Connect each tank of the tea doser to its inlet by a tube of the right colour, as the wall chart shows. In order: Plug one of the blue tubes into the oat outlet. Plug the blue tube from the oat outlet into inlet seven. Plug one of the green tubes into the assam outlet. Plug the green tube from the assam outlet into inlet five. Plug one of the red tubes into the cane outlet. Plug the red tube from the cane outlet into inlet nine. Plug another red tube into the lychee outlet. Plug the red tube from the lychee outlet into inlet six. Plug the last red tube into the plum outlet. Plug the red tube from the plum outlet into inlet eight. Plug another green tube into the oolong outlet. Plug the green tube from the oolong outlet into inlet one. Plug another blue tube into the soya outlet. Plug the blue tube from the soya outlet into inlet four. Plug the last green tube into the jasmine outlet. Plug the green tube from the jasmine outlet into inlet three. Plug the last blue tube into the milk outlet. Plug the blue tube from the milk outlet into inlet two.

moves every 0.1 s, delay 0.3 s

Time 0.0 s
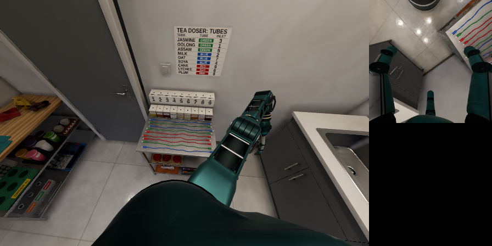C552 R591651341500600500477500597148t500416653i573542653m427542653e546587307 E487551

hold
R500499500t500506500i495497500m505497500
R500497500t500512500i490494500m510494500
R500496501t500511500i490494500m510494500
Rt500509500i491495500m509495500
Rt500506500i491495500m509495500
Rt500505500i491495500m509495500
Rt500505500i491495500m509495500
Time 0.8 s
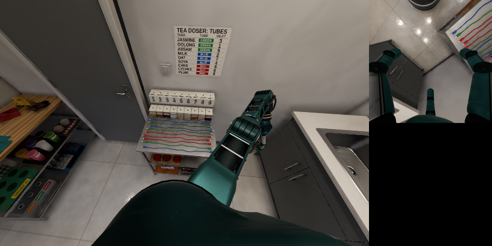C552 R591651341500600500477500597130t500426653i564537653m436537653e546587307 E487551

Rt500507500i491495500m509495500
R500500499t500508500i491495500m509495500
Rt500508500i490494500m510494500
Rt500508500i490494500m510494500
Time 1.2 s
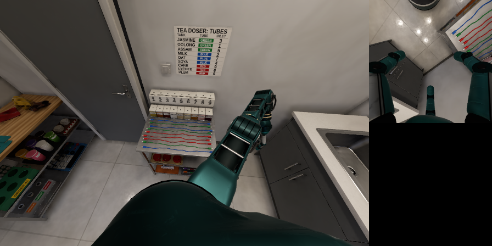C552 R591650342500600500477500597112t500433653i555532653m445532653e546587307 E487551

Rt500508500i490494500m510494500
Rt500508500i490494500m510494500
Rt500508500i489494500m511494500
Rt500511500i489494500m511494500
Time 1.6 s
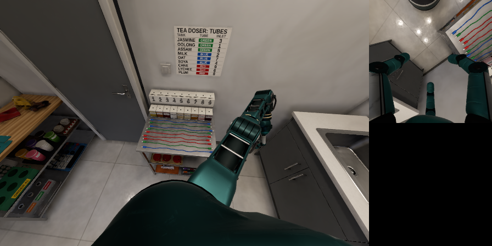C552 R591650341500600500477500597086t500443653i542524653m458524653e546587307 E487551

Rt500512500i489493500m511493500 B502500504
Rt500513500i489493500m511493500 B507500517
Rt500513499i494497499m506497499 B513500535
R497501504t500513499i495497499m505497499 B519501551
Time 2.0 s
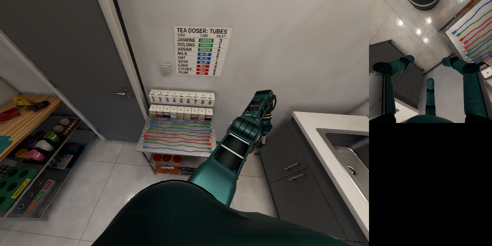C552 R591650341500600500477500597060t500454653i530517653m470517653e546587307 E487551

R496501505t500510499i498499499m502499499 B521501557
Rt500505498i490494496m511494496 B520501552
Rt500500501i499499500m501499500 B515501539
Rt500502500 B508500521
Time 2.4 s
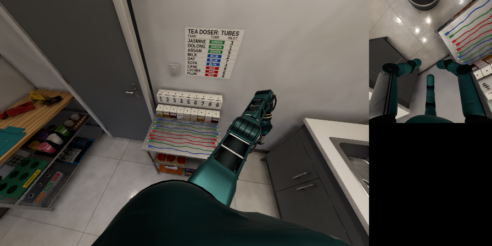C551 R591650342500600500477499597035t500470652i520512652m479512652e545587308 E486551

R503498494t500511496i489494494m511494494 B507500505
R504498494t500502500i502501501m498501501 B516500498
Rt500503499i495497498m505497498 B530500499
Rt500496503i508504504m492505504 B544500500
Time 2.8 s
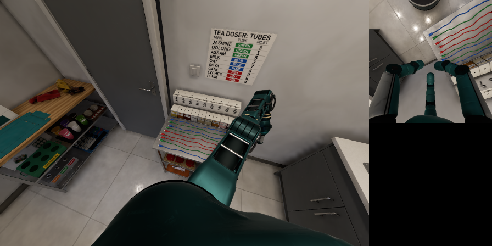C552 R591651341500600499477501597025t500475652i517510651m484510651e547587305 E487551

Rm495503502 B554500501
R496503508t500499501 B560500501
B561500501
B558500501
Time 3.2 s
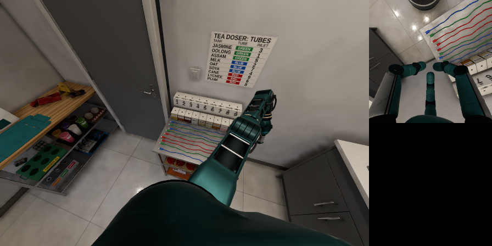C551 R591650343500600501477499597017t500480651i513508650m487508650e544588314 E486551

B551500500
B541500500
B528500500
B513500500
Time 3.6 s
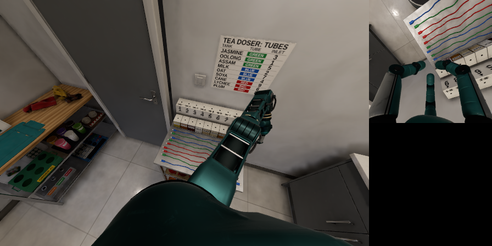C552 R592651341500600500477500597026t500479652i518511653m482510652e546588306 E487551

B504500495
B502500483
B504500467
R502500500 B506500453
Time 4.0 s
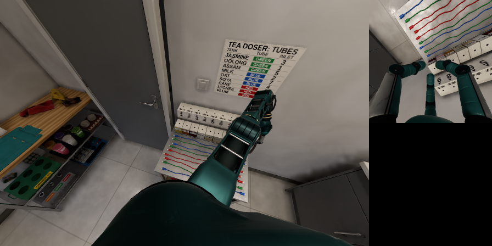C552 R592651340500600499477501597026t500479652i518511653m482510652e547587305 E487551

R501502503 B509500442
B510499434
B511499428
R501499498 B511499425
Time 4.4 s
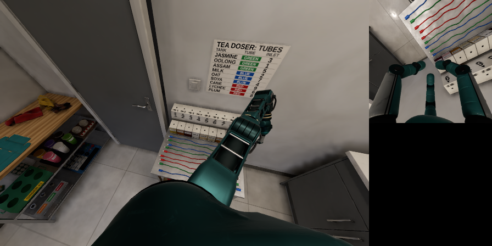C551 R592650342500600500477500597026t500479652i519511653m482510652e546587309 E487551

R502499497 B511499427
B510499430
B509499437
B508500446
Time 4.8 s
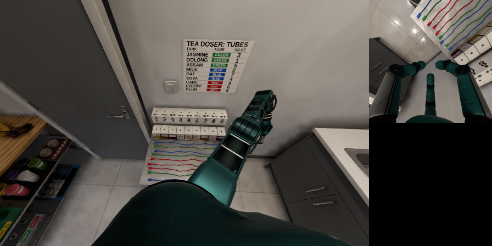C552 R592651341500600500477500597026t500479652i519511653m482510652e549587305 E487551

R498500501 B507500458
B505500471
R499499500 B502500485
R498499500
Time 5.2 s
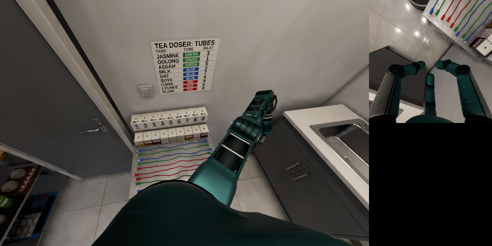C552 R592651341500600500477500597026t500479652i519511653m482510652e546587307 E486551

hold
R499500500
hold
hold
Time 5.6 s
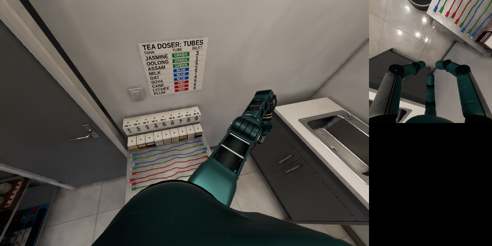C552 R591650341500600500477500597026t500479652i519511653m482510652e546587307 E486551

hold
hold
hold
hold
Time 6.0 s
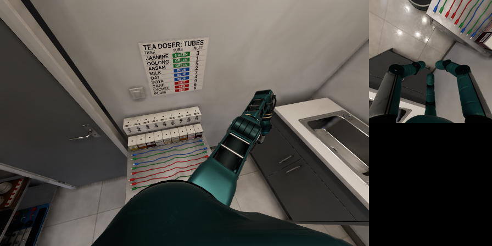C552 R591650341500600500477500597026t500479652i519511653m482510652e546587307 E487551

E511499
E531497
E551495
E555494
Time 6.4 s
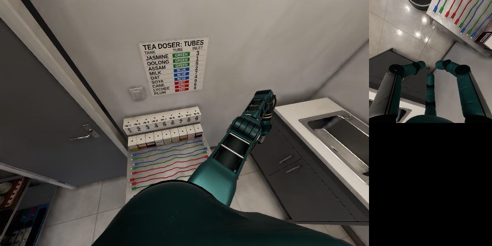C552 R592650341500600500477500597026t500479652i519511653m482510652e546587307 E487551

E539496
hold
hold
hold
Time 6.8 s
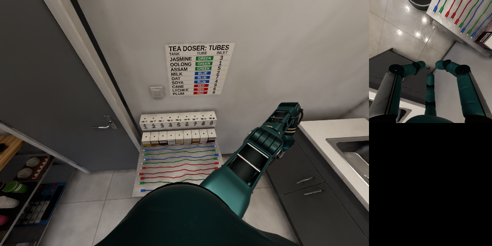C550 R611651321500600500496500600026t500479652i519511653m482510652e560587296 E497550

hold
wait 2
R497505502502500502500
R492512504504500503500
R486523507507500506500
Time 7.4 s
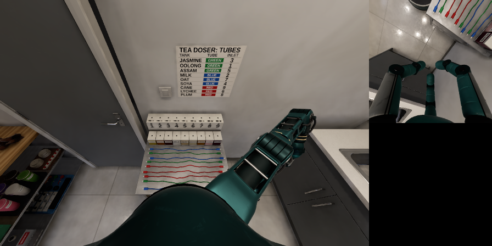C550 R615651316500600500500500600026t500479652i519511653m482510652e563587293 E500550

R479534510510501509500
R473541513512502511500
R468546514514503512500
R465547514515506512500
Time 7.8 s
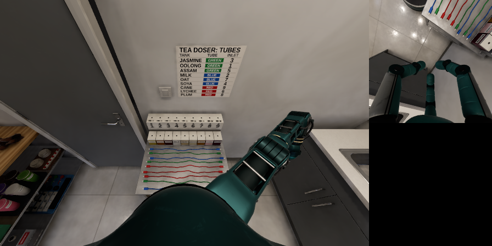C550 R611656318495600506500494600026t500479652i519511653m482510652e562592292 E500550

R462546512514509513500
R459543510512511514500
R457541508511513514500
R454539507509515514500
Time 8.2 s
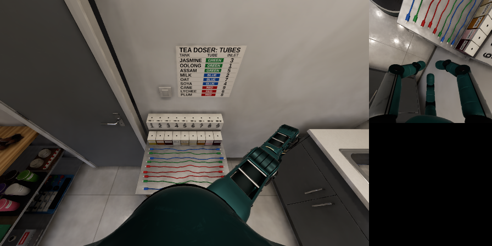C550 R598675324480595525508476597026t500479652i519511653m482510652e559604288 E500550

R451538505506516515500
R449534504504517516500
R448532502502518516500
R446529499499519517500
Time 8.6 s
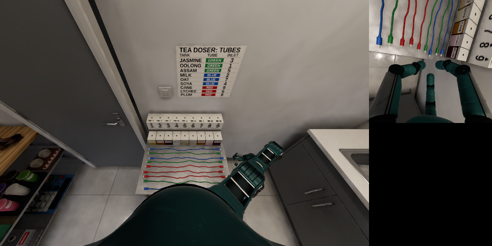C550 R579693329468584545532465588026t500479652i519511653m482510652e552619282 E500550

R445527497497518517500
R444523496495517517500
R442521494493517517500
R442518492491515517500
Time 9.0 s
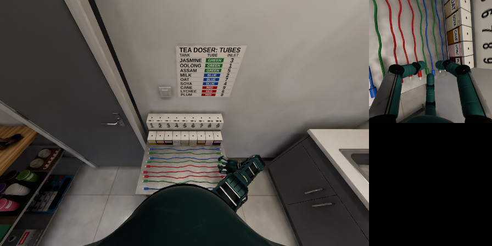C550 R557706330463574556561474575026t500479652i519511653m482510652e540632275 E500550

R442515490489514517500
R442512488487512517500
R441510486486510517500
R442507485485508516500
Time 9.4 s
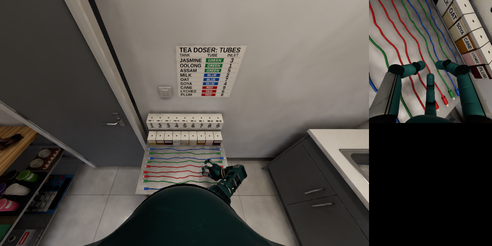C550 R532715328459571558581499558026t500479652i519511653m482510652e526642267 E500550

R442504483484507515500
R443501481482505514500
R443500480481503514500
R444498479481501513500
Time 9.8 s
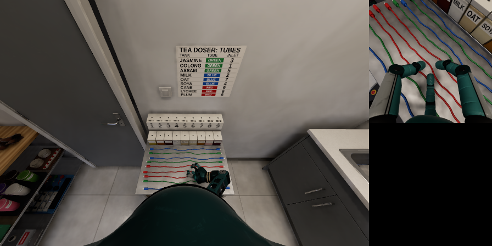C550 R507720323451571550586530541026t500479652i519511653m482510652e513648260 E500550

R445496477481500512500
R446494476480499510500
R447493476480498509500
R452492477482498508500
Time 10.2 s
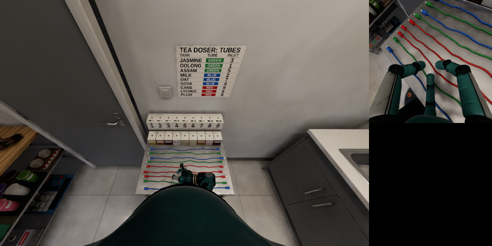C550 R482720314439572533579556524026t500479652i519511653m482510652e503650253 E500550

R460492479484498507500
R472494485489498505500
R483497492493499503500
R492498497497499502500
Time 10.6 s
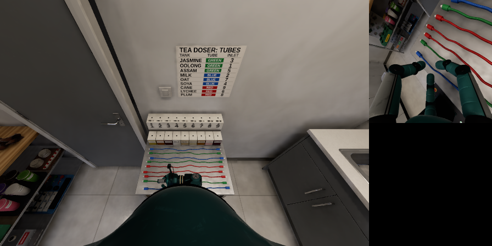C550 R459717303430570510571570507026t500479652i519511653m482510652e498651246 E500550

hold
hold
hold
hold
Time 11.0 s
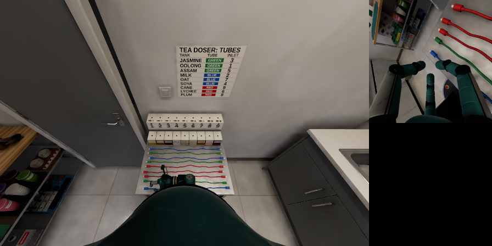C550 R450715298426567500567574500026t500479652i519511653m482510652e498651244 E500550

hold
R501501501
hold
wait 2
R500502500
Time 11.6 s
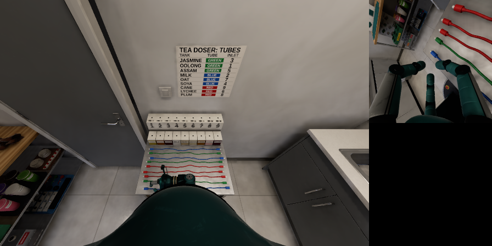C550 R450715298426567500567574500026t500479652i519511653m482510652e498651245 E500550

R500509500e500509500
R500516500e500518499
R500519500e500521498
R500515500e500517499
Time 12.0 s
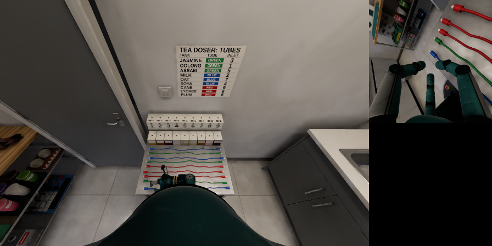C550 R450716298426567500567574500026t500479652i519511653m482510652e498651245 E500550

R500508500e500509499
hold
hold
hold
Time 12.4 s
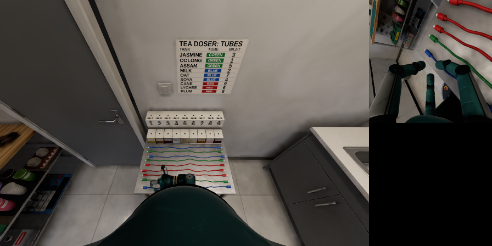C550 R450715298426567500567574500026t500479652i519511653m482510652e498651245 E500550

hold
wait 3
R492503500
R483507501
R473511501
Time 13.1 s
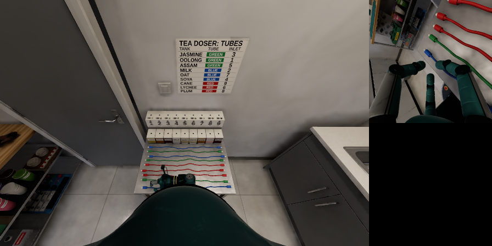C550 R450715298426567500567574500026t500479652i519511653m482510652e498651245 E500550

R468514501
R474515501
R485515500
R494515499
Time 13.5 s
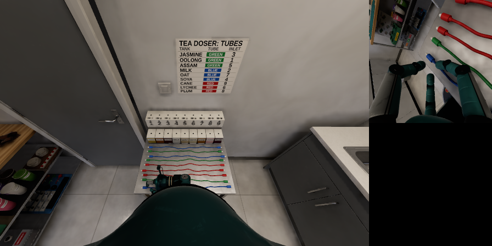C550 R443718299426567500567574500026t500479652i519511653m482510652e497651247 E500550

R499513497
R501509495500502500500
R501505495
R501504495
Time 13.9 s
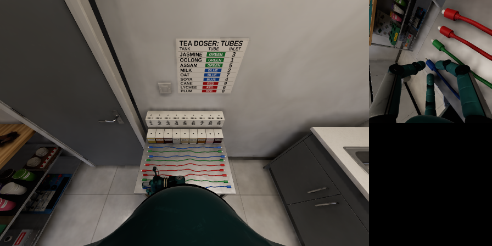C550 R436725299426567500567574500026t500479652i519511653m482510652e496650254 E500550

Rm498501501
hold
Ri503502501m496502502
hold
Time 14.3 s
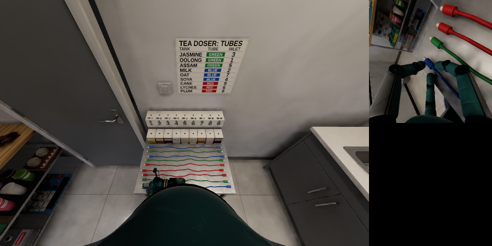C550 R436726298425567502567575499023t500479652i517510652m484509651e496650255 E500550

Rm495503502
Ri504502502
R499503499
R497503501499499499500m494504503
R494503503499498500500i505503502
R491504504i505503503m493504503
R491504503500499499500i505503503m493504503
R493504501i506503503
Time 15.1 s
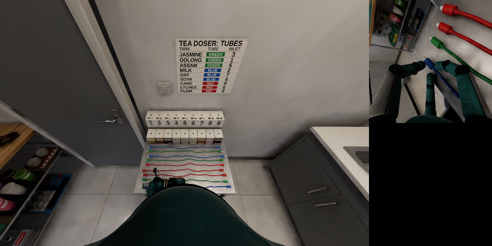C550 R435726298426567501567574499023t500479652i517510651m484509651e495650255 E500550

R495504500m493504503
Rt500502500i501500502m498501502
Rt500504500i497498501m502499501
Rm503498501
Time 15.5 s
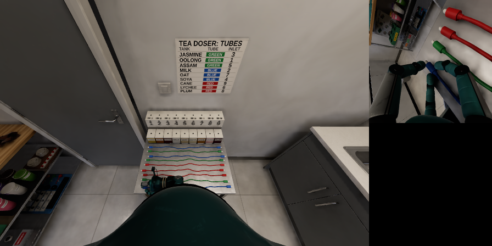C550 R433726299426567500567574500024t500479652i517510652m483510652e494650258 E500550

Rt500504500i496498500m503498500
Rt500504500i501500500m498501500
Rt500504500m498501500
Rt500500499i497498498m502499499
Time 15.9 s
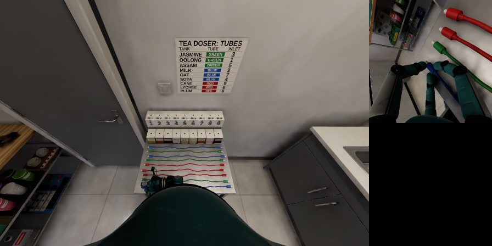C550 R432726299426567500567574501018t500482652i514508653m485509652e494650259 E500550

Rt500504498i490494496m509495497
Rt500509494i483490491m516491492
R499503499t500513493i479488488m520489489
hold
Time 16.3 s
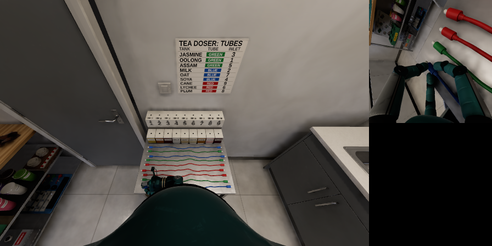C550 R432726299426567500567574501015t500486652i514508652m485509651e494650259 E500550

Rt500504498
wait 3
R499500499t500503499
R499496499i479489487
R499490500i479489487m520489488
R500486500i479489486m521489487
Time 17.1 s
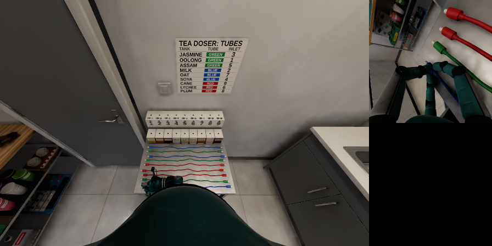C550 R432727299426567500567574501008t500494647i513507652m487508651e494650259 E500550

R501488499i478489486m521489487
R501491499i479489486m521490487
Ri479490487m521490487
Rt500502499i479490487m521490487
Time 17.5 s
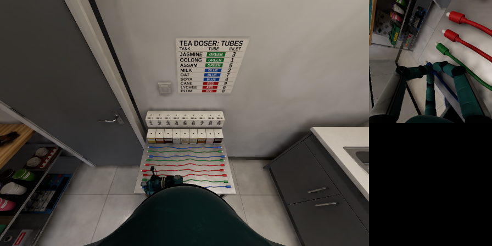C550 R433723299426567500567574500008t500494647i513507652m486508652e496651253 E500550

R499500501500500501500i478490487m521490487
Ri478490486m521490487
Ri478490486m521490487
Ri478490487m522490487
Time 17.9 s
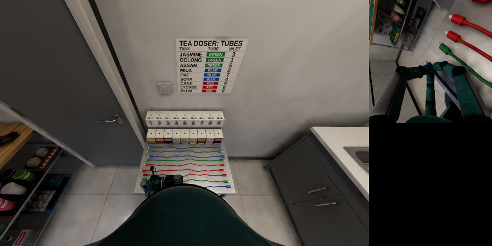C550 R433721299426567500567574500008t500494647i513507652m486508652e496651251 E500550

Ri478490487m522490487
R500500499i478491486m522491487
R500501499i478491486m521491487
Ri478491486m522491487
R500500500i478491486m522491487
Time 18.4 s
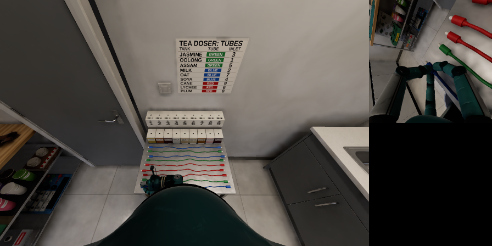C550 R432721299425567500567575500008t500494648i513507652m487508652e496651251 E500550

Ri478491486m522491487
Rt500501499i478491486m522491487
R499499500500499498500i477491486m522492487
R498498500499497496500i477491486m522492487
R496495500500493492500i477492486m522492487
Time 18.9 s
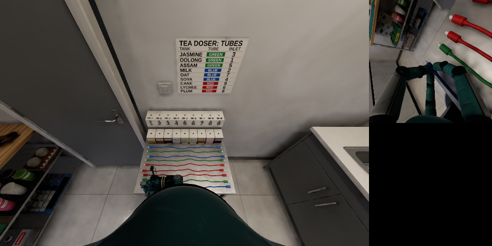C550 R432721299425567500567575500008t500494648i513507652m486508652e496651251 E500550

R493490501501489487500t500501500i477492486m522492487
R490486500502486481500i477492486m522492487
R487482499504485477500i477492486m522492487
R485479497506485475500i477492486m522492487
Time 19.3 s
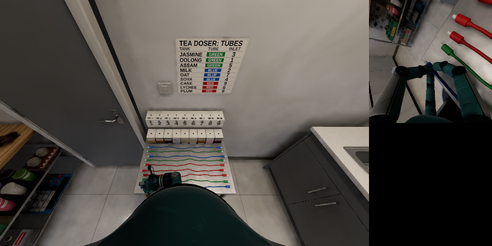C550 R431720299432573495573568506008t500494647i513507652m486508651e496651251 E500550

R484476495507486474500i477492486m522492487
R484473493509488474500i477492486m523492487
R484471493510491474500i477492486m523492487
R484470493511493473500i477492486m523492487
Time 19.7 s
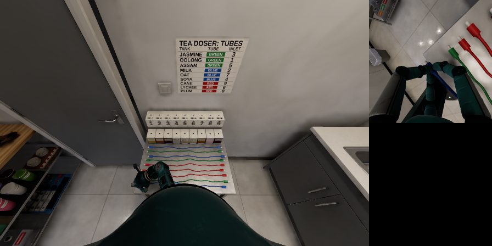C550 R427712297463592489588539527008t500493648i513507652m486508652e493651251 E500550

R484469495512495472500i477492486m523492486
R485468501513496473500i477492486m523492487
R487468508514497473500i477492486m523492486
R492470518514497475500i476492486m523492486
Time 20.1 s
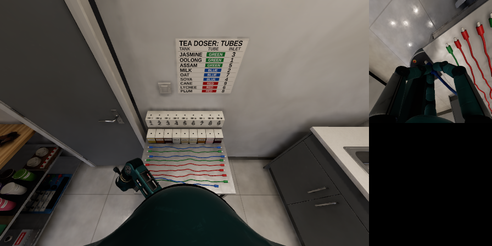C550 R421700295503600502591497542008t500493648i513507652m486508652e485649256 E500550

R499474531512497478500t500500501i476492486m523492486
R507481543509496483500i476492486m523492487
R514488552507494488500i476492486m523492486
R521494556505493493500i476492486m523492486
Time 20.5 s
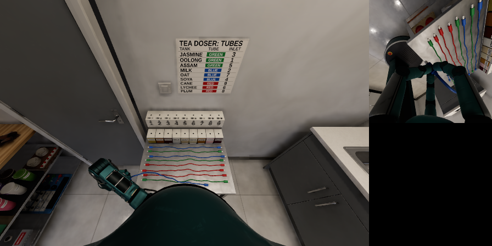C550 R417688299535591520582460541008t500493648i513507652m486508651e467643262 E500550

R526498556503493496500i476493486m523493487
R530502555501492498500i476493486m523493487
R532503553500492500500i476493486m523493486
R535504550500492500500i476493486m523493486
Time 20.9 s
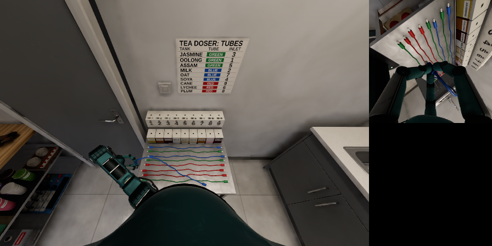C550 R425682323550580533568440542008t500493648i513507652m486508651e459637270 E500550

R538504549501491500500i476493486m523493486
R542504547501490500500i476493486m523493486
R544504544501490500500i476493486m523493486
R546504541502490499500t500499500i476493486m523493486
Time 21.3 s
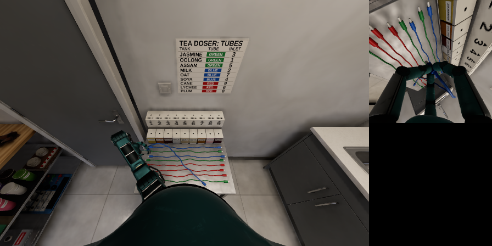C550 R439683346546579539562439550008t500493648i513507652m487508651e464635280 E500550

R548504539502490498500i476493486m523493486
R550504538502490498500i476493486m524493486
R550504536503489498500i476493485m523493486
R552506534503489498500i476493485m524493486
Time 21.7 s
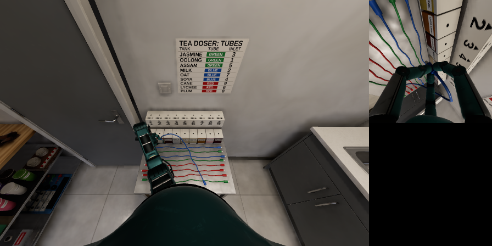C550 R458685364541578547554438557008t500493648i513507652m487508651e473634288 E500550

R553509532503490498500i476493485m524493486
R549511529503490498500i476493486m524493486
R542514524503491498500i476493486m524493486
R531515517502494499500i476493486m524493486
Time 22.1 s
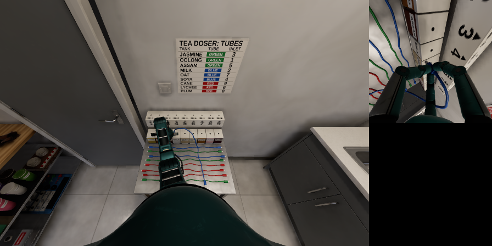C550 R480688380535576555543435563008t500493648i512507652m487508651e483632294 E500550

R519512510501496499500t500499501i476493486m524493486
R509507505i476493486m524493486
R503503502501499500500i476493486m524493486
Ri476493486m524493486
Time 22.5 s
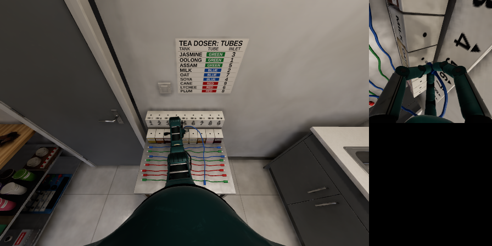C550 R496694389530573561534432565008t500493648i512507652m487508651e491629300 E500550

R500500499i476493486m524493486
Ri476493486m524493486
Ri476493486m524493486
Ri476493486m524493486
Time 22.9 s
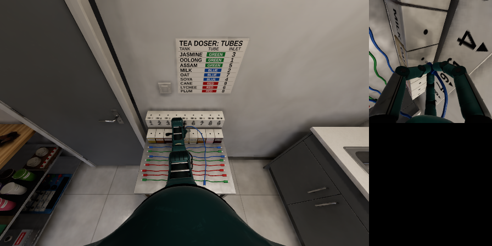C550 R498695390529573562533431565008t500492649i512507652m487508651e492628301 E500550

Ri476494486m524493486
Ri476494486m524493486
Ri476494486m524493486
Ri476494486m524493486
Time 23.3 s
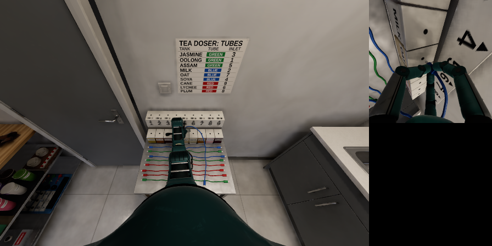C550 R498695390529573562533431565008t500492649i512507652m487508651e492628301 E500550

Ri476494486m524493486
Ri476494486m524493486
Ri476494486m524493486
R500501500i476494486m524493486
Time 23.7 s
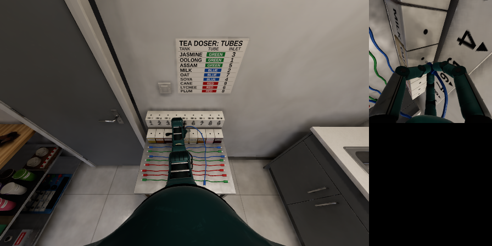C550 R498695390529573562533431565009t500492649i512507652m487508651e492628301 E500550

R500503499i476494486m524493486
R499504499i476494486m524493486
R499506498i476494486m524493486
R500506499i476494486m524493486
R500506499i476494486m524493486
R500504500i476494486m524493486
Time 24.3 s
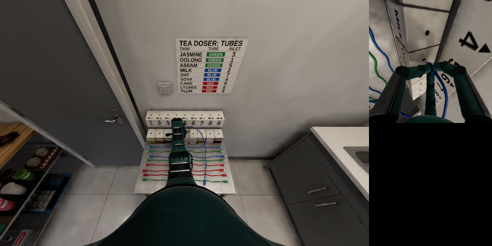C550 R498696390529573562533431565009t500492649i512507652m487508651e492628301 E500550

R500504500i476494486m524493486
R500504500i476494486m524493486
R500504500i476494486m524493485
R500504500i476494486m524493485
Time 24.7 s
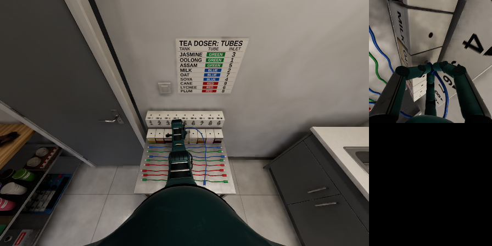C550 R497698390529573562533431565009t500492649i512507652m487508651e492628302 E500550

Ri476494486m524493486
Ri476494486m524493486
Ri476494486m524493486
Ri476494486m524493486
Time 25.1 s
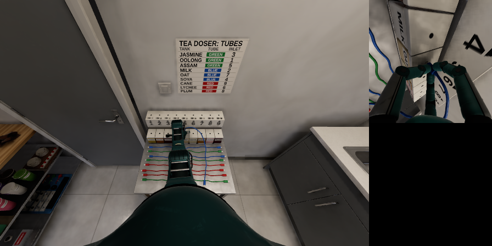C550 R497699390529572563533431564008t500492649i512507652m487508651e492627303 E500550

Ri476494486m524493486
R500506499i476494486m524494486
R500509499i476494486m524494486
R500508499i476494486m524494486
Ri476495486m524494486
R500507499i476495486m524494486
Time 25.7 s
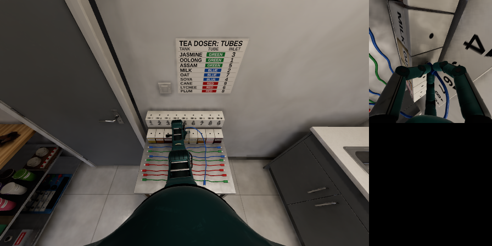C550 R497699390529572563533431564008t500492649i512507652m487508651e492627303 E500550

Ri476495486m524494486
Ri476495487m524494486
Ri480494489m521494489
R500505499i491498496m509498496
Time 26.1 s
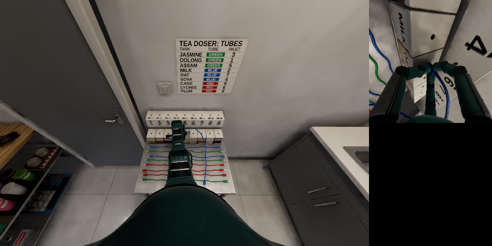C550 R497700391529572563533431564008t500492649i512507651m486508651e492627303 E500550

R501504500i500500501m500500501
R501503500t500499500i501500500m499500500
R501501501t500498500i501501500m499501500
R500497502t500497500i501501499m499501499
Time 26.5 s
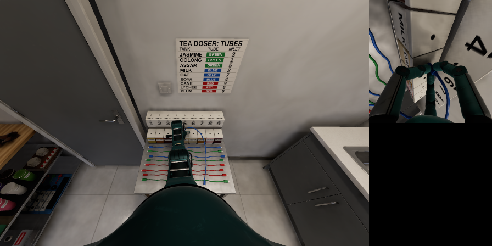C550 R497700391529572563533431564009t500492649i513507651m486508651e492627303 E500550

R501494502t500497500
R501492502499499499500i501501499
R502491502m499500500
R501492503499499499500
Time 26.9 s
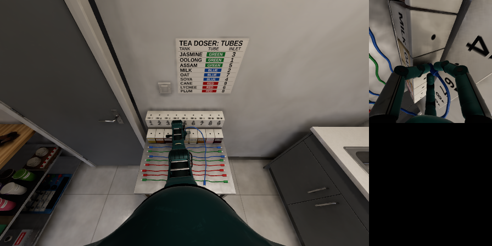C550 R497700390529573562533431565014t500490649i515508651m484509651e492626303 E500550

R502494502t500499500m501500500
Ri500500501m502499500
hold
Rt500494503i502501502m498501502
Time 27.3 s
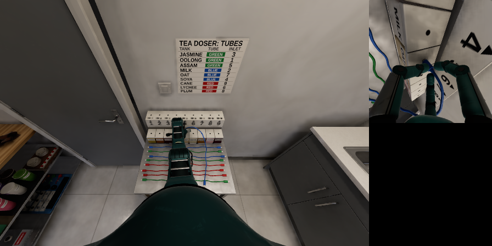C550 R498697391529573562531432566017t500488649i515509651m483510651e492626303 E500550

Ri498499501m501499501
Ri497498501m502499501
Ri496497500m504498500
Ri495497500m504498500
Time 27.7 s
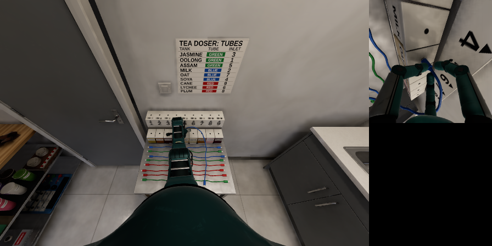C550 R498696391529573562531432566019t500484651i516509652m484509652e492626304 E500550

Ri495497500m504498500
Rm504498500
Rt500503499i497498498m503498499
Rt500505499i496498497m504498498
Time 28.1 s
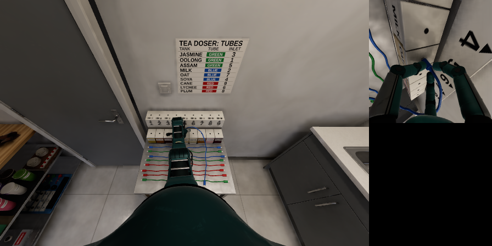C550 R498696391529573562531432566015t500481652i512507653m487507652e492626303 E500550

R499502500
R499503500m504498498
R499506499i496498498
R500509499
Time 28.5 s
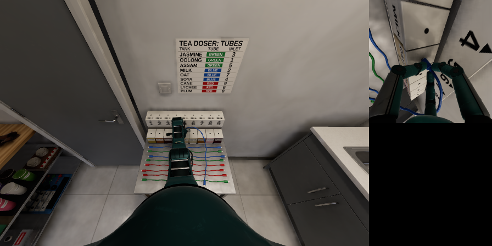C550 R498696391529573562531432566011t500483652i510506652m489506652e492626304 E500550

R499511498t500502499i495497498m505497498
R499513498m505497497
R500515497i494496497
R500515497t500501500
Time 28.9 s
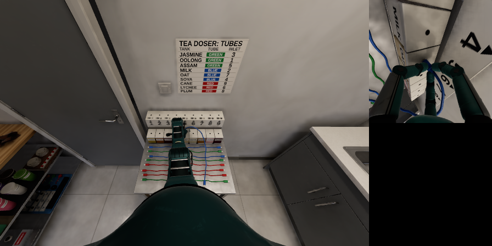C550 R498697392529573562531431565010t500486651i510506652m489507652e492625305 E500550

hold
hold
hold
R501506499i494497498m505497498
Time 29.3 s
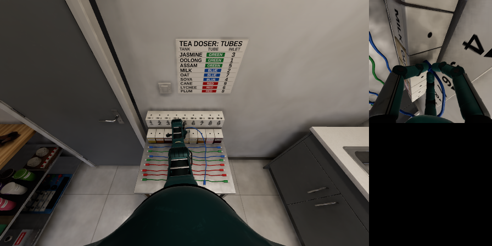C550 R498699392529572563531430565009t500486651i510506652m488507652e492625306 E500550

R501501500t500498501i499499499m501499499
R500500498t500494501i505503500m496502500
R498499496t500493501i508505500m493504500
R496495491t500494501i508505501m493504501
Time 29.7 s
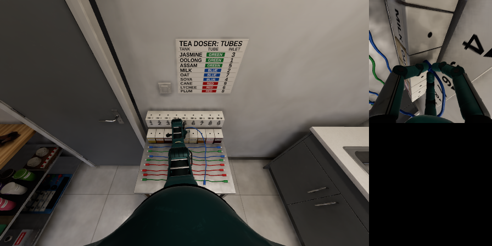C550 R498698392529572563531431565010t500486651i510506652m489507652e492625305 E500550

R493490487
R488485484t500499500i502501500
R483482484500499499500m499500500
R479479486500498499500
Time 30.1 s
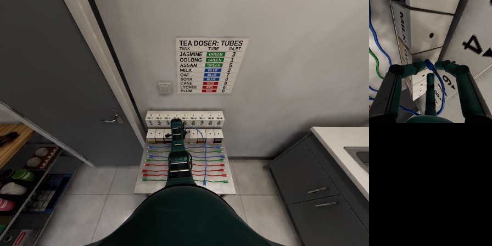C550 R497697388529573562531432566025t500479652i518510652m482510652e492628301 E500550

R477478487501496499500
R480480488501490497500
R487484487501485495500
R497489486501480493500
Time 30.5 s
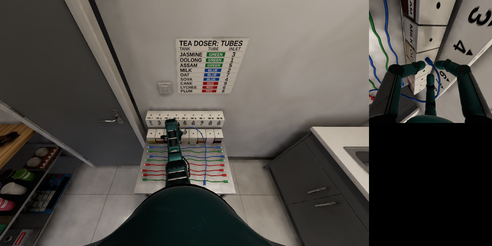C550 R490690383528573562530432567027t500478652i519511652m481511652e489634293 E500550

R505493483501475492500
R511495480501474491500
R515495478500475490500
R517495477499476490500
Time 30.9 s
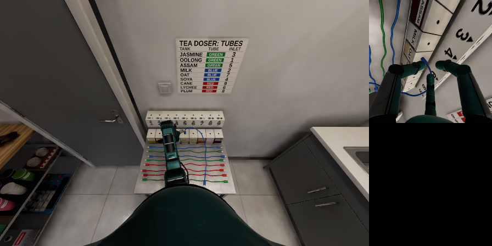C550 R484683377519571568511429570027t500478652i519511652m481511652e488639286 E500550

R520496476498477490500
R523498475497478489500
R525500475495479489500
R528504476493480490500
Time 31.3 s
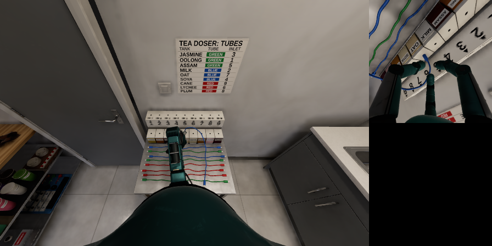C550 R490680367500569572471431566027t500478652i519511652m481511652e493645275 E500550

R530507477492481490500
R529508479490481490500
R527508480488480491500
R525507481486480492500
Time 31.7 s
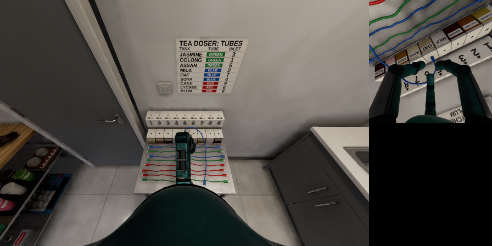C550 R500680357490575566445441559027t500478652i519511652m481511652e497648267 E500550

R522507483484480493500
R520508485482479494500
R519510485480479495500
R518511486479480496500
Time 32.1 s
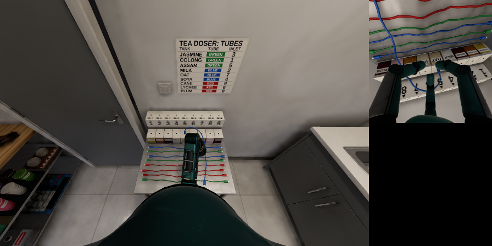C550 R513684347483588545420461546027t500478652i519511652m481511652e500648266 E500550

R517512487479480498500
R517512487479479499500
R516512487479479500500
R516512487479479501500
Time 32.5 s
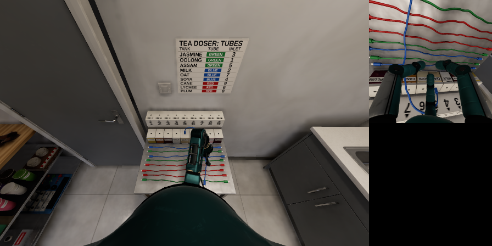C550 R521689339480597512407477528027t500478652i519511652m481511652e503645274 E500550

R515511487480479502500
R514511487481479503500
R513511486481479504500
R512509487483481504500
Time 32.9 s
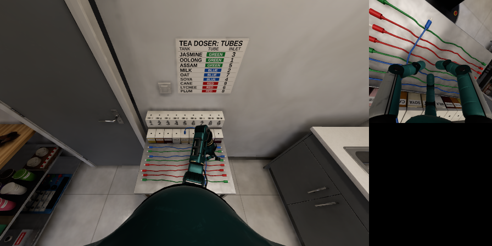C550 R527694333480596479402481507027t500478652i519511652m481511652e506641283 E500550

R510508489486483504500
R507506492490488503500
R504503495494493502500
R502501498497497501500
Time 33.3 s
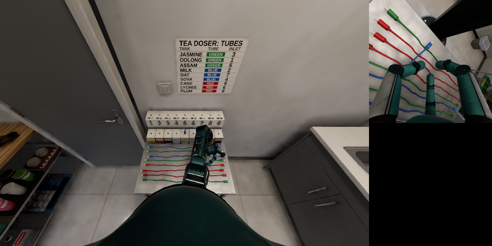C550 R533698326487583445406473482027t500478652i519511652m481511652e509636290 E500550

hold
hold
hold
R500502500
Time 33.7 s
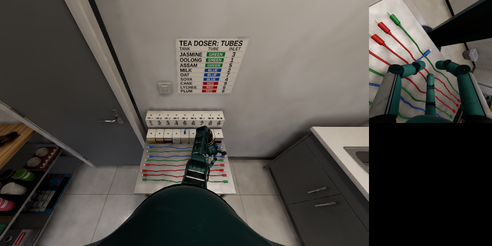C550 R535699324490577437408468475027t500478652i519511652m481511652e510633293 E500550

R500509500e499510498
R500517500e499520498
R500524499e499525498
R500526501e500522500
R500526501e500522501
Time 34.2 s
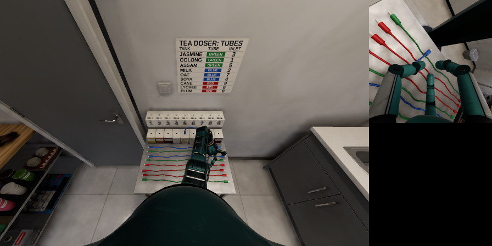C550 R535700324490578438408468475027t500478652i519511652m481511652e510633294 E500550

R500522500e500523499
R500516500e499523497
R500508500
hold
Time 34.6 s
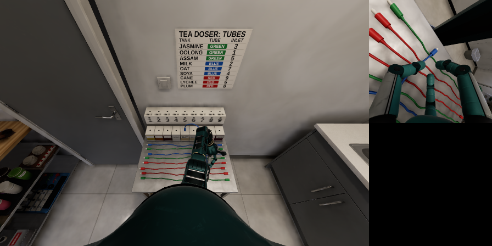C550 R535701324490577438408468475027t500478652i519511652m481511652e510633294 E500550

hold
hold
hold
hold
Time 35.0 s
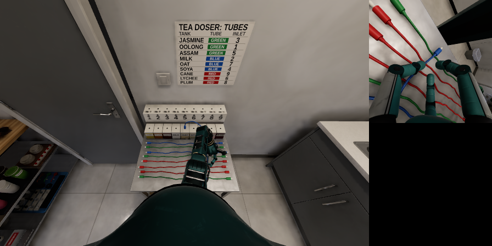C550 R535699324490577438408468475027t500478652i519511652m481511652e510633293 E500550

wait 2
R499503492499499500500t500504500i496498500m504498500
R497506482497499500500
R495510473495499501500t500504500i496498500m504498500
R494513470495498501500t500504500i496498500m504498500
R495515477t500504500i496498500m504498500
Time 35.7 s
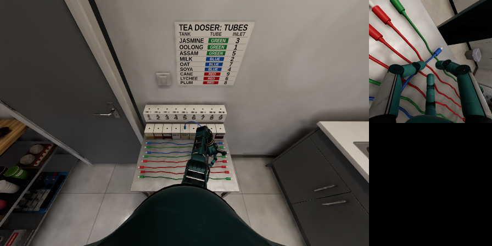C550 R535700323490577437409468475025t500479652i518510652m482511652e509634292 E500550

R497515488498500500500t500501500i498499499m503499499
R499511493497500500500t500504498i494497497m506497497
R499507492497500501500t500501500i499499500m501499500
R499503490497500501500t500503499i496498499m504498499
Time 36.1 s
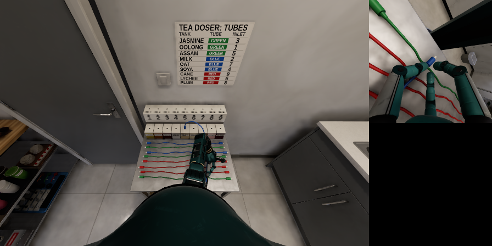C550 R533705312491573433409466475014t500485652i513508652m486508653e507640284 E500550

R498501487496500500500i497498499m503498499
R498500486496500500500t500500501i501501501m499501501
R498500486496500501500t500501500i499500500m501500500
R499500490t500502499i498499499m503498499
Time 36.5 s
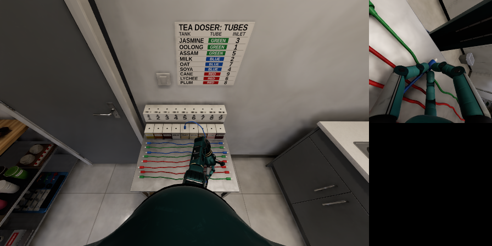C550 R532708309490571430410464477008t500487651i510506651m490506651e507640284 E500550

R499500493498500500500t500499501i502501501m498501501
hold
hold
hold
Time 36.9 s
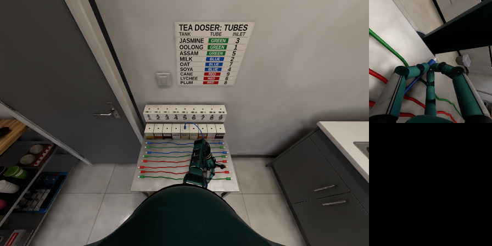C550 R532708303490567426410462479004t500488651i509505651m491505651e507642281 E500550

hold
R500500500
Rt500495500i505503500m496503500
Rt500492500i508504500m493504500
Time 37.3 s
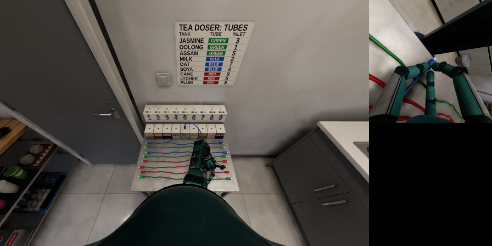C550 R531708302490566425410462479009t500487653i511506652m489506652e507642281 E500550

hold
hold
R500500499
hold
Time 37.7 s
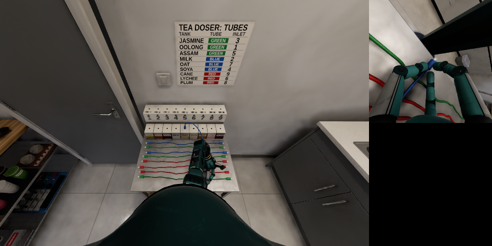C550 R531708302490566425410462479017t500482653i514508652m486508652e506642281 E500550

hold
hold
hold
hold
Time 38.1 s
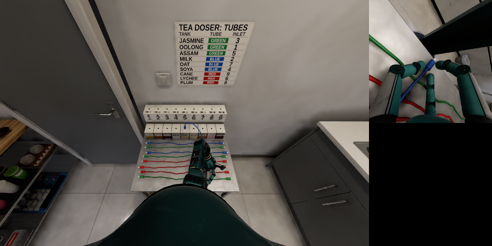C550 R531708302490566425410462479026t500479653i519511652m482510652e506642280 E500550

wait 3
R500501500
R500503499500499500500
R500504499
R499505498
R499505498500499500500
R499506498
Rt500497501
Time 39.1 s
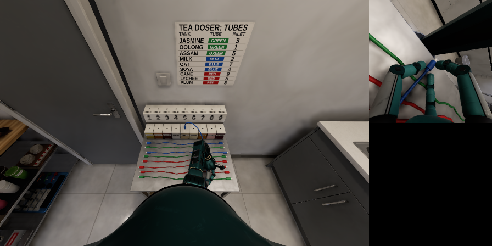C550 R532709301491566425410462478025t500480652i519511652m482510652e506642280 E500550

R499505498t500500501i498499500m501499501
Rt500503501i496498500m503498501
hold
Rt500503501i496498500m503498500
Rt500503501i496498500m503498500
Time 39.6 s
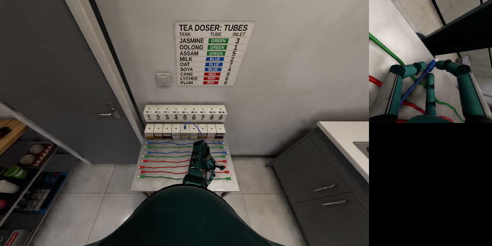C550 R532709302492566425410463477023t500482651i518511652m483510652e506642281 E500550

Rt500503501i496498500m503498500
Rt500498501i496498500m499501501
Ri496498500
Ri496498500
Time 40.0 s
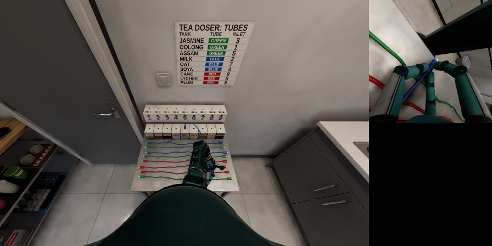C550 R532710301491566425410462477013t500487652i514508652m487507652e506642280 E500550

Rt500499500i499500499m501500500
Rt500503499i495497497m505497498
Rt500505498i493496496m507496497
hold
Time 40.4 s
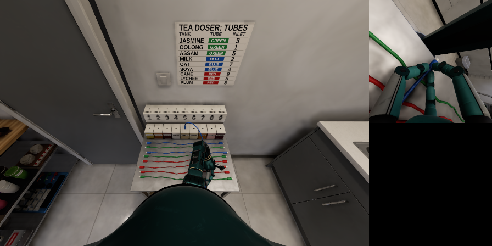C550 R532710301491566425410462477009t500488652i511506653m488507652e506642280 E500550

hold
hold
R500500498
R500497498
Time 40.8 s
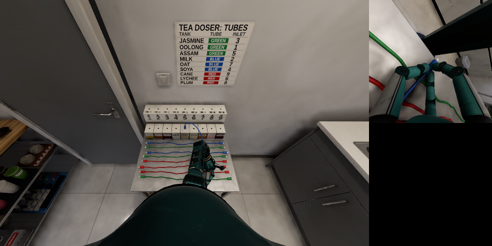C550 R531710301491566425410462477007t500489652i511506652m489506652e506642280 E500550

R500493499
R500489500
R500489500t500503499i498499499m504497498
R500493499
R500497500
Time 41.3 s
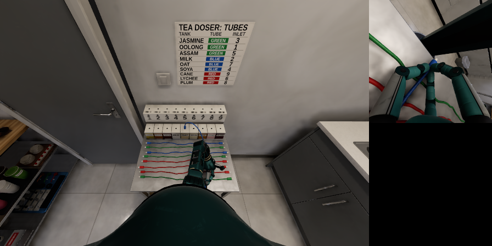C550 R531708301491566425410462477005t500489652i507504651m489506652e506643279 E500550

R500499500m504498498
hold
hold
R500498500501500500500
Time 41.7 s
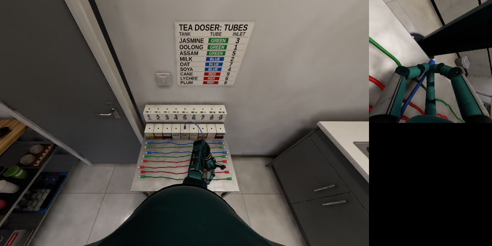C550 R531705301491566425410462477004t500489652i506503650m489506652e506643278 E500550

R500495501504500500500
R500491501508499500500
R500486501512499499500
R500481502516499498500
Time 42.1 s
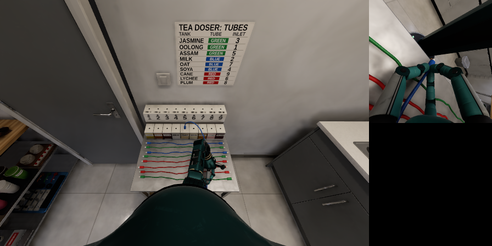C550 R531704301491567426410463477004t500489652i506503650m489506652e506643278 E500550

R500478502518498498500
R500475502521498499500
R500472504523498499500t500504498i499499499m505497497
R501469508522498497500i498499499m506496497
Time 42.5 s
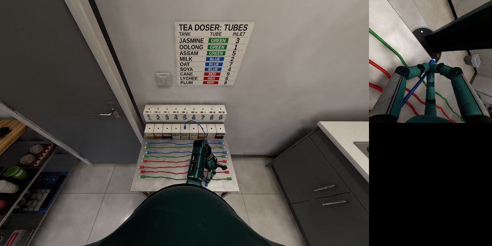C550 R531698302494580441410470468004t500489652i506503650m489506652e504647268 E500550

R501467515521498497500t500505498i497498499
R501465526518499496500m507496496
R502466536515499496500i498499499m506497497
R502469545513498496500t500504498i499500499
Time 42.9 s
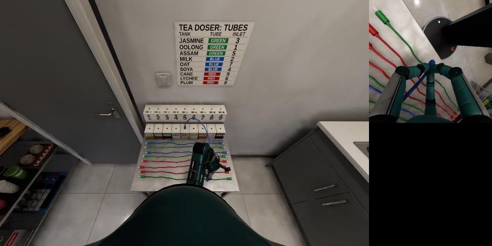C550 R532686306499595470410485458003t500489652i505503650m489506652e501650256 E500550

R502472550512498497500m505497497
R501474553512498497500
R501475553512498497500t500503499i500500501m504498498
R501476553511497498500
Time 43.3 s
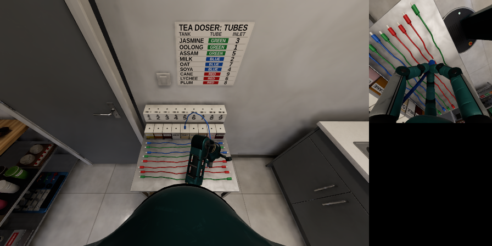C550 R533672322505600492411501454003t500489652i505503650m489506652e502649262 E500550

R501478554511497498500
R501479555512497498500m505497498
R500479554512496498500t500504498i499499499m506497497
R500479554512496499500t500505498i498499498m507496497
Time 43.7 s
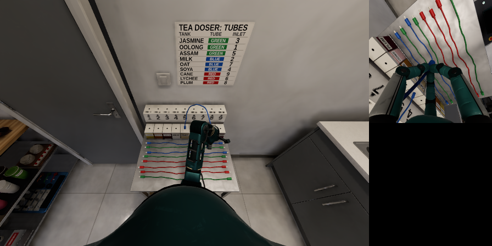C550 R533662346508599509413511452004t500489652i505503651m489506652e504644277 E500550

R500480555511496500500t500506498i497498498m507496496
R500480555511496500500t500506497m508495496
R500481555511497501500t500506497i497498498
R500483556511497502500
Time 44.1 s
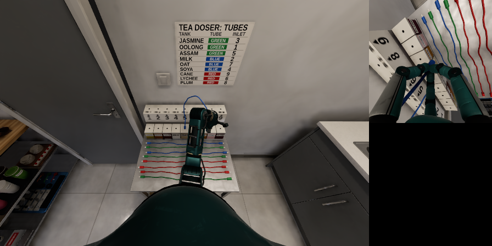C550 R534653370509596525416521450003t500489652i505503650m489506652e505637290 E500550

R500484555510496503500
R500487552508496504500
R500491548506497505500
R500499538504499505500
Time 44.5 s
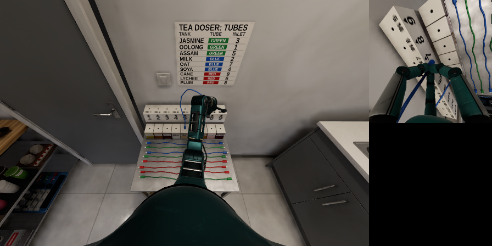C550 R534645394506592539418527449002t500489652i505503650m490506652e506626302 E500550

R500507528502499504500
R500514517501500503500
R500516509
R500514503
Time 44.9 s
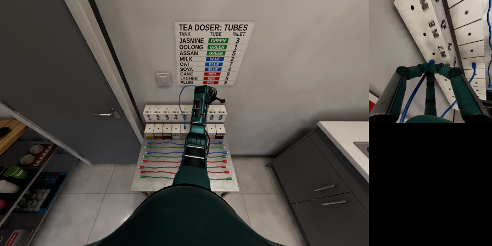C550 R533642413498589545418524448002t500489652i505503650m490506652e509612314 E500550

R500508502t500504498i499499499m505497497
R500505501
Ri499499500
hold
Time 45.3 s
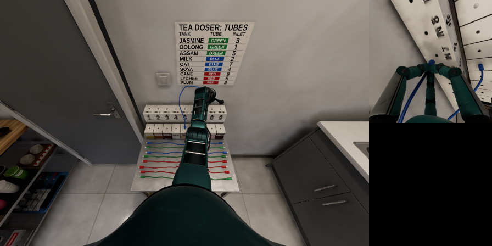C550 R533648417496589546418523448002t500489652i505503650m490506652e510607317 E500550

hold
hold
hold
hold
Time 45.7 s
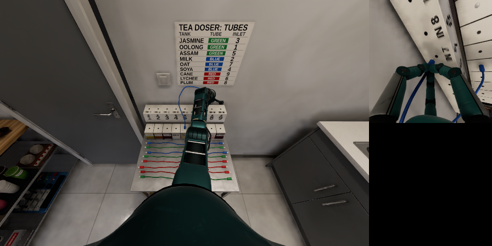C550 R533648417497589546418523448003t500489652i505503650m489506652e510607317 E500550

hold
R499502499
R499504498
R499506497
R500507497
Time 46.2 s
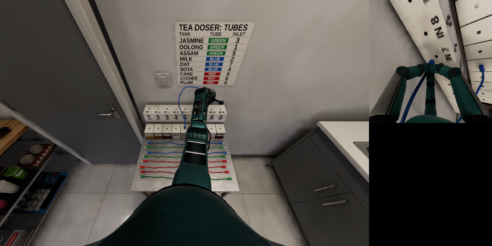C550 R533649417497589546418523448003t500489652i505503650m489506652e510607317 E500550

R500508498
R500506500
R500505500
R500503500
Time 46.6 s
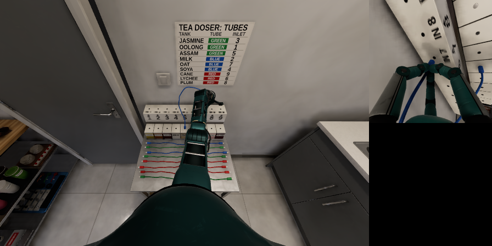C550 R533651416497589546418523448003t500489652i505503650m489506652e510609316 E500550

hold
hold
hold
hold
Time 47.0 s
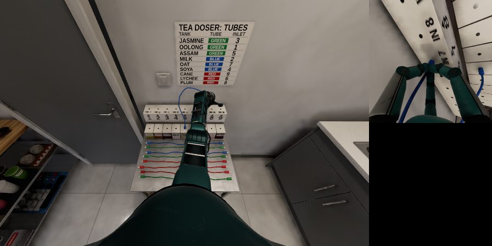C550 R533653416497589546418523448003t500489652i505503650m489506652e510609316 E500550

Rt500505498i498499499m506496497
Rt500506497i497499498m507496496
R500502501i497498498m508495496
R500502502
R500504503
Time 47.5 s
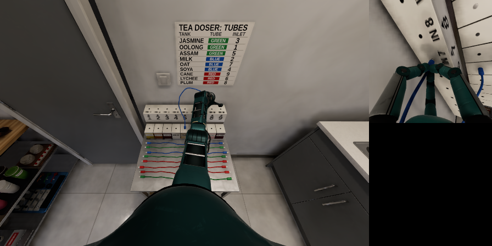C550 R533653416497589546418523448003t500489652i505503650m489506652e510609316 E500550

R500506503
R500508502
R501511501
R501513500
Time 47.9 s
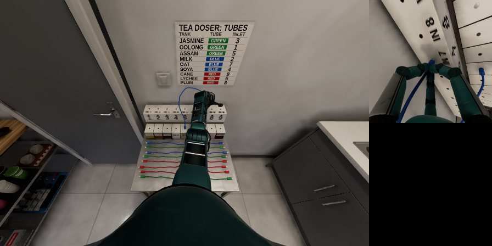C550 R533653417497589546418524448002t500489652i505503650m489506652e510608316 E500550

R501515499
R500516498
R501517498
R501516500
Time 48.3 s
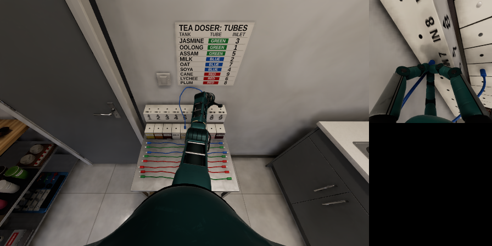C550 R533655418496588547418524449002t500489652i504502649m489506653e510608317 E500550

hold
hold
hold
hold
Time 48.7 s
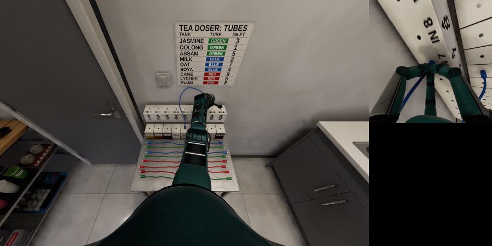C550 R533656418496588548418524449002t500489652i504502649m489506653e510608317 E500550

hold
hold
hold
R500507500t500505498i499499499m507496496
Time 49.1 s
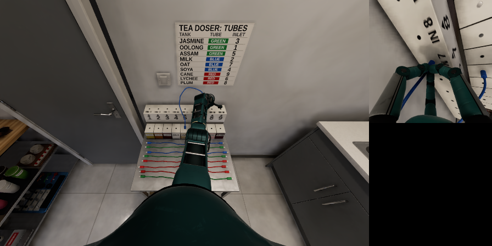C550 R533656418496588548418525449002t500489652i504502649m489506653e510608317 E500550

R500501500t500499499i504502501m502499498
R500499498t500493500i511506502m496503499
R500498495t500490501i514508503m493504500
R501494490t500490501m492505500
R501489485500500501500t500495501m495503501
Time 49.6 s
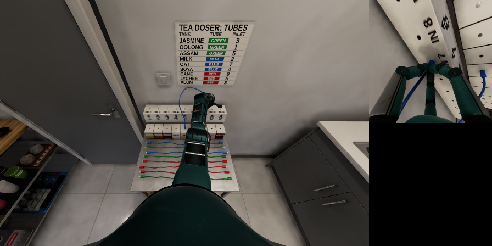C550 R533656417496589546418523448004t500488651i506503650m489506652e510608316 E500550

R502489482501502504500
R502490481503505508500
R501491482505508514500
R499491483507511519500
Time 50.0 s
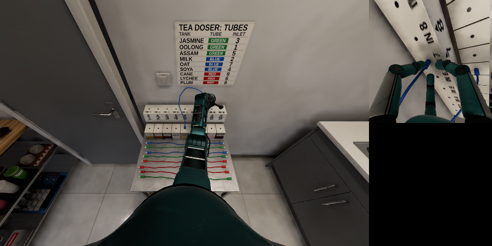C550 R533653412496589546417522449026t500478653i518510652m481511652e510613313 E500550

R497492484507513522500
R495493483507513524500
R493495483508513526500
R492496482507513526500
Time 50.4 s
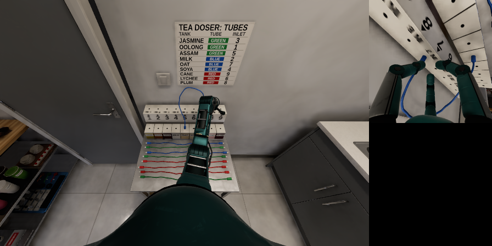C550 R533649404484582555408507462027t500478653i518511653m481511653e511622306 E500550

R490497481506512526500
R488499480505512527500
R486501479504511527500
R484502479503511527500
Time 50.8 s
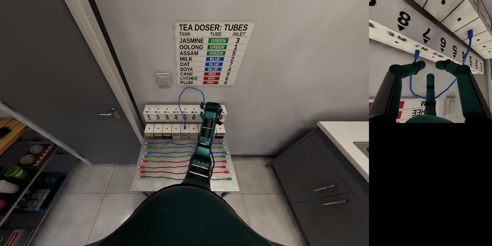C550 R529646397468566568405474480026t500478653i519511653m481511653e514629298 E500550

R483504478502511528500
R482506478500510528500
R481508478499510528500
R481509478498510527500
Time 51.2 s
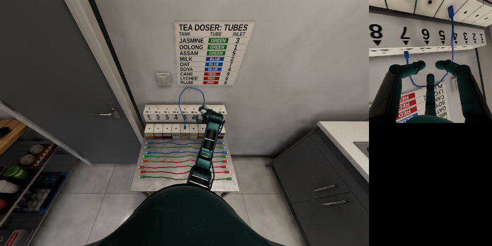C550 R523646388458546578421440493026t500478653i519511653m481511653e513637288 E500550

R480511478496510527500
R479511478495510528500
R478512478494509528500
R478513477493509527500
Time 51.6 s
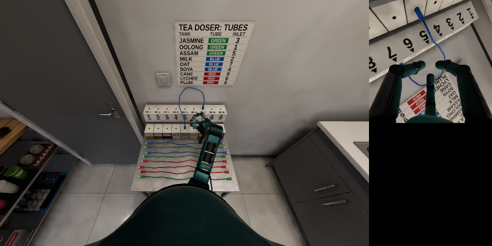C550 R515649379456529585451413505026t500478653i519511653m481511653e510643276 E500550

R478514478492509526500
R478515478491508526500
R478515478489508526500
R477515478488508526500
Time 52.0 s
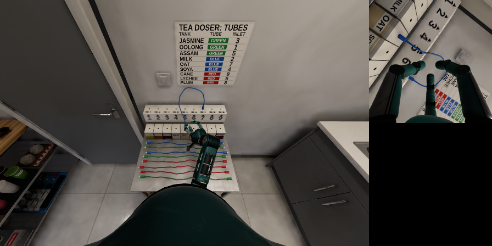C550 R505654370459520589491402518026t500478653i519511653m481511653e506648265 E500550

R477515478487508525500
R477516478486508525500
R478516478485507525500
R478516477484507524500
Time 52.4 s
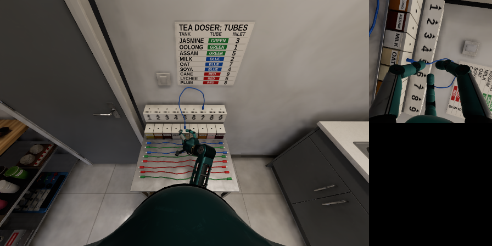C550 R497659361463519591527408530026t500478653i519511653m481511653e502650255 E500550

R477516477483507523500
R477516478483507522500
R478516478482507522500
R478517477481506522500
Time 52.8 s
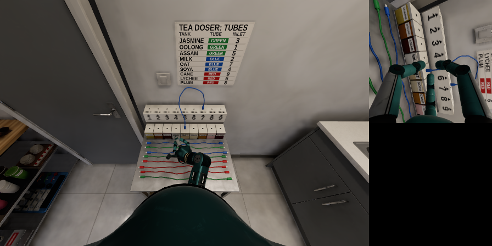C550 R486667350465528590564437544026t500478653i519511653m481511653e498651245 E500550

R478516477480506521500
R478516477480506520500
R479516478479505520500
R479516477478505519500
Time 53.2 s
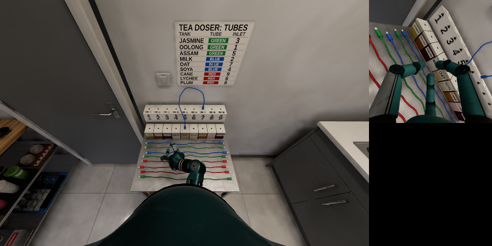C550 R476675341463540584584475549026t500478653i519511653m481511653e496651238 E500550

R480515477478505518500
R480516477477505518500
R480515478476505518500
R480515477476504517500
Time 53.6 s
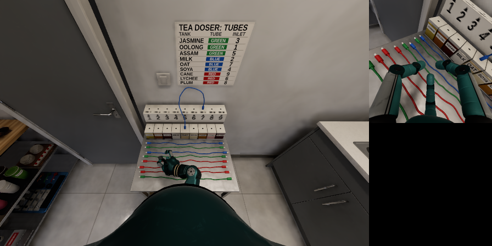C550 R467682331457554572589515542027t500478653i519511653m481511653e495651232 E500550

R481514477476504516500
R481514477475504515500
R481514477475504514500
R482513477475503514500
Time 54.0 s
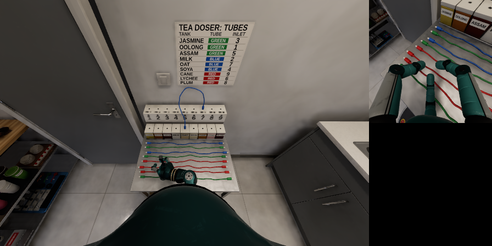C550 R458689320446564554583550524027t500478653i519511653m481511653e495650229 E500550

R484512480477503512500
R487510483480503510500
R491507487485502507500
R494504492490501504500
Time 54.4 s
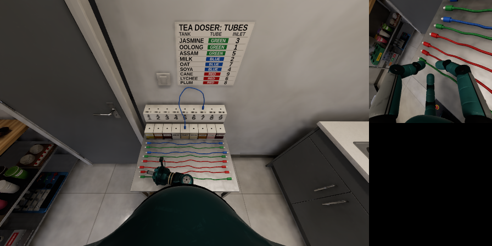C550 R450695310434568533571570497027t500478653i519511653m481511653e496650227 E500550

R497502497
R499501499499500501500
hold
hold
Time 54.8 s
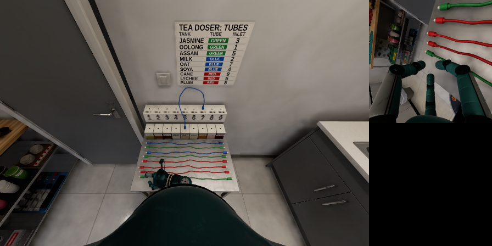C550 R446697305429567521564574481027t500478653i519511653m481511653e497650227 E500550

hold
R495502502500502500500t500498500i502501500m499501500
R489504505500505500500
R482506507500509500500
R477508509501511500500
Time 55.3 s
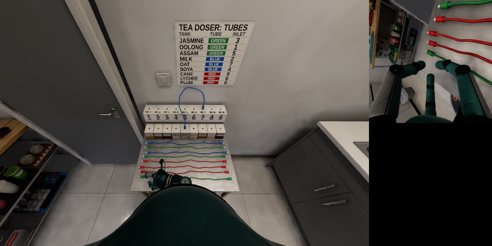C550 R446697305429567521564574481027t500478653i519511653m481511653e497650227 E500550

R475510509501512500500
R477510509500512500500
R483512506500509500500
R489513504500505500500t500501500i499500500m501500500
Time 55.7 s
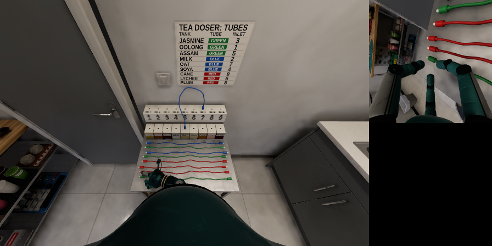C550 R438700308431567529561574474030t500477653i520512653m480511653e500650226 E500550

R496514501500501500500t500505498i495497498m505497498
R500512499501497500500t500502500i498499500m501499500
R503508497501491500500t500503499i496498499m504498499
R505505494500484500500t500499501i501501501m499501501
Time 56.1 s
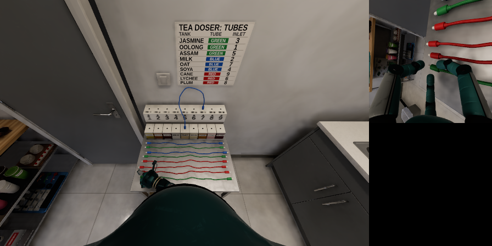C550 R431704311436567537558574466030t500476653i520512653m480512653e503650230 E500550

R506504492499480500500
R507504491499479500500
R506503492499482499500
R505503494499487499500
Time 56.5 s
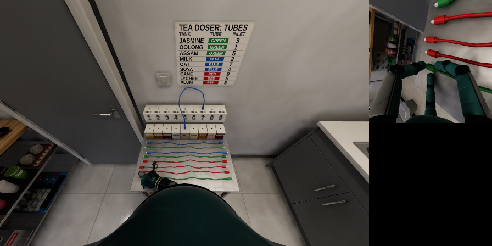C550 R432709309431566530561575474023t500480652i517510652m483510652e500651234 E500550

R502503496m498501501
Ri502501501m497502501
R500503498
Ri503502501m496502501
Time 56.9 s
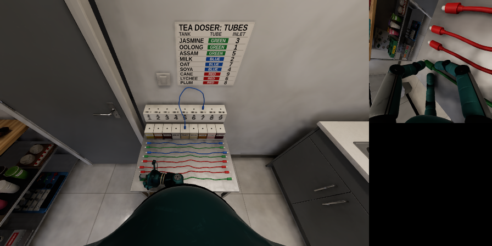C550 R434709306426567513566575489023t500479653i517510652m483510652e497651241 E500550

hold
Rm496503502
Ri504502502
R500503499500499499500m495503502
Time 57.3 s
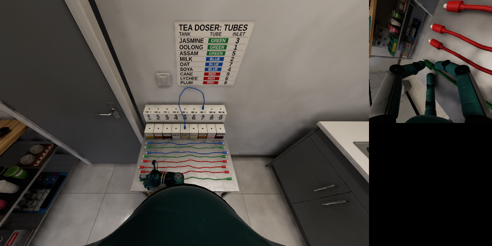C550 R434709306426566510566575491023t500479653i517510652m483510652e497651242 E500550

R499503500500496499500i505503502
R498503501499494500500m494503502
R496503502499490500500
R495503503500488499500i505503502
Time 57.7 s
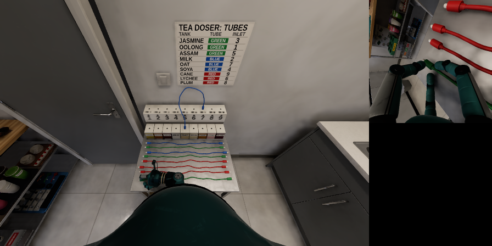C550 R434709306426567510566575492024t500479653i517510652m483510652e497651242 E500550

R492503503500490499500m494503502
R491503502500493500500
R492504501
R493504500
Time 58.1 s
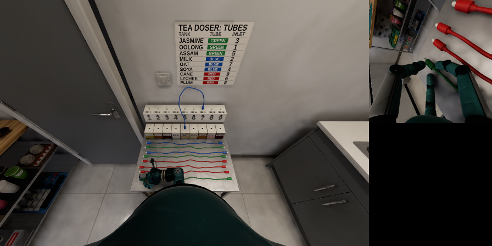C550 R433709306425567500567575501026t500479653i518510652m482511652e496651250 E500550

R495504500500500499500
Rt500505500i499499501m501500501
Rt500506500i496498501m507496501
R498504499i496498500m504498500
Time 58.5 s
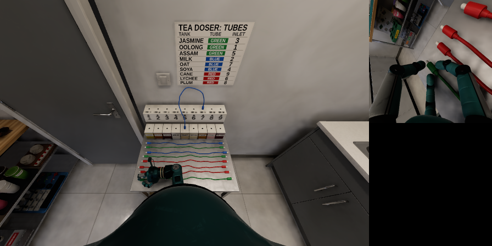C550 R431709307425566495566575505026t500479653i519511652m481511652e495650255 E500550

Rt500505500i496498500m504498500
Rt500502499i497498499m503498499
Rt500507496i491495495m509495495
Rt500511493i484491490m516491490
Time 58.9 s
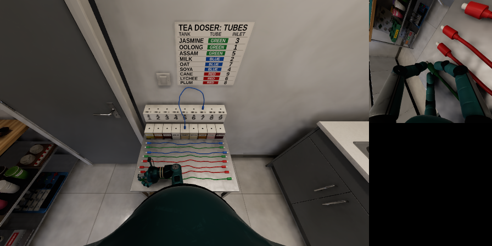C550 R431709307426567495567574505017t500484653i515509653m485508653e495650255 E500550

Rt500513492i481489487m520489487
Rt500509495i481489488
Rt500506497
Rt500505498
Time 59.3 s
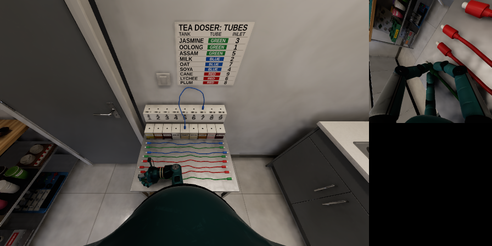C550 R431710306426567495567574505012t500489650i514508652m486508652e495650255 E500550

Rm520489488
R499501500i481490488m520489488
R499498500i481490488
R499494500i480490488m520490487
R499489500i480490488m520490487
R500486500i480490488m520490487
R500488500i480490488m520490488
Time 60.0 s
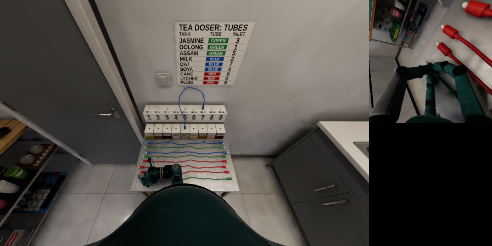C550 R431709306426567495567574505008t500494648i513508651m487508652e495650254 E500550

R500492500i480490488m520490488
Rt500504498i480490488m521490488
Ri480491488m521490487
Ri480491488m521490487
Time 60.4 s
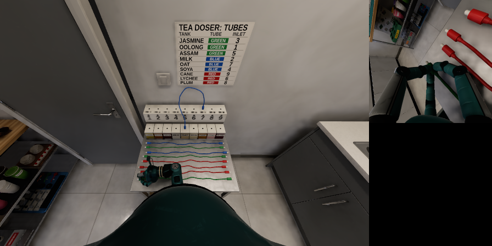C550 R431704306426567495567574505008t500494648i513508651m487508651e496651252 E500550

Ri479491488m521491487
R499499500500499500500i479491488m521491487
R498498499500498497500i479491488m521491487
R497496498501495493500i479491488m521491487
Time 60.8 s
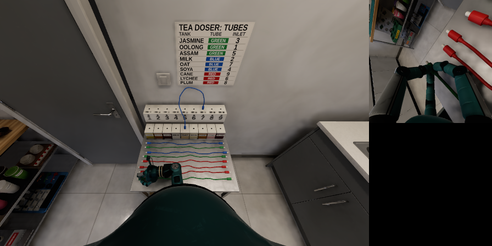C550 R431704306426567495567574505008t500494648i513508651m487508652e496651251 E500550

R495493495503492487500i479491487m521491487
R493490493504489482500i479491487m522491487
R490487491504487477500i479492487m522491487
R488484490506487475500i479492487m522491487
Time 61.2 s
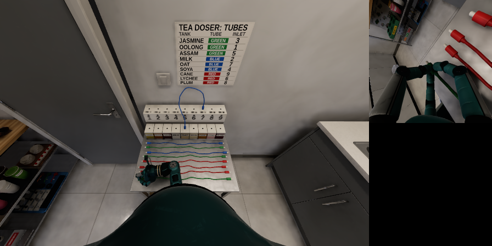C550 R430703306431572492572569509008t500494648i513508651m487508652e495651251 E500550

R485481488507489474500i479492487m522492486
R482479486508492474500i479492487m522492486
R479475486509496474500t500503498i478492487m522492486
R477472487508501475500i478492487m522492487
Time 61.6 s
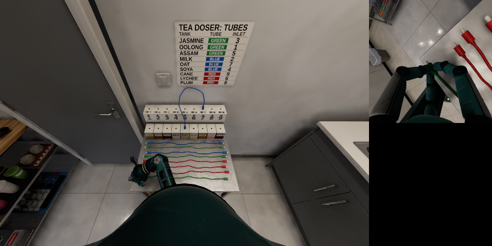C550 R426697301462592488587540528008t500494648i513508651m487508652e493650253 E500550

R474469490507508477500i478492487m522492487
R472466494506514480500i478493487m522493487
R472463500504519483500i478493487m522493487
R474461509502522485500t500503499i478493487m522493487
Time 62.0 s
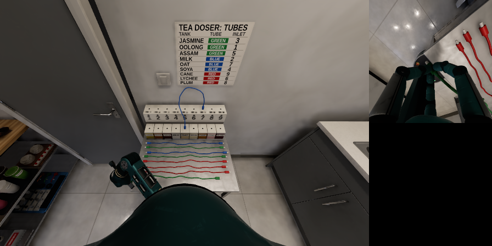C550 R418687296499600499594501533008t500493648i513508651m487507651e483649258 E500550

R479461522501521486500i478493487m522493487
R485463533501516486500i478493487m523492486
R494469543501508487500i478493487m522493487
R502475551500499488500i478493487m522493487
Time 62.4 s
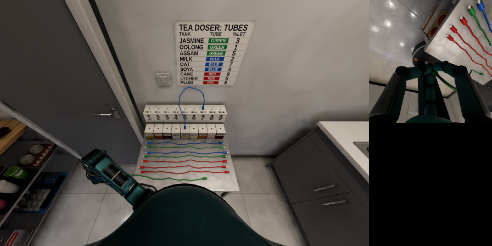C550 R408673297522598502597478509008t500493648i513508651m487507651e463641265 E500550

R511482555500491489500i478493487m522493487
R518487555501486489500i478493487m522493487
R523492554502482490500t500502499i478493487m522493487
R526495554502480492500i478493487m522493487
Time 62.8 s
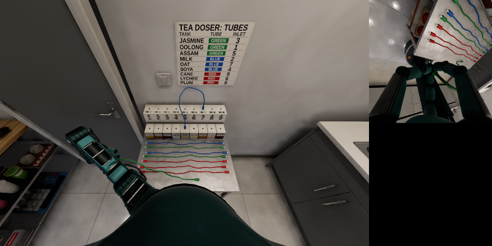C550 R406658317542591499591458498008t500493648i513508651m487507651e448625279 E500550

R529499552502478493500i477493487m522493487
R533501550502477494500i477493487m522493487
R536503548503477495500i478493487m522493487
R538505546503478495500i478493487m523493486
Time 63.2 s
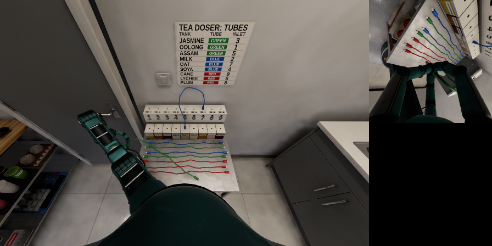C550 R415655338552584511583446517008t500493648i513508651m487507651e446614291 E500550

R540507545502478496500i478493487m523493486
R541509543502478497500i477493487m523493487
R542513541502479498500t500501500i478494487m523493487
R543516539502479499500i477493487m523494487
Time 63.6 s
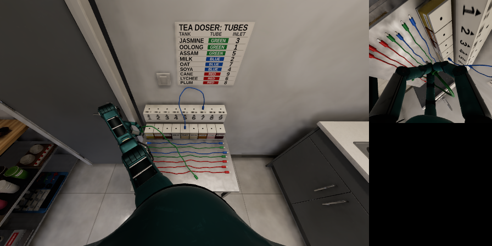C550 R432657362552579533566438543008t500493648i513508651m487507651e453613298 E500550

R542522537502480499500i477493487m523494487
R539527532501483499500i477494487m523494487
R532531525501486499500i477494487m523494487
R523529519501490500500i477494487m523494487
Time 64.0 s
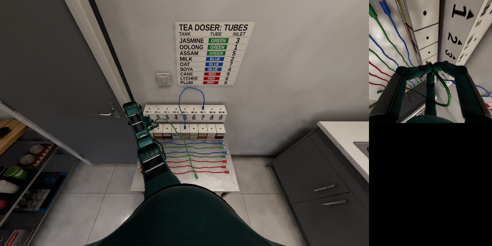C550 R450663379540577550549436559008t500493649i513508651m487507651e464617303 E500550

R513523511500494500500i477494487m523494487
R506515505500497500500i477494487m523494487
R502507501i477494487m523494487
Ri477494487m523494487
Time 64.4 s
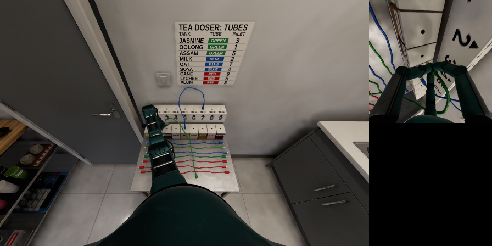C550 R462675390531576557537435566008t500493649i513508651m487507651e473618306 E500550

Ri477494487m523494487
R500500500t500501500i477494487m523494487
Ri477494487m523494487
R500500500i477494487m523494487
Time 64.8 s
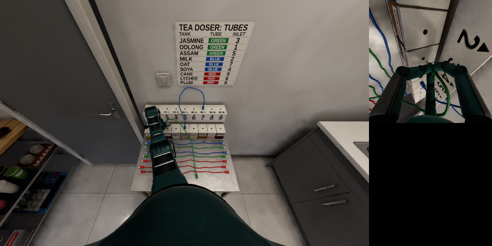C550 R463678391530576558536435567008t500493649i513508651m487507651e474617307 E500550

Ri477494486m523494486
Ri477494486m523494486
Ri477494486m523494486
Ri477494487m523494486
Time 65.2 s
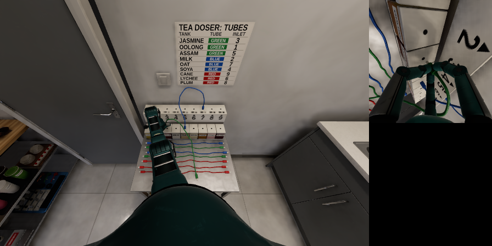C550 R463678391530576558536435567008t500493649i513508651m487507651e474617307 E500550

Ri477494487m523494486
Rt500500499i477494487m524494486
R500502499i477495487m524494486
R500505499t500500501i477495487m524494486
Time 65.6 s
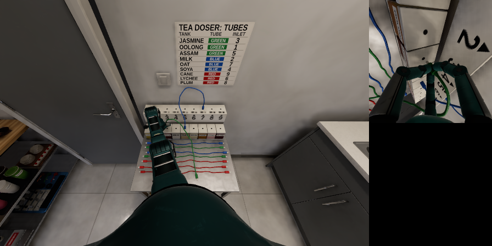C550 R463678391530576558536435567008t500493649i513508651m487507651e474617307 E500550

R500507499t500500501i477495487m524494486
R500506499i477495487m524494486
R500506499i477495487m524494486
R500505499i477495487m524495486
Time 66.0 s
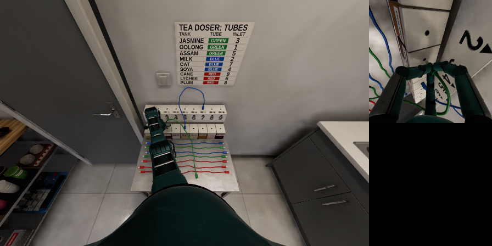C550 R463679390530576558536435567008t500493649i513508651m487507651e474617307 E500550

R500504500i477495487m524495486
R500504500i477495487m524495486
R500504500i477495487m524495486
R500504500i477495487m524495486
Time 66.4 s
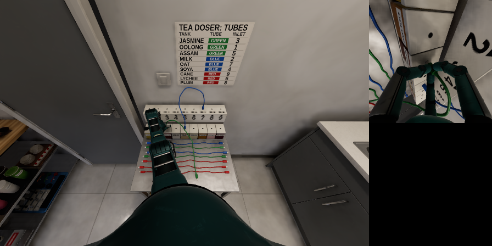C550 R463682390530576558536435567008t500493649i513508651m487507651e474617307 E500550

Ri477495487m524495486
Ri477495487m524495486
Ri477495487m524495486
Ri477495487m524495486
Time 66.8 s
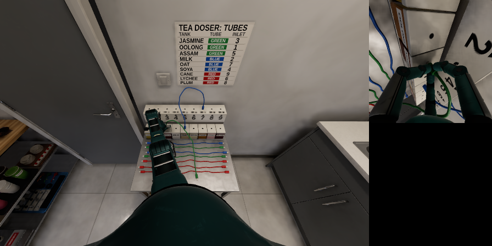C550 R463682391530576558536435567008t500493649i513508651m487507651e474617308 E500550

R500504500i477495487m524495486
R500507499i477495487m524495486
R500509499i477495487m524495486
Rt500499500i477495487m524495486
R500506499i477495487m524495487
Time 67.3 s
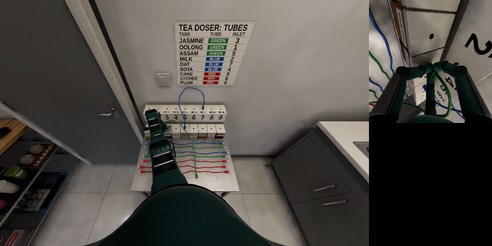C550 R463683391530576558536435567008t500493649i513508651m487507651e474617308 E500550

Ri477495487m524495487
Ri477495487m524495487
Ri486496493m514495493
R500504499i497499499m503499499
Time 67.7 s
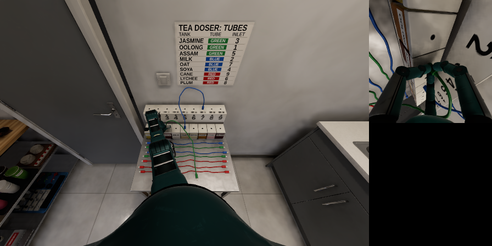C550 R463683391530575558536434566008t500492649i513508651m487507651e474616308 E500550

R500503500i501500500m499500500
R500501501t500498500i501501500m499501500
R500498501t500497500i501501500m499501500
R501496501t500497500i502501500
R501494502m499500499
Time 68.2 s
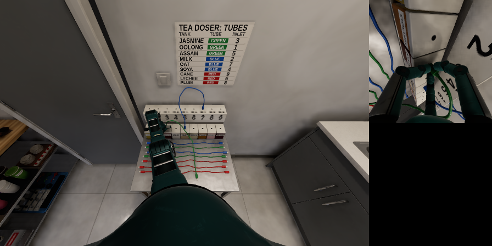C550 R463684390530576558536435567011t500492649i515508651m485509652e474616308 E500550

R501491503
R501490503499499500500i499500500
R502492502
R501495502t500496501m500500501
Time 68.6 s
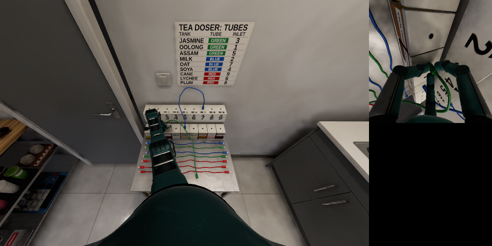C550 R463682391530576558536435567016t500489649i516509651m484509651e474616308 E500550

R501498501t500496501
Rt500496501
hold
Rt500499502i498499501m502499500
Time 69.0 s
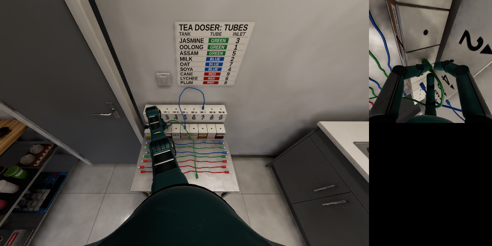C550 R464679392530577557535436568017t500487650i516509651m484509651e474615309 E500550

Rt500500502m503498501
Rt500501502i497498501
Rt500498500i496498500m504498500
Rt500498500i496498500m505497500
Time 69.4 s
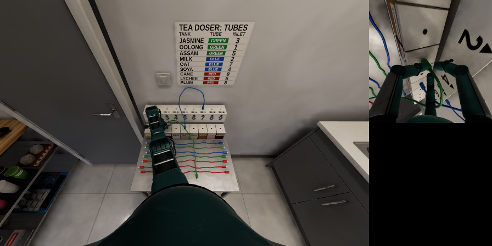C550 R464679392530576557535436568018t500484651i515509652m484509652e474615309 E500550

Rt500501500i499499499m502499499
Rt500505499i497498498m504498498
hold
R499501500
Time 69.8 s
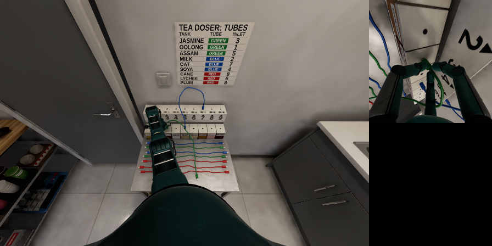C550 R464679392530576557535436568013t500482652i511506652m488507653e474615309 E500550

R499502500
R500504499t500503499
R500507498m503498498
R499510498i498499499m504498498
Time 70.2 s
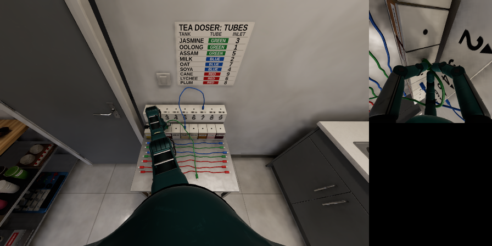C550 R464679392530576557535436568010t500485652i510506651m488507652e474615309 E500550

R499512498t500502500i497498499
R500513498t500501500m505497498
R500514498
R500514498i496498498
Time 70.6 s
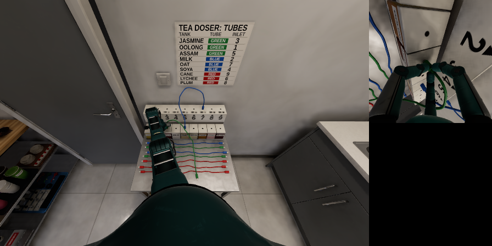C550 R464680392530576558535435567008t500488651i510506651m488507652e474615309 E500550

hold
hold
R500505500i497498499m505497498
R500501500t500497501i501500500m501499499
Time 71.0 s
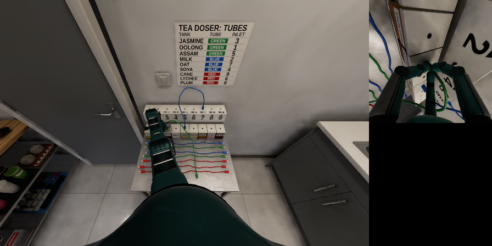C550 R463682392530575558535434567008t500489651i510506651m488507652e473615310 E500550

R498499498t500492501i506503501m496502500
R497498495t500491501i508505501m494503500
R494494490t500493501m494503500
R492488486
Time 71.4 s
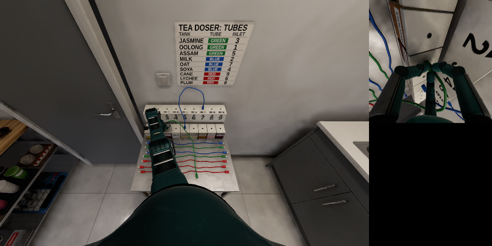C550 R463681391530576557535435568010t500487651i511506651m487507652e474615309 E500550

R486484483
R480480484
R477479487501498500500
R478480489502494499500m501500500
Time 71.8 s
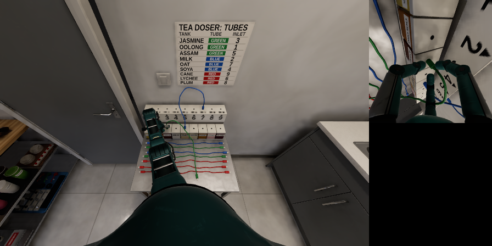C550 R460678386530576557535436568026t500479653i518510652m481511652e474620305 E500550

R487486489503488497500
R497493487505482496500
R508501482506476495500
R515504478507473493500
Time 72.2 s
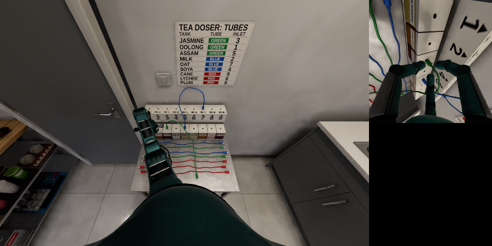C550 R452670381528576559532435568026t500479653i518511652m481511652e470623300 E500550

R520506474507473492500
R522506471506473491500
R523505469505474490500
R524504467503474490500
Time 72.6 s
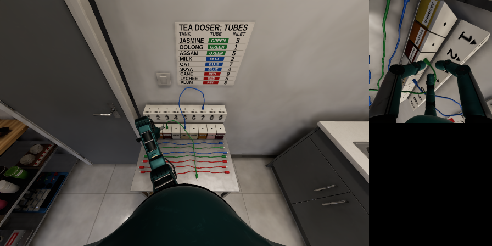C550 R453669374511569572504427569026t500479653i518511652m482511652e475635288 E500550

R525503466502475489500
R525503466502476488500
R525504467501477487500
R525505468499477486500
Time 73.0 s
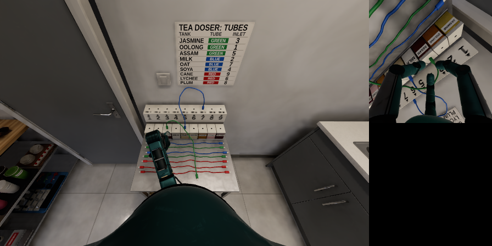C550 R464671359487563576464425556026t500479653i518511652m482511652e486646270 E500550

R525506472498477486500
R525507476497478485500
R525508480494479485500
R525509484491480485500
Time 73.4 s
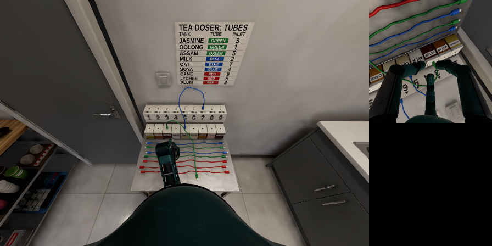C550 R474673345474567570434435538026t500479653i518511652m482511652e493650255 E500550

R527511489488481486500
R529512493485482486500
R532514495482483487500
R535516497479484488500
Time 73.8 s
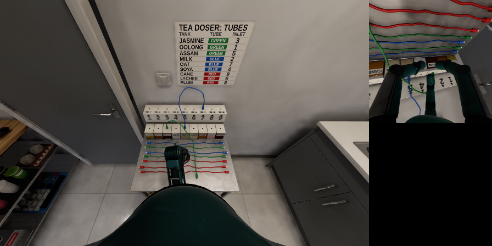C550 R485677336470579553413454519026t500479653i518511652m482511652e496651250 E500550

R535517499477484489500
R533517500476484491500
R530517500476483493500
R525517500476483494500
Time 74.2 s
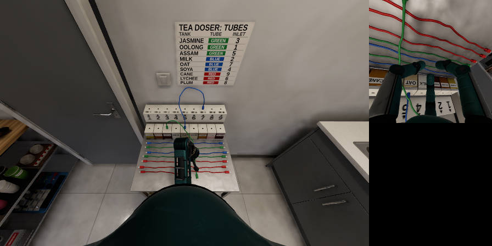C550 R499683334476595522404474506026t500479653i518511652m482511652e497650259 E500550

R519517500476482496500
R515516500477480498500
R510514499478479499500
R506513499480478500500
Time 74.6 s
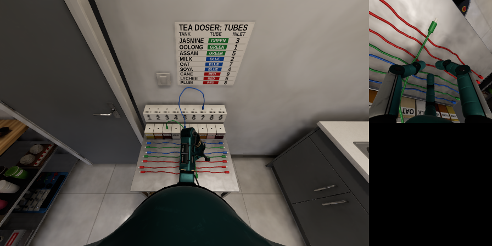C550 R511691332484597481402482489026t500479653i518511652m482511652e499645274 E500550

R502512499483479501500
R500511499486482501500
R499507499490487500500
R500504499494491500500
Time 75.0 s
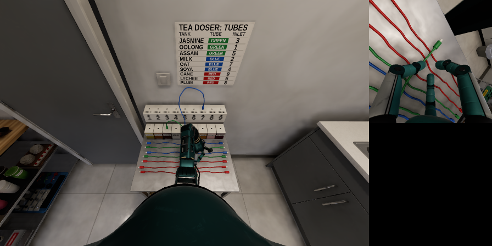C550 R516697331496585448410475465026t500479653i518511652m482511652e499638288 E500550

hold
hold
hold
R500500500500500500500
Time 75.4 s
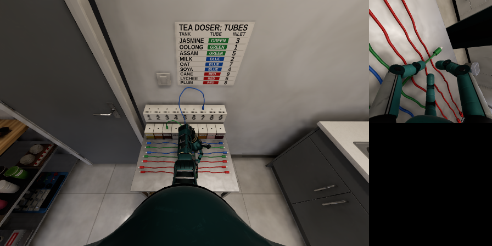C550 R516699330506577437417469454026t500479653i518511652m482511652e498634294 E500550

hold
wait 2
R500503492498500500500t500503500i498499500m501499500
R501506483496500500500t500505500i496498500m503498500
R502510474493500500500t500505500
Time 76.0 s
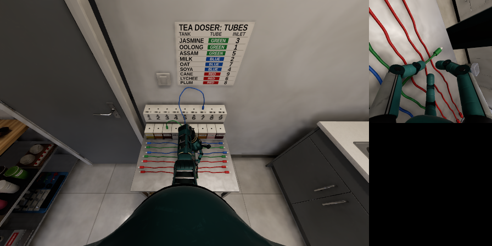C550 R516699330506578437417469454026t500479653i518511652m482511652e498634294 E500550

R503513471492500499500t500506500i496498500m504498500
R502515477493500499500t500504500i496498500m504498500
R501514487
R501511493498500500500t500503499i496498499m503498499
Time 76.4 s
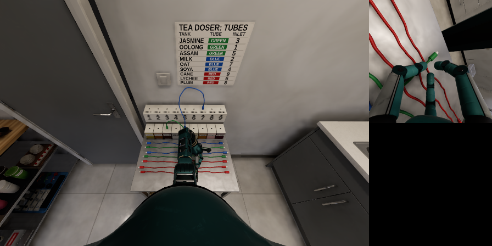C550 R517702322506573432417465456018t500484653i515509652m484509652e498636291 E500550

R501508492498500500500t500500499i499499500m502499500
R501504491498500500500t500499500
R501502488497500500500
R501500490497500500500
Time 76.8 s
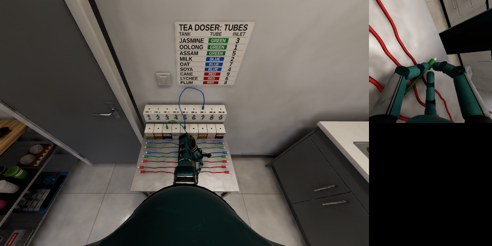C550 R517708316507569428417464458010t500488652i511507652m488507652e498638289 E500550

R501500493
hold
R500500499t500497500i503502500m497502500
Rt500492500i507504500m493504500
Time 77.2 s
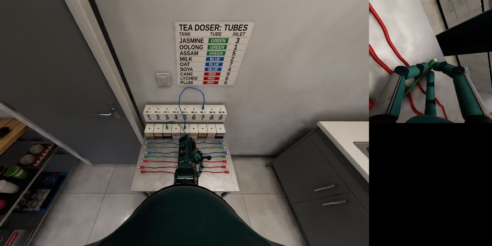C550 R518708312506566425417462459010t500486652i512507652m489507652e498639287 E500550

hold
hold
hold
hold
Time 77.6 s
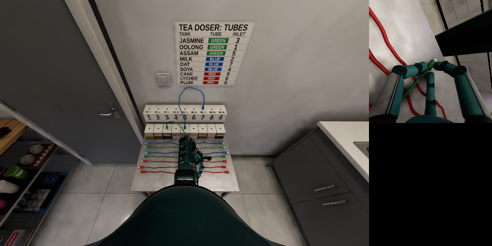C550 R518708311507566425417462459016t500483652i514508652m486508652e498639286 E500550

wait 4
R500501500
R500502499
R500504499
R499505498
R499506498500500500500
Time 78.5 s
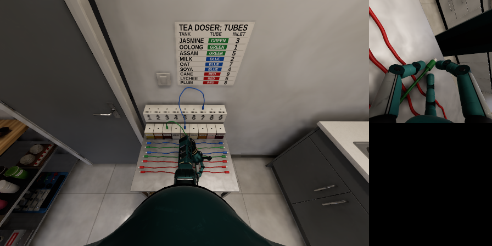C550 R518708312507566425417462459026t500479652i518511652m482511652e498639286 E500550

R499506498
Rt500497502m499501501
Rt500499502i498499500m500500501
Rt500502502i496497500m502499501
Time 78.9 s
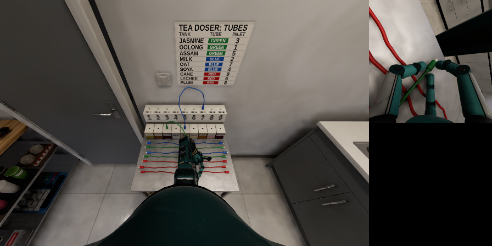C550 R518709311507566425417462459024t500481651i518511652m482510652e498639287 E500550

Rt500502501m502499501
Rt500502501i495497500m502499501
Rt500503501i495497500m502499501
Ri495497500m502499501
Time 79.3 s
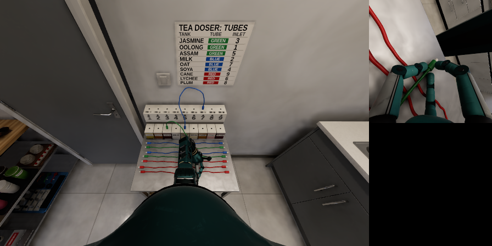C550 R518710312507566425417462459017t500485651i516509653m485509651e498639287 E500550

Rt500497501i495497500m498501501
Rt500499500i497498499m501500500
Rt500504499i493496496m505497498
Rt500505498i492495495m506496497
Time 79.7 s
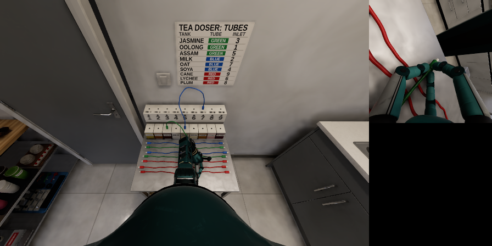C550 R518710312507566425417462459009t500488652i512507653m488507652e498639287 E500550

hold
hold
hold
R500501498
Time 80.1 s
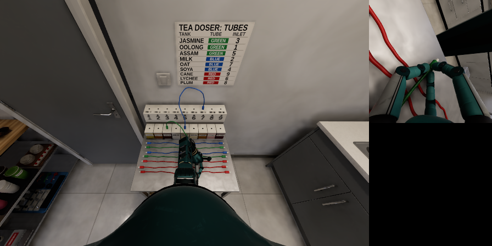C550 R518710311507566425417462459008t500489652i511506653m488507652e498639287 E500550

R500498498
R500493499
R500489499
R500489500t500503499i497498498m504498498
R500492500
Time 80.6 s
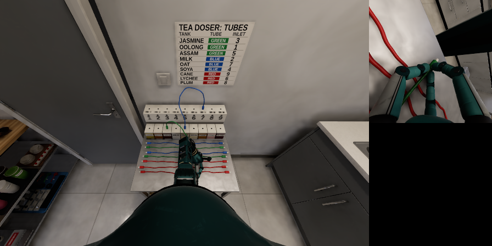C550 R518710311507566425417462460008t500489651i511506652m489507652e498639286 E500550

hold
hold
hold
R500498500501500500500
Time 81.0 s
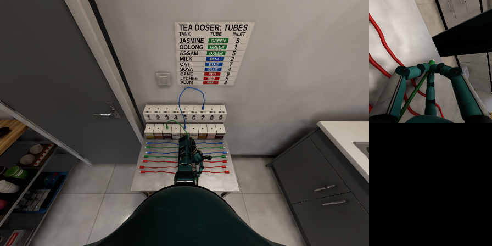C550 R518705311507566425417462459004t500489652i506503650m489507652e498641284 E500550

R500495500503500500500
R500492501506500501500
R500488502510499501500
R500483503513499502500
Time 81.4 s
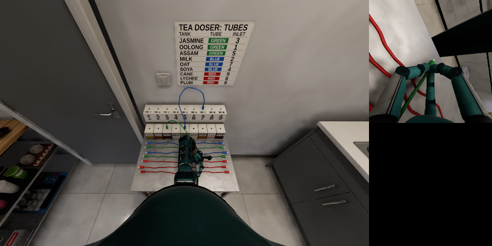C550 R518705311507566425417462459004t500489652i506503650m488507652e498641283 E500550

R499479503516499502500
R499476503518498503500m505497498
R499474503519498503500t500504498i498499499m506497497
R500471507520499502500t500505498i497498499m507496497
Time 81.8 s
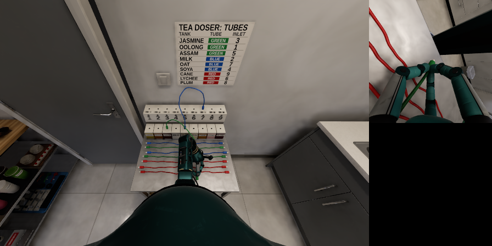C550 R517700312506576435418467453004t500489652i506503650m488507652e498645275 E500550

R499468512519500501500
R497466521516500500500
R495465530514501500500
R494466539512501499500i498499499m506497497
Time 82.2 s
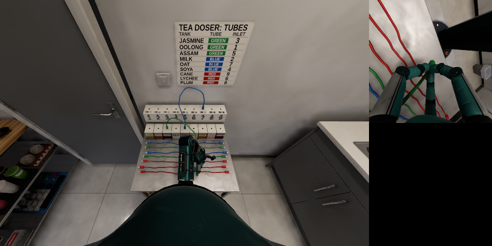C550 R517689315504592460420479444003t500489652i505503650m489507652e498649264 E500550

R493469545511501498500t500504499i499500500m505497498
R492471548511500499500
R492473548512499499500
R492475549512498499500
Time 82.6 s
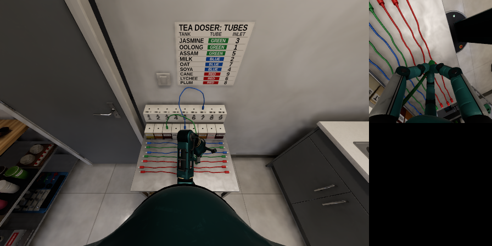C550 R516676325504598479419491441003t500489652i505503650m489506652e498647269 E500550

R491476550512498499500t500505498i498499499
R491477550512498500500m506496497
R491478550512497501500t500506497i497498498m507496496
R491478551512497501500i496498498m508495496
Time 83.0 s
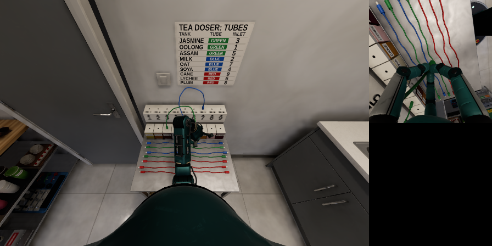C550 R512663349507600498420504440003t500489653i505503650m489507653e496641283 E500550

R490479551512497501500t500507497
R490480551512497501500
R490481551512497502500
R490483552511497503500
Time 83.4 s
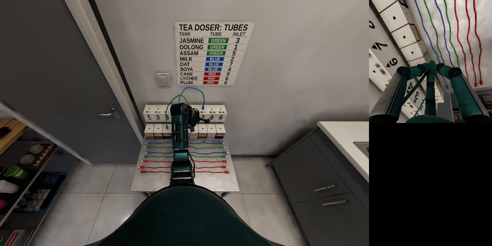C550 R508653371506599515422514439003t500489652i505503650m489506652e494633295 E500550

R490485552511497504500
R491489549509497504500
R493493544507497504500
R494501535504498504500
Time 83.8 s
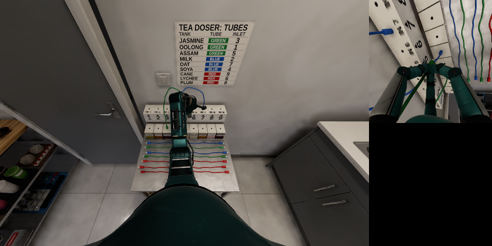C550 R504645394502595530424522438003t500489653i505503650m489506653e493623306 E500550

R496508526502499504500
R498513516
R499515508501500501500
R499513503t500506497m507496496
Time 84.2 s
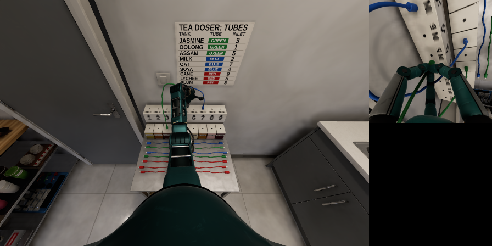C550 R500642413495592539426523437002t500489653i505503650m489506653e493611315 E500550

R500509501t500505498i498499499m506497497
hold
R500502500
hold
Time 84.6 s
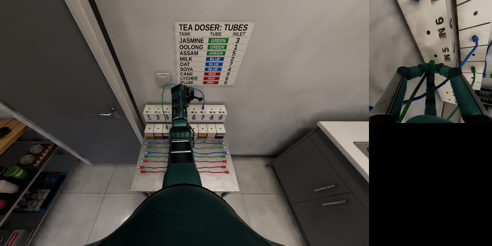C550 R499648417493592540425522437003t500489653i505503650m489506653e493606318 E500550

hold
hold
R501502500
R501504499
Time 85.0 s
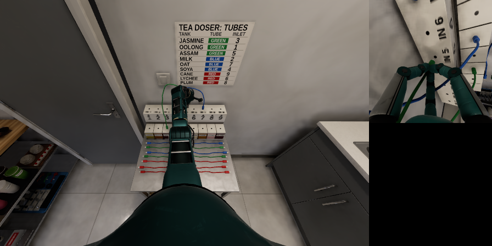C550 R499649418493591540425522437003t500489653i505503650m489506653e493606318 E500550

R501506499
R501507499
R501507500
R500506500
R500504500
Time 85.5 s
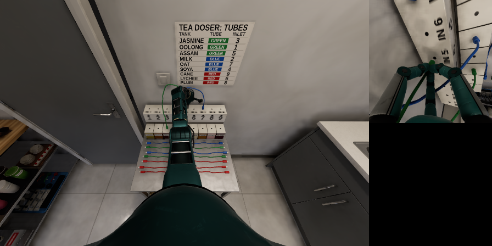C550 R500650417493591540425522437003t500489653i505503650m489506653e494607318 E500550

R499503500
hold
Rt500506497i497498498m507496496
Rt500507497i496498498m508495496
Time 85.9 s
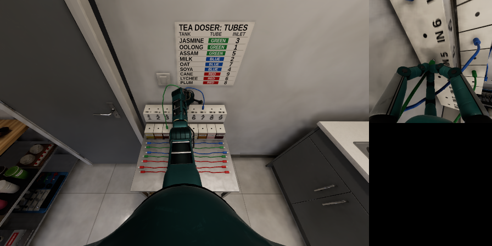C550 R500653418493591540425522437003t500489653i505503650m489506653e494607317 E500550

R500502500
hold
hold
Rm509495495
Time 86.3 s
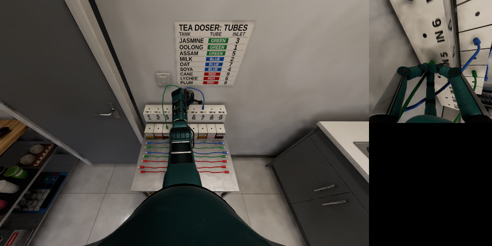C550 R500653418493591540425522437003t500489653i505503650m489506653e494607318 E500550

hold
R500503501
R500505501
R499508501
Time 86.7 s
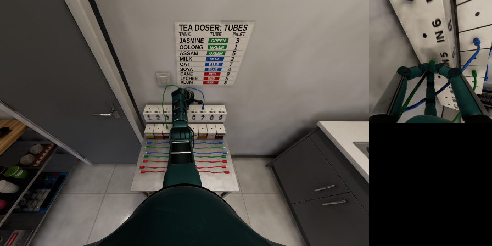C550 R500653418493591540425522437003t500489653i505503650m489506653e494607318 E500550

R499512500
R500514500
R500516499
R500517499
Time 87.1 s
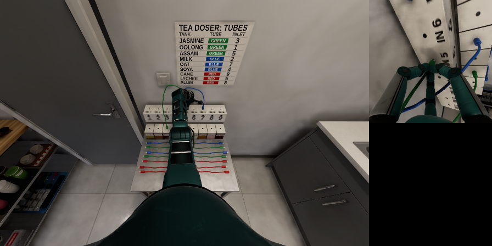C550 R500654418493591540425522437002t500489653i505503650m489506653e494607318 E500550

R500517498
R500514499
Rm508495496
hold
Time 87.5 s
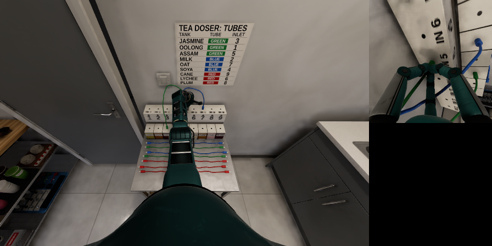C550 R500656419493591541425523438002t500490653i504502650m489506653e494607319 E500550

hold
R500507500t500506497
R499502500t500502498i502501500m504498497
R500500498t500494499i509505502m497502499
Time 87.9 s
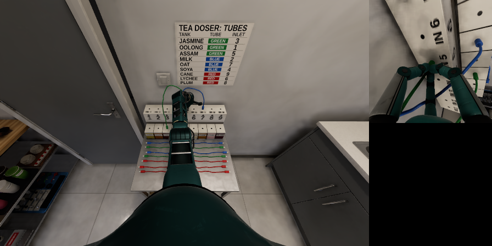C550 R500656419493591542425523438002t500490653i504502650m489507653e494608318 E500550

R500498495t500490500i514508503m493504500
R502494489t500490500m492504500
R503490484500501499500
R505487478501502497500t500498500i503502500m498501500
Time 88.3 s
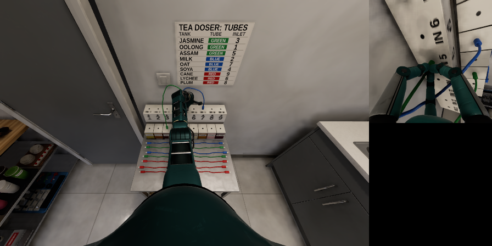C550 R500655417493591540425522437005t500488652i506504650m488507652e494608317 E500550

R506486472502504494500
R510488465504509490500
R515490459505512487500
R520497453506514486500
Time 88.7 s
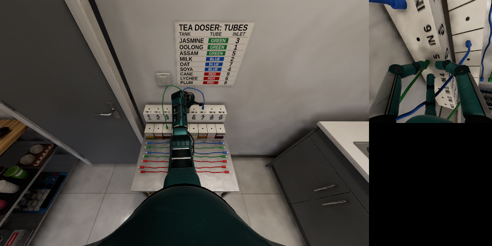C550 R501652411496591541425524439026t500478652i518510653m481511652e494616312 E500550

R525504450507515486500
R528513449507514487500
R529520451506512487500
R530526453504510487500
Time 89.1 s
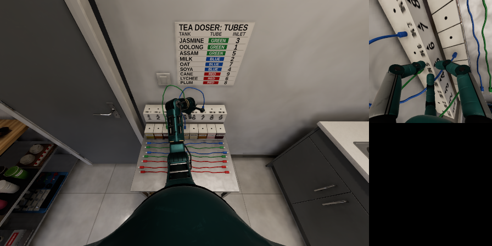C550 R508648394517587546422541453026t500479652i518511652m482511652e491630298 E500550

R529530454503508488500
R528532455501505489500
R528534456500503489500
R528535456499502490500
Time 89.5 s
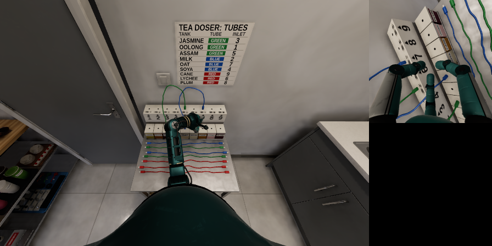C550 R520655373541577549424559471026t500479652i518511652m482511652e492643278 E500550

R526536457497501491500
R526536457496501492500
R525536457496500493500
R524536456495500495500
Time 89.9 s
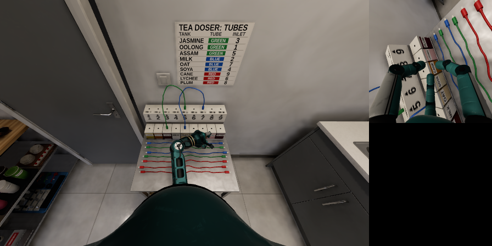C550 R533669354555569547433570476026t500479652i518511652m482511652e496650257 E500550

R524536456495500496500
R521532460495501497500
R517528466495501498500
R512520476
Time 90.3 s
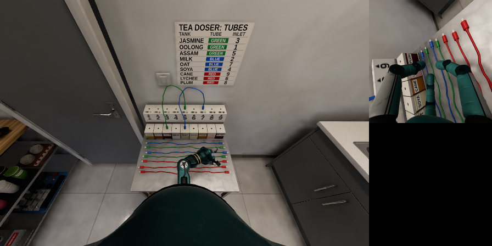C550 R544684335562566543440575471026t500479652i518511652m482511652e497651240 E500550

R508513484498501499500
hold
R501501498
R500500500
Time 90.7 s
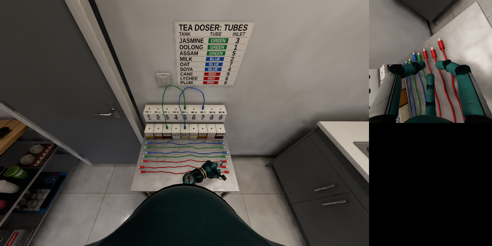C550 R551696320564567538442574467026t500479652i518511652m482511652e496650230 E500550

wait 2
R508503500t500498500i502501500m498501500
R517506500
R527510501
R532514501
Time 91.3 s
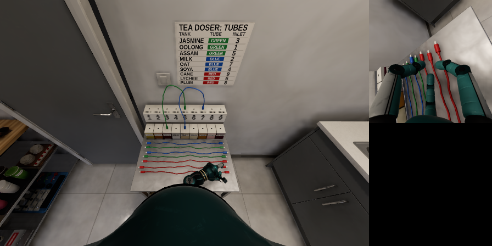C550 R552698318565567537442575467026t500479652i518511652m482511652e495650229 E500550

R527516501
R517516500t500502500i498499500m502499500
R507514499500502500500t500503499i496498499m503498499
R500512498500505500500t500502500i498499500m501499500
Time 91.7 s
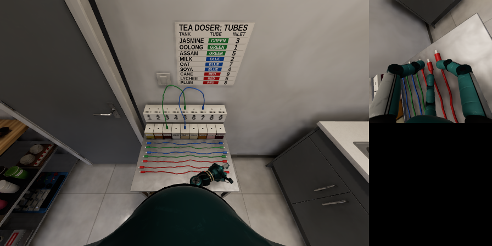C550 R563702318565567537442574467030t500477652i520512652m480512652e494651234 E500550

R496508496500510500500t500502499i497498499m502499499
R494505494500516500500t500500501i501500501m500500501
R494504493500520500500
R493504492499521500500
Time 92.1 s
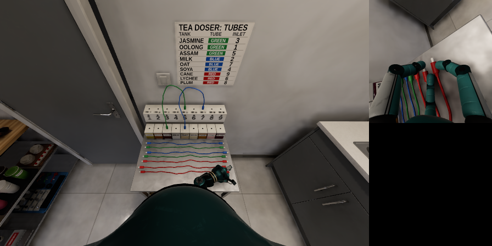C550 R567708318566567535441574469025t500479652i518510652m482510652e496651239 E500550

R494504492499517501500
R495504493499512501500m498501501
R498503495499507501500i503502501
Ri504502501
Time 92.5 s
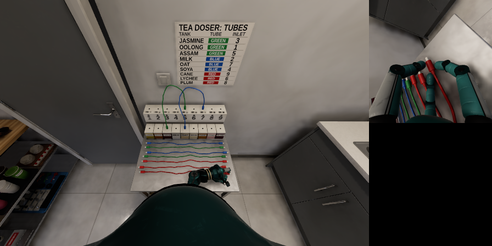C550 R565709315572566520436575483024t500479653i517510652m483510652e498651247 E500550

Ri504503501m497502501
Ri505503501
Rm496502501
hold
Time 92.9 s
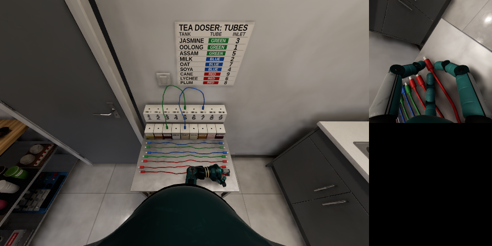C550 R563709313574566508434575493023t500479653i516509652m483510652e499651251 E500550

Ri505503502
R501503500499503500500m496503502
R501503501499506500500
R503503503500510501500i505503502m495503502
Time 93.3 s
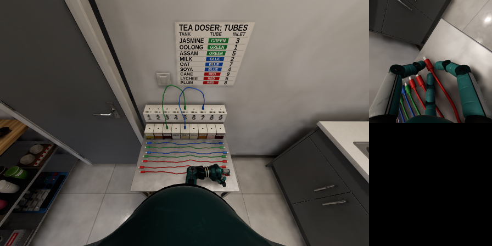C550 R563709313574567508434575493024t500479653i517510651m483510652e499651251 E500550

R505504504500512501500i505503502
R507504504500511501500
R509504503500508501500i505503503
R509504502
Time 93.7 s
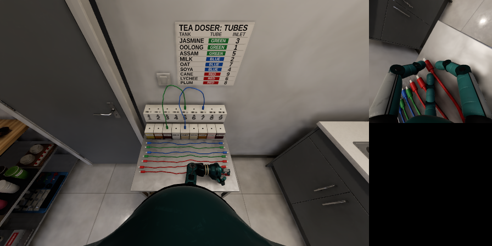C550 R564709314575567500433575501025t500479653i518511652m482510652e500650257 E500550

R507505500
R505505499500500500500m496502502
Rt500504499i500500501m500500501
Rt500506500i497498501m503498501
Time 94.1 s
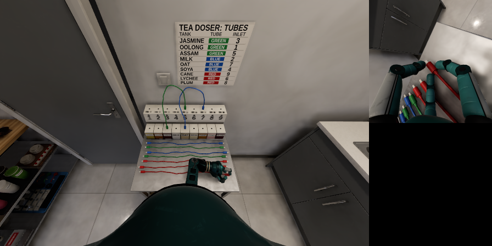C550 R567709314574567492434574507026t500479653i519511652m481511652e502648265 E500550

Ri496498500m504498500
Rt500505500i496498500m504498500
Rt500502499i499499499m501499499
Rt500505497i493496496m507496496
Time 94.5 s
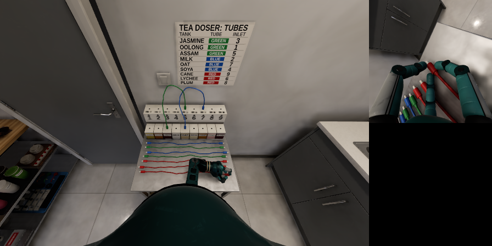C550 R567709314574566492434575507019t500483653i516509652m484509652e502648266 E500550

Rt500510494i486492492m514492492
Rt500513493i481489489m519489489
Ri481489489
R501502500t500507497
Rm518490489
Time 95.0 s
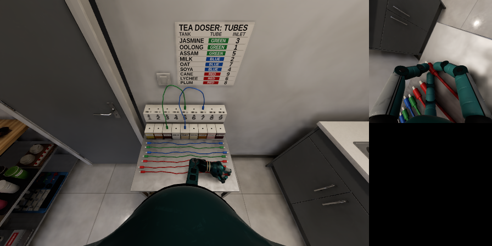C550 R567710314574567492434575507011t500490650i514508651m486508651e502648266 E500550

Rm519490489
R501502500i481490488
R501499500500500501500t500506496i481490488
R501496500i481490488m519490488
R501490500i481490488m519490488
R500486500t500504498i480490488m520490488
R500488500i480490488m520490488
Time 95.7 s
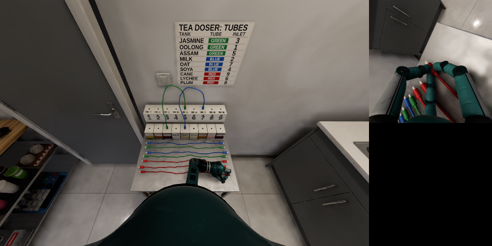C550 R567710314574567492434574507008t500493649i513508651m487508651e502648266 E500550

R500491500t500503499i480490488m520490488
Ri480491488m520490488
Ri480491487m520491487
Ri480491487m520491487
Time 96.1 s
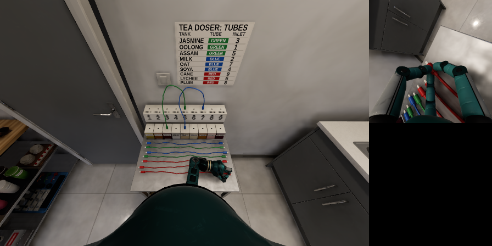C550 R567705314574567492433574507008t500494648i513507651m487508651e501649262 E500550

Ri479491487m521491487
Ri479491487m521491487
R499498498500502502500i479491487m521491487
R499497494501504506500i479492487m521491487
R498494489503508512500i479492487m521492487
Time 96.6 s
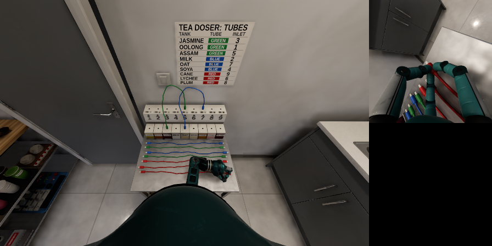C550 R567704314574567492433574507008t500494648i513507651m487508651e501649262 E500550

R498490484504510517500i479492487m521492487
R501485480505511522500t500502499i479492487m521492487
R505482476506511526500i478492487m521492487
R511478476507510527500i478492487m522492487
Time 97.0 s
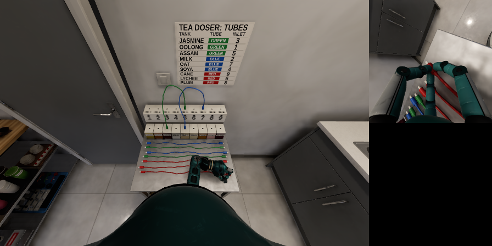C550 R566703311567574489427568513008t500494648i513507651m487508651e501649259 E500550

R516476478508508527500i478493487m522492487
R521473483509505528500i478493487m522492487
R525471487510502528500i478493487m522493487
R529468495510500528500i478493487m522493487
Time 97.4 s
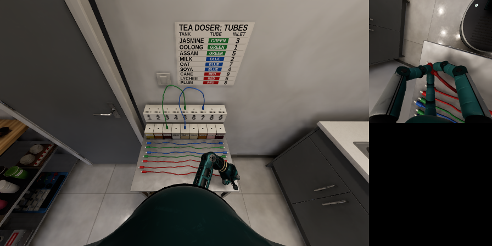C550 R568696302534593489412536530008t500494648i513507651m487508651e503650254 E500550

R530467505510499527500i478493487m522493487
R526468519509499526500i477493487m522493487
R520470532509500524500t500501500i477493487m523493487
R511474544508502520500i477493486m522493487
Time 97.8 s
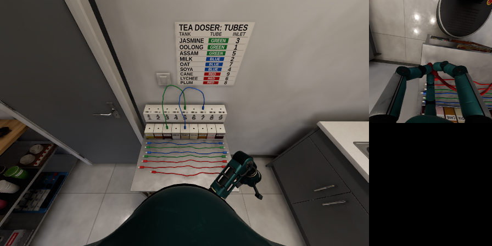C550 R575686297499600501407498537008t500494648i513507651m487508651e517647260 E500550

R502479552506504516500i477493486m522493487
R492485557505505512500i477493486m523493486
R485489558504507509500i477493486m523493487
R480493557503510506500t500501500i477493486m523493487
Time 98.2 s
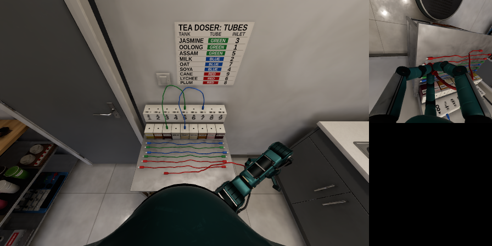C550 R584672307462591514415460533008t500494648i513507651m487508651e541633272 E500550

R476495555503511504500i477493486m523493487
R472497553503513503500i477493486m523493487
R469499552503514503500i477493486m523493486
R465502550502515502500t499500500i477493486m523493486
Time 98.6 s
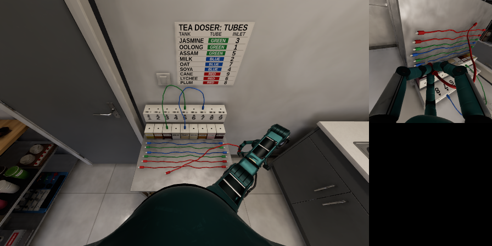C550 R579666334449582525428443538008t500494649i513507651m487508651e546622284 E500550

R462504548501516502500i477493486m523493486
R460505546501517501500i477494486m523493486
R458507544502518501500i477494486m523494486
R456511542501519501500i477494486m523494486
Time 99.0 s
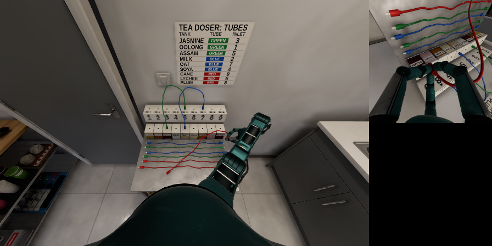C550 R566665357451579538439439550008t500493649i513507651m487508651e541619294 E500550

R457514540501518500500t500499501i477494487m522494487
R462517534501516500500i477494487m522494487
R469519527500514500500i477494487m523494487
R479516518500510500500i477494487m523494487
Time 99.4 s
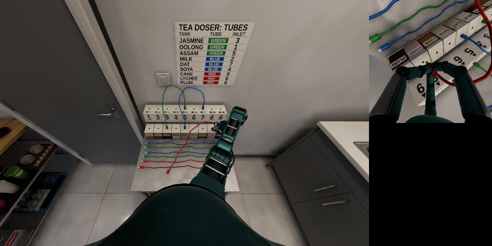C550 R548669377462578550455437563008t500493649i513507651m487508651e530619301 E500550

R488511510500506500500i477494486m523494487
R496506504i477494487m523494487
Ri477494487m523494487
Ri477494487m523494487
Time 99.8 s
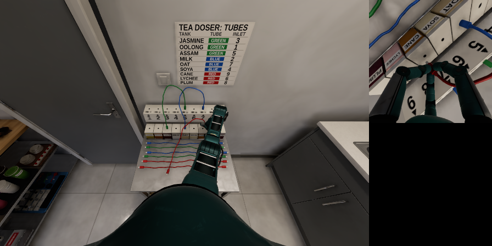C550 R535676389473578557468437571008t500493649i513507651m487508651e522617307 E500550

Rt500499501i477495486m523494487
Ri477495486m523494487
Ri477495486m523494487
Ri477495486m523495486
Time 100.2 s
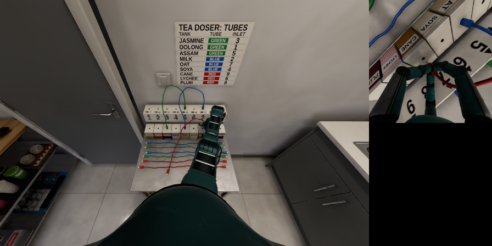C550 R534678390474578558469437571008t500493649i513507651m487508651e521616308 E500550

Ri477495486m523495486
Ri477495486m523495486
R499502500i477495486m523495487
R499504499i477495486m523495487
R500506499i477495486m523495487
R500507499i477495486m523495487
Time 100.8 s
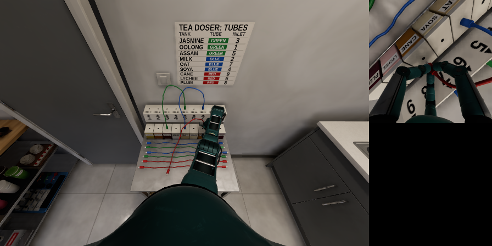C550 R534678390474578558469437571008t500492650i513507651m487508651e521616308 E500550

R500507499i477495486m523495487
R500506500i477495487m523495487
R500505500i477495487m523495487
R500504500i477495486m523495487
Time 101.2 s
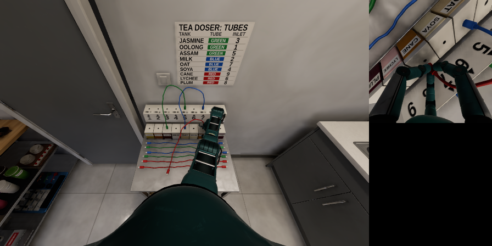C550 R534680390474578557469437571008t500492650i513507651m487508651e521616307 E500550

R500504500i477495486m523495487
R500504500i477495487m523495487
R500504500i477495487m523495487
Ri477495487m523495487
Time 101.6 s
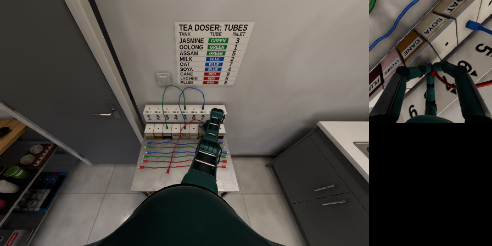C550 R534682390474577558469437571008t500492650i513507651m487508651e521616308 E500550

Ri477495487m523495487
R500503500500500500500i477495487m523495487
Ri477495487m523495487
Ri477495487m523495487
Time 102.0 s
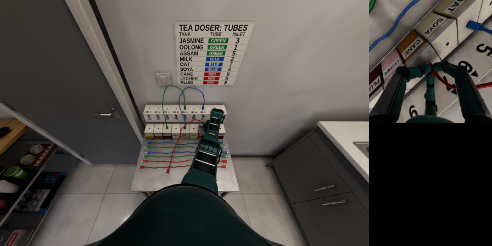C550 R534682390474577558469437571008t500492650i513507651m487508651e521616308 E500550

Ri477495487m523495487
R500507499i477495487m523495487
R500510499i477495487m523495487
Ri477495487m523495487
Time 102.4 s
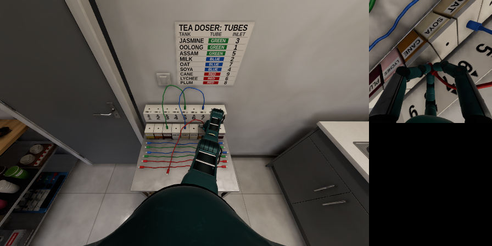C550 R534682390474577558469436571008t500492650i513507651m487508651e521616308 E500550

Ri477495487m523495487
Ri477495487m523495487
Ri477495487m523495487
Ri482496491m518496491
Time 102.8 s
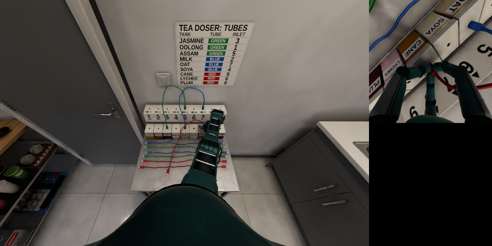C550 R534683391474577559469436570009t500492650i513507651m487508650e521616309 E500550

R499505499i494499497m506499497
R499504500i501500500m499500500
R499502501t500498500
R499500501t500497500i501501500m499501500
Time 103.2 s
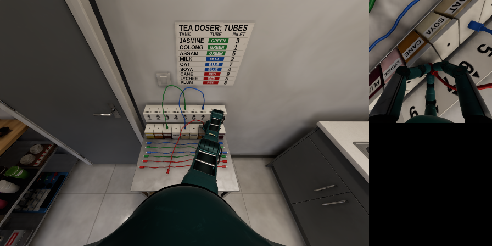C550 R534683390474577559469436570009t500492650i513507651m487508650e521616308 E500550

R499497501t500497500i501501500m498501500
R499495501
R499492502501499500500t500499500i501501500
R500491503t500499500
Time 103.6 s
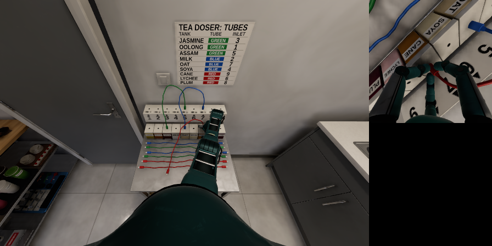C550 R534684390474577558469437571013t500490650i515509651m485509651e521616308 E500550

R500492502m501499500
R499494502i499499500m502499500
R499497501i498499500m502499500
Rm502499500
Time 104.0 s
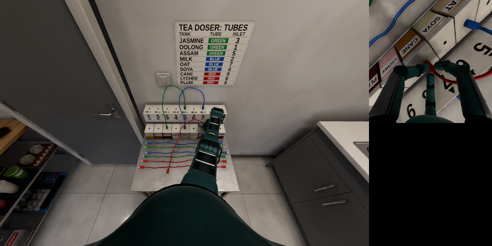C550 R533680391474577558469436570017t500488650i516509651m483510651e521616308 E500550

hold
Rt500496502i500500501m499500501
Ri498499501m501499501
Rt500496502i498499501m502499501
Ri497498501
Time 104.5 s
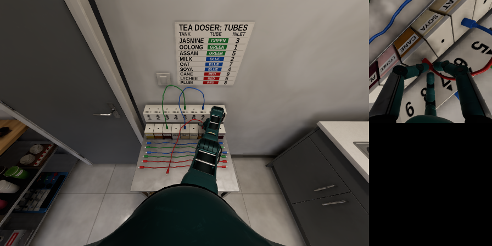C550 R533679391474577558469436570014t500487650i515508651m486508651e521616308 E500550

Ri496498500m503498500
Ri496498500m504498500
Ri499499499
Rt500504498i495497497m503498498
R500501500
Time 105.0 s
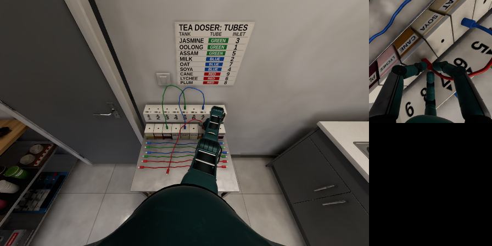C550 R533679391474577558469436570014t500483652i513507653m487507652e521615308 E500550

R500502500t500504499
R500504499
R501507499
R501510499i495497498
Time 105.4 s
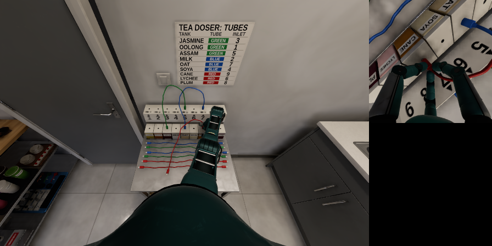C550 R533679391474577558469436570010t500484652i511506652m490506651e521615308 E500550

R501511499500500500500t500501500m503498499
R500514498t500501499i494496497m504498498
R500515498
R500514498t500501500
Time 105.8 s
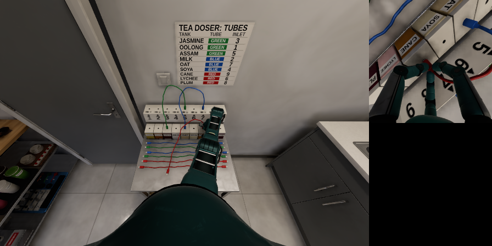C550 R534680392474576559469436570009t500487651i511506652m489506651e521615309 E500550

hold
hold
R499506500t500499500i495497498m503498499
R499501500t500496501i500500499m499501500
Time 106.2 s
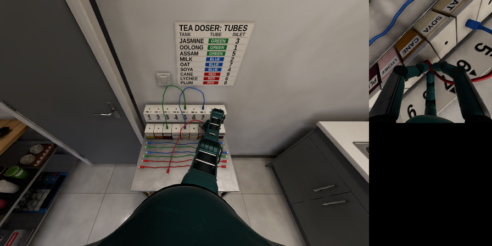C550 R534682392473576560469435569008t500488650i511507652m489506651e522616309 E500550

R500499498t500492501i505503500m494503501
R502498495t500492502i507504501m492504502
R505494490i507504501m492504501
R506490486501498499500i504502501m496502501
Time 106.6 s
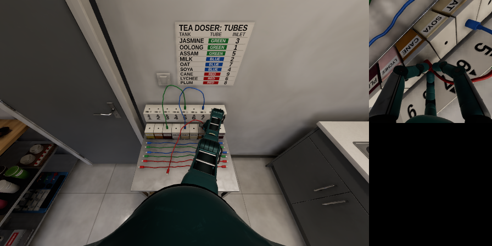C550 R534682391474576559469435570010t500487651i512507652m489506651e521616308 E500550

R507489485502495496500
R508491486503491493500
R508494491505485489500
R507496495507481485500
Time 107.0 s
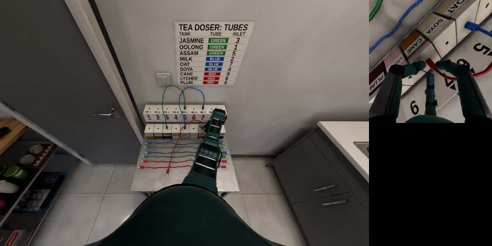C550 R535679387473577558468436569026t500479653i519511652m481511652e521621304 E500550

R507497497508478483500
R506497498508477482500
R507497498508477482500
R506497498508476482500
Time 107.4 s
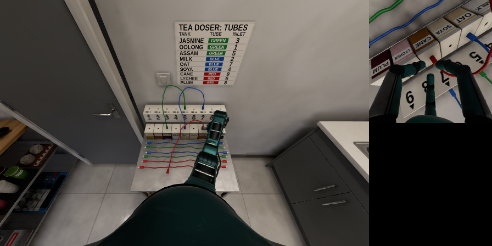C550 R539676382474577558445438556026t500479653i519511653m481511653e519627298 E500550

R507497498509476482500
R507496498509477482500
R507496498509477482500
R507496498509477482500
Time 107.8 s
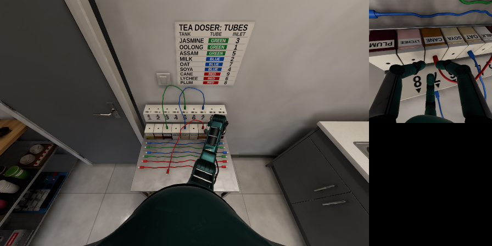C550 R541675382473577558416452525026t500479653i519511653m481511653e517633292 E500550

R507496498508477482500
R506495498508477483500
R506496497507478484500
R504496496505480486500
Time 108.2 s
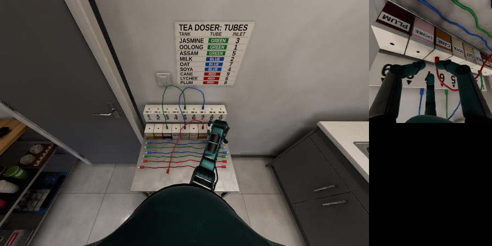C550 R545673381474577558404476488026t500479653i519511653m481511653e516637286 E500550

R498496491499484491500
R492496486493489496500
R483496479486493501500
R474496473481495505500
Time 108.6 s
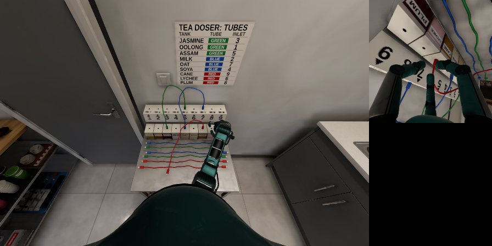C550 R547671380473578557410501456026t500479653i519511653m481511653e517639281 E500550

R466496468477496506500
R460496466476496505500
R453498466475496504500
R449501468475496502500
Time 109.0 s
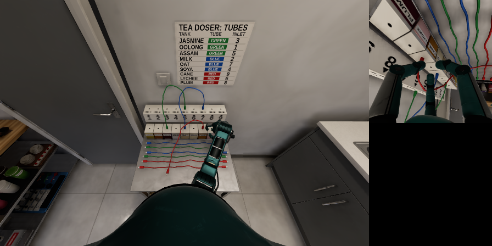C550 R540670370467586539417493445027t500479653i519511653m481511653e516639282 E500550

R448504472477495497500
R449506476479493492500
R450508480481490487500
R451509484482488483500
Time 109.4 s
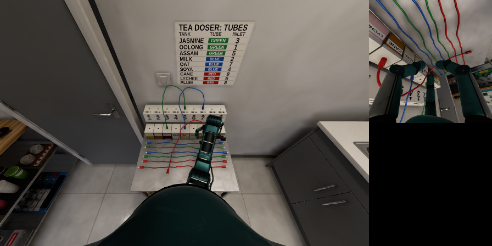C550 R521669355461592505421470447027t500479653i519511653m481511653e511638286 E500550

R452512488483488483500
R454515492483490485500
R459517495484495489500
R466518496485501493500
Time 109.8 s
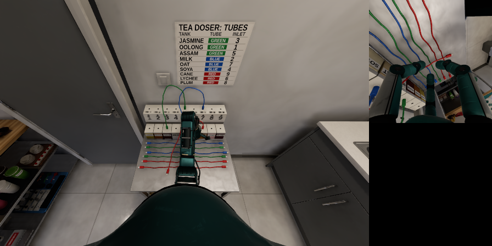C550 R503672347476595479422468446027t500479653i519511653m481511653e498637289 E500550

R473517495486509495500
R478515494488514496500
R483512493490516497500
R487510493493517497500
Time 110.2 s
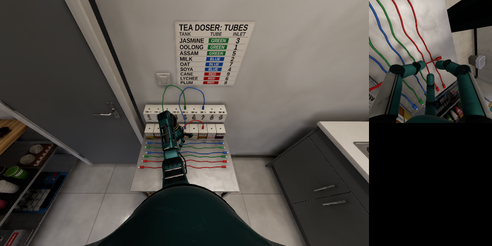C550 R483679342499587452421469447027t500479653i519511653m481511653e485631297 E500550

R492506494495514497500
R495504496497509498500
R498502498499504499500
hold
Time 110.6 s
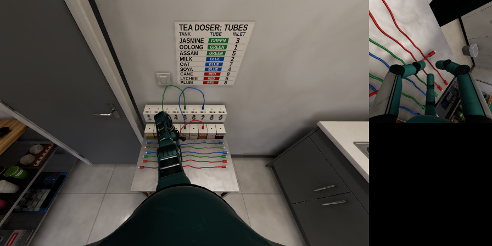C550 R475685339491579440410468471027t500479653i519511653m481511653e481621306 E500550

hold
R500502500
R500508500e500509500
R500517500e500517500
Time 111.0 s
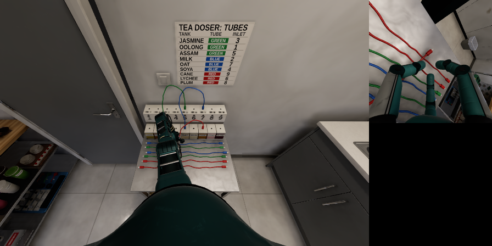C550 R474686338488578438407469479027t500479653i519511653m481511653e480618308 E500550

R500524500e500519501
R500525501e499517503
R500522500e500519502
R500516500e501522498
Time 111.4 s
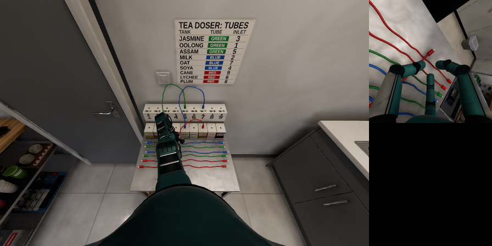C550 R474686338488578438407469479027t500479653i519511653m481511653e480618308 E500550

R500508500e501519497
hold
hold
hold
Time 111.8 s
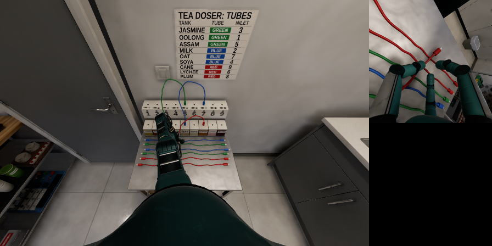C550 R474687338488578438407469479027t500479653i519511653m481511653e480618308 E500550

hold
hold
hold
hold
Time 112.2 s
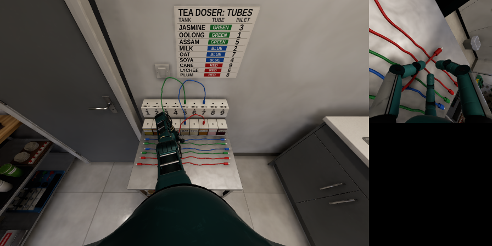C550 R474686338488578438407469479027t500479653i519511653m481511653e480618308 E500550

R499504494499501500500t500506500i495497500m505497500
R498508488497501501500
R497511483496501501500t500506500i495497500m505497500
R496513481495501501500t500502499i498499499m502499499
R496513483495500501500t500505498i494496497m507496497
R497510486496500501500t500502500i498499500m502499500
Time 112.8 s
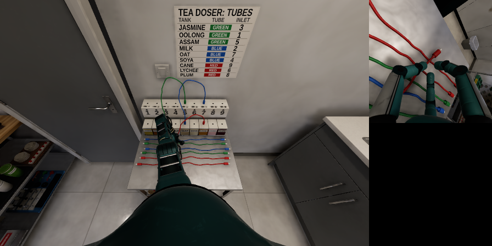C550 R473688335486576436407467481017t500484653i515509653m485509653e481620307 E500550

R498508488496500501500t500502499i497498499m503498499
R498507489496500501500t500503499i496498499m504498499
R498505490497500501500t500499501i500500501m499500501
R498503489497500500500t500498501
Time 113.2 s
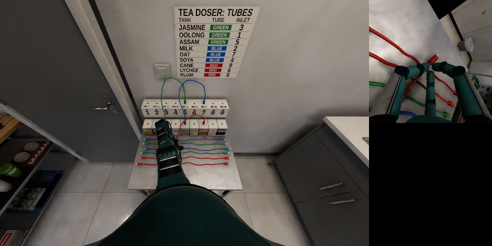C550 R471693328485572432408465484009t500488652i511506652m489506652e480622304 E500550

R497502488497500500500
R497500489497500501500t500499500
R498500491
R499500494499500500500
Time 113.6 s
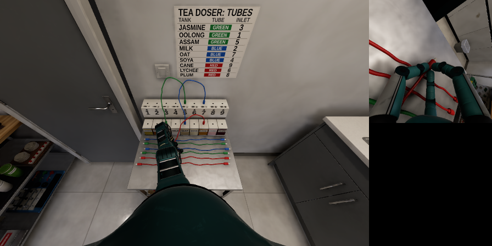C550 R470694323485568428408464485008t500487652i511506652m489506652e480624303 E500550

R500500497499500500500
Rt500498500i503502500m498501500
Rt500492500i508504500m493504500
hold
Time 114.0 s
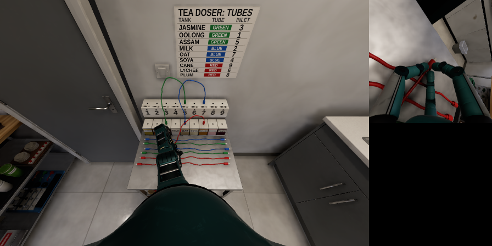C550 R470694319484566427408463486009t500486652i511506653m489507653e480627300 E500550

hold
hold
hold
hold
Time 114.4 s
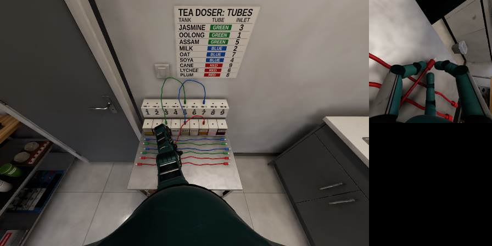C550 R470694319484566426408462486023t500479652i517510653m483510653e480627300 E500550

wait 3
R500502500
R500503499500499500500
R500504498
R500505498500498500500
R500506497
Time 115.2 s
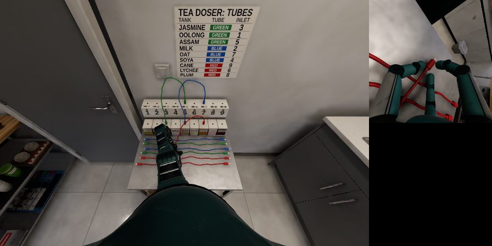C550 R470695319484566426408462486026t500479652i518511653m482511653e480626301 E500550

R500506497
R500506497m499501500
Rt500500501i497498500m502499500
Rt500502501i495497500m503498500
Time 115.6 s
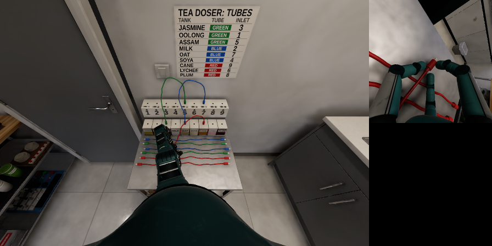C550 R470695320485566426409462484024t500480651i518511653m482510652e479626301 E500550

R500506497
Rt500502502i495497500m503498501
Rt500502502i495497500m503498501
Rt500502501i495497499
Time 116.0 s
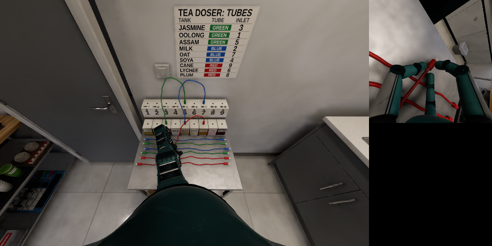C550 R470696320485566426409462484021t500482651i517510653m484510652e480626301 E500550

Rt500503501i495497500m504498500
Rt500501500i497498499m502499499
Rt500504498i493496496m506496497
Rt500506497i490494494m509495495
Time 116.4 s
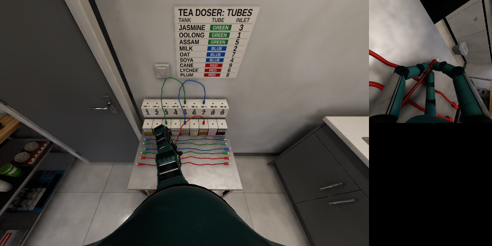C550 R469696320485566426409462484009t500488652i511506653m488507653e480626301 E500550

hold
Rm508495496
hold
R501502499
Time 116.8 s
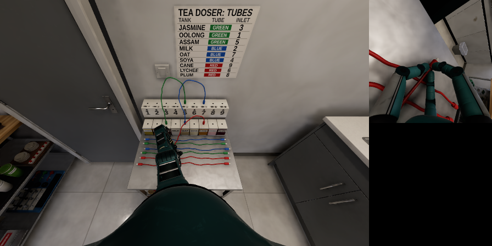C550 R469696319485566426409462484008t500489652i511506653m489506652e480626301 E500550

R501501500
R502497503
R502494507
R502491509
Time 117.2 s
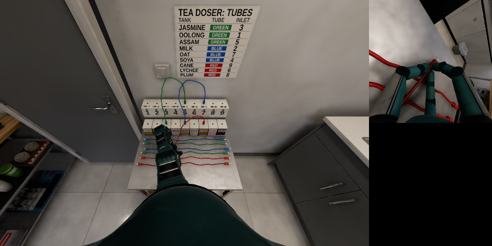C550 R470696319485566426409462484007t500489652i510506653m489506653e480626301 E500550

R502491508t500504498i496498498m506496497
R502493506
R501496504
R500498502
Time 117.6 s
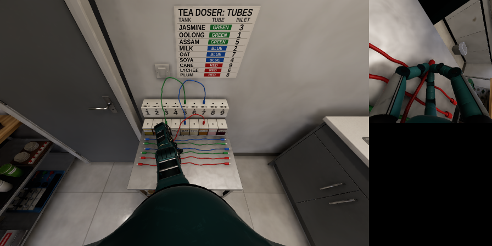C550 R470693322485566426409462484003t500489652i505503650m489506653e480624303 E500550

hold
hold
R500499503501496501500
R499497507503493501500
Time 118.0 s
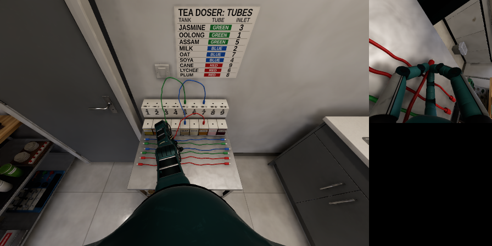C550 R471691324486566426409462484003t500489652i505503650m489506653e480622305 E500550

R498495514507488501500
R497493519511484501500
R497490523515483500500
R499488523519486498500
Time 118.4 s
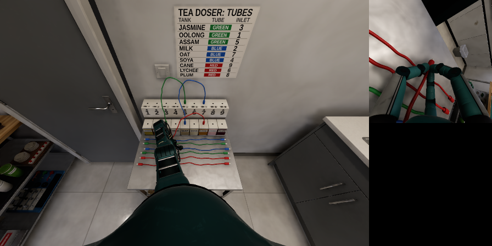C550 R470691326490568427410462477003t500489652i505503650m489506653e479622305 E500550

R501488519522492497500
R503488515524498497500t500505498i497498499m507496496
R504488511526504499500t500506498i496498498m508495496
R505487508526508500500
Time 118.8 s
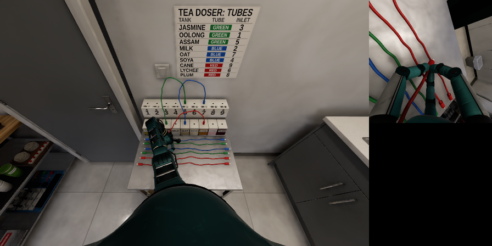C550 R470687336506584445418473449003t500489652i505503650m489506653e476627298 E500550

R507486507525510501500t500506497
R509485510524510503500m509495495
R512481517519509504500
R516476525514507503500t500505498m508496496
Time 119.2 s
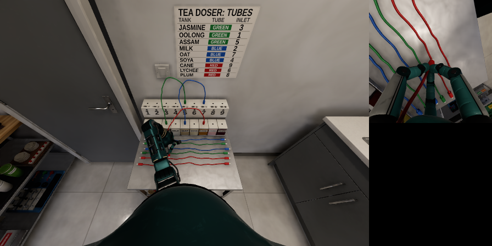C550 R472682341506597476415492448002t500489652i505503650m489506653e479637286 E500550

R521470532508505502500t500504498i498499499m506496497
R525466535505503501500
R530464536503503500500
R533464534503503500500
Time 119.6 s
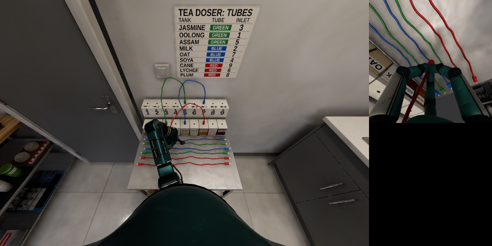C550 R478673351500600506409502459002t500489652i505503650m489506653e483641282 E500550

R536464531504502500500
R538464529504502499500
R539465528504502498500
R540466527505502498500
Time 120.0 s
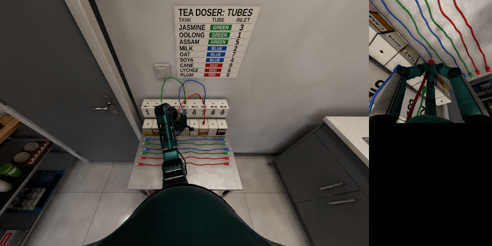C550 R489659364499599510407503463003t500489652i505503650m489506653e486633294 E500550

R541467527505501498500
R542468527506500497500
R542469528506500497500
R542471528506500497500t500505498i497498499m507496496
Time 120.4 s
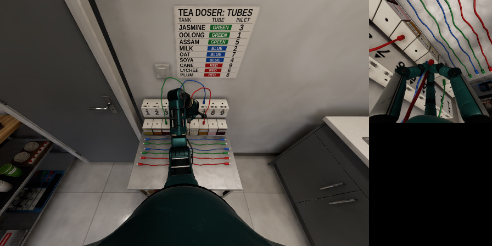C550 R506644376501599516406507466003t500489652i505503650m489506653e493624305 E500550

R543471528507499497500t500506497i496498498m508495495
R544472528508498497500m509495495
R545472528508497497500
R545473528508497497500
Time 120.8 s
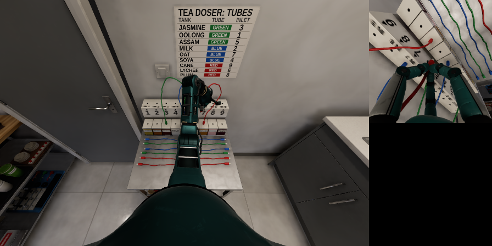C550 R526629390505597525407514466002t500489652i505503651m489506653e501613314 E500550

R545473527508496497500
R544473527508496498500
R541473525508495500500
R537475523508495502500
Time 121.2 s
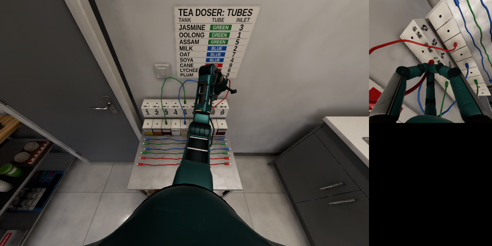C550 R546617402508593535409521464002t500489652i504503651m489506653e512602319 E500550

R530483518506496502500
R521492514504496502500
R510503510502497502500
R503510507
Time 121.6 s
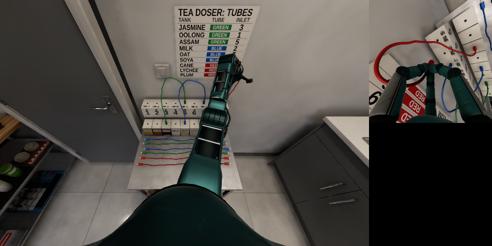C550 R563607413504589544411524460002t500489652i504503651m489506653e523586322 E500550

R500511505i497498498m508496496
R499508503t500504498i498499499m506496497
R499504501
hold
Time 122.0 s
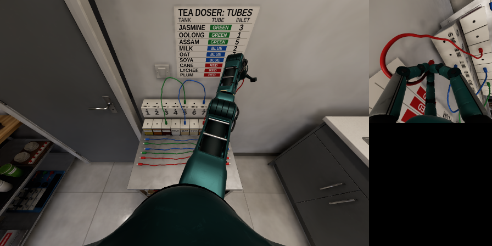C550 R567608416501589546412523458002t500489652i504503651m489506653e528576322 E500550

Rt500505498
hold
R500501500
R500505500e501502501
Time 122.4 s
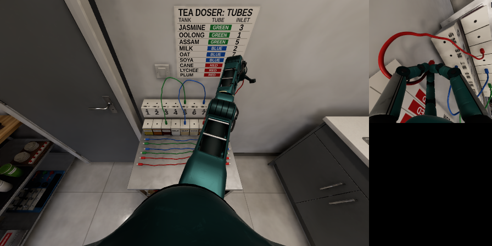C550 R567610417501589547412523458003t500489652i504503651m489506653e528576322 E500550

R500511500e501509501
R500519500e501517501
R500524500e501522500
R500520500e501519500
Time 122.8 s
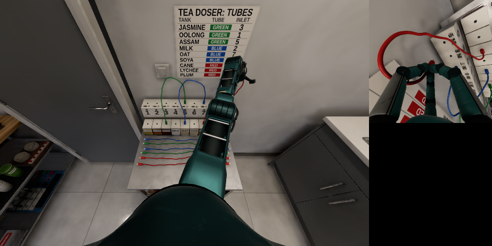C550 R567611417501589546412523458003t500489653i505503651m489506653e528576322 E500550

R500515500e501515501
R500513500500500500500e500513500
R500515500e500515500
R500518500e500518500
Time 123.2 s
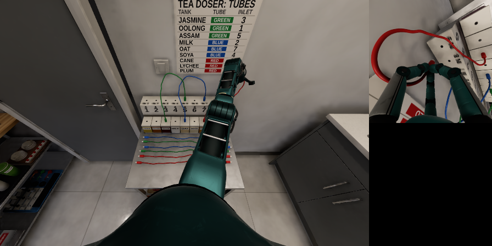C550 R567613417501589546412523458003t500489653i505503651m489506653e528577322 E500550

R500517500e500518500
R500517500e500518500
R500517500e500518500
R500517500e500518500
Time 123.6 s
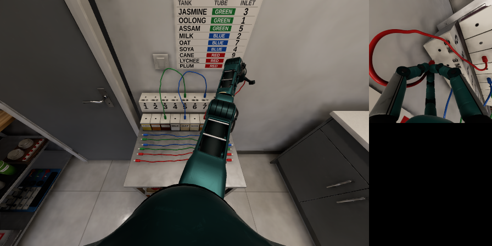C550 R567612417501589546412523458003t500489653i505503651m489506653e528576322 E500550

R500511500e500514501
hold
hold
hold
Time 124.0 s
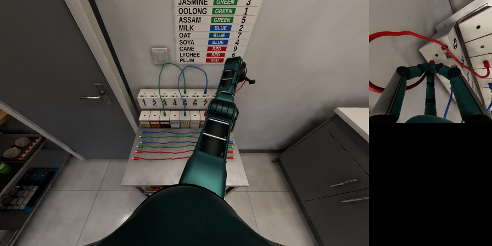C550 R567611417501589546412523458003t500489653i505503651m489506653e528575322 E500550

hold
hold
hold
hold
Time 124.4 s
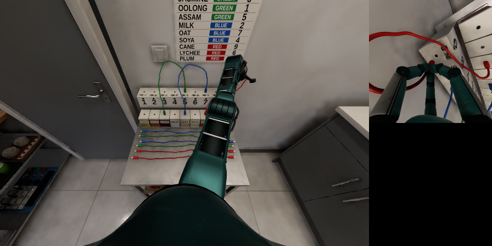C550 R567609417501589546412523458003t500489653i505503651m489506653e528575322 E500550

hold
R500502498
R501505497
R502508497
R502508497
R501507498
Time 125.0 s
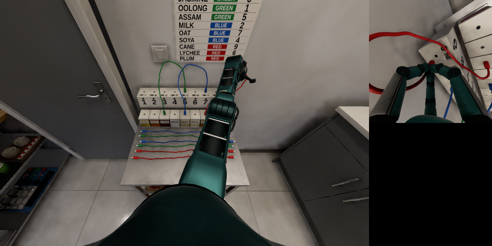C550 R567610417501589546412523458003t500489653i505503651m489506653e528576322 E500550

R500506500
R500504501
R500504500
R500503500
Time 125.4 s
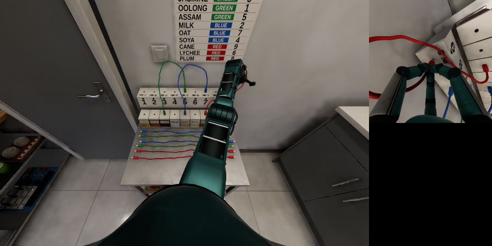C550 R568613415501589546412523458003t500489652i505503651m489506653e528581321 E500550

hold
Rt500506497i497498498m508495496
Ri496498498m509495495
hold
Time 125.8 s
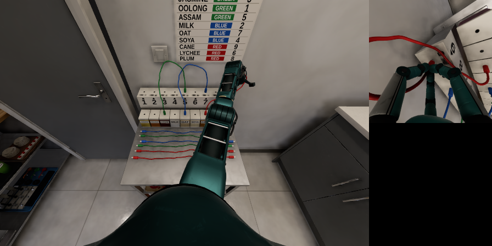C550 R568614416501588547412523458003t500489652i504503651m489506653e528581321 E500550

R499503501
R499503502
R498505503
R498507504
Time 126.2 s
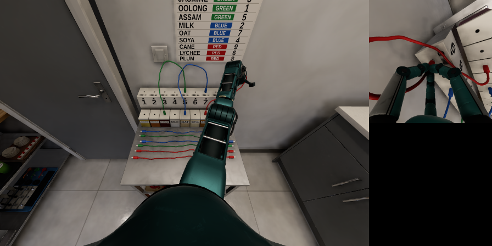C550 R568614416501588547412523458002t500489652i504503651m489506653e528581321 E500550

R498510503
R499513502
R500515500
R500517499
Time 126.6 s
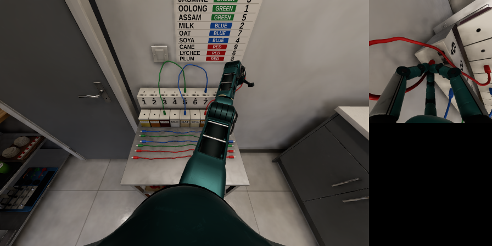C550 R567615417501588547412523458002t500489652i504502650m489506653e528579322 E500550

R501518499
R500519500
R501516501
hold
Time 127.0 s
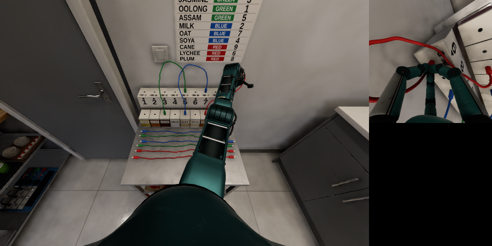C550 R567616417501588548412524458002t500489652i504502650m489506653e528581322 E500550

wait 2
R500508500t500505498i498499499m508495496
R499501500t500500499i503502500m503498497
R500499499t500493500i510506502m496502499
R500498496t500490501i514508503m493504500
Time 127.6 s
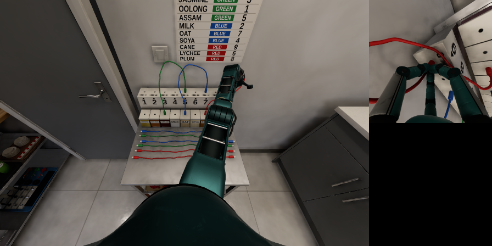C550 R567617418501587548412524458002t500489652i504502650m489506653e528582322 E500550

R500495491t500490501i512507502m492505501
R500491486
R499488480499501498500t500498500m498501500
R499486475499503496500
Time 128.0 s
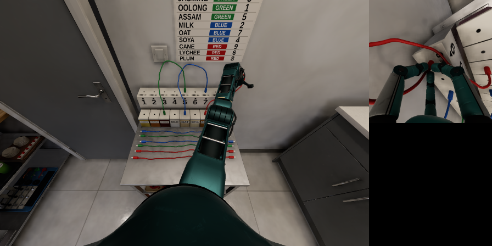C550 R567617416501589546412523458013t500484652i511507652m487508652e527583321 E500550

R497486470498506492500t500501500
R497488465498509489500
R495493460499512488500
R493499455501513487500
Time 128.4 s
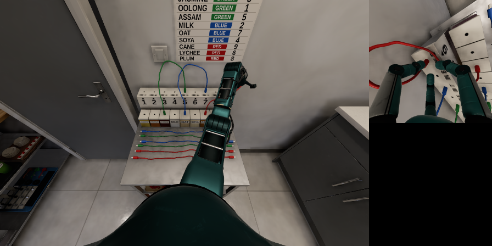C550 R567612408504589546412525460026t500478653i518511652m482511653e527593318 E500550

R491509450502514487500
R490519448502514488500
R489528448502512488500
R489535449501510488500
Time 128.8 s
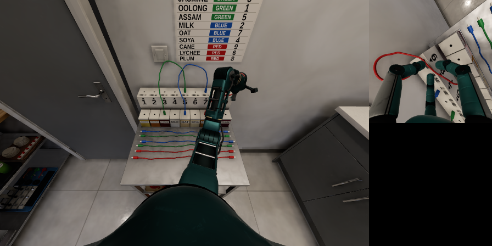C550 R565609391527586544412540474026t500479653i519511652m482511652e520609313 E500550

R488540450499507489500
R487542452497504489500
R487544454496501489500
R487545455494499490500
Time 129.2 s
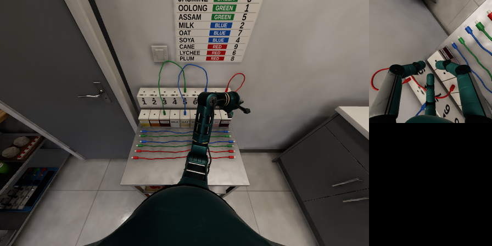C550 R562619368548578540418556491026t500479653i519511652m482511652e509630297 E500550

R487545456493497491500
R487544456492495491500
R488540459492494492500
R489535465492494493500
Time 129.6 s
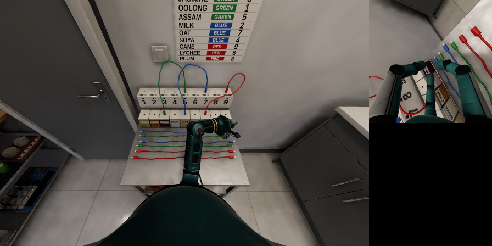C550 R556637348561571535427568489026t500479653i519511652m482511652e501646272 E500550

R493525475494496495500
R495516485496497498500
R498508493
hold
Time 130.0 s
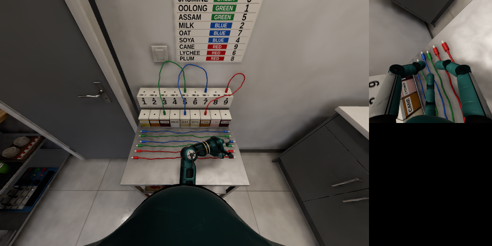C550 R551654331567567533437574476026t500479653i519511652m482511652e498651246 E500550

R500500500500500500500
hold
hold
hold
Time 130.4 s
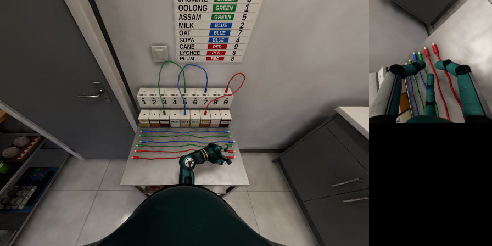C550 R550658327567567532440574471026t500479653i519511652m482511652e497651240 E500550

R507503501t500498500i501501500m498501500
R515506501
R525510501
R531513501500501500500
R528514501
R519514501
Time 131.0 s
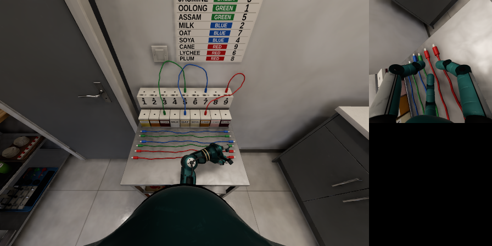C550 R553660327567567532439574471028t500478653i519511652m481511652e497651240 E500550

R509514500500501499500
R502513499500502499500t500502500i499499500m502499500
R498510497500507500500t500504498i496498498m504498498
R496507496500513500500t500501500i499499500m501499500
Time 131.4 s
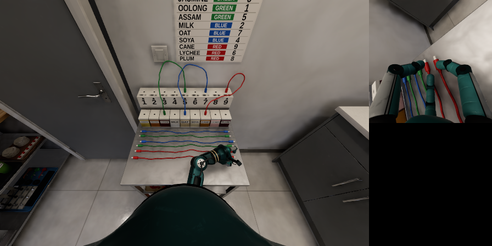C550 R564666327567567531439574472029t500477653i520511652m480512652e497651242 E500550

R494505495500518500500
R493504493500520500500t500499501
R494503494500516500500
R496503496499511501500
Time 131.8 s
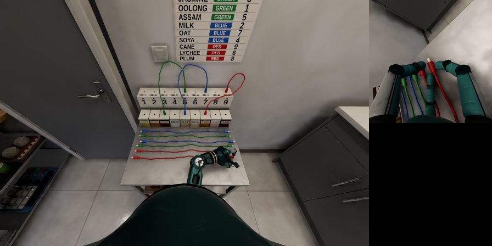C550 R564670326570567524437575478024t500480652i517510651m482510652e498651244 E500550

R499503497499506501500i502501501
Ri503502501
Rm498501501
Ri504502502
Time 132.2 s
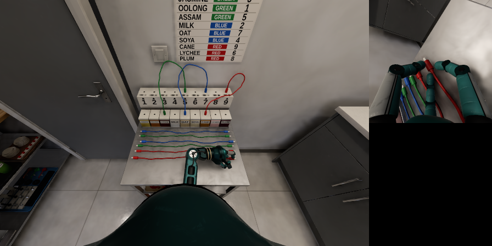C550 R562670324574566508434575494024t500479653i517510652m483510652e499651253 E500550

Rm498501502
Rm497501502
Ri504503502
R502503501499503501500
R504503503499507501500i505503502m497502501
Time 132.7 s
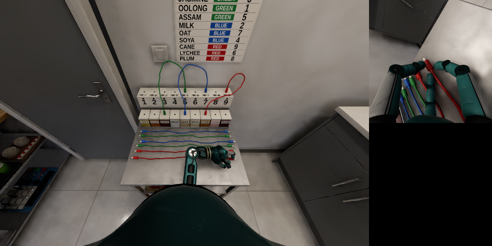C550 R562670323575566507434575495024t500479653i517510652m483510652e499651253 E500550

R507503504499509500500
R510503505499509500500
R510504504m497502501
R508504501500502501500
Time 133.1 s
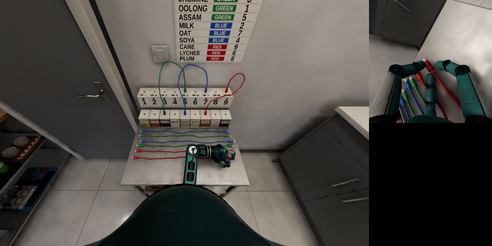C550 R563670324575567501433575499025t500479653i518510652m482510653e499650257 E500550

hold
Rt500503500i500500501m501500501
Rt500505500i496498500m504498500
R502504500t500505500
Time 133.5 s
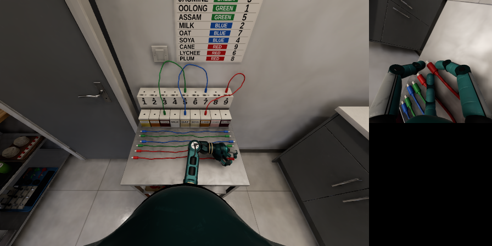C550 R565670325575567496434575504026t500479653i518511652m482510652e501649263 E500550

Rt500505500i496498500m504497500
Rt500501499i499499499m501499499
Rt500505497i493496496m507496496
Rt500510494i486492491m514492491
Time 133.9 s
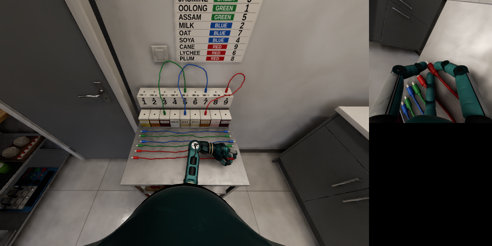C550 R566671325574567496433574504017t500484653i515509652m485509652e501649263 E500550

Rt500513493i481489488m519489488
hold
Rt500505497
Rt500504498
Rm519490489
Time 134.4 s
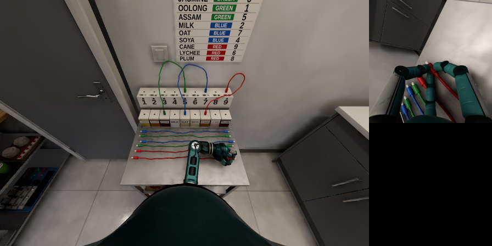C550 R566671325574567496433574504009t500493648i513508651m487508651e500649263 E500550

hold
R501498500
R501495500i481490489m519490489
R500489500i481490489m519490489
R500486500i481490489m519490489
R500487500i481490488m519490488
R500491500i481490488m519490488
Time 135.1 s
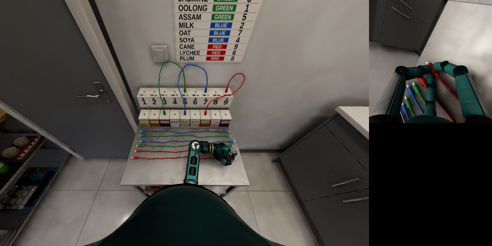C550 R566670325574567496433574504008t500493647i513508651m487508651e501649263 E500550

Ri481490488m519490488
Rt500503499i481490488m519490488
Ri480491488m520491488
Ri480491488m520491488
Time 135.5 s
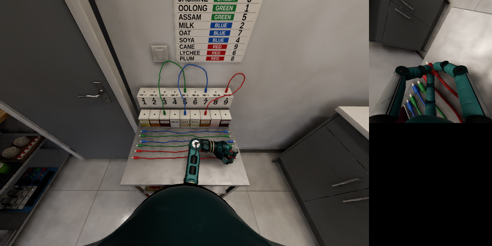C550 R566665325574567496433574504008t500494647i513508651m487508651e501649263 E500550

R500499500i480491488m520491488
R500496500i480491488m520491488e500496500
R500491500i480491488m520491488e500491500
R500485500i480491488m520491488e500484500
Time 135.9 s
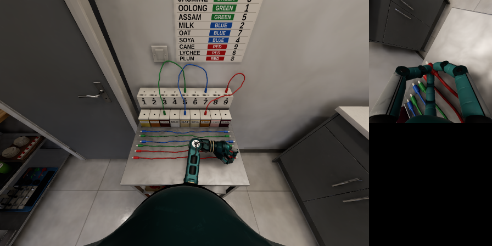C550 R566665325574567496433574504008t500494648i513508651m487508651e501649263 E500550

R500479500i480491488m520491488e500480500
R500474500i480491488m520491488e500478501
R500474500i480491488m520491488e500479501
R500477500t500502499i480491488m521492488e500479501
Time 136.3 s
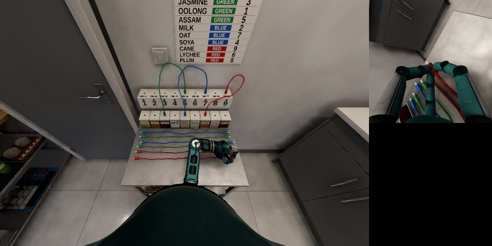C550 R566665325574567496433574504008t500494648i513508651m487508651e501649263 E500550

R500480500i480492488m521492488e500479500
R500480500i479492488m521492488e500479500
R500479500i479492488m521492488e500479500
R500479500i479492488m521492488e500479500
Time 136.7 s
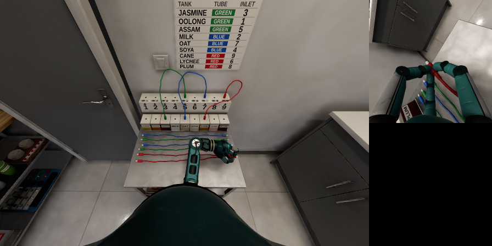C550 R566663325574567496433574504008t500494648i513508651m487508651e501649263 E500550

R500479500i479492488m521492487e500479500
R500479500i479492488m521492487e500479500
R500479500i479492488m521492487e500479500
R500480500i479492488m521493487e500479500
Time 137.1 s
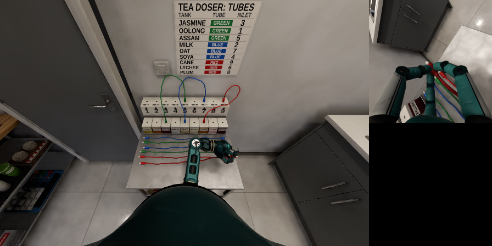C550 R566663325574567496433574504008t500494648i513508651m487508651e501649263 E500550

R500480500i479492487m521493487e500479500
R500481500i479492487m521493487e500479500
R500485500i479493487m521493487e500479499
R500491500i479493487m521493487e500486499
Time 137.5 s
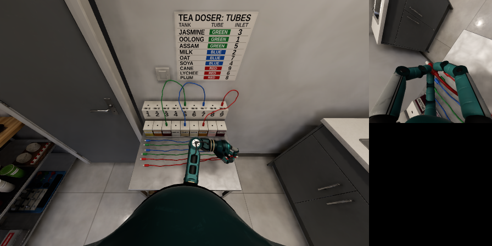C550 R566663325574567496433574504008t500494648i513508651m487507651e501649263 E500550

Ri479493487m522493487
Ri479493488m522493487
Rt500501499i479493488m521493487
Ri479493488m521493488
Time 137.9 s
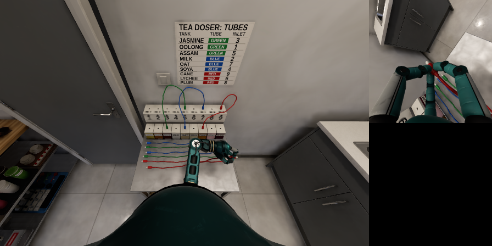C550 R566665325574567496433574504008t500493648i513508651m487507651e501649263 E500550

Ri479493488m521493488
Rt500501500i479493488m521494488
Ri479493488m521494488
R500500500i479493488m521494488
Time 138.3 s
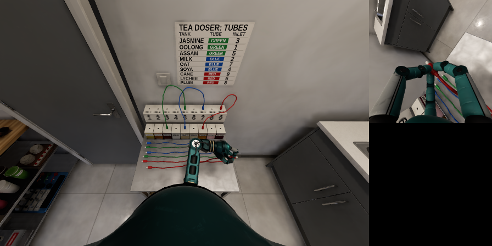C550 R566665325574567496433574503008t500493648i513508651m487507651e501649263 E500550

Ri479493488m522493488
Ri479493488m522493487
Ri479493488m522494487
Ri478493488m522493487
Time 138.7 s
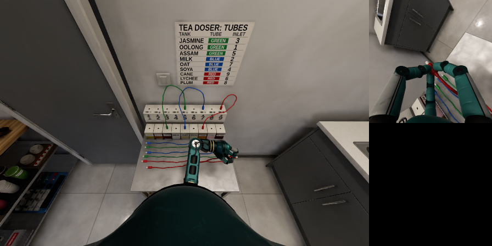C550 R566665325574567496433574504008t500493648i513508651m487507651e501649263 E500550

Ri478493488m522493487
Ri478493488m522493487
Ri478493487m523493487
Ri478493487m523493487
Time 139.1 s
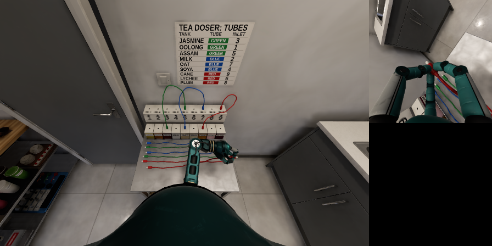C550 R566665325574567496433574504008t500493648i513508651m487507651e501649263 E500550

Ri478493487m523494487
Rt500500501i478493487m522494487
Ri478493487m523494487
Ri478493487m523494486
Ri477493487m523494487
Ri477493487m523494487
Ri478493487m523494487
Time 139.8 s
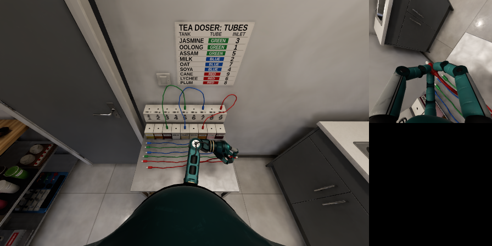C550 R566665325574567496433574504008t500493649i513508651m487507651e501649263 E500550

Ri478493487m523494487
Ri478493487m523494487
Ri477493487m523494487
Ri477493487m523494487
Ri477494487m523494487
Ri478494487m523494487
Ri477494487m523494487
Ri477494487m523494487
Ri477494487m523494487
Ri477493487m523494487
Rt500499500i477494487m523494487
Ri477494487m523494487
Ri477494487m523494487
Ri477494487m523495487
R500500497500501501500i477494487m523495487
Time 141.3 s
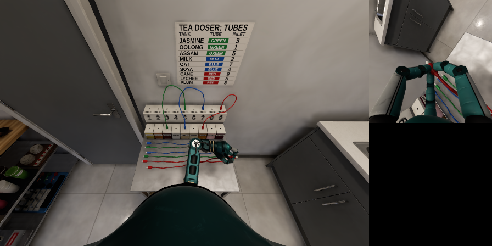C550 R566665325574567496433574504008t500493649i513508651m487507651e501649263 E500550

R500501493500502504500i477494487m523495487
R500503485501503509500i477494487m523495487
R502504475501504515500i477494487m523495487
R505505467502506521500i477494487m523495487
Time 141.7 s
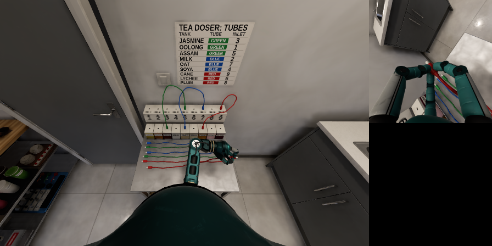C550 R566665324573568495432573504008t500493648i513508651m487507651e501649263 E500550

R509505464503507526500i477494487m523495487
R514505466504506528500i477494487m523495487
R520504471505506528500t500499501i477494487m523495487
R525503478505506527500i477494487m523495487
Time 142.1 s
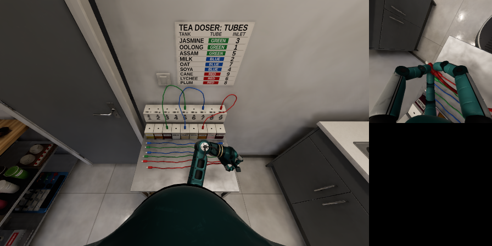C550 R567667313554584493417554511008t500492648i513508651m487507651e502649259 E500550

R529501488506507527500i477494487m523495487
R530499500507509526500i477494486m524495486
R529497512508511525500i477494486m524495486
R526496524508513523500i477494487m523495487
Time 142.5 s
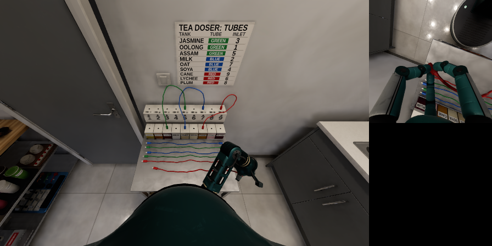C550 R574670301515599497404515522009t500492649i513508651m487507651e511648261 E500550

R520495536509516520500i478494487m523495487
R513494546509518517500i478494487m523495487
R506494552509519515500i478494487m523495487
R499495555509520512500i478494487m523495487
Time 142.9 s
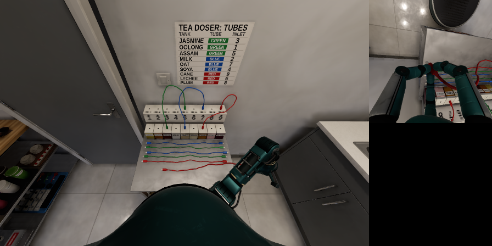C550 R585669308479597510410477538009t500492649i513508651m487507651e532638271 E500550

R493496556508521510500i478494487m523495487
R487497557508521508500i478495487m523495487
R482498556507520506500i477495487m523495487
R477500554507520504500i477495487m523495487
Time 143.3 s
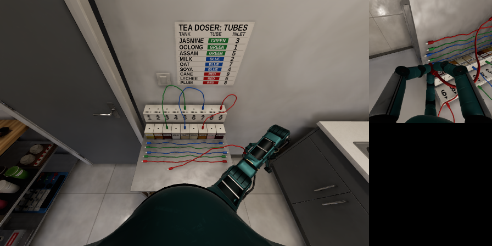C550 R586666331465589530432454556009t500492649i513508651m487507651e545625282 E500550

R473502552506520504500i477495487m523495487
R469504550505520503500i477495487m523495487
R466506548505520502500i477495488m523495487
R462510545505519502500i477495487m523495487
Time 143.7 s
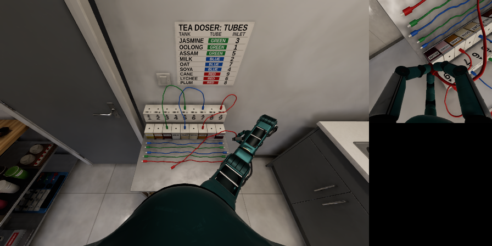C550 R578666356469582549455442568009t500492649i513508651m487507651e544618291 E500550

R460513542504518501500i477495487m523495487
R462516538503516501500i477495487m523495487
R467518531502514501500i477495487m523495487
R475517523502511500500i477495487m523495487
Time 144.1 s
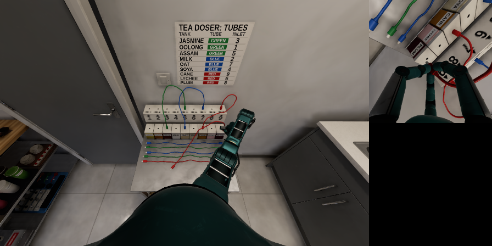C550 R564669376482577561477436574009t500492649i513508651m487507651e535618298 E500550

R484514514501507500500i477495487m523495487
R492510506i477495487m523495487
R497504502i477495487m523495487
Ri477495487m523495487
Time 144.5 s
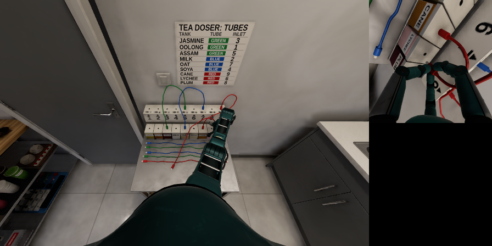C550 R551676389494575565491434575009t500492649i513508651m487507651e526618304 E500550

Ri477495487m523495487
Ri477495487m523495487
Ri477495487m523495487
Ri477495487m523495487
Ri477495487m523495487
Ri477495487m523496487
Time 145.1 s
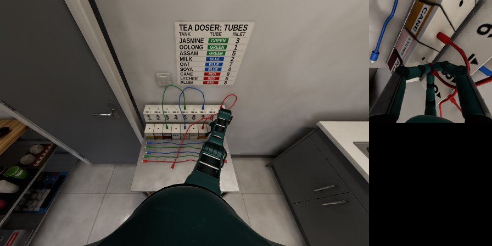C550 R550678390494575565493434575009t500492649i513508651m487507651e525617305 E500550

R500501500i477495487m523496487
R500503500i477495487m523496487
R500504499i477495487m523496487
R500506499i477495487m523496487
R500507499i477495487m523496487
R500506499i477495487m523496487
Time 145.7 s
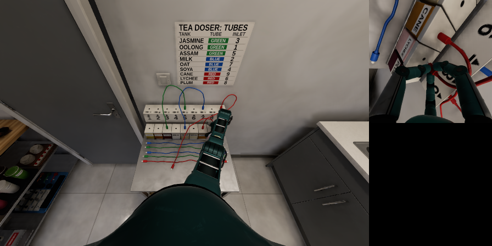C550 R550679390494575565492434575009t500492649i513508651m487507651e525617305 E500550

R500505500i477495487m523496487
R500505500i477495487m523496487
R500504500i477495487m523496487
R500504500i477495487m522496487
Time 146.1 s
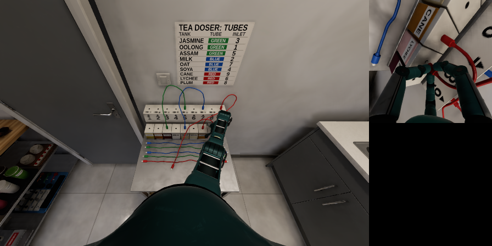C550 R550681389494575565492434575009t500492649i513508651m487507651e525617305 E500550

R500504500i477495487m522496487
Ri477495487m522496488
Ri477495487m522496488
Ri477495487m522496488
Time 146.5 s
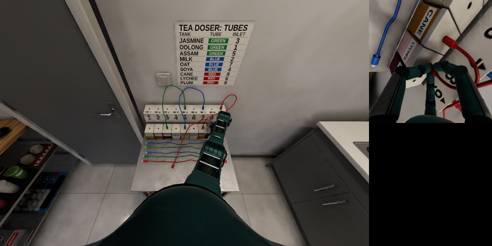C550 R550683390494575566492434575009t500492649i513508651m487507651e526617306 E500550

Ri477495487m522496488
R500504499i477495487m522496488
R500508499i477495487m522496488
R500510499i477495487m522496488
Ri477495487m522496488
Ri477495487m522496488
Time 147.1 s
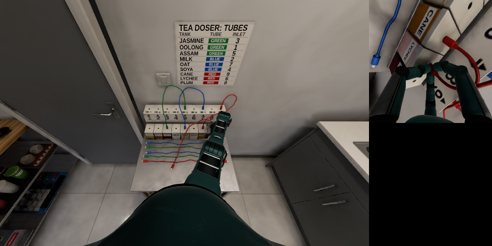C550 R550683390494575566492434575009t500492649i513508651m487507650e526617306 E500550

Ri477495488m522496489
Ri477495488m522496489
Ri477496488m522496489
R500506499i487496494m512497494
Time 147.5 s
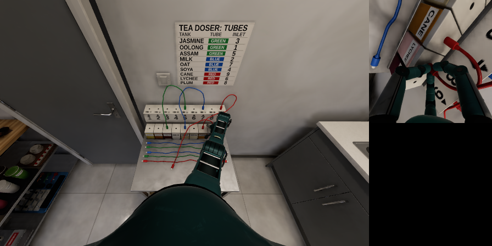C550 R550684390494575566492433574009t500492649i513508650m487507650e526616306 E500550

R500504499i499500500m501500500
R500503500t500499500i501500500m499500500
R500502501t500498500i501501500m499501500
R500498501t500497500i501501499
R500495501501501500500
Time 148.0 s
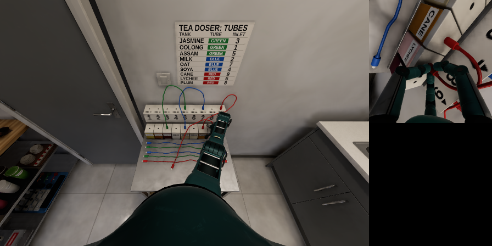C550 R550684390494575566492434575011t500492649i514508651m486508651e526617306 E500550

R500493501m499500499
R499491502502500500500m499500500
R500490503502500500500
R500493502m501500500
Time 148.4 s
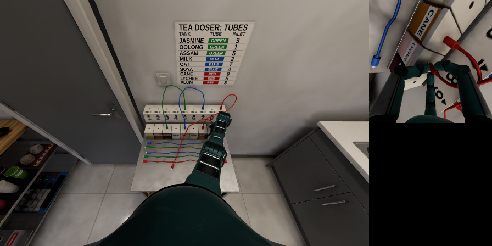C550 R550684389495575566493434575014t500489649i516509651m485509651e525617305 E500550

R500495502501500501500i499499500
Ri498499500
Rm501499500
Rt500494503i502501502m498501502
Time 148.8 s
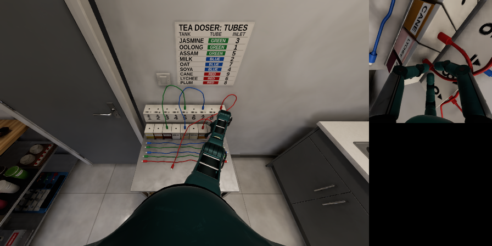C550 R550680391495574567493432573016t500488649i516509650m484509651e525618305 E500550

Ri500500502m501500502
Ri499499502
Ri497498501m503498501
Ri496498500m504498500
Ri495497500m505497500
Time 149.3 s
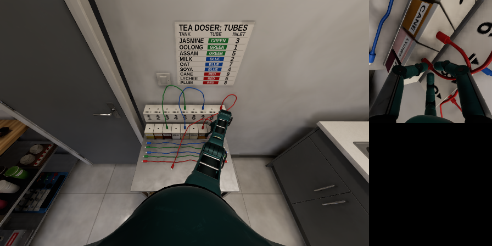C550 R550679391494573568494432573019t500484652i516509652m484509652e525618305 E500550

Rt500501500i498499499m502499499
Rt500504499i495497498m504498498
Rt500505499i495497497m503498498
R500502500
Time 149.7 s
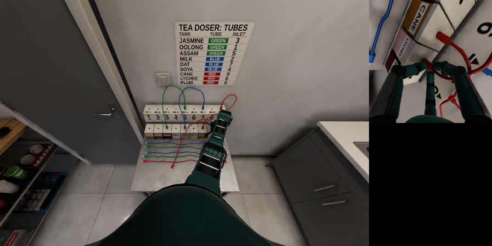C550 R550679391494573568494432573015t500482652i513508653m487507653e525618305 E500550

R500504499
R500506499m503498499
R500509499
R500512499
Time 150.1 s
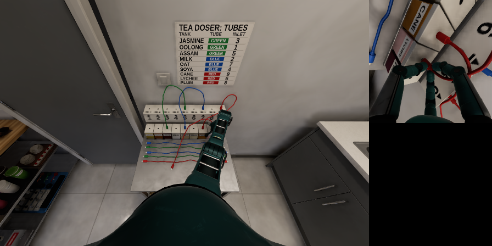C550 R550679391494573568494432573010t500484652i511507652m490506652e525618305 E500550

R500514498t500502499i494497497m504497498
R500515497m505497497
R499516498
hold
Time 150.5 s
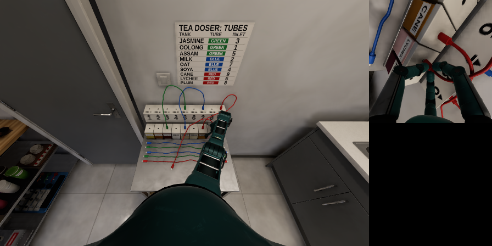C550 R550681391494572569493431572009t500487651i512507652m490506652e526618305 E500550

R499511499m505497498
hold
hold
R500506500m504498499
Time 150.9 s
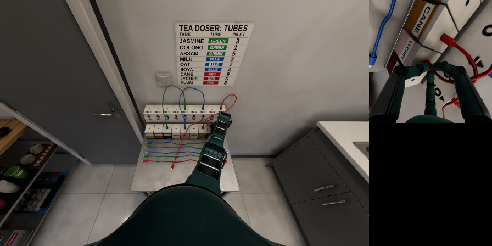C550 R550682391494572569493430572009t500487651i512507652m490506651e526618306 E500550

R500501499t500497501i499499499m499500500
R500499498t500493501i504502500m494503500
R500498495t500492502i506504501m492505501
R501494489t500494501i507504501m492505501
R502490484500499499500i504502501m496503501
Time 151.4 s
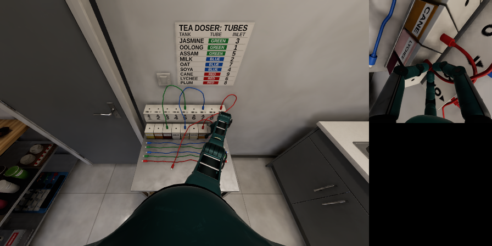C550 R550682391494573569494431572009t500487651i512507652m490506652e526618305 E500550

R502490483500496496500i502501500
R503491484501492492500
R504494489501486487500
R505496493501482483500
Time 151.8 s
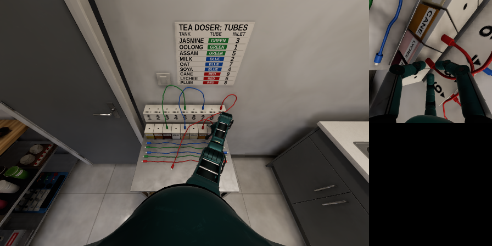C550 R550680387494573568494432573025t500479653i518510653m482510652e524623300 E500550

R504497495502479481500
R505497495502478479500
R505497496502478479500
R505497496502478479500
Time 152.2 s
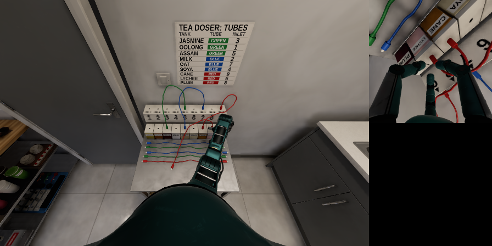C550 R552676381494573568468435568026t500479652i519511653m481511653e522629294 E500550

R506497496502478479500
R506496496502478479500
R506496496502478479500
R506496496502478479500
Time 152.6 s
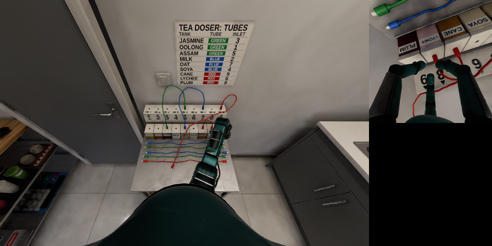C550 R554675379494573568434446552026t500479652i519511653m481511653e518634289 E500550

R506495496502478479500
R505495496502478480500
R504496495501478481500
R503496494499480483500
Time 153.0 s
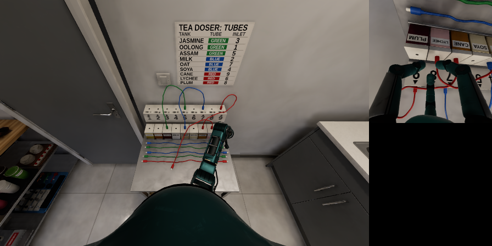C550 R557673377495574567406474520026t500479652i519511653m481511653e516639283 E500550

R498495492495485488500
R490496488489490494500
R479496482484494500500
R470496476481497505500
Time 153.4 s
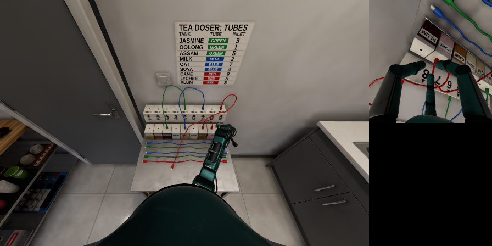C550 R559671375494575566401502489026t500479652i519511653m481511653e515642278 E500550

R462497471479498507500
R456498469478498508500
R450499470478496508500
R447502473479495507500
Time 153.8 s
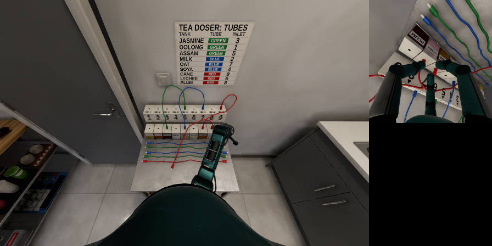C550 R551670367489587548402500478026t500479653i519511653m481511653e514642279 E500550

R448505478478493504500
R450508484476491500500
R451510491475490497500
R452513496475489494500
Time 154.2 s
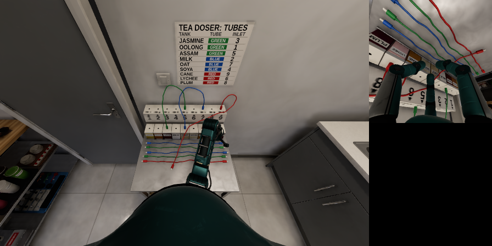C550 R530670354479596519404484475026t500479653i519511653m481511653e509641282 E500550

R454515499477490494500
R455516500479492495500
R459515500482498497500
R463514499485504498500
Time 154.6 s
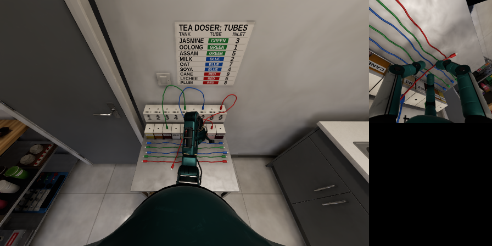C550 R512673348481597487407478470026t500479653i519511653m481511653e500636291 E500550

R469512497488508499500
R474509496491510499500
R482505497494510500500
R489503497497507500500
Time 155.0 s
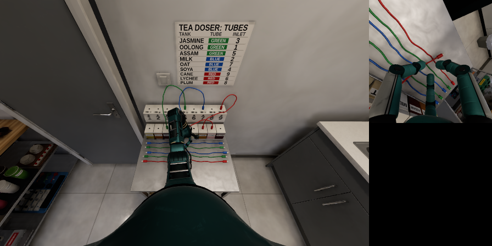C550 R492681347489589455408474472026t500479653i519511653m481511653e490627302 E500550

R496501498499504500500
R499500499
hold
hold
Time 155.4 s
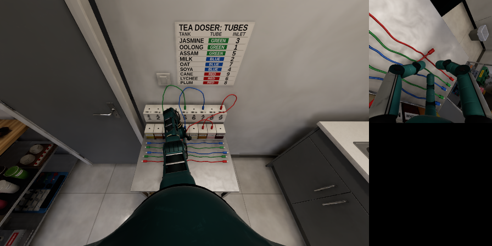C550 R484683345483584448405473487026t500479653i519511653m481511653e487619309 E500550

R500503500
R500509500e500508500
R500517500e499517500
R500523500e499521501
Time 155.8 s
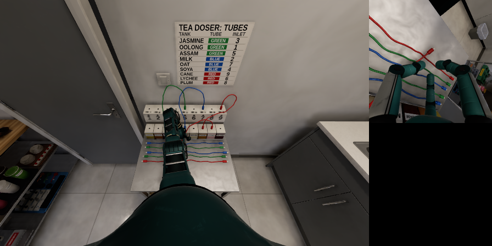C550 R483683345483584448405473488026t500479653i519511653m481511653e487619309 E500550

R500525501e499519501
R500523501e499519501
R500521500e500520500
R500516500e500521499
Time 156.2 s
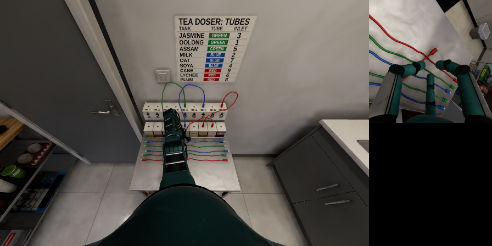C550 R483685345483584448405473488026t500479653i519511653m481511653e487618309 E500550

R500509500e500519498
hold
hold
hold
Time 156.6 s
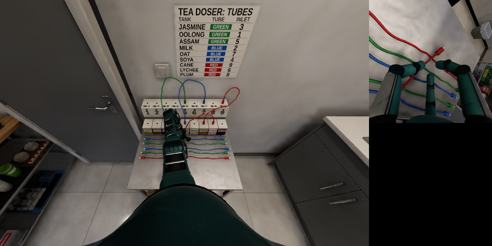C550 R483684345483584448405473488026t500479653i519511653m481511653e487618309 E500550

hold
hold
hold
hold
R498502495498500500500
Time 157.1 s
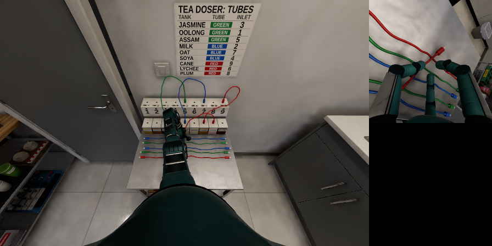C550 R483683345483584448405473488026t500479653i519511653m481511653e487619309 E500550

R496506489495500501500
R493511481492499503500
R492514476490499503500
R492515476491500503500
R493515481494500502500
R496514487497500501500
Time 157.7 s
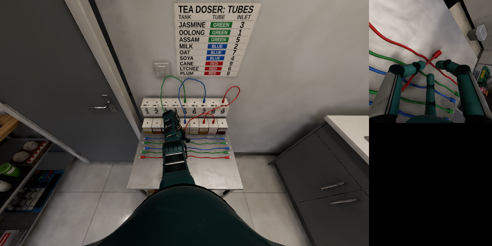C550 R481686341481580443405470489026t500479653i519511653m481511653e486619308 E500550

R498512493
R499508496
R499507497
R499507497
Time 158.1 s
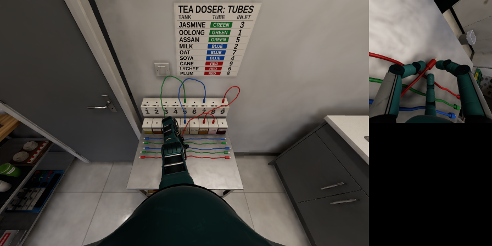C550 R479692332479573435406466492026t500479653i519511653m481511653e485621307 E500550

Rt500500501i497498500m501500501
Rt500502501i495497500m502499501
Rt500502501m502499501
Rt500502501i495497499m502499501
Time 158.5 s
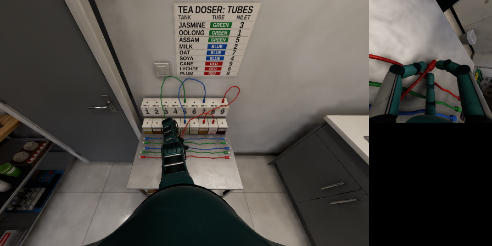C550 R478693332479574436406466492023t500481651i519511653m483510651e485620308 E500550

Rt500502502i495497500m502499502
Rt500502501m502499501
Rt500498501i498499500m499501501
Rt500503499i492496496m505497498
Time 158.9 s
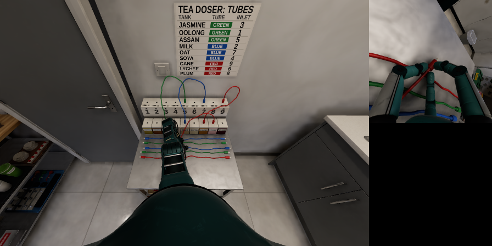C550 R478693332479574436406466492013t500486651i514508653m488507651e485620308 E500550

Rt500505498i490495495m507496497
hold
hold
R501502499
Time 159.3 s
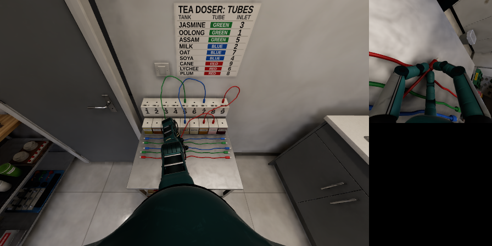C550 R478693332479573435406466492010t500487652i513507653m489506652e485620308 E500550

R501499500
R502494502
R502490504
R502490505m505497497
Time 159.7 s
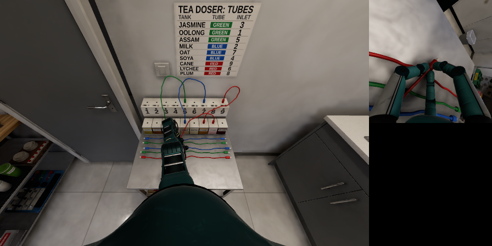C550 R478693332479573435406466492009t500488652i512507653m490506652e485620308 E500550

R501492504t500503499i498499500m504498498
hold
hold
Rt500504498i499500499
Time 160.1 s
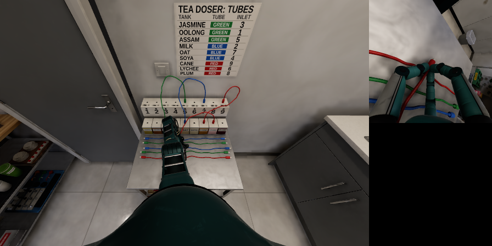C550 R479690333479573435406466492003t500488652i505503650m490506652e485621307 E500550

hold
hold
hold
hold
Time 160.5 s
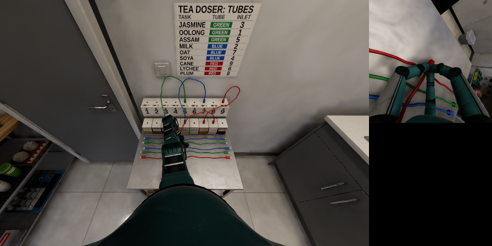C550 R479689333479573435406466492003t500488652i505503650m490506652e486620308 E500550

Rt500503499i501500501
R500499501
R501498503502499500500
R502496507505498499500
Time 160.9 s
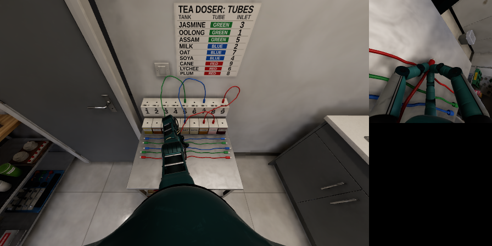C550 R479689333479573435406466492003t500488652i505503650m490506652e485620308 E500550

R504492513509496498500
R505486519513494497500t500504498i499499499m505497498
R506482525518492496500
R508479531521491495500
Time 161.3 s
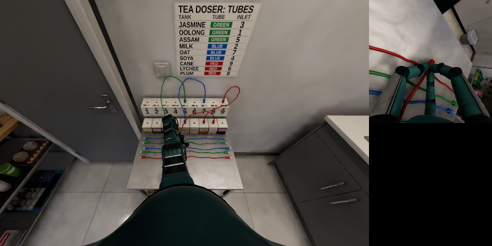C550 R479688335480576438406467490004t500488652i506503650m490506652e486621306 E500550

R510476534521492495500t500505498i498499499m506497497
R511472534520493496500i497499499
R513467533518495498500i498499499
R515463531515497499500t500504498m505497497
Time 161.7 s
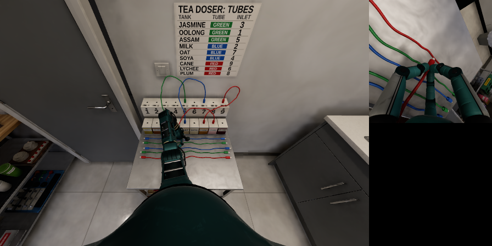C550 R482681346491590457407477472003t500488652i505503650m490506652e485626302 E500550

R516458529512499499500t500503499i500500501m504498498
R518454527510501500500
R518453525509501500500
R519454525510501500500
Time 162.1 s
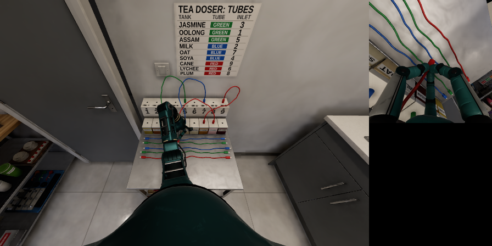C550 R487670359497598479408489462002t500489652i505503650m490506652e486626302 E500550

R519456527511500499500
R520458530512499499500
R520462534513498499500
R521467538514498498500
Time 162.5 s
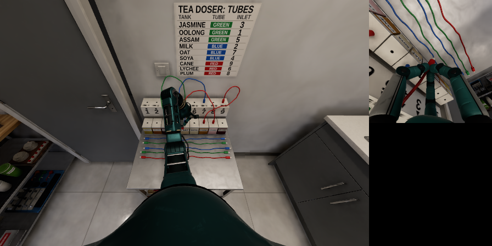C550 R496648373497600497408496461003t500488652i505503651m490506652e489619309 E500550

R521473542515497498500
R521478545515495498500
R520486546515494498500t500505498i498499498m506497497
R518494544514494499500i497498498m507496497
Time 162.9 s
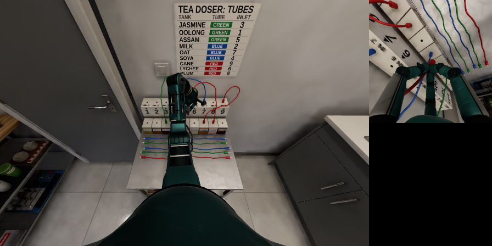C550 R505631388499599515409505459003t500488652i505503651m490506652e493610316 E500550

R514504537512494500500t500506497m507496496
R510511529509495501500i497498498
R505516518m507496496
R501516510502499500500
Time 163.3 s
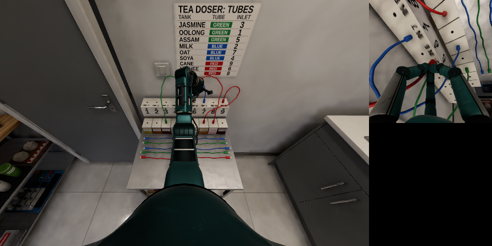C550 R513625407500594535413516454002t500489652i505503650m490506652e498602320 E500550

R499513505t500506497i496498498m508495496
R499508502t500504498i499499499m506497497
R499504500501500500500
R500502500
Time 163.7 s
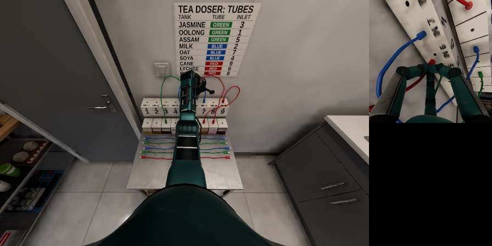C550 R516630416497591541415519451002t500489652i505503650m490506652e500600321 E500550

hold
Ri499500500m504497498
hold
hold
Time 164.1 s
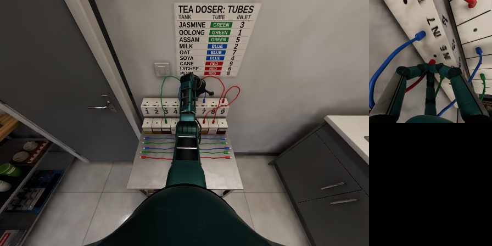C550 R516632417497591542415520451002t500489652i505503650m490506652e500601321 E500550

R500502500
R500505501
R500507502
R500507502
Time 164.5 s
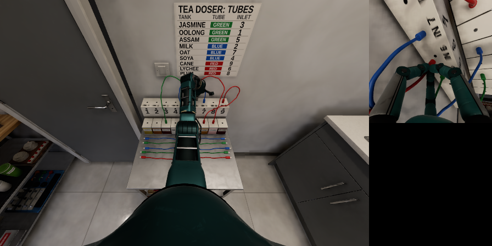C550 R516632417497591542415520451002t500489652i505503651m490506652e500601321 E500550

R501506501
R501506500
R500505500
hold
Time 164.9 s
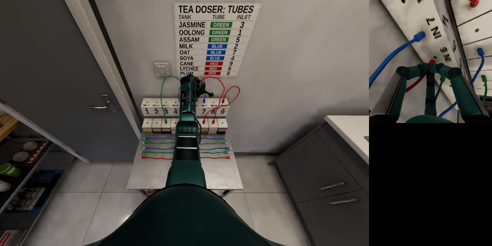C550 R516635418497591542415520451002t500489652i505503651m490506653e500601321 E500550

R500503499
hold
R500502500i498499499m506497497
Rt500505498m507496497
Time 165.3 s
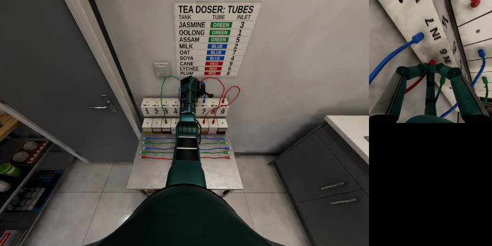C550 R516636418497590543415520452002t500489652i505503651m490506653e500602321 E500550

Ri497498498m508496496
hold
R500503499t500506497
R500504498
R501507497
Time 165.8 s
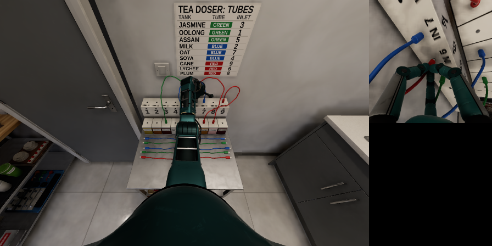C550 R516636418497590543415520452002t500489652i505503650m490506653e500602320 E500550

R501510497
R501513498
R501515499
R501517498
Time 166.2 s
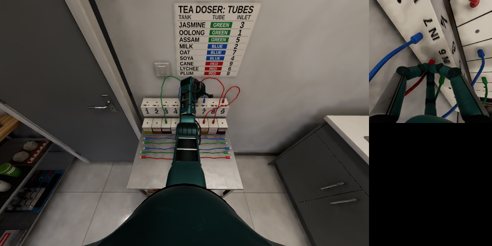C550 R516637418497590543415520452002t500489652i505503650m490506652e500603320 E500550

R502517498
hold
R501512500
hold
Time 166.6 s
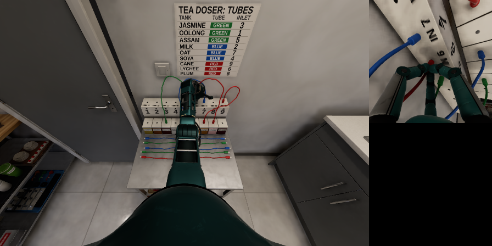C550 R516639418497590544415521452002t500490652i504503650m489506653e500605320 E500550

hold
hold
hold
hold
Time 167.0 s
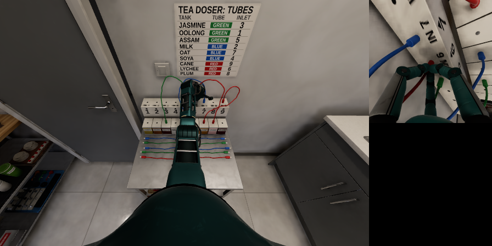C550 R516640418497590544415521452002t500490652i504502650m489506653e500605319 E500550

R500506500i497498498m509495495
R500501500t500503498i499500499m507496496
R500499498t500497500i506504501m500500498
R500497494t500491501i513507503m494503500
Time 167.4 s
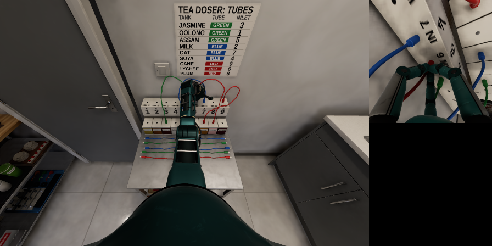C550 R516640418497590544415521452002t500490652i504502650m489506653e500605320 E500550

R501493487t500490501i513508503m493504500
R502488481500501499500t500492501m493504501
R504486473500504496500
R506485466500508493500t500499500
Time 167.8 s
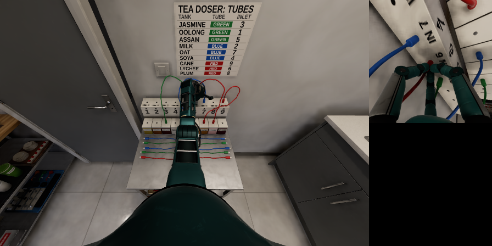C550 R516639415497591542415520451009t500486652i509505651m488507652e500606318 E500550

R510488457500514490500
R514492451500518488500
R519502447500520487500
R523513447501521487500
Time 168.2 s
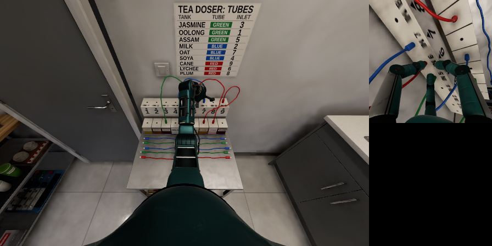C550 R518633405505590543413525457026t500479653i518511653m481511653e499615313 E500550

R524525449500518487500
R525533453499515487500
R525539456497512487500
R524542459496508487500
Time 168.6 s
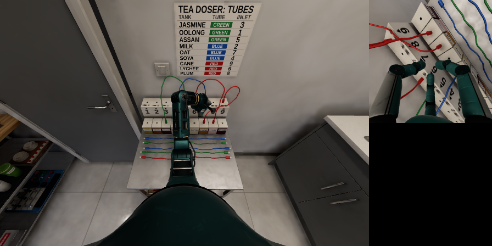C550 R525633386528587540410539478026t500479653i518511653m481511653e495628302 E500550

R523544460495505487500
R522546461494503487500
R521546462493501488500
R521546462493499489500
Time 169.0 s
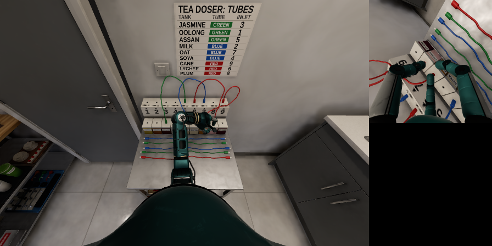C550 R536647365551580531417555495026t500479653i518511653m481511653e495640285 E500550

R519543465493498491500
R516537470493497493500
R511526479495498495500
R506517487497498497500
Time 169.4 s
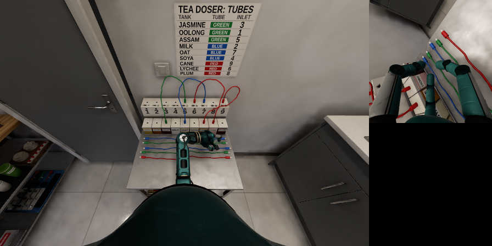C550 R547668346567571522429570491026t500479653i518511653m481511653e497648267 E500550

R503508494
hold
hold
R500500500
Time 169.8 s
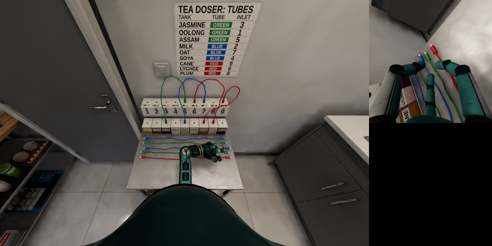C550 R552680337572567519435574483026t500479653i518511653m481511653e498650257 E500550

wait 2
R507503500500499500500t500498500i501501500m499500500
R517506500500498500500
R528511500500496500500t500499500
R533514500500495500500
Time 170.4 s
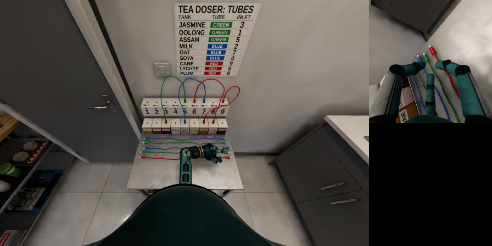C550 R552681336572567519435574482026t500479653i518511653m481511653e498650256 E500550

R528515500500496500500
R517515500t500501499i498499499m502499499
R507514500501501499500t500501500i499499500m501499500
R500513498500504499500
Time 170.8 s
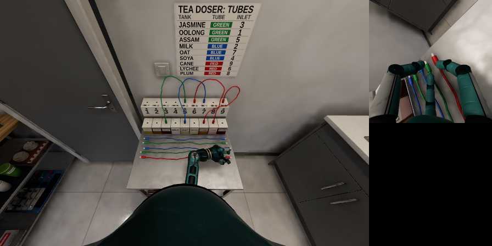C550 R564686336571567523436574479028t500477653i519511653m480511653e499650255 E500550

R496510495500511500500
R494506492500516500500
R494503493500516500500
R495503494500512500500
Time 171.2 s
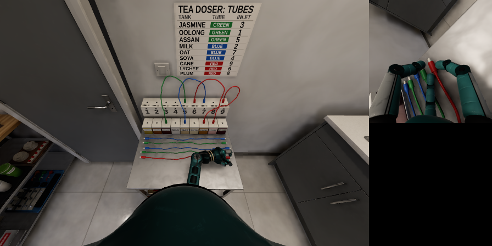C550 R567692335572567520436575481026t500478652i518511653m481511653e501650257 E500550

R498503496499507501500
Ri502501500m499501500
Rm498501500
hold
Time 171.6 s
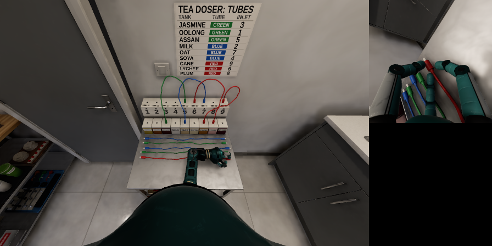C550 R565693333575566506434575495024t500478653i517510652m483510652e501648265 E500550

R500502499i503502501
Rm497501501
hold
hold
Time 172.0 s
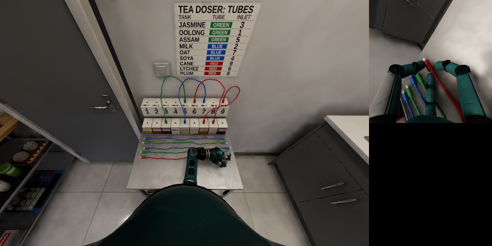C550 R565693333574567505434575496024t500478653i517510652m483510652e501648267 E500550

R502502501500503500500i504502502
R503502503500507500500m497502502
R506502504500509500500
R509502504500509500500
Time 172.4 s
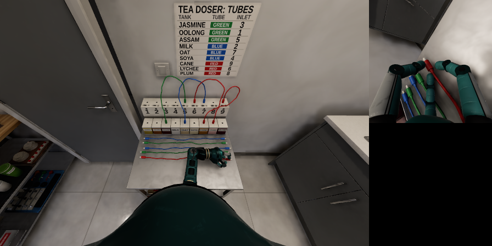C550 R565693333574567504434575496025t500478653i517510652m483510652e501648267 E500550

R510503502500506501500
R508503501
R505503500
hold
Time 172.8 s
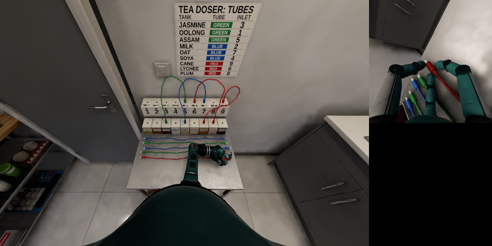C550 R567693334575566495434575505026t500478653i519511652m482511653e503645275 E500550

hold
Rt500503500i499500501m501499501
Rt500505500i496498500m504498500
Rt500505500m505497500
R501503499t500505500i495497500m505497500
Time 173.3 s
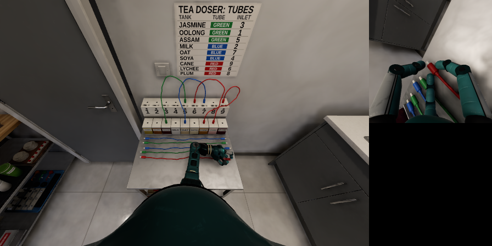C550 R569693334574567495434575505026t500478653i519511652m482511653e504644277 E500550

Rt500501499i499499499m501499499
Rt500504498i494497497m506496497
Rt500509495i488493492m513493492
Rt500514493i481489489m519489488
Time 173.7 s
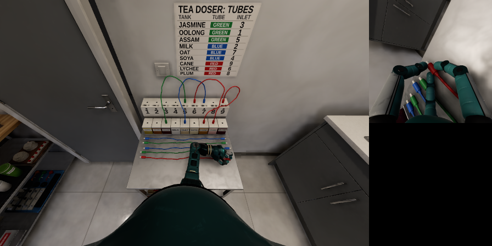C550 R569693334574567495434575505016t500485653i515509653m486508653e503644277 E500550

Ri481489489m519489488
Rt500506497i481489489m519489488
Rt500504498
hold
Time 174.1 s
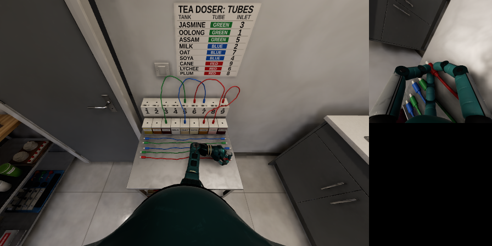C550 R569693334574567495433574505008t500493648i513508651m487508652e503644277 E500550

Ri481490488
R500498500
R500494500i481490488
R501489500i481490488m520490488
R500486500t500503498i481490488m520490488
R500487500i481490488m520490488
R500491500i480490488m520490487
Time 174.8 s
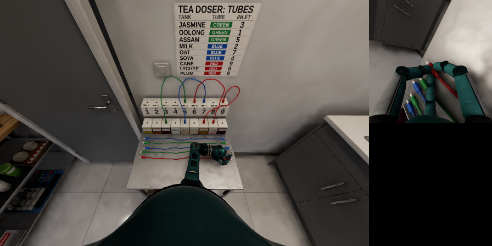C550 R569692333574567495433574505008t500494648i513508651m487508652e503644276 E500550

R500496500i480490488m520490487
R500499500i480490488m520490488
Ri480490488m520490488
Ri480491488m520490488
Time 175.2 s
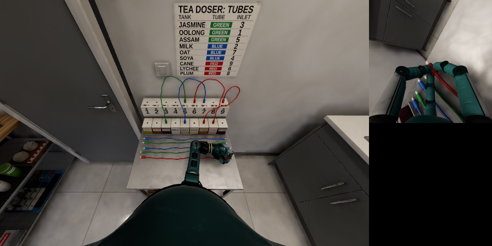C550 R569687334574567495433574505008t500494648i513508651m487508652e503645275 E500550

Ri480491488m520490488
R502499497500502503500i480491488m520491488
R504497493500503507500i480491488m520491488
R506495485501504513500i480491488m520491488
R507493478501505518500t500502499i479491488m521491488
R507489469502504522500i479491487m521491487
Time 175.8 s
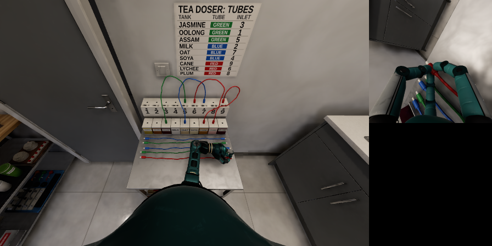C550 R569687333573568494432573506008t500494648i513508651m487507652e503645274 E500550

R506487463503502523500i479491487m521491487
R504483458503498521500i479491487m521491487
R502480456502494518500i479491487m521491487
R502477456501490515500i479492487m521491487
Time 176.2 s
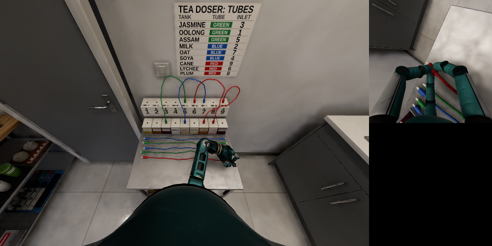C550 R571684324554584492417554512008t500493648i513508651m487507652e505647268 E500550

R504473460500488512500i479492487m521491487
R510468468499487511500i479492487m521492487
R516465476499487510500i479492487m521492487
R524461489499490510500i479492487m521492487
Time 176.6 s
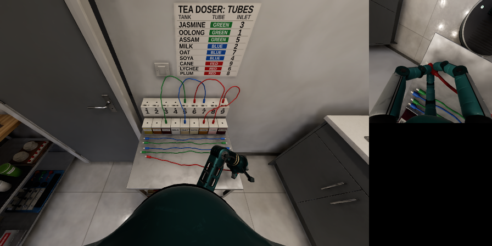C550 R572677306529596498404529506008t500493648i513508651m487507652e505650256 E500550

R531459502498493511500i479492487m521492487
R536459516498499511500i479492487m521492487
R537462527499504511500i479492487m521492487
R533467536499509511500i478492487m521492487
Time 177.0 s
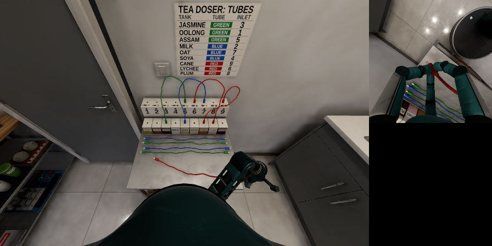C550 R578662296514599502402514489008t500493648i513508651m487507651e514648258 E500550

R528471541500512511500i478492487m522492487
R521477544500516510500i478492487m522492487
R515483545501518510500i478493487m522492487
R508488546502521510500i479493487m521493487
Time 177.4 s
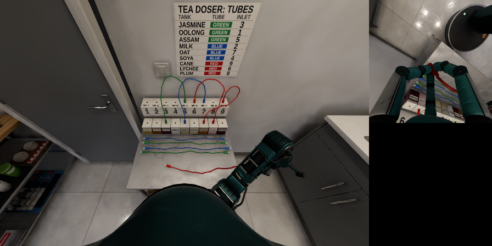C550 R592646305497600500400497493008t500493648i513508651m487507651e538633275 E500550

R503492546503522510500t500501499i478493487m521493487
R497497545504523509500t500501500i478493487m522492487
R492500544505525509500i478493488m521493488
R487503543505525509500i478493487m521493488
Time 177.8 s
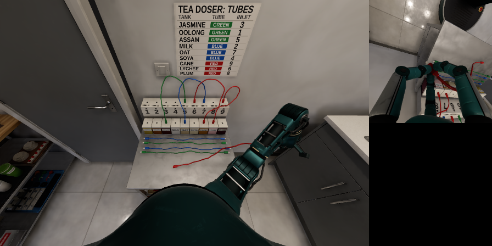C550 R599638325481598504404480518008t500493648i513508651m487507651e551614289 E500550

R484505541506525508500i478493487m521493487
R481508540507525507500i478493487m522493487
R480509539507526506500i478493487m522493487
R478511539507526506500i478493487m521493488
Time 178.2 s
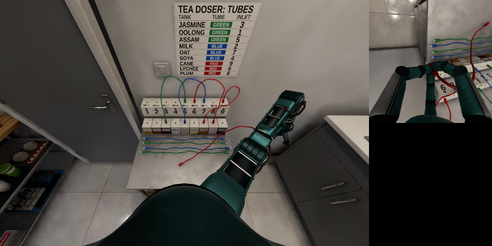C550 R595638344471594518420466549008t500493648i513508651m487507651e554598298 E500550

R476513538508525505500i478493487m522493487
R474515536508525505500i478493487m521493488
R473517536509525504500i478493487m522493488
R473521535509524503500t500501500i478493487m522493487
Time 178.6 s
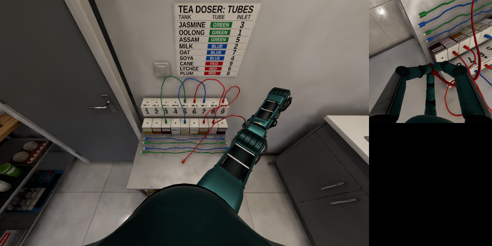C550 R587641362473588538446453570008t500493648i513508651m487507651e550594304 E500550

R473524533508523502500i478493487m522493488
R475526529507521502500i478493487m523493487
R479527524507517501500i478493487m522493487
R486523516505512501500i478493487m522493487
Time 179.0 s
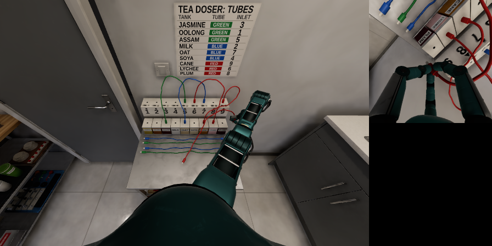C550 R576649378485581556476442578008t500493648i513508651m487507651e542601306 E500550

R492516509503507500500i478493487m522493487
R497507504i477493487m522493487
Ri477493487m522493487
Ri477493487m522493487
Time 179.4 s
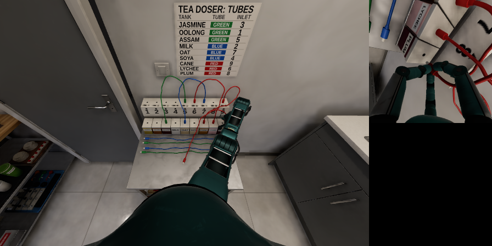C550 R568660389499576565497435576008t500493648i513508651m487507651e535608307 E500550

Rt500500499i477494486m522493487
Ri477494486m522493487
Ri477494486m522493487
Rt500500501i477494487m522493488
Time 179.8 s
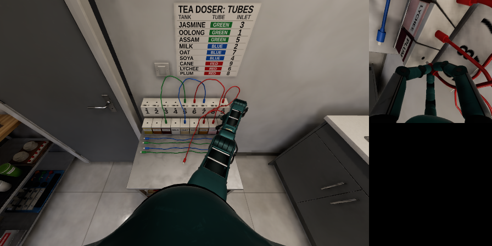C550 R567661390501575566499434575008t500493648i513508651m487507651e533609307 E500550

Ri477494487m522493488
Ri477494487m522493488
Ri477494486m522493487
R500501500i477494487m522493487
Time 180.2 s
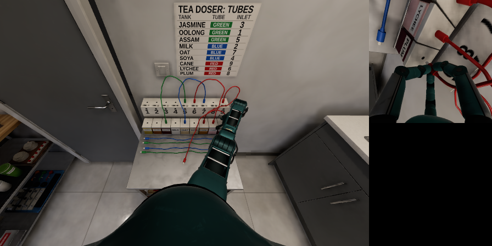C550 R567661390501575566499434575008t500493648i513508651m487508651e533609307 E500550

R500503500i477494487m522493487
R500505499i477494487m522493487
R500507499i477494487m522493487
R500508499i477494487m522494487
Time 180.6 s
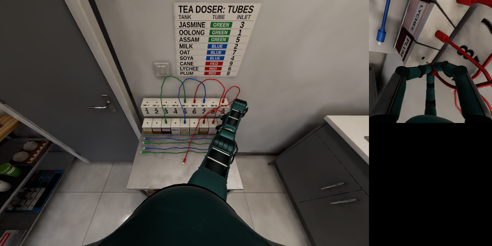C550 R567662390501575566499434575008t500493649i513508651m487508652e534609307 E500550

R500507500i477494486m522494487
R500506500i477494486m522494487
R500505500i477494486m522494487
R500505500i477494486m522494487
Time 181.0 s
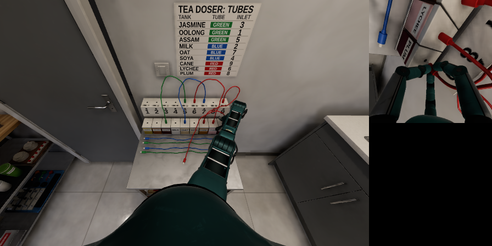C550 R567664389501575566499434575008t500493649i513508651m487508651e533609307 E500550

R500505500i477494486m522494487
Ri477494486m522494487
R500504501t500499500i477494487m522494487
Ri477494487m522494487
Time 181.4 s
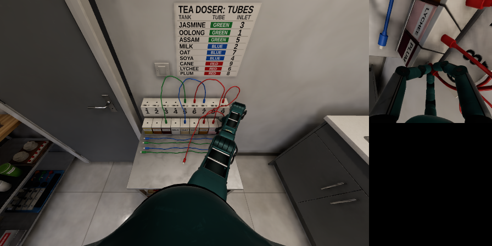C550 R567666390501575566498434575008t500493648i513508651m487507651e534609307 E500550

Ri477494487m522494488
Ri477494487m522494488
R500505500i477494487m522494488
R500508499t500499501i477494487m522494488
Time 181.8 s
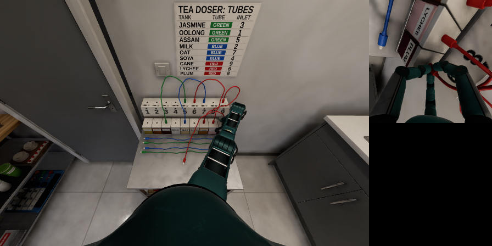C550 R567667390501575567498433575008t500493648i513508651m487507651e534609307 E500550

R500509499i477494487m522494488
Ri477494487m522494488
Ri477494487m522494488
Ri477494487m522494488
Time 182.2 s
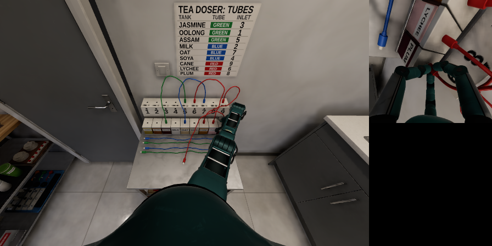C550 R567667390501574567498433574008t500493648i513508651m487507651e534609307 E500550

Ri477494487m522494488
Ri477494487m522494488
Ri488497494m512497494
R500504500i499500500m501500500
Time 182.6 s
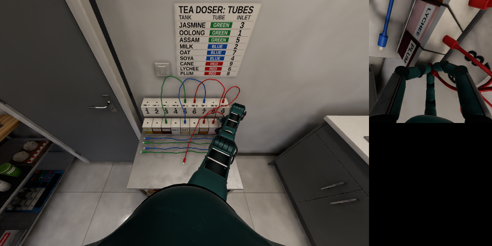C550 R567667390501574567498433574009t500492648i513508651m487507651e534609307 E500550

R500502500t500499500i501500500m499500500
R499500501t500498500i501501500m499501500
R499498501t500497500i501501500m499501500
R500495501
R500492501501501501500
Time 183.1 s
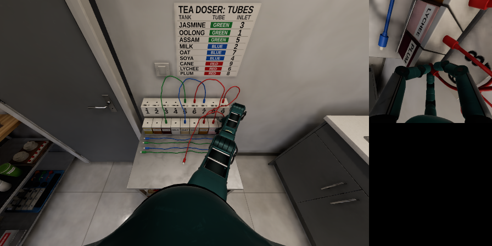C550 R567667390501574567498433574011t500492649i515509651m486508652e534609307 E500550

R500490502502501501500i500500499
R500491502
R500493502501500500500i499500500
R500495502i499499500
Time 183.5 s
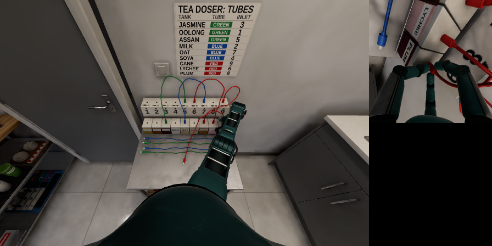C550 R567666390501574567499433574015t500489649i516509651m485509652e534609307 E500550

hold
Rt500493504i501501502m501499501
Ri499499502m503498501
Rt500494503
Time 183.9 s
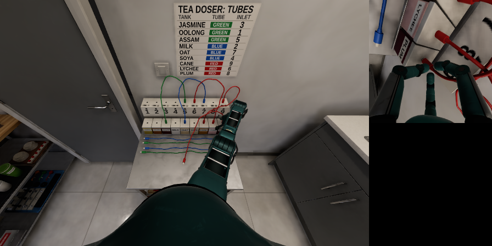C550 R567663391501573568500432573015t500488649i516509651m485509652e534609307 E500550

Ri496498500m505497500
Ri495497500m505497500
Ri495497500
Rt500502500i498499499m502499499
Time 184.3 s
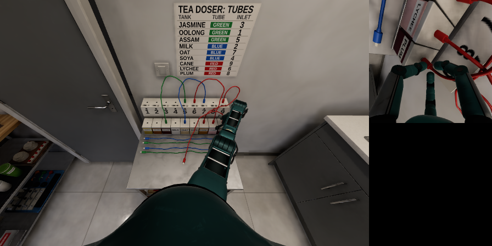C550 R567662391501573568500432573017t500482652i515509653m487508653e534609307 E500550

Rt500506498i494497496m506497496
Rt500507498
R500502500
R500503500
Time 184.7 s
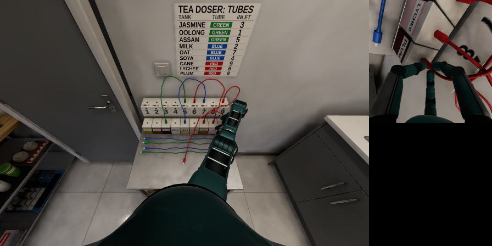C550 R567662391501573568500432573012t500481653i512507653m490506653e534609307 E500550

R500506499
R500510498
R500512498
R500513499
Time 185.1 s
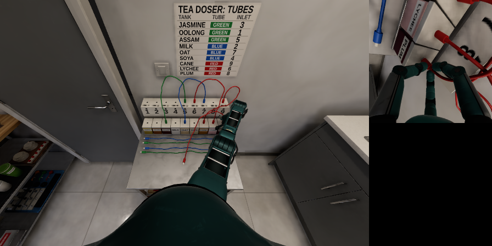C550 R567663391501573568500432573010t500484652i511507652m491505652e534609307 E500550

R499514499
R499514498
R499513499
hold
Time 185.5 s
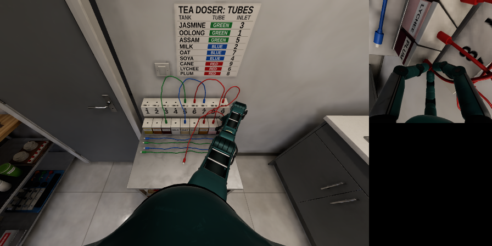C550 R567664391501572569499431572008t500488651i512507652m490506652e534610307 E500550

hold
R499505500t500499500i495497498m505497498
R500500500t500496501i500500499m499500500
R500498498t500493501i505503500m493504500
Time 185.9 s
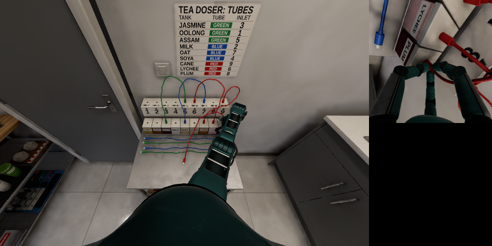C550 R567665391501572569499431572008t500488651i512507652m490506652e534610307 E500550

R500496494t500492502i506504501m491505501
R500493488i506504501m491505501
R500490484500499499500i503502501m496503501
R501490483500496496500
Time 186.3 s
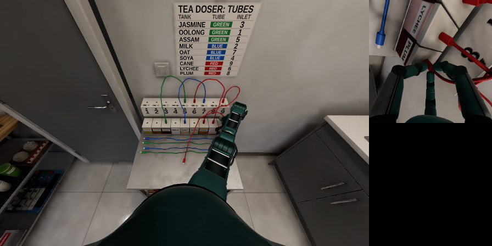C550 R567665389501573568500432573015t500483652i514508652m487507652e533610306 E500550

R501492485500491493500
R502494489500486488500
R504495492500482483500
R504497495500479480500
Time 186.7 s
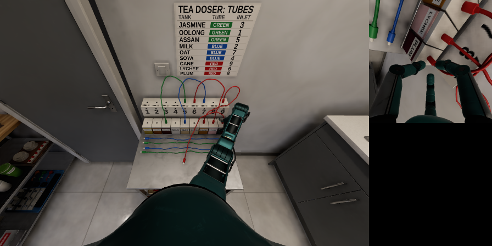C550 R567661383501573568494432573026t500479653i518511653m481511653e532617302 E500550

R505497495500478480500
R505497495500478479500
R505497495500478479500
R505497496500478479500
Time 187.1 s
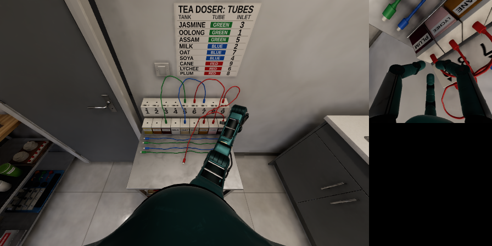C550 R569659380500573568458438567026t500479653i518511653m481511653e530623298 E500550

R505496496500478479500
R505496495500478479500
R505496495500478479500
R505496496501478480500
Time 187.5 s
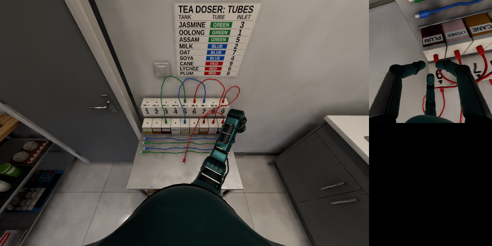C550 R571658378500573568422457546026t500479653i518511653m481511653e526628293 E500550

R505495496500479480500
R505496495499479480500
R502496494497480482500
R496495489493484487500
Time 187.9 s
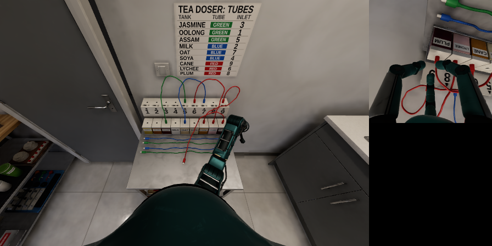C550 R573656376500573568403485517026t500479653i518511653m481511653e524633288 E500550

R488495484488489492500
R476496478484493498500
R465496473481496502500
R456497469479497504500
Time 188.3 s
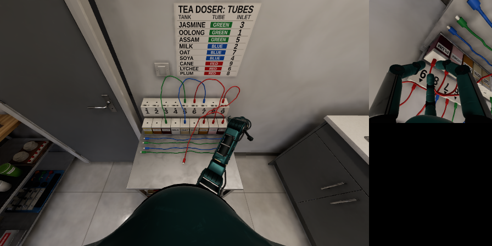C550 R573654372500579562401508491026t500479653i518511653m481511653e523636284 E500550

R451498468479496505500
R450501472480495505500
R451503478480494503500
R454505486478492499500
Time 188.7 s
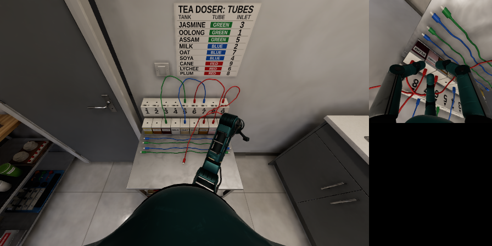C550 R560653361496591542401503484026t500479653i518511653m481511653e519637285 E500550

R459506494477490496500
R463508502475488494500
R465510506475486492500
R465511508476487493500
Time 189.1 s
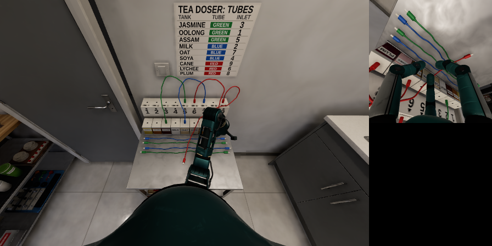C550 R537654350492599508404495473026t500479653i518511653m481511653e512636289 E500550

R464513508477489495500
R466514508479492498500
R470515506481496501500
R473514503484502504500
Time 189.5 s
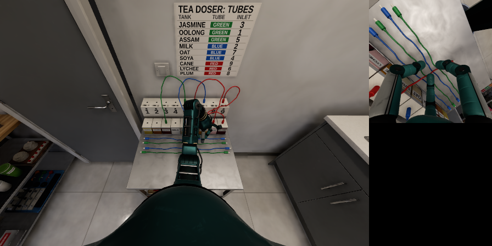C550 R524658351503597476409493460026t500479653i518511653m481511653e502630299 E500550

R475513499487508506500
R479510495490513505500
R483507493492515504500
R488503494494513503500
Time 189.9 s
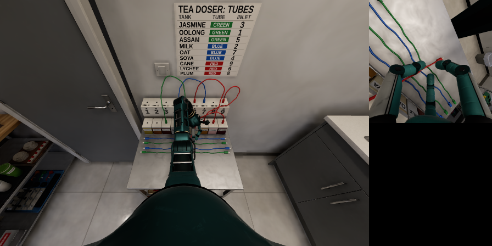C550 R510664353503585447411478460026t500479653i518511653m481511653e495619309 E500550

R493501496497510502500
R497500498499505501500
hold
hold
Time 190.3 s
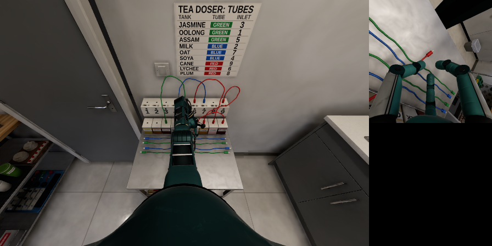C550 R503667350488578439407470480026t500479653i518511653m481511653e495610316 E500550

hold
R500503500
R500509500e500508501
R500517500e500516501
R500523500e500519501
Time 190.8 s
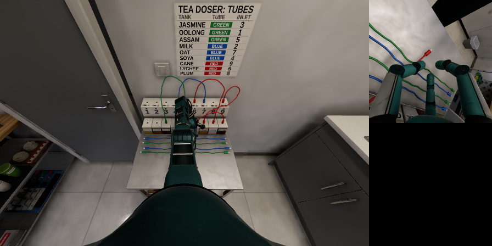C550 R502667350485578439406469483026t500479653i518511653m481511653e496609316 E500550

R500524500e500517501
R500520500e500517501
R500517500e500518501
R500516500e500519500
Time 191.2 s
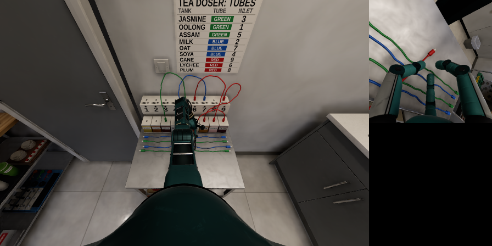C550 R502668350485578439406469483026t500479653i518511653m481511653e495608316 E500550

R500512500e500520500
Re500514500
R500501500
hold
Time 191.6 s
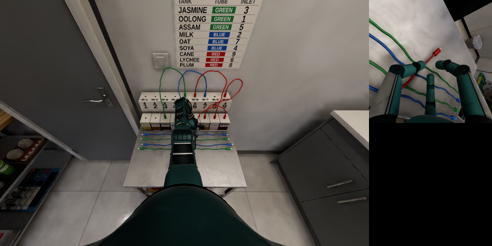C550 R502668350485578439406469483026t500479653i518511653m481511653e495608317 E500550

hold
hold
hold
hold
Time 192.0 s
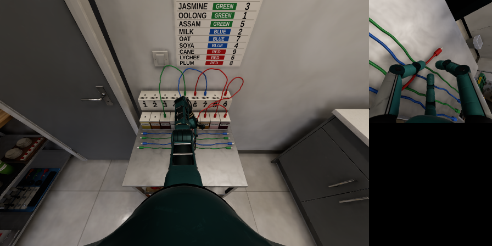C550 R502667350485578439406469483026t500479653i518511653m481511653e496609316 E500550

hold
R498503496498499500500
R497507492497498501500
R495512486495497501500
R494515482494496501500
R494515482494496501500
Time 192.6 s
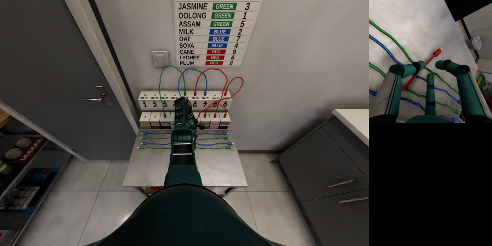C550 R502667349486577438406469483026t500479653i518511653m481511653e495609316 E500550

R496512485495498501500
R497510487495499501500
R498509489496500501500
R498508490497500501500
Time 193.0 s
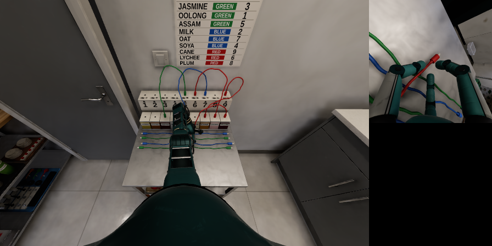C550 R499673341488571431408466480026t500479653i518511653m481511653e494614313 E500550

R498507491497500501500
R498505493t500499500
R499505495499500500500
R499505497499500500500t500497501
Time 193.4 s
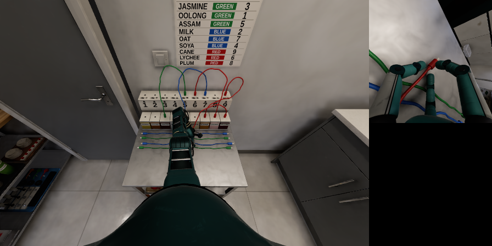C550 R498676337487567427409463482025t500480652i518511653m482511653e493616312 E500550

Rt500500502i497498500m501499501
Rt500502502i495497500m503498501
hold
Rt500503501i495497500m503498501
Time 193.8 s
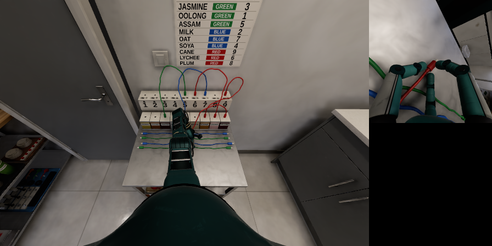C550 R498677336487566426409463483022t500482651i518511653m484509652e493617312 E500550

Rt500503501i495497500m503498501
R500503499t500503501i495497500m504498501
Rt500498500i494497499m499500500
Rt500503499i494497497m505497498
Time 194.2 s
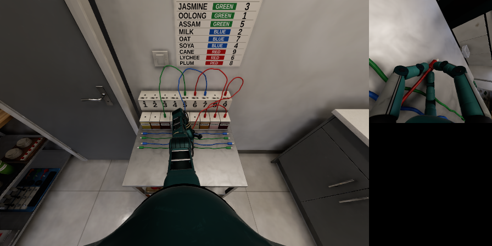C550 R498677336487566426409463483012t500487652i514508653m488507652e493616312 E500550

Rt500507497i490494494m510494495
Rm509495496
hold
Ri491495495
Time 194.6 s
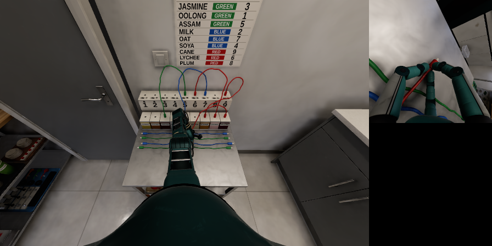C550 R498677335487566426409463483009t500488652i511506654m489507653e493617312 E500550

hold
R500501501501500500500
R501499504502500500500
R501496508503500499500
R502492512504500499500
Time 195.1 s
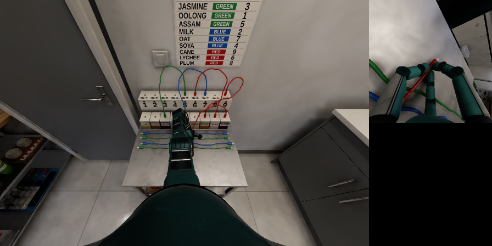C550 R498677335487565425409463483007t500489652i511506653m489506653e493616312 E500550

R502491513505500499500t500505498i494497497m507496496
R502491512504500499500
R502493509503500500500
R501495506502500500500
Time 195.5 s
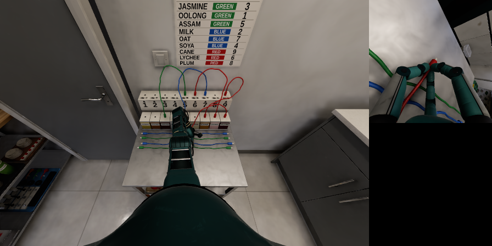C550 R499676338488568428409464482004t500489653i507504651m489506653e493615312 E500550

hold
R500499501
hold
hold
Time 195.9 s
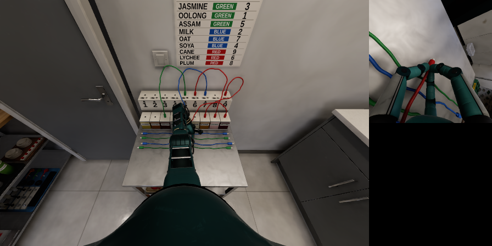C550 R499673342488572431408465480003t500489653i505503650m489506653e494614314 E500550

hold
hold
R500498503503500500500
R501494509506499499500
R502489517512498498500
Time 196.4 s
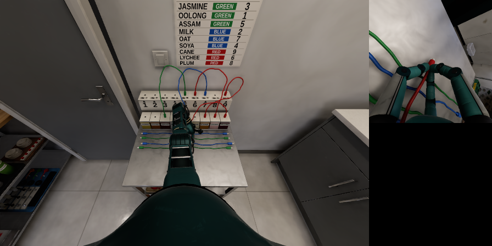C550 R499672343488572431408466480003t500489653i505503650m489506653e493613314 E500550

R503484525517497497500
R504480530521497497500
R505476534524497497500
R508472533525498497500
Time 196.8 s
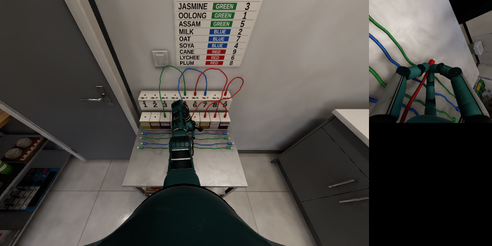C550 R500669348491580441408470474003t500489653i505503650m489506653e493615312 E500550

R512467529524499497500
R517461524522500498500
R522457519520501499500
R526453515517502499500
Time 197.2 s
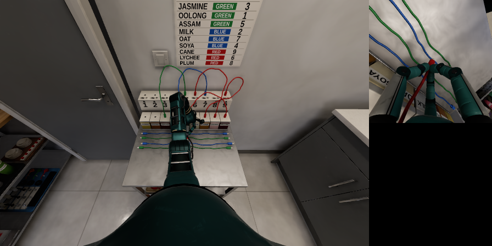C550 R503659363497596472408486463003t500489653i505503650m489506653e493619309 E500550

R528452514515502499500
R529453516513502498500
R530455520512501497500
R531457525511501497500
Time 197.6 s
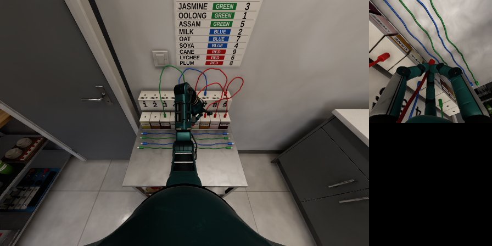C550 R513640372499600500407499462003t500489653i505503650m489506653e497619310 E500550

R532461529511500496500
R532467534511499496500
R532472538511498496500
R531478542511497497500t500506497i497498499m508495496
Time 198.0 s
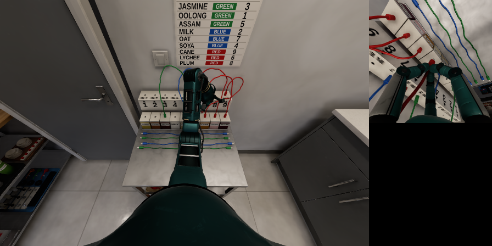C550 R526621382503598518407509464003t500489653i505503650m489506653e503611315 E500550

R530483543511496498500i496498498m509495495
R527490542509495499500t500507497
R523496539507495501500
R517504531505496502500
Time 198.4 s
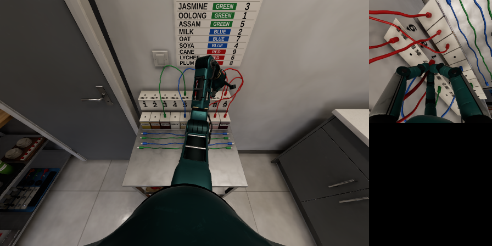C550 R540610399506594532409519463003t500489653i505503651m490506653e510599321 E500550

R512511523504497502500
R505516515502498502500
R501516508
R500514504t500506497m508495496
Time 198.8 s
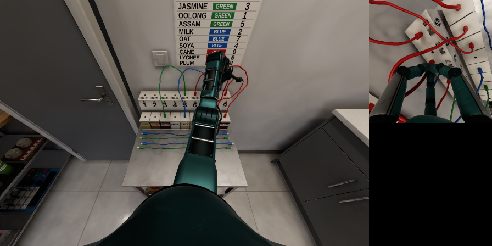C550 R549609414503592540411520459003t500489653i505503650m490506653e517586324 E500550

R500509502t500505497i498499499m507496496
R500505501
Rt500505498
hold
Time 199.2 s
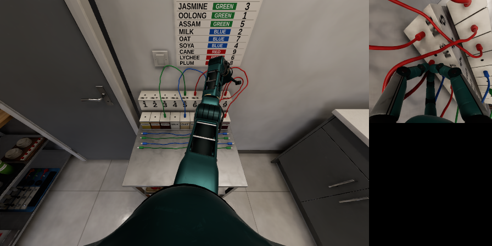C550 R550615417501591541411520458003t500489653i505503650m490506653e518583324 E500550

hold
hold
hold
hold
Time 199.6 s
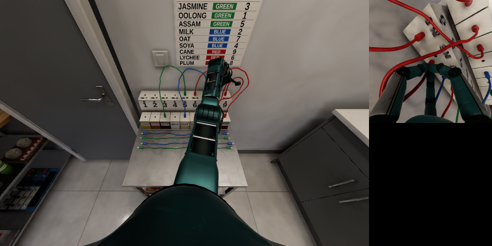C550 R550615417501591541411520458003t500488653i505503651m490506653e518583324 E500550

hold
hold
R500502500
R500505499
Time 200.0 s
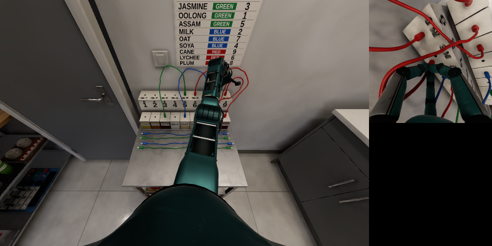C550 R550615417501591541411520458003t500488653i505503651m490506653e518583324 E500550

R500507498
R500508498
R501508499
R500506500
R500505500
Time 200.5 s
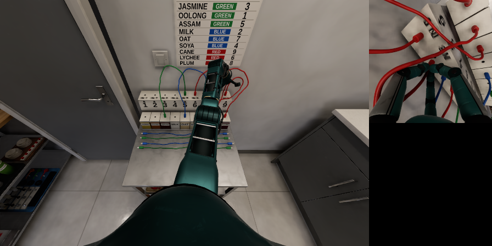C550 R550617417501591541411520458003t500488653i505503651m490506653e518585324 E500550

hold
R500502500
hold
hold
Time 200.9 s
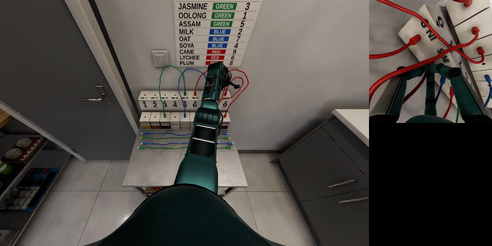C550 R550620417501591541411520458003t500489653i505503651m490506653e518587323 E500550

Rt500506497
R500502501t500507497i496498498m509495495
R500503502
R499504502
R499508502
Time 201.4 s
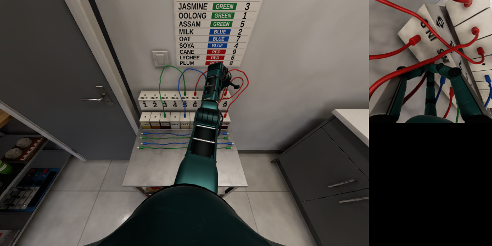C550 R550620417501591541411520458003t500489653i505503650m490506653e518587323 E500550

R499511501
R500514500
R500516500
R500517500
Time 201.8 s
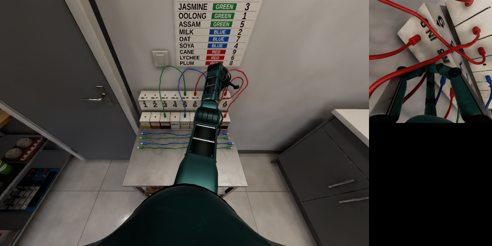C550 R550621417501591542411520458003t500489653i505503650m490506653e518586324 E500550

R500517501
R500517501
hold
hold
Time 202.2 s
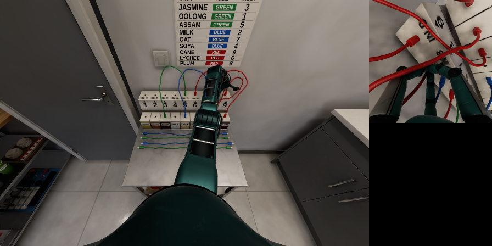C550 R550623418501590543411521459002t500489653i504502650m489506653e518588324 E500550

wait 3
R499506500t500505497i499499500m508495496
R499500500t500500498i504502501m503498497
R499498498t500493499i511506502m496502499
R499496495t500491500i514508503m492504500
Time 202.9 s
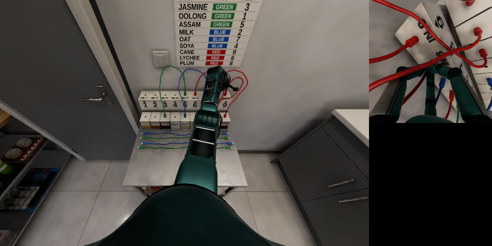C550 R550623418501590543411521459002t500489653i504502649m489506653e518589324 E500550

R500492489t500491501m491505501
R500490485501501501500t500495501m494503501
R500490483503503504500m498501500
R499490482505505507500
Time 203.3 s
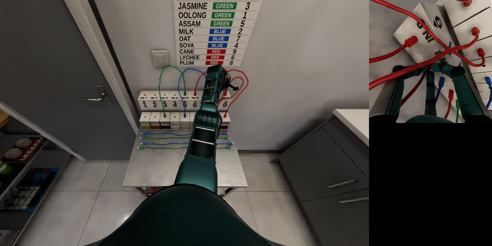C550 R549623416501591541411520458014t500483652i512507651m487508652e517590322 E500550

R498490483509509512500
R497491484512512517500t500501500
R495493485514513520500
R492494486515514521500
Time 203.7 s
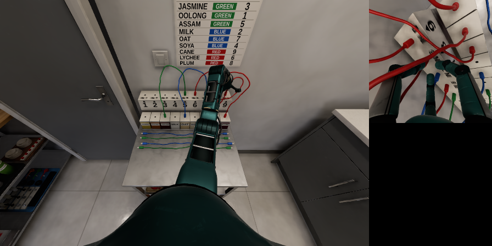C550 R549618409498589545409517463026t500478653i518510653m482511653e518599319 E500550

R489495486515513521500
R487495486515512522500
R485496485515512523500
R483497484515512524500
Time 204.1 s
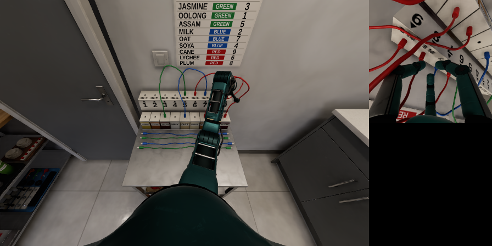C550 R546614403486575564402496483025t500479653i518510653m482511652e520609313 E500550

R480499483514511524500
R478501483513510525500
R476503483512509526500
R475504483511508526500
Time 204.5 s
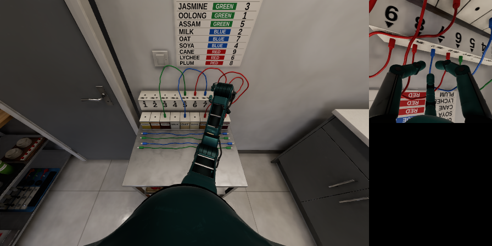C550 R540612397478552582406466497025t500479653i518510653m482511652e519621304 E500550

R474505482510507527500
R474507482508507528500
R473509483506507528500
R472510484505506529500
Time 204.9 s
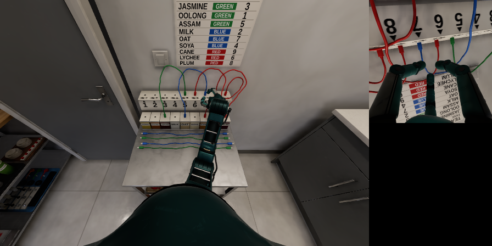C550 R531612391476530592422438500025t500479653i518510653m482511652e515633293 E500550

R471511484504506529500
R471512484503505529500
R471512484501505529500
R471513485499504530500
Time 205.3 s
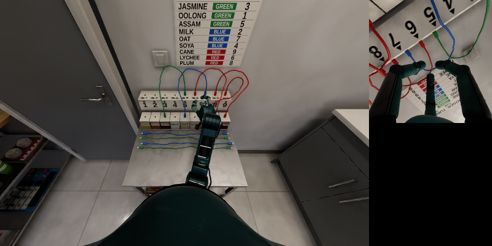C550 R518615382479508598458409498025t500479653i518510653m482511652e509641281 E500550

R472514485498504530500
R472515485497504530500
R472515485496503529500
R471515486494503529500
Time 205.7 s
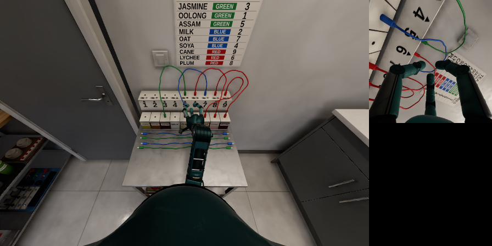C550 R506620376486498599500400498025t500479653i518510653m482511652e503647270 E500550

R472515486493503529500
R472515486492503528500
R473516486491503528500
R473516486490502528500
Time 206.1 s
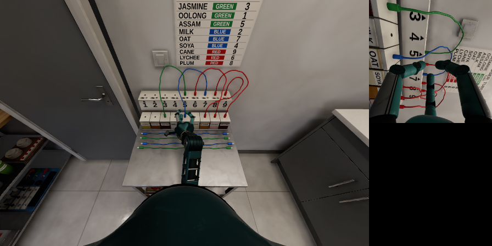C550 R494626369493500600543410503025t500479653i518510653m482511652e499650260 E500550

R473516486489502528500
R473515486488502527500
R474516486487503526500
R474516486486503526500
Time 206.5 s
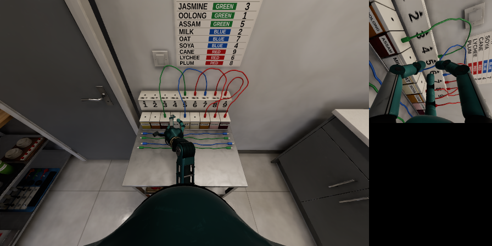C550 R482633363496511599576436510025t500479653i518510653m482511652e497651252 E500550

R474516486486502526500
R475515487485502526500
R475515487484502525500
R475515486483502524500
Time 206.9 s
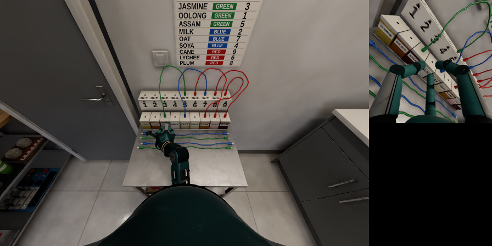C550 R472640358494525597594468515025t500479653i518510653m482511652e497651247 E500550

R475515486482502524500
R476515486482503524500
R476515486481503523500
R476515486480503522500
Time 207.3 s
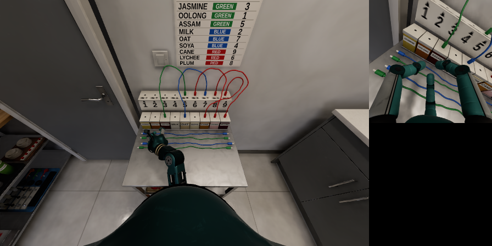C550 R459648351483545588598513513025t500479653i518510653m482511652e497651244 E500550

R476515487480503522500
R477515487480503522500
R477515486479503521500
R478514486479503520500
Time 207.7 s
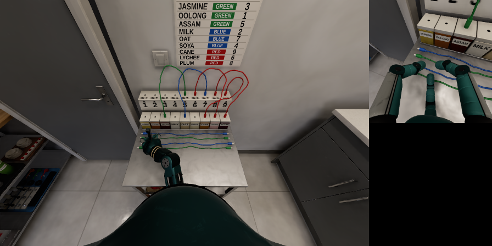C550 R448655345468560574588548499025t500479653i518510653m482511652e497651242 E500550

R480513488481502518500
R483511490483502515500
R488508493487502511500
R492505495492501507500
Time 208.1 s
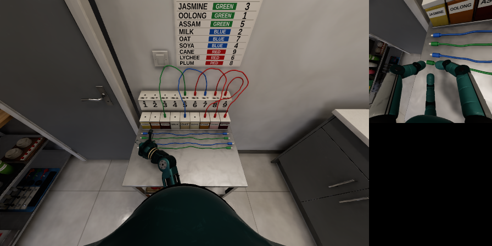C550 R438661339451567556568569477025t500479653i518510653m482511652e498651241 E500550

R496502497
R499501499499500501500
R500500500
hold
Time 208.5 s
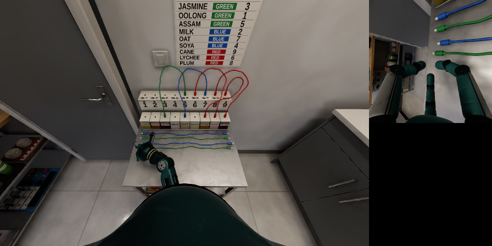C550 R432665335441568544556574462025t500479653i518510653m482511652e498651242 E500550

hold
hold
R499503508t500498500i502501500m498501500
R497507516t500497500
R495512525i502501500
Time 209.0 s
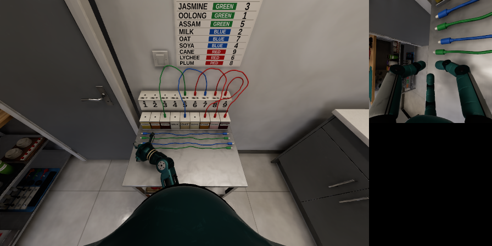C550 R431665335440567543554574461025t500479653i518510653m482511652e498651242 E500550

R494516529500499500500
R495517522
R498516512500499500500t500501500i499499500
R501514502500497499500t500505498i495497498m505497498
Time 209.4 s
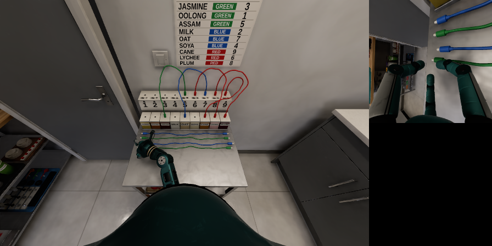C550 R430668341440567543554574461029t500477653i520511653m480511652e496651247 E500550

R503511497500493500500t500502500i498499500m502499500
R504508494500486500500t500503499i496498499m504498499
R506505492500481500500t500499501i501501501m499501501
R508503491500478500500
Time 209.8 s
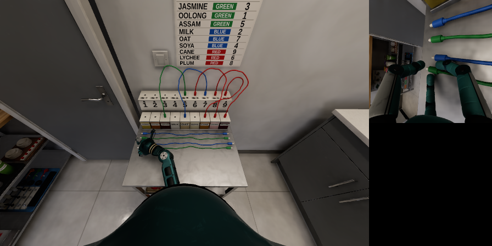C550 R429675347438568540557574463025t500479652i518510652m482510652e494650253 E500550

R508503490500478500500i503502501
R506503491499482500500m497502501
R504504493499487499500i503502501
R502504496499493499500i503502501m496502502
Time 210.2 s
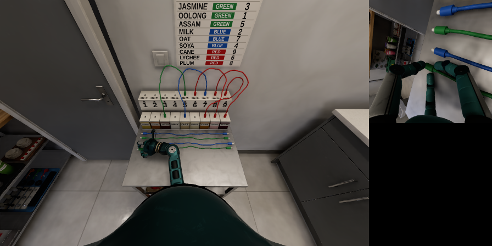C550 R432677343429567523564574481023t500479653i516509652m484509652e494649260 E500550

Ri504502501
hold
Rm495503502
Ri504502502
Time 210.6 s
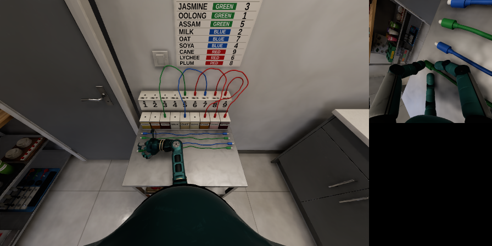C550 R433677341426567512566575491023t500478653i517510652m484510651e494648267 E500550

Rm494503502
Ri504503502
R499504500499497499500
R498504500499494499500i505503502m494504502
R497504502499489499500
R496504503499485499500m494504502
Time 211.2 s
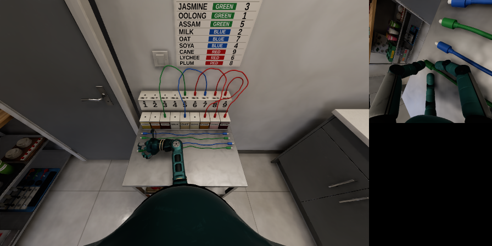C550 R433677341426567511566574492024t500478653i518510652m483510652e494648267 E500550

R493505503499486499500
R492505502499490499500
R492505501
R492505500
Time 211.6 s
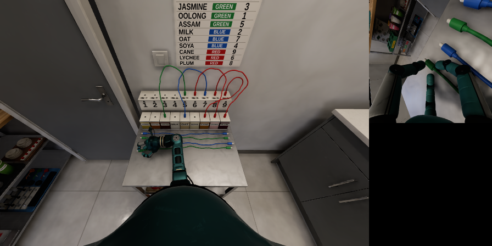C550 R432677341426567497567574503027t500478653i519511652m481511652e494644277 E500550

R494505499500500500500
Rt500503500i500500501m499500502
Rt500506500i496498501m506497501
Ri496498500m506497500
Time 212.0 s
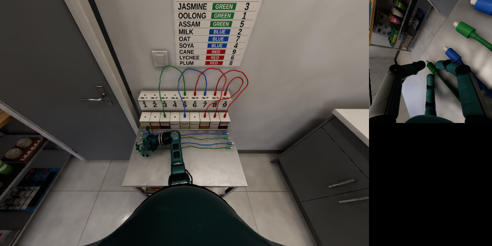C550 R429677341426567492567574507027t500478653i519511652m481511652e492641283 E500550

R498505499t500506500i495497500m505497500
Rt500501499i499499499m502499499
Rt500504498i494496497m506496497
Rt500509495i487492493m513492493
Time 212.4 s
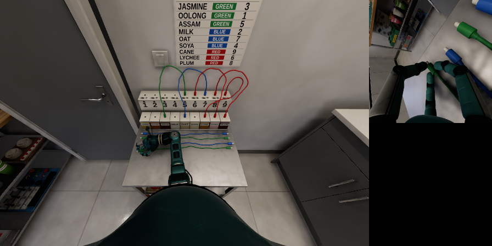C550 R429677341426567492566575507017t500484653i515509653m485508653e492641282 E500550

Rt500514492i480489488m520489487
hold
Rt500506497i481489488
Rt500504498i480489487m519489487
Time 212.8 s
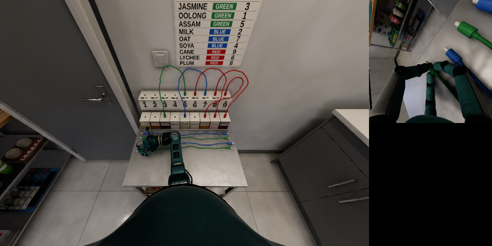C550 R429677341426567492566575507012t500489651i514508652m486508652e492641282 E500550

hold
Rm520489487
R499500500i480489488m520489488
R499496500i480490488m520490488
R499491500i480489487m520490487
R499487499i479490487m520490487
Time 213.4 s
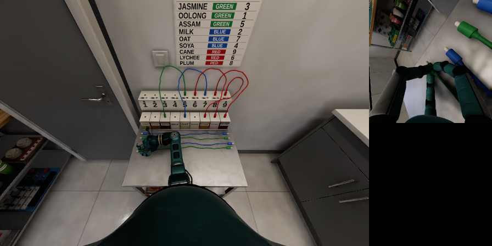C550 R429677341426567492566575507007t500494648i514508652m487507652e492641282 E500550

R500487499t500503499i479490487m520490487
R500491500i479490487m521490487
R500496501i479490487m521490487
Ri479490487m521490487
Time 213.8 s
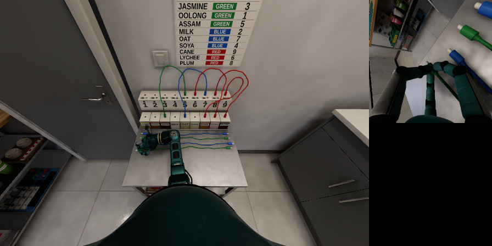C550 R429673341426567492567574507007t500494648i513508652m487507652e492642281 E500550

Ri479490487m521491487
Ri479490487m521491487
R500499500i479491487m521491487
R500494500i478491487m521491487e500495500
R500487500i478491487m521491487e500487500
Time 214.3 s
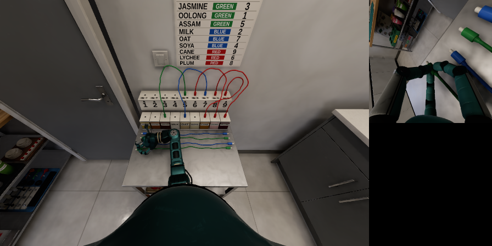C550 R429671341426567492567574507008t500494648i513508652m487507652e492642281 E500550

R500481500t500502499i478491487m522491487e500480500
R500479499i478491487m522491487e500478500
R500482499i478491487m522492487e500481500
R500490500i478491487m522492487e500489500
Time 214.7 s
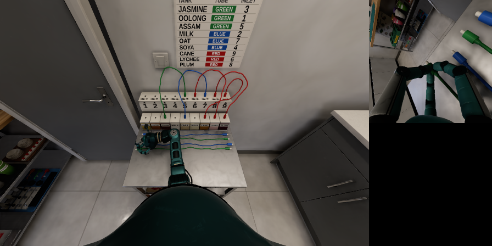C550 R429671341426567492567574507008t500494648i513508652m487507652e492643281 E500550

Ri478491487m522492487
Ri478492486m522492486
Ri477492486m522492486
Ri477492486m522492486
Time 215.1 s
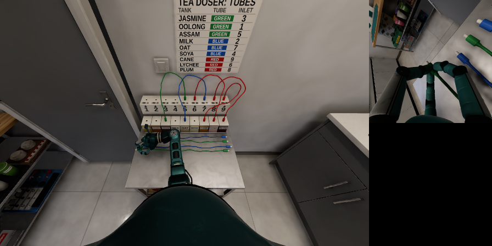C550 R429672341426567492567574507008t500494648i513508652m487507652e492642281 E500550

Ri478492487m522493487
Ri478492487m522493487
Ri478492486m522493487
Rt500501499i477492486m522493487
Ri477492486m522493487
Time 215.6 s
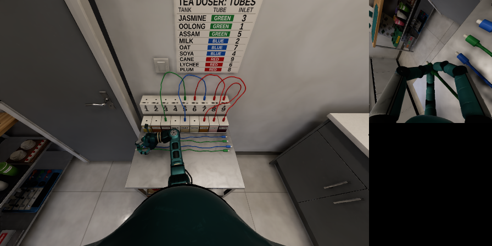C550 R429671341426567492567574507008t500494648i513508651m487507651e492642281 E500550

R503501497500499497500t500501500i478493487m522493487
R506502494500499494500i478493487m522493487
R511503487501499489500i477493487m522493487
R516504479502499483500i477493487m522493487
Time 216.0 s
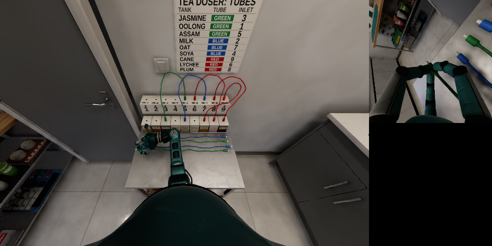C550 R429671341426567492567574507008t500494648i513508651m487507652e492642281 E500550

R517505470503499478500i477493487m522493487
R516505463503499474500i477493487m522493487
R509502457502501473500i477493487m522493487
R500498454502503473500t500501500i477493487m522493487
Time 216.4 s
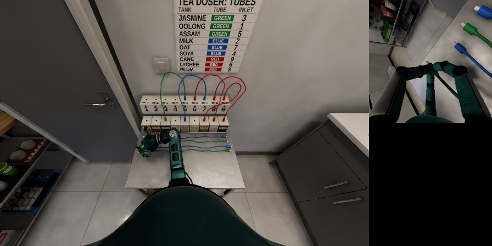C550 R433673337435575492575566508008t500494648i513508651m487507652e493644276 E500550

R489493453502505475500i477493486m523493487
R479488453502506478500i477493486m523494487
R469484457501508482500i477493486m523494487
R463480462500509485500t500500499i477493486m523494487
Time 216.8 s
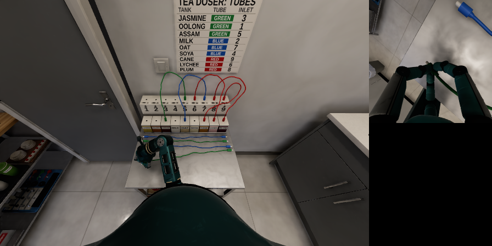C550 R439675318472596496595528509008t500494648i513508651m487507652e491648263 E500550

R458476470500509488500t500499500i477493486m523494487
R454472477499509491500i477493486m523494486
R454469489499509493500i477493486m523494486
R456466501499508495500i477493486m523494486
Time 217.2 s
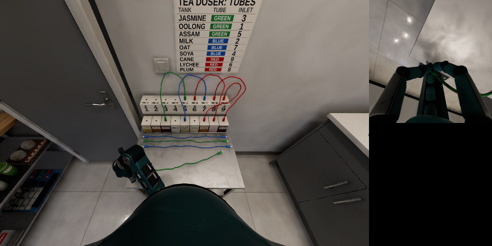C550 R427668300500600500600500499008t500493648i513508651m487507652e482648260 E500550

R461465515499506497500i477493486m523494487
R468465528500504498500t500500501i476493486m523494487
R477468540500501498500i476493486m523494487
R485472547500497498500i476493486m523494487
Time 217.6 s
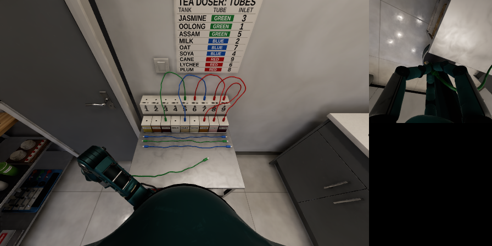C550 R409655295511599498598488486008t500493648i513508651m487507651e461640266 E500550

R495477553500493497500i476493486m523494487
R503481555500490496500i476493486m523494487
R510486556500488495500i476494486m523494487
R515491556500485494500t500499501i476494486m523494487
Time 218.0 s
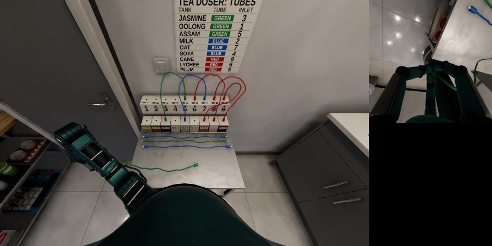C550 R398642310515599497597484484008t500493649i513508651m487507651e447625279 E500550

R521496554501483493500i476494486m523494487
R525499552502481493500i476494486m523494487
R528502549502479492500i476494486m523494487
R530505547503479491500i476494486m523494487
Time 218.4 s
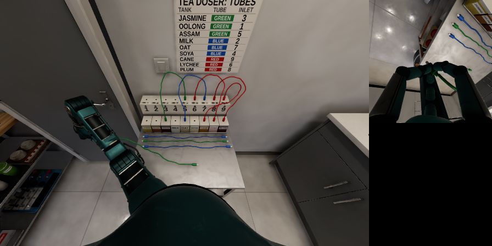C550 R402636334524597500597476502008t500493649i513508651m487507651e445610294 E500550

R532508544504478490500i476494486m523494487
R533510542505478490500i476494486m523494487
R534513540506477491500i476494486m523494487
R536515540507477491500i476494486m524494487
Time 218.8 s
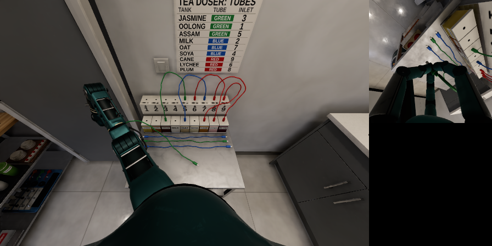C550 R414636355534593511589464529008t500493649i513508651m487507651e448598305 E500550

R537518538507477491500i476494486m524494487
R537521536507478492500t500498501i476494486m524495486
R533524531507480493500i476494486m524495486
R528524526507483495500i476494486m524495486
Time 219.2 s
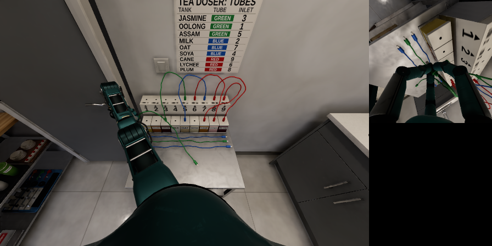C550 R429642373540587530569450552008t500493649i513508651m487507652e453594311 E500550

R520521518506487496500i476494485m524495486
R512516510504492497500i476494485m524495486
R505509505i476494486m524495486
Ri476494486m524495486
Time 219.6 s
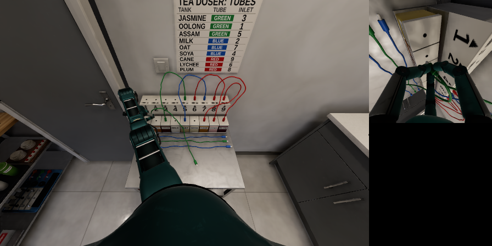C550 R442650386537580548549439563009t500492649i513508651m487507651e461600312 E500550

R500500500500500500500i476494486m524495486
Ri476494486m524495486
Ri476494486m524495486
Ri476494486m524495486
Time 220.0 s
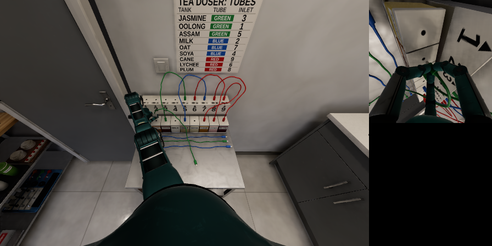C550 R446656391535576555540435564009t500492649i513508651m487507651e463603311 E500550

Ri476494486m524495486
Ri476494486m524495486
Ri476494486m524495486
Ri476494486m524495486
Ri476494486m524495486
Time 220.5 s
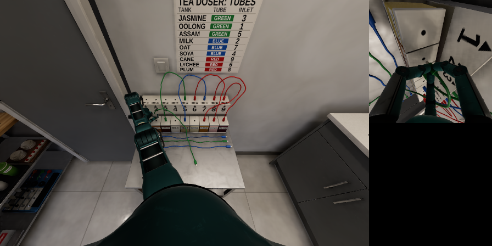C550 R446656391535576555540435564009t500492649i513508651m487507651e463603311 E500550

Ri476494486m524495486
Ri476494486m524495486
Ri476494486m524495486
Ri476494486m524495486
Ri476494486m524495486
Ri476494486m524495486
R500502499i476494486m524495486
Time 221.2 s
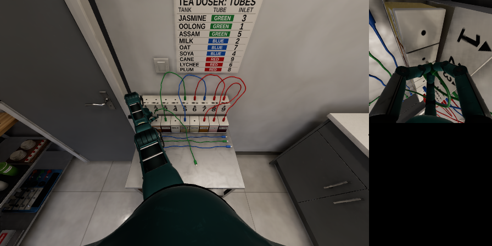C550 R446656391535576555540435564009t500492649i513508651m487507651e463603311 E500550

R501504499i476494486m524495486
R501506499i476494486m524495486
R501507500i476494486m524495486
R500507500i476494486m524495486
R500505500i476494486m524495486
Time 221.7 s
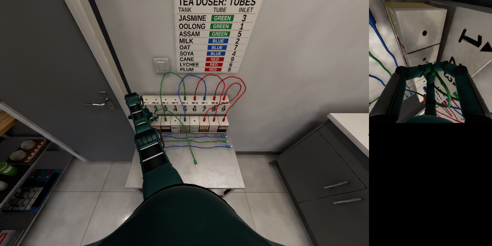C550 R446656390535576555540435564009t500492649i513508651m487507651e463604311 E500550

R500504500i476494486m524495486
R500504500i476494486m524495486
R500504500i476494487m524495487
Ri476494487m524495487
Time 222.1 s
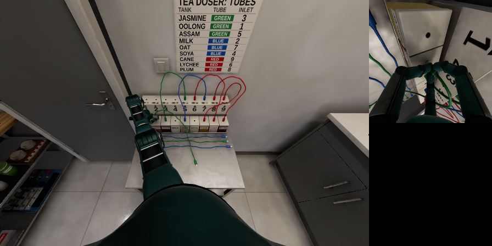C550 R446659390535576555540435564009t500492649i513508651m487507651e463604311 E500550

Ri476494487m524495487
R500503500i476494487m524495487
Rt500501500i476494487m524495487
Ri476495487m524495487
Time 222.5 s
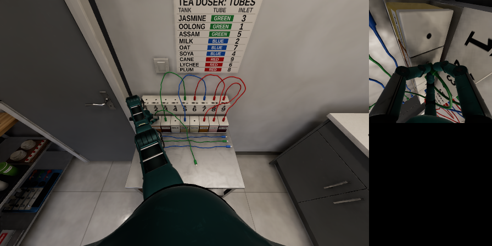C550 R446660391535576555541435564009t500491650i513508651m487507651e463604311 E500550

R500504499i476495487m524495487
R500507499i476495487m524495487
R500509499i476495487m524495487
R500508499i476495487m524495487
Ri476495487m524495487
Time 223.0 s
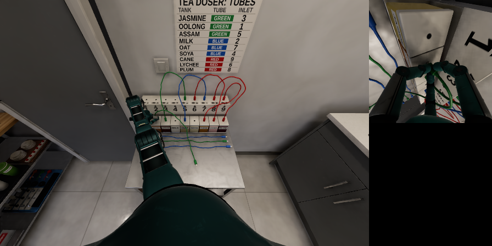C550 R446660391535576555541435564009t500492650i513508651m487507651e463604311 E500550

R500506500i476495487m524495487
Ri476495487m524495487
Ri476495487m524495487
Ri476495487m524495487
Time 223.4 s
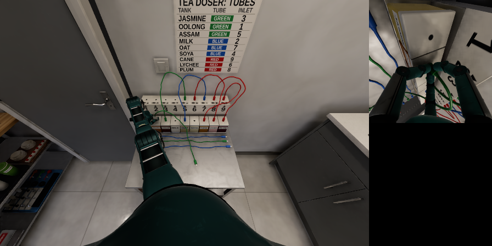C550 R446661391535575556541434564009t500492650i513508651m487507651e463605312 E500550

Ri488497494m512497494
R500504500i499500500m501500500
R500503500t500499500i501500500m499500500
R500501500t500498500i501501500m499501500
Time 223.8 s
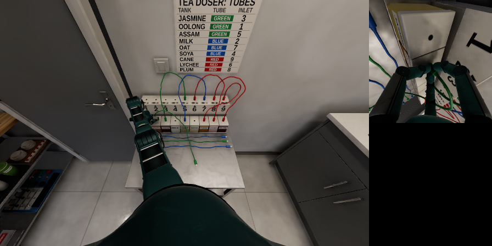C550 R446661391535575556541434564009t500492650i513508651m487507651e463604312 E500550

R500499501t500497500i501501499m499501499
R501496501t500496500i502501499m499501499
R501492501i502501500m498501499
R501490502499499500500
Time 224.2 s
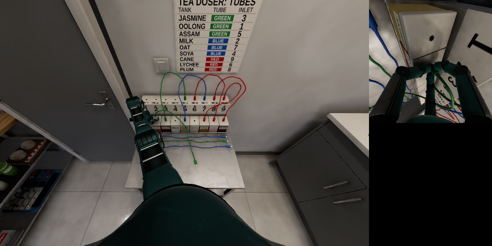C550 R446661390535576555540435564012t500491650i515509652m485509652e463604311 E500550

R501490503t500497501i500500501m499500501
R501493503t500495502
R501495502t500494502i500500501m500500501
Rt500495502
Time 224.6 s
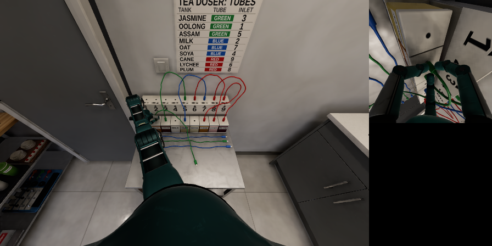C550 R446659391534576555540435565017t500488650i517510651m483510651e463603312 E500550

hold
Rt500501501i498499501m502499501
Rt500504500i496498500m504498500
Rt500505500i496498500
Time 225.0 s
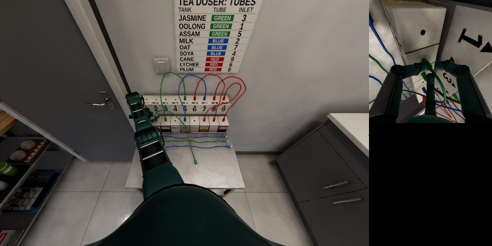C550 R447656392534576555540436565021t500482651i517510652m483510652e463602312 E500550

Rt500505500i495497500m505497500
Rt500502500i496497500m504498500
Rt500499500i496497500m504498500
Rt500504498i496498498m504498498
Rt500506498i496498497m505497497
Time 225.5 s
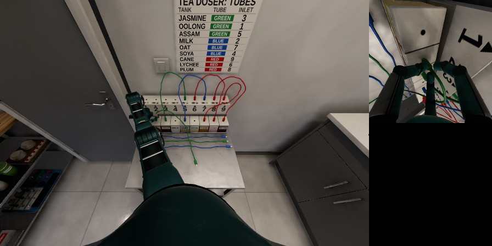C550 R447656392534576555540436565014t500485653i513508653m487508652e463602312 E500550

R500501500
R500502500t500504499i497498498
R500504499
R500506499
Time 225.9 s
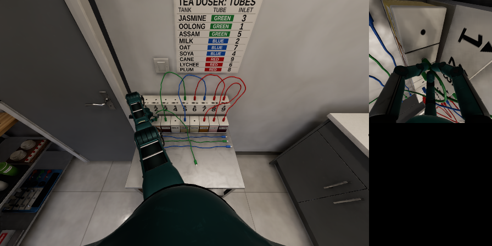C550 R447656392534576555540436565009t500486652i510506652m488507653e463602312 E500550

R500509499t500503499
R499512499i496498498
R499514499t500502499m506497497
R500515498
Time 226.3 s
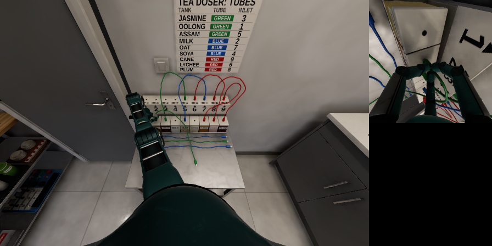C550 R447657392534576555540435565007t500489652i510506652m489507652e463602313 E500550

R501515499
hold
hold
R500506500
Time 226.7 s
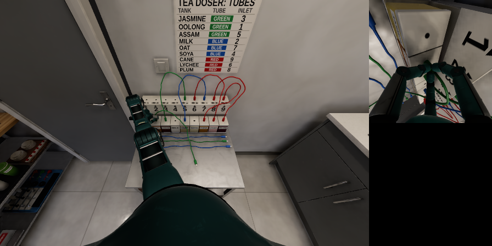C550 R446659392534576556540435564006t500491651i510506651m489507652e463603313 E500550

R500501500t500498501i499499500m503499499
R498500498t500492501i504502500m497502500
R497498495t500489501i508505501m494504500
R493494490t500490501i509505501m493504500
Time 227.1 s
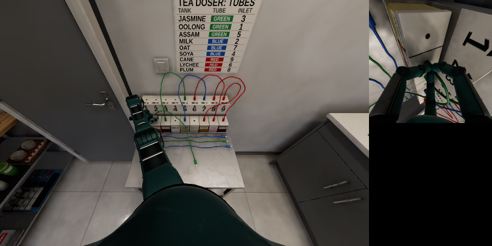C550 R446659392534576556540435564006t500491651i510506651m488507652e462603313 E500550

R490489486m495503501
R484484485i502501501
R479481486
R475478489501499499500
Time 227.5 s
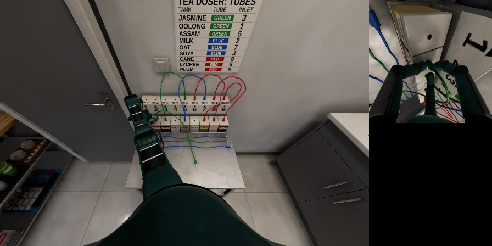C550 R445658389534576555540436565021t500481652i516509652m484509652e462605310 E500550

R474478491504496498500
R478483491507492496500
R483490490510487495500
R489496487513482493500
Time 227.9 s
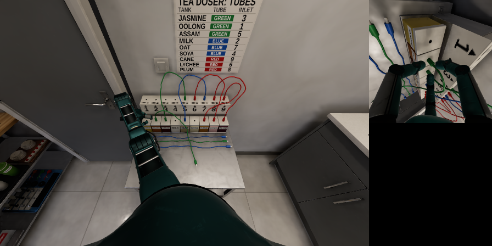C550 R436650383534576555539435565026t500478652i518511653m481511653e458606307 E500550

R494500484515478492500
R497502482514476491500
R499502480512475491500
R500502478510473491500
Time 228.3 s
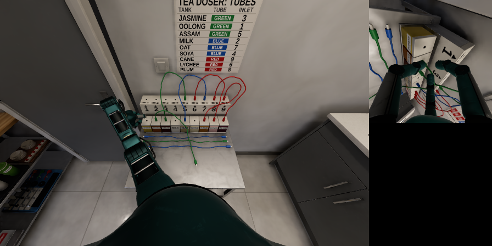C550 R428645379527565571522424561026t500478652i518510653m481511653e455614299 E500550

R502501477508473490500
R503500477507473488500
R503500478506473488500
R503500479506473487500
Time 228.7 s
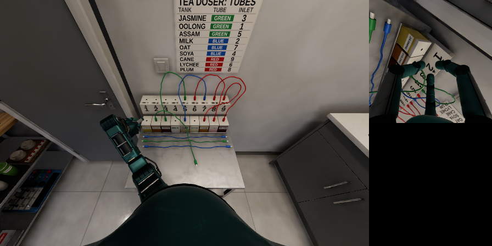C550 R427645371504548587491413549026t500478652i518510653m481511653e461631285 E500550

R505499480505474486500
R506500482505475485500
R507501485505475485500
R509503490503476484500
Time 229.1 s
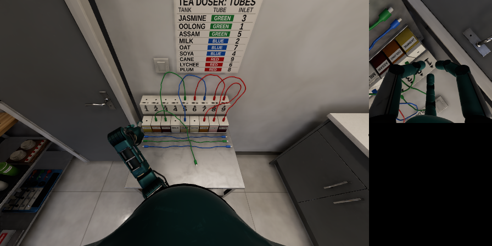C550 R427644361476542587459414530026t500478652i518510653m481511653e470640274 E500550

R512506494501477483500
R519513499497480482500
R527521501492482480500
R536529503488485480500
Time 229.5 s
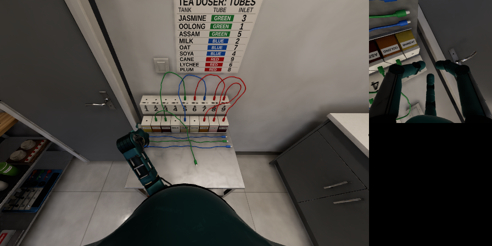C550 R429644355456544579437423508026t500478652i518510653m481511653e477644269 E500550

R543534504486487481500
R548535504484489482500
R552533504483490483500
R554530504482490484500
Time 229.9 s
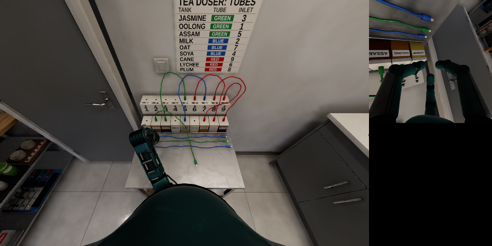C550 R438652354450562561418443491026t500478652i518510653m481511653e481644272 E500550

R555528504481489485500
R556524502479488486500
R555520500479487488500
R552515498478485489500
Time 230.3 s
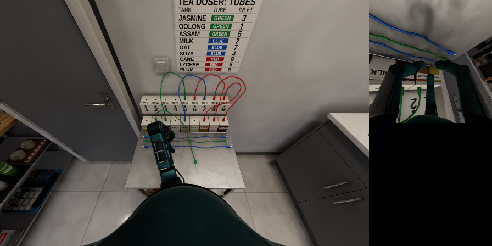C550 R463669355462587531407465487026t500478652i518510653m481511653e486642279 E500550

R548511495478483489500
R541505493479482490500
R535501491479481492500
R529498490479479493500
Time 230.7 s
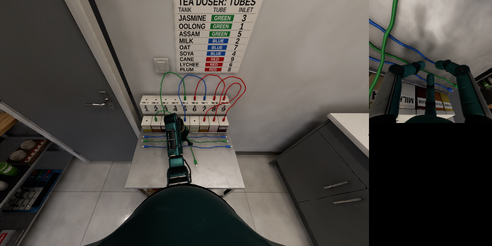C550 R487678354476597495406476478026t500478652i518510653m481511653e491637290 E500550

R524496489480479494500
R519496489482481495500
R515496490484483496500
R510497493488487497500
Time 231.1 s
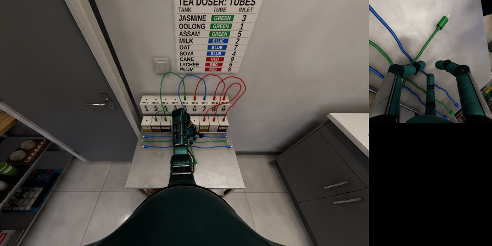C550 R503679349494592460412477459026t500478652i518510653m481511653e494630299 E500550

R506497496493492498500
R503499498497497499500
hold
R500500500500500500500
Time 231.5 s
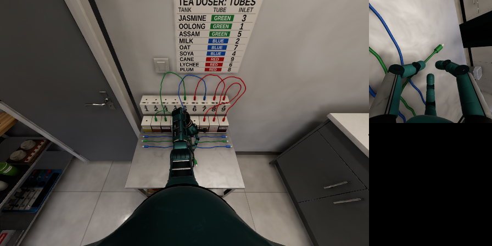C550 R510677345512579440422470445026t500478652i518510653m481511653e494626303 E500550

hold
hold
R501502495498500499500
R503505488496500499500
R505510478493500499500
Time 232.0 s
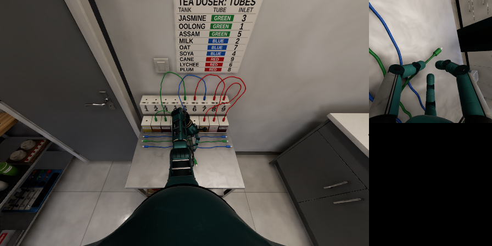C550 R511677344514578438424469443026t500478652i518510653m481511653e493626304 E500550

R506513472491500498500
R506515472491500498500
R505514478492500498500
R503514488
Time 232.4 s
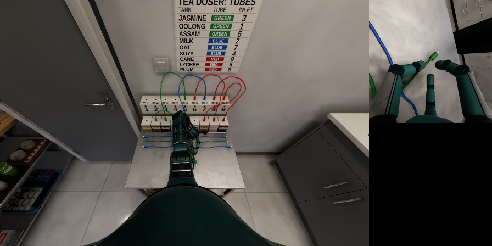C550 R513679337515572433423466446026t500478652i518510653m481511653e494628301 E500550

R501514495
R500510499
R500507500500500500500
hold
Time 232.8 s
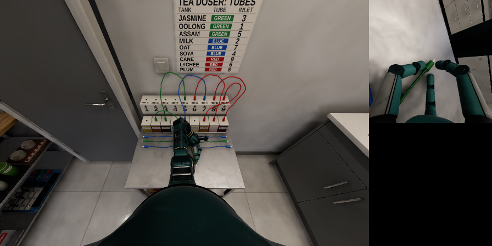C550 R514685329517566427423463449026t500478652i518510653m481511653e494631298 E500550

Rt500500501i497498499m501499500
Rt500502501i495497499m503498500
Ri495497500m503498501
Rt500502501i496498500m502499501
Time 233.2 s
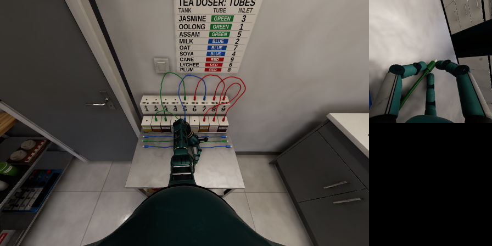C550 R514687330517566426423463449023t500481651i518510653m483510652e494631299 E500550

Rt500502501i496498500m502499501
Ri495497500m503498501
Rt500502501
Rt500497501i498499500m498501501
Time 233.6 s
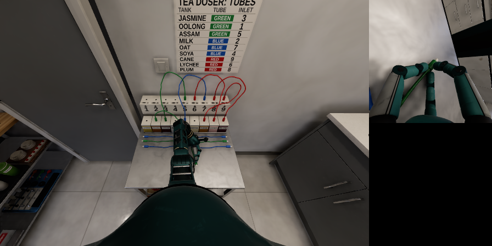C550 R514687330517566427423463449012t500486651i513507653m487507652e494631298 E500550

Rt500502499i495497497m504498498
Rt500505498i491495495m508496496
hold
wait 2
R500500499
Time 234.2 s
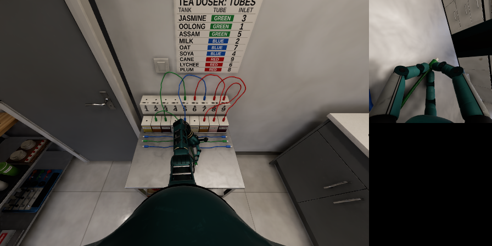C550 R514687330517566426423463449008t500488651i511506653m489506652e494631298 E500550

R500497499
R500492499
R500489500t500504498
R500490500t500503498i497498498m505497497
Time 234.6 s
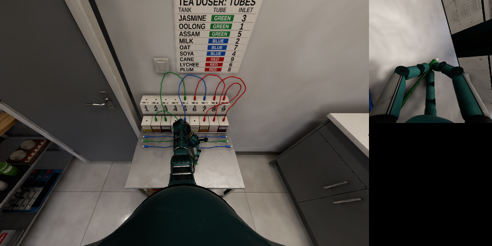C550 R514687330517566426423463449007t500488652i510506653m489506652e494631298 E500550

R500492500t500503499
hold
hold
hold
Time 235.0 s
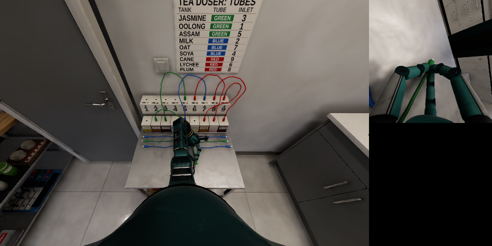C550 R514684329517566427423463449003t500488652i505503650m490506652e494632297 E500550

Rt500502499i500500501m504498498
hold
hold
Rt500503499i499500500m505497498
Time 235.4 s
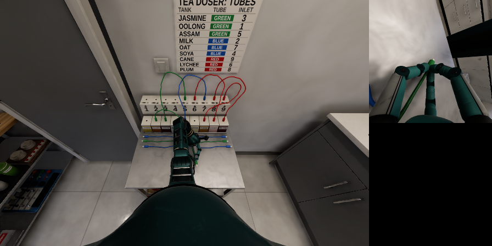C550 R514682329517566427423463449003t500488652i505503650m490506652e494632297 E500550

Rt500504498i498499498m506497497
hold
Ri498499499
hold
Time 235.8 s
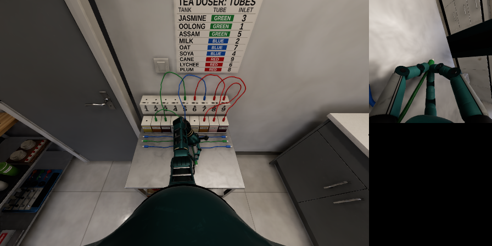C550 R514682329517566427423463449003t500488652i505503651m490506652e494632297 E500550

Rt500503499i500500501m504497498
R500498500501500500500
R500496500503500501500i499499499m505497497
R499492501507499502500t500504498m506497497
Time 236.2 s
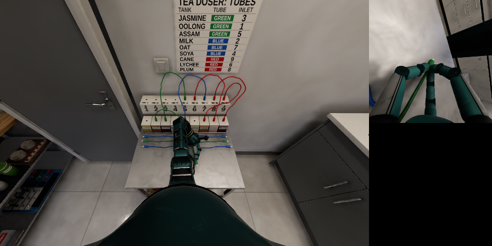C550 R514682329517566427423463449003t500488652i504503650m490506652e494632297 E500550

R499488501510498503500
R499484501514497504500
R499481501517497505500
R499478501520497505500i498499499
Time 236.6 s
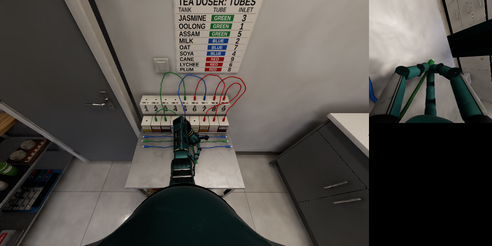C550 R514681330516570430423464447003t500488652i504503650m490506652e495634294 E500550

R500475502522497506500t500505498m507496497
R498472503523496506500i497498498m508495496
R496469506523496505500t500506498i496498498
R490466513521497503500t500506497
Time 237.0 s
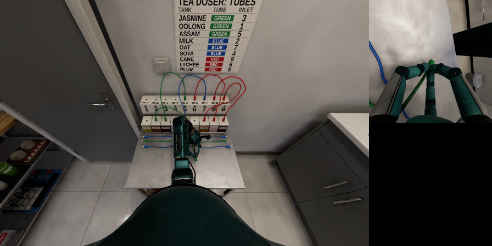C550 R514673331514586451428474435003t500488652i504503650m490506652e496640285 E500550

R484464520518497502500
R477465528515496501500t500505498i497498499
R471467533513495500500t500504498i498499499m506497497
R467470537511495500500
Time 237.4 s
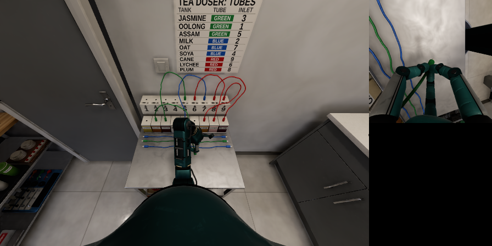C550 R511661335509598483433493426002t500488652i504502650m490506653e496643280 E500550

R465472538511495501500
R464474538510494502500t500503499i499500500m505497498
R464475538510494502500
R463477538510494503500
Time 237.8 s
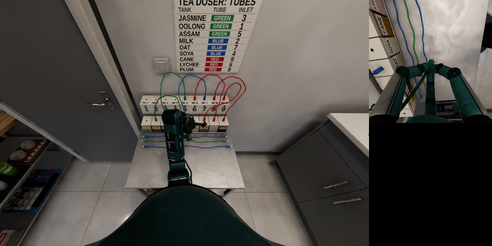C550 R502648347509600502438507422002t500488652i504502650m490506653e490638288 E500550

R462478538510494503500t500504498m506497497
R462479538510494504500t500505498i498499499m507496497
R462480539509494504500t500506497i497498498m508496496
R461481539509494505500
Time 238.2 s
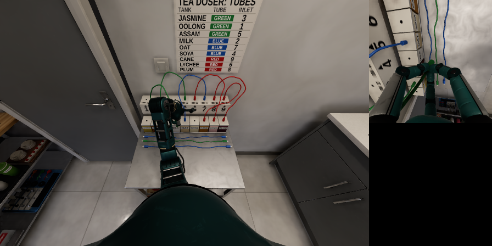C550 R484636366505598519445518419003t500488653i504503651m490506653e483630297 E500550

R460482539509493505500t500507497i495497497m509495495
R461484539508493506500
R461486540508494507500
R461488540507495508500
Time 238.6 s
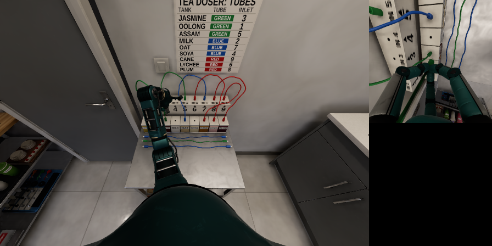C550 R467627383498595531451526417002t500488652i504502651m490506653e476621304 E500550

R461489539506495509500
R464493536504495510500
R469498533502496510500
R477504526500498509500
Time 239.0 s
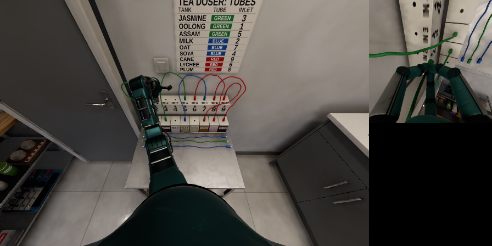C550 R450620400486591540456530416001t500489653i504502650m490506653e470610311 E500550

R484510519498499507500
R491515512498500505500
R495517507
R498515504500500501500t500506497i497498498m508496496
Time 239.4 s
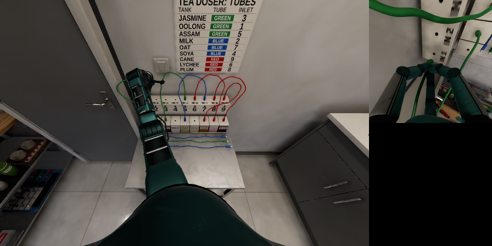C550 R436619414472587541457527414001t500489653i504502650m490506653e468595317 E500550

R499509502t500505498i498499499m507496497
R500505501
hold
Rm507496496
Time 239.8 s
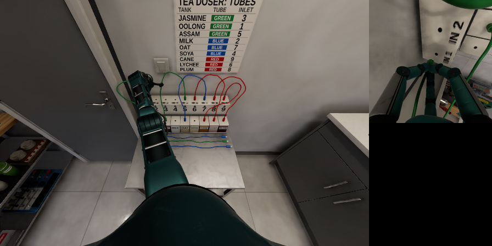C550 R433625418468586539456523413001t500489653i504502650m490506653e467590319 E500550

hold
R501500500
hold
hold
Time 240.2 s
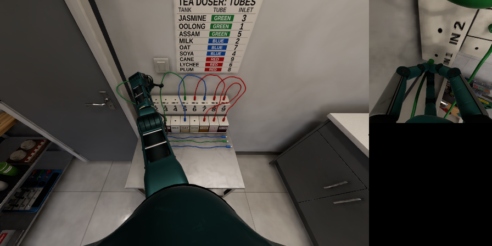C550 R432626418468586539456523413002t500488653i504502651m490506653e467590319 E500550

hold
R501502499
R501504497
R502506496
R502506497
R501506499
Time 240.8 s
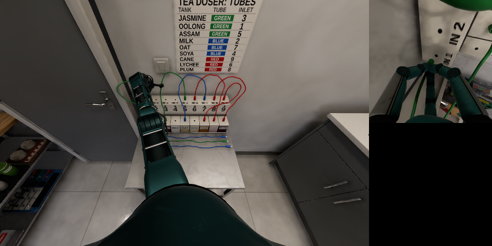C550 R433627418468586539456523413002t500488653i504502651m490506653e467590319 E500550

R500505500
R500505500
R500504500
hold
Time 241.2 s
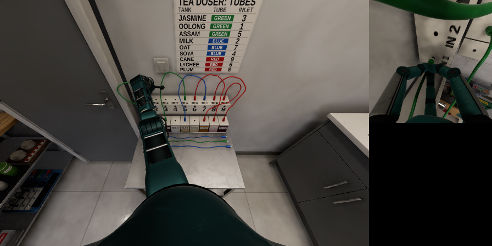C550 R433629417468586539456523413002t500488653i504502651m490506653e468594318 E500550

hold
hold
R499502501
R499503502t500506497i496498498m508495496
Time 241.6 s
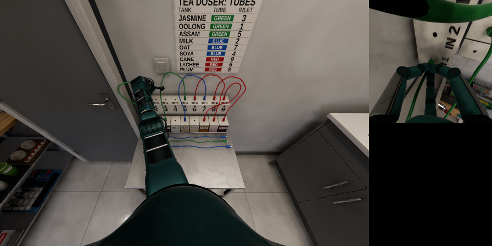C550 R433630417468586539456523413002t500488653i504502651m490506653e468594318 E500550

R499505503t500507497m509495495
R499507504i495497498
R499510503
R499512501i496498498
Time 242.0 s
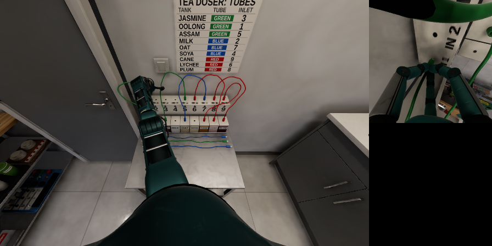C550 R433631417468586539456523413002t500488653i504502651m490506653e468593319 E500550

R500515500
R502518499i496498498
R502519499
R501519500
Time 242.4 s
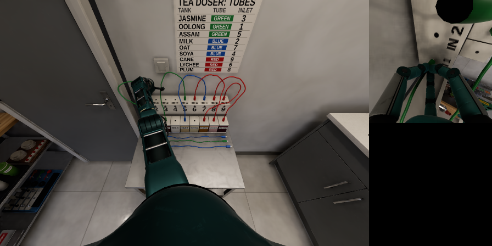C550 R433632419467586540456524413001t500489653i503502651m490506653e467592319 E500550

Rt500507497i496497497m510494495
R501515500
hold
hold
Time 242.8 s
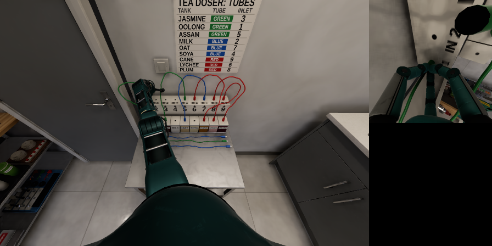C550 R432634419467585541456524414001t500489652i503502651m489506653e467593320 E500550

R500508500t500506497
R499502500t500502498i501500499m506497496
R500500499t500495499i509505501m498501498
R502499497t500490500i514508502m493504499
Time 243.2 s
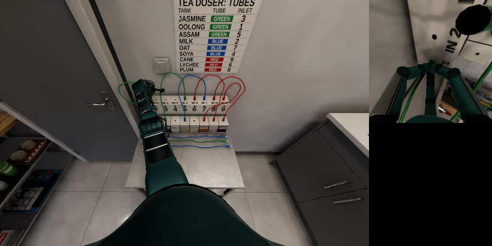C550 R433634419467585541456525414001t500489652i503502650m489506653e468593320 E500550

R506496493t500490501i513508503m492505500
R509491489t500493501i509505502
R514487484500502497500t500498500
R518485480499505494500
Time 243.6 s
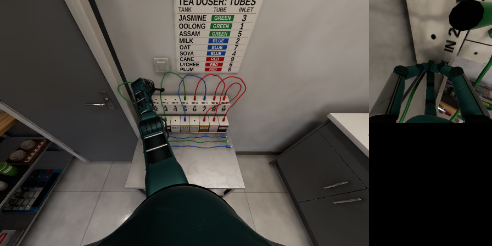C550 R433633417468586539456523413006t500487651i507504650m489506652e468594318 E500550

R524484474497509490500
R531484470497513487500
R538487466497517486500
R544492465496521486500
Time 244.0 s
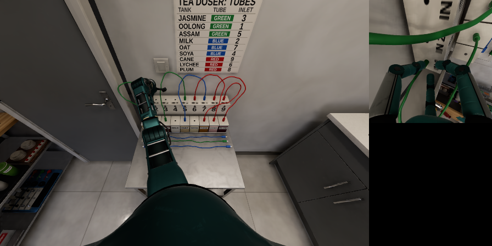C550 R439629411473587540454525415026t500479652i518511653m481511653e469604314 E500550

R547498465496523488500
R549504467497524489500
R551511469498524490500
R552515471499523491500
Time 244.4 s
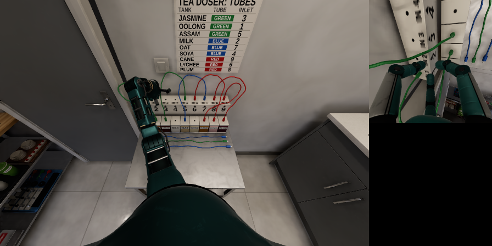C550 R455624397499592539440531426026t500479652i519511653m481511653e468611310 E500550

R552519473500522491500
R551522476500521491500
R551526478500519490500
R551528480500517490500
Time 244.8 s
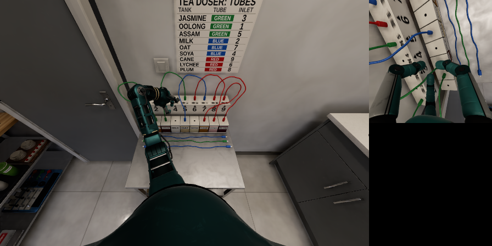C550 R477627383524591533423539449026t500479652i519511653m481511653e471619304 E500550

R550530481500515489500
R550531482500513489500
R549533483500510489500
R549533484500508490500
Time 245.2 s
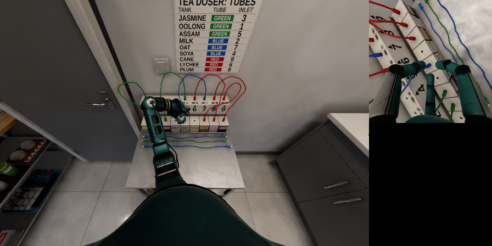C550 R499638373544587525418549471026t500479652i519511653m481511653e478628298 E500550

R549534484500507490500
R549534483500506490500
R548534483500504491500
R547534484500502493500
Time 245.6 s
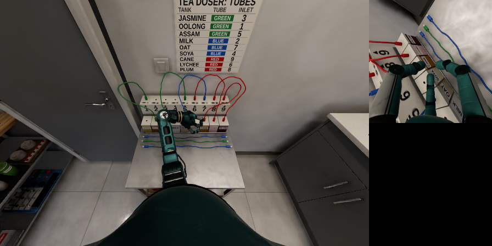C550 R521651365560579516423562484026t500479652i519511653m481511653e487635291 E500550

R542531485500501494500
R536526487500501495500
R526519490500500497500
R516512494500500498500
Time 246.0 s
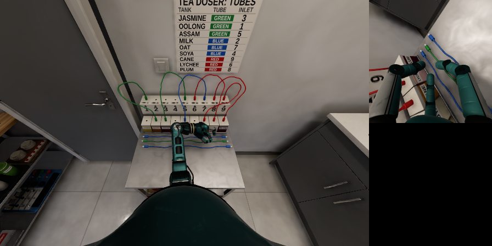C550 R542666358570570512430571489026t500479652i519511653m481511653e494641283 E500550

R507505497
hold
R500500500
hold
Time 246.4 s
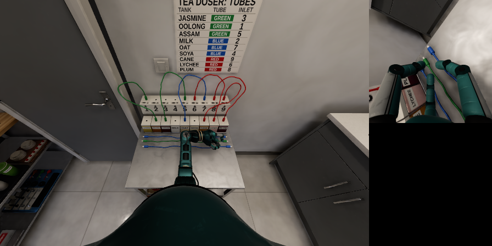C550 R554674354573567512434574489026t500479652i519511653m481511653e498643279 E500550

hold
R506502500t500499500
R514505500500499500500
R524509500
R531513500500499500500
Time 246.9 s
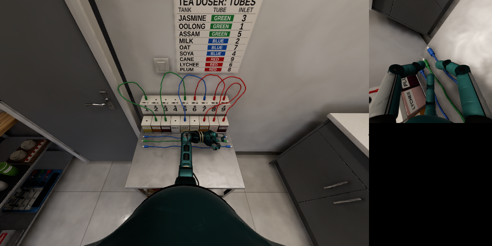C550 R555675353574566511434575489026t500479652i519511653m481511653e498643279 E500550

R528514500
R520514500500499500500
R511513500
R503513499501500500500
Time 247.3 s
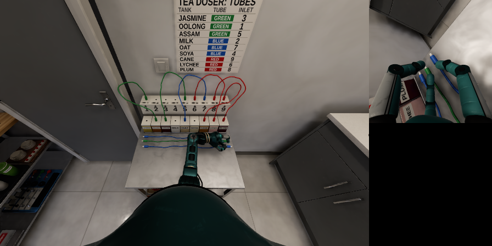C550 R566679353574567512434575488027t500478652i519511653m481511653e502643280 E500550

R498511497501504500500t500501500
R497508494500507500500
R497505494500508500500
R497503495500507500500
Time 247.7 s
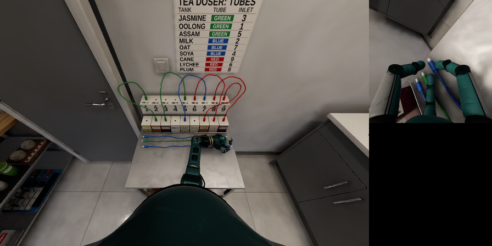C550 R570685353574567512434575489027t500478652i519511653m481511653e504642281 E500550

hold
hold
hold
R500502500499501501500
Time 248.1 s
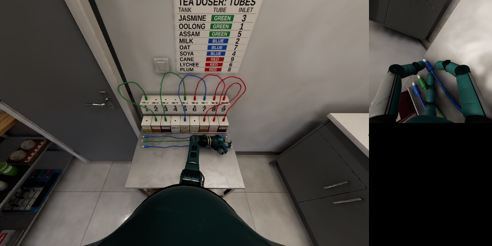C550 R568687351575566505434575496025t500479652i518510652m482511652e504640285 E500550

R501502501499503501500i502501500
R502502503500505500500
R504502505500505500500
R506501505500504500500
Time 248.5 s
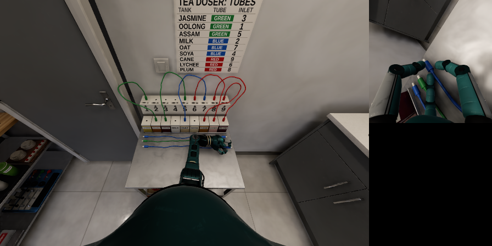C550 R568687351575567504433575497025t500479652i518510652m482510652e504639286 E500550

R507501502500503500500i502501501m499501501
R507502501
R505502500
Rm498501501
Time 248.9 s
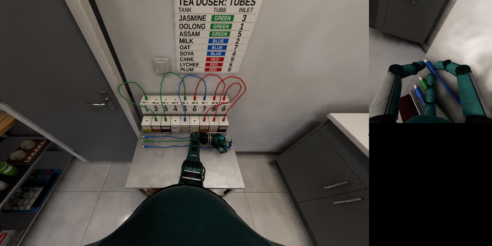C550 R570687352575566499434575501025t500479652i518510652m482510652e505634293 E500550

hold
Rt500502500i500500501m501499501
Rt500504500i497498501m504498500
Rt500504500
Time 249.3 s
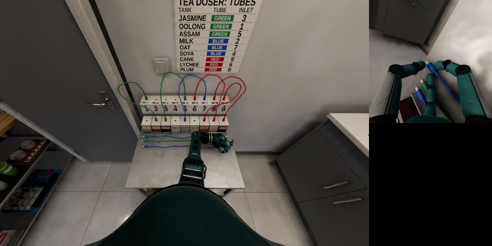C550 R571687353575566499434575502025t500479652i518510652m482510652e506633295 E500550

Rt500504500i496498500m505497500
R501501500t500504500i501500500m501500500
Rt500504500i501500500
Rt500502499i494497498m506497497
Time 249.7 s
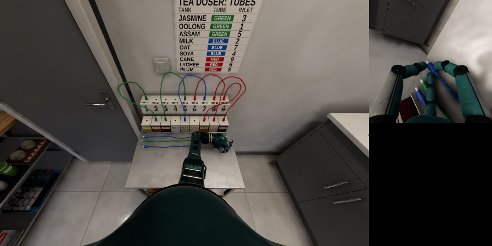C550 R571687352575566498434575502018t500483652i515509652m485509653e506633295 E500550

Rt500506496i487493494m513493493
Rt500511493i481489489m520489488
Rt500511493i480489487m520488487
Rt500507496
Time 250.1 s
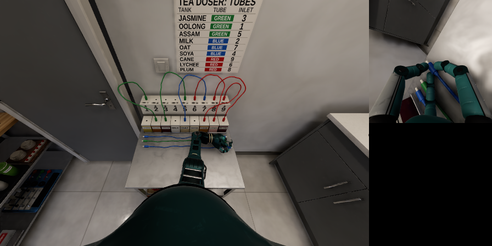C550 R572687352575566498434575502014t500487652i515508652m486508653e506633295 E500550

Rt500503499
Rt500502500i480489488m520489487
Rm520489487
Rt500502499m520489487
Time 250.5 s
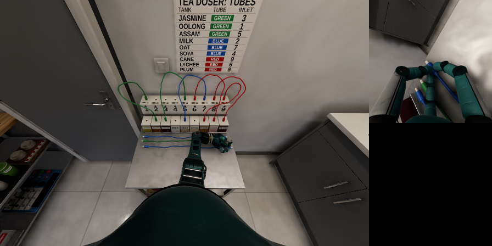C550 R572687352575566498434575502007t500495646i513508652m487507652e506633295 E500550

R500498500m520489487
R500494500i480489487m521489487
R500489500i480489487m521489487
R500486500i480489487m521489487
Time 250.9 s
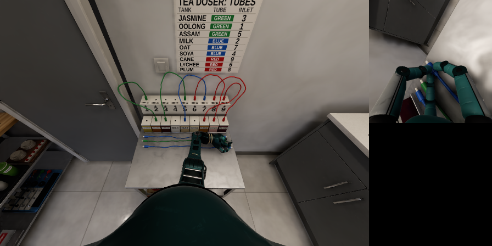C550 R572687352575566498434575502007t500495647i513508652m487507652e506633295 E500550

R500487500500501500500i479490487m521489487
R500491500i479490487m521490487
R500495500500500500500i479490487m521490487
R500499500i479490487m521490487
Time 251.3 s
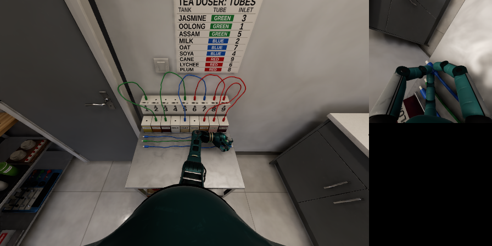C550 R572683352575566499434575502007t500495647i513508652m487507652e506635292 E500550

Rt500501499i479490487m521490486
Ri479490487m521490486
R500499500i479490487m521490486
R500495500i479491488m521491488e500496500
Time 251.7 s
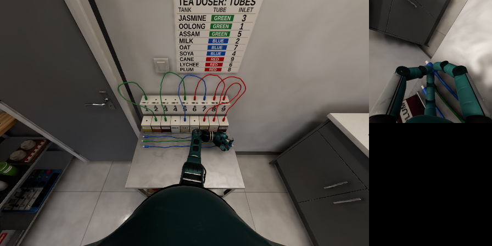C550 R572681352575567498433575502007t500495647i513508652m487507652e506635291 E500550

R500489500t500501500i479491488m521491488e500488500
R500481500i479491487m521491487e500481500
R500474500i479491487m522491487e500479499
R500473500i478491487m522491487e500479498
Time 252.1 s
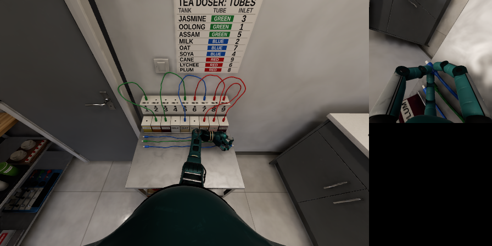C550 R572680352575566498434575502007t500495647i513508652m487507652e506636291 E500550

R500476499i478491487m522491487e500479499
R500479499i478491487m522491487e500478500
R500479500i478491487m522491486e500478500
R500478500i478491487m522491486e500479500
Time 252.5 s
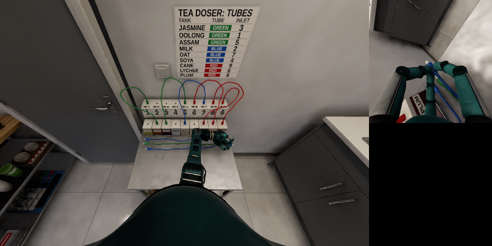C550 R572679352575567498434575502007t500495647i513508652m487507652e506637291 E500550

R500480500i478491487m522491486e500479501
R500486500i478492487m522492487e500477503
Ri478492487m522492487
Ri478492487m522492487
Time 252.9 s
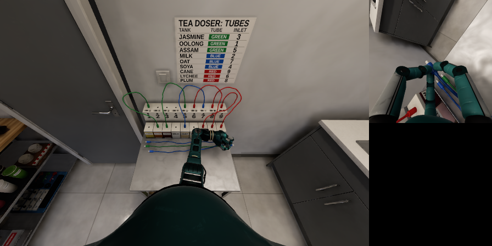C550 R572679352575566498434575502007t500495647i513508652m487507652e506637291 E500550

R500500500i478492487m522492486
Ri478492487m522492486
Ri478492487m523492486
Ri478492487m522492487
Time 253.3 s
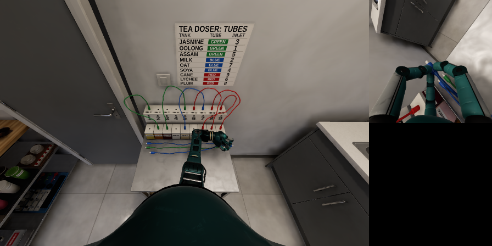C550 R572681352575566498434575502007t500495647i513508652m487507652e506635292 E500550

Ri478492487m522492487
Ri478492487m522493487
Ri478492487m522493487
Rt500500501i478492487m522493487
R499500500i478492487m523492487
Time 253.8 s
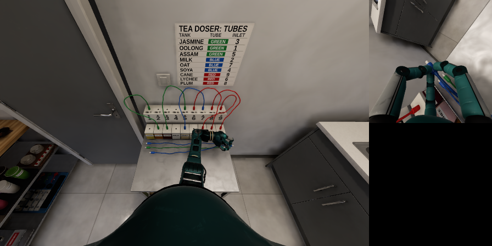C550 R572681352575566498434575502007t500495647i513508652m487507652e506635292 E500550

R494501499500499503500i477492486m523492486
R488503498499499506500i478492487m523493487
R478507493499498511500i477492487m523493487
R470509488499497515500i477492487m523493487
R465511480499496519500i477492487m523493486
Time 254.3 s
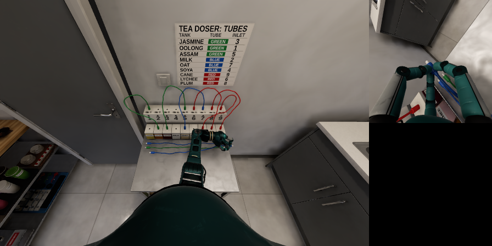C550 R571681352574568498432574502007t500495648i513508652m487507652e505636291 E500550

R464511473499495522500i477492487m523493486
R467510465499496524500i477492487m523493486
R472509458499496525500i477492486m523493486
R478508450498497526500i477492486m523493486
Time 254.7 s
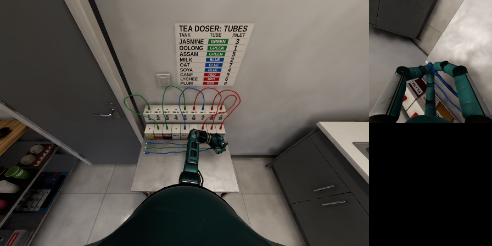C550 R559685347558581500419558498007t500495648i513508652m487507652e502642281 E500550

R483506445498497526500i477493486m523493486
R488504442498498525500t500499500i477493486m523493486
R493503440497498523500i477493486m523493486
R499501440497499522500i477493486m523493486
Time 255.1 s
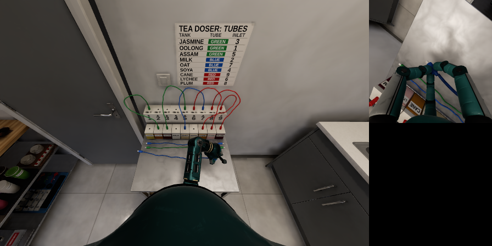C550 R545689330525597502404525491007t500495648i513508652m487507652e501649263 E500550

R503500440498499522500i477493487m523493487
R509499441498500521500i477493487m523493487
R515497443497500520500i477493487m523493487
R523495448497501518500i477493487m523493487
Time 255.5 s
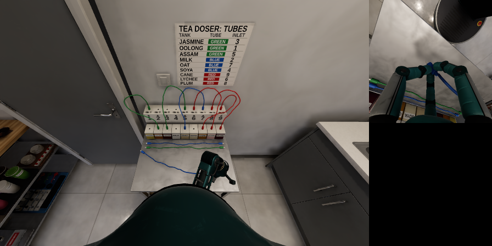C550 R541691304491600499401491488007t500494647i513508652m487507652e499651247 E500550

R531493454498502517500t500499501i477493487m523493486
R541490465498504514500i477493487m523493486
R549488478498506511500i477493487m523493486
R553485496498507508500i477493487m523493487
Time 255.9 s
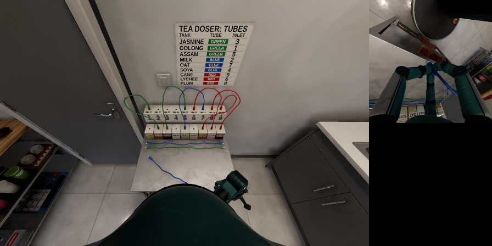C550 R546689280462592497408462489007t500494647i513508652m487507652e500651245 E500550

R553484512499508504500i477493486m523493486
R548483526499509500500i477493486m523493486
R542484536499510498500i477493486m523494486
R535484545500510497500i477493487m523494487
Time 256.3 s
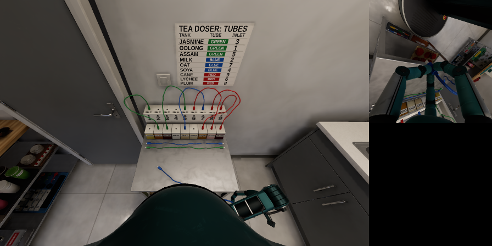C550 R564684270446584500416446496008t500494648i513508652m487507652e521647251 E500550

R528485550500511496500i477493487m523494487
R519486554499512496500i477493487m523494487
R511487557500512497500i477493487m523494487
R501488558500512498500i477493487m523494487
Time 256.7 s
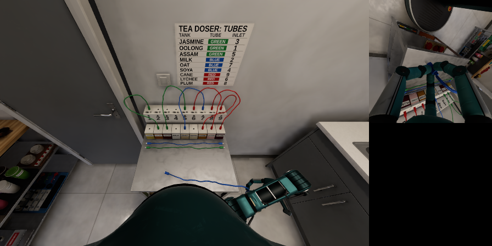C550 R581678282446584506416446507008t500494648i513508652m487507652e540638259 E500550

R493489558500512498500i477493487m523494486
R484491557500512499500i477493487m524494486
R477492555500512500500i477493487m524494486
R471493552501512501500t500499501i477493487m524494486
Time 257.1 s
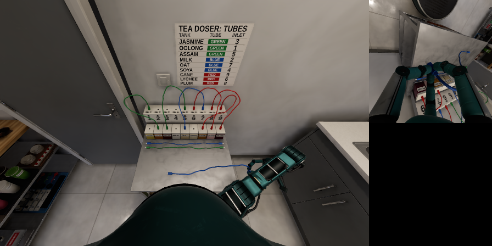C550 R588672309452586515417450524008t500494648i513508652m487507652e546630272 E500550

R467494550502512501500i477493487m524494486
R463496547502512502500i477493487m524494487
R460497546502511503500i477493486m524494486
R459498544502510503500i477493486m524494486
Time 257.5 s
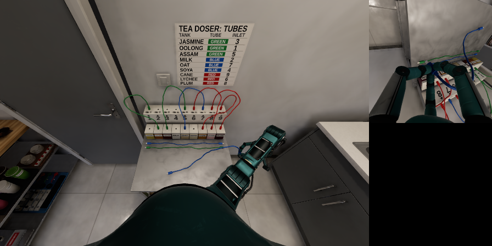C550 R579669333456587523422450538008t500494648i513508652m487507652e543625283 E500550

R457498543502510503500i477493486m524494486
R455500541502510503500i477493486m524494486
R454502540503510503500i477493486m524494486
R453503538504510503500i477494486m524494486
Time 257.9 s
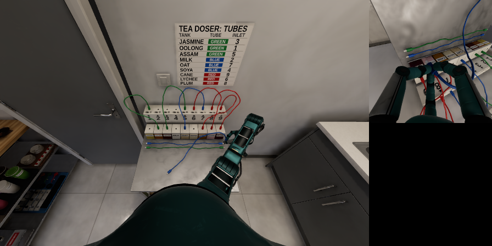C550 R563667353458585532431447549008t500493648i513508652m487507652e536624292 E500550

R453505537504510503500i477494486m524494486
R452509536503509503500i477494486m524494486
R453512534503509503500i477494487m524494486
R459515529503508503500i477494487m524494486
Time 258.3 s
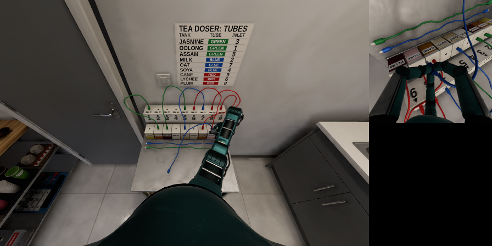C550 R543668371460582542441442556008t500493648i513508652m487507652e526623299 E500550

R467518523503506502500i477494487m524494486
R477516515502504502500i477494487m524494486
R487511509502502501500i477494487m524494486
R496506504i477494487m524494486
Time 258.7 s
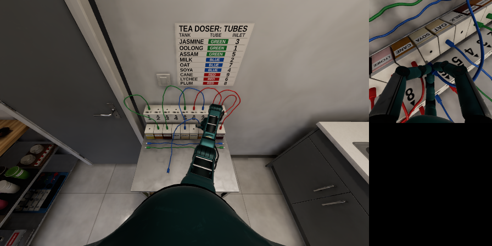C550 R524673385463578550451438561008t500493648i513508651m487507652e517622304 E500550

R499502501i477494487m524494486
Ri477494487m524494486
Ri477494487m524494486
Ri477494487m524494486
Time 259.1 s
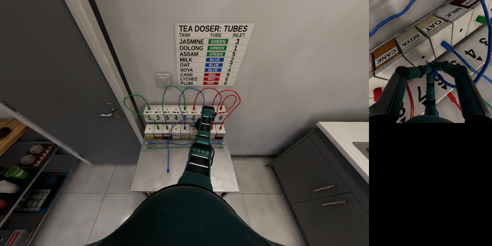C550 R517678390464576553454435561008t500493648i513508651m487507652e514620306 E500550

Ri477494487m524494486
Ri477494487m524494486
Ri477494487m524494486
Ri477494487m524494486
Ri477494487m524495486
Ri477494487m524495486
Ri477494487m524495486
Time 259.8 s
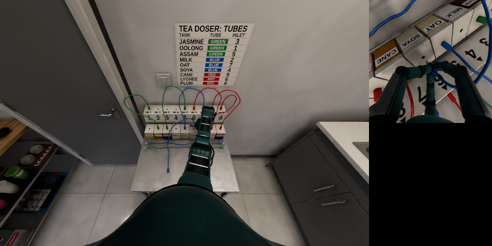C550 R517678390464576553454435561008t500493648i513508651m487507652e514621306 E500550

Ri477494487m524495486
Ri477494487m524495486
Ri477494487m524495486
Ri477494487m524495486
R500502500i477494487m524495486
R500504500i477494487m524495486
R500506500i477494487m524495486
R500508500i477494487m524495486
R500508499i477494487m524495486
R500506500i477494487m524495486
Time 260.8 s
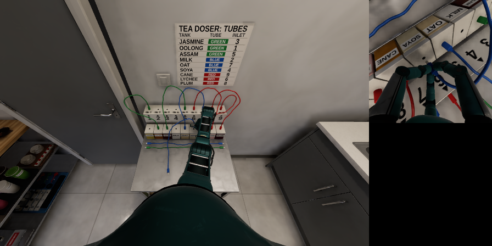C550 R517679390463576553454435561008t500493648i513508651m487507652e514620306 E500550

R500505500i477494487m524495486
R500505500i477494487m524495486
R500504500i477494487m524495486
R500504499i477494487m524495486
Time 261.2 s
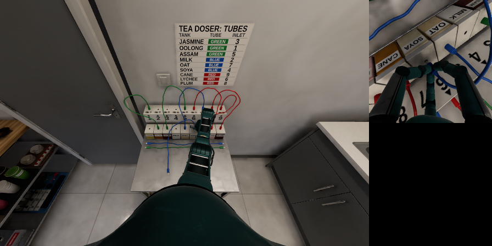C550 R517682390463576553454435561008t500493648i513508651m487507652e514620306 E500550

Ri477494487m524495486
Ri477494487m524495486
R500503500i477494487m524495486
Ri477494487m524495486
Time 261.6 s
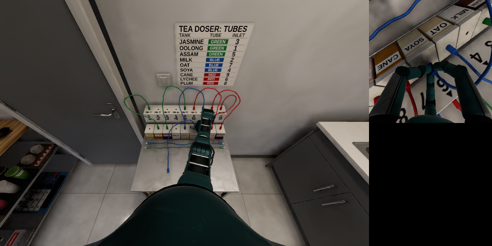C550 R517683391463576554454435561008t500493648i513508651m487507651e514620307 E500550

Ri477494487m524495486
Ri477494487m524495486
R500504499i477494487m524495487
R500507499i477494487m524495487
R500510499i477494487m524495487
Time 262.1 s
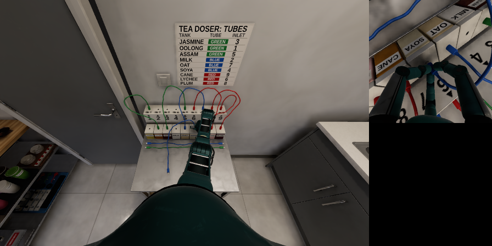C550 R517683391463576554454435561008t500493648i514508651m488507651e514620307 E500550

Ri477494487m524495487
Ri477494487m524495487
Ri477494487m524495487
Ri477494487m524495487
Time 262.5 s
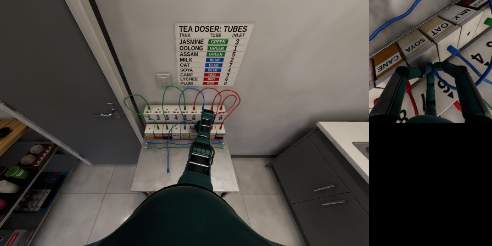C550 R517684391463576554454435560008t500493648i514508651m488507651e514620308 E500550

R500506499i485495493m515495492
R500504499i496499499m504499499
R500502499t500499500i501500500m499500500
R499500500t500498500m499501500
R499498501t500497500i501501499m499501499
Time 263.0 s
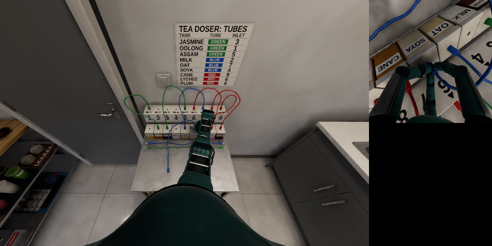C550 R518684391463576554454435560008t500493648i514508651m487507651e514620308 E500550

R499496501499501500500t500497500i501501499m498501499
R499494501498501500500
R498491502498501499500i501501500
R498491502497501499500
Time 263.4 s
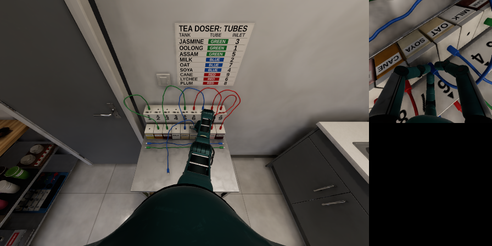C550 R517684390463576553454435561013t500491648i516509652m485508652e514620307 E500550

R498492502t500495502i500500501m499500501
R499495501498501500500t500494503
Rt500495502
Rt500497501
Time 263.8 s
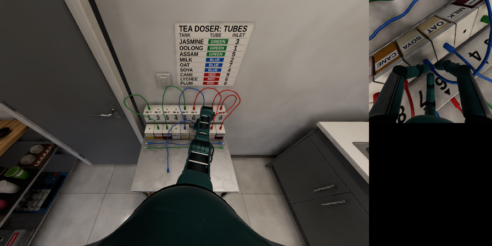C550 R517681391465578551455438564016t500489648i517510651m484509651e513618309 E500550

Rt500497502
Rt500501502i497498501m503498501
hold
Rt500505500i496498500m504498500
Rt500505500i495497500m505497500
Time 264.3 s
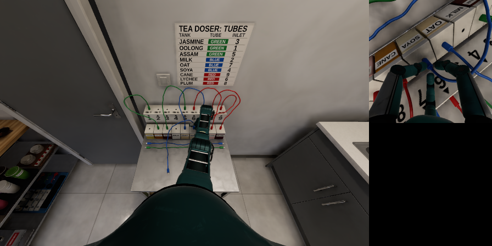C550 R516680391465579551455439565021t500482652i517510652m483510652e513616310 E500550

Rt500505500i495497500m505497500
Rt500502498i496498498m504498498
Rt500506498i494496497m506497497
Ri493496497m506497497
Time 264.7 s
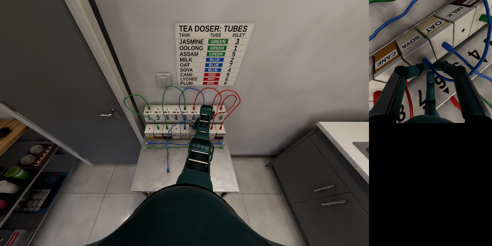C550 R516680391465579550455439565013t500486653i513508653m487507653e513616310 E500550

R500500501
R500502500t500505498
R500505500
R500509499m506496497
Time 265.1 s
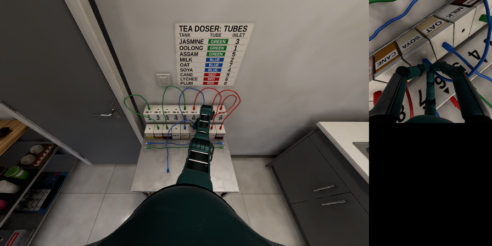C550 R516680391465579550455439565007t500488653i511506653m490506652e513616310 E500550

R500511499
R500513499
R501514498
R500516498
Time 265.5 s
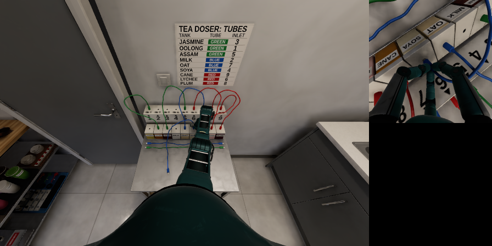C550 R517681392465579551455438565005t500491651i511506653m490506652e513616310 E500550

R500516498
hold
hold
R499507499i493496496
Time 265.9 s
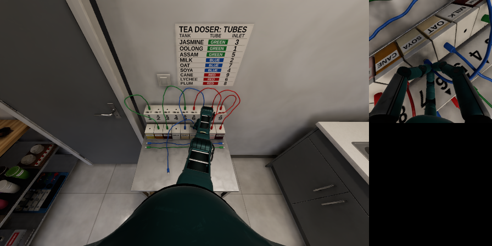C550 R517682393465578552455437564004t500492651i511506653m490506652e514616311 E500550

R499500500t500499500i495497497m504498498
R499498502499500500500t500494501i500500498m498501499
R499498501501500501500t500489501i505503499m493504500
R498497500502500501500t500489501i506504500m492505500
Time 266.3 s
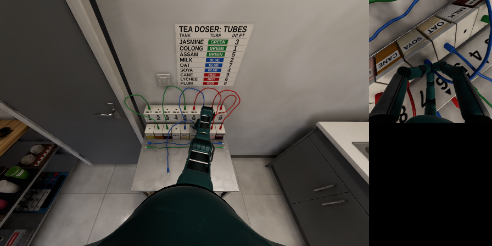C550 R517681392465578552456438564004t500492651i511506653m490506652e514617311 E500550

R499498500502500501500t500491501i507504501m493504501
R499499500t500497501i504502501
Ri501501500m499501500
Rt500501500
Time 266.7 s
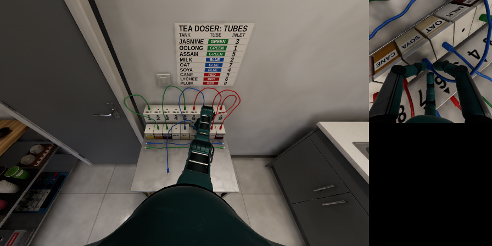C550 R516680391464577552456437564020t500481652i516509652m484509652e514618309 E500550

Rt500503500i497499500m502499500
Rt500506499i496498500m504498500
Rt500506500i496498500
Rt500505500i496497500m504498500
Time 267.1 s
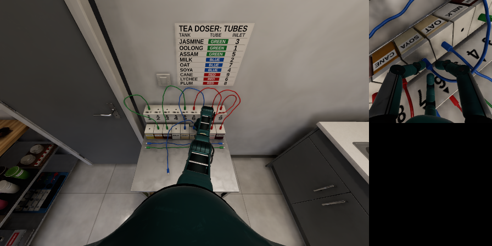C550 R516680391464577553456436563024t500480653i518510652m482510652e513618308 E500550

Rt500502500i496497500m504498500
Rt500499500i496497500m504498500
Ri496498500m504498500
Rt500505498i496498498m503498498
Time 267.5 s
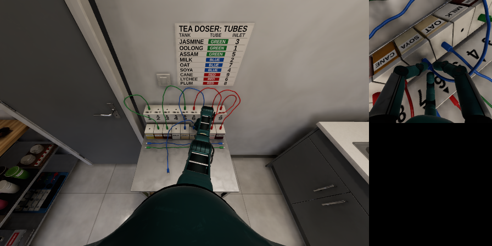C550 R516680391464577553456436563015t500485653i514508652m486508652e514618308 E500550

Rt500506498m503498498
R500502500i496498497
R501504500
R501507499
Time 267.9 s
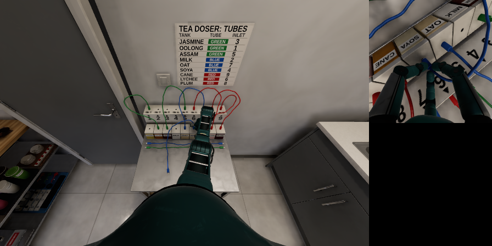C550 R516680391464577553456436563009t500486652i511506653m489506652e514618308 E500550

R501509499t500503499
R500511499m504498498
R500513499t500502500i495497498
R500515498
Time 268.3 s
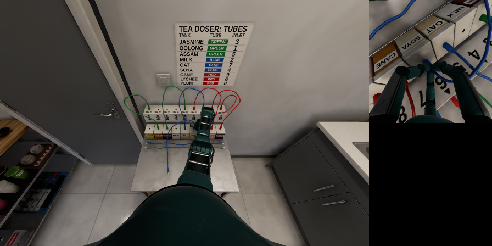C550 R517681391464577553456436563007t500490651i511506652m489506652e514618309 E500550

R500515498
R500515499
hold
hold
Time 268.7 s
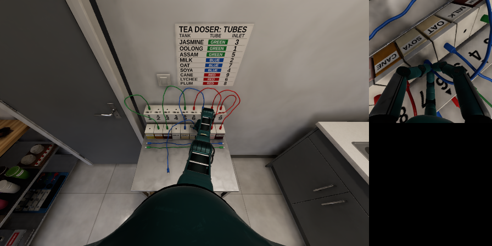C550 R517683392464576554457435562006t500491651i511506652m489506652e514618310 E500550

R499505500i496498499
R500499500i499499500m501499500
R501498499t500499500i501500500m499500500
R503496496i501501500m499501500
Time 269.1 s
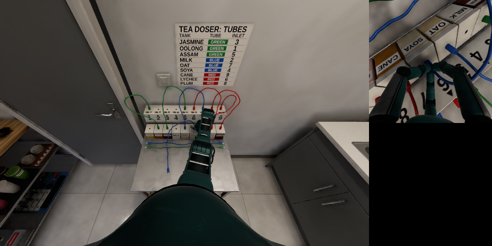C550 R517683392463576554457435562006t500491651i511506652m489506652e514618309 E500550

R506493490t500498500i502501500m498501500
R508491486501499499500t500497500i502501500m497502500
R510491487502495497500t500490501i506504500m493504500
R510492489504491494500i505503500m495503500
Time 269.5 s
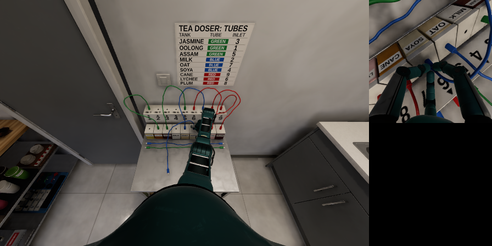C550 R518681389464577553456436563008t500490651i512507652m488507652e514620306 E500550

R509494492506486490500t500493501m496502501
R508495495508482488500t500497500
R507496498510479486500t500498500
R506497499511478485500
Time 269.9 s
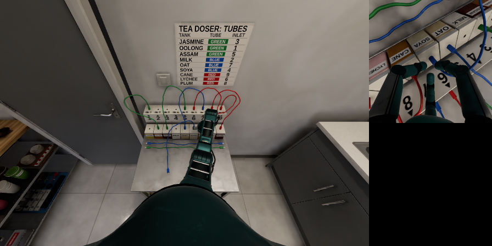C550 R522678384464577553449436558020t500482652i516509652m483510652e515626301 E500550

R506498499511477484500
R507497499511477484500
R507497499512477484500
R507497499512478484500
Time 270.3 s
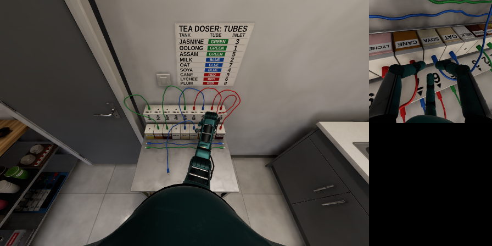C550 R525676383464577553424443531025t500479652i518510652m482510653e513631296 E500550

R507496499511478484500
R507495500511478485500
R506496500511477485500
R507496499511477485500
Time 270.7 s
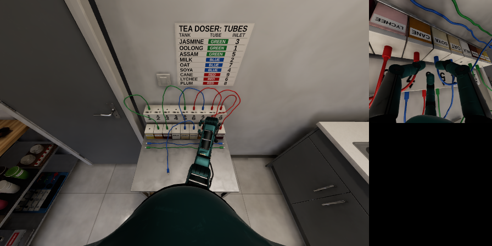C550 R528675383464577553407465489025t500479652i518510652m482510653e512636289 E500550

R507496499510478485500
R505496498509480486500
R501497494505483489500
R496498488499486492500
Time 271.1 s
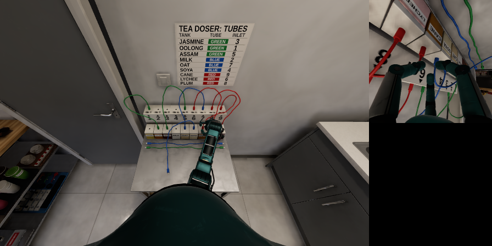C550 R531673382464577553411487457025t500479652i518510652m482510653e513639284 E500550

R489499479491490495500
R481499472484492497500
R472498466479494498500
R466498463476494498500
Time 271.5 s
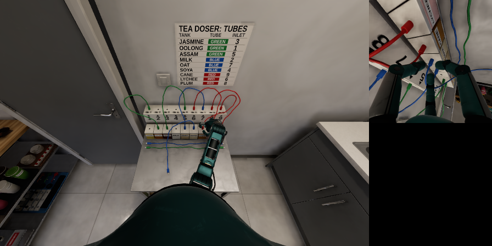C550 R531672378463581546425504434025t500479652i518510652m482510653e514640281 E500550

R459499462474493497500
R455498465474493496500
R452500468475494493500
R452501472476495489500
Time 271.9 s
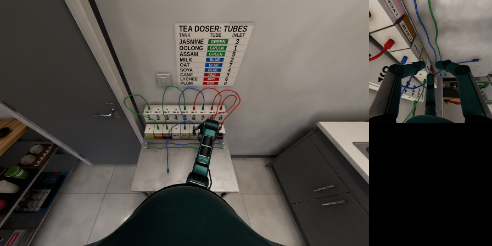C550 R519671363464592516431486429025t500479652i518510652m482510653e510641282 E500550

R453503476478495485500
R454505480479495482500
R455508486481494482500
R456510490483495483500
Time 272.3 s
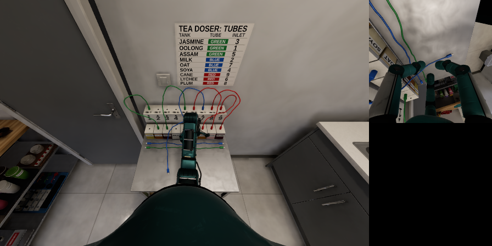C550 R499672349476595481434469431025t500479652i518510652m482510653e501639287 E500550

R459510494485497485500
R463508496488500488500
R469505496490504491500
R476503495493507493500
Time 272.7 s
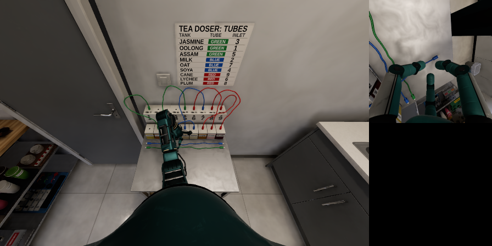C550 R481675342503589454431469434025t500479652i518510652m482510653e486633294 E500550

R484501496495508495500
R490499496497506497500
R495499498499504499500
hold
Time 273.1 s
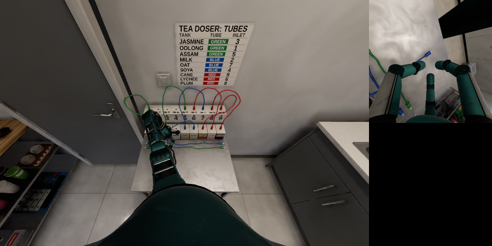C550 R470677340511582443424470442025t500479652i518510652m482510653e475623301 E500550

hold
hold
R501504500e500505499
R501512500e500512500
R500519500e500518500
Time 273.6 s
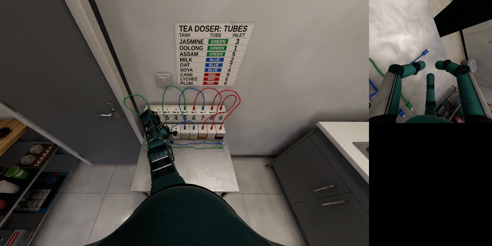C550 R467677339509580440420470448025t500479652i518510652m482510653e472620304 E500550

R500525500e499520500
R500526501e499520500
R500524500e499521500
R500520500e500522500
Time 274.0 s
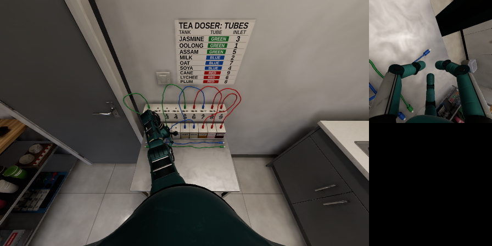C550 R467677339509580440420470448025t500479652i518510652m482510653e473620304 E500550

R500520500e500522499
R500521500e500522500
R500520500e500522500
R500514500e500522499
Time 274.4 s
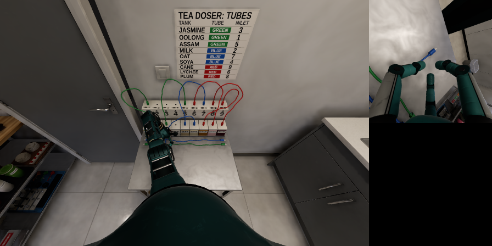C550 R467679339509580440420470448025t500479652i518510652m482510653e472620304 E500550

R500507500e500513499
hold
hold
hold
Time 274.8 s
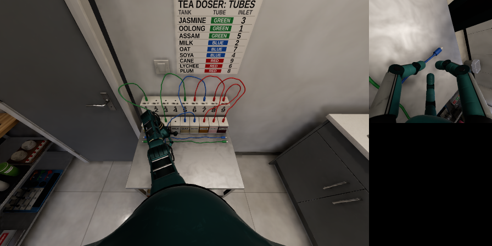C550 R467677339509580440420470448025t500479652i518510652m482510653e473620304 E500550

hold
hold
hold
hold
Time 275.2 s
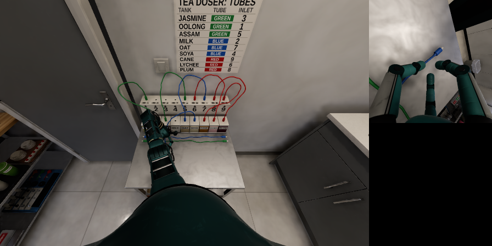C550 R467677340509580440420470448025t500479652i518510652m482510653e472620304 E500550

R501503496498500499500
R501507491496499499500
R501512486494499499500
R502515482492499499500
R503515482492500499500
R502513484493500499500
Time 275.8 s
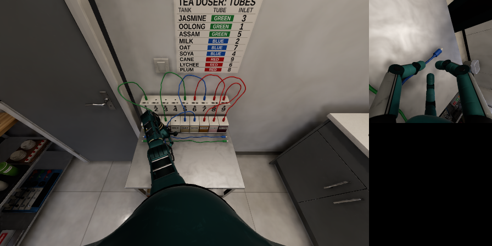C550 R467678338510579439420470448025t500479652i518510652m482510653e472620304 E500550

R502510487495500499500
R502508489496500499500
R502508490497500499500
R501507491497500500500
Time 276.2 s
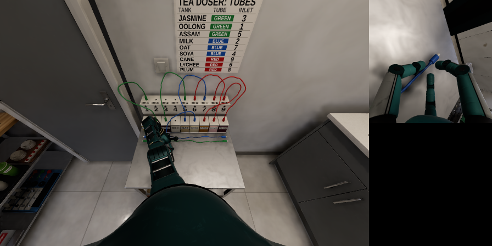C550 R468684330512570430420465451025t500479652i518510652m482510653e472621303 E500550

R501506493498500500500
R501506495t500498501m499501500
R501505496499500500500t500497502
Rt500498502i498499500m500500501
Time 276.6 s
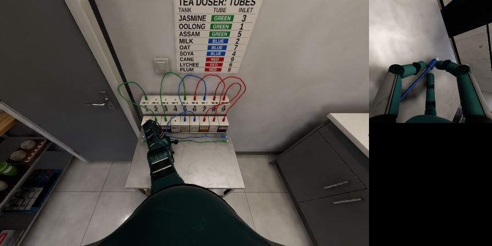C550 R469687326513567427420464453024t500480652i518510652m482510653e472622302 E500550

Rt500501502i496498500m502499501
Rt500501502
Rt500502502i496498500m502499501
Rt500502501i496498500m502499501
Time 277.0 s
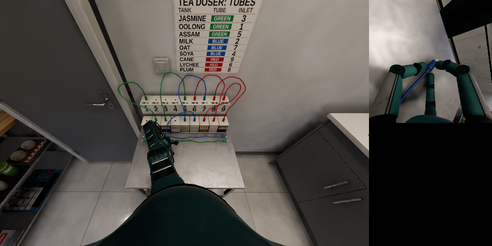C550 R469687325512566426420463454021t500483651i518510652m484509651e472622302 E500550

Rt500502501i496498500m503499501
R500503499t500498501i496497500m499501501
Ri496497500
Ri495497500
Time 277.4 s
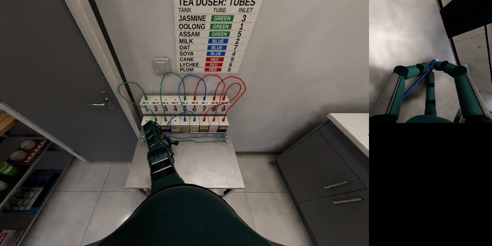C550 R469687325512566426420463454011t500487652i513508652m488507652e472622302 E500550

Rt500501500i497498498m503498499
Rt500505498i493496495m507496496
hold
Rm507496497
hold
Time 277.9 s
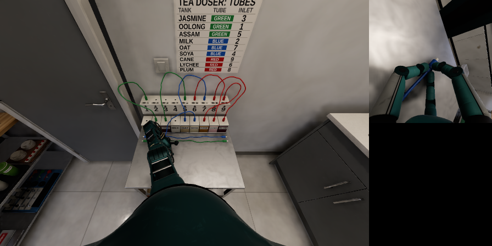C550 R469687325512565425420463454009t500488652i511506653m489507652e472622302 E500550

hold
R500501501501500500500
R499499504502500500500
R499496508503500500500
R498492512504500501500
R498491513505500501500t500503499i496498499m505497498
R498491512504500501500
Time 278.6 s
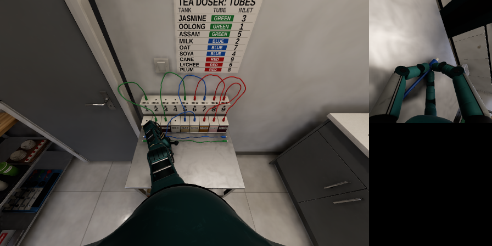C550 R469687325512566426419463454007t500488652i510506652m489506652e472622302 E500550

R499492509503500500500
R499495506502500500500m505497497
R499498503
hold
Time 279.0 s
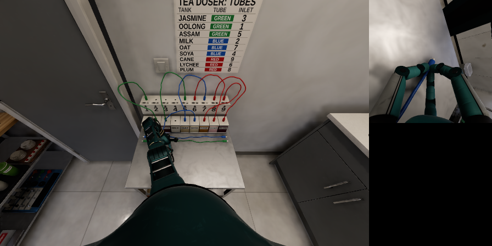C550 R468684330512570430420465451004t500488652i505503650m489506652e472621303 E500550

hold
hold
hold
hold
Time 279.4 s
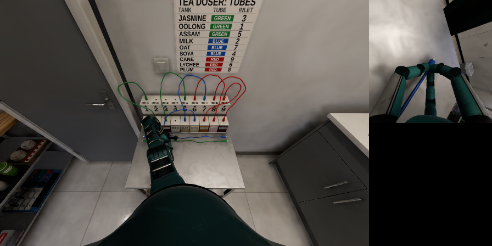C550 R468683332512572431420466451003t500488652i505503650m490506652e472620304 E500550

R500499500
R499497502502499501500
R499494506505498501500
R497488511509497502500
R496482517513496503500
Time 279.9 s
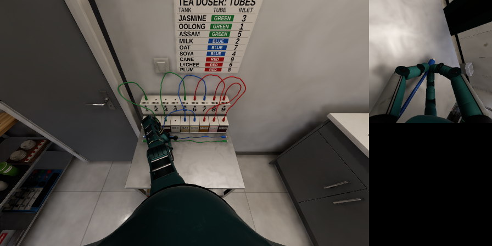C550 R468683332512572431420466451003t500488652i505503650m490506652e472620304 E500550

R494476523517495504500
R494472526519494504500
R493469529521494504500
R495468530521495505500
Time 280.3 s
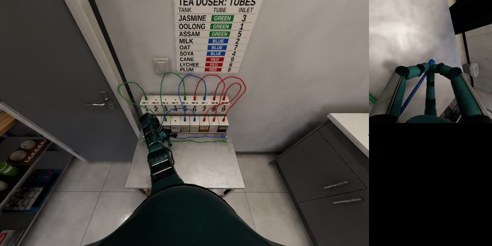C550 R467679336512578439423469445003t500488652i505503650m489506652e472624300 E500550

R498465531519496506500t500504498
R503463532517498506500
R509460532515500505500
R516458531513501505500
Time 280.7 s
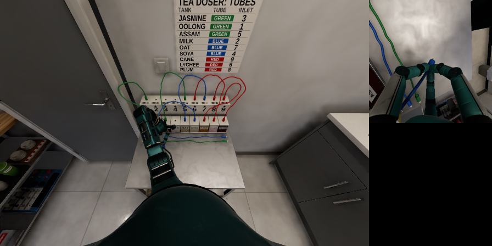C550 R464665350510595469430485430003t500488652i505503650m490506652e472626298 E500550

R521457530512502505500
R526458529511502504500
R529461529511501504500
R531464530512500504500
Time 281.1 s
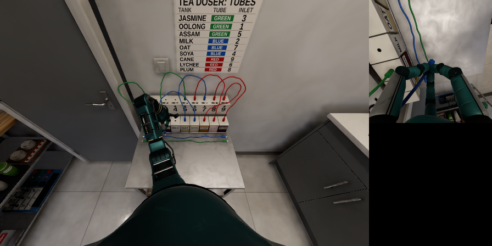C550 R466651362503599490432495427003t500488652i505503650m490506652e475623302 E500550

R532468533513499503500
R533472536513497503500
R532478539514495504500
R530483540515493505500t500505498i498499499m506496497
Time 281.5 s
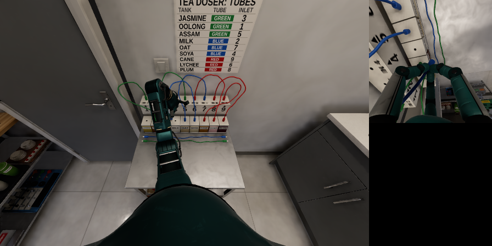C550 R479632377496600509430503428003t500488652i505503650m490506652e481616310 E500550

R523490539514492506500i497498498m507496496
R515495537512493506500t500506498
R502502532508494505500
R492506527505496504500m508496496
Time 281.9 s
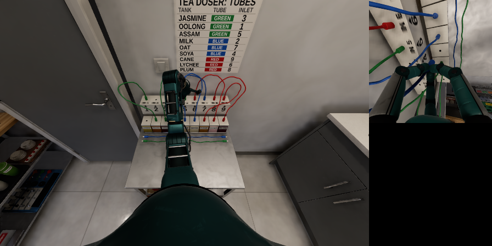C550 R491622392490596525434513426003t500488652i505503650m490506652e491611315 E500550

R485509522503498502500
R482509519
R481509515
R482507512
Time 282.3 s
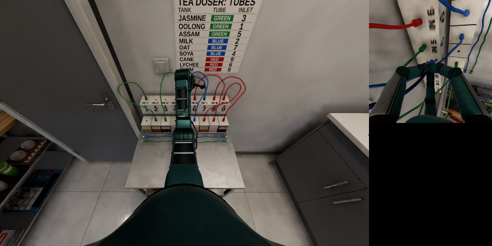C550 R495621409479590537441519422002t500489652i505503650m490506652e496607317 E500550

R484505509t500505498i498499499m507496497
R486504506t500504498i499499500m506497497
R490503504
R494502502
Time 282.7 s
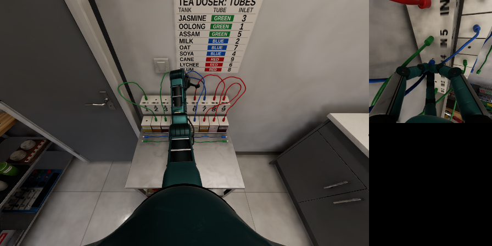C550 R488625416479590538441519422002t500489652i505503650m490506652e493603320 E500550

R497500501m505497497
R499500500m506497497
hold
hold
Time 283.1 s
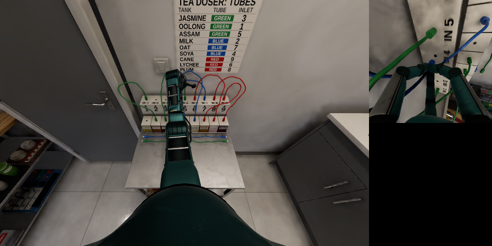C550 R483626418479590538441519422003t500488652i505503650m490506653e490601320 E500550

hold
Rt500504499i499500500m505497498
hold
hold
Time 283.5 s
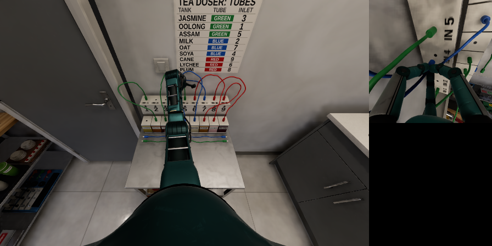C550 R483626418479590539441519422003t500489652i505503650m490506653e490601320 E500550

Rt500505498m506496497
Rt500506497i498499498m507496496
hold
Rt500505498i499499499m506497497
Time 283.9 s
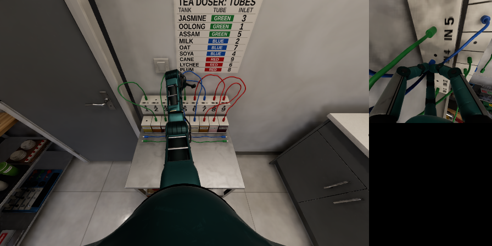C550 R483626418479590539441519422003t500488653i505503651m489506653e490601320 E500550

R500502500t500504498i499499500
R501504501
R501506501
R502507501
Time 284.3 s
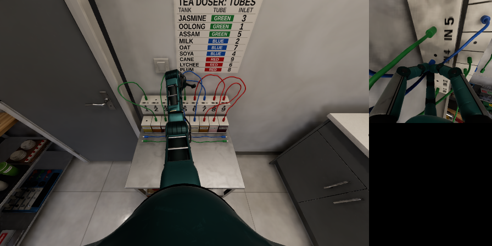C550 R483626418479590539441519422002t500489653i505503650m490506653e490601320 E500550

R501508501t500505498i498499499m507496497
R501507500
R500505500m506496497
R500503500i499499500
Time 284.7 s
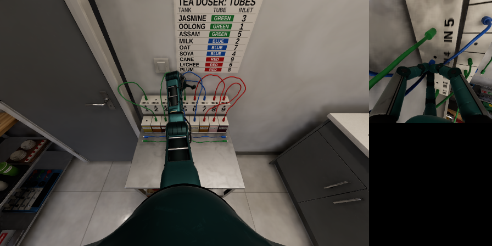C550 R483628418479590538441519422003t500489653i505503651m490506653e491602320 E500550

hold
Rt500506497i498499499m507496496
Ri497498498m508495496
Rt500507497i496498498m509495495
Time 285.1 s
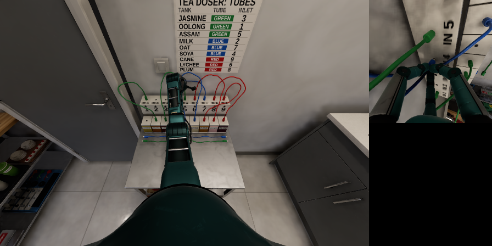C550 R483630418479590539441520422002t500489653i505503651m490506653e491603320 E500550

Rt500508497
R499503500i495497498
R499504500i495497497
R499507499m510494495
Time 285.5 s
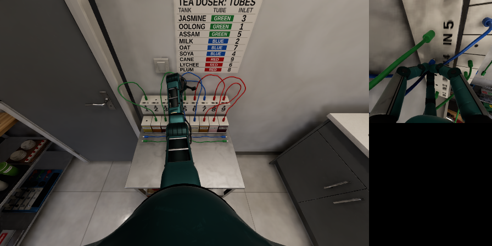C550 R483630418479590539441520422002t500489653i505503651m490506653e491603320 E500550

R499510499
R499513499
R500514499
R500516499
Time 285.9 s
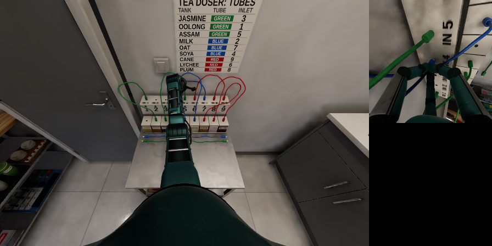C550 R483631418478589539441520422002t500489653i504502651m490506653e491603320 E500550

R500517500
hold
R500513501
hold
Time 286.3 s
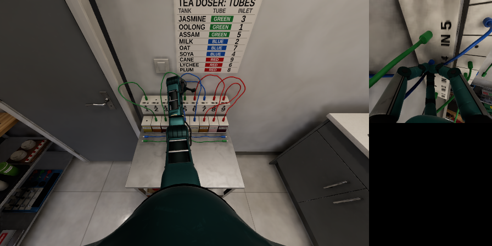C550 R483632418478589540441521422001t500489653i504502650m490506653e491605320 E500550

hold
hold
hold
hold
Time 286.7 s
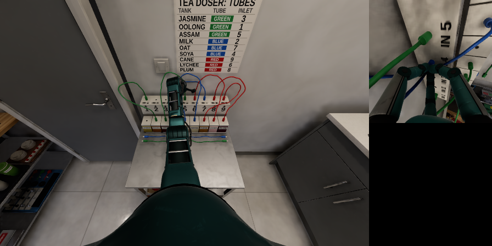C550 R483633418478589540441521422001t500489653i504502650m490506654e491606319 E500550

R499506500t500506497i498499499m509495495
R499501500t500501498i503502501m503498497
R500498498t500493499i511506502m496502498
R502497494t500490499i514508502m492505499
R505493490t500490500i512507502m491505500
R508490486500501501500t500495500m494504501
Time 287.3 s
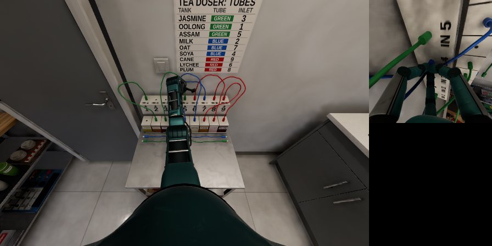C550 R483633418478589539441520422002t500489653i504502650m490506653e491605319 E500550

R509489484500503505500
R509490485500505510500
R507491487499509516500
R505492489499512522500
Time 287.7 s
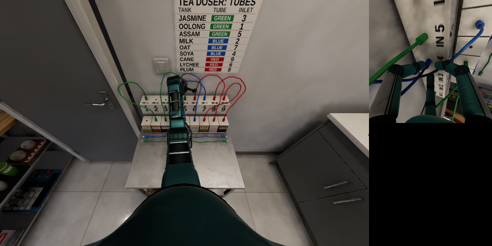C550 R485630414478590539440519422025t500478652i517510652m482510652e492608317 E500550

R503492489499513525500
R502493489498514526500
R500493489498514526500
R499493489497514527500
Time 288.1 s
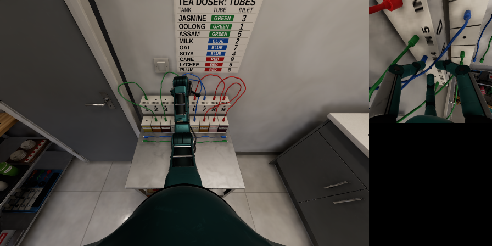C550 R488626408464583543428505431026t500478652i518511653m481511652e496613314 E500550

R497494488496513527500
R497494488496513527500
R495495487495513526500
R494496487494512526500
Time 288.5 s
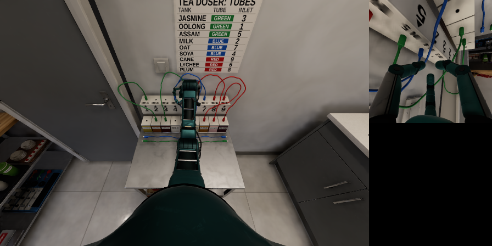C550 R487623403444566551420473447026t500478652i518511653m481511652e502617311 E500550

R493496487493512527500
R493497487492512527500
R492499487491512526500
R490500487490511526500
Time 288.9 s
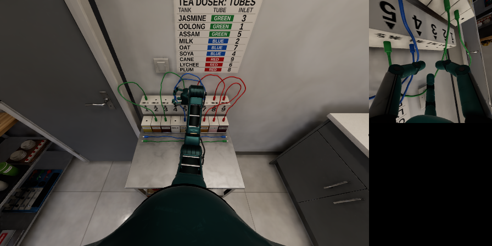C550 R485620398433545559428439465026t500478652i518511653m481511652e505623306 E500550

R490501487489511526500
R490503487488510525500
R489505487486510524500
R489506487485510524500
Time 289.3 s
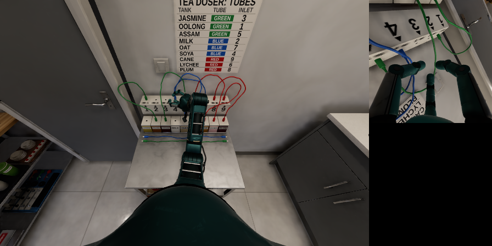C550 R481618393431526567454413486026t500478652i518511653m481511652e505629300 E500550

R488507487485510524500
R488509488484509524500
R488510488483509523500
R488511489482509522500
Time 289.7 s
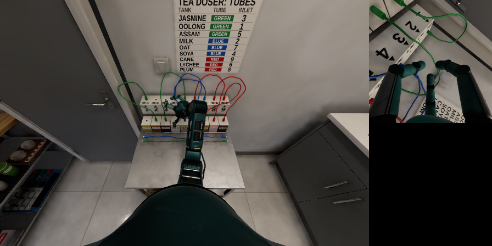C550 R476620387434515574488401510026t500478652i518511653m481511652e505634294 E500550

R488512489481509521500
R488512489480508521500
R488512490479508520500
R488514490478508519500
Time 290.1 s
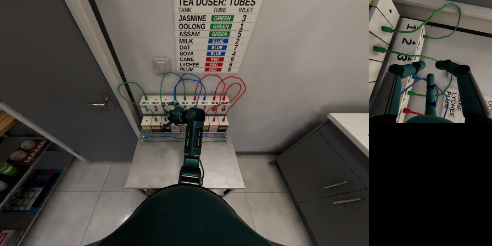C550 R471624382441513580524409533026t500478652i518511653m481511652e503638288 E500550

R488515490478508519500
R488515490478508518500
R489514491477508517500
R489515491476507517500
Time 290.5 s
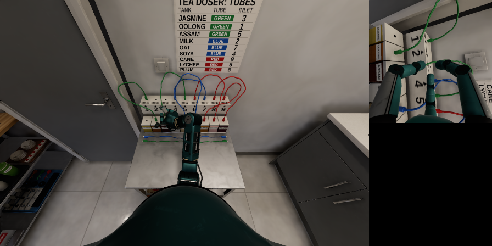C550 R466630378447521582554434552026t500478652i518511653m481511652e501640284 E500550

R489516491476507517500
R489516491476508516500
R489515491475508515500
R490515491475507515500
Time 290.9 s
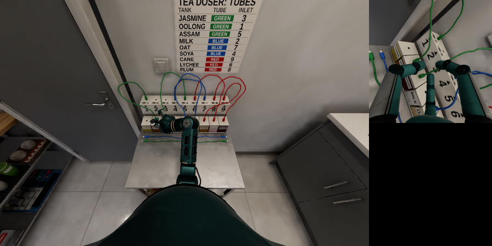C550 R461636374449535578574471561026t500478652i518511653m481511652e500642281 E500550

R490515491475507514500
R490515491474507514500
R490515492474507514500
R491515492474507513500
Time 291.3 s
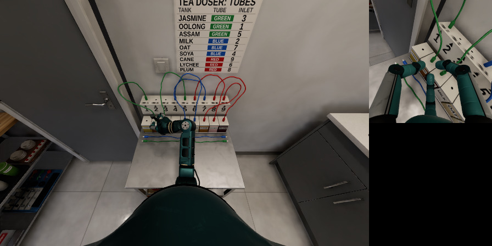C550 R457643369447550568583511555026t500478652i518511653m481511652e499643279 E500550

R491514491474507513500
R491514491474507512500
R492514491474507512500
R492514492474507512500
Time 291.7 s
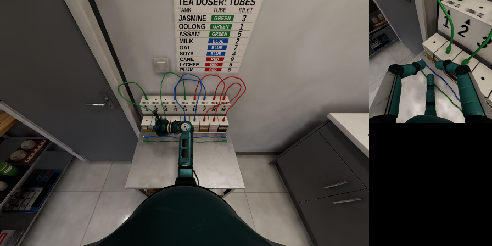C550 R452650365442563552582546535026t500478652i518511653m481511652e498643279 E500550

R493513493476507511500
R493510493479506509500
R495507495485504506500
R497505497491503504500
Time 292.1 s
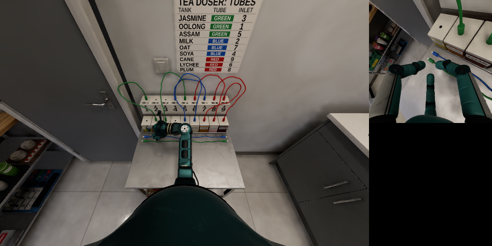C550 R448657361434568532573568504026t500478652i518511653m481511652e498643279 E500550

R499502499496501502500
R500501499
hold
hold
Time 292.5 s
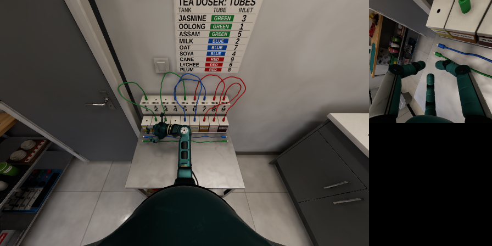C550 R446660359429567521565574483026t500478652i518511653m481511652e498644278 E500550

hold
R500505500e500505500
R500513500e500514500
R500521500e500521500
R500525500e500523499
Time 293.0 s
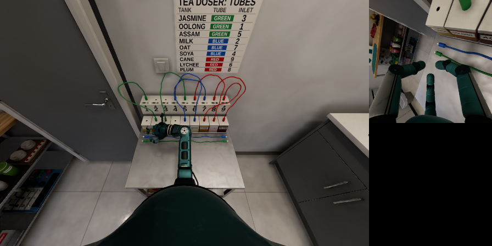C550 R446660358429567520565574482026t500478652i518511653m481511652e498643278 E500550

R500526500e500522499
R500522500e500521500
R500516500e500521501
hold
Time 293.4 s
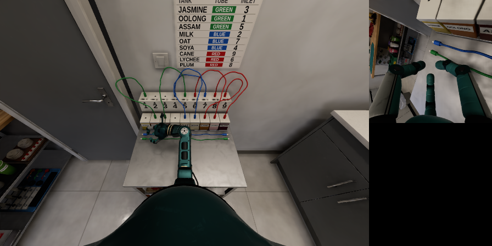C550 R446661358429567520565574482026t500478652i518511653m481511652e498642278 E500550

hold
hold
hold
R500501500
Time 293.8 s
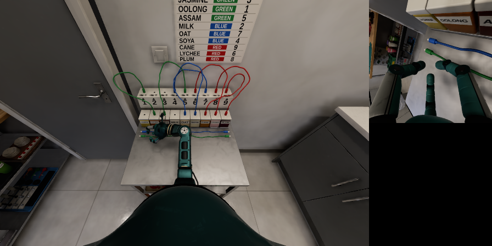C550 R446660358429567520565574482026t500478652i518511653m481511652e498644278 E500550

hold
hold
hold
hold
R493503503500501500500t500499500i501501500m499501500
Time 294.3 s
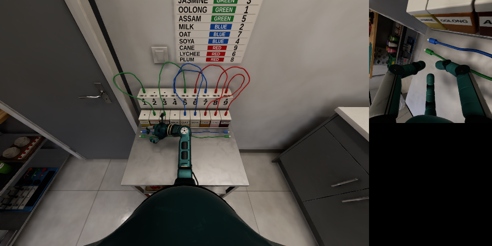C550 R446660358429567520565574482026t500478652i518511653m481511652e498644278 E500550

R484506507500503500500
R473510511500504500500
R467513514500505500500
R471515512500505500500
R481516507t500501500i499499500m501499500
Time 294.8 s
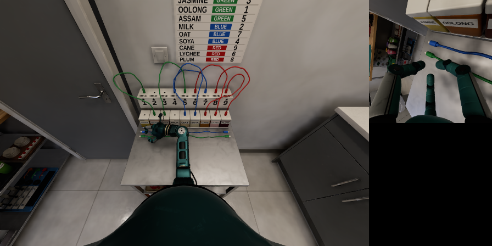C550 R441662360429567522564574480028t500478652i519511653m481511652e496643278 E500550

R492515503501500500500t500503499i495497498m504498498
R500513499501496500500t500501500i499499500m501499500
R504510495500489500500t500502500i497498499m503498499
R506507492500484500500t500499501i502501501m499501501
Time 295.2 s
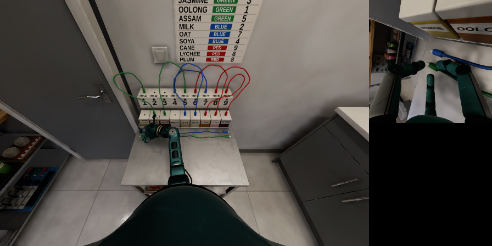C550 R431668365431567525563574477027t500478652i519511653m481511652e492642281 E500550

R506504493500484500500
R505503494499487500500
R503503496
Ri503502501m497502502
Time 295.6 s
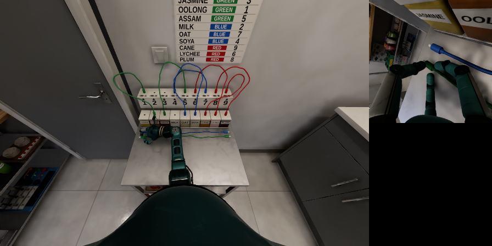C550 R432672362427567514566574489022t500479652i517510652m484509651e493639286 E500550

hold
Rm496502502
Ri504502501
Rm495503502
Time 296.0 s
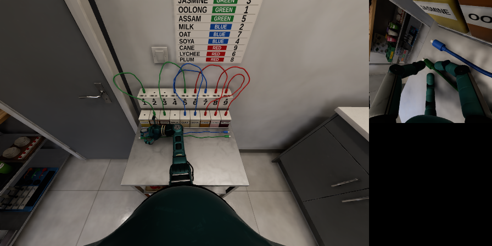C550 R433672361426567507567574494023t500479653i517510652m484509652e493636291 E500550

hold
R499503500500498499500i504502502
R498504501500495499500m494503502
R497504502499492500500i504502502
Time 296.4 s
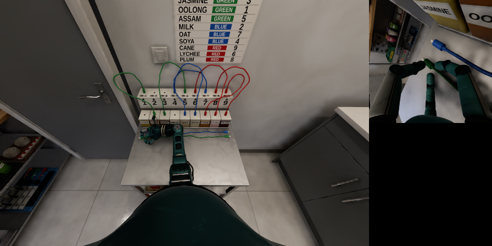C550 R433672361426567507567574494024t500479653i517510652m484510652e493636291 E500550

R495504503499491500500i504502502m494504502
R493504503499492499500
R491505501500494499500
R491505500
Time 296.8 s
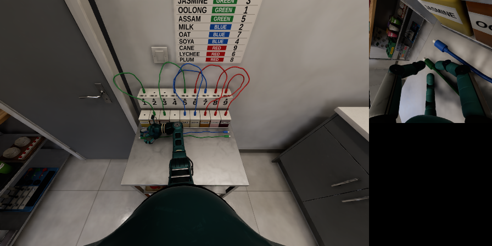C550 R432672362425567501567575500025t500479653i518510652m482510652e493633296 E500550

R493505499
R495505499
Rt500503500i499500501m499500501
Rt500505500i496498500m503498501
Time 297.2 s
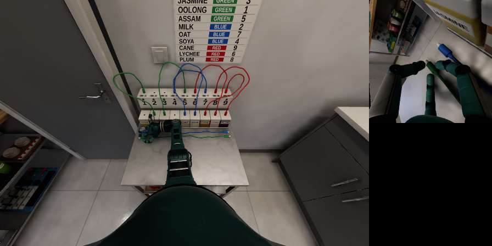C550 R430672362426567496567574505026t500479653i519511653m481511652e491626303 E500550

Rt500505500i495497500m504498500
Rt500505500i495497500m504498500
Rt500503500i499500500m499500500
Rt500504498i495497497m505497498
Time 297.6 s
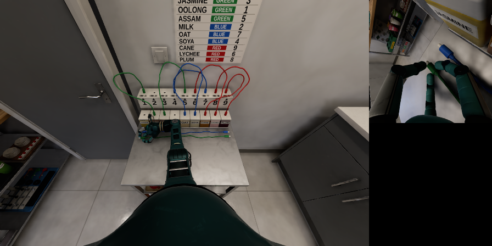C550 R429672362426567496567574505020t500482653i516509653m484509652e491626303 E500550

Rt500508496i488493493m512493494
Rt500513492i481489488m518489489
Ri481489488m519489489
Rt500506496i481489488m519489489
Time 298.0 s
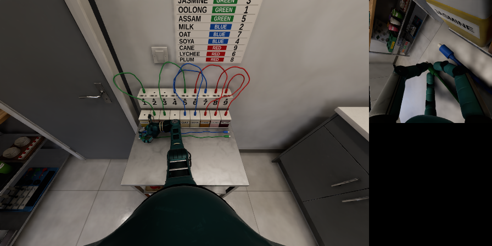C550 R429672362426567496567574505014t500487652i514508652m485508652e491626303 E500550

Rt500504498m519489488
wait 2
R500500500m519490488
R500496500i480490488m519490488
R500490500i480490488m520490488
R500486500t500503499i480490488m520490488
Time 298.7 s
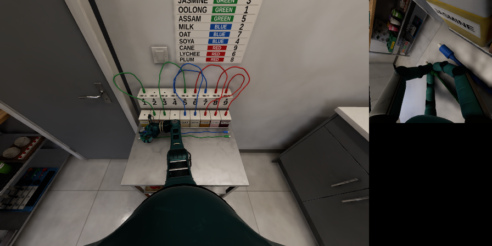C550 R429672362426567496567574505008t500494648i513507652m487508651e491626303 E500550

R500488499i480490488m520490488
R500491499i480490487m520490487
Ri480490487m520490487
Ri480491487m520490487
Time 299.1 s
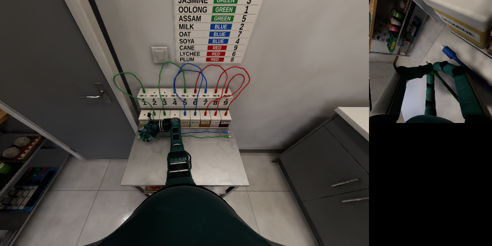C550 R429668362426567496567574504008t500494648i513507652m487508651e491628301 E500550

Ri479491487m520491487
Ri479491487m520491487
Rt500502499i479491488m520491488
Ri479491487m520491488
R500499497499499500500i479491487m520491488
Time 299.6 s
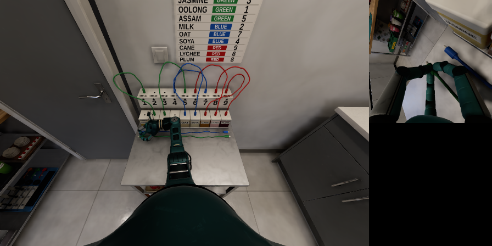C550 R429666362426567496567574504008t500494648i513507651m487508651e491629300 E500550

R501498492499498499500i479491487m521491488
R502497481499496498500i479492487m521492488
R503495469499494497500i479492487m521492488
R504490458499491496500i479492487m521492487
R504485451500488494500i478492487m521492487
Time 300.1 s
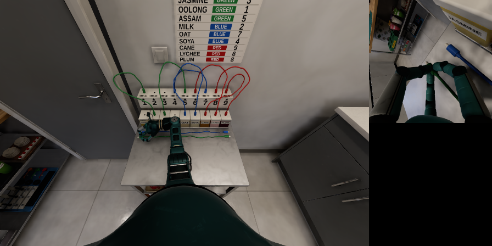C550 R430666359427568494568573505008t500494648i513507651m487508651e491629299 E500550

R502481447501486492500i478492487m522492487
R500477445502486490500i478492487m522492487
R495473446503488488500i478492487m521492487
R489471448504492486500t500501499i478492487m521492487
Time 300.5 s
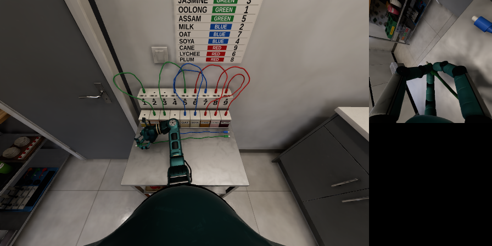C550 R431661341434573484572568515008t500494648i513507651m487508651e491637289 E500550

R483472453505499485500i478493487m522492487
R476474458504506485500i478493486m522493487
R471478466503512486500i478493486m522493487
R468483475503516488500t500501500i478493487m521493488
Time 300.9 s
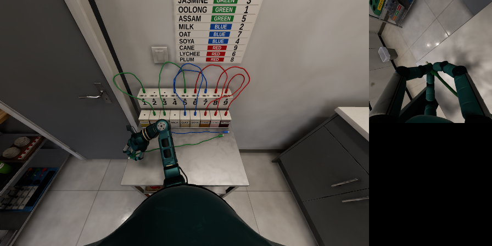C550 R429650318452585481580552529008t500493648i513507651m487508651e488642280 E500550

R467487483502519489500i478493487m522493487
R467489490501520490500i478493487m522493487
R468490499501520489500i478493487m522493487
R468492509501519487500i478493487m522493487
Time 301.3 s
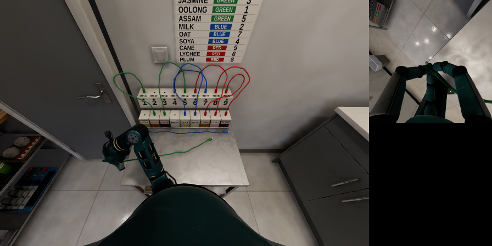C550 R417642305468594493593533514008t500493648i513507651m487508651e478642275 E500550

R471493520500516486500i478493487m522493487
R476494531499510484500i478493487m522493487
R485494539499502483500i478493487m522493487
R495495546499494483500t500500501i477493487m522493487
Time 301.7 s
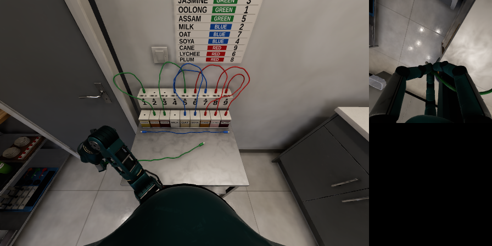C550 R404638307484599501598516487008t500493648i513507651m487508651e463637275 E500550

R503496550500487485500i477493487m522493487
R509496551500481486500i477493487m522493487
R514497550501478486500i477493486m522493487
R516497548502476487500i477493486m522493487
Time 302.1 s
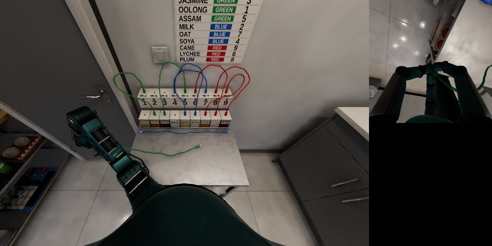C550 R399636324510600499599490487008t500493649i513507651m487508651e449622286 E500550

R517498546503475488500i477493486m522493487
R518499544504475489500i477493486m522493487
R519499542505475490500i477493486m522493487
R520500541506475491500i476493486m523493487
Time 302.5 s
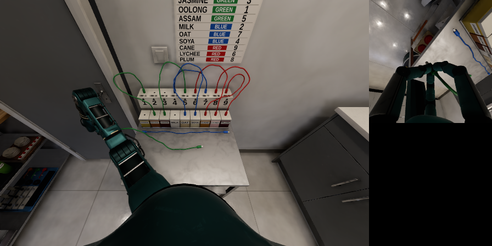C550 R405635345529595506594470519008t500493649i513507651m487508651e446604299 E500550

R521501541506475492500t500499500i476493485m523493486
R522502540507474492500i476493486m523493486
R523502540508474492500i477494486m523493486
R523505538508474493500i477494487m523493487
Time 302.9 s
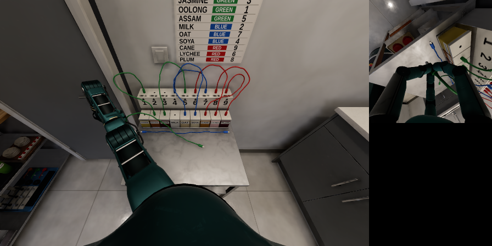C550 R414635363537589525576455547008t500493649i513507651m487508651e446591306 E500550

R521507536508476495500i477494487m523493487
R519511531507478496500t500499501i477494487m523493487
R516511524506483497500i477494486m523493486
R511509516504489498500i477494486m523493486
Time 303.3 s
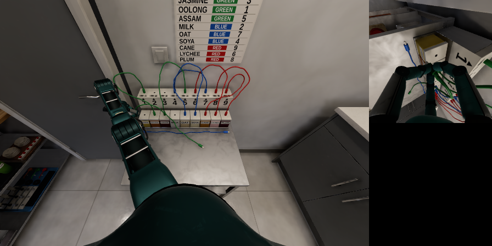C550 R424636381533581548548442566008t500493648i513507651m487508651e450588310 E500550

R505506508502494499500i477494486m523493486
R502502503501498499500i477494486m523493486
Ri477494486m523493486
R500500500i477494486m523494486
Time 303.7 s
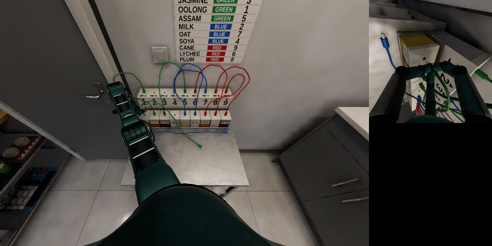C550 R429640390524577559532436570009t500492649i513507651m487508651e455593312 E500550

Ri477494487m523494486
Ri477494487m523494486
Ri477495487m523494487
Rt500499501i477495487m523494487
Ri477495487m523494486
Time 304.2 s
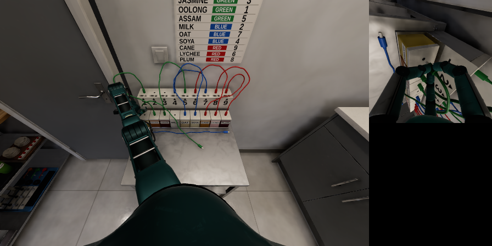C550 R430641391524576560530435570009t500492649i513507651m487508651e455593312 E500550

Ri477495487m523494486
Ri477495487m523494486
Ri477495487m523494486
Ri477495487m523494486
Ri477495487m523494486
Ri477495487m523494486
Ri477495487m523494486
Ri477495487m523494486
Ri477495487m523494486
R500501500i477495486m523494486
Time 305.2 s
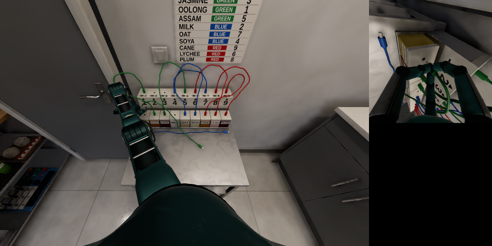C550 R430641391524576560530435570009t500492650i513507651m487508651e455593312 E500550

R500503500i477495486m523494486
R501505500i477495486m523494486
R501507499i477495487m523494486
R501506500i477495487m523494486
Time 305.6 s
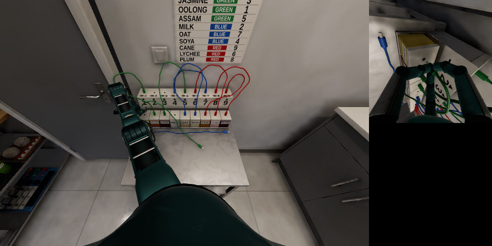C550 R430641391524576560530435570009t500492650i513507651m487508651e455593312 E500550

R500505500i477495487m523494486
R500505500i477495487m523494486
R500505499i477495487m523494486
R500504500i477495487m523494486
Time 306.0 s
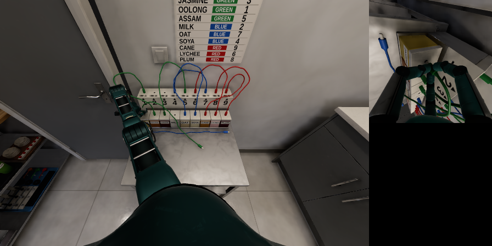C550 R430644391524576560530435570009t500492650i513508651m487508651e456594312 E500550

R500504500i477495487m523494486
Ri477495487m523494487
Ri477495487m523494487
Ri477495487m523494487
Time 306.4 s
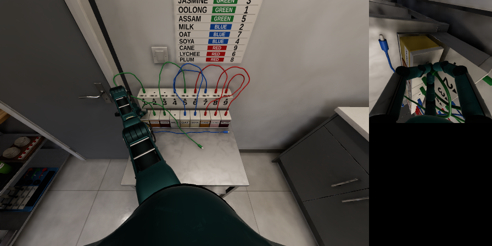C550 R430645391524576561530435570009t500492650i513508651m487507651e455595312 E500550

Ri477495487m523494487
R500503500i477495487m523494487
R500505500i477495487m523494487
R500509500i477495487m523494487
R500509499i477495487m523495487
R500507499i477495487m523495487
Ri477495487m523495487
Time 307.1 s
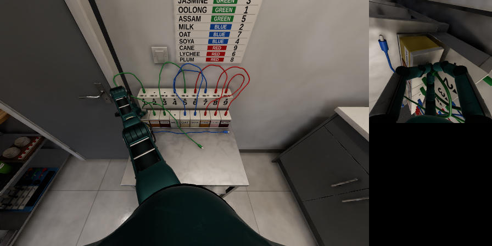C550 R430646391524576561530435569009t500492650i513508651m487508651e455595312 E500550

Ri477495487m523495487
Ri477495488m523495487
Ri477495488m523495487
Ri477495488m523495487
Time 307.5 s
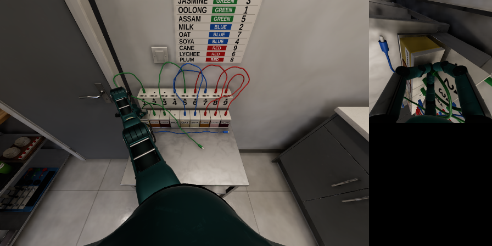C550 R429646391524575561530434569009t500492650i513508651m487508650e455595312 E500550

Ri477495488m523495487
Ri484495492m516494492
R500505500i495499498m505499498
R500503500i501500500m499500500
R500502500t500498500
R500500500t500497500i501501500m499501500
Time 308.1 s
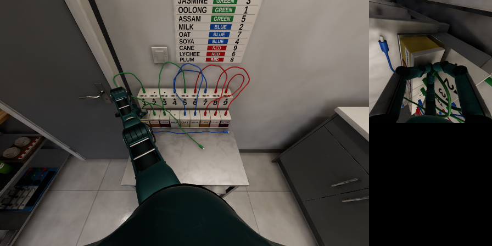C550 R429646391524575561530434569009t500492650i513508651m487508650e455595312 E500550

R500497500500499500500t500497500i502501500m499501500
R501495501501499499500
R501492502502499498500m499500499
R501490503502498497500i499499500
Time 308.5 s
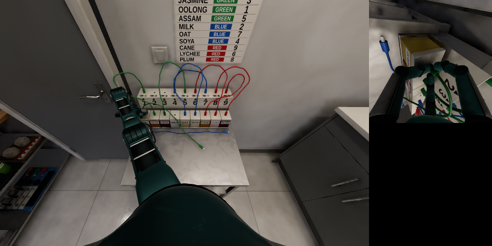C550 R430646390524576561530435570013t500490650i515508651m485509651e456595311 E500550

R501491502502498498500
R501494501t500499500m501500500
R501498501501500499500t500499500m502499501
Rm502499500
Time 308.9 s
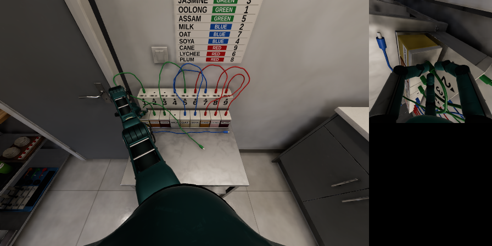C550 R430643391524574563527433569016t500488650i516509651m484509650e455595311 E500550

hold
R500500500t500495502i499500501m500500501
Ri498499501m501500502
R500500500t500496502
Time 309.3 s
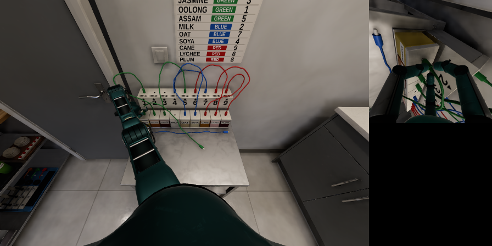C550 R430642392525573564526432568015t500487650i515509651m485509651e455595311 E500550

Rt500498501i496498500m503498501
Ri496498500m504498500
Ri496498500m505497500
Rt500502499i498499499m503498498
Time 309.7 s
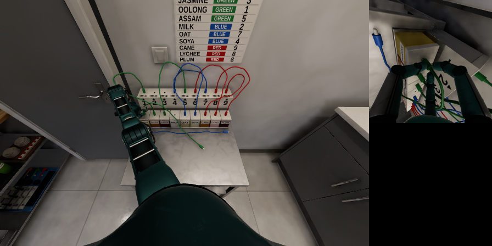C550 R430642391525573564526431568017t500482652i513508652m485508653e455595311 E500550

Rt500505498i496497497m506497496
Rt500506498i495497497
Rt500504499i497498498m504497498
R500500500t500502500
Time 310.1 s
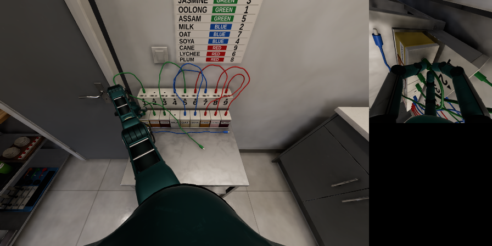C550 R430642392525573564526431568012t500482652i510506652m488507653e455595311 E500550

R500501500
R500504500
R500507499
R500510498
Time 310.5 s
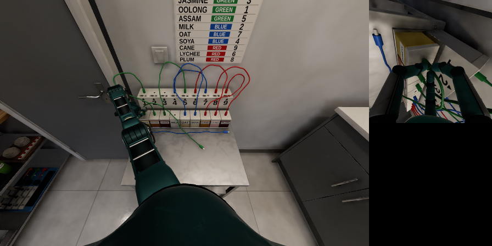C550 R430642392525573564526432568010t500484652i510506652m489507652e455595311 E500550

R499512498
R500514499t500501499i496497498m505497497
R500515499
R501515499t500501500
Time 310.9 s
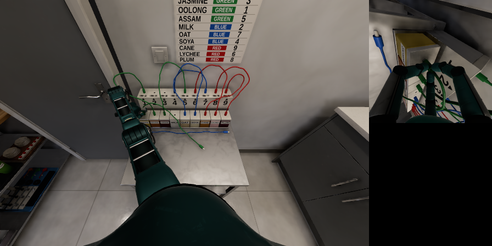C550 R430643392525572565526431567009t500486651i510506651m489507652e455596311 E500550

hold
hold
hold
R500506499m505497498
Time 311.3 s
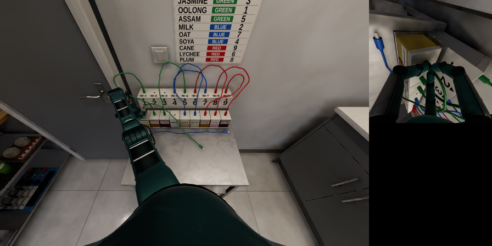C550 R429644392525572565526430567009t500487651i510506651m488507651e455597311 E500550

R500501499t500498500i499499499m502499499
R499500497t500494501i504502500m497502500
R498498494t500492502i508504501m494504501
R495494488t500494501i508505501m493504500
R493488485m495503501
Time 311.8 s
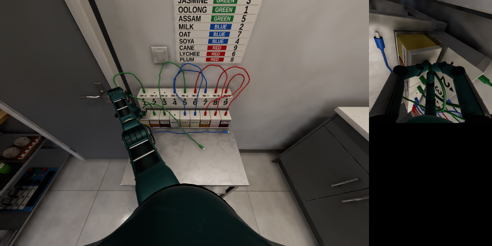C550 R430644391525572564526431568010t500486651i511506651m488507652e455597310 E500550

R488484483t500499500i502501500m498501500
R482480483
R478478485
R477478488
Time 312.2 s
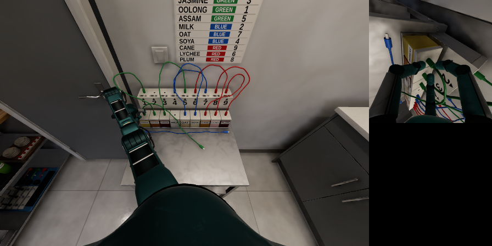C550 R427641386525573564526431568026t500479652i519511652m482511652e454600308 E500550

R481482492
R488488495
R495495498
hold
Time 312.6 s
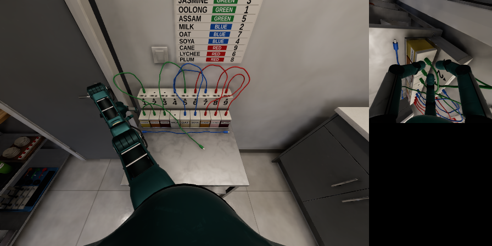C550 R418632380525573564526431568026t500479652i519511652m482511652e448597306 E500550

hold
R500500500
hold
R500495500e500495500
R500487500e500487500
R500479500e500479501
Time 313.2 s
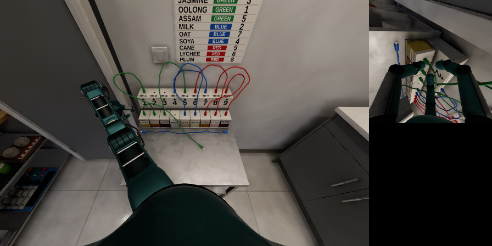C550 R416630379525573564526431568026t500479652i519511652m482511652e446594305 E500550

R500474500e500476501
R500475500e500477501
R501478500e500479500
R500480500e501479500
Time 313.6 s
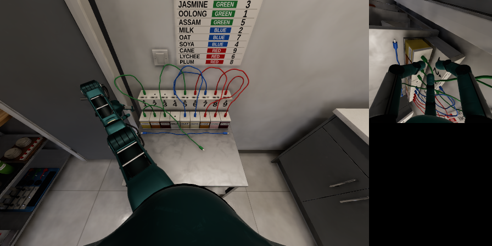C550 R416629379525573564526431568026t500479652i519511652m482511652e446594305 E500550

R500484500e501481499
R500492500e501489499
hold
hold
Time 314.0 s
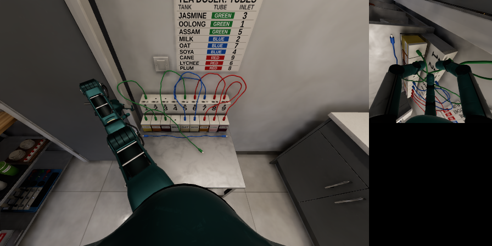C550 R416628379525573564526431568026t500479652i519511652m482511652e446593305 E500550

hold
hold
R501502500502498498500
R503506500504496496500
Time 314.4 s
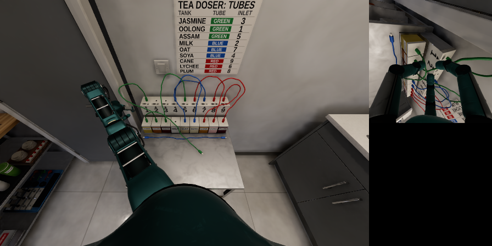C550 R416630379525573564526432568026t500479652i519511652m482511652e446594305 E500550

R505513500506492492500
R507518501508488488500
R510522501510484484500
R513523499510481482500
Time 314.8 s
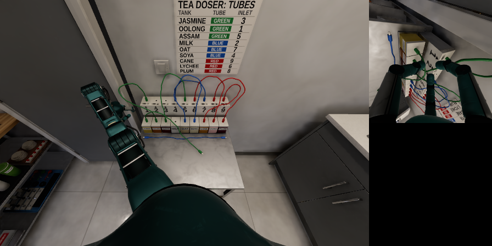C550 R416631379525570567522429567026t500479652i519511652m482511652e446597304 E500550

R515523497508480481500
R517521495505479480500
R518520494502479479500
R519518493499480479500
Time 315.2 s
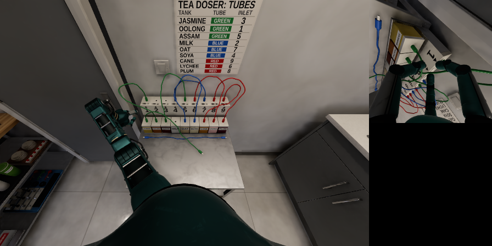C550 R420639380522556580491419559026t500479652i519511652m482511652e449611297 E500550

R520517492497481479500
R521516491495481479500
R522515491493482479500
R523513490491482480500
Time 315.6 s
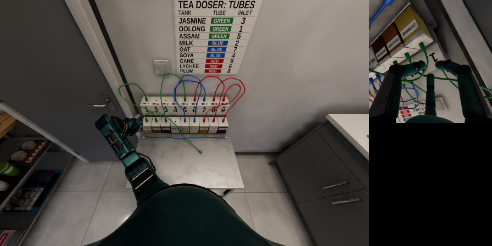C550 R427647378511548587451426547026t500479652i519511652m482511652e455624289 E500550

R523512490489483481500
R523512489488484481500
R523511489486484482500
R524511489485485482500
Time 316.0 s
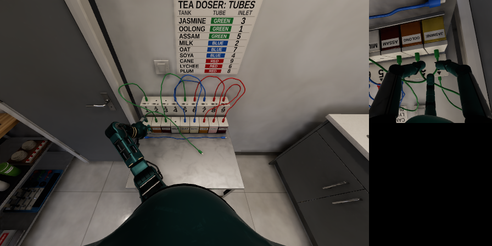C550 R437654374502555584420450534026t500479652i519511652m482511652e463632283 E500550

R525509489484485483500
R525509489483485484500
R526508489482486485500
R526509488481486486500
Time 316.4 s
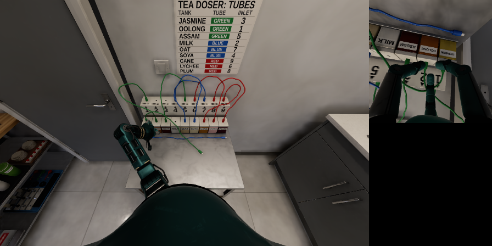C550 R445659369500568573405476522026t500479652i519511652m482511652e468636281 E500550

R527508489480486487500
R528507489478485487500
R528507490477485488500
R528507491477485490500
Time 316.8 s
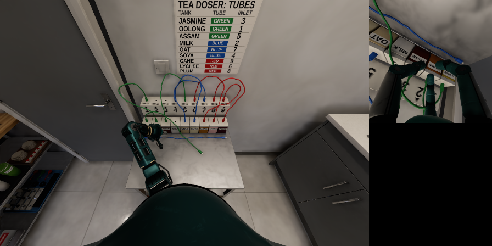C550 R458663363504586551400504501026t500479652i519511652m482511652e472637282 E500550

R528507492478484491500
R528507492478483491500
R528507493477483492500
R528507495477483494500
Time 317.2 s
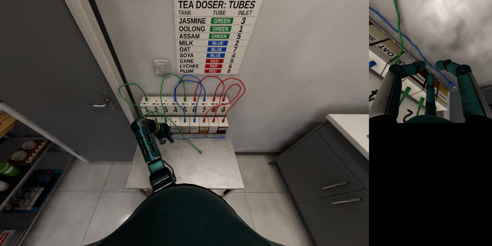C550 R470667358511597522405517475026t500479652i519511652m482511652e475636286 E500550

R527508497478482495500
R527509498478481496500
R527509499479480497500
R526509500480480498500
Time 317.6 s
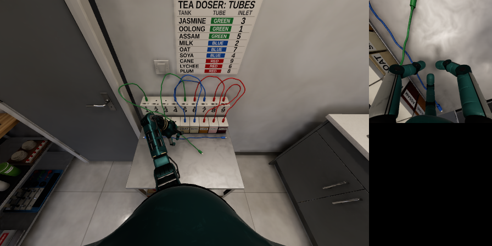C550 R481670354520598496415515450026t500479652i519511652m482511652e479635290 E500550

R526510501480479498500
R525510502480479499500
R523510503483481500500
R520509503486483500500
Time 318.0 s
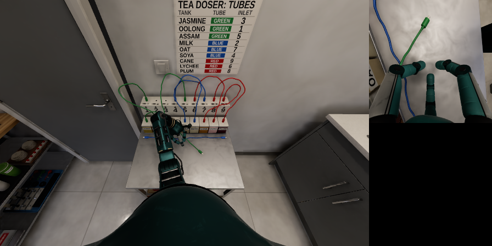C550 R494674353531590469436496423026t500479652i519511652m482511652e483632294 E500550

R514506502490488500500
R508504501494492500500
R504502500
hold
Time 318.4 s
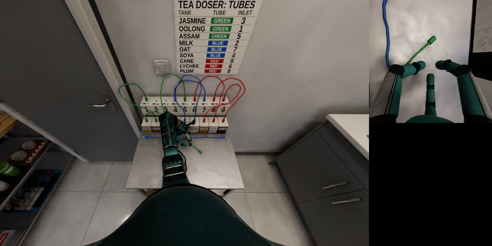C550 R504678353542580457460474412026t500479652i519511652m482511652e486630298 E500550

R500500500500500500500
hold
hold
hold
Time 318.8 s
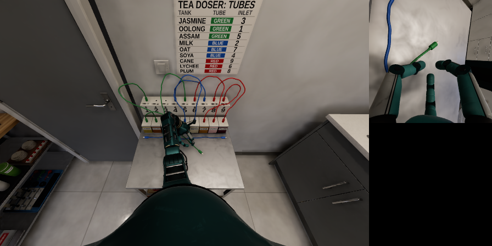C550 R507679354545577456466469411026t500479652i519511652m482511652e487630299 E500550

R506503498498500499500
R513507497496500496500
R521512495494501493500
R526515494492501492500
R524515493493500494500
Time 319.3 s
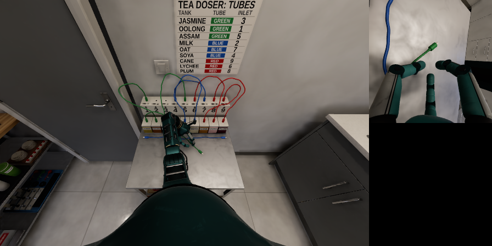C550 R509680353546576454466467412026t500479652i519511652m482511652e487629299 E500550

R518514493496500496500
R512513493
R508510493
R505508495
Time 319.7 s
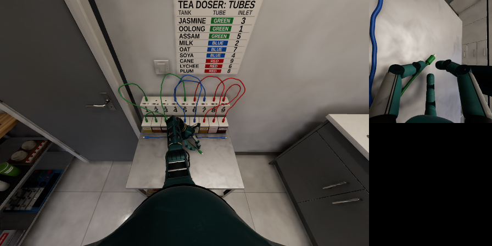C550 R518685350553566447462462416026t500479652i519511652m482511652e489627302 E500550

R503505497
R502504497
R501504498t500498501
Rt500497501m499501501
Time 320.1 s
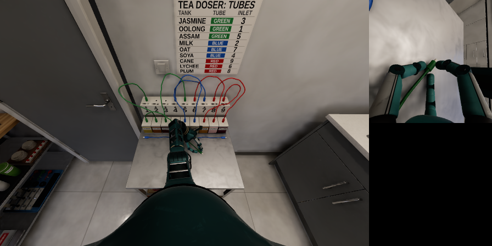C550 R522689348554565446461463416025t500480652i519511652m482510652e491628301 E500550

Rt500502501i496498500m502499501
hold
Rt500503501m503498500
Rt500503501i496498501m503498501
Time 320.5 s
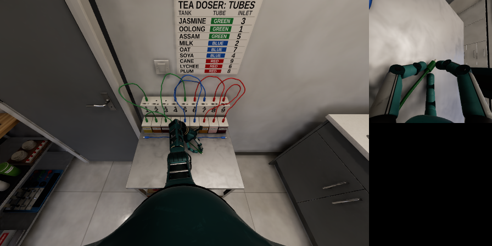C550 R522689348554565446461463416023t500481651i519511652m483510652e491628301 E500550

Rt500503501m503498501
Rt500503501i496498500m503498501
Rt500504500i495497499m504498500
Rt500499500i495497499m499500500
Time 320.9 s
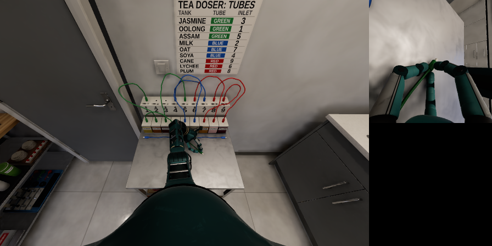C550 R522689348554565446461463416013t500486652i514508653m487507652e491628301 E500550

Rt500498500i495497500
Rt500502499i498499499m503498498
Rt500506498i495497496m508496496
R500502499t500507497i493496495m509495496
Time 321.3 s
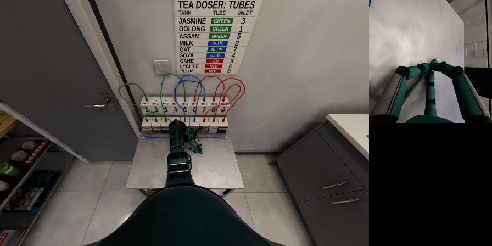C550 R522690348554565446461463416008t500488652i510506653m488507653e491628301 E500550

hold
hold
R499501500
R499499501
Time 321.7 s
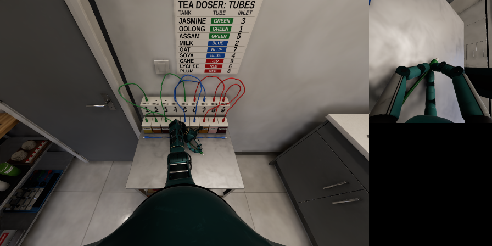C550 R522690348554565446461463416007t500489652i510506652m489506652e491629301 E500550

R497497503
R495493505
R494491506
R493490506t500504498i498499499m506496497
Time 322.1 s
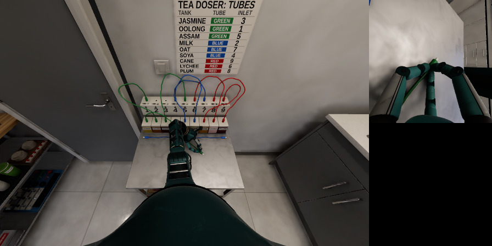C550 R522689348554565446461462416006t500489652i509505652m489506652e491628301 E500550

R494492505
R496494504
R498497502t500504499i501501501m505497498
hold
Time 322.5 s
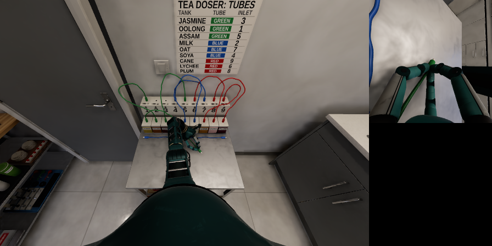C550 R519686350553565446461462416003t500489652i505503650m489506652e490626302 E500550

hold
hold
R500498500501500501500
R500495500503501503500
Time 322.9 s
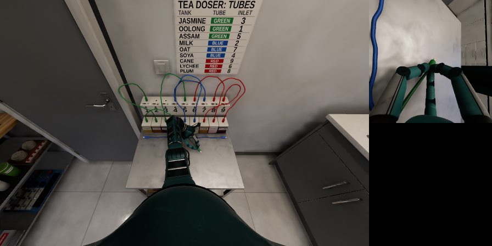C550 R518685351553565446461462416004t500489653i506503650m489506653e489625303 E500550

R500490501506503505500
R500486502510505507500
R499480502513507510500
R499475502516508512500
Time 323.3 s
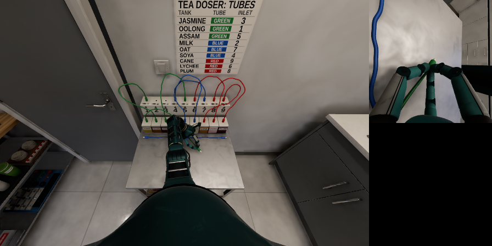C550 R518683351551568448461464415004t500489653i506504650m489506653e490627302 E500550

R499471503518509514500
R498469504518510514500t500505498i499499500m507496497
R495465506517511512500t500506497i498499499m507496496
R492461510515511510500i497498499m508495496
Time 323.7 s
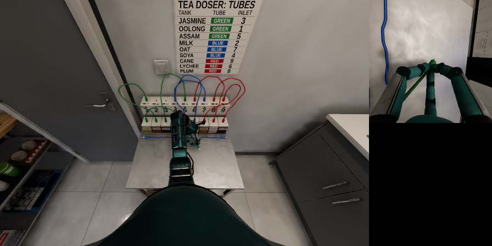C550 R517675353534585460457476413004t500489653i506504650m489506653e493632296 E500550

R487458516513510506500t500507497i496498498m509495495
R483456521511509503500t500506497i497498499m508495496
R478457525511508501500i499499499m507496496
R474459528511506501500
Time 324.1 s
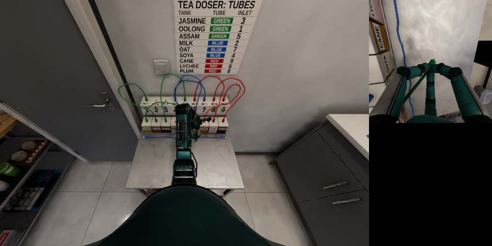C550 R515662356515596477448488415003t500489653i505503650m490506653e497634295 E500550

R472462531512504502500
R471465533512503502500
R469468535513502503500
R468471537513500504500
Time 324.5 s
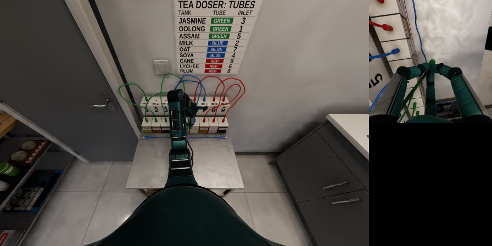C550 R504641368510599495438502421003t500489653i505503650m490506653e493626304 E500550

R468475539514499504500
R467479540514498505500
R467483541514498506500i498499499m508495496
R467486542513498507500t500507497i497498498m509495495
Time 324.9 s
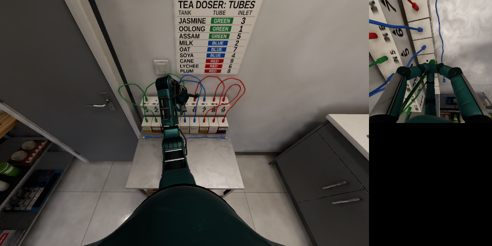C550 R491628384505599513437514424003t500489653i505503650m490506653e486616311 E500550

R468491541512498508500
R470496539511498508500
R476504534508499508500
R482511526505500507500
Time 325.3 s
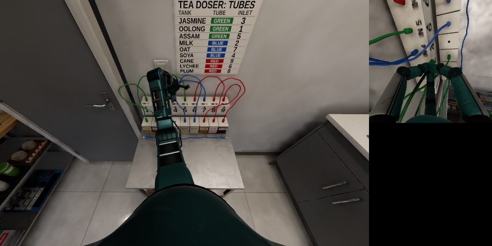C550 R476621403496595532437522426002t500489653i505503650m490506653e481606316 E500550

R490515516503500504500
R495516509502500502500
R499513505t500506497i498499499m508495496
R500509502t500505498i499499500m507496497
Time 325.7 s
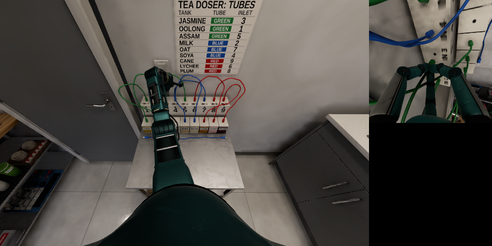C550 R467623416487591540435523427002t500489653i505503650m490506653e478598319 E500550

R500504501
R500502500
Rm506496497
Rm507496496
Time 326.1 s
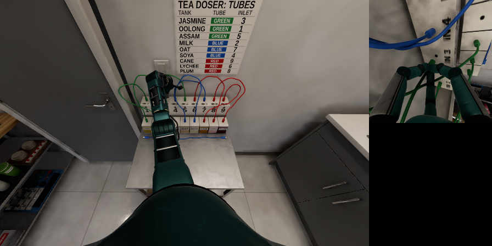C550 R466628418486590541435523428003t500489653i505503650m490506653e478598320 E500550

Rt500506497
hold
hold
R500502500
R500505500
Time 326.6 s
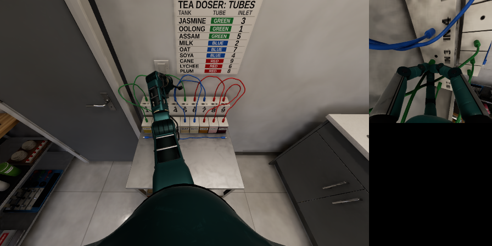C550 R466628418486590541435523428003t500489653i505503651m490506653e478598320 E500550

R499507499
R499508499
R500508500
R500506500
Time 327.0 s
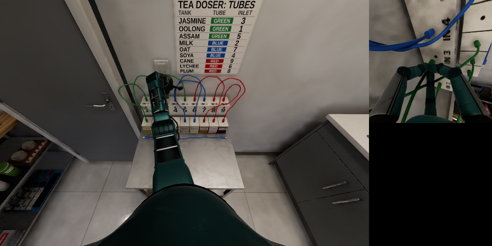C550 R466629418486590541435523428003t500489653i505503651m490506653e478599319 E500550

R501504500
R500503500
hold
Ri498499499m508496496
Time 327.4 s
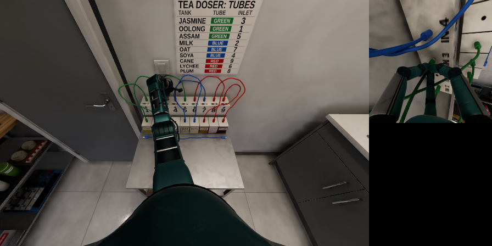C550 R466632418486590541435523428003t500489653i505503651m490506653e478600319 E500550

Rt500507497i497498499m508495496
Ri497498498m509495495
Rt500508496i496498498m510494495
hold
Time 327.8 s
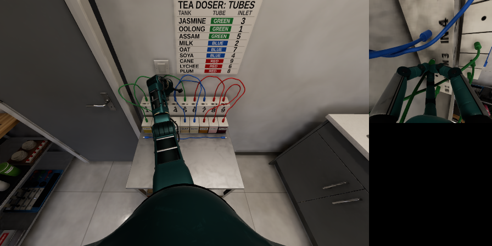C550 R466633418486590542435523428002t500489653i505503650m490506653e478600319 E500550

hold
R500503501
R500505501
R501507500
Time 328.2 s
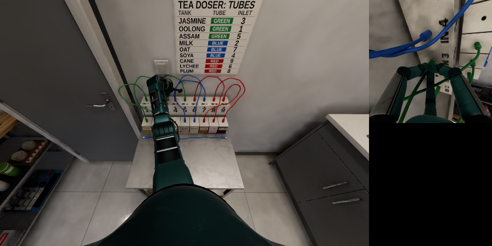C550 R466633418486590542435523428002t500489653i505503650m490506653e478600319 E500550

R501511500
R501513500
R501515500
R501516500
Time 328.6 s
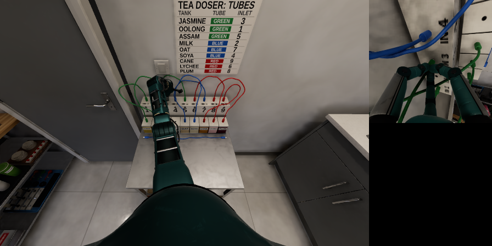C550 R466634418485590542435523428002t500489653i505503650m490506653e478601319 E500550

R501517500
hold
hold
hold
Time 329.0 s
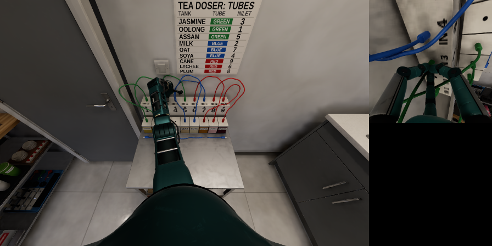C550 R466635419485589543435524428002t500489653i504502650m490506653e478602319 E500550

hold
hold
R500506500t500507497i498499499m509495495
R500500499t500502498i503502500m504498496
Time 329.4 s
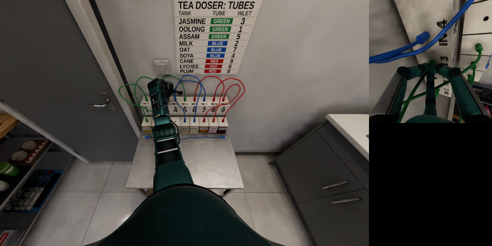C550 R466635418485589543435524428002t500489653i504502650m490506653e478602319 E500550

R501498497t500494499i510506502m496502498
R502496494t500490499i514508502m492504499
R504492489t500490500m492505500
R505489485500501501500i507504501
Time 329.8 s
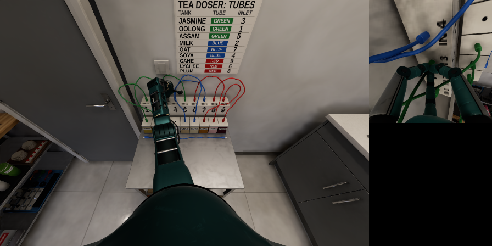C550 R466635417485590542435523428003t500488653i505503650m489506653e479602318 E500550

R506490484500503505500t500498501
R506490485501506509500m499500501
R505491487501509515500t500501500
R503492489502511521500
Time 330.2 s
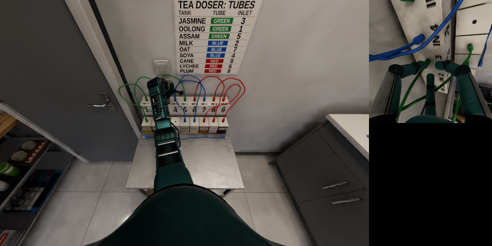C550 R467632412485590542434522428026t500478652i518510652m482511652e479606316 E500550

R502493490502513524500
R501493490502514525500
R500493490502514526500
R499494489501514527500
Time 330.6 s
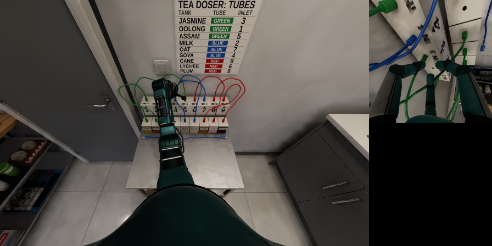C550 R469628407469582548421506439026t500479652i518511652m481511653e483613313 E500550

R498495489501513527500
R497495488501513526500
R497495488500513526500
R496495488499512527500
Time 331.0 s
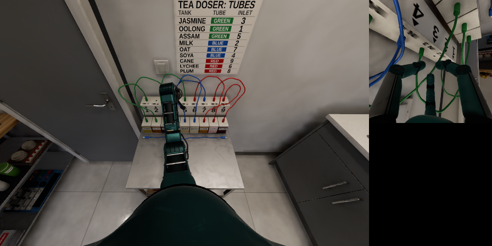C550 R468624403452565558413474457026t500479652i518511652m481511653e488620308 E500550

R495496487498512527500
R495498487497512527500
R494499487496511527500
R494500486496511527500
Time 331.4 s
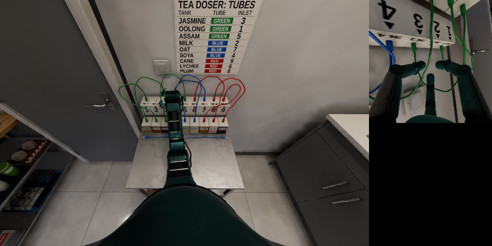C550 R466622398442544569423442473026t500479652i518511652m481511653e491626303 E500550

R494501487495511527500
R493502487493511527500
R493504488492510527500
R492506488492510527500
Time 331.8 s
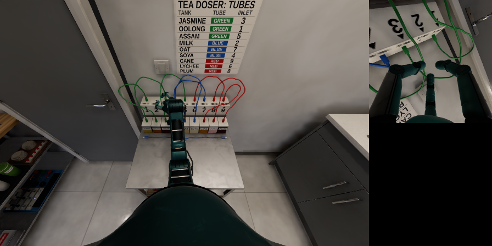C550 R464621392442524577449415488026t500479652i518511652m481511653e493633295 E500550

R493507488491510526500
R493508488489510526500
R493509489488509526500
R493510490488509525500
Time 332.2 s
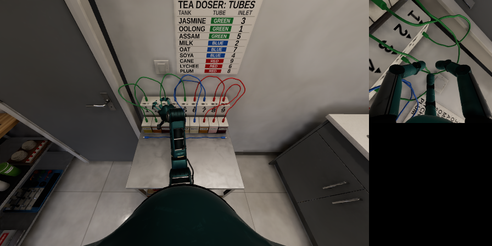C550 R461622387448511584486401504026t500479652i518511652m481511653e493638288 E500550

R493510490487509525500
R493511490486509525500
R493512491485509524500
R493512491485509523500
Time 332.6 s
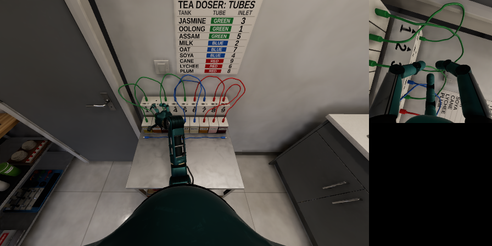C550 R458626382457508590525405521026t500479652i518511652m481511653e493642281 E500550

R493513491484509523500
R494513492483508523500
R494514492483508523500
R494514492483508523500
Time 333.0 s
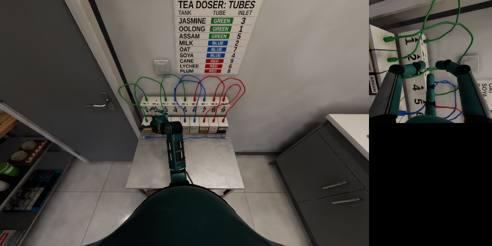C550 R455631379466515593560427534026t500479652i518511652m481511653e493644276 E500550

R494514492482508522500
R494514492481508521500
R494514493481508521500
R494513493481508521500
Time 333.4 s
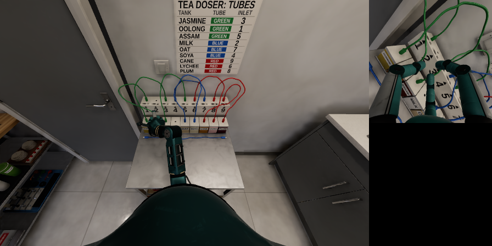C550 R452638375470528591584462539026t500479652i518511652m481511653e493646272 E500550

R495514493481508521500
R495514493481508521500
R495514493480508520500
R495514494480508520500
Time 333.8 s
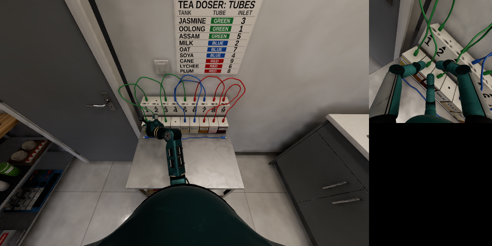C550 R450644372470544585594501533026t500479652i518511652m481511653e493647270 E500550

R495514494480508520500
R495514494479508520500
R496513493479508519500
R496514493479508519500
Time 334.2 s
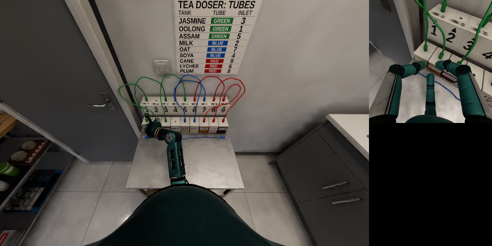C550 R447651369464557574591537516026t500479652i518511652m481511653e494647268 E500550

R496514493479508519500
R496513494479508519500
R497512494481507517500
R497511495484506515500
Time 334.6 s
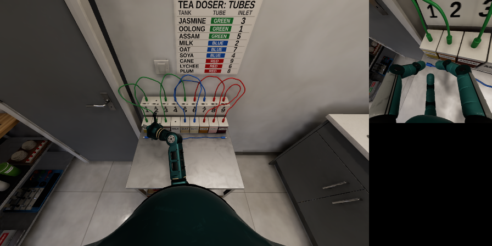C550 R445656366455566561579560494026t500479652i518511652m481511653e494648267 E500550

R498507496489504510500
R499504498493503506500
R499502499496501503500
hold
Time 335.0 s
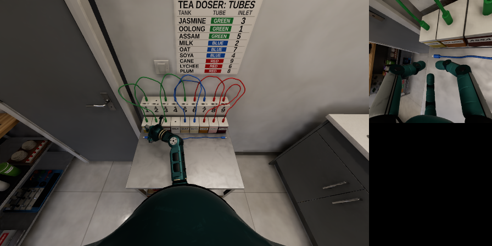C550 R443662362442567546558574465026t500479652i518511652m481511653e495648266 E500550

hold
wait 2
R500501500
R500505500e500505499
R500513500e500513499
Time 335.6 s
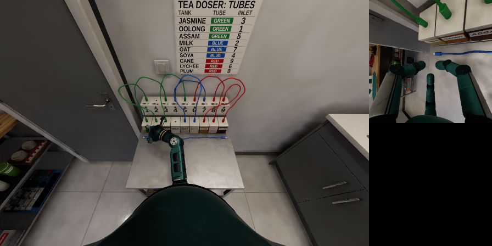C550 R443662362440567543555574461026t500479652i518511652m481511653e495648265 E500550

R500520500e500520499
R500525500e500522499
R500525500e500522499
R500522500e500521499
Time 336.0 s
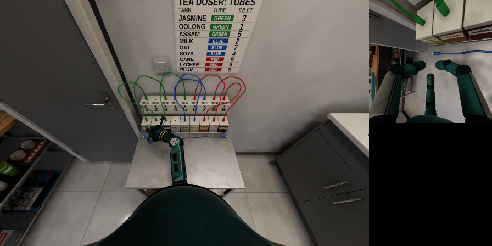C550 R443663362440567543555574461026t500479652i518511652m481511653e495647265 E500550

R500516500e500521500
Re500513500
hold
hold
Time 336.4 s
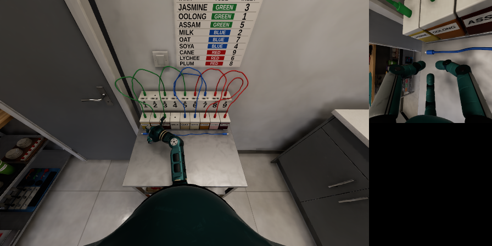C550 R443664362440567543555574461026t500479652i518511652m481511653e495647265 E500550

hold
hold
hold
hold
hold
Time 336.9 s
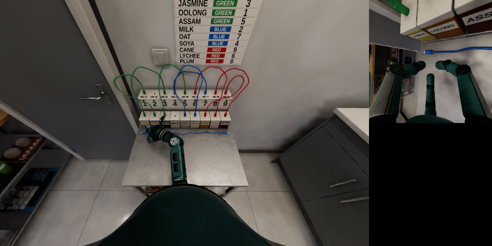C550 R443662362440567543555574461026t500479652i518511652m481511653e495648265 E500550

R499503507t500497500i502501501m498501500
R498507515
R496511524t500498500i502501500
R495515528500499500500
R496516523
R498516513t500502500i498499500m502499500
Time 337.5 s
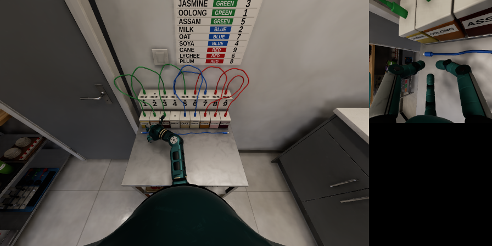C550 R442664365440567543555574461029t500477652i520511653m480511653e494647268 E500550

R500514503500499500500t500503499i496498499m505497498
R501511497500497500500t500502500i499499500m502499500
R502507491501492500500t500502499i497498499m504498498
R503504486500487500500t500500501i500500501m499501501
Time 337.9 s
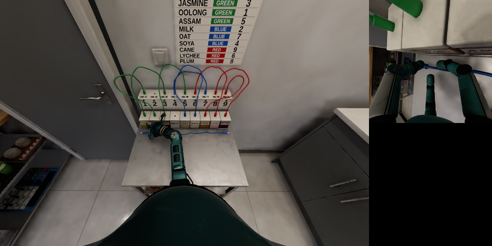C550 R441670374439567542555574461030t500477652i520512652m480512653e493644277 E500550

R504502483500485500500
R504501482500484500500m498501501
R504501481499483500500i501501500
R503501482499484500500
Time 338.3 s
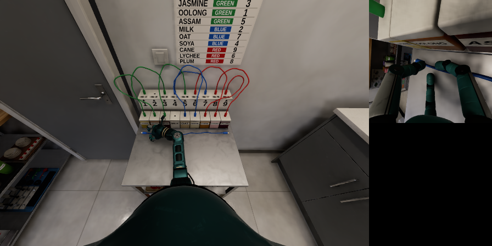C550 R441674371435567536559574468023t500479652i517510652m483510652e495643279 E500550

R502501486499487500500i502501500
R502501490499491500500
R501501495500495500500
hold
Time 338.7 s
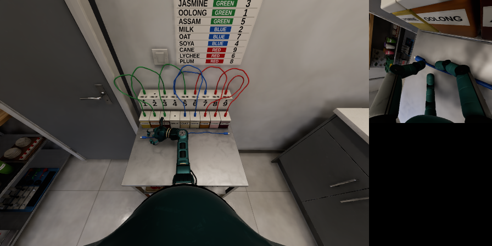C550 R443674362428567520565574483025t500479653i518510652m482511653e497641282 E500550

hold
Ri501501501
hold
hold
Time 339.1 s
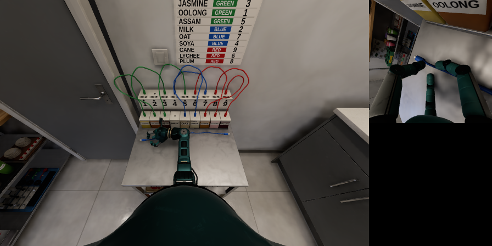C550 R443674360427567514566574489026t500479653i518511652m482510652e497640284 E500550

R498501501499497500500
R496502501499493500500
R493502502500488499500
R492503503500485499500
R490503503500486500500
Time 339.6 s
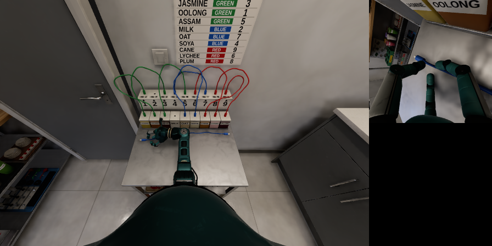C550 R443674360427567512566574489026t500479653i518511652m482510652e497640286 E500550

R489502501499489500500m498501501
R486502499499493500500i503502502
R484502498500496500500
R484503498
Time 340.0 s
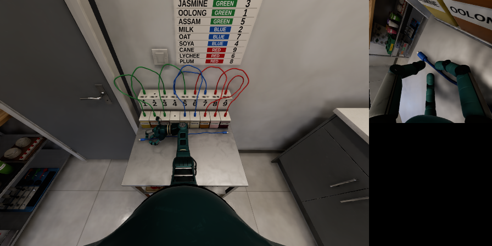C550 R440674360426567498567574502024t500479653i517510652m483510652e496631298 E500550

R485503498i504502502m497501501
R488503498
R491504498
Rm497502501
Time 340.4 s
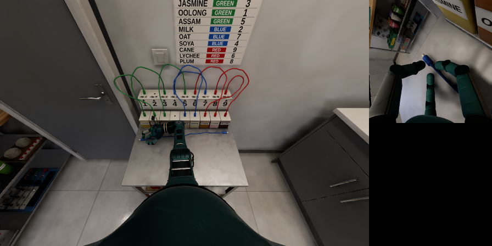C550 R434674360426567493567574507024t500479653i517510652m483510652e493626304 E500550

Rt500502499i503501501m498501501
Rt500506500i497498501m503498501
Ri496498500
Rt500505500i496498500m504498500
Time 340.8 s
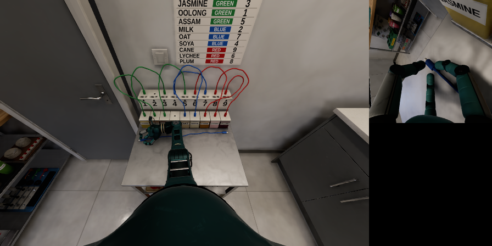C550 R431674359426567493567574507025t500479653i517510652m482510652e491626303 E500550

Rt500504500i496498500m504498500
R499502500t500505498i495497498m505497498
Rt500505497i494496497m506497497
Rt500506498i493496497m506496497
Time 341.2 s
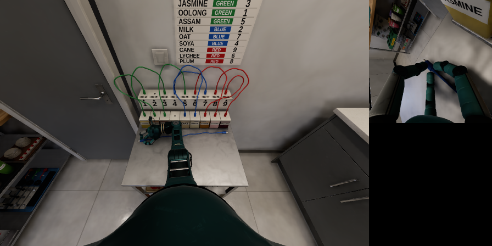C550 R431675359426567493567574507015t500484653i513508652m486508652e491626303 E500550

hold
Rt500504499
Rt500504498
R499499500
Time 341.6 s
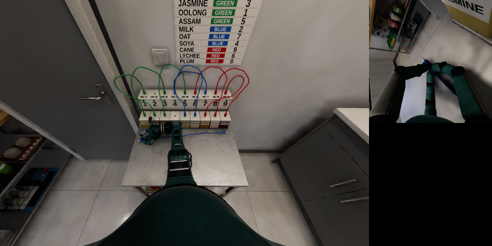C550 R431675359426567493567574507008t500488651i511506651m489506651e491626303 E500550

R499496500
R500491500m506496497
R500486500
R500486500
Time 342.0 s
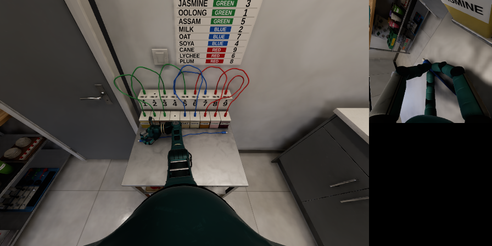C550 R431675359426567493567574507007t500489652i510506652m489506652e491627303 E500550

R500490500
R500494500
hold
hold
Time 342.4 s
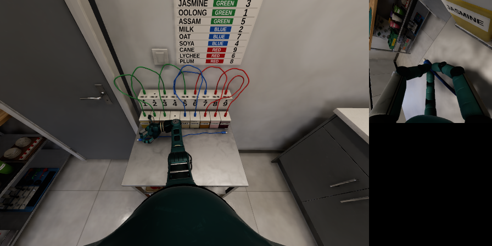C550 R431670359426567493567574507006t500491651i510506652m489506652e492629300 E500550

R500501500
R500503500
R500505500
R500510501
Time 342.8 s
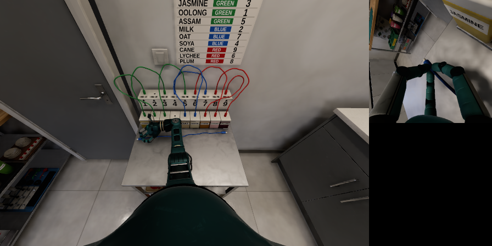C550 R431669359426567493567574507006t500491651i510506652m489506652e492629300 E500550

R500513500
R500511500
R500508500
Rt500499500i497499498m503498498
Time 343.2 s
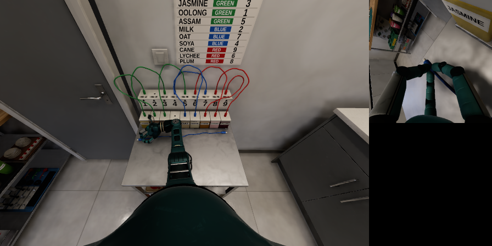C550 R431671359426567493567574507006t500491651i510506652m489506652e492628301 E500550

Rt500493501i504502500m497502500
Rt500489502i508504501m493504501
R500501500t500489502i508505501m492504501
Rt500494501
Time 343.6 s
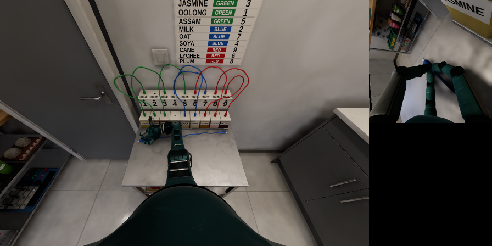C550 R431675359426567493567574507006t500490651i510506652m489506652e491627303 E500550

hold
Ri504502501m496502501
Ri504502501m496502501
Ri504503501
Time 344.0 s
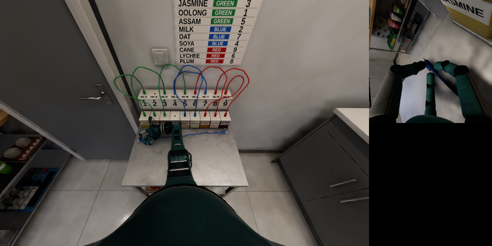C550 R431674359426567493567574507022t500479653i516509652m484509652e491627303 E500550

Rm496503501
hold
Ri504503502m496503502
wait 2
R505498500m496502502
R511492501i504502502
R520481503500498500500m497502501
R527472504500497500500i498499499m501499499
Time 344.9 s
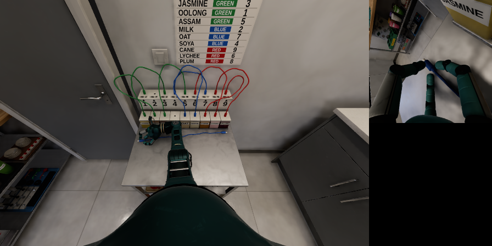C550 R431674359426567493567574507025t500479653i518510652m482510652e491626303 E500550

R531468505500497500500m503498499
R529470505
R522477504499498500500
R514485502
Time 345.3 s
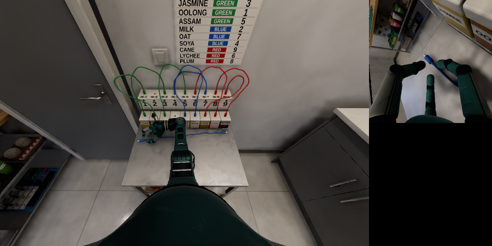C550 R439667360426567491567574508030t500479653i521512654m478512654e495627302 E500550

R507493501500499500500
hold
hold
R499500500
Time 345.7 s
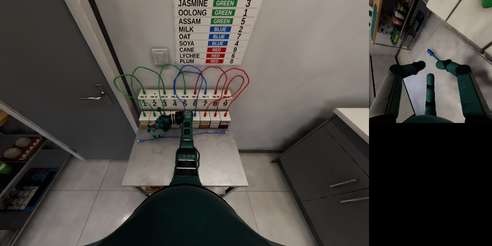C550 R448657362427567489567574509027t500479653i519511653m481511653e500625304 E500550

hold
hold
R500499500
hold
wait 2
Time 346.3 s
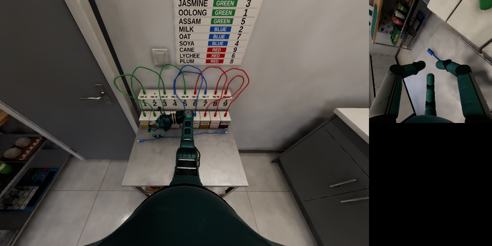C550 R449656362427567489566574510027t500479653i519511653m482511653e500625304 E500550

R499502500
R499508500e500508500
R500515500e500515500
R500516500e500518500
R500511501e500512500
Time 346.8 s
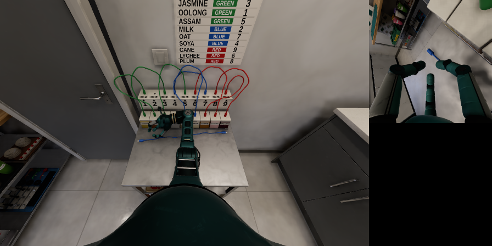C550 R449657362427567489566574510027t500479653i519511653m482511653e500625304 E500550

hold
R500500500
hold
hold
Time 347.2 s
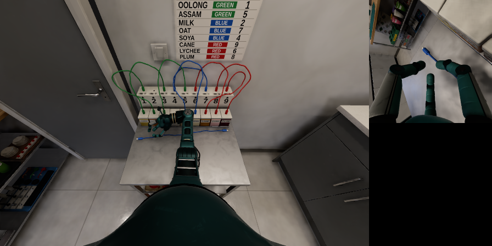C550 R449656362427567489566574510027t500479653i519511653m482511653e500625304 E500550

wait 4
R495502499
R488504498
R479507496
R471510495
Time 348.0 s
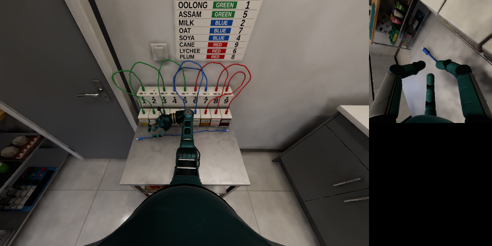C550 R449656362427567489566574510027t500479653i519511653m482511653e500625304 E500550

R466512495
R466512495
R473513496
R481513497
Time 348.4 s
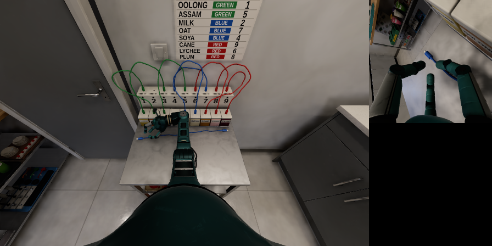C550 R440659360427567489566574510027t500479653i519511653m482511653e496626303 E500550

R490512498
R497511499
R500509500
R500506500
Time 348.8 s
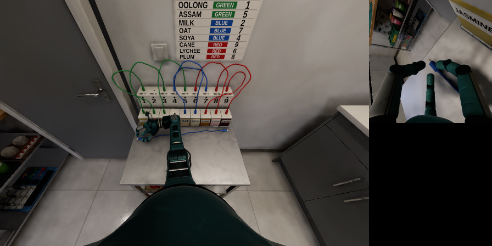C550 R429665359427567489567574510027t500479653i519511653m482511653e490627302 E500550

R500504500
hold
hold
Rt500504500i499499501m502499501
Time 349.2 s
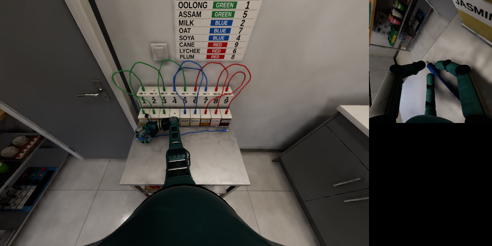C550 R428668359427567489566574510025t500479653i518511652m482510652e490626303 E500550

Rt500506500i497498501m504498501
Rm504498500
Rt500506500i496498500m505497500
Rt500502498i497498498m504498498
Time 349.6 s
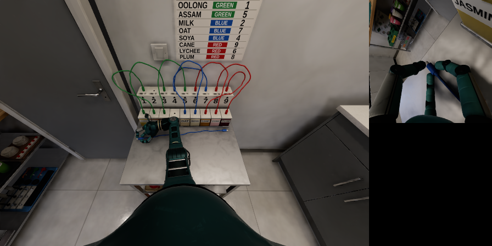C550 R428668359427567489566574510022t500481653i517510652m484509652e490625304 E500550

Rt500506496i491495495m510494494
Rt500510494i484491491m516491490
Rt500512493i481489488m520489487
R500501499t500509495
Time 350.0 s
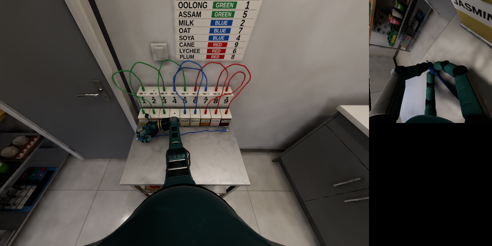C550 R428668359427567489566574510014t500487652i515509652m486508653e490625304 E500550

R500498499t500505497i481489488
R500495499t500504498
R500490499m520489487
R500486500t500503499i480489488m520489487
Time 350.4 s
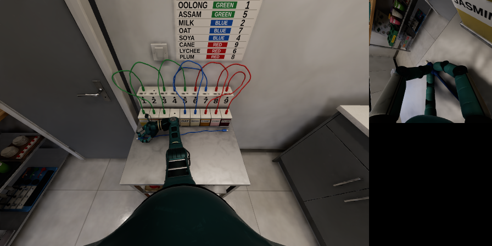C550 R428668359427567489566574510007t500494647i514508652m488507652e490625304 E500550

R500487500i480489488m520489487
R500491500i480489488m520489487
R500496500i480490487m520490487
Ri480490487m520490487
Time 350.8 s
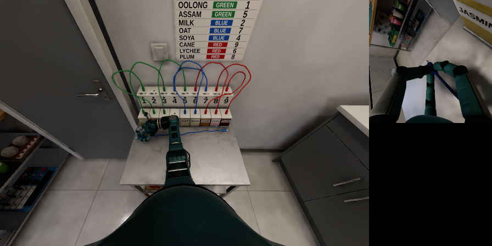C550 R428664359427567489567574510007t500495647i514508652m488507652e490627302 E500550

Ri480490487m520490487
Ri480490488m520490487
R500499500i480490488m521490487
R500496500i480490488m521490487e500496500
R500489500i479490488m521490487e500489500
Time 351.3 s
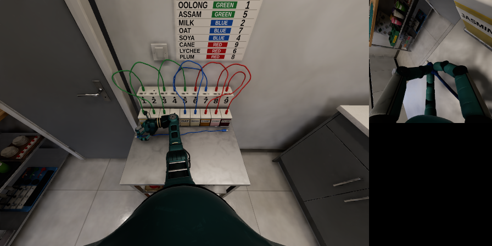C550 R428662358427567489566574510007t500495647i514508651m488507652e490627302 E500550

R500482500i479491488m521490487e500482500
R500476499i479491488m521491487e500480499
R500473499i479491487m521491487e500479499
R500475500t500502499i479491487m521491487e500479499
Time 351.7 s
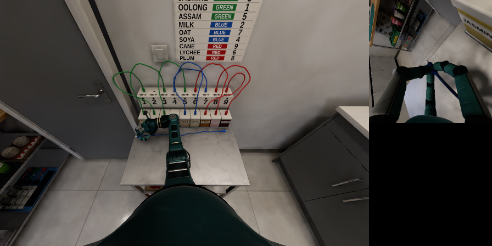C550 R428662359427567489566574510007t500495647i514508652m488507652e490628302 E500550

R500478500i479491487m521491487e500479500
R500480500i479491487m521491487e500479500
R500479500i479491487m522491487e500479500
R500480500i479491487m522491487e500479500
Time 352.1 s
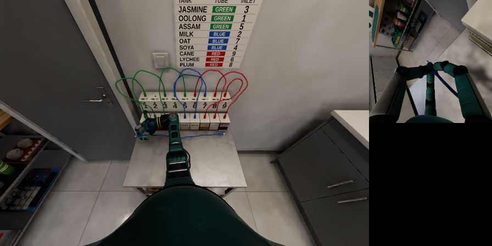C550 R428660359427567489567574510007t500495647i514508651m488507652e490629301 E500550

R500480500i478492487m522492487e500479500
R500480500i478492487m522492486e500479500
R500481500i478492487m522492486e500479500
R500486500i478492487m522492486e500478501
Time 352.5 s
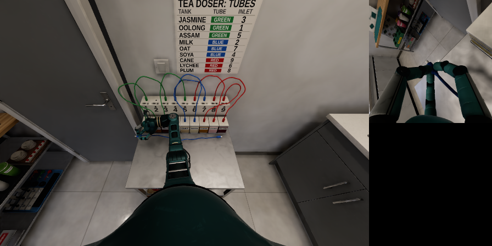C550 R428661358427567489566574510007t500495648i514508651m488507652e490629301 E500550

R500492500i478492487m522492487e500486501
Ri478492487m522492487
Ri478492487m522492486
Ri478492487m522492487
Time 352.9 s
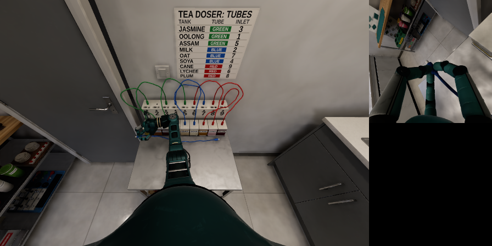C550 R428662358427567489566574510007t500495647i514508651m488507652e490627302 E500550

Ri478492487m522493487
Rt500501500i478492487m522493487
Ri478492487m523493487
Ri478493487m523493486
Ri478493487m523493486
Ri478493487m523493486
Ri477493487m523493486
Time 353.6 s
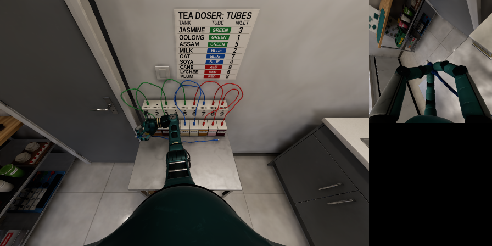C550 R428662359427567489566574510007t500494648i514508651m488507652e490627302 E500550

Ri477493486m523493486
R502502497500499498500i477493487m523493486
R505504494501499494500i477493487m523493486
R510508486503497489500t500501500i478493487m523493486
R514511478504495484500i478493487m523493486
R517515469505493479500i477493487m523493486
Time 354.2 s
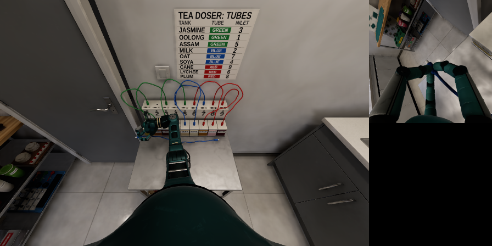C550 R428663358428569488568573511007t500494648i514508651m488507652e490627302 E500550

R517517461506492476500i477493487m523493486
R514517453506491476500i477493487m523493486
R510516448506492477500i477493487m523493486
R504515444506492478500i477493487m523493486
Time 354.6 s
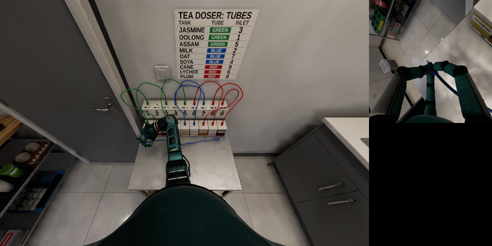C550 R435669347449586489583552521007t500494648i514508651m488507652e490634294 E500550

R499513441506493481500t500500499i477493487m523493486
R494510440505494484500t500500499i477493487m523493486
R491507440504495486500t500500501i477493487m523494486
R487504441504496488500t500500501i477493487m523494487
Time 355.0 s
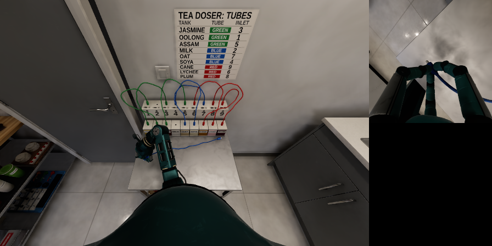C550 R439676325481598494592520535007t500494648i514508651m488507652e487643277 E500550

R483502442504497490500i477494487m523494487
R479500443503498492500i477494487m523494486
R476498444502499493500i477494487m523494486
R473495446502500494500i477494486m523494486
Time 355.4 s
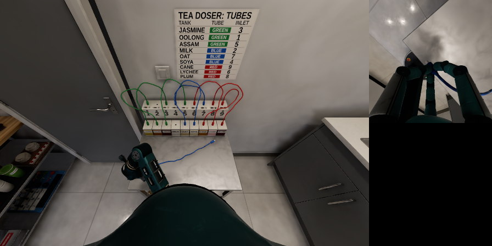C550 R435679299501600501591498541008t500494648i514508651m488507652e486649260 E500550

R470492449502501495500i477494486m523494486
R465488454501504496500i477494486m523494486
R461485459501506496500i477494487m523494487
R457479470501509495500i477494487m523494487
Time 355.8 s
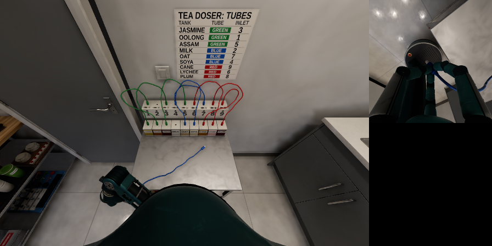C550 R425678276512599506590487541007t500494648i514508651m488507652e485650251 E500550

R455474482501512494500i477494487m523494487
R456470499501514494500i477494487m523494487
R459469515501516494500i477494487m523495487
R466469530501517494500t500499501i477494487m523495487
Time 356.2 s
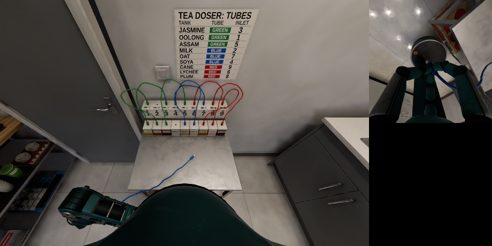C550 R408670261520598506593479531007t500494648i514508651m488507652e470646250 E500550

R473470541501516494500i477494487m523495487
R481472549500514494500i477494487m523495487
R487475553500512494500i477494487m523495487
R493478556500510494500i477494487m523495487
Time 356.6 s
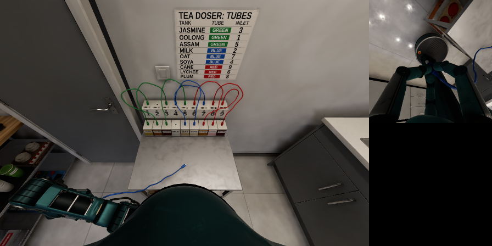C550 R392657269531595501595469508008t500494648i514508651m488507652e447634255 E500550

R498480557500508495500i477494487m523495487
R503483558500506495500i477494487m523495487
R508486558500503495500i477494487m523495487
R514488557500501495500i477494487m523495487
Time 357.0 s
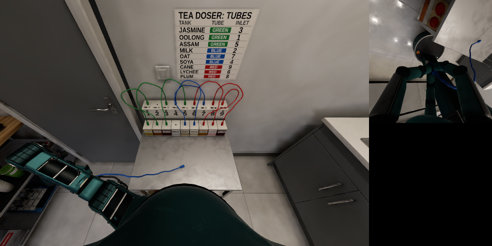C550 R388647291540592495591460492008t500494648i514508651m488507652e435619268 E500550

R519490556500499496500i477494487m523495487
R524494554500496496500i477494487m523495487
R527497553500494496500i477494487m523495487
R532499550500491496500i476494487m523495487
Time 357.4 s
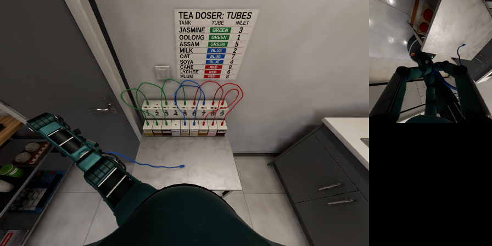C550 R392641316546588492587453489008t500494648i514508651m488507652e433605283 E500550

R535501547501489496500i476495487m523495487
R539505544501487496500i476495487m523495487
R541506542500486496500t500499501i476495487m524495487
R544508539500485496500i476495487m524495487
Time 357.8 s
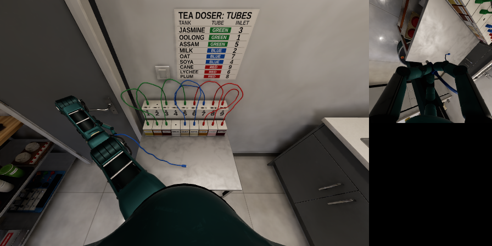C550 R405640338552585496585448498008t500494648i514508651m488507652e437596295 E500550

R545509538501484497500i476495487m524495487
R547512536501483497500i476495486m524495486
R547513534501482497500i476495487m524495486
R549514531501481497500i476495487m524495486
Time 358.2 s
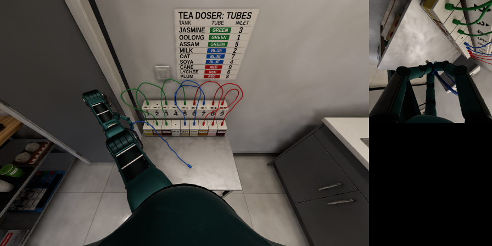C550 R423643356557582508581443515008t500493649i514508651m488507652e445596303 E500550

R549514530501480497500i476495487m524495486
R550516529501480497500i476495487m524495486
R551518528502480497500i476495487m524495486
R551520526502480498500i476495487m524495486
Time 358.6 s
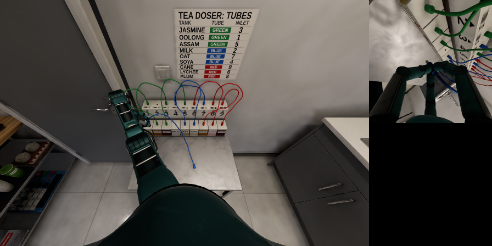C550 R444648371555580525572440535008t500493649i514508651m488507652e456604307 E500550

R549521524501480498500i476495486m524495486
R545522521501482498500i476495486m524495486
R538522517501485499500i476495486m524495486
R527518512501489499500i476495487m524495487
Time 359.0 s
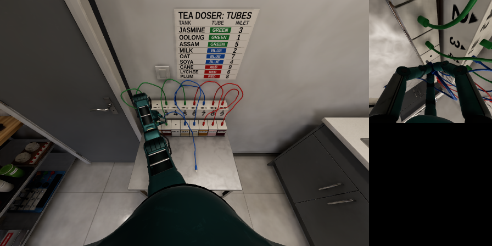C550 R465656383548577542556437553008t500493649i514508651m488507652e470613308 E500550

R517513508501493499500i476495487m523495487
R508507504i476495487m523495487
R502502501500499500500i476495487m524495486
Ri476495487m524495486
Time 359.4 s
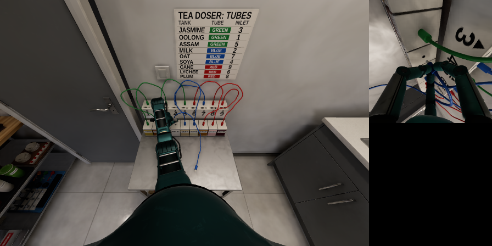C550 R479665390539576551544435563008t500493649i514508651m488507652e480618308 E500550

Ri476495487m523495486
Ri476495487m523495486
Ri476495487m523495486
Ri476495487m523495487
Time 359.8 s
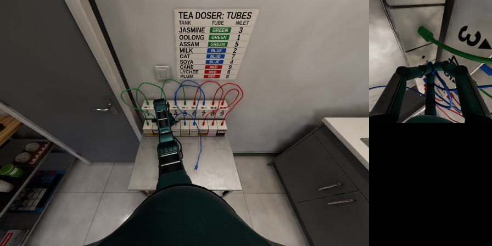C550 R481666390539576552543435563008t500493649i514508651m488507652e481619308 E500550

Ri476495487m523496487
Ri476495487m523496487
R500502500t500499500i476495487m523496487
R500504499i476495487m523496487
R500506499i476495487m523496487
R500508499i477495487m523495487
R500508500i477495487m523495487
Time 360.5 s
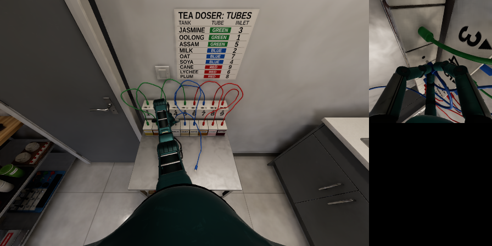C550 R481667390539576552543435563008t500493648i514508651m488507651e481619308 E500550

R500506500i477495487m523495487
R500505500i477495487m523495487
R500505500i477495487m523495487
R500505499i476495487m523495487
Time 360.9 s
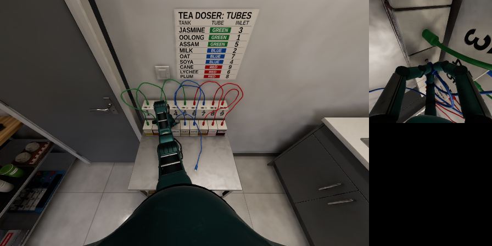C550 R481670390539576552543435563008t500493648i514508651m488507651e481619307 E500550

R500504499i477495487m523495487
R500504500i477495487m523495487
Ri477495487m523495487
Ri477495488m523495487
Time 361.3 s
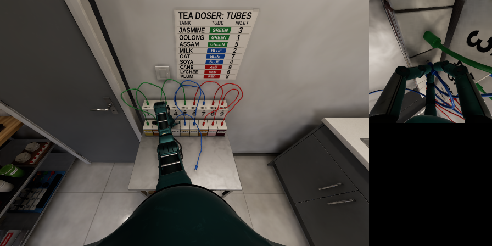C550 R480671391539576552543435563008t500493648i514508651m488507651e481619308 E500550

Ri477495488m523495487
Ri477495488m523495487
Ri477495488m523495487
Ri477495488m523495487
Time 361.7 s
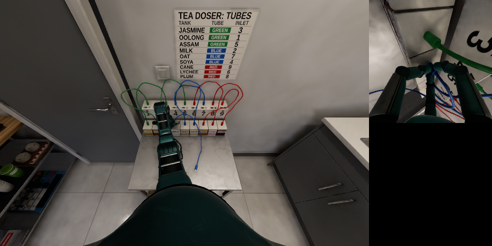C550 R480671391539576552543435563008t500493648i514508651m488507651e481619308 E500550

Ri477495488m523495487
R500507499i477495488m523495487
R500510499i477495488m523495487
Ri477495488m523495487
R500507499i477495488m523495487
R500507499i477495488m523495487
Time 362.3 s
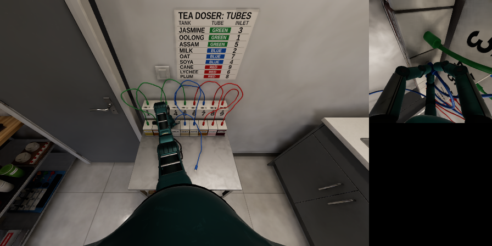C550 R480672391539576552543435563008t500493648i514508651m488507651e481620308 E500550

Ri477496488m523495487
Ri477496488m523495487
Ri484495492m516495492
R500504499i495499498m505499498
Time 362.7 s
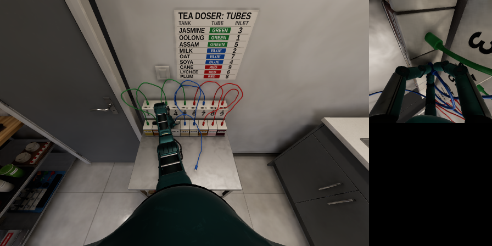C550 R480672391539575553543434562008t500493648i514508651m488507651e481620308 E500550

R500502500i501500500m499500500
R501501500t500498500
R501498500t500497500i501501500m499501500
R501496501498500501500t500497500i501501500m499501500
R501493502497501503500
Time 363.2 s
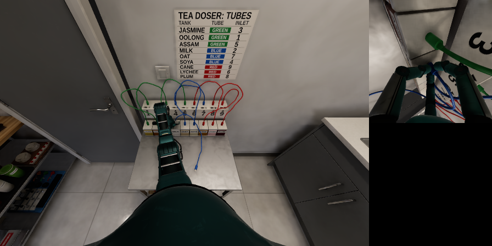C550 R480672390539576552543435563011t500493648i515509651m486508652e481620307 E500550

R501490503495501505500t500499500m499501499
R502489503494501506500
R502492503494501505500t500496502m499501500
R501495502496501504500t500493503
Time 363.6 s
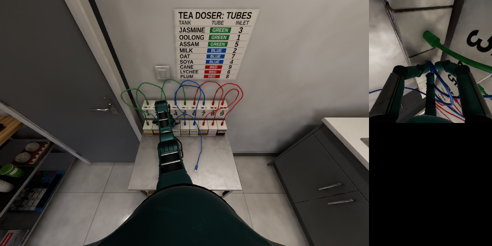C550 R481670391537579549545438565015t500490649i517510652m485509652e482618309 E500550

R501496501498501502500t500493503i500500501m499501501
Rt500495502i501500501m499501501
Rt500497501
Rt500502501i498499500m502499500
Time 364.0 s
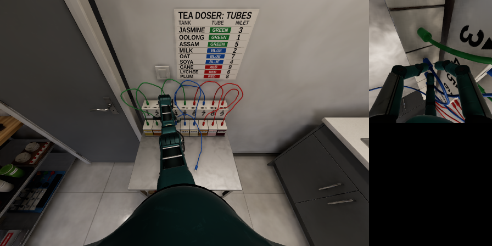C550 R481667391532584543550446568019t500485651i517510652m484509652e484612313 E500550

Rt500504500i496498500m504498500
Rt500504500
Rt500505500i496498500m504498500
Rt500504500i496497500m504498500
Rt500504500i496497500m504498500
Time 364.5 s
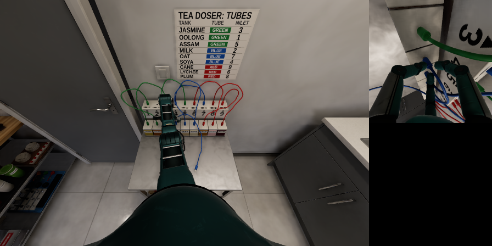C550 R481667391532585543550447568019t500483652i516509652m484509652e484611314 E500550

Rt500501499i498499499m502499499
Rt500505498i494497497m506497497
R500501500
R500502500
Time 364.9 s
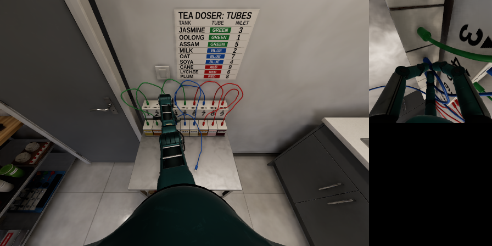C550 R481667391532585543550447568009t500488653i511506653m489506652e484611314 E500550

R499504500
R499507499t500503499
R499510499
R500513499
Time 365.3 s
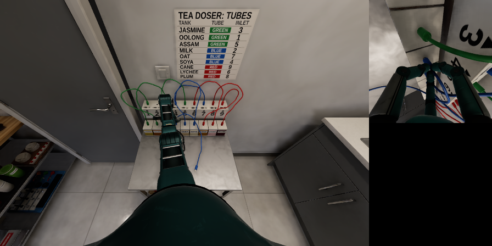C550 R481667391532584543550447568006t500490652i510506652m490506652e484611314 E500550

R500513499
R500514499
R500515499
hold
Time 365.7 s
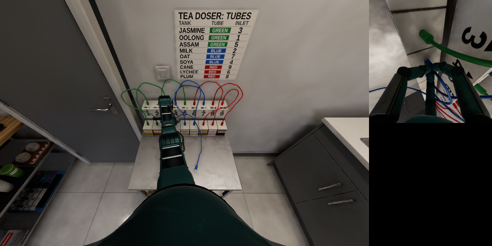C550 R481669392532584544550446568004t500493650i510506652m490506652e483612314 E500550

hold
hold
R501506499
R501498501t500496501i498499499m502499499
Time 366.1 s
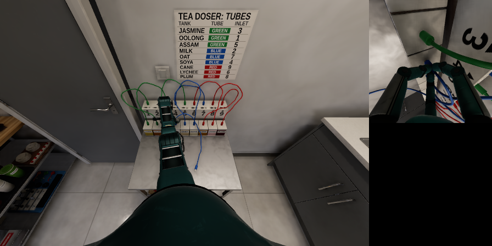C550 R480669392532583545550445567004t500493650i510506652m489506652e483612315 E500550

R501495502t500491502i503502500m497502500
R502494502t500488502i507504501m493504501
R503493501i508504501m493504501
R502496500t500495500
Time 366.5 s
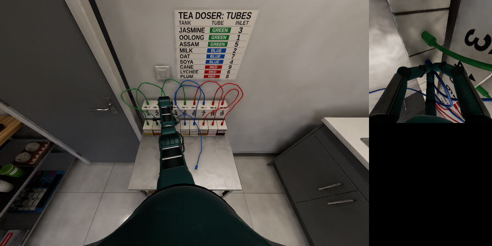C550 R480670391532584543550446568005t500492651i510506652m490506652e483612313 E500550

R501498501i502501500
R500500501t500504500i497498500m503498500
Rt500505500i495497500m505497500
Rt500505500
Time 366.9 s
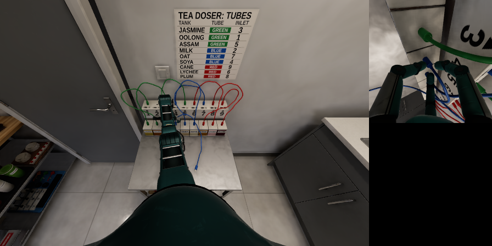C550 R481667391532584543550446568023t500480653i517510653m483510653e484611314 E500550

Rt500505500i495497500m505497500
Rt500505500i495497500m505497500
Rt500503499i496497498m505497498
Rt500502500i498499500m502499500
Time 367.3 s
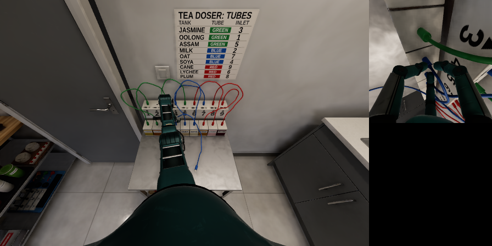C550 R481667391532585543550447568015t500485652i514508653m486508653e484611314 E500550

Ri498499499m502499499
hold
R500502500t500501500i497498499
R500504500
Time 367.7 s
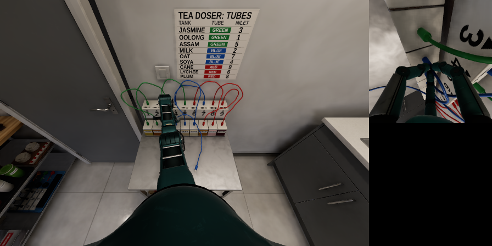C550 R481667391532584543550446568007t500489652i511506653m490506653e484611314 E500550

R500507499i496498499m503499499
R500511499
R500513499m503498499
R500514500t500496502i495497498
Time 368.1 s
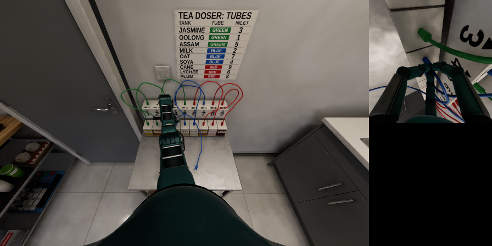C550 R481667392532584543550446568006t500490652i511506653m490506653e484611314 E500550

R501514500t500493504
R501512500t500494503m504498498
R501512500i495497498
Rt500501500
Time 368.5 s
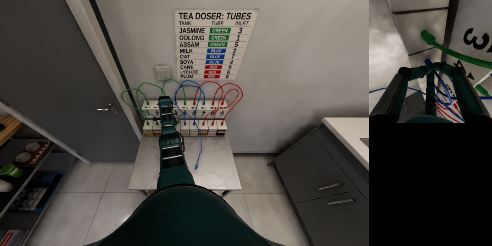C550 R480670392532584544550446568004t500494650i511506653m490506653e483612315 E500550

Ri494497497m505497498
Rt500501499
Rt500498499i497498498m503498499
R501505500t500491499i502501498m497502499
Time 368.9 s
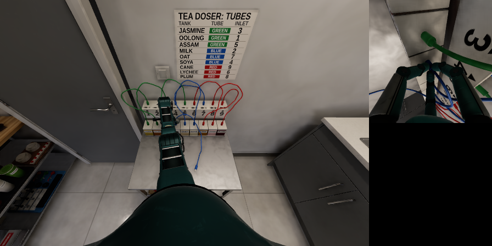C550 R480670392532584544550445567007t500489653i510506653m490506652e483612315 E500550

R500499499t500490500i506503498m493504499
R499497498i507504498m492505499
R497495496i507504500m493504500
R493492490i504502502m497502501
R488488486500500499500
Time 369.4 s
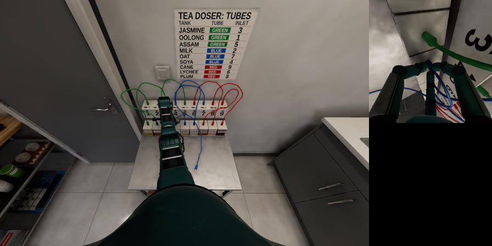C550 R480670391532584543550446568014t500482652i512507651m488507651e483612313 E500550

R482484487500502496500m500500501
R477481489499504493500
R474479492500506489500
R475481494502506486500
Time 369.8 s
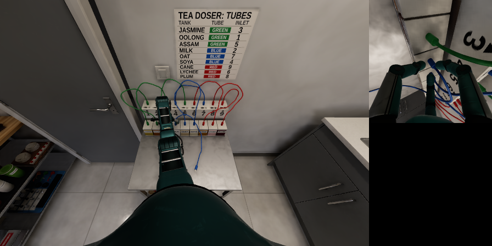C550 R477667387532584543550446568026t500479653i519511652m481511652e482616311 E500550

R482488494507503485500
R492495492511499486500
R502503489513494488500
R508506486514490490500
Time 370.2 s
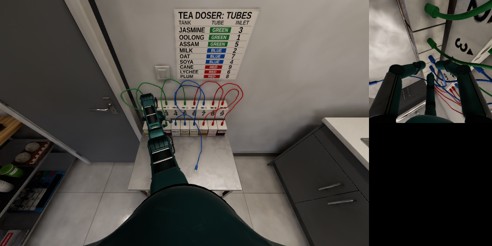C550 R469659383545580541547440565026t500479653i518511652m481511652e471612310 E500550

R513506482513486492500
R514503479510482493500
R516501478507479494500
R518499477505477495500
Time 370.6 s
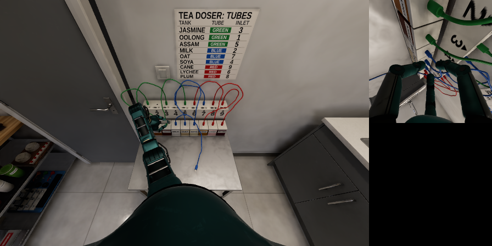C550 R467657380557562554531423556026t500479653i518511652m482511652e469624299 E500550

R519497478503476495500
R519496478501475494500
R519495480500476494500
R518495481499476494500
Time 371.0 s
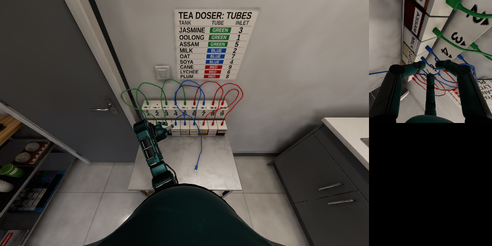C550 R473658371540548578506414550026t500479653i518511652m482511652e479640280 E500550

R518495482499477494500
R518495482499477493500
R517496484498477492500
R517497485498478491500
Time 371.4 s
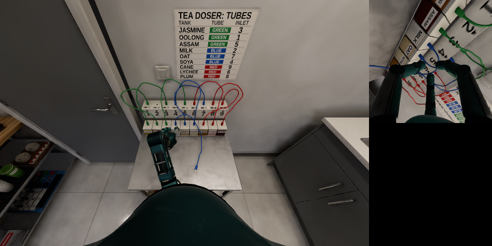C550 R480656362513546588481414548026t500479653i518511652m482511652e489648266 E500550

R517499487498478491500
R516500488498478491500
R515502491497478489500
R515504494496479487500
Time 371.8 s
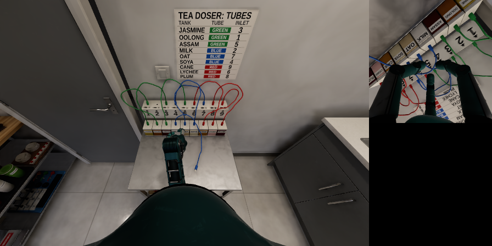C550 R487654355488548587457419539026t500479653i518511652m481511652e495650258 E500550

R516506497494479484500
R518509499491479482500
R520511501488480482500
R522514503486481482500
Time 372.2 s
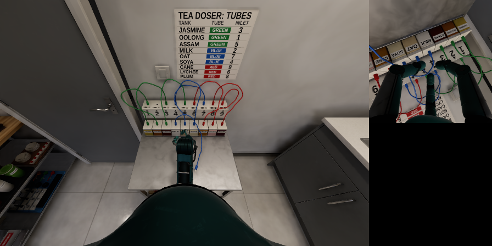C550 R493655350469555577435429525026t500479653i518511652m482511652e498650257 E500550

R523516504484481483500
R523517504482481485500
R521518504480481487500
R520518503478482489500
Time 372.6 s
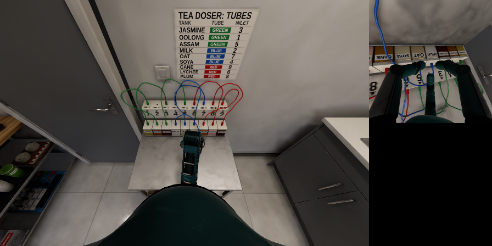C550 R501659350465572560415448513026t500479653i518511652m482511652e500648267 E500550

R518517502477483491500
R517517500476484493500
R515515497475486495500
R513513494474488496500
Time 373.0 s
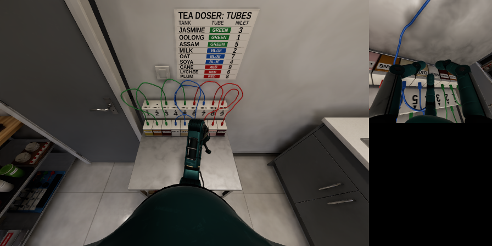C550 R510667350469591527405468498026t500479653i518511652m482511652e503642280 E500550

R511510491474490497500
R510507488474492498500
R509503486476495499500
R507501486480498500500
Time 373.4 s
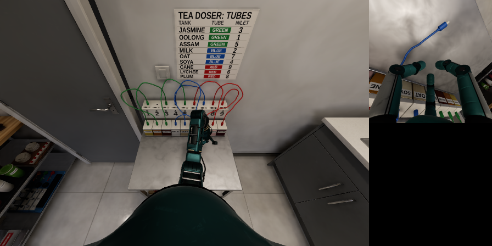C550 R518675348477595480405474486026t500479653i518511652m482511652e505634294 E500550

R505500488486500500500
R503500492492500500500
R502500496496500500500
hold
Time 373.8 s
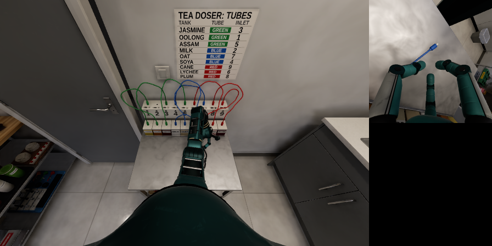C550 R522676341480582447405470488026t500479653i518511652m482511652e507624305 E500550

hold
hold
hold
hold
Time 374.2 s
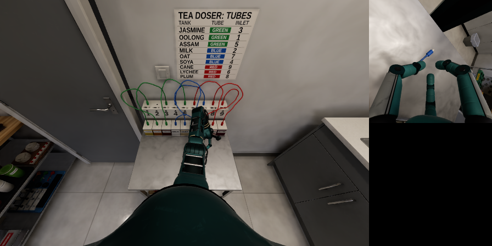C550 R523676339480577440405469491026t500479653i518511652m482511652e508621307 E500550

R500505500e499506499
R500513500e499514500
R500520500e499520500
R500522500e500522500
R500521500e500522500
R500514500e499516500
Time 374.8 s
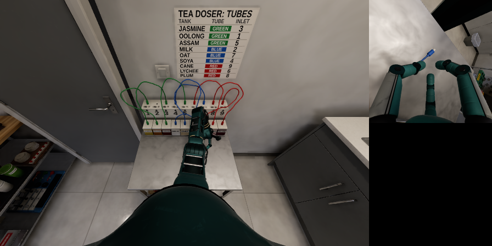C550 R523676339480578440405469491026t500479653i518511652m482511652e508621307 E500550

hold
hold
hold
R500501500
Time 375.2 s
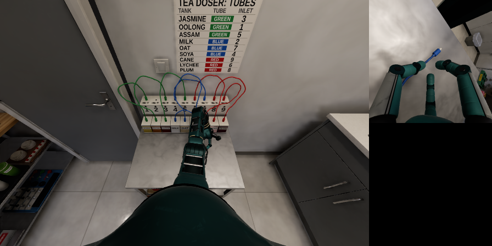C550 R523676339480578440405469491026t500479653i518511652m482511652e507621307 E500550

hold
hold
hold
hold
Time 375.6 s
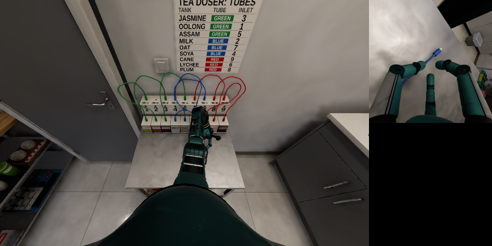C550 R523676339480578440405469491026t500479653i518511652m482511652e508621307 E500550

hold
R498503495498500501500
R496508489494500502500
R494513482491500503500
R492516478490501503500
R492516479491501503500
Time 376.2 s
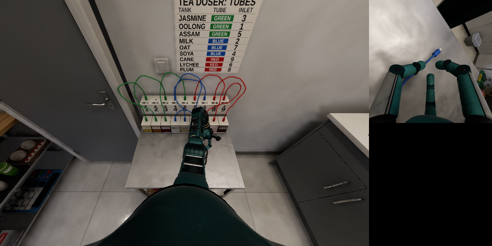C550 R523677338479576439406468492026t500479653i518511652m482511652e507621307 E500550

R494514483495500502500
R496512488498500501500
R497511490
R498508493
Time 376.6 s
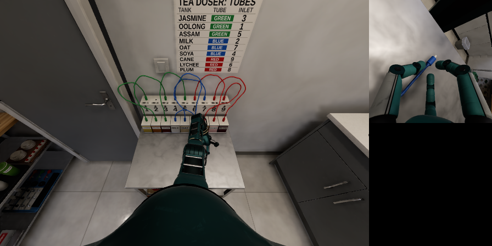C550 R519683329476566429407463497026t500479653i518511652m482511652e507622306 E500550

R499505496
hold
Rt500497501
Rt500503501i496498500m503498501
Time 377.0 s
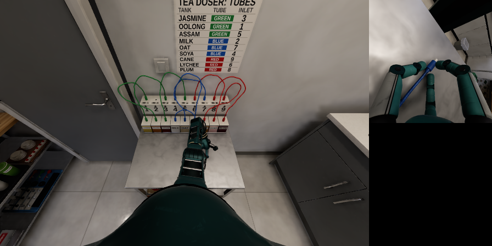C550 R518687326475566429407463497024t500481652i518511652m482510652e507626303 E500550

hold
Rt500503501i496498500m503498501
Rt500503501i496498500m504498500
Rt500504501i496498500m504498500
Rt500504500i496498500m504498500
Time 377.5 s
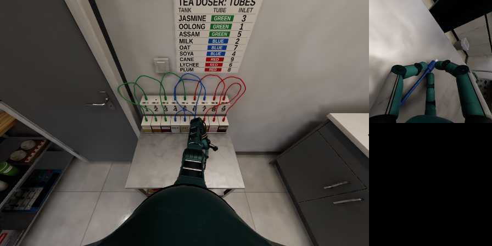C550 R518687325475566429407463497020t500483652i517510652m484509652e506626303 E500550

Rt500499500i496497500m499500500
Ri496497500
Ri495497500m499500500
Rt500502500i497499499m503498499
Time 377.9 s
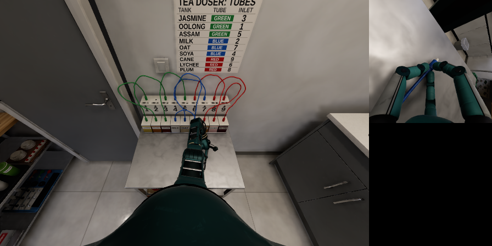C550 R518687325475566429407462497009t500488653i512507652m488507653e506626303 E500550

Rt500506498i494496496m508496497
Ri493496495m508495496
Rt500506497
hold
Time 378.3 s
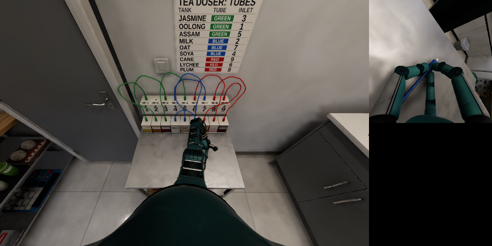C550 R518687325475566429407462497008t500488652i510506653m488507652e506626303 E500550

Ri493496496
R501499502t500505498
R501497504
R502493506
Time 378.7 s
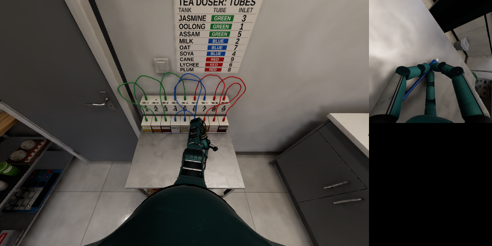C550 R518687325475565429407462498006t500489652i509505652m489506652e506626303 E500550

R503491508t500504498i496498498m506497497
R503490509
R503492507
R502494505
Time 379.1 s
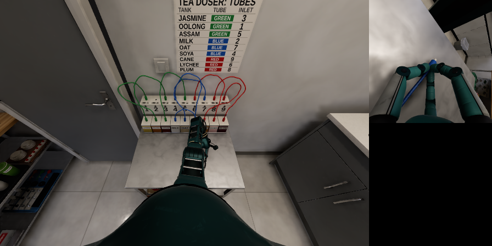C550 R518686326475566429407462497004t500489652i506504650m489506652e507625304 E500550

hold
R500498501
hold
hold
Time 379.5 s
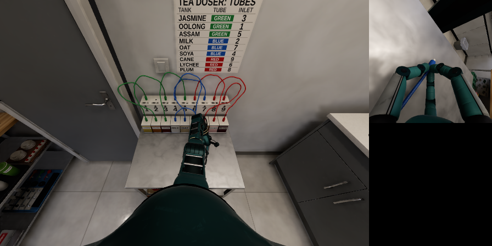C550 R520682330475566429407462497003t500489652i505503650m489506652e508621307 E500550

hold
R500499502501499499500
R501496504503498499500
R503492507507497499500
R504488511511495498500
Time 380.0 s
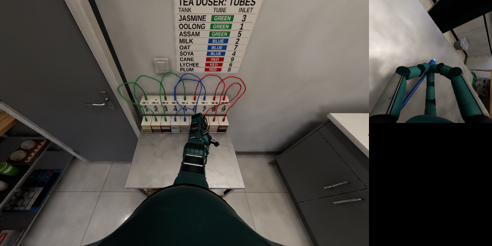C550 R520682330475566429407462497003t500489652i505503650m489506652e508621307 E500550

R505482516515493498500
R506478519518492497500
R508474522521490497500
R508472525523489496500
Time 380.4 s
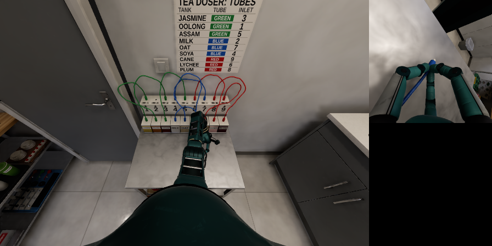C550 R521680332479571433407464491003t500489652i505503650m489506652e506625304 E500550

R507469527523490496500
R503466529522491496500m506496497
R496464531519491497500m506497497
R488463531516492498500
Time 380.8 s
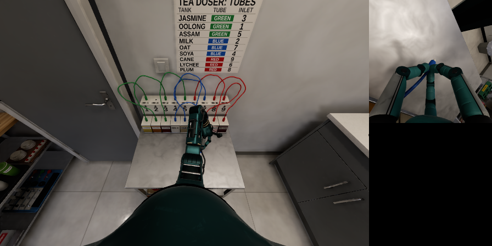C550 R525669343492590458409476467003t500489652i505503650m489506652e505630299 E500550

R480462531513492499500
R472463529511492500500
R467464528510491501500
R464465527510490501500
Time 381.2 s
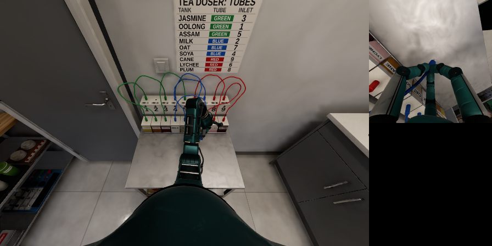C550 R523654357500599485413493451003t500489652i505503650m489506652e503629300 E500550

R462467527511490501500
R460470527511489502500
R459472527511489503500
R459475528511488503500
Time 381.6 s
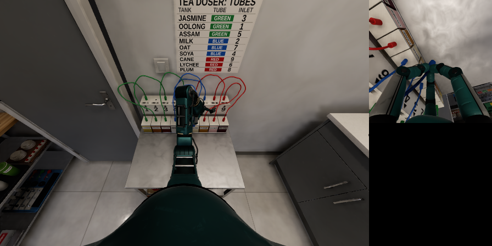C550 R510638369501600501421501439003t500489652i505503650m489506652e496622307 E500550

R458478529511488503500
R457481530512488503500
R457486532512488504500t500505498i498499499m507496497
R459490533512488505500i497498498m507496496
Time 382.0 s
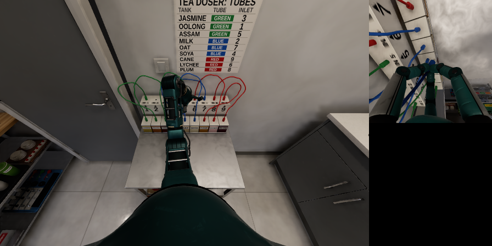C550 R493626382496599517432509428003t500489652i505503650m489506652e489616312 E500550

R462496534511489505500t500506497m508496496
R467502532509491505500
R472506529507494504500
R478509526504497503500
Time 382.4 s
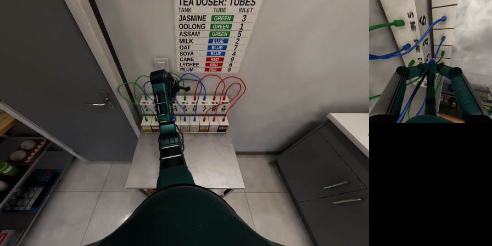C550 R474619396487594531445519419003t500489652i505503650m489506652e482611314 E500550

R481509522
R483509519
R484508515501500500500
R484507512
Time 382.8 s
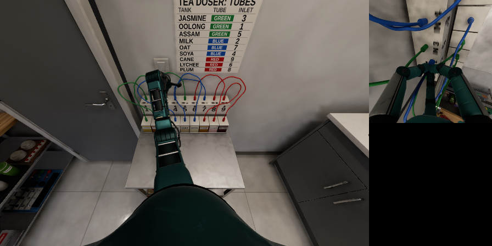C550 R461621409479590538452524416002t500489652i505503650m489506652e479606316 E500550

R485506509t500505498i498499500m507496497
R487504506t500504498i499500500m505497497
R491502504
R494501503m506497497
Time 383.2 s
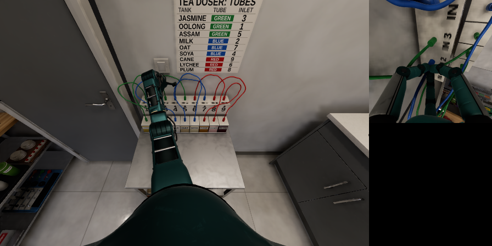C550 R454624416478590538452524416002t500489652i505503650m490506652e475598319 E500550

R497500501501500500500
hold
hold
hold
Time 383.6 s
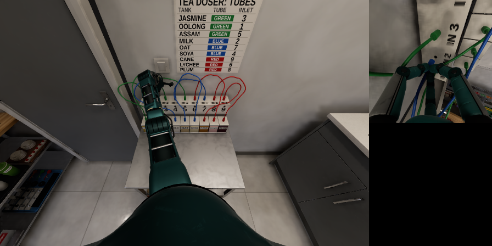C550 R450626418478590538452524416003t500489652i505503650m489506652e473594320 E500550

hold
R499502500
R498504500
R498506499
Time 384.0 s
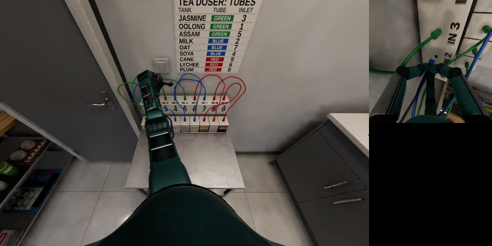C550 R449626418478589539452525416003t500489652i505503650m489506652e473595319 E500550

R498507498
R498507498
R499506499
R500506500
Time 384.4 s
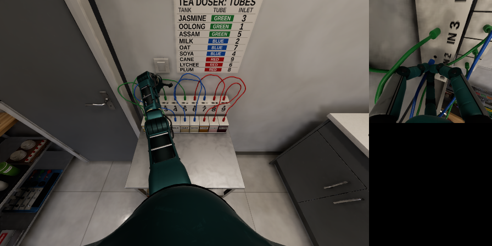C550 R449628418478589539452525416003t500489652i505503650m489506652e473595319 E500550

R501505500
R501504500
hold
hold
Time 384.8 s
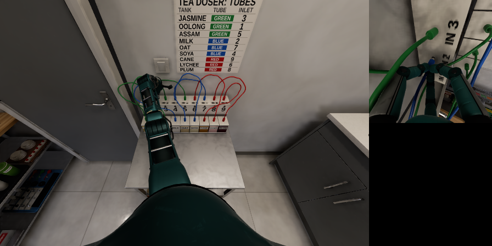C550 R448630417478589539452525416003t500489652i505503650m489506652e472597319 E500550

Rt500505498i498499499m507496497
Rt500506497i497498498m508496496
hold
hold
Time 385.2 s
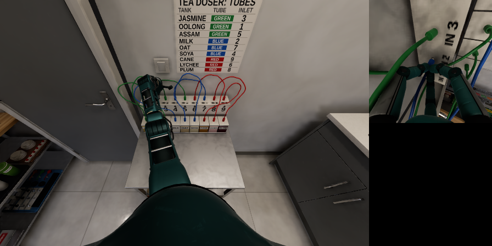C550 R448631418478589539452525416003t500489652i505503650m490506652e472597319 E500550

R501503501
hold
R502505502
R503507502
R503509501
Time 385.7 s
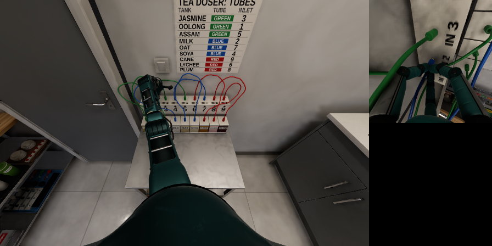C550 R449631418478589539452525416002t500489652i505503650m490506652e473597319 E500550

R502512500
R501514500
R502516500
R502517500
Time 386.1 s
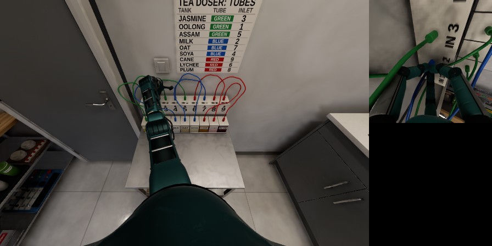C550 R449632418478589540452525416002t500489652i505503650m490506652e473597319 E500550

R502517500
hold
R501513500
hold
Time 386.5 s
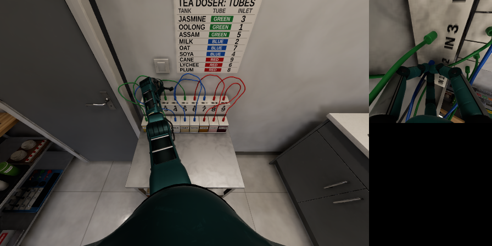C550 R449633419477588541452526416002t500489652i504502649m489506652e473598319 E500550

hold
R500506500i498499500
R500500499t500503499i501500501m505497497
R501498497t500496500i508505502m499501499
R502497494t500490500i514508503m492504500
R505493489t500489500i514508502m491505500
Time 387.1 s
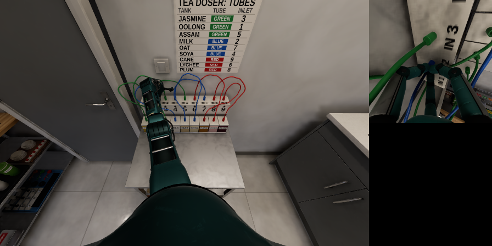C550 R449633418478589541452526416002t500489652i504502649m489506652e473599319 E500550

R508489485m491505501
R510487481
R511486476m498501500
R513485470
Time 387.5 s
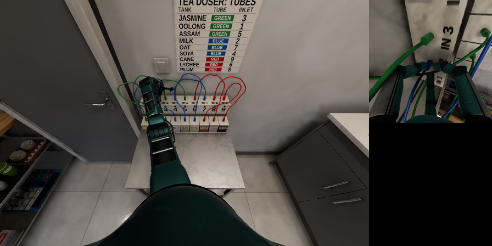C550 R450632415478589539452525416020t500481652i515509652m484509652e474601317 E500550

R514484464
R514486459
R514490456i501500500
R513497454
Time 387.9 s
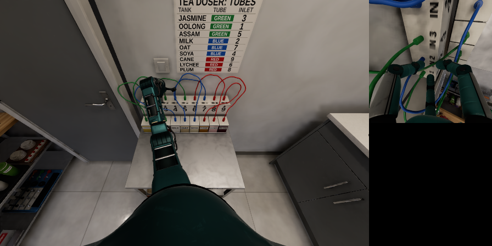C550 R455626405478589540452525416029t500477652i519511652m480512652e476611312 E500550

R512503452
R511507451
R510509451
R509513452498500499500
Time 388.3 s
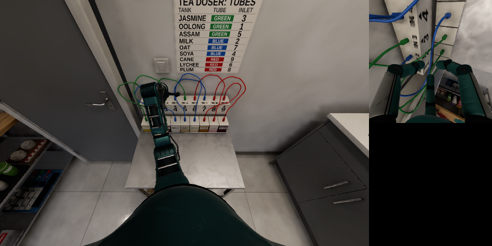C550 R461622387478589540452526416030t500477652i520512652m480512652e478622304 E500550

R508518454498501498500
R507523457498501497500
R507527459497501497500
R507529459497501497500
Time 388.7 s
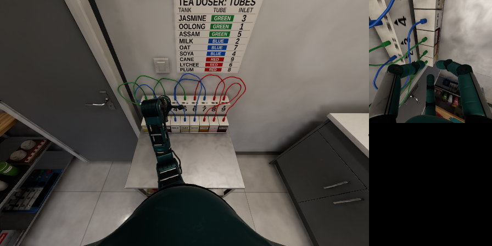C550 R465626366479589540452526416030t500477652i520512652m480512652e481633293 E500550

R506530460497501497500
R505527464498501497500
R505523470498500497500
R504517478498500498500
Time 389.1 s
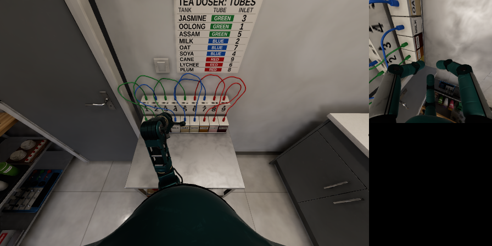C550 R468637347483591538451525416030t500477652i520512652m480512652e484643276 E500550

R502511486
R501505494499500499500
hold
hold
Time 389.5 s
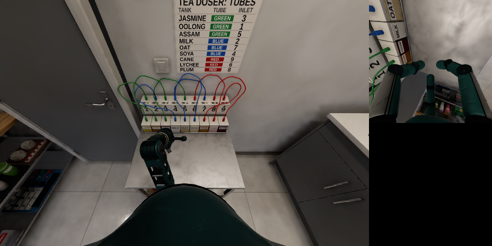C550 R470646335486592536452525416030t500477652i520512652m480512652e488649262 E500550

hold
hold
hold
hold
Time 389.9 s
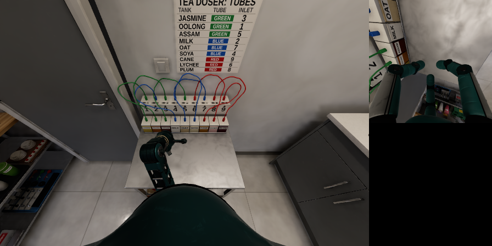C550 R471648332487593535452525416030t500477652i520512652m480512652e489649260 E500550

hold
hold
hold
hold
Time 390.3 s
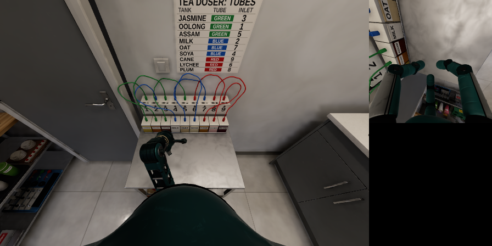C550 R471648333487593535452525416030t500477652i520512652m480512652e489649260 E500550

hold
hold
hold
hold
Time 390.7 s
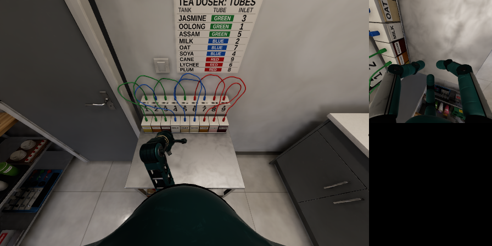C550 R471648333487593535452525416030t500477652i520512652m480512652e489649260 E500550

done
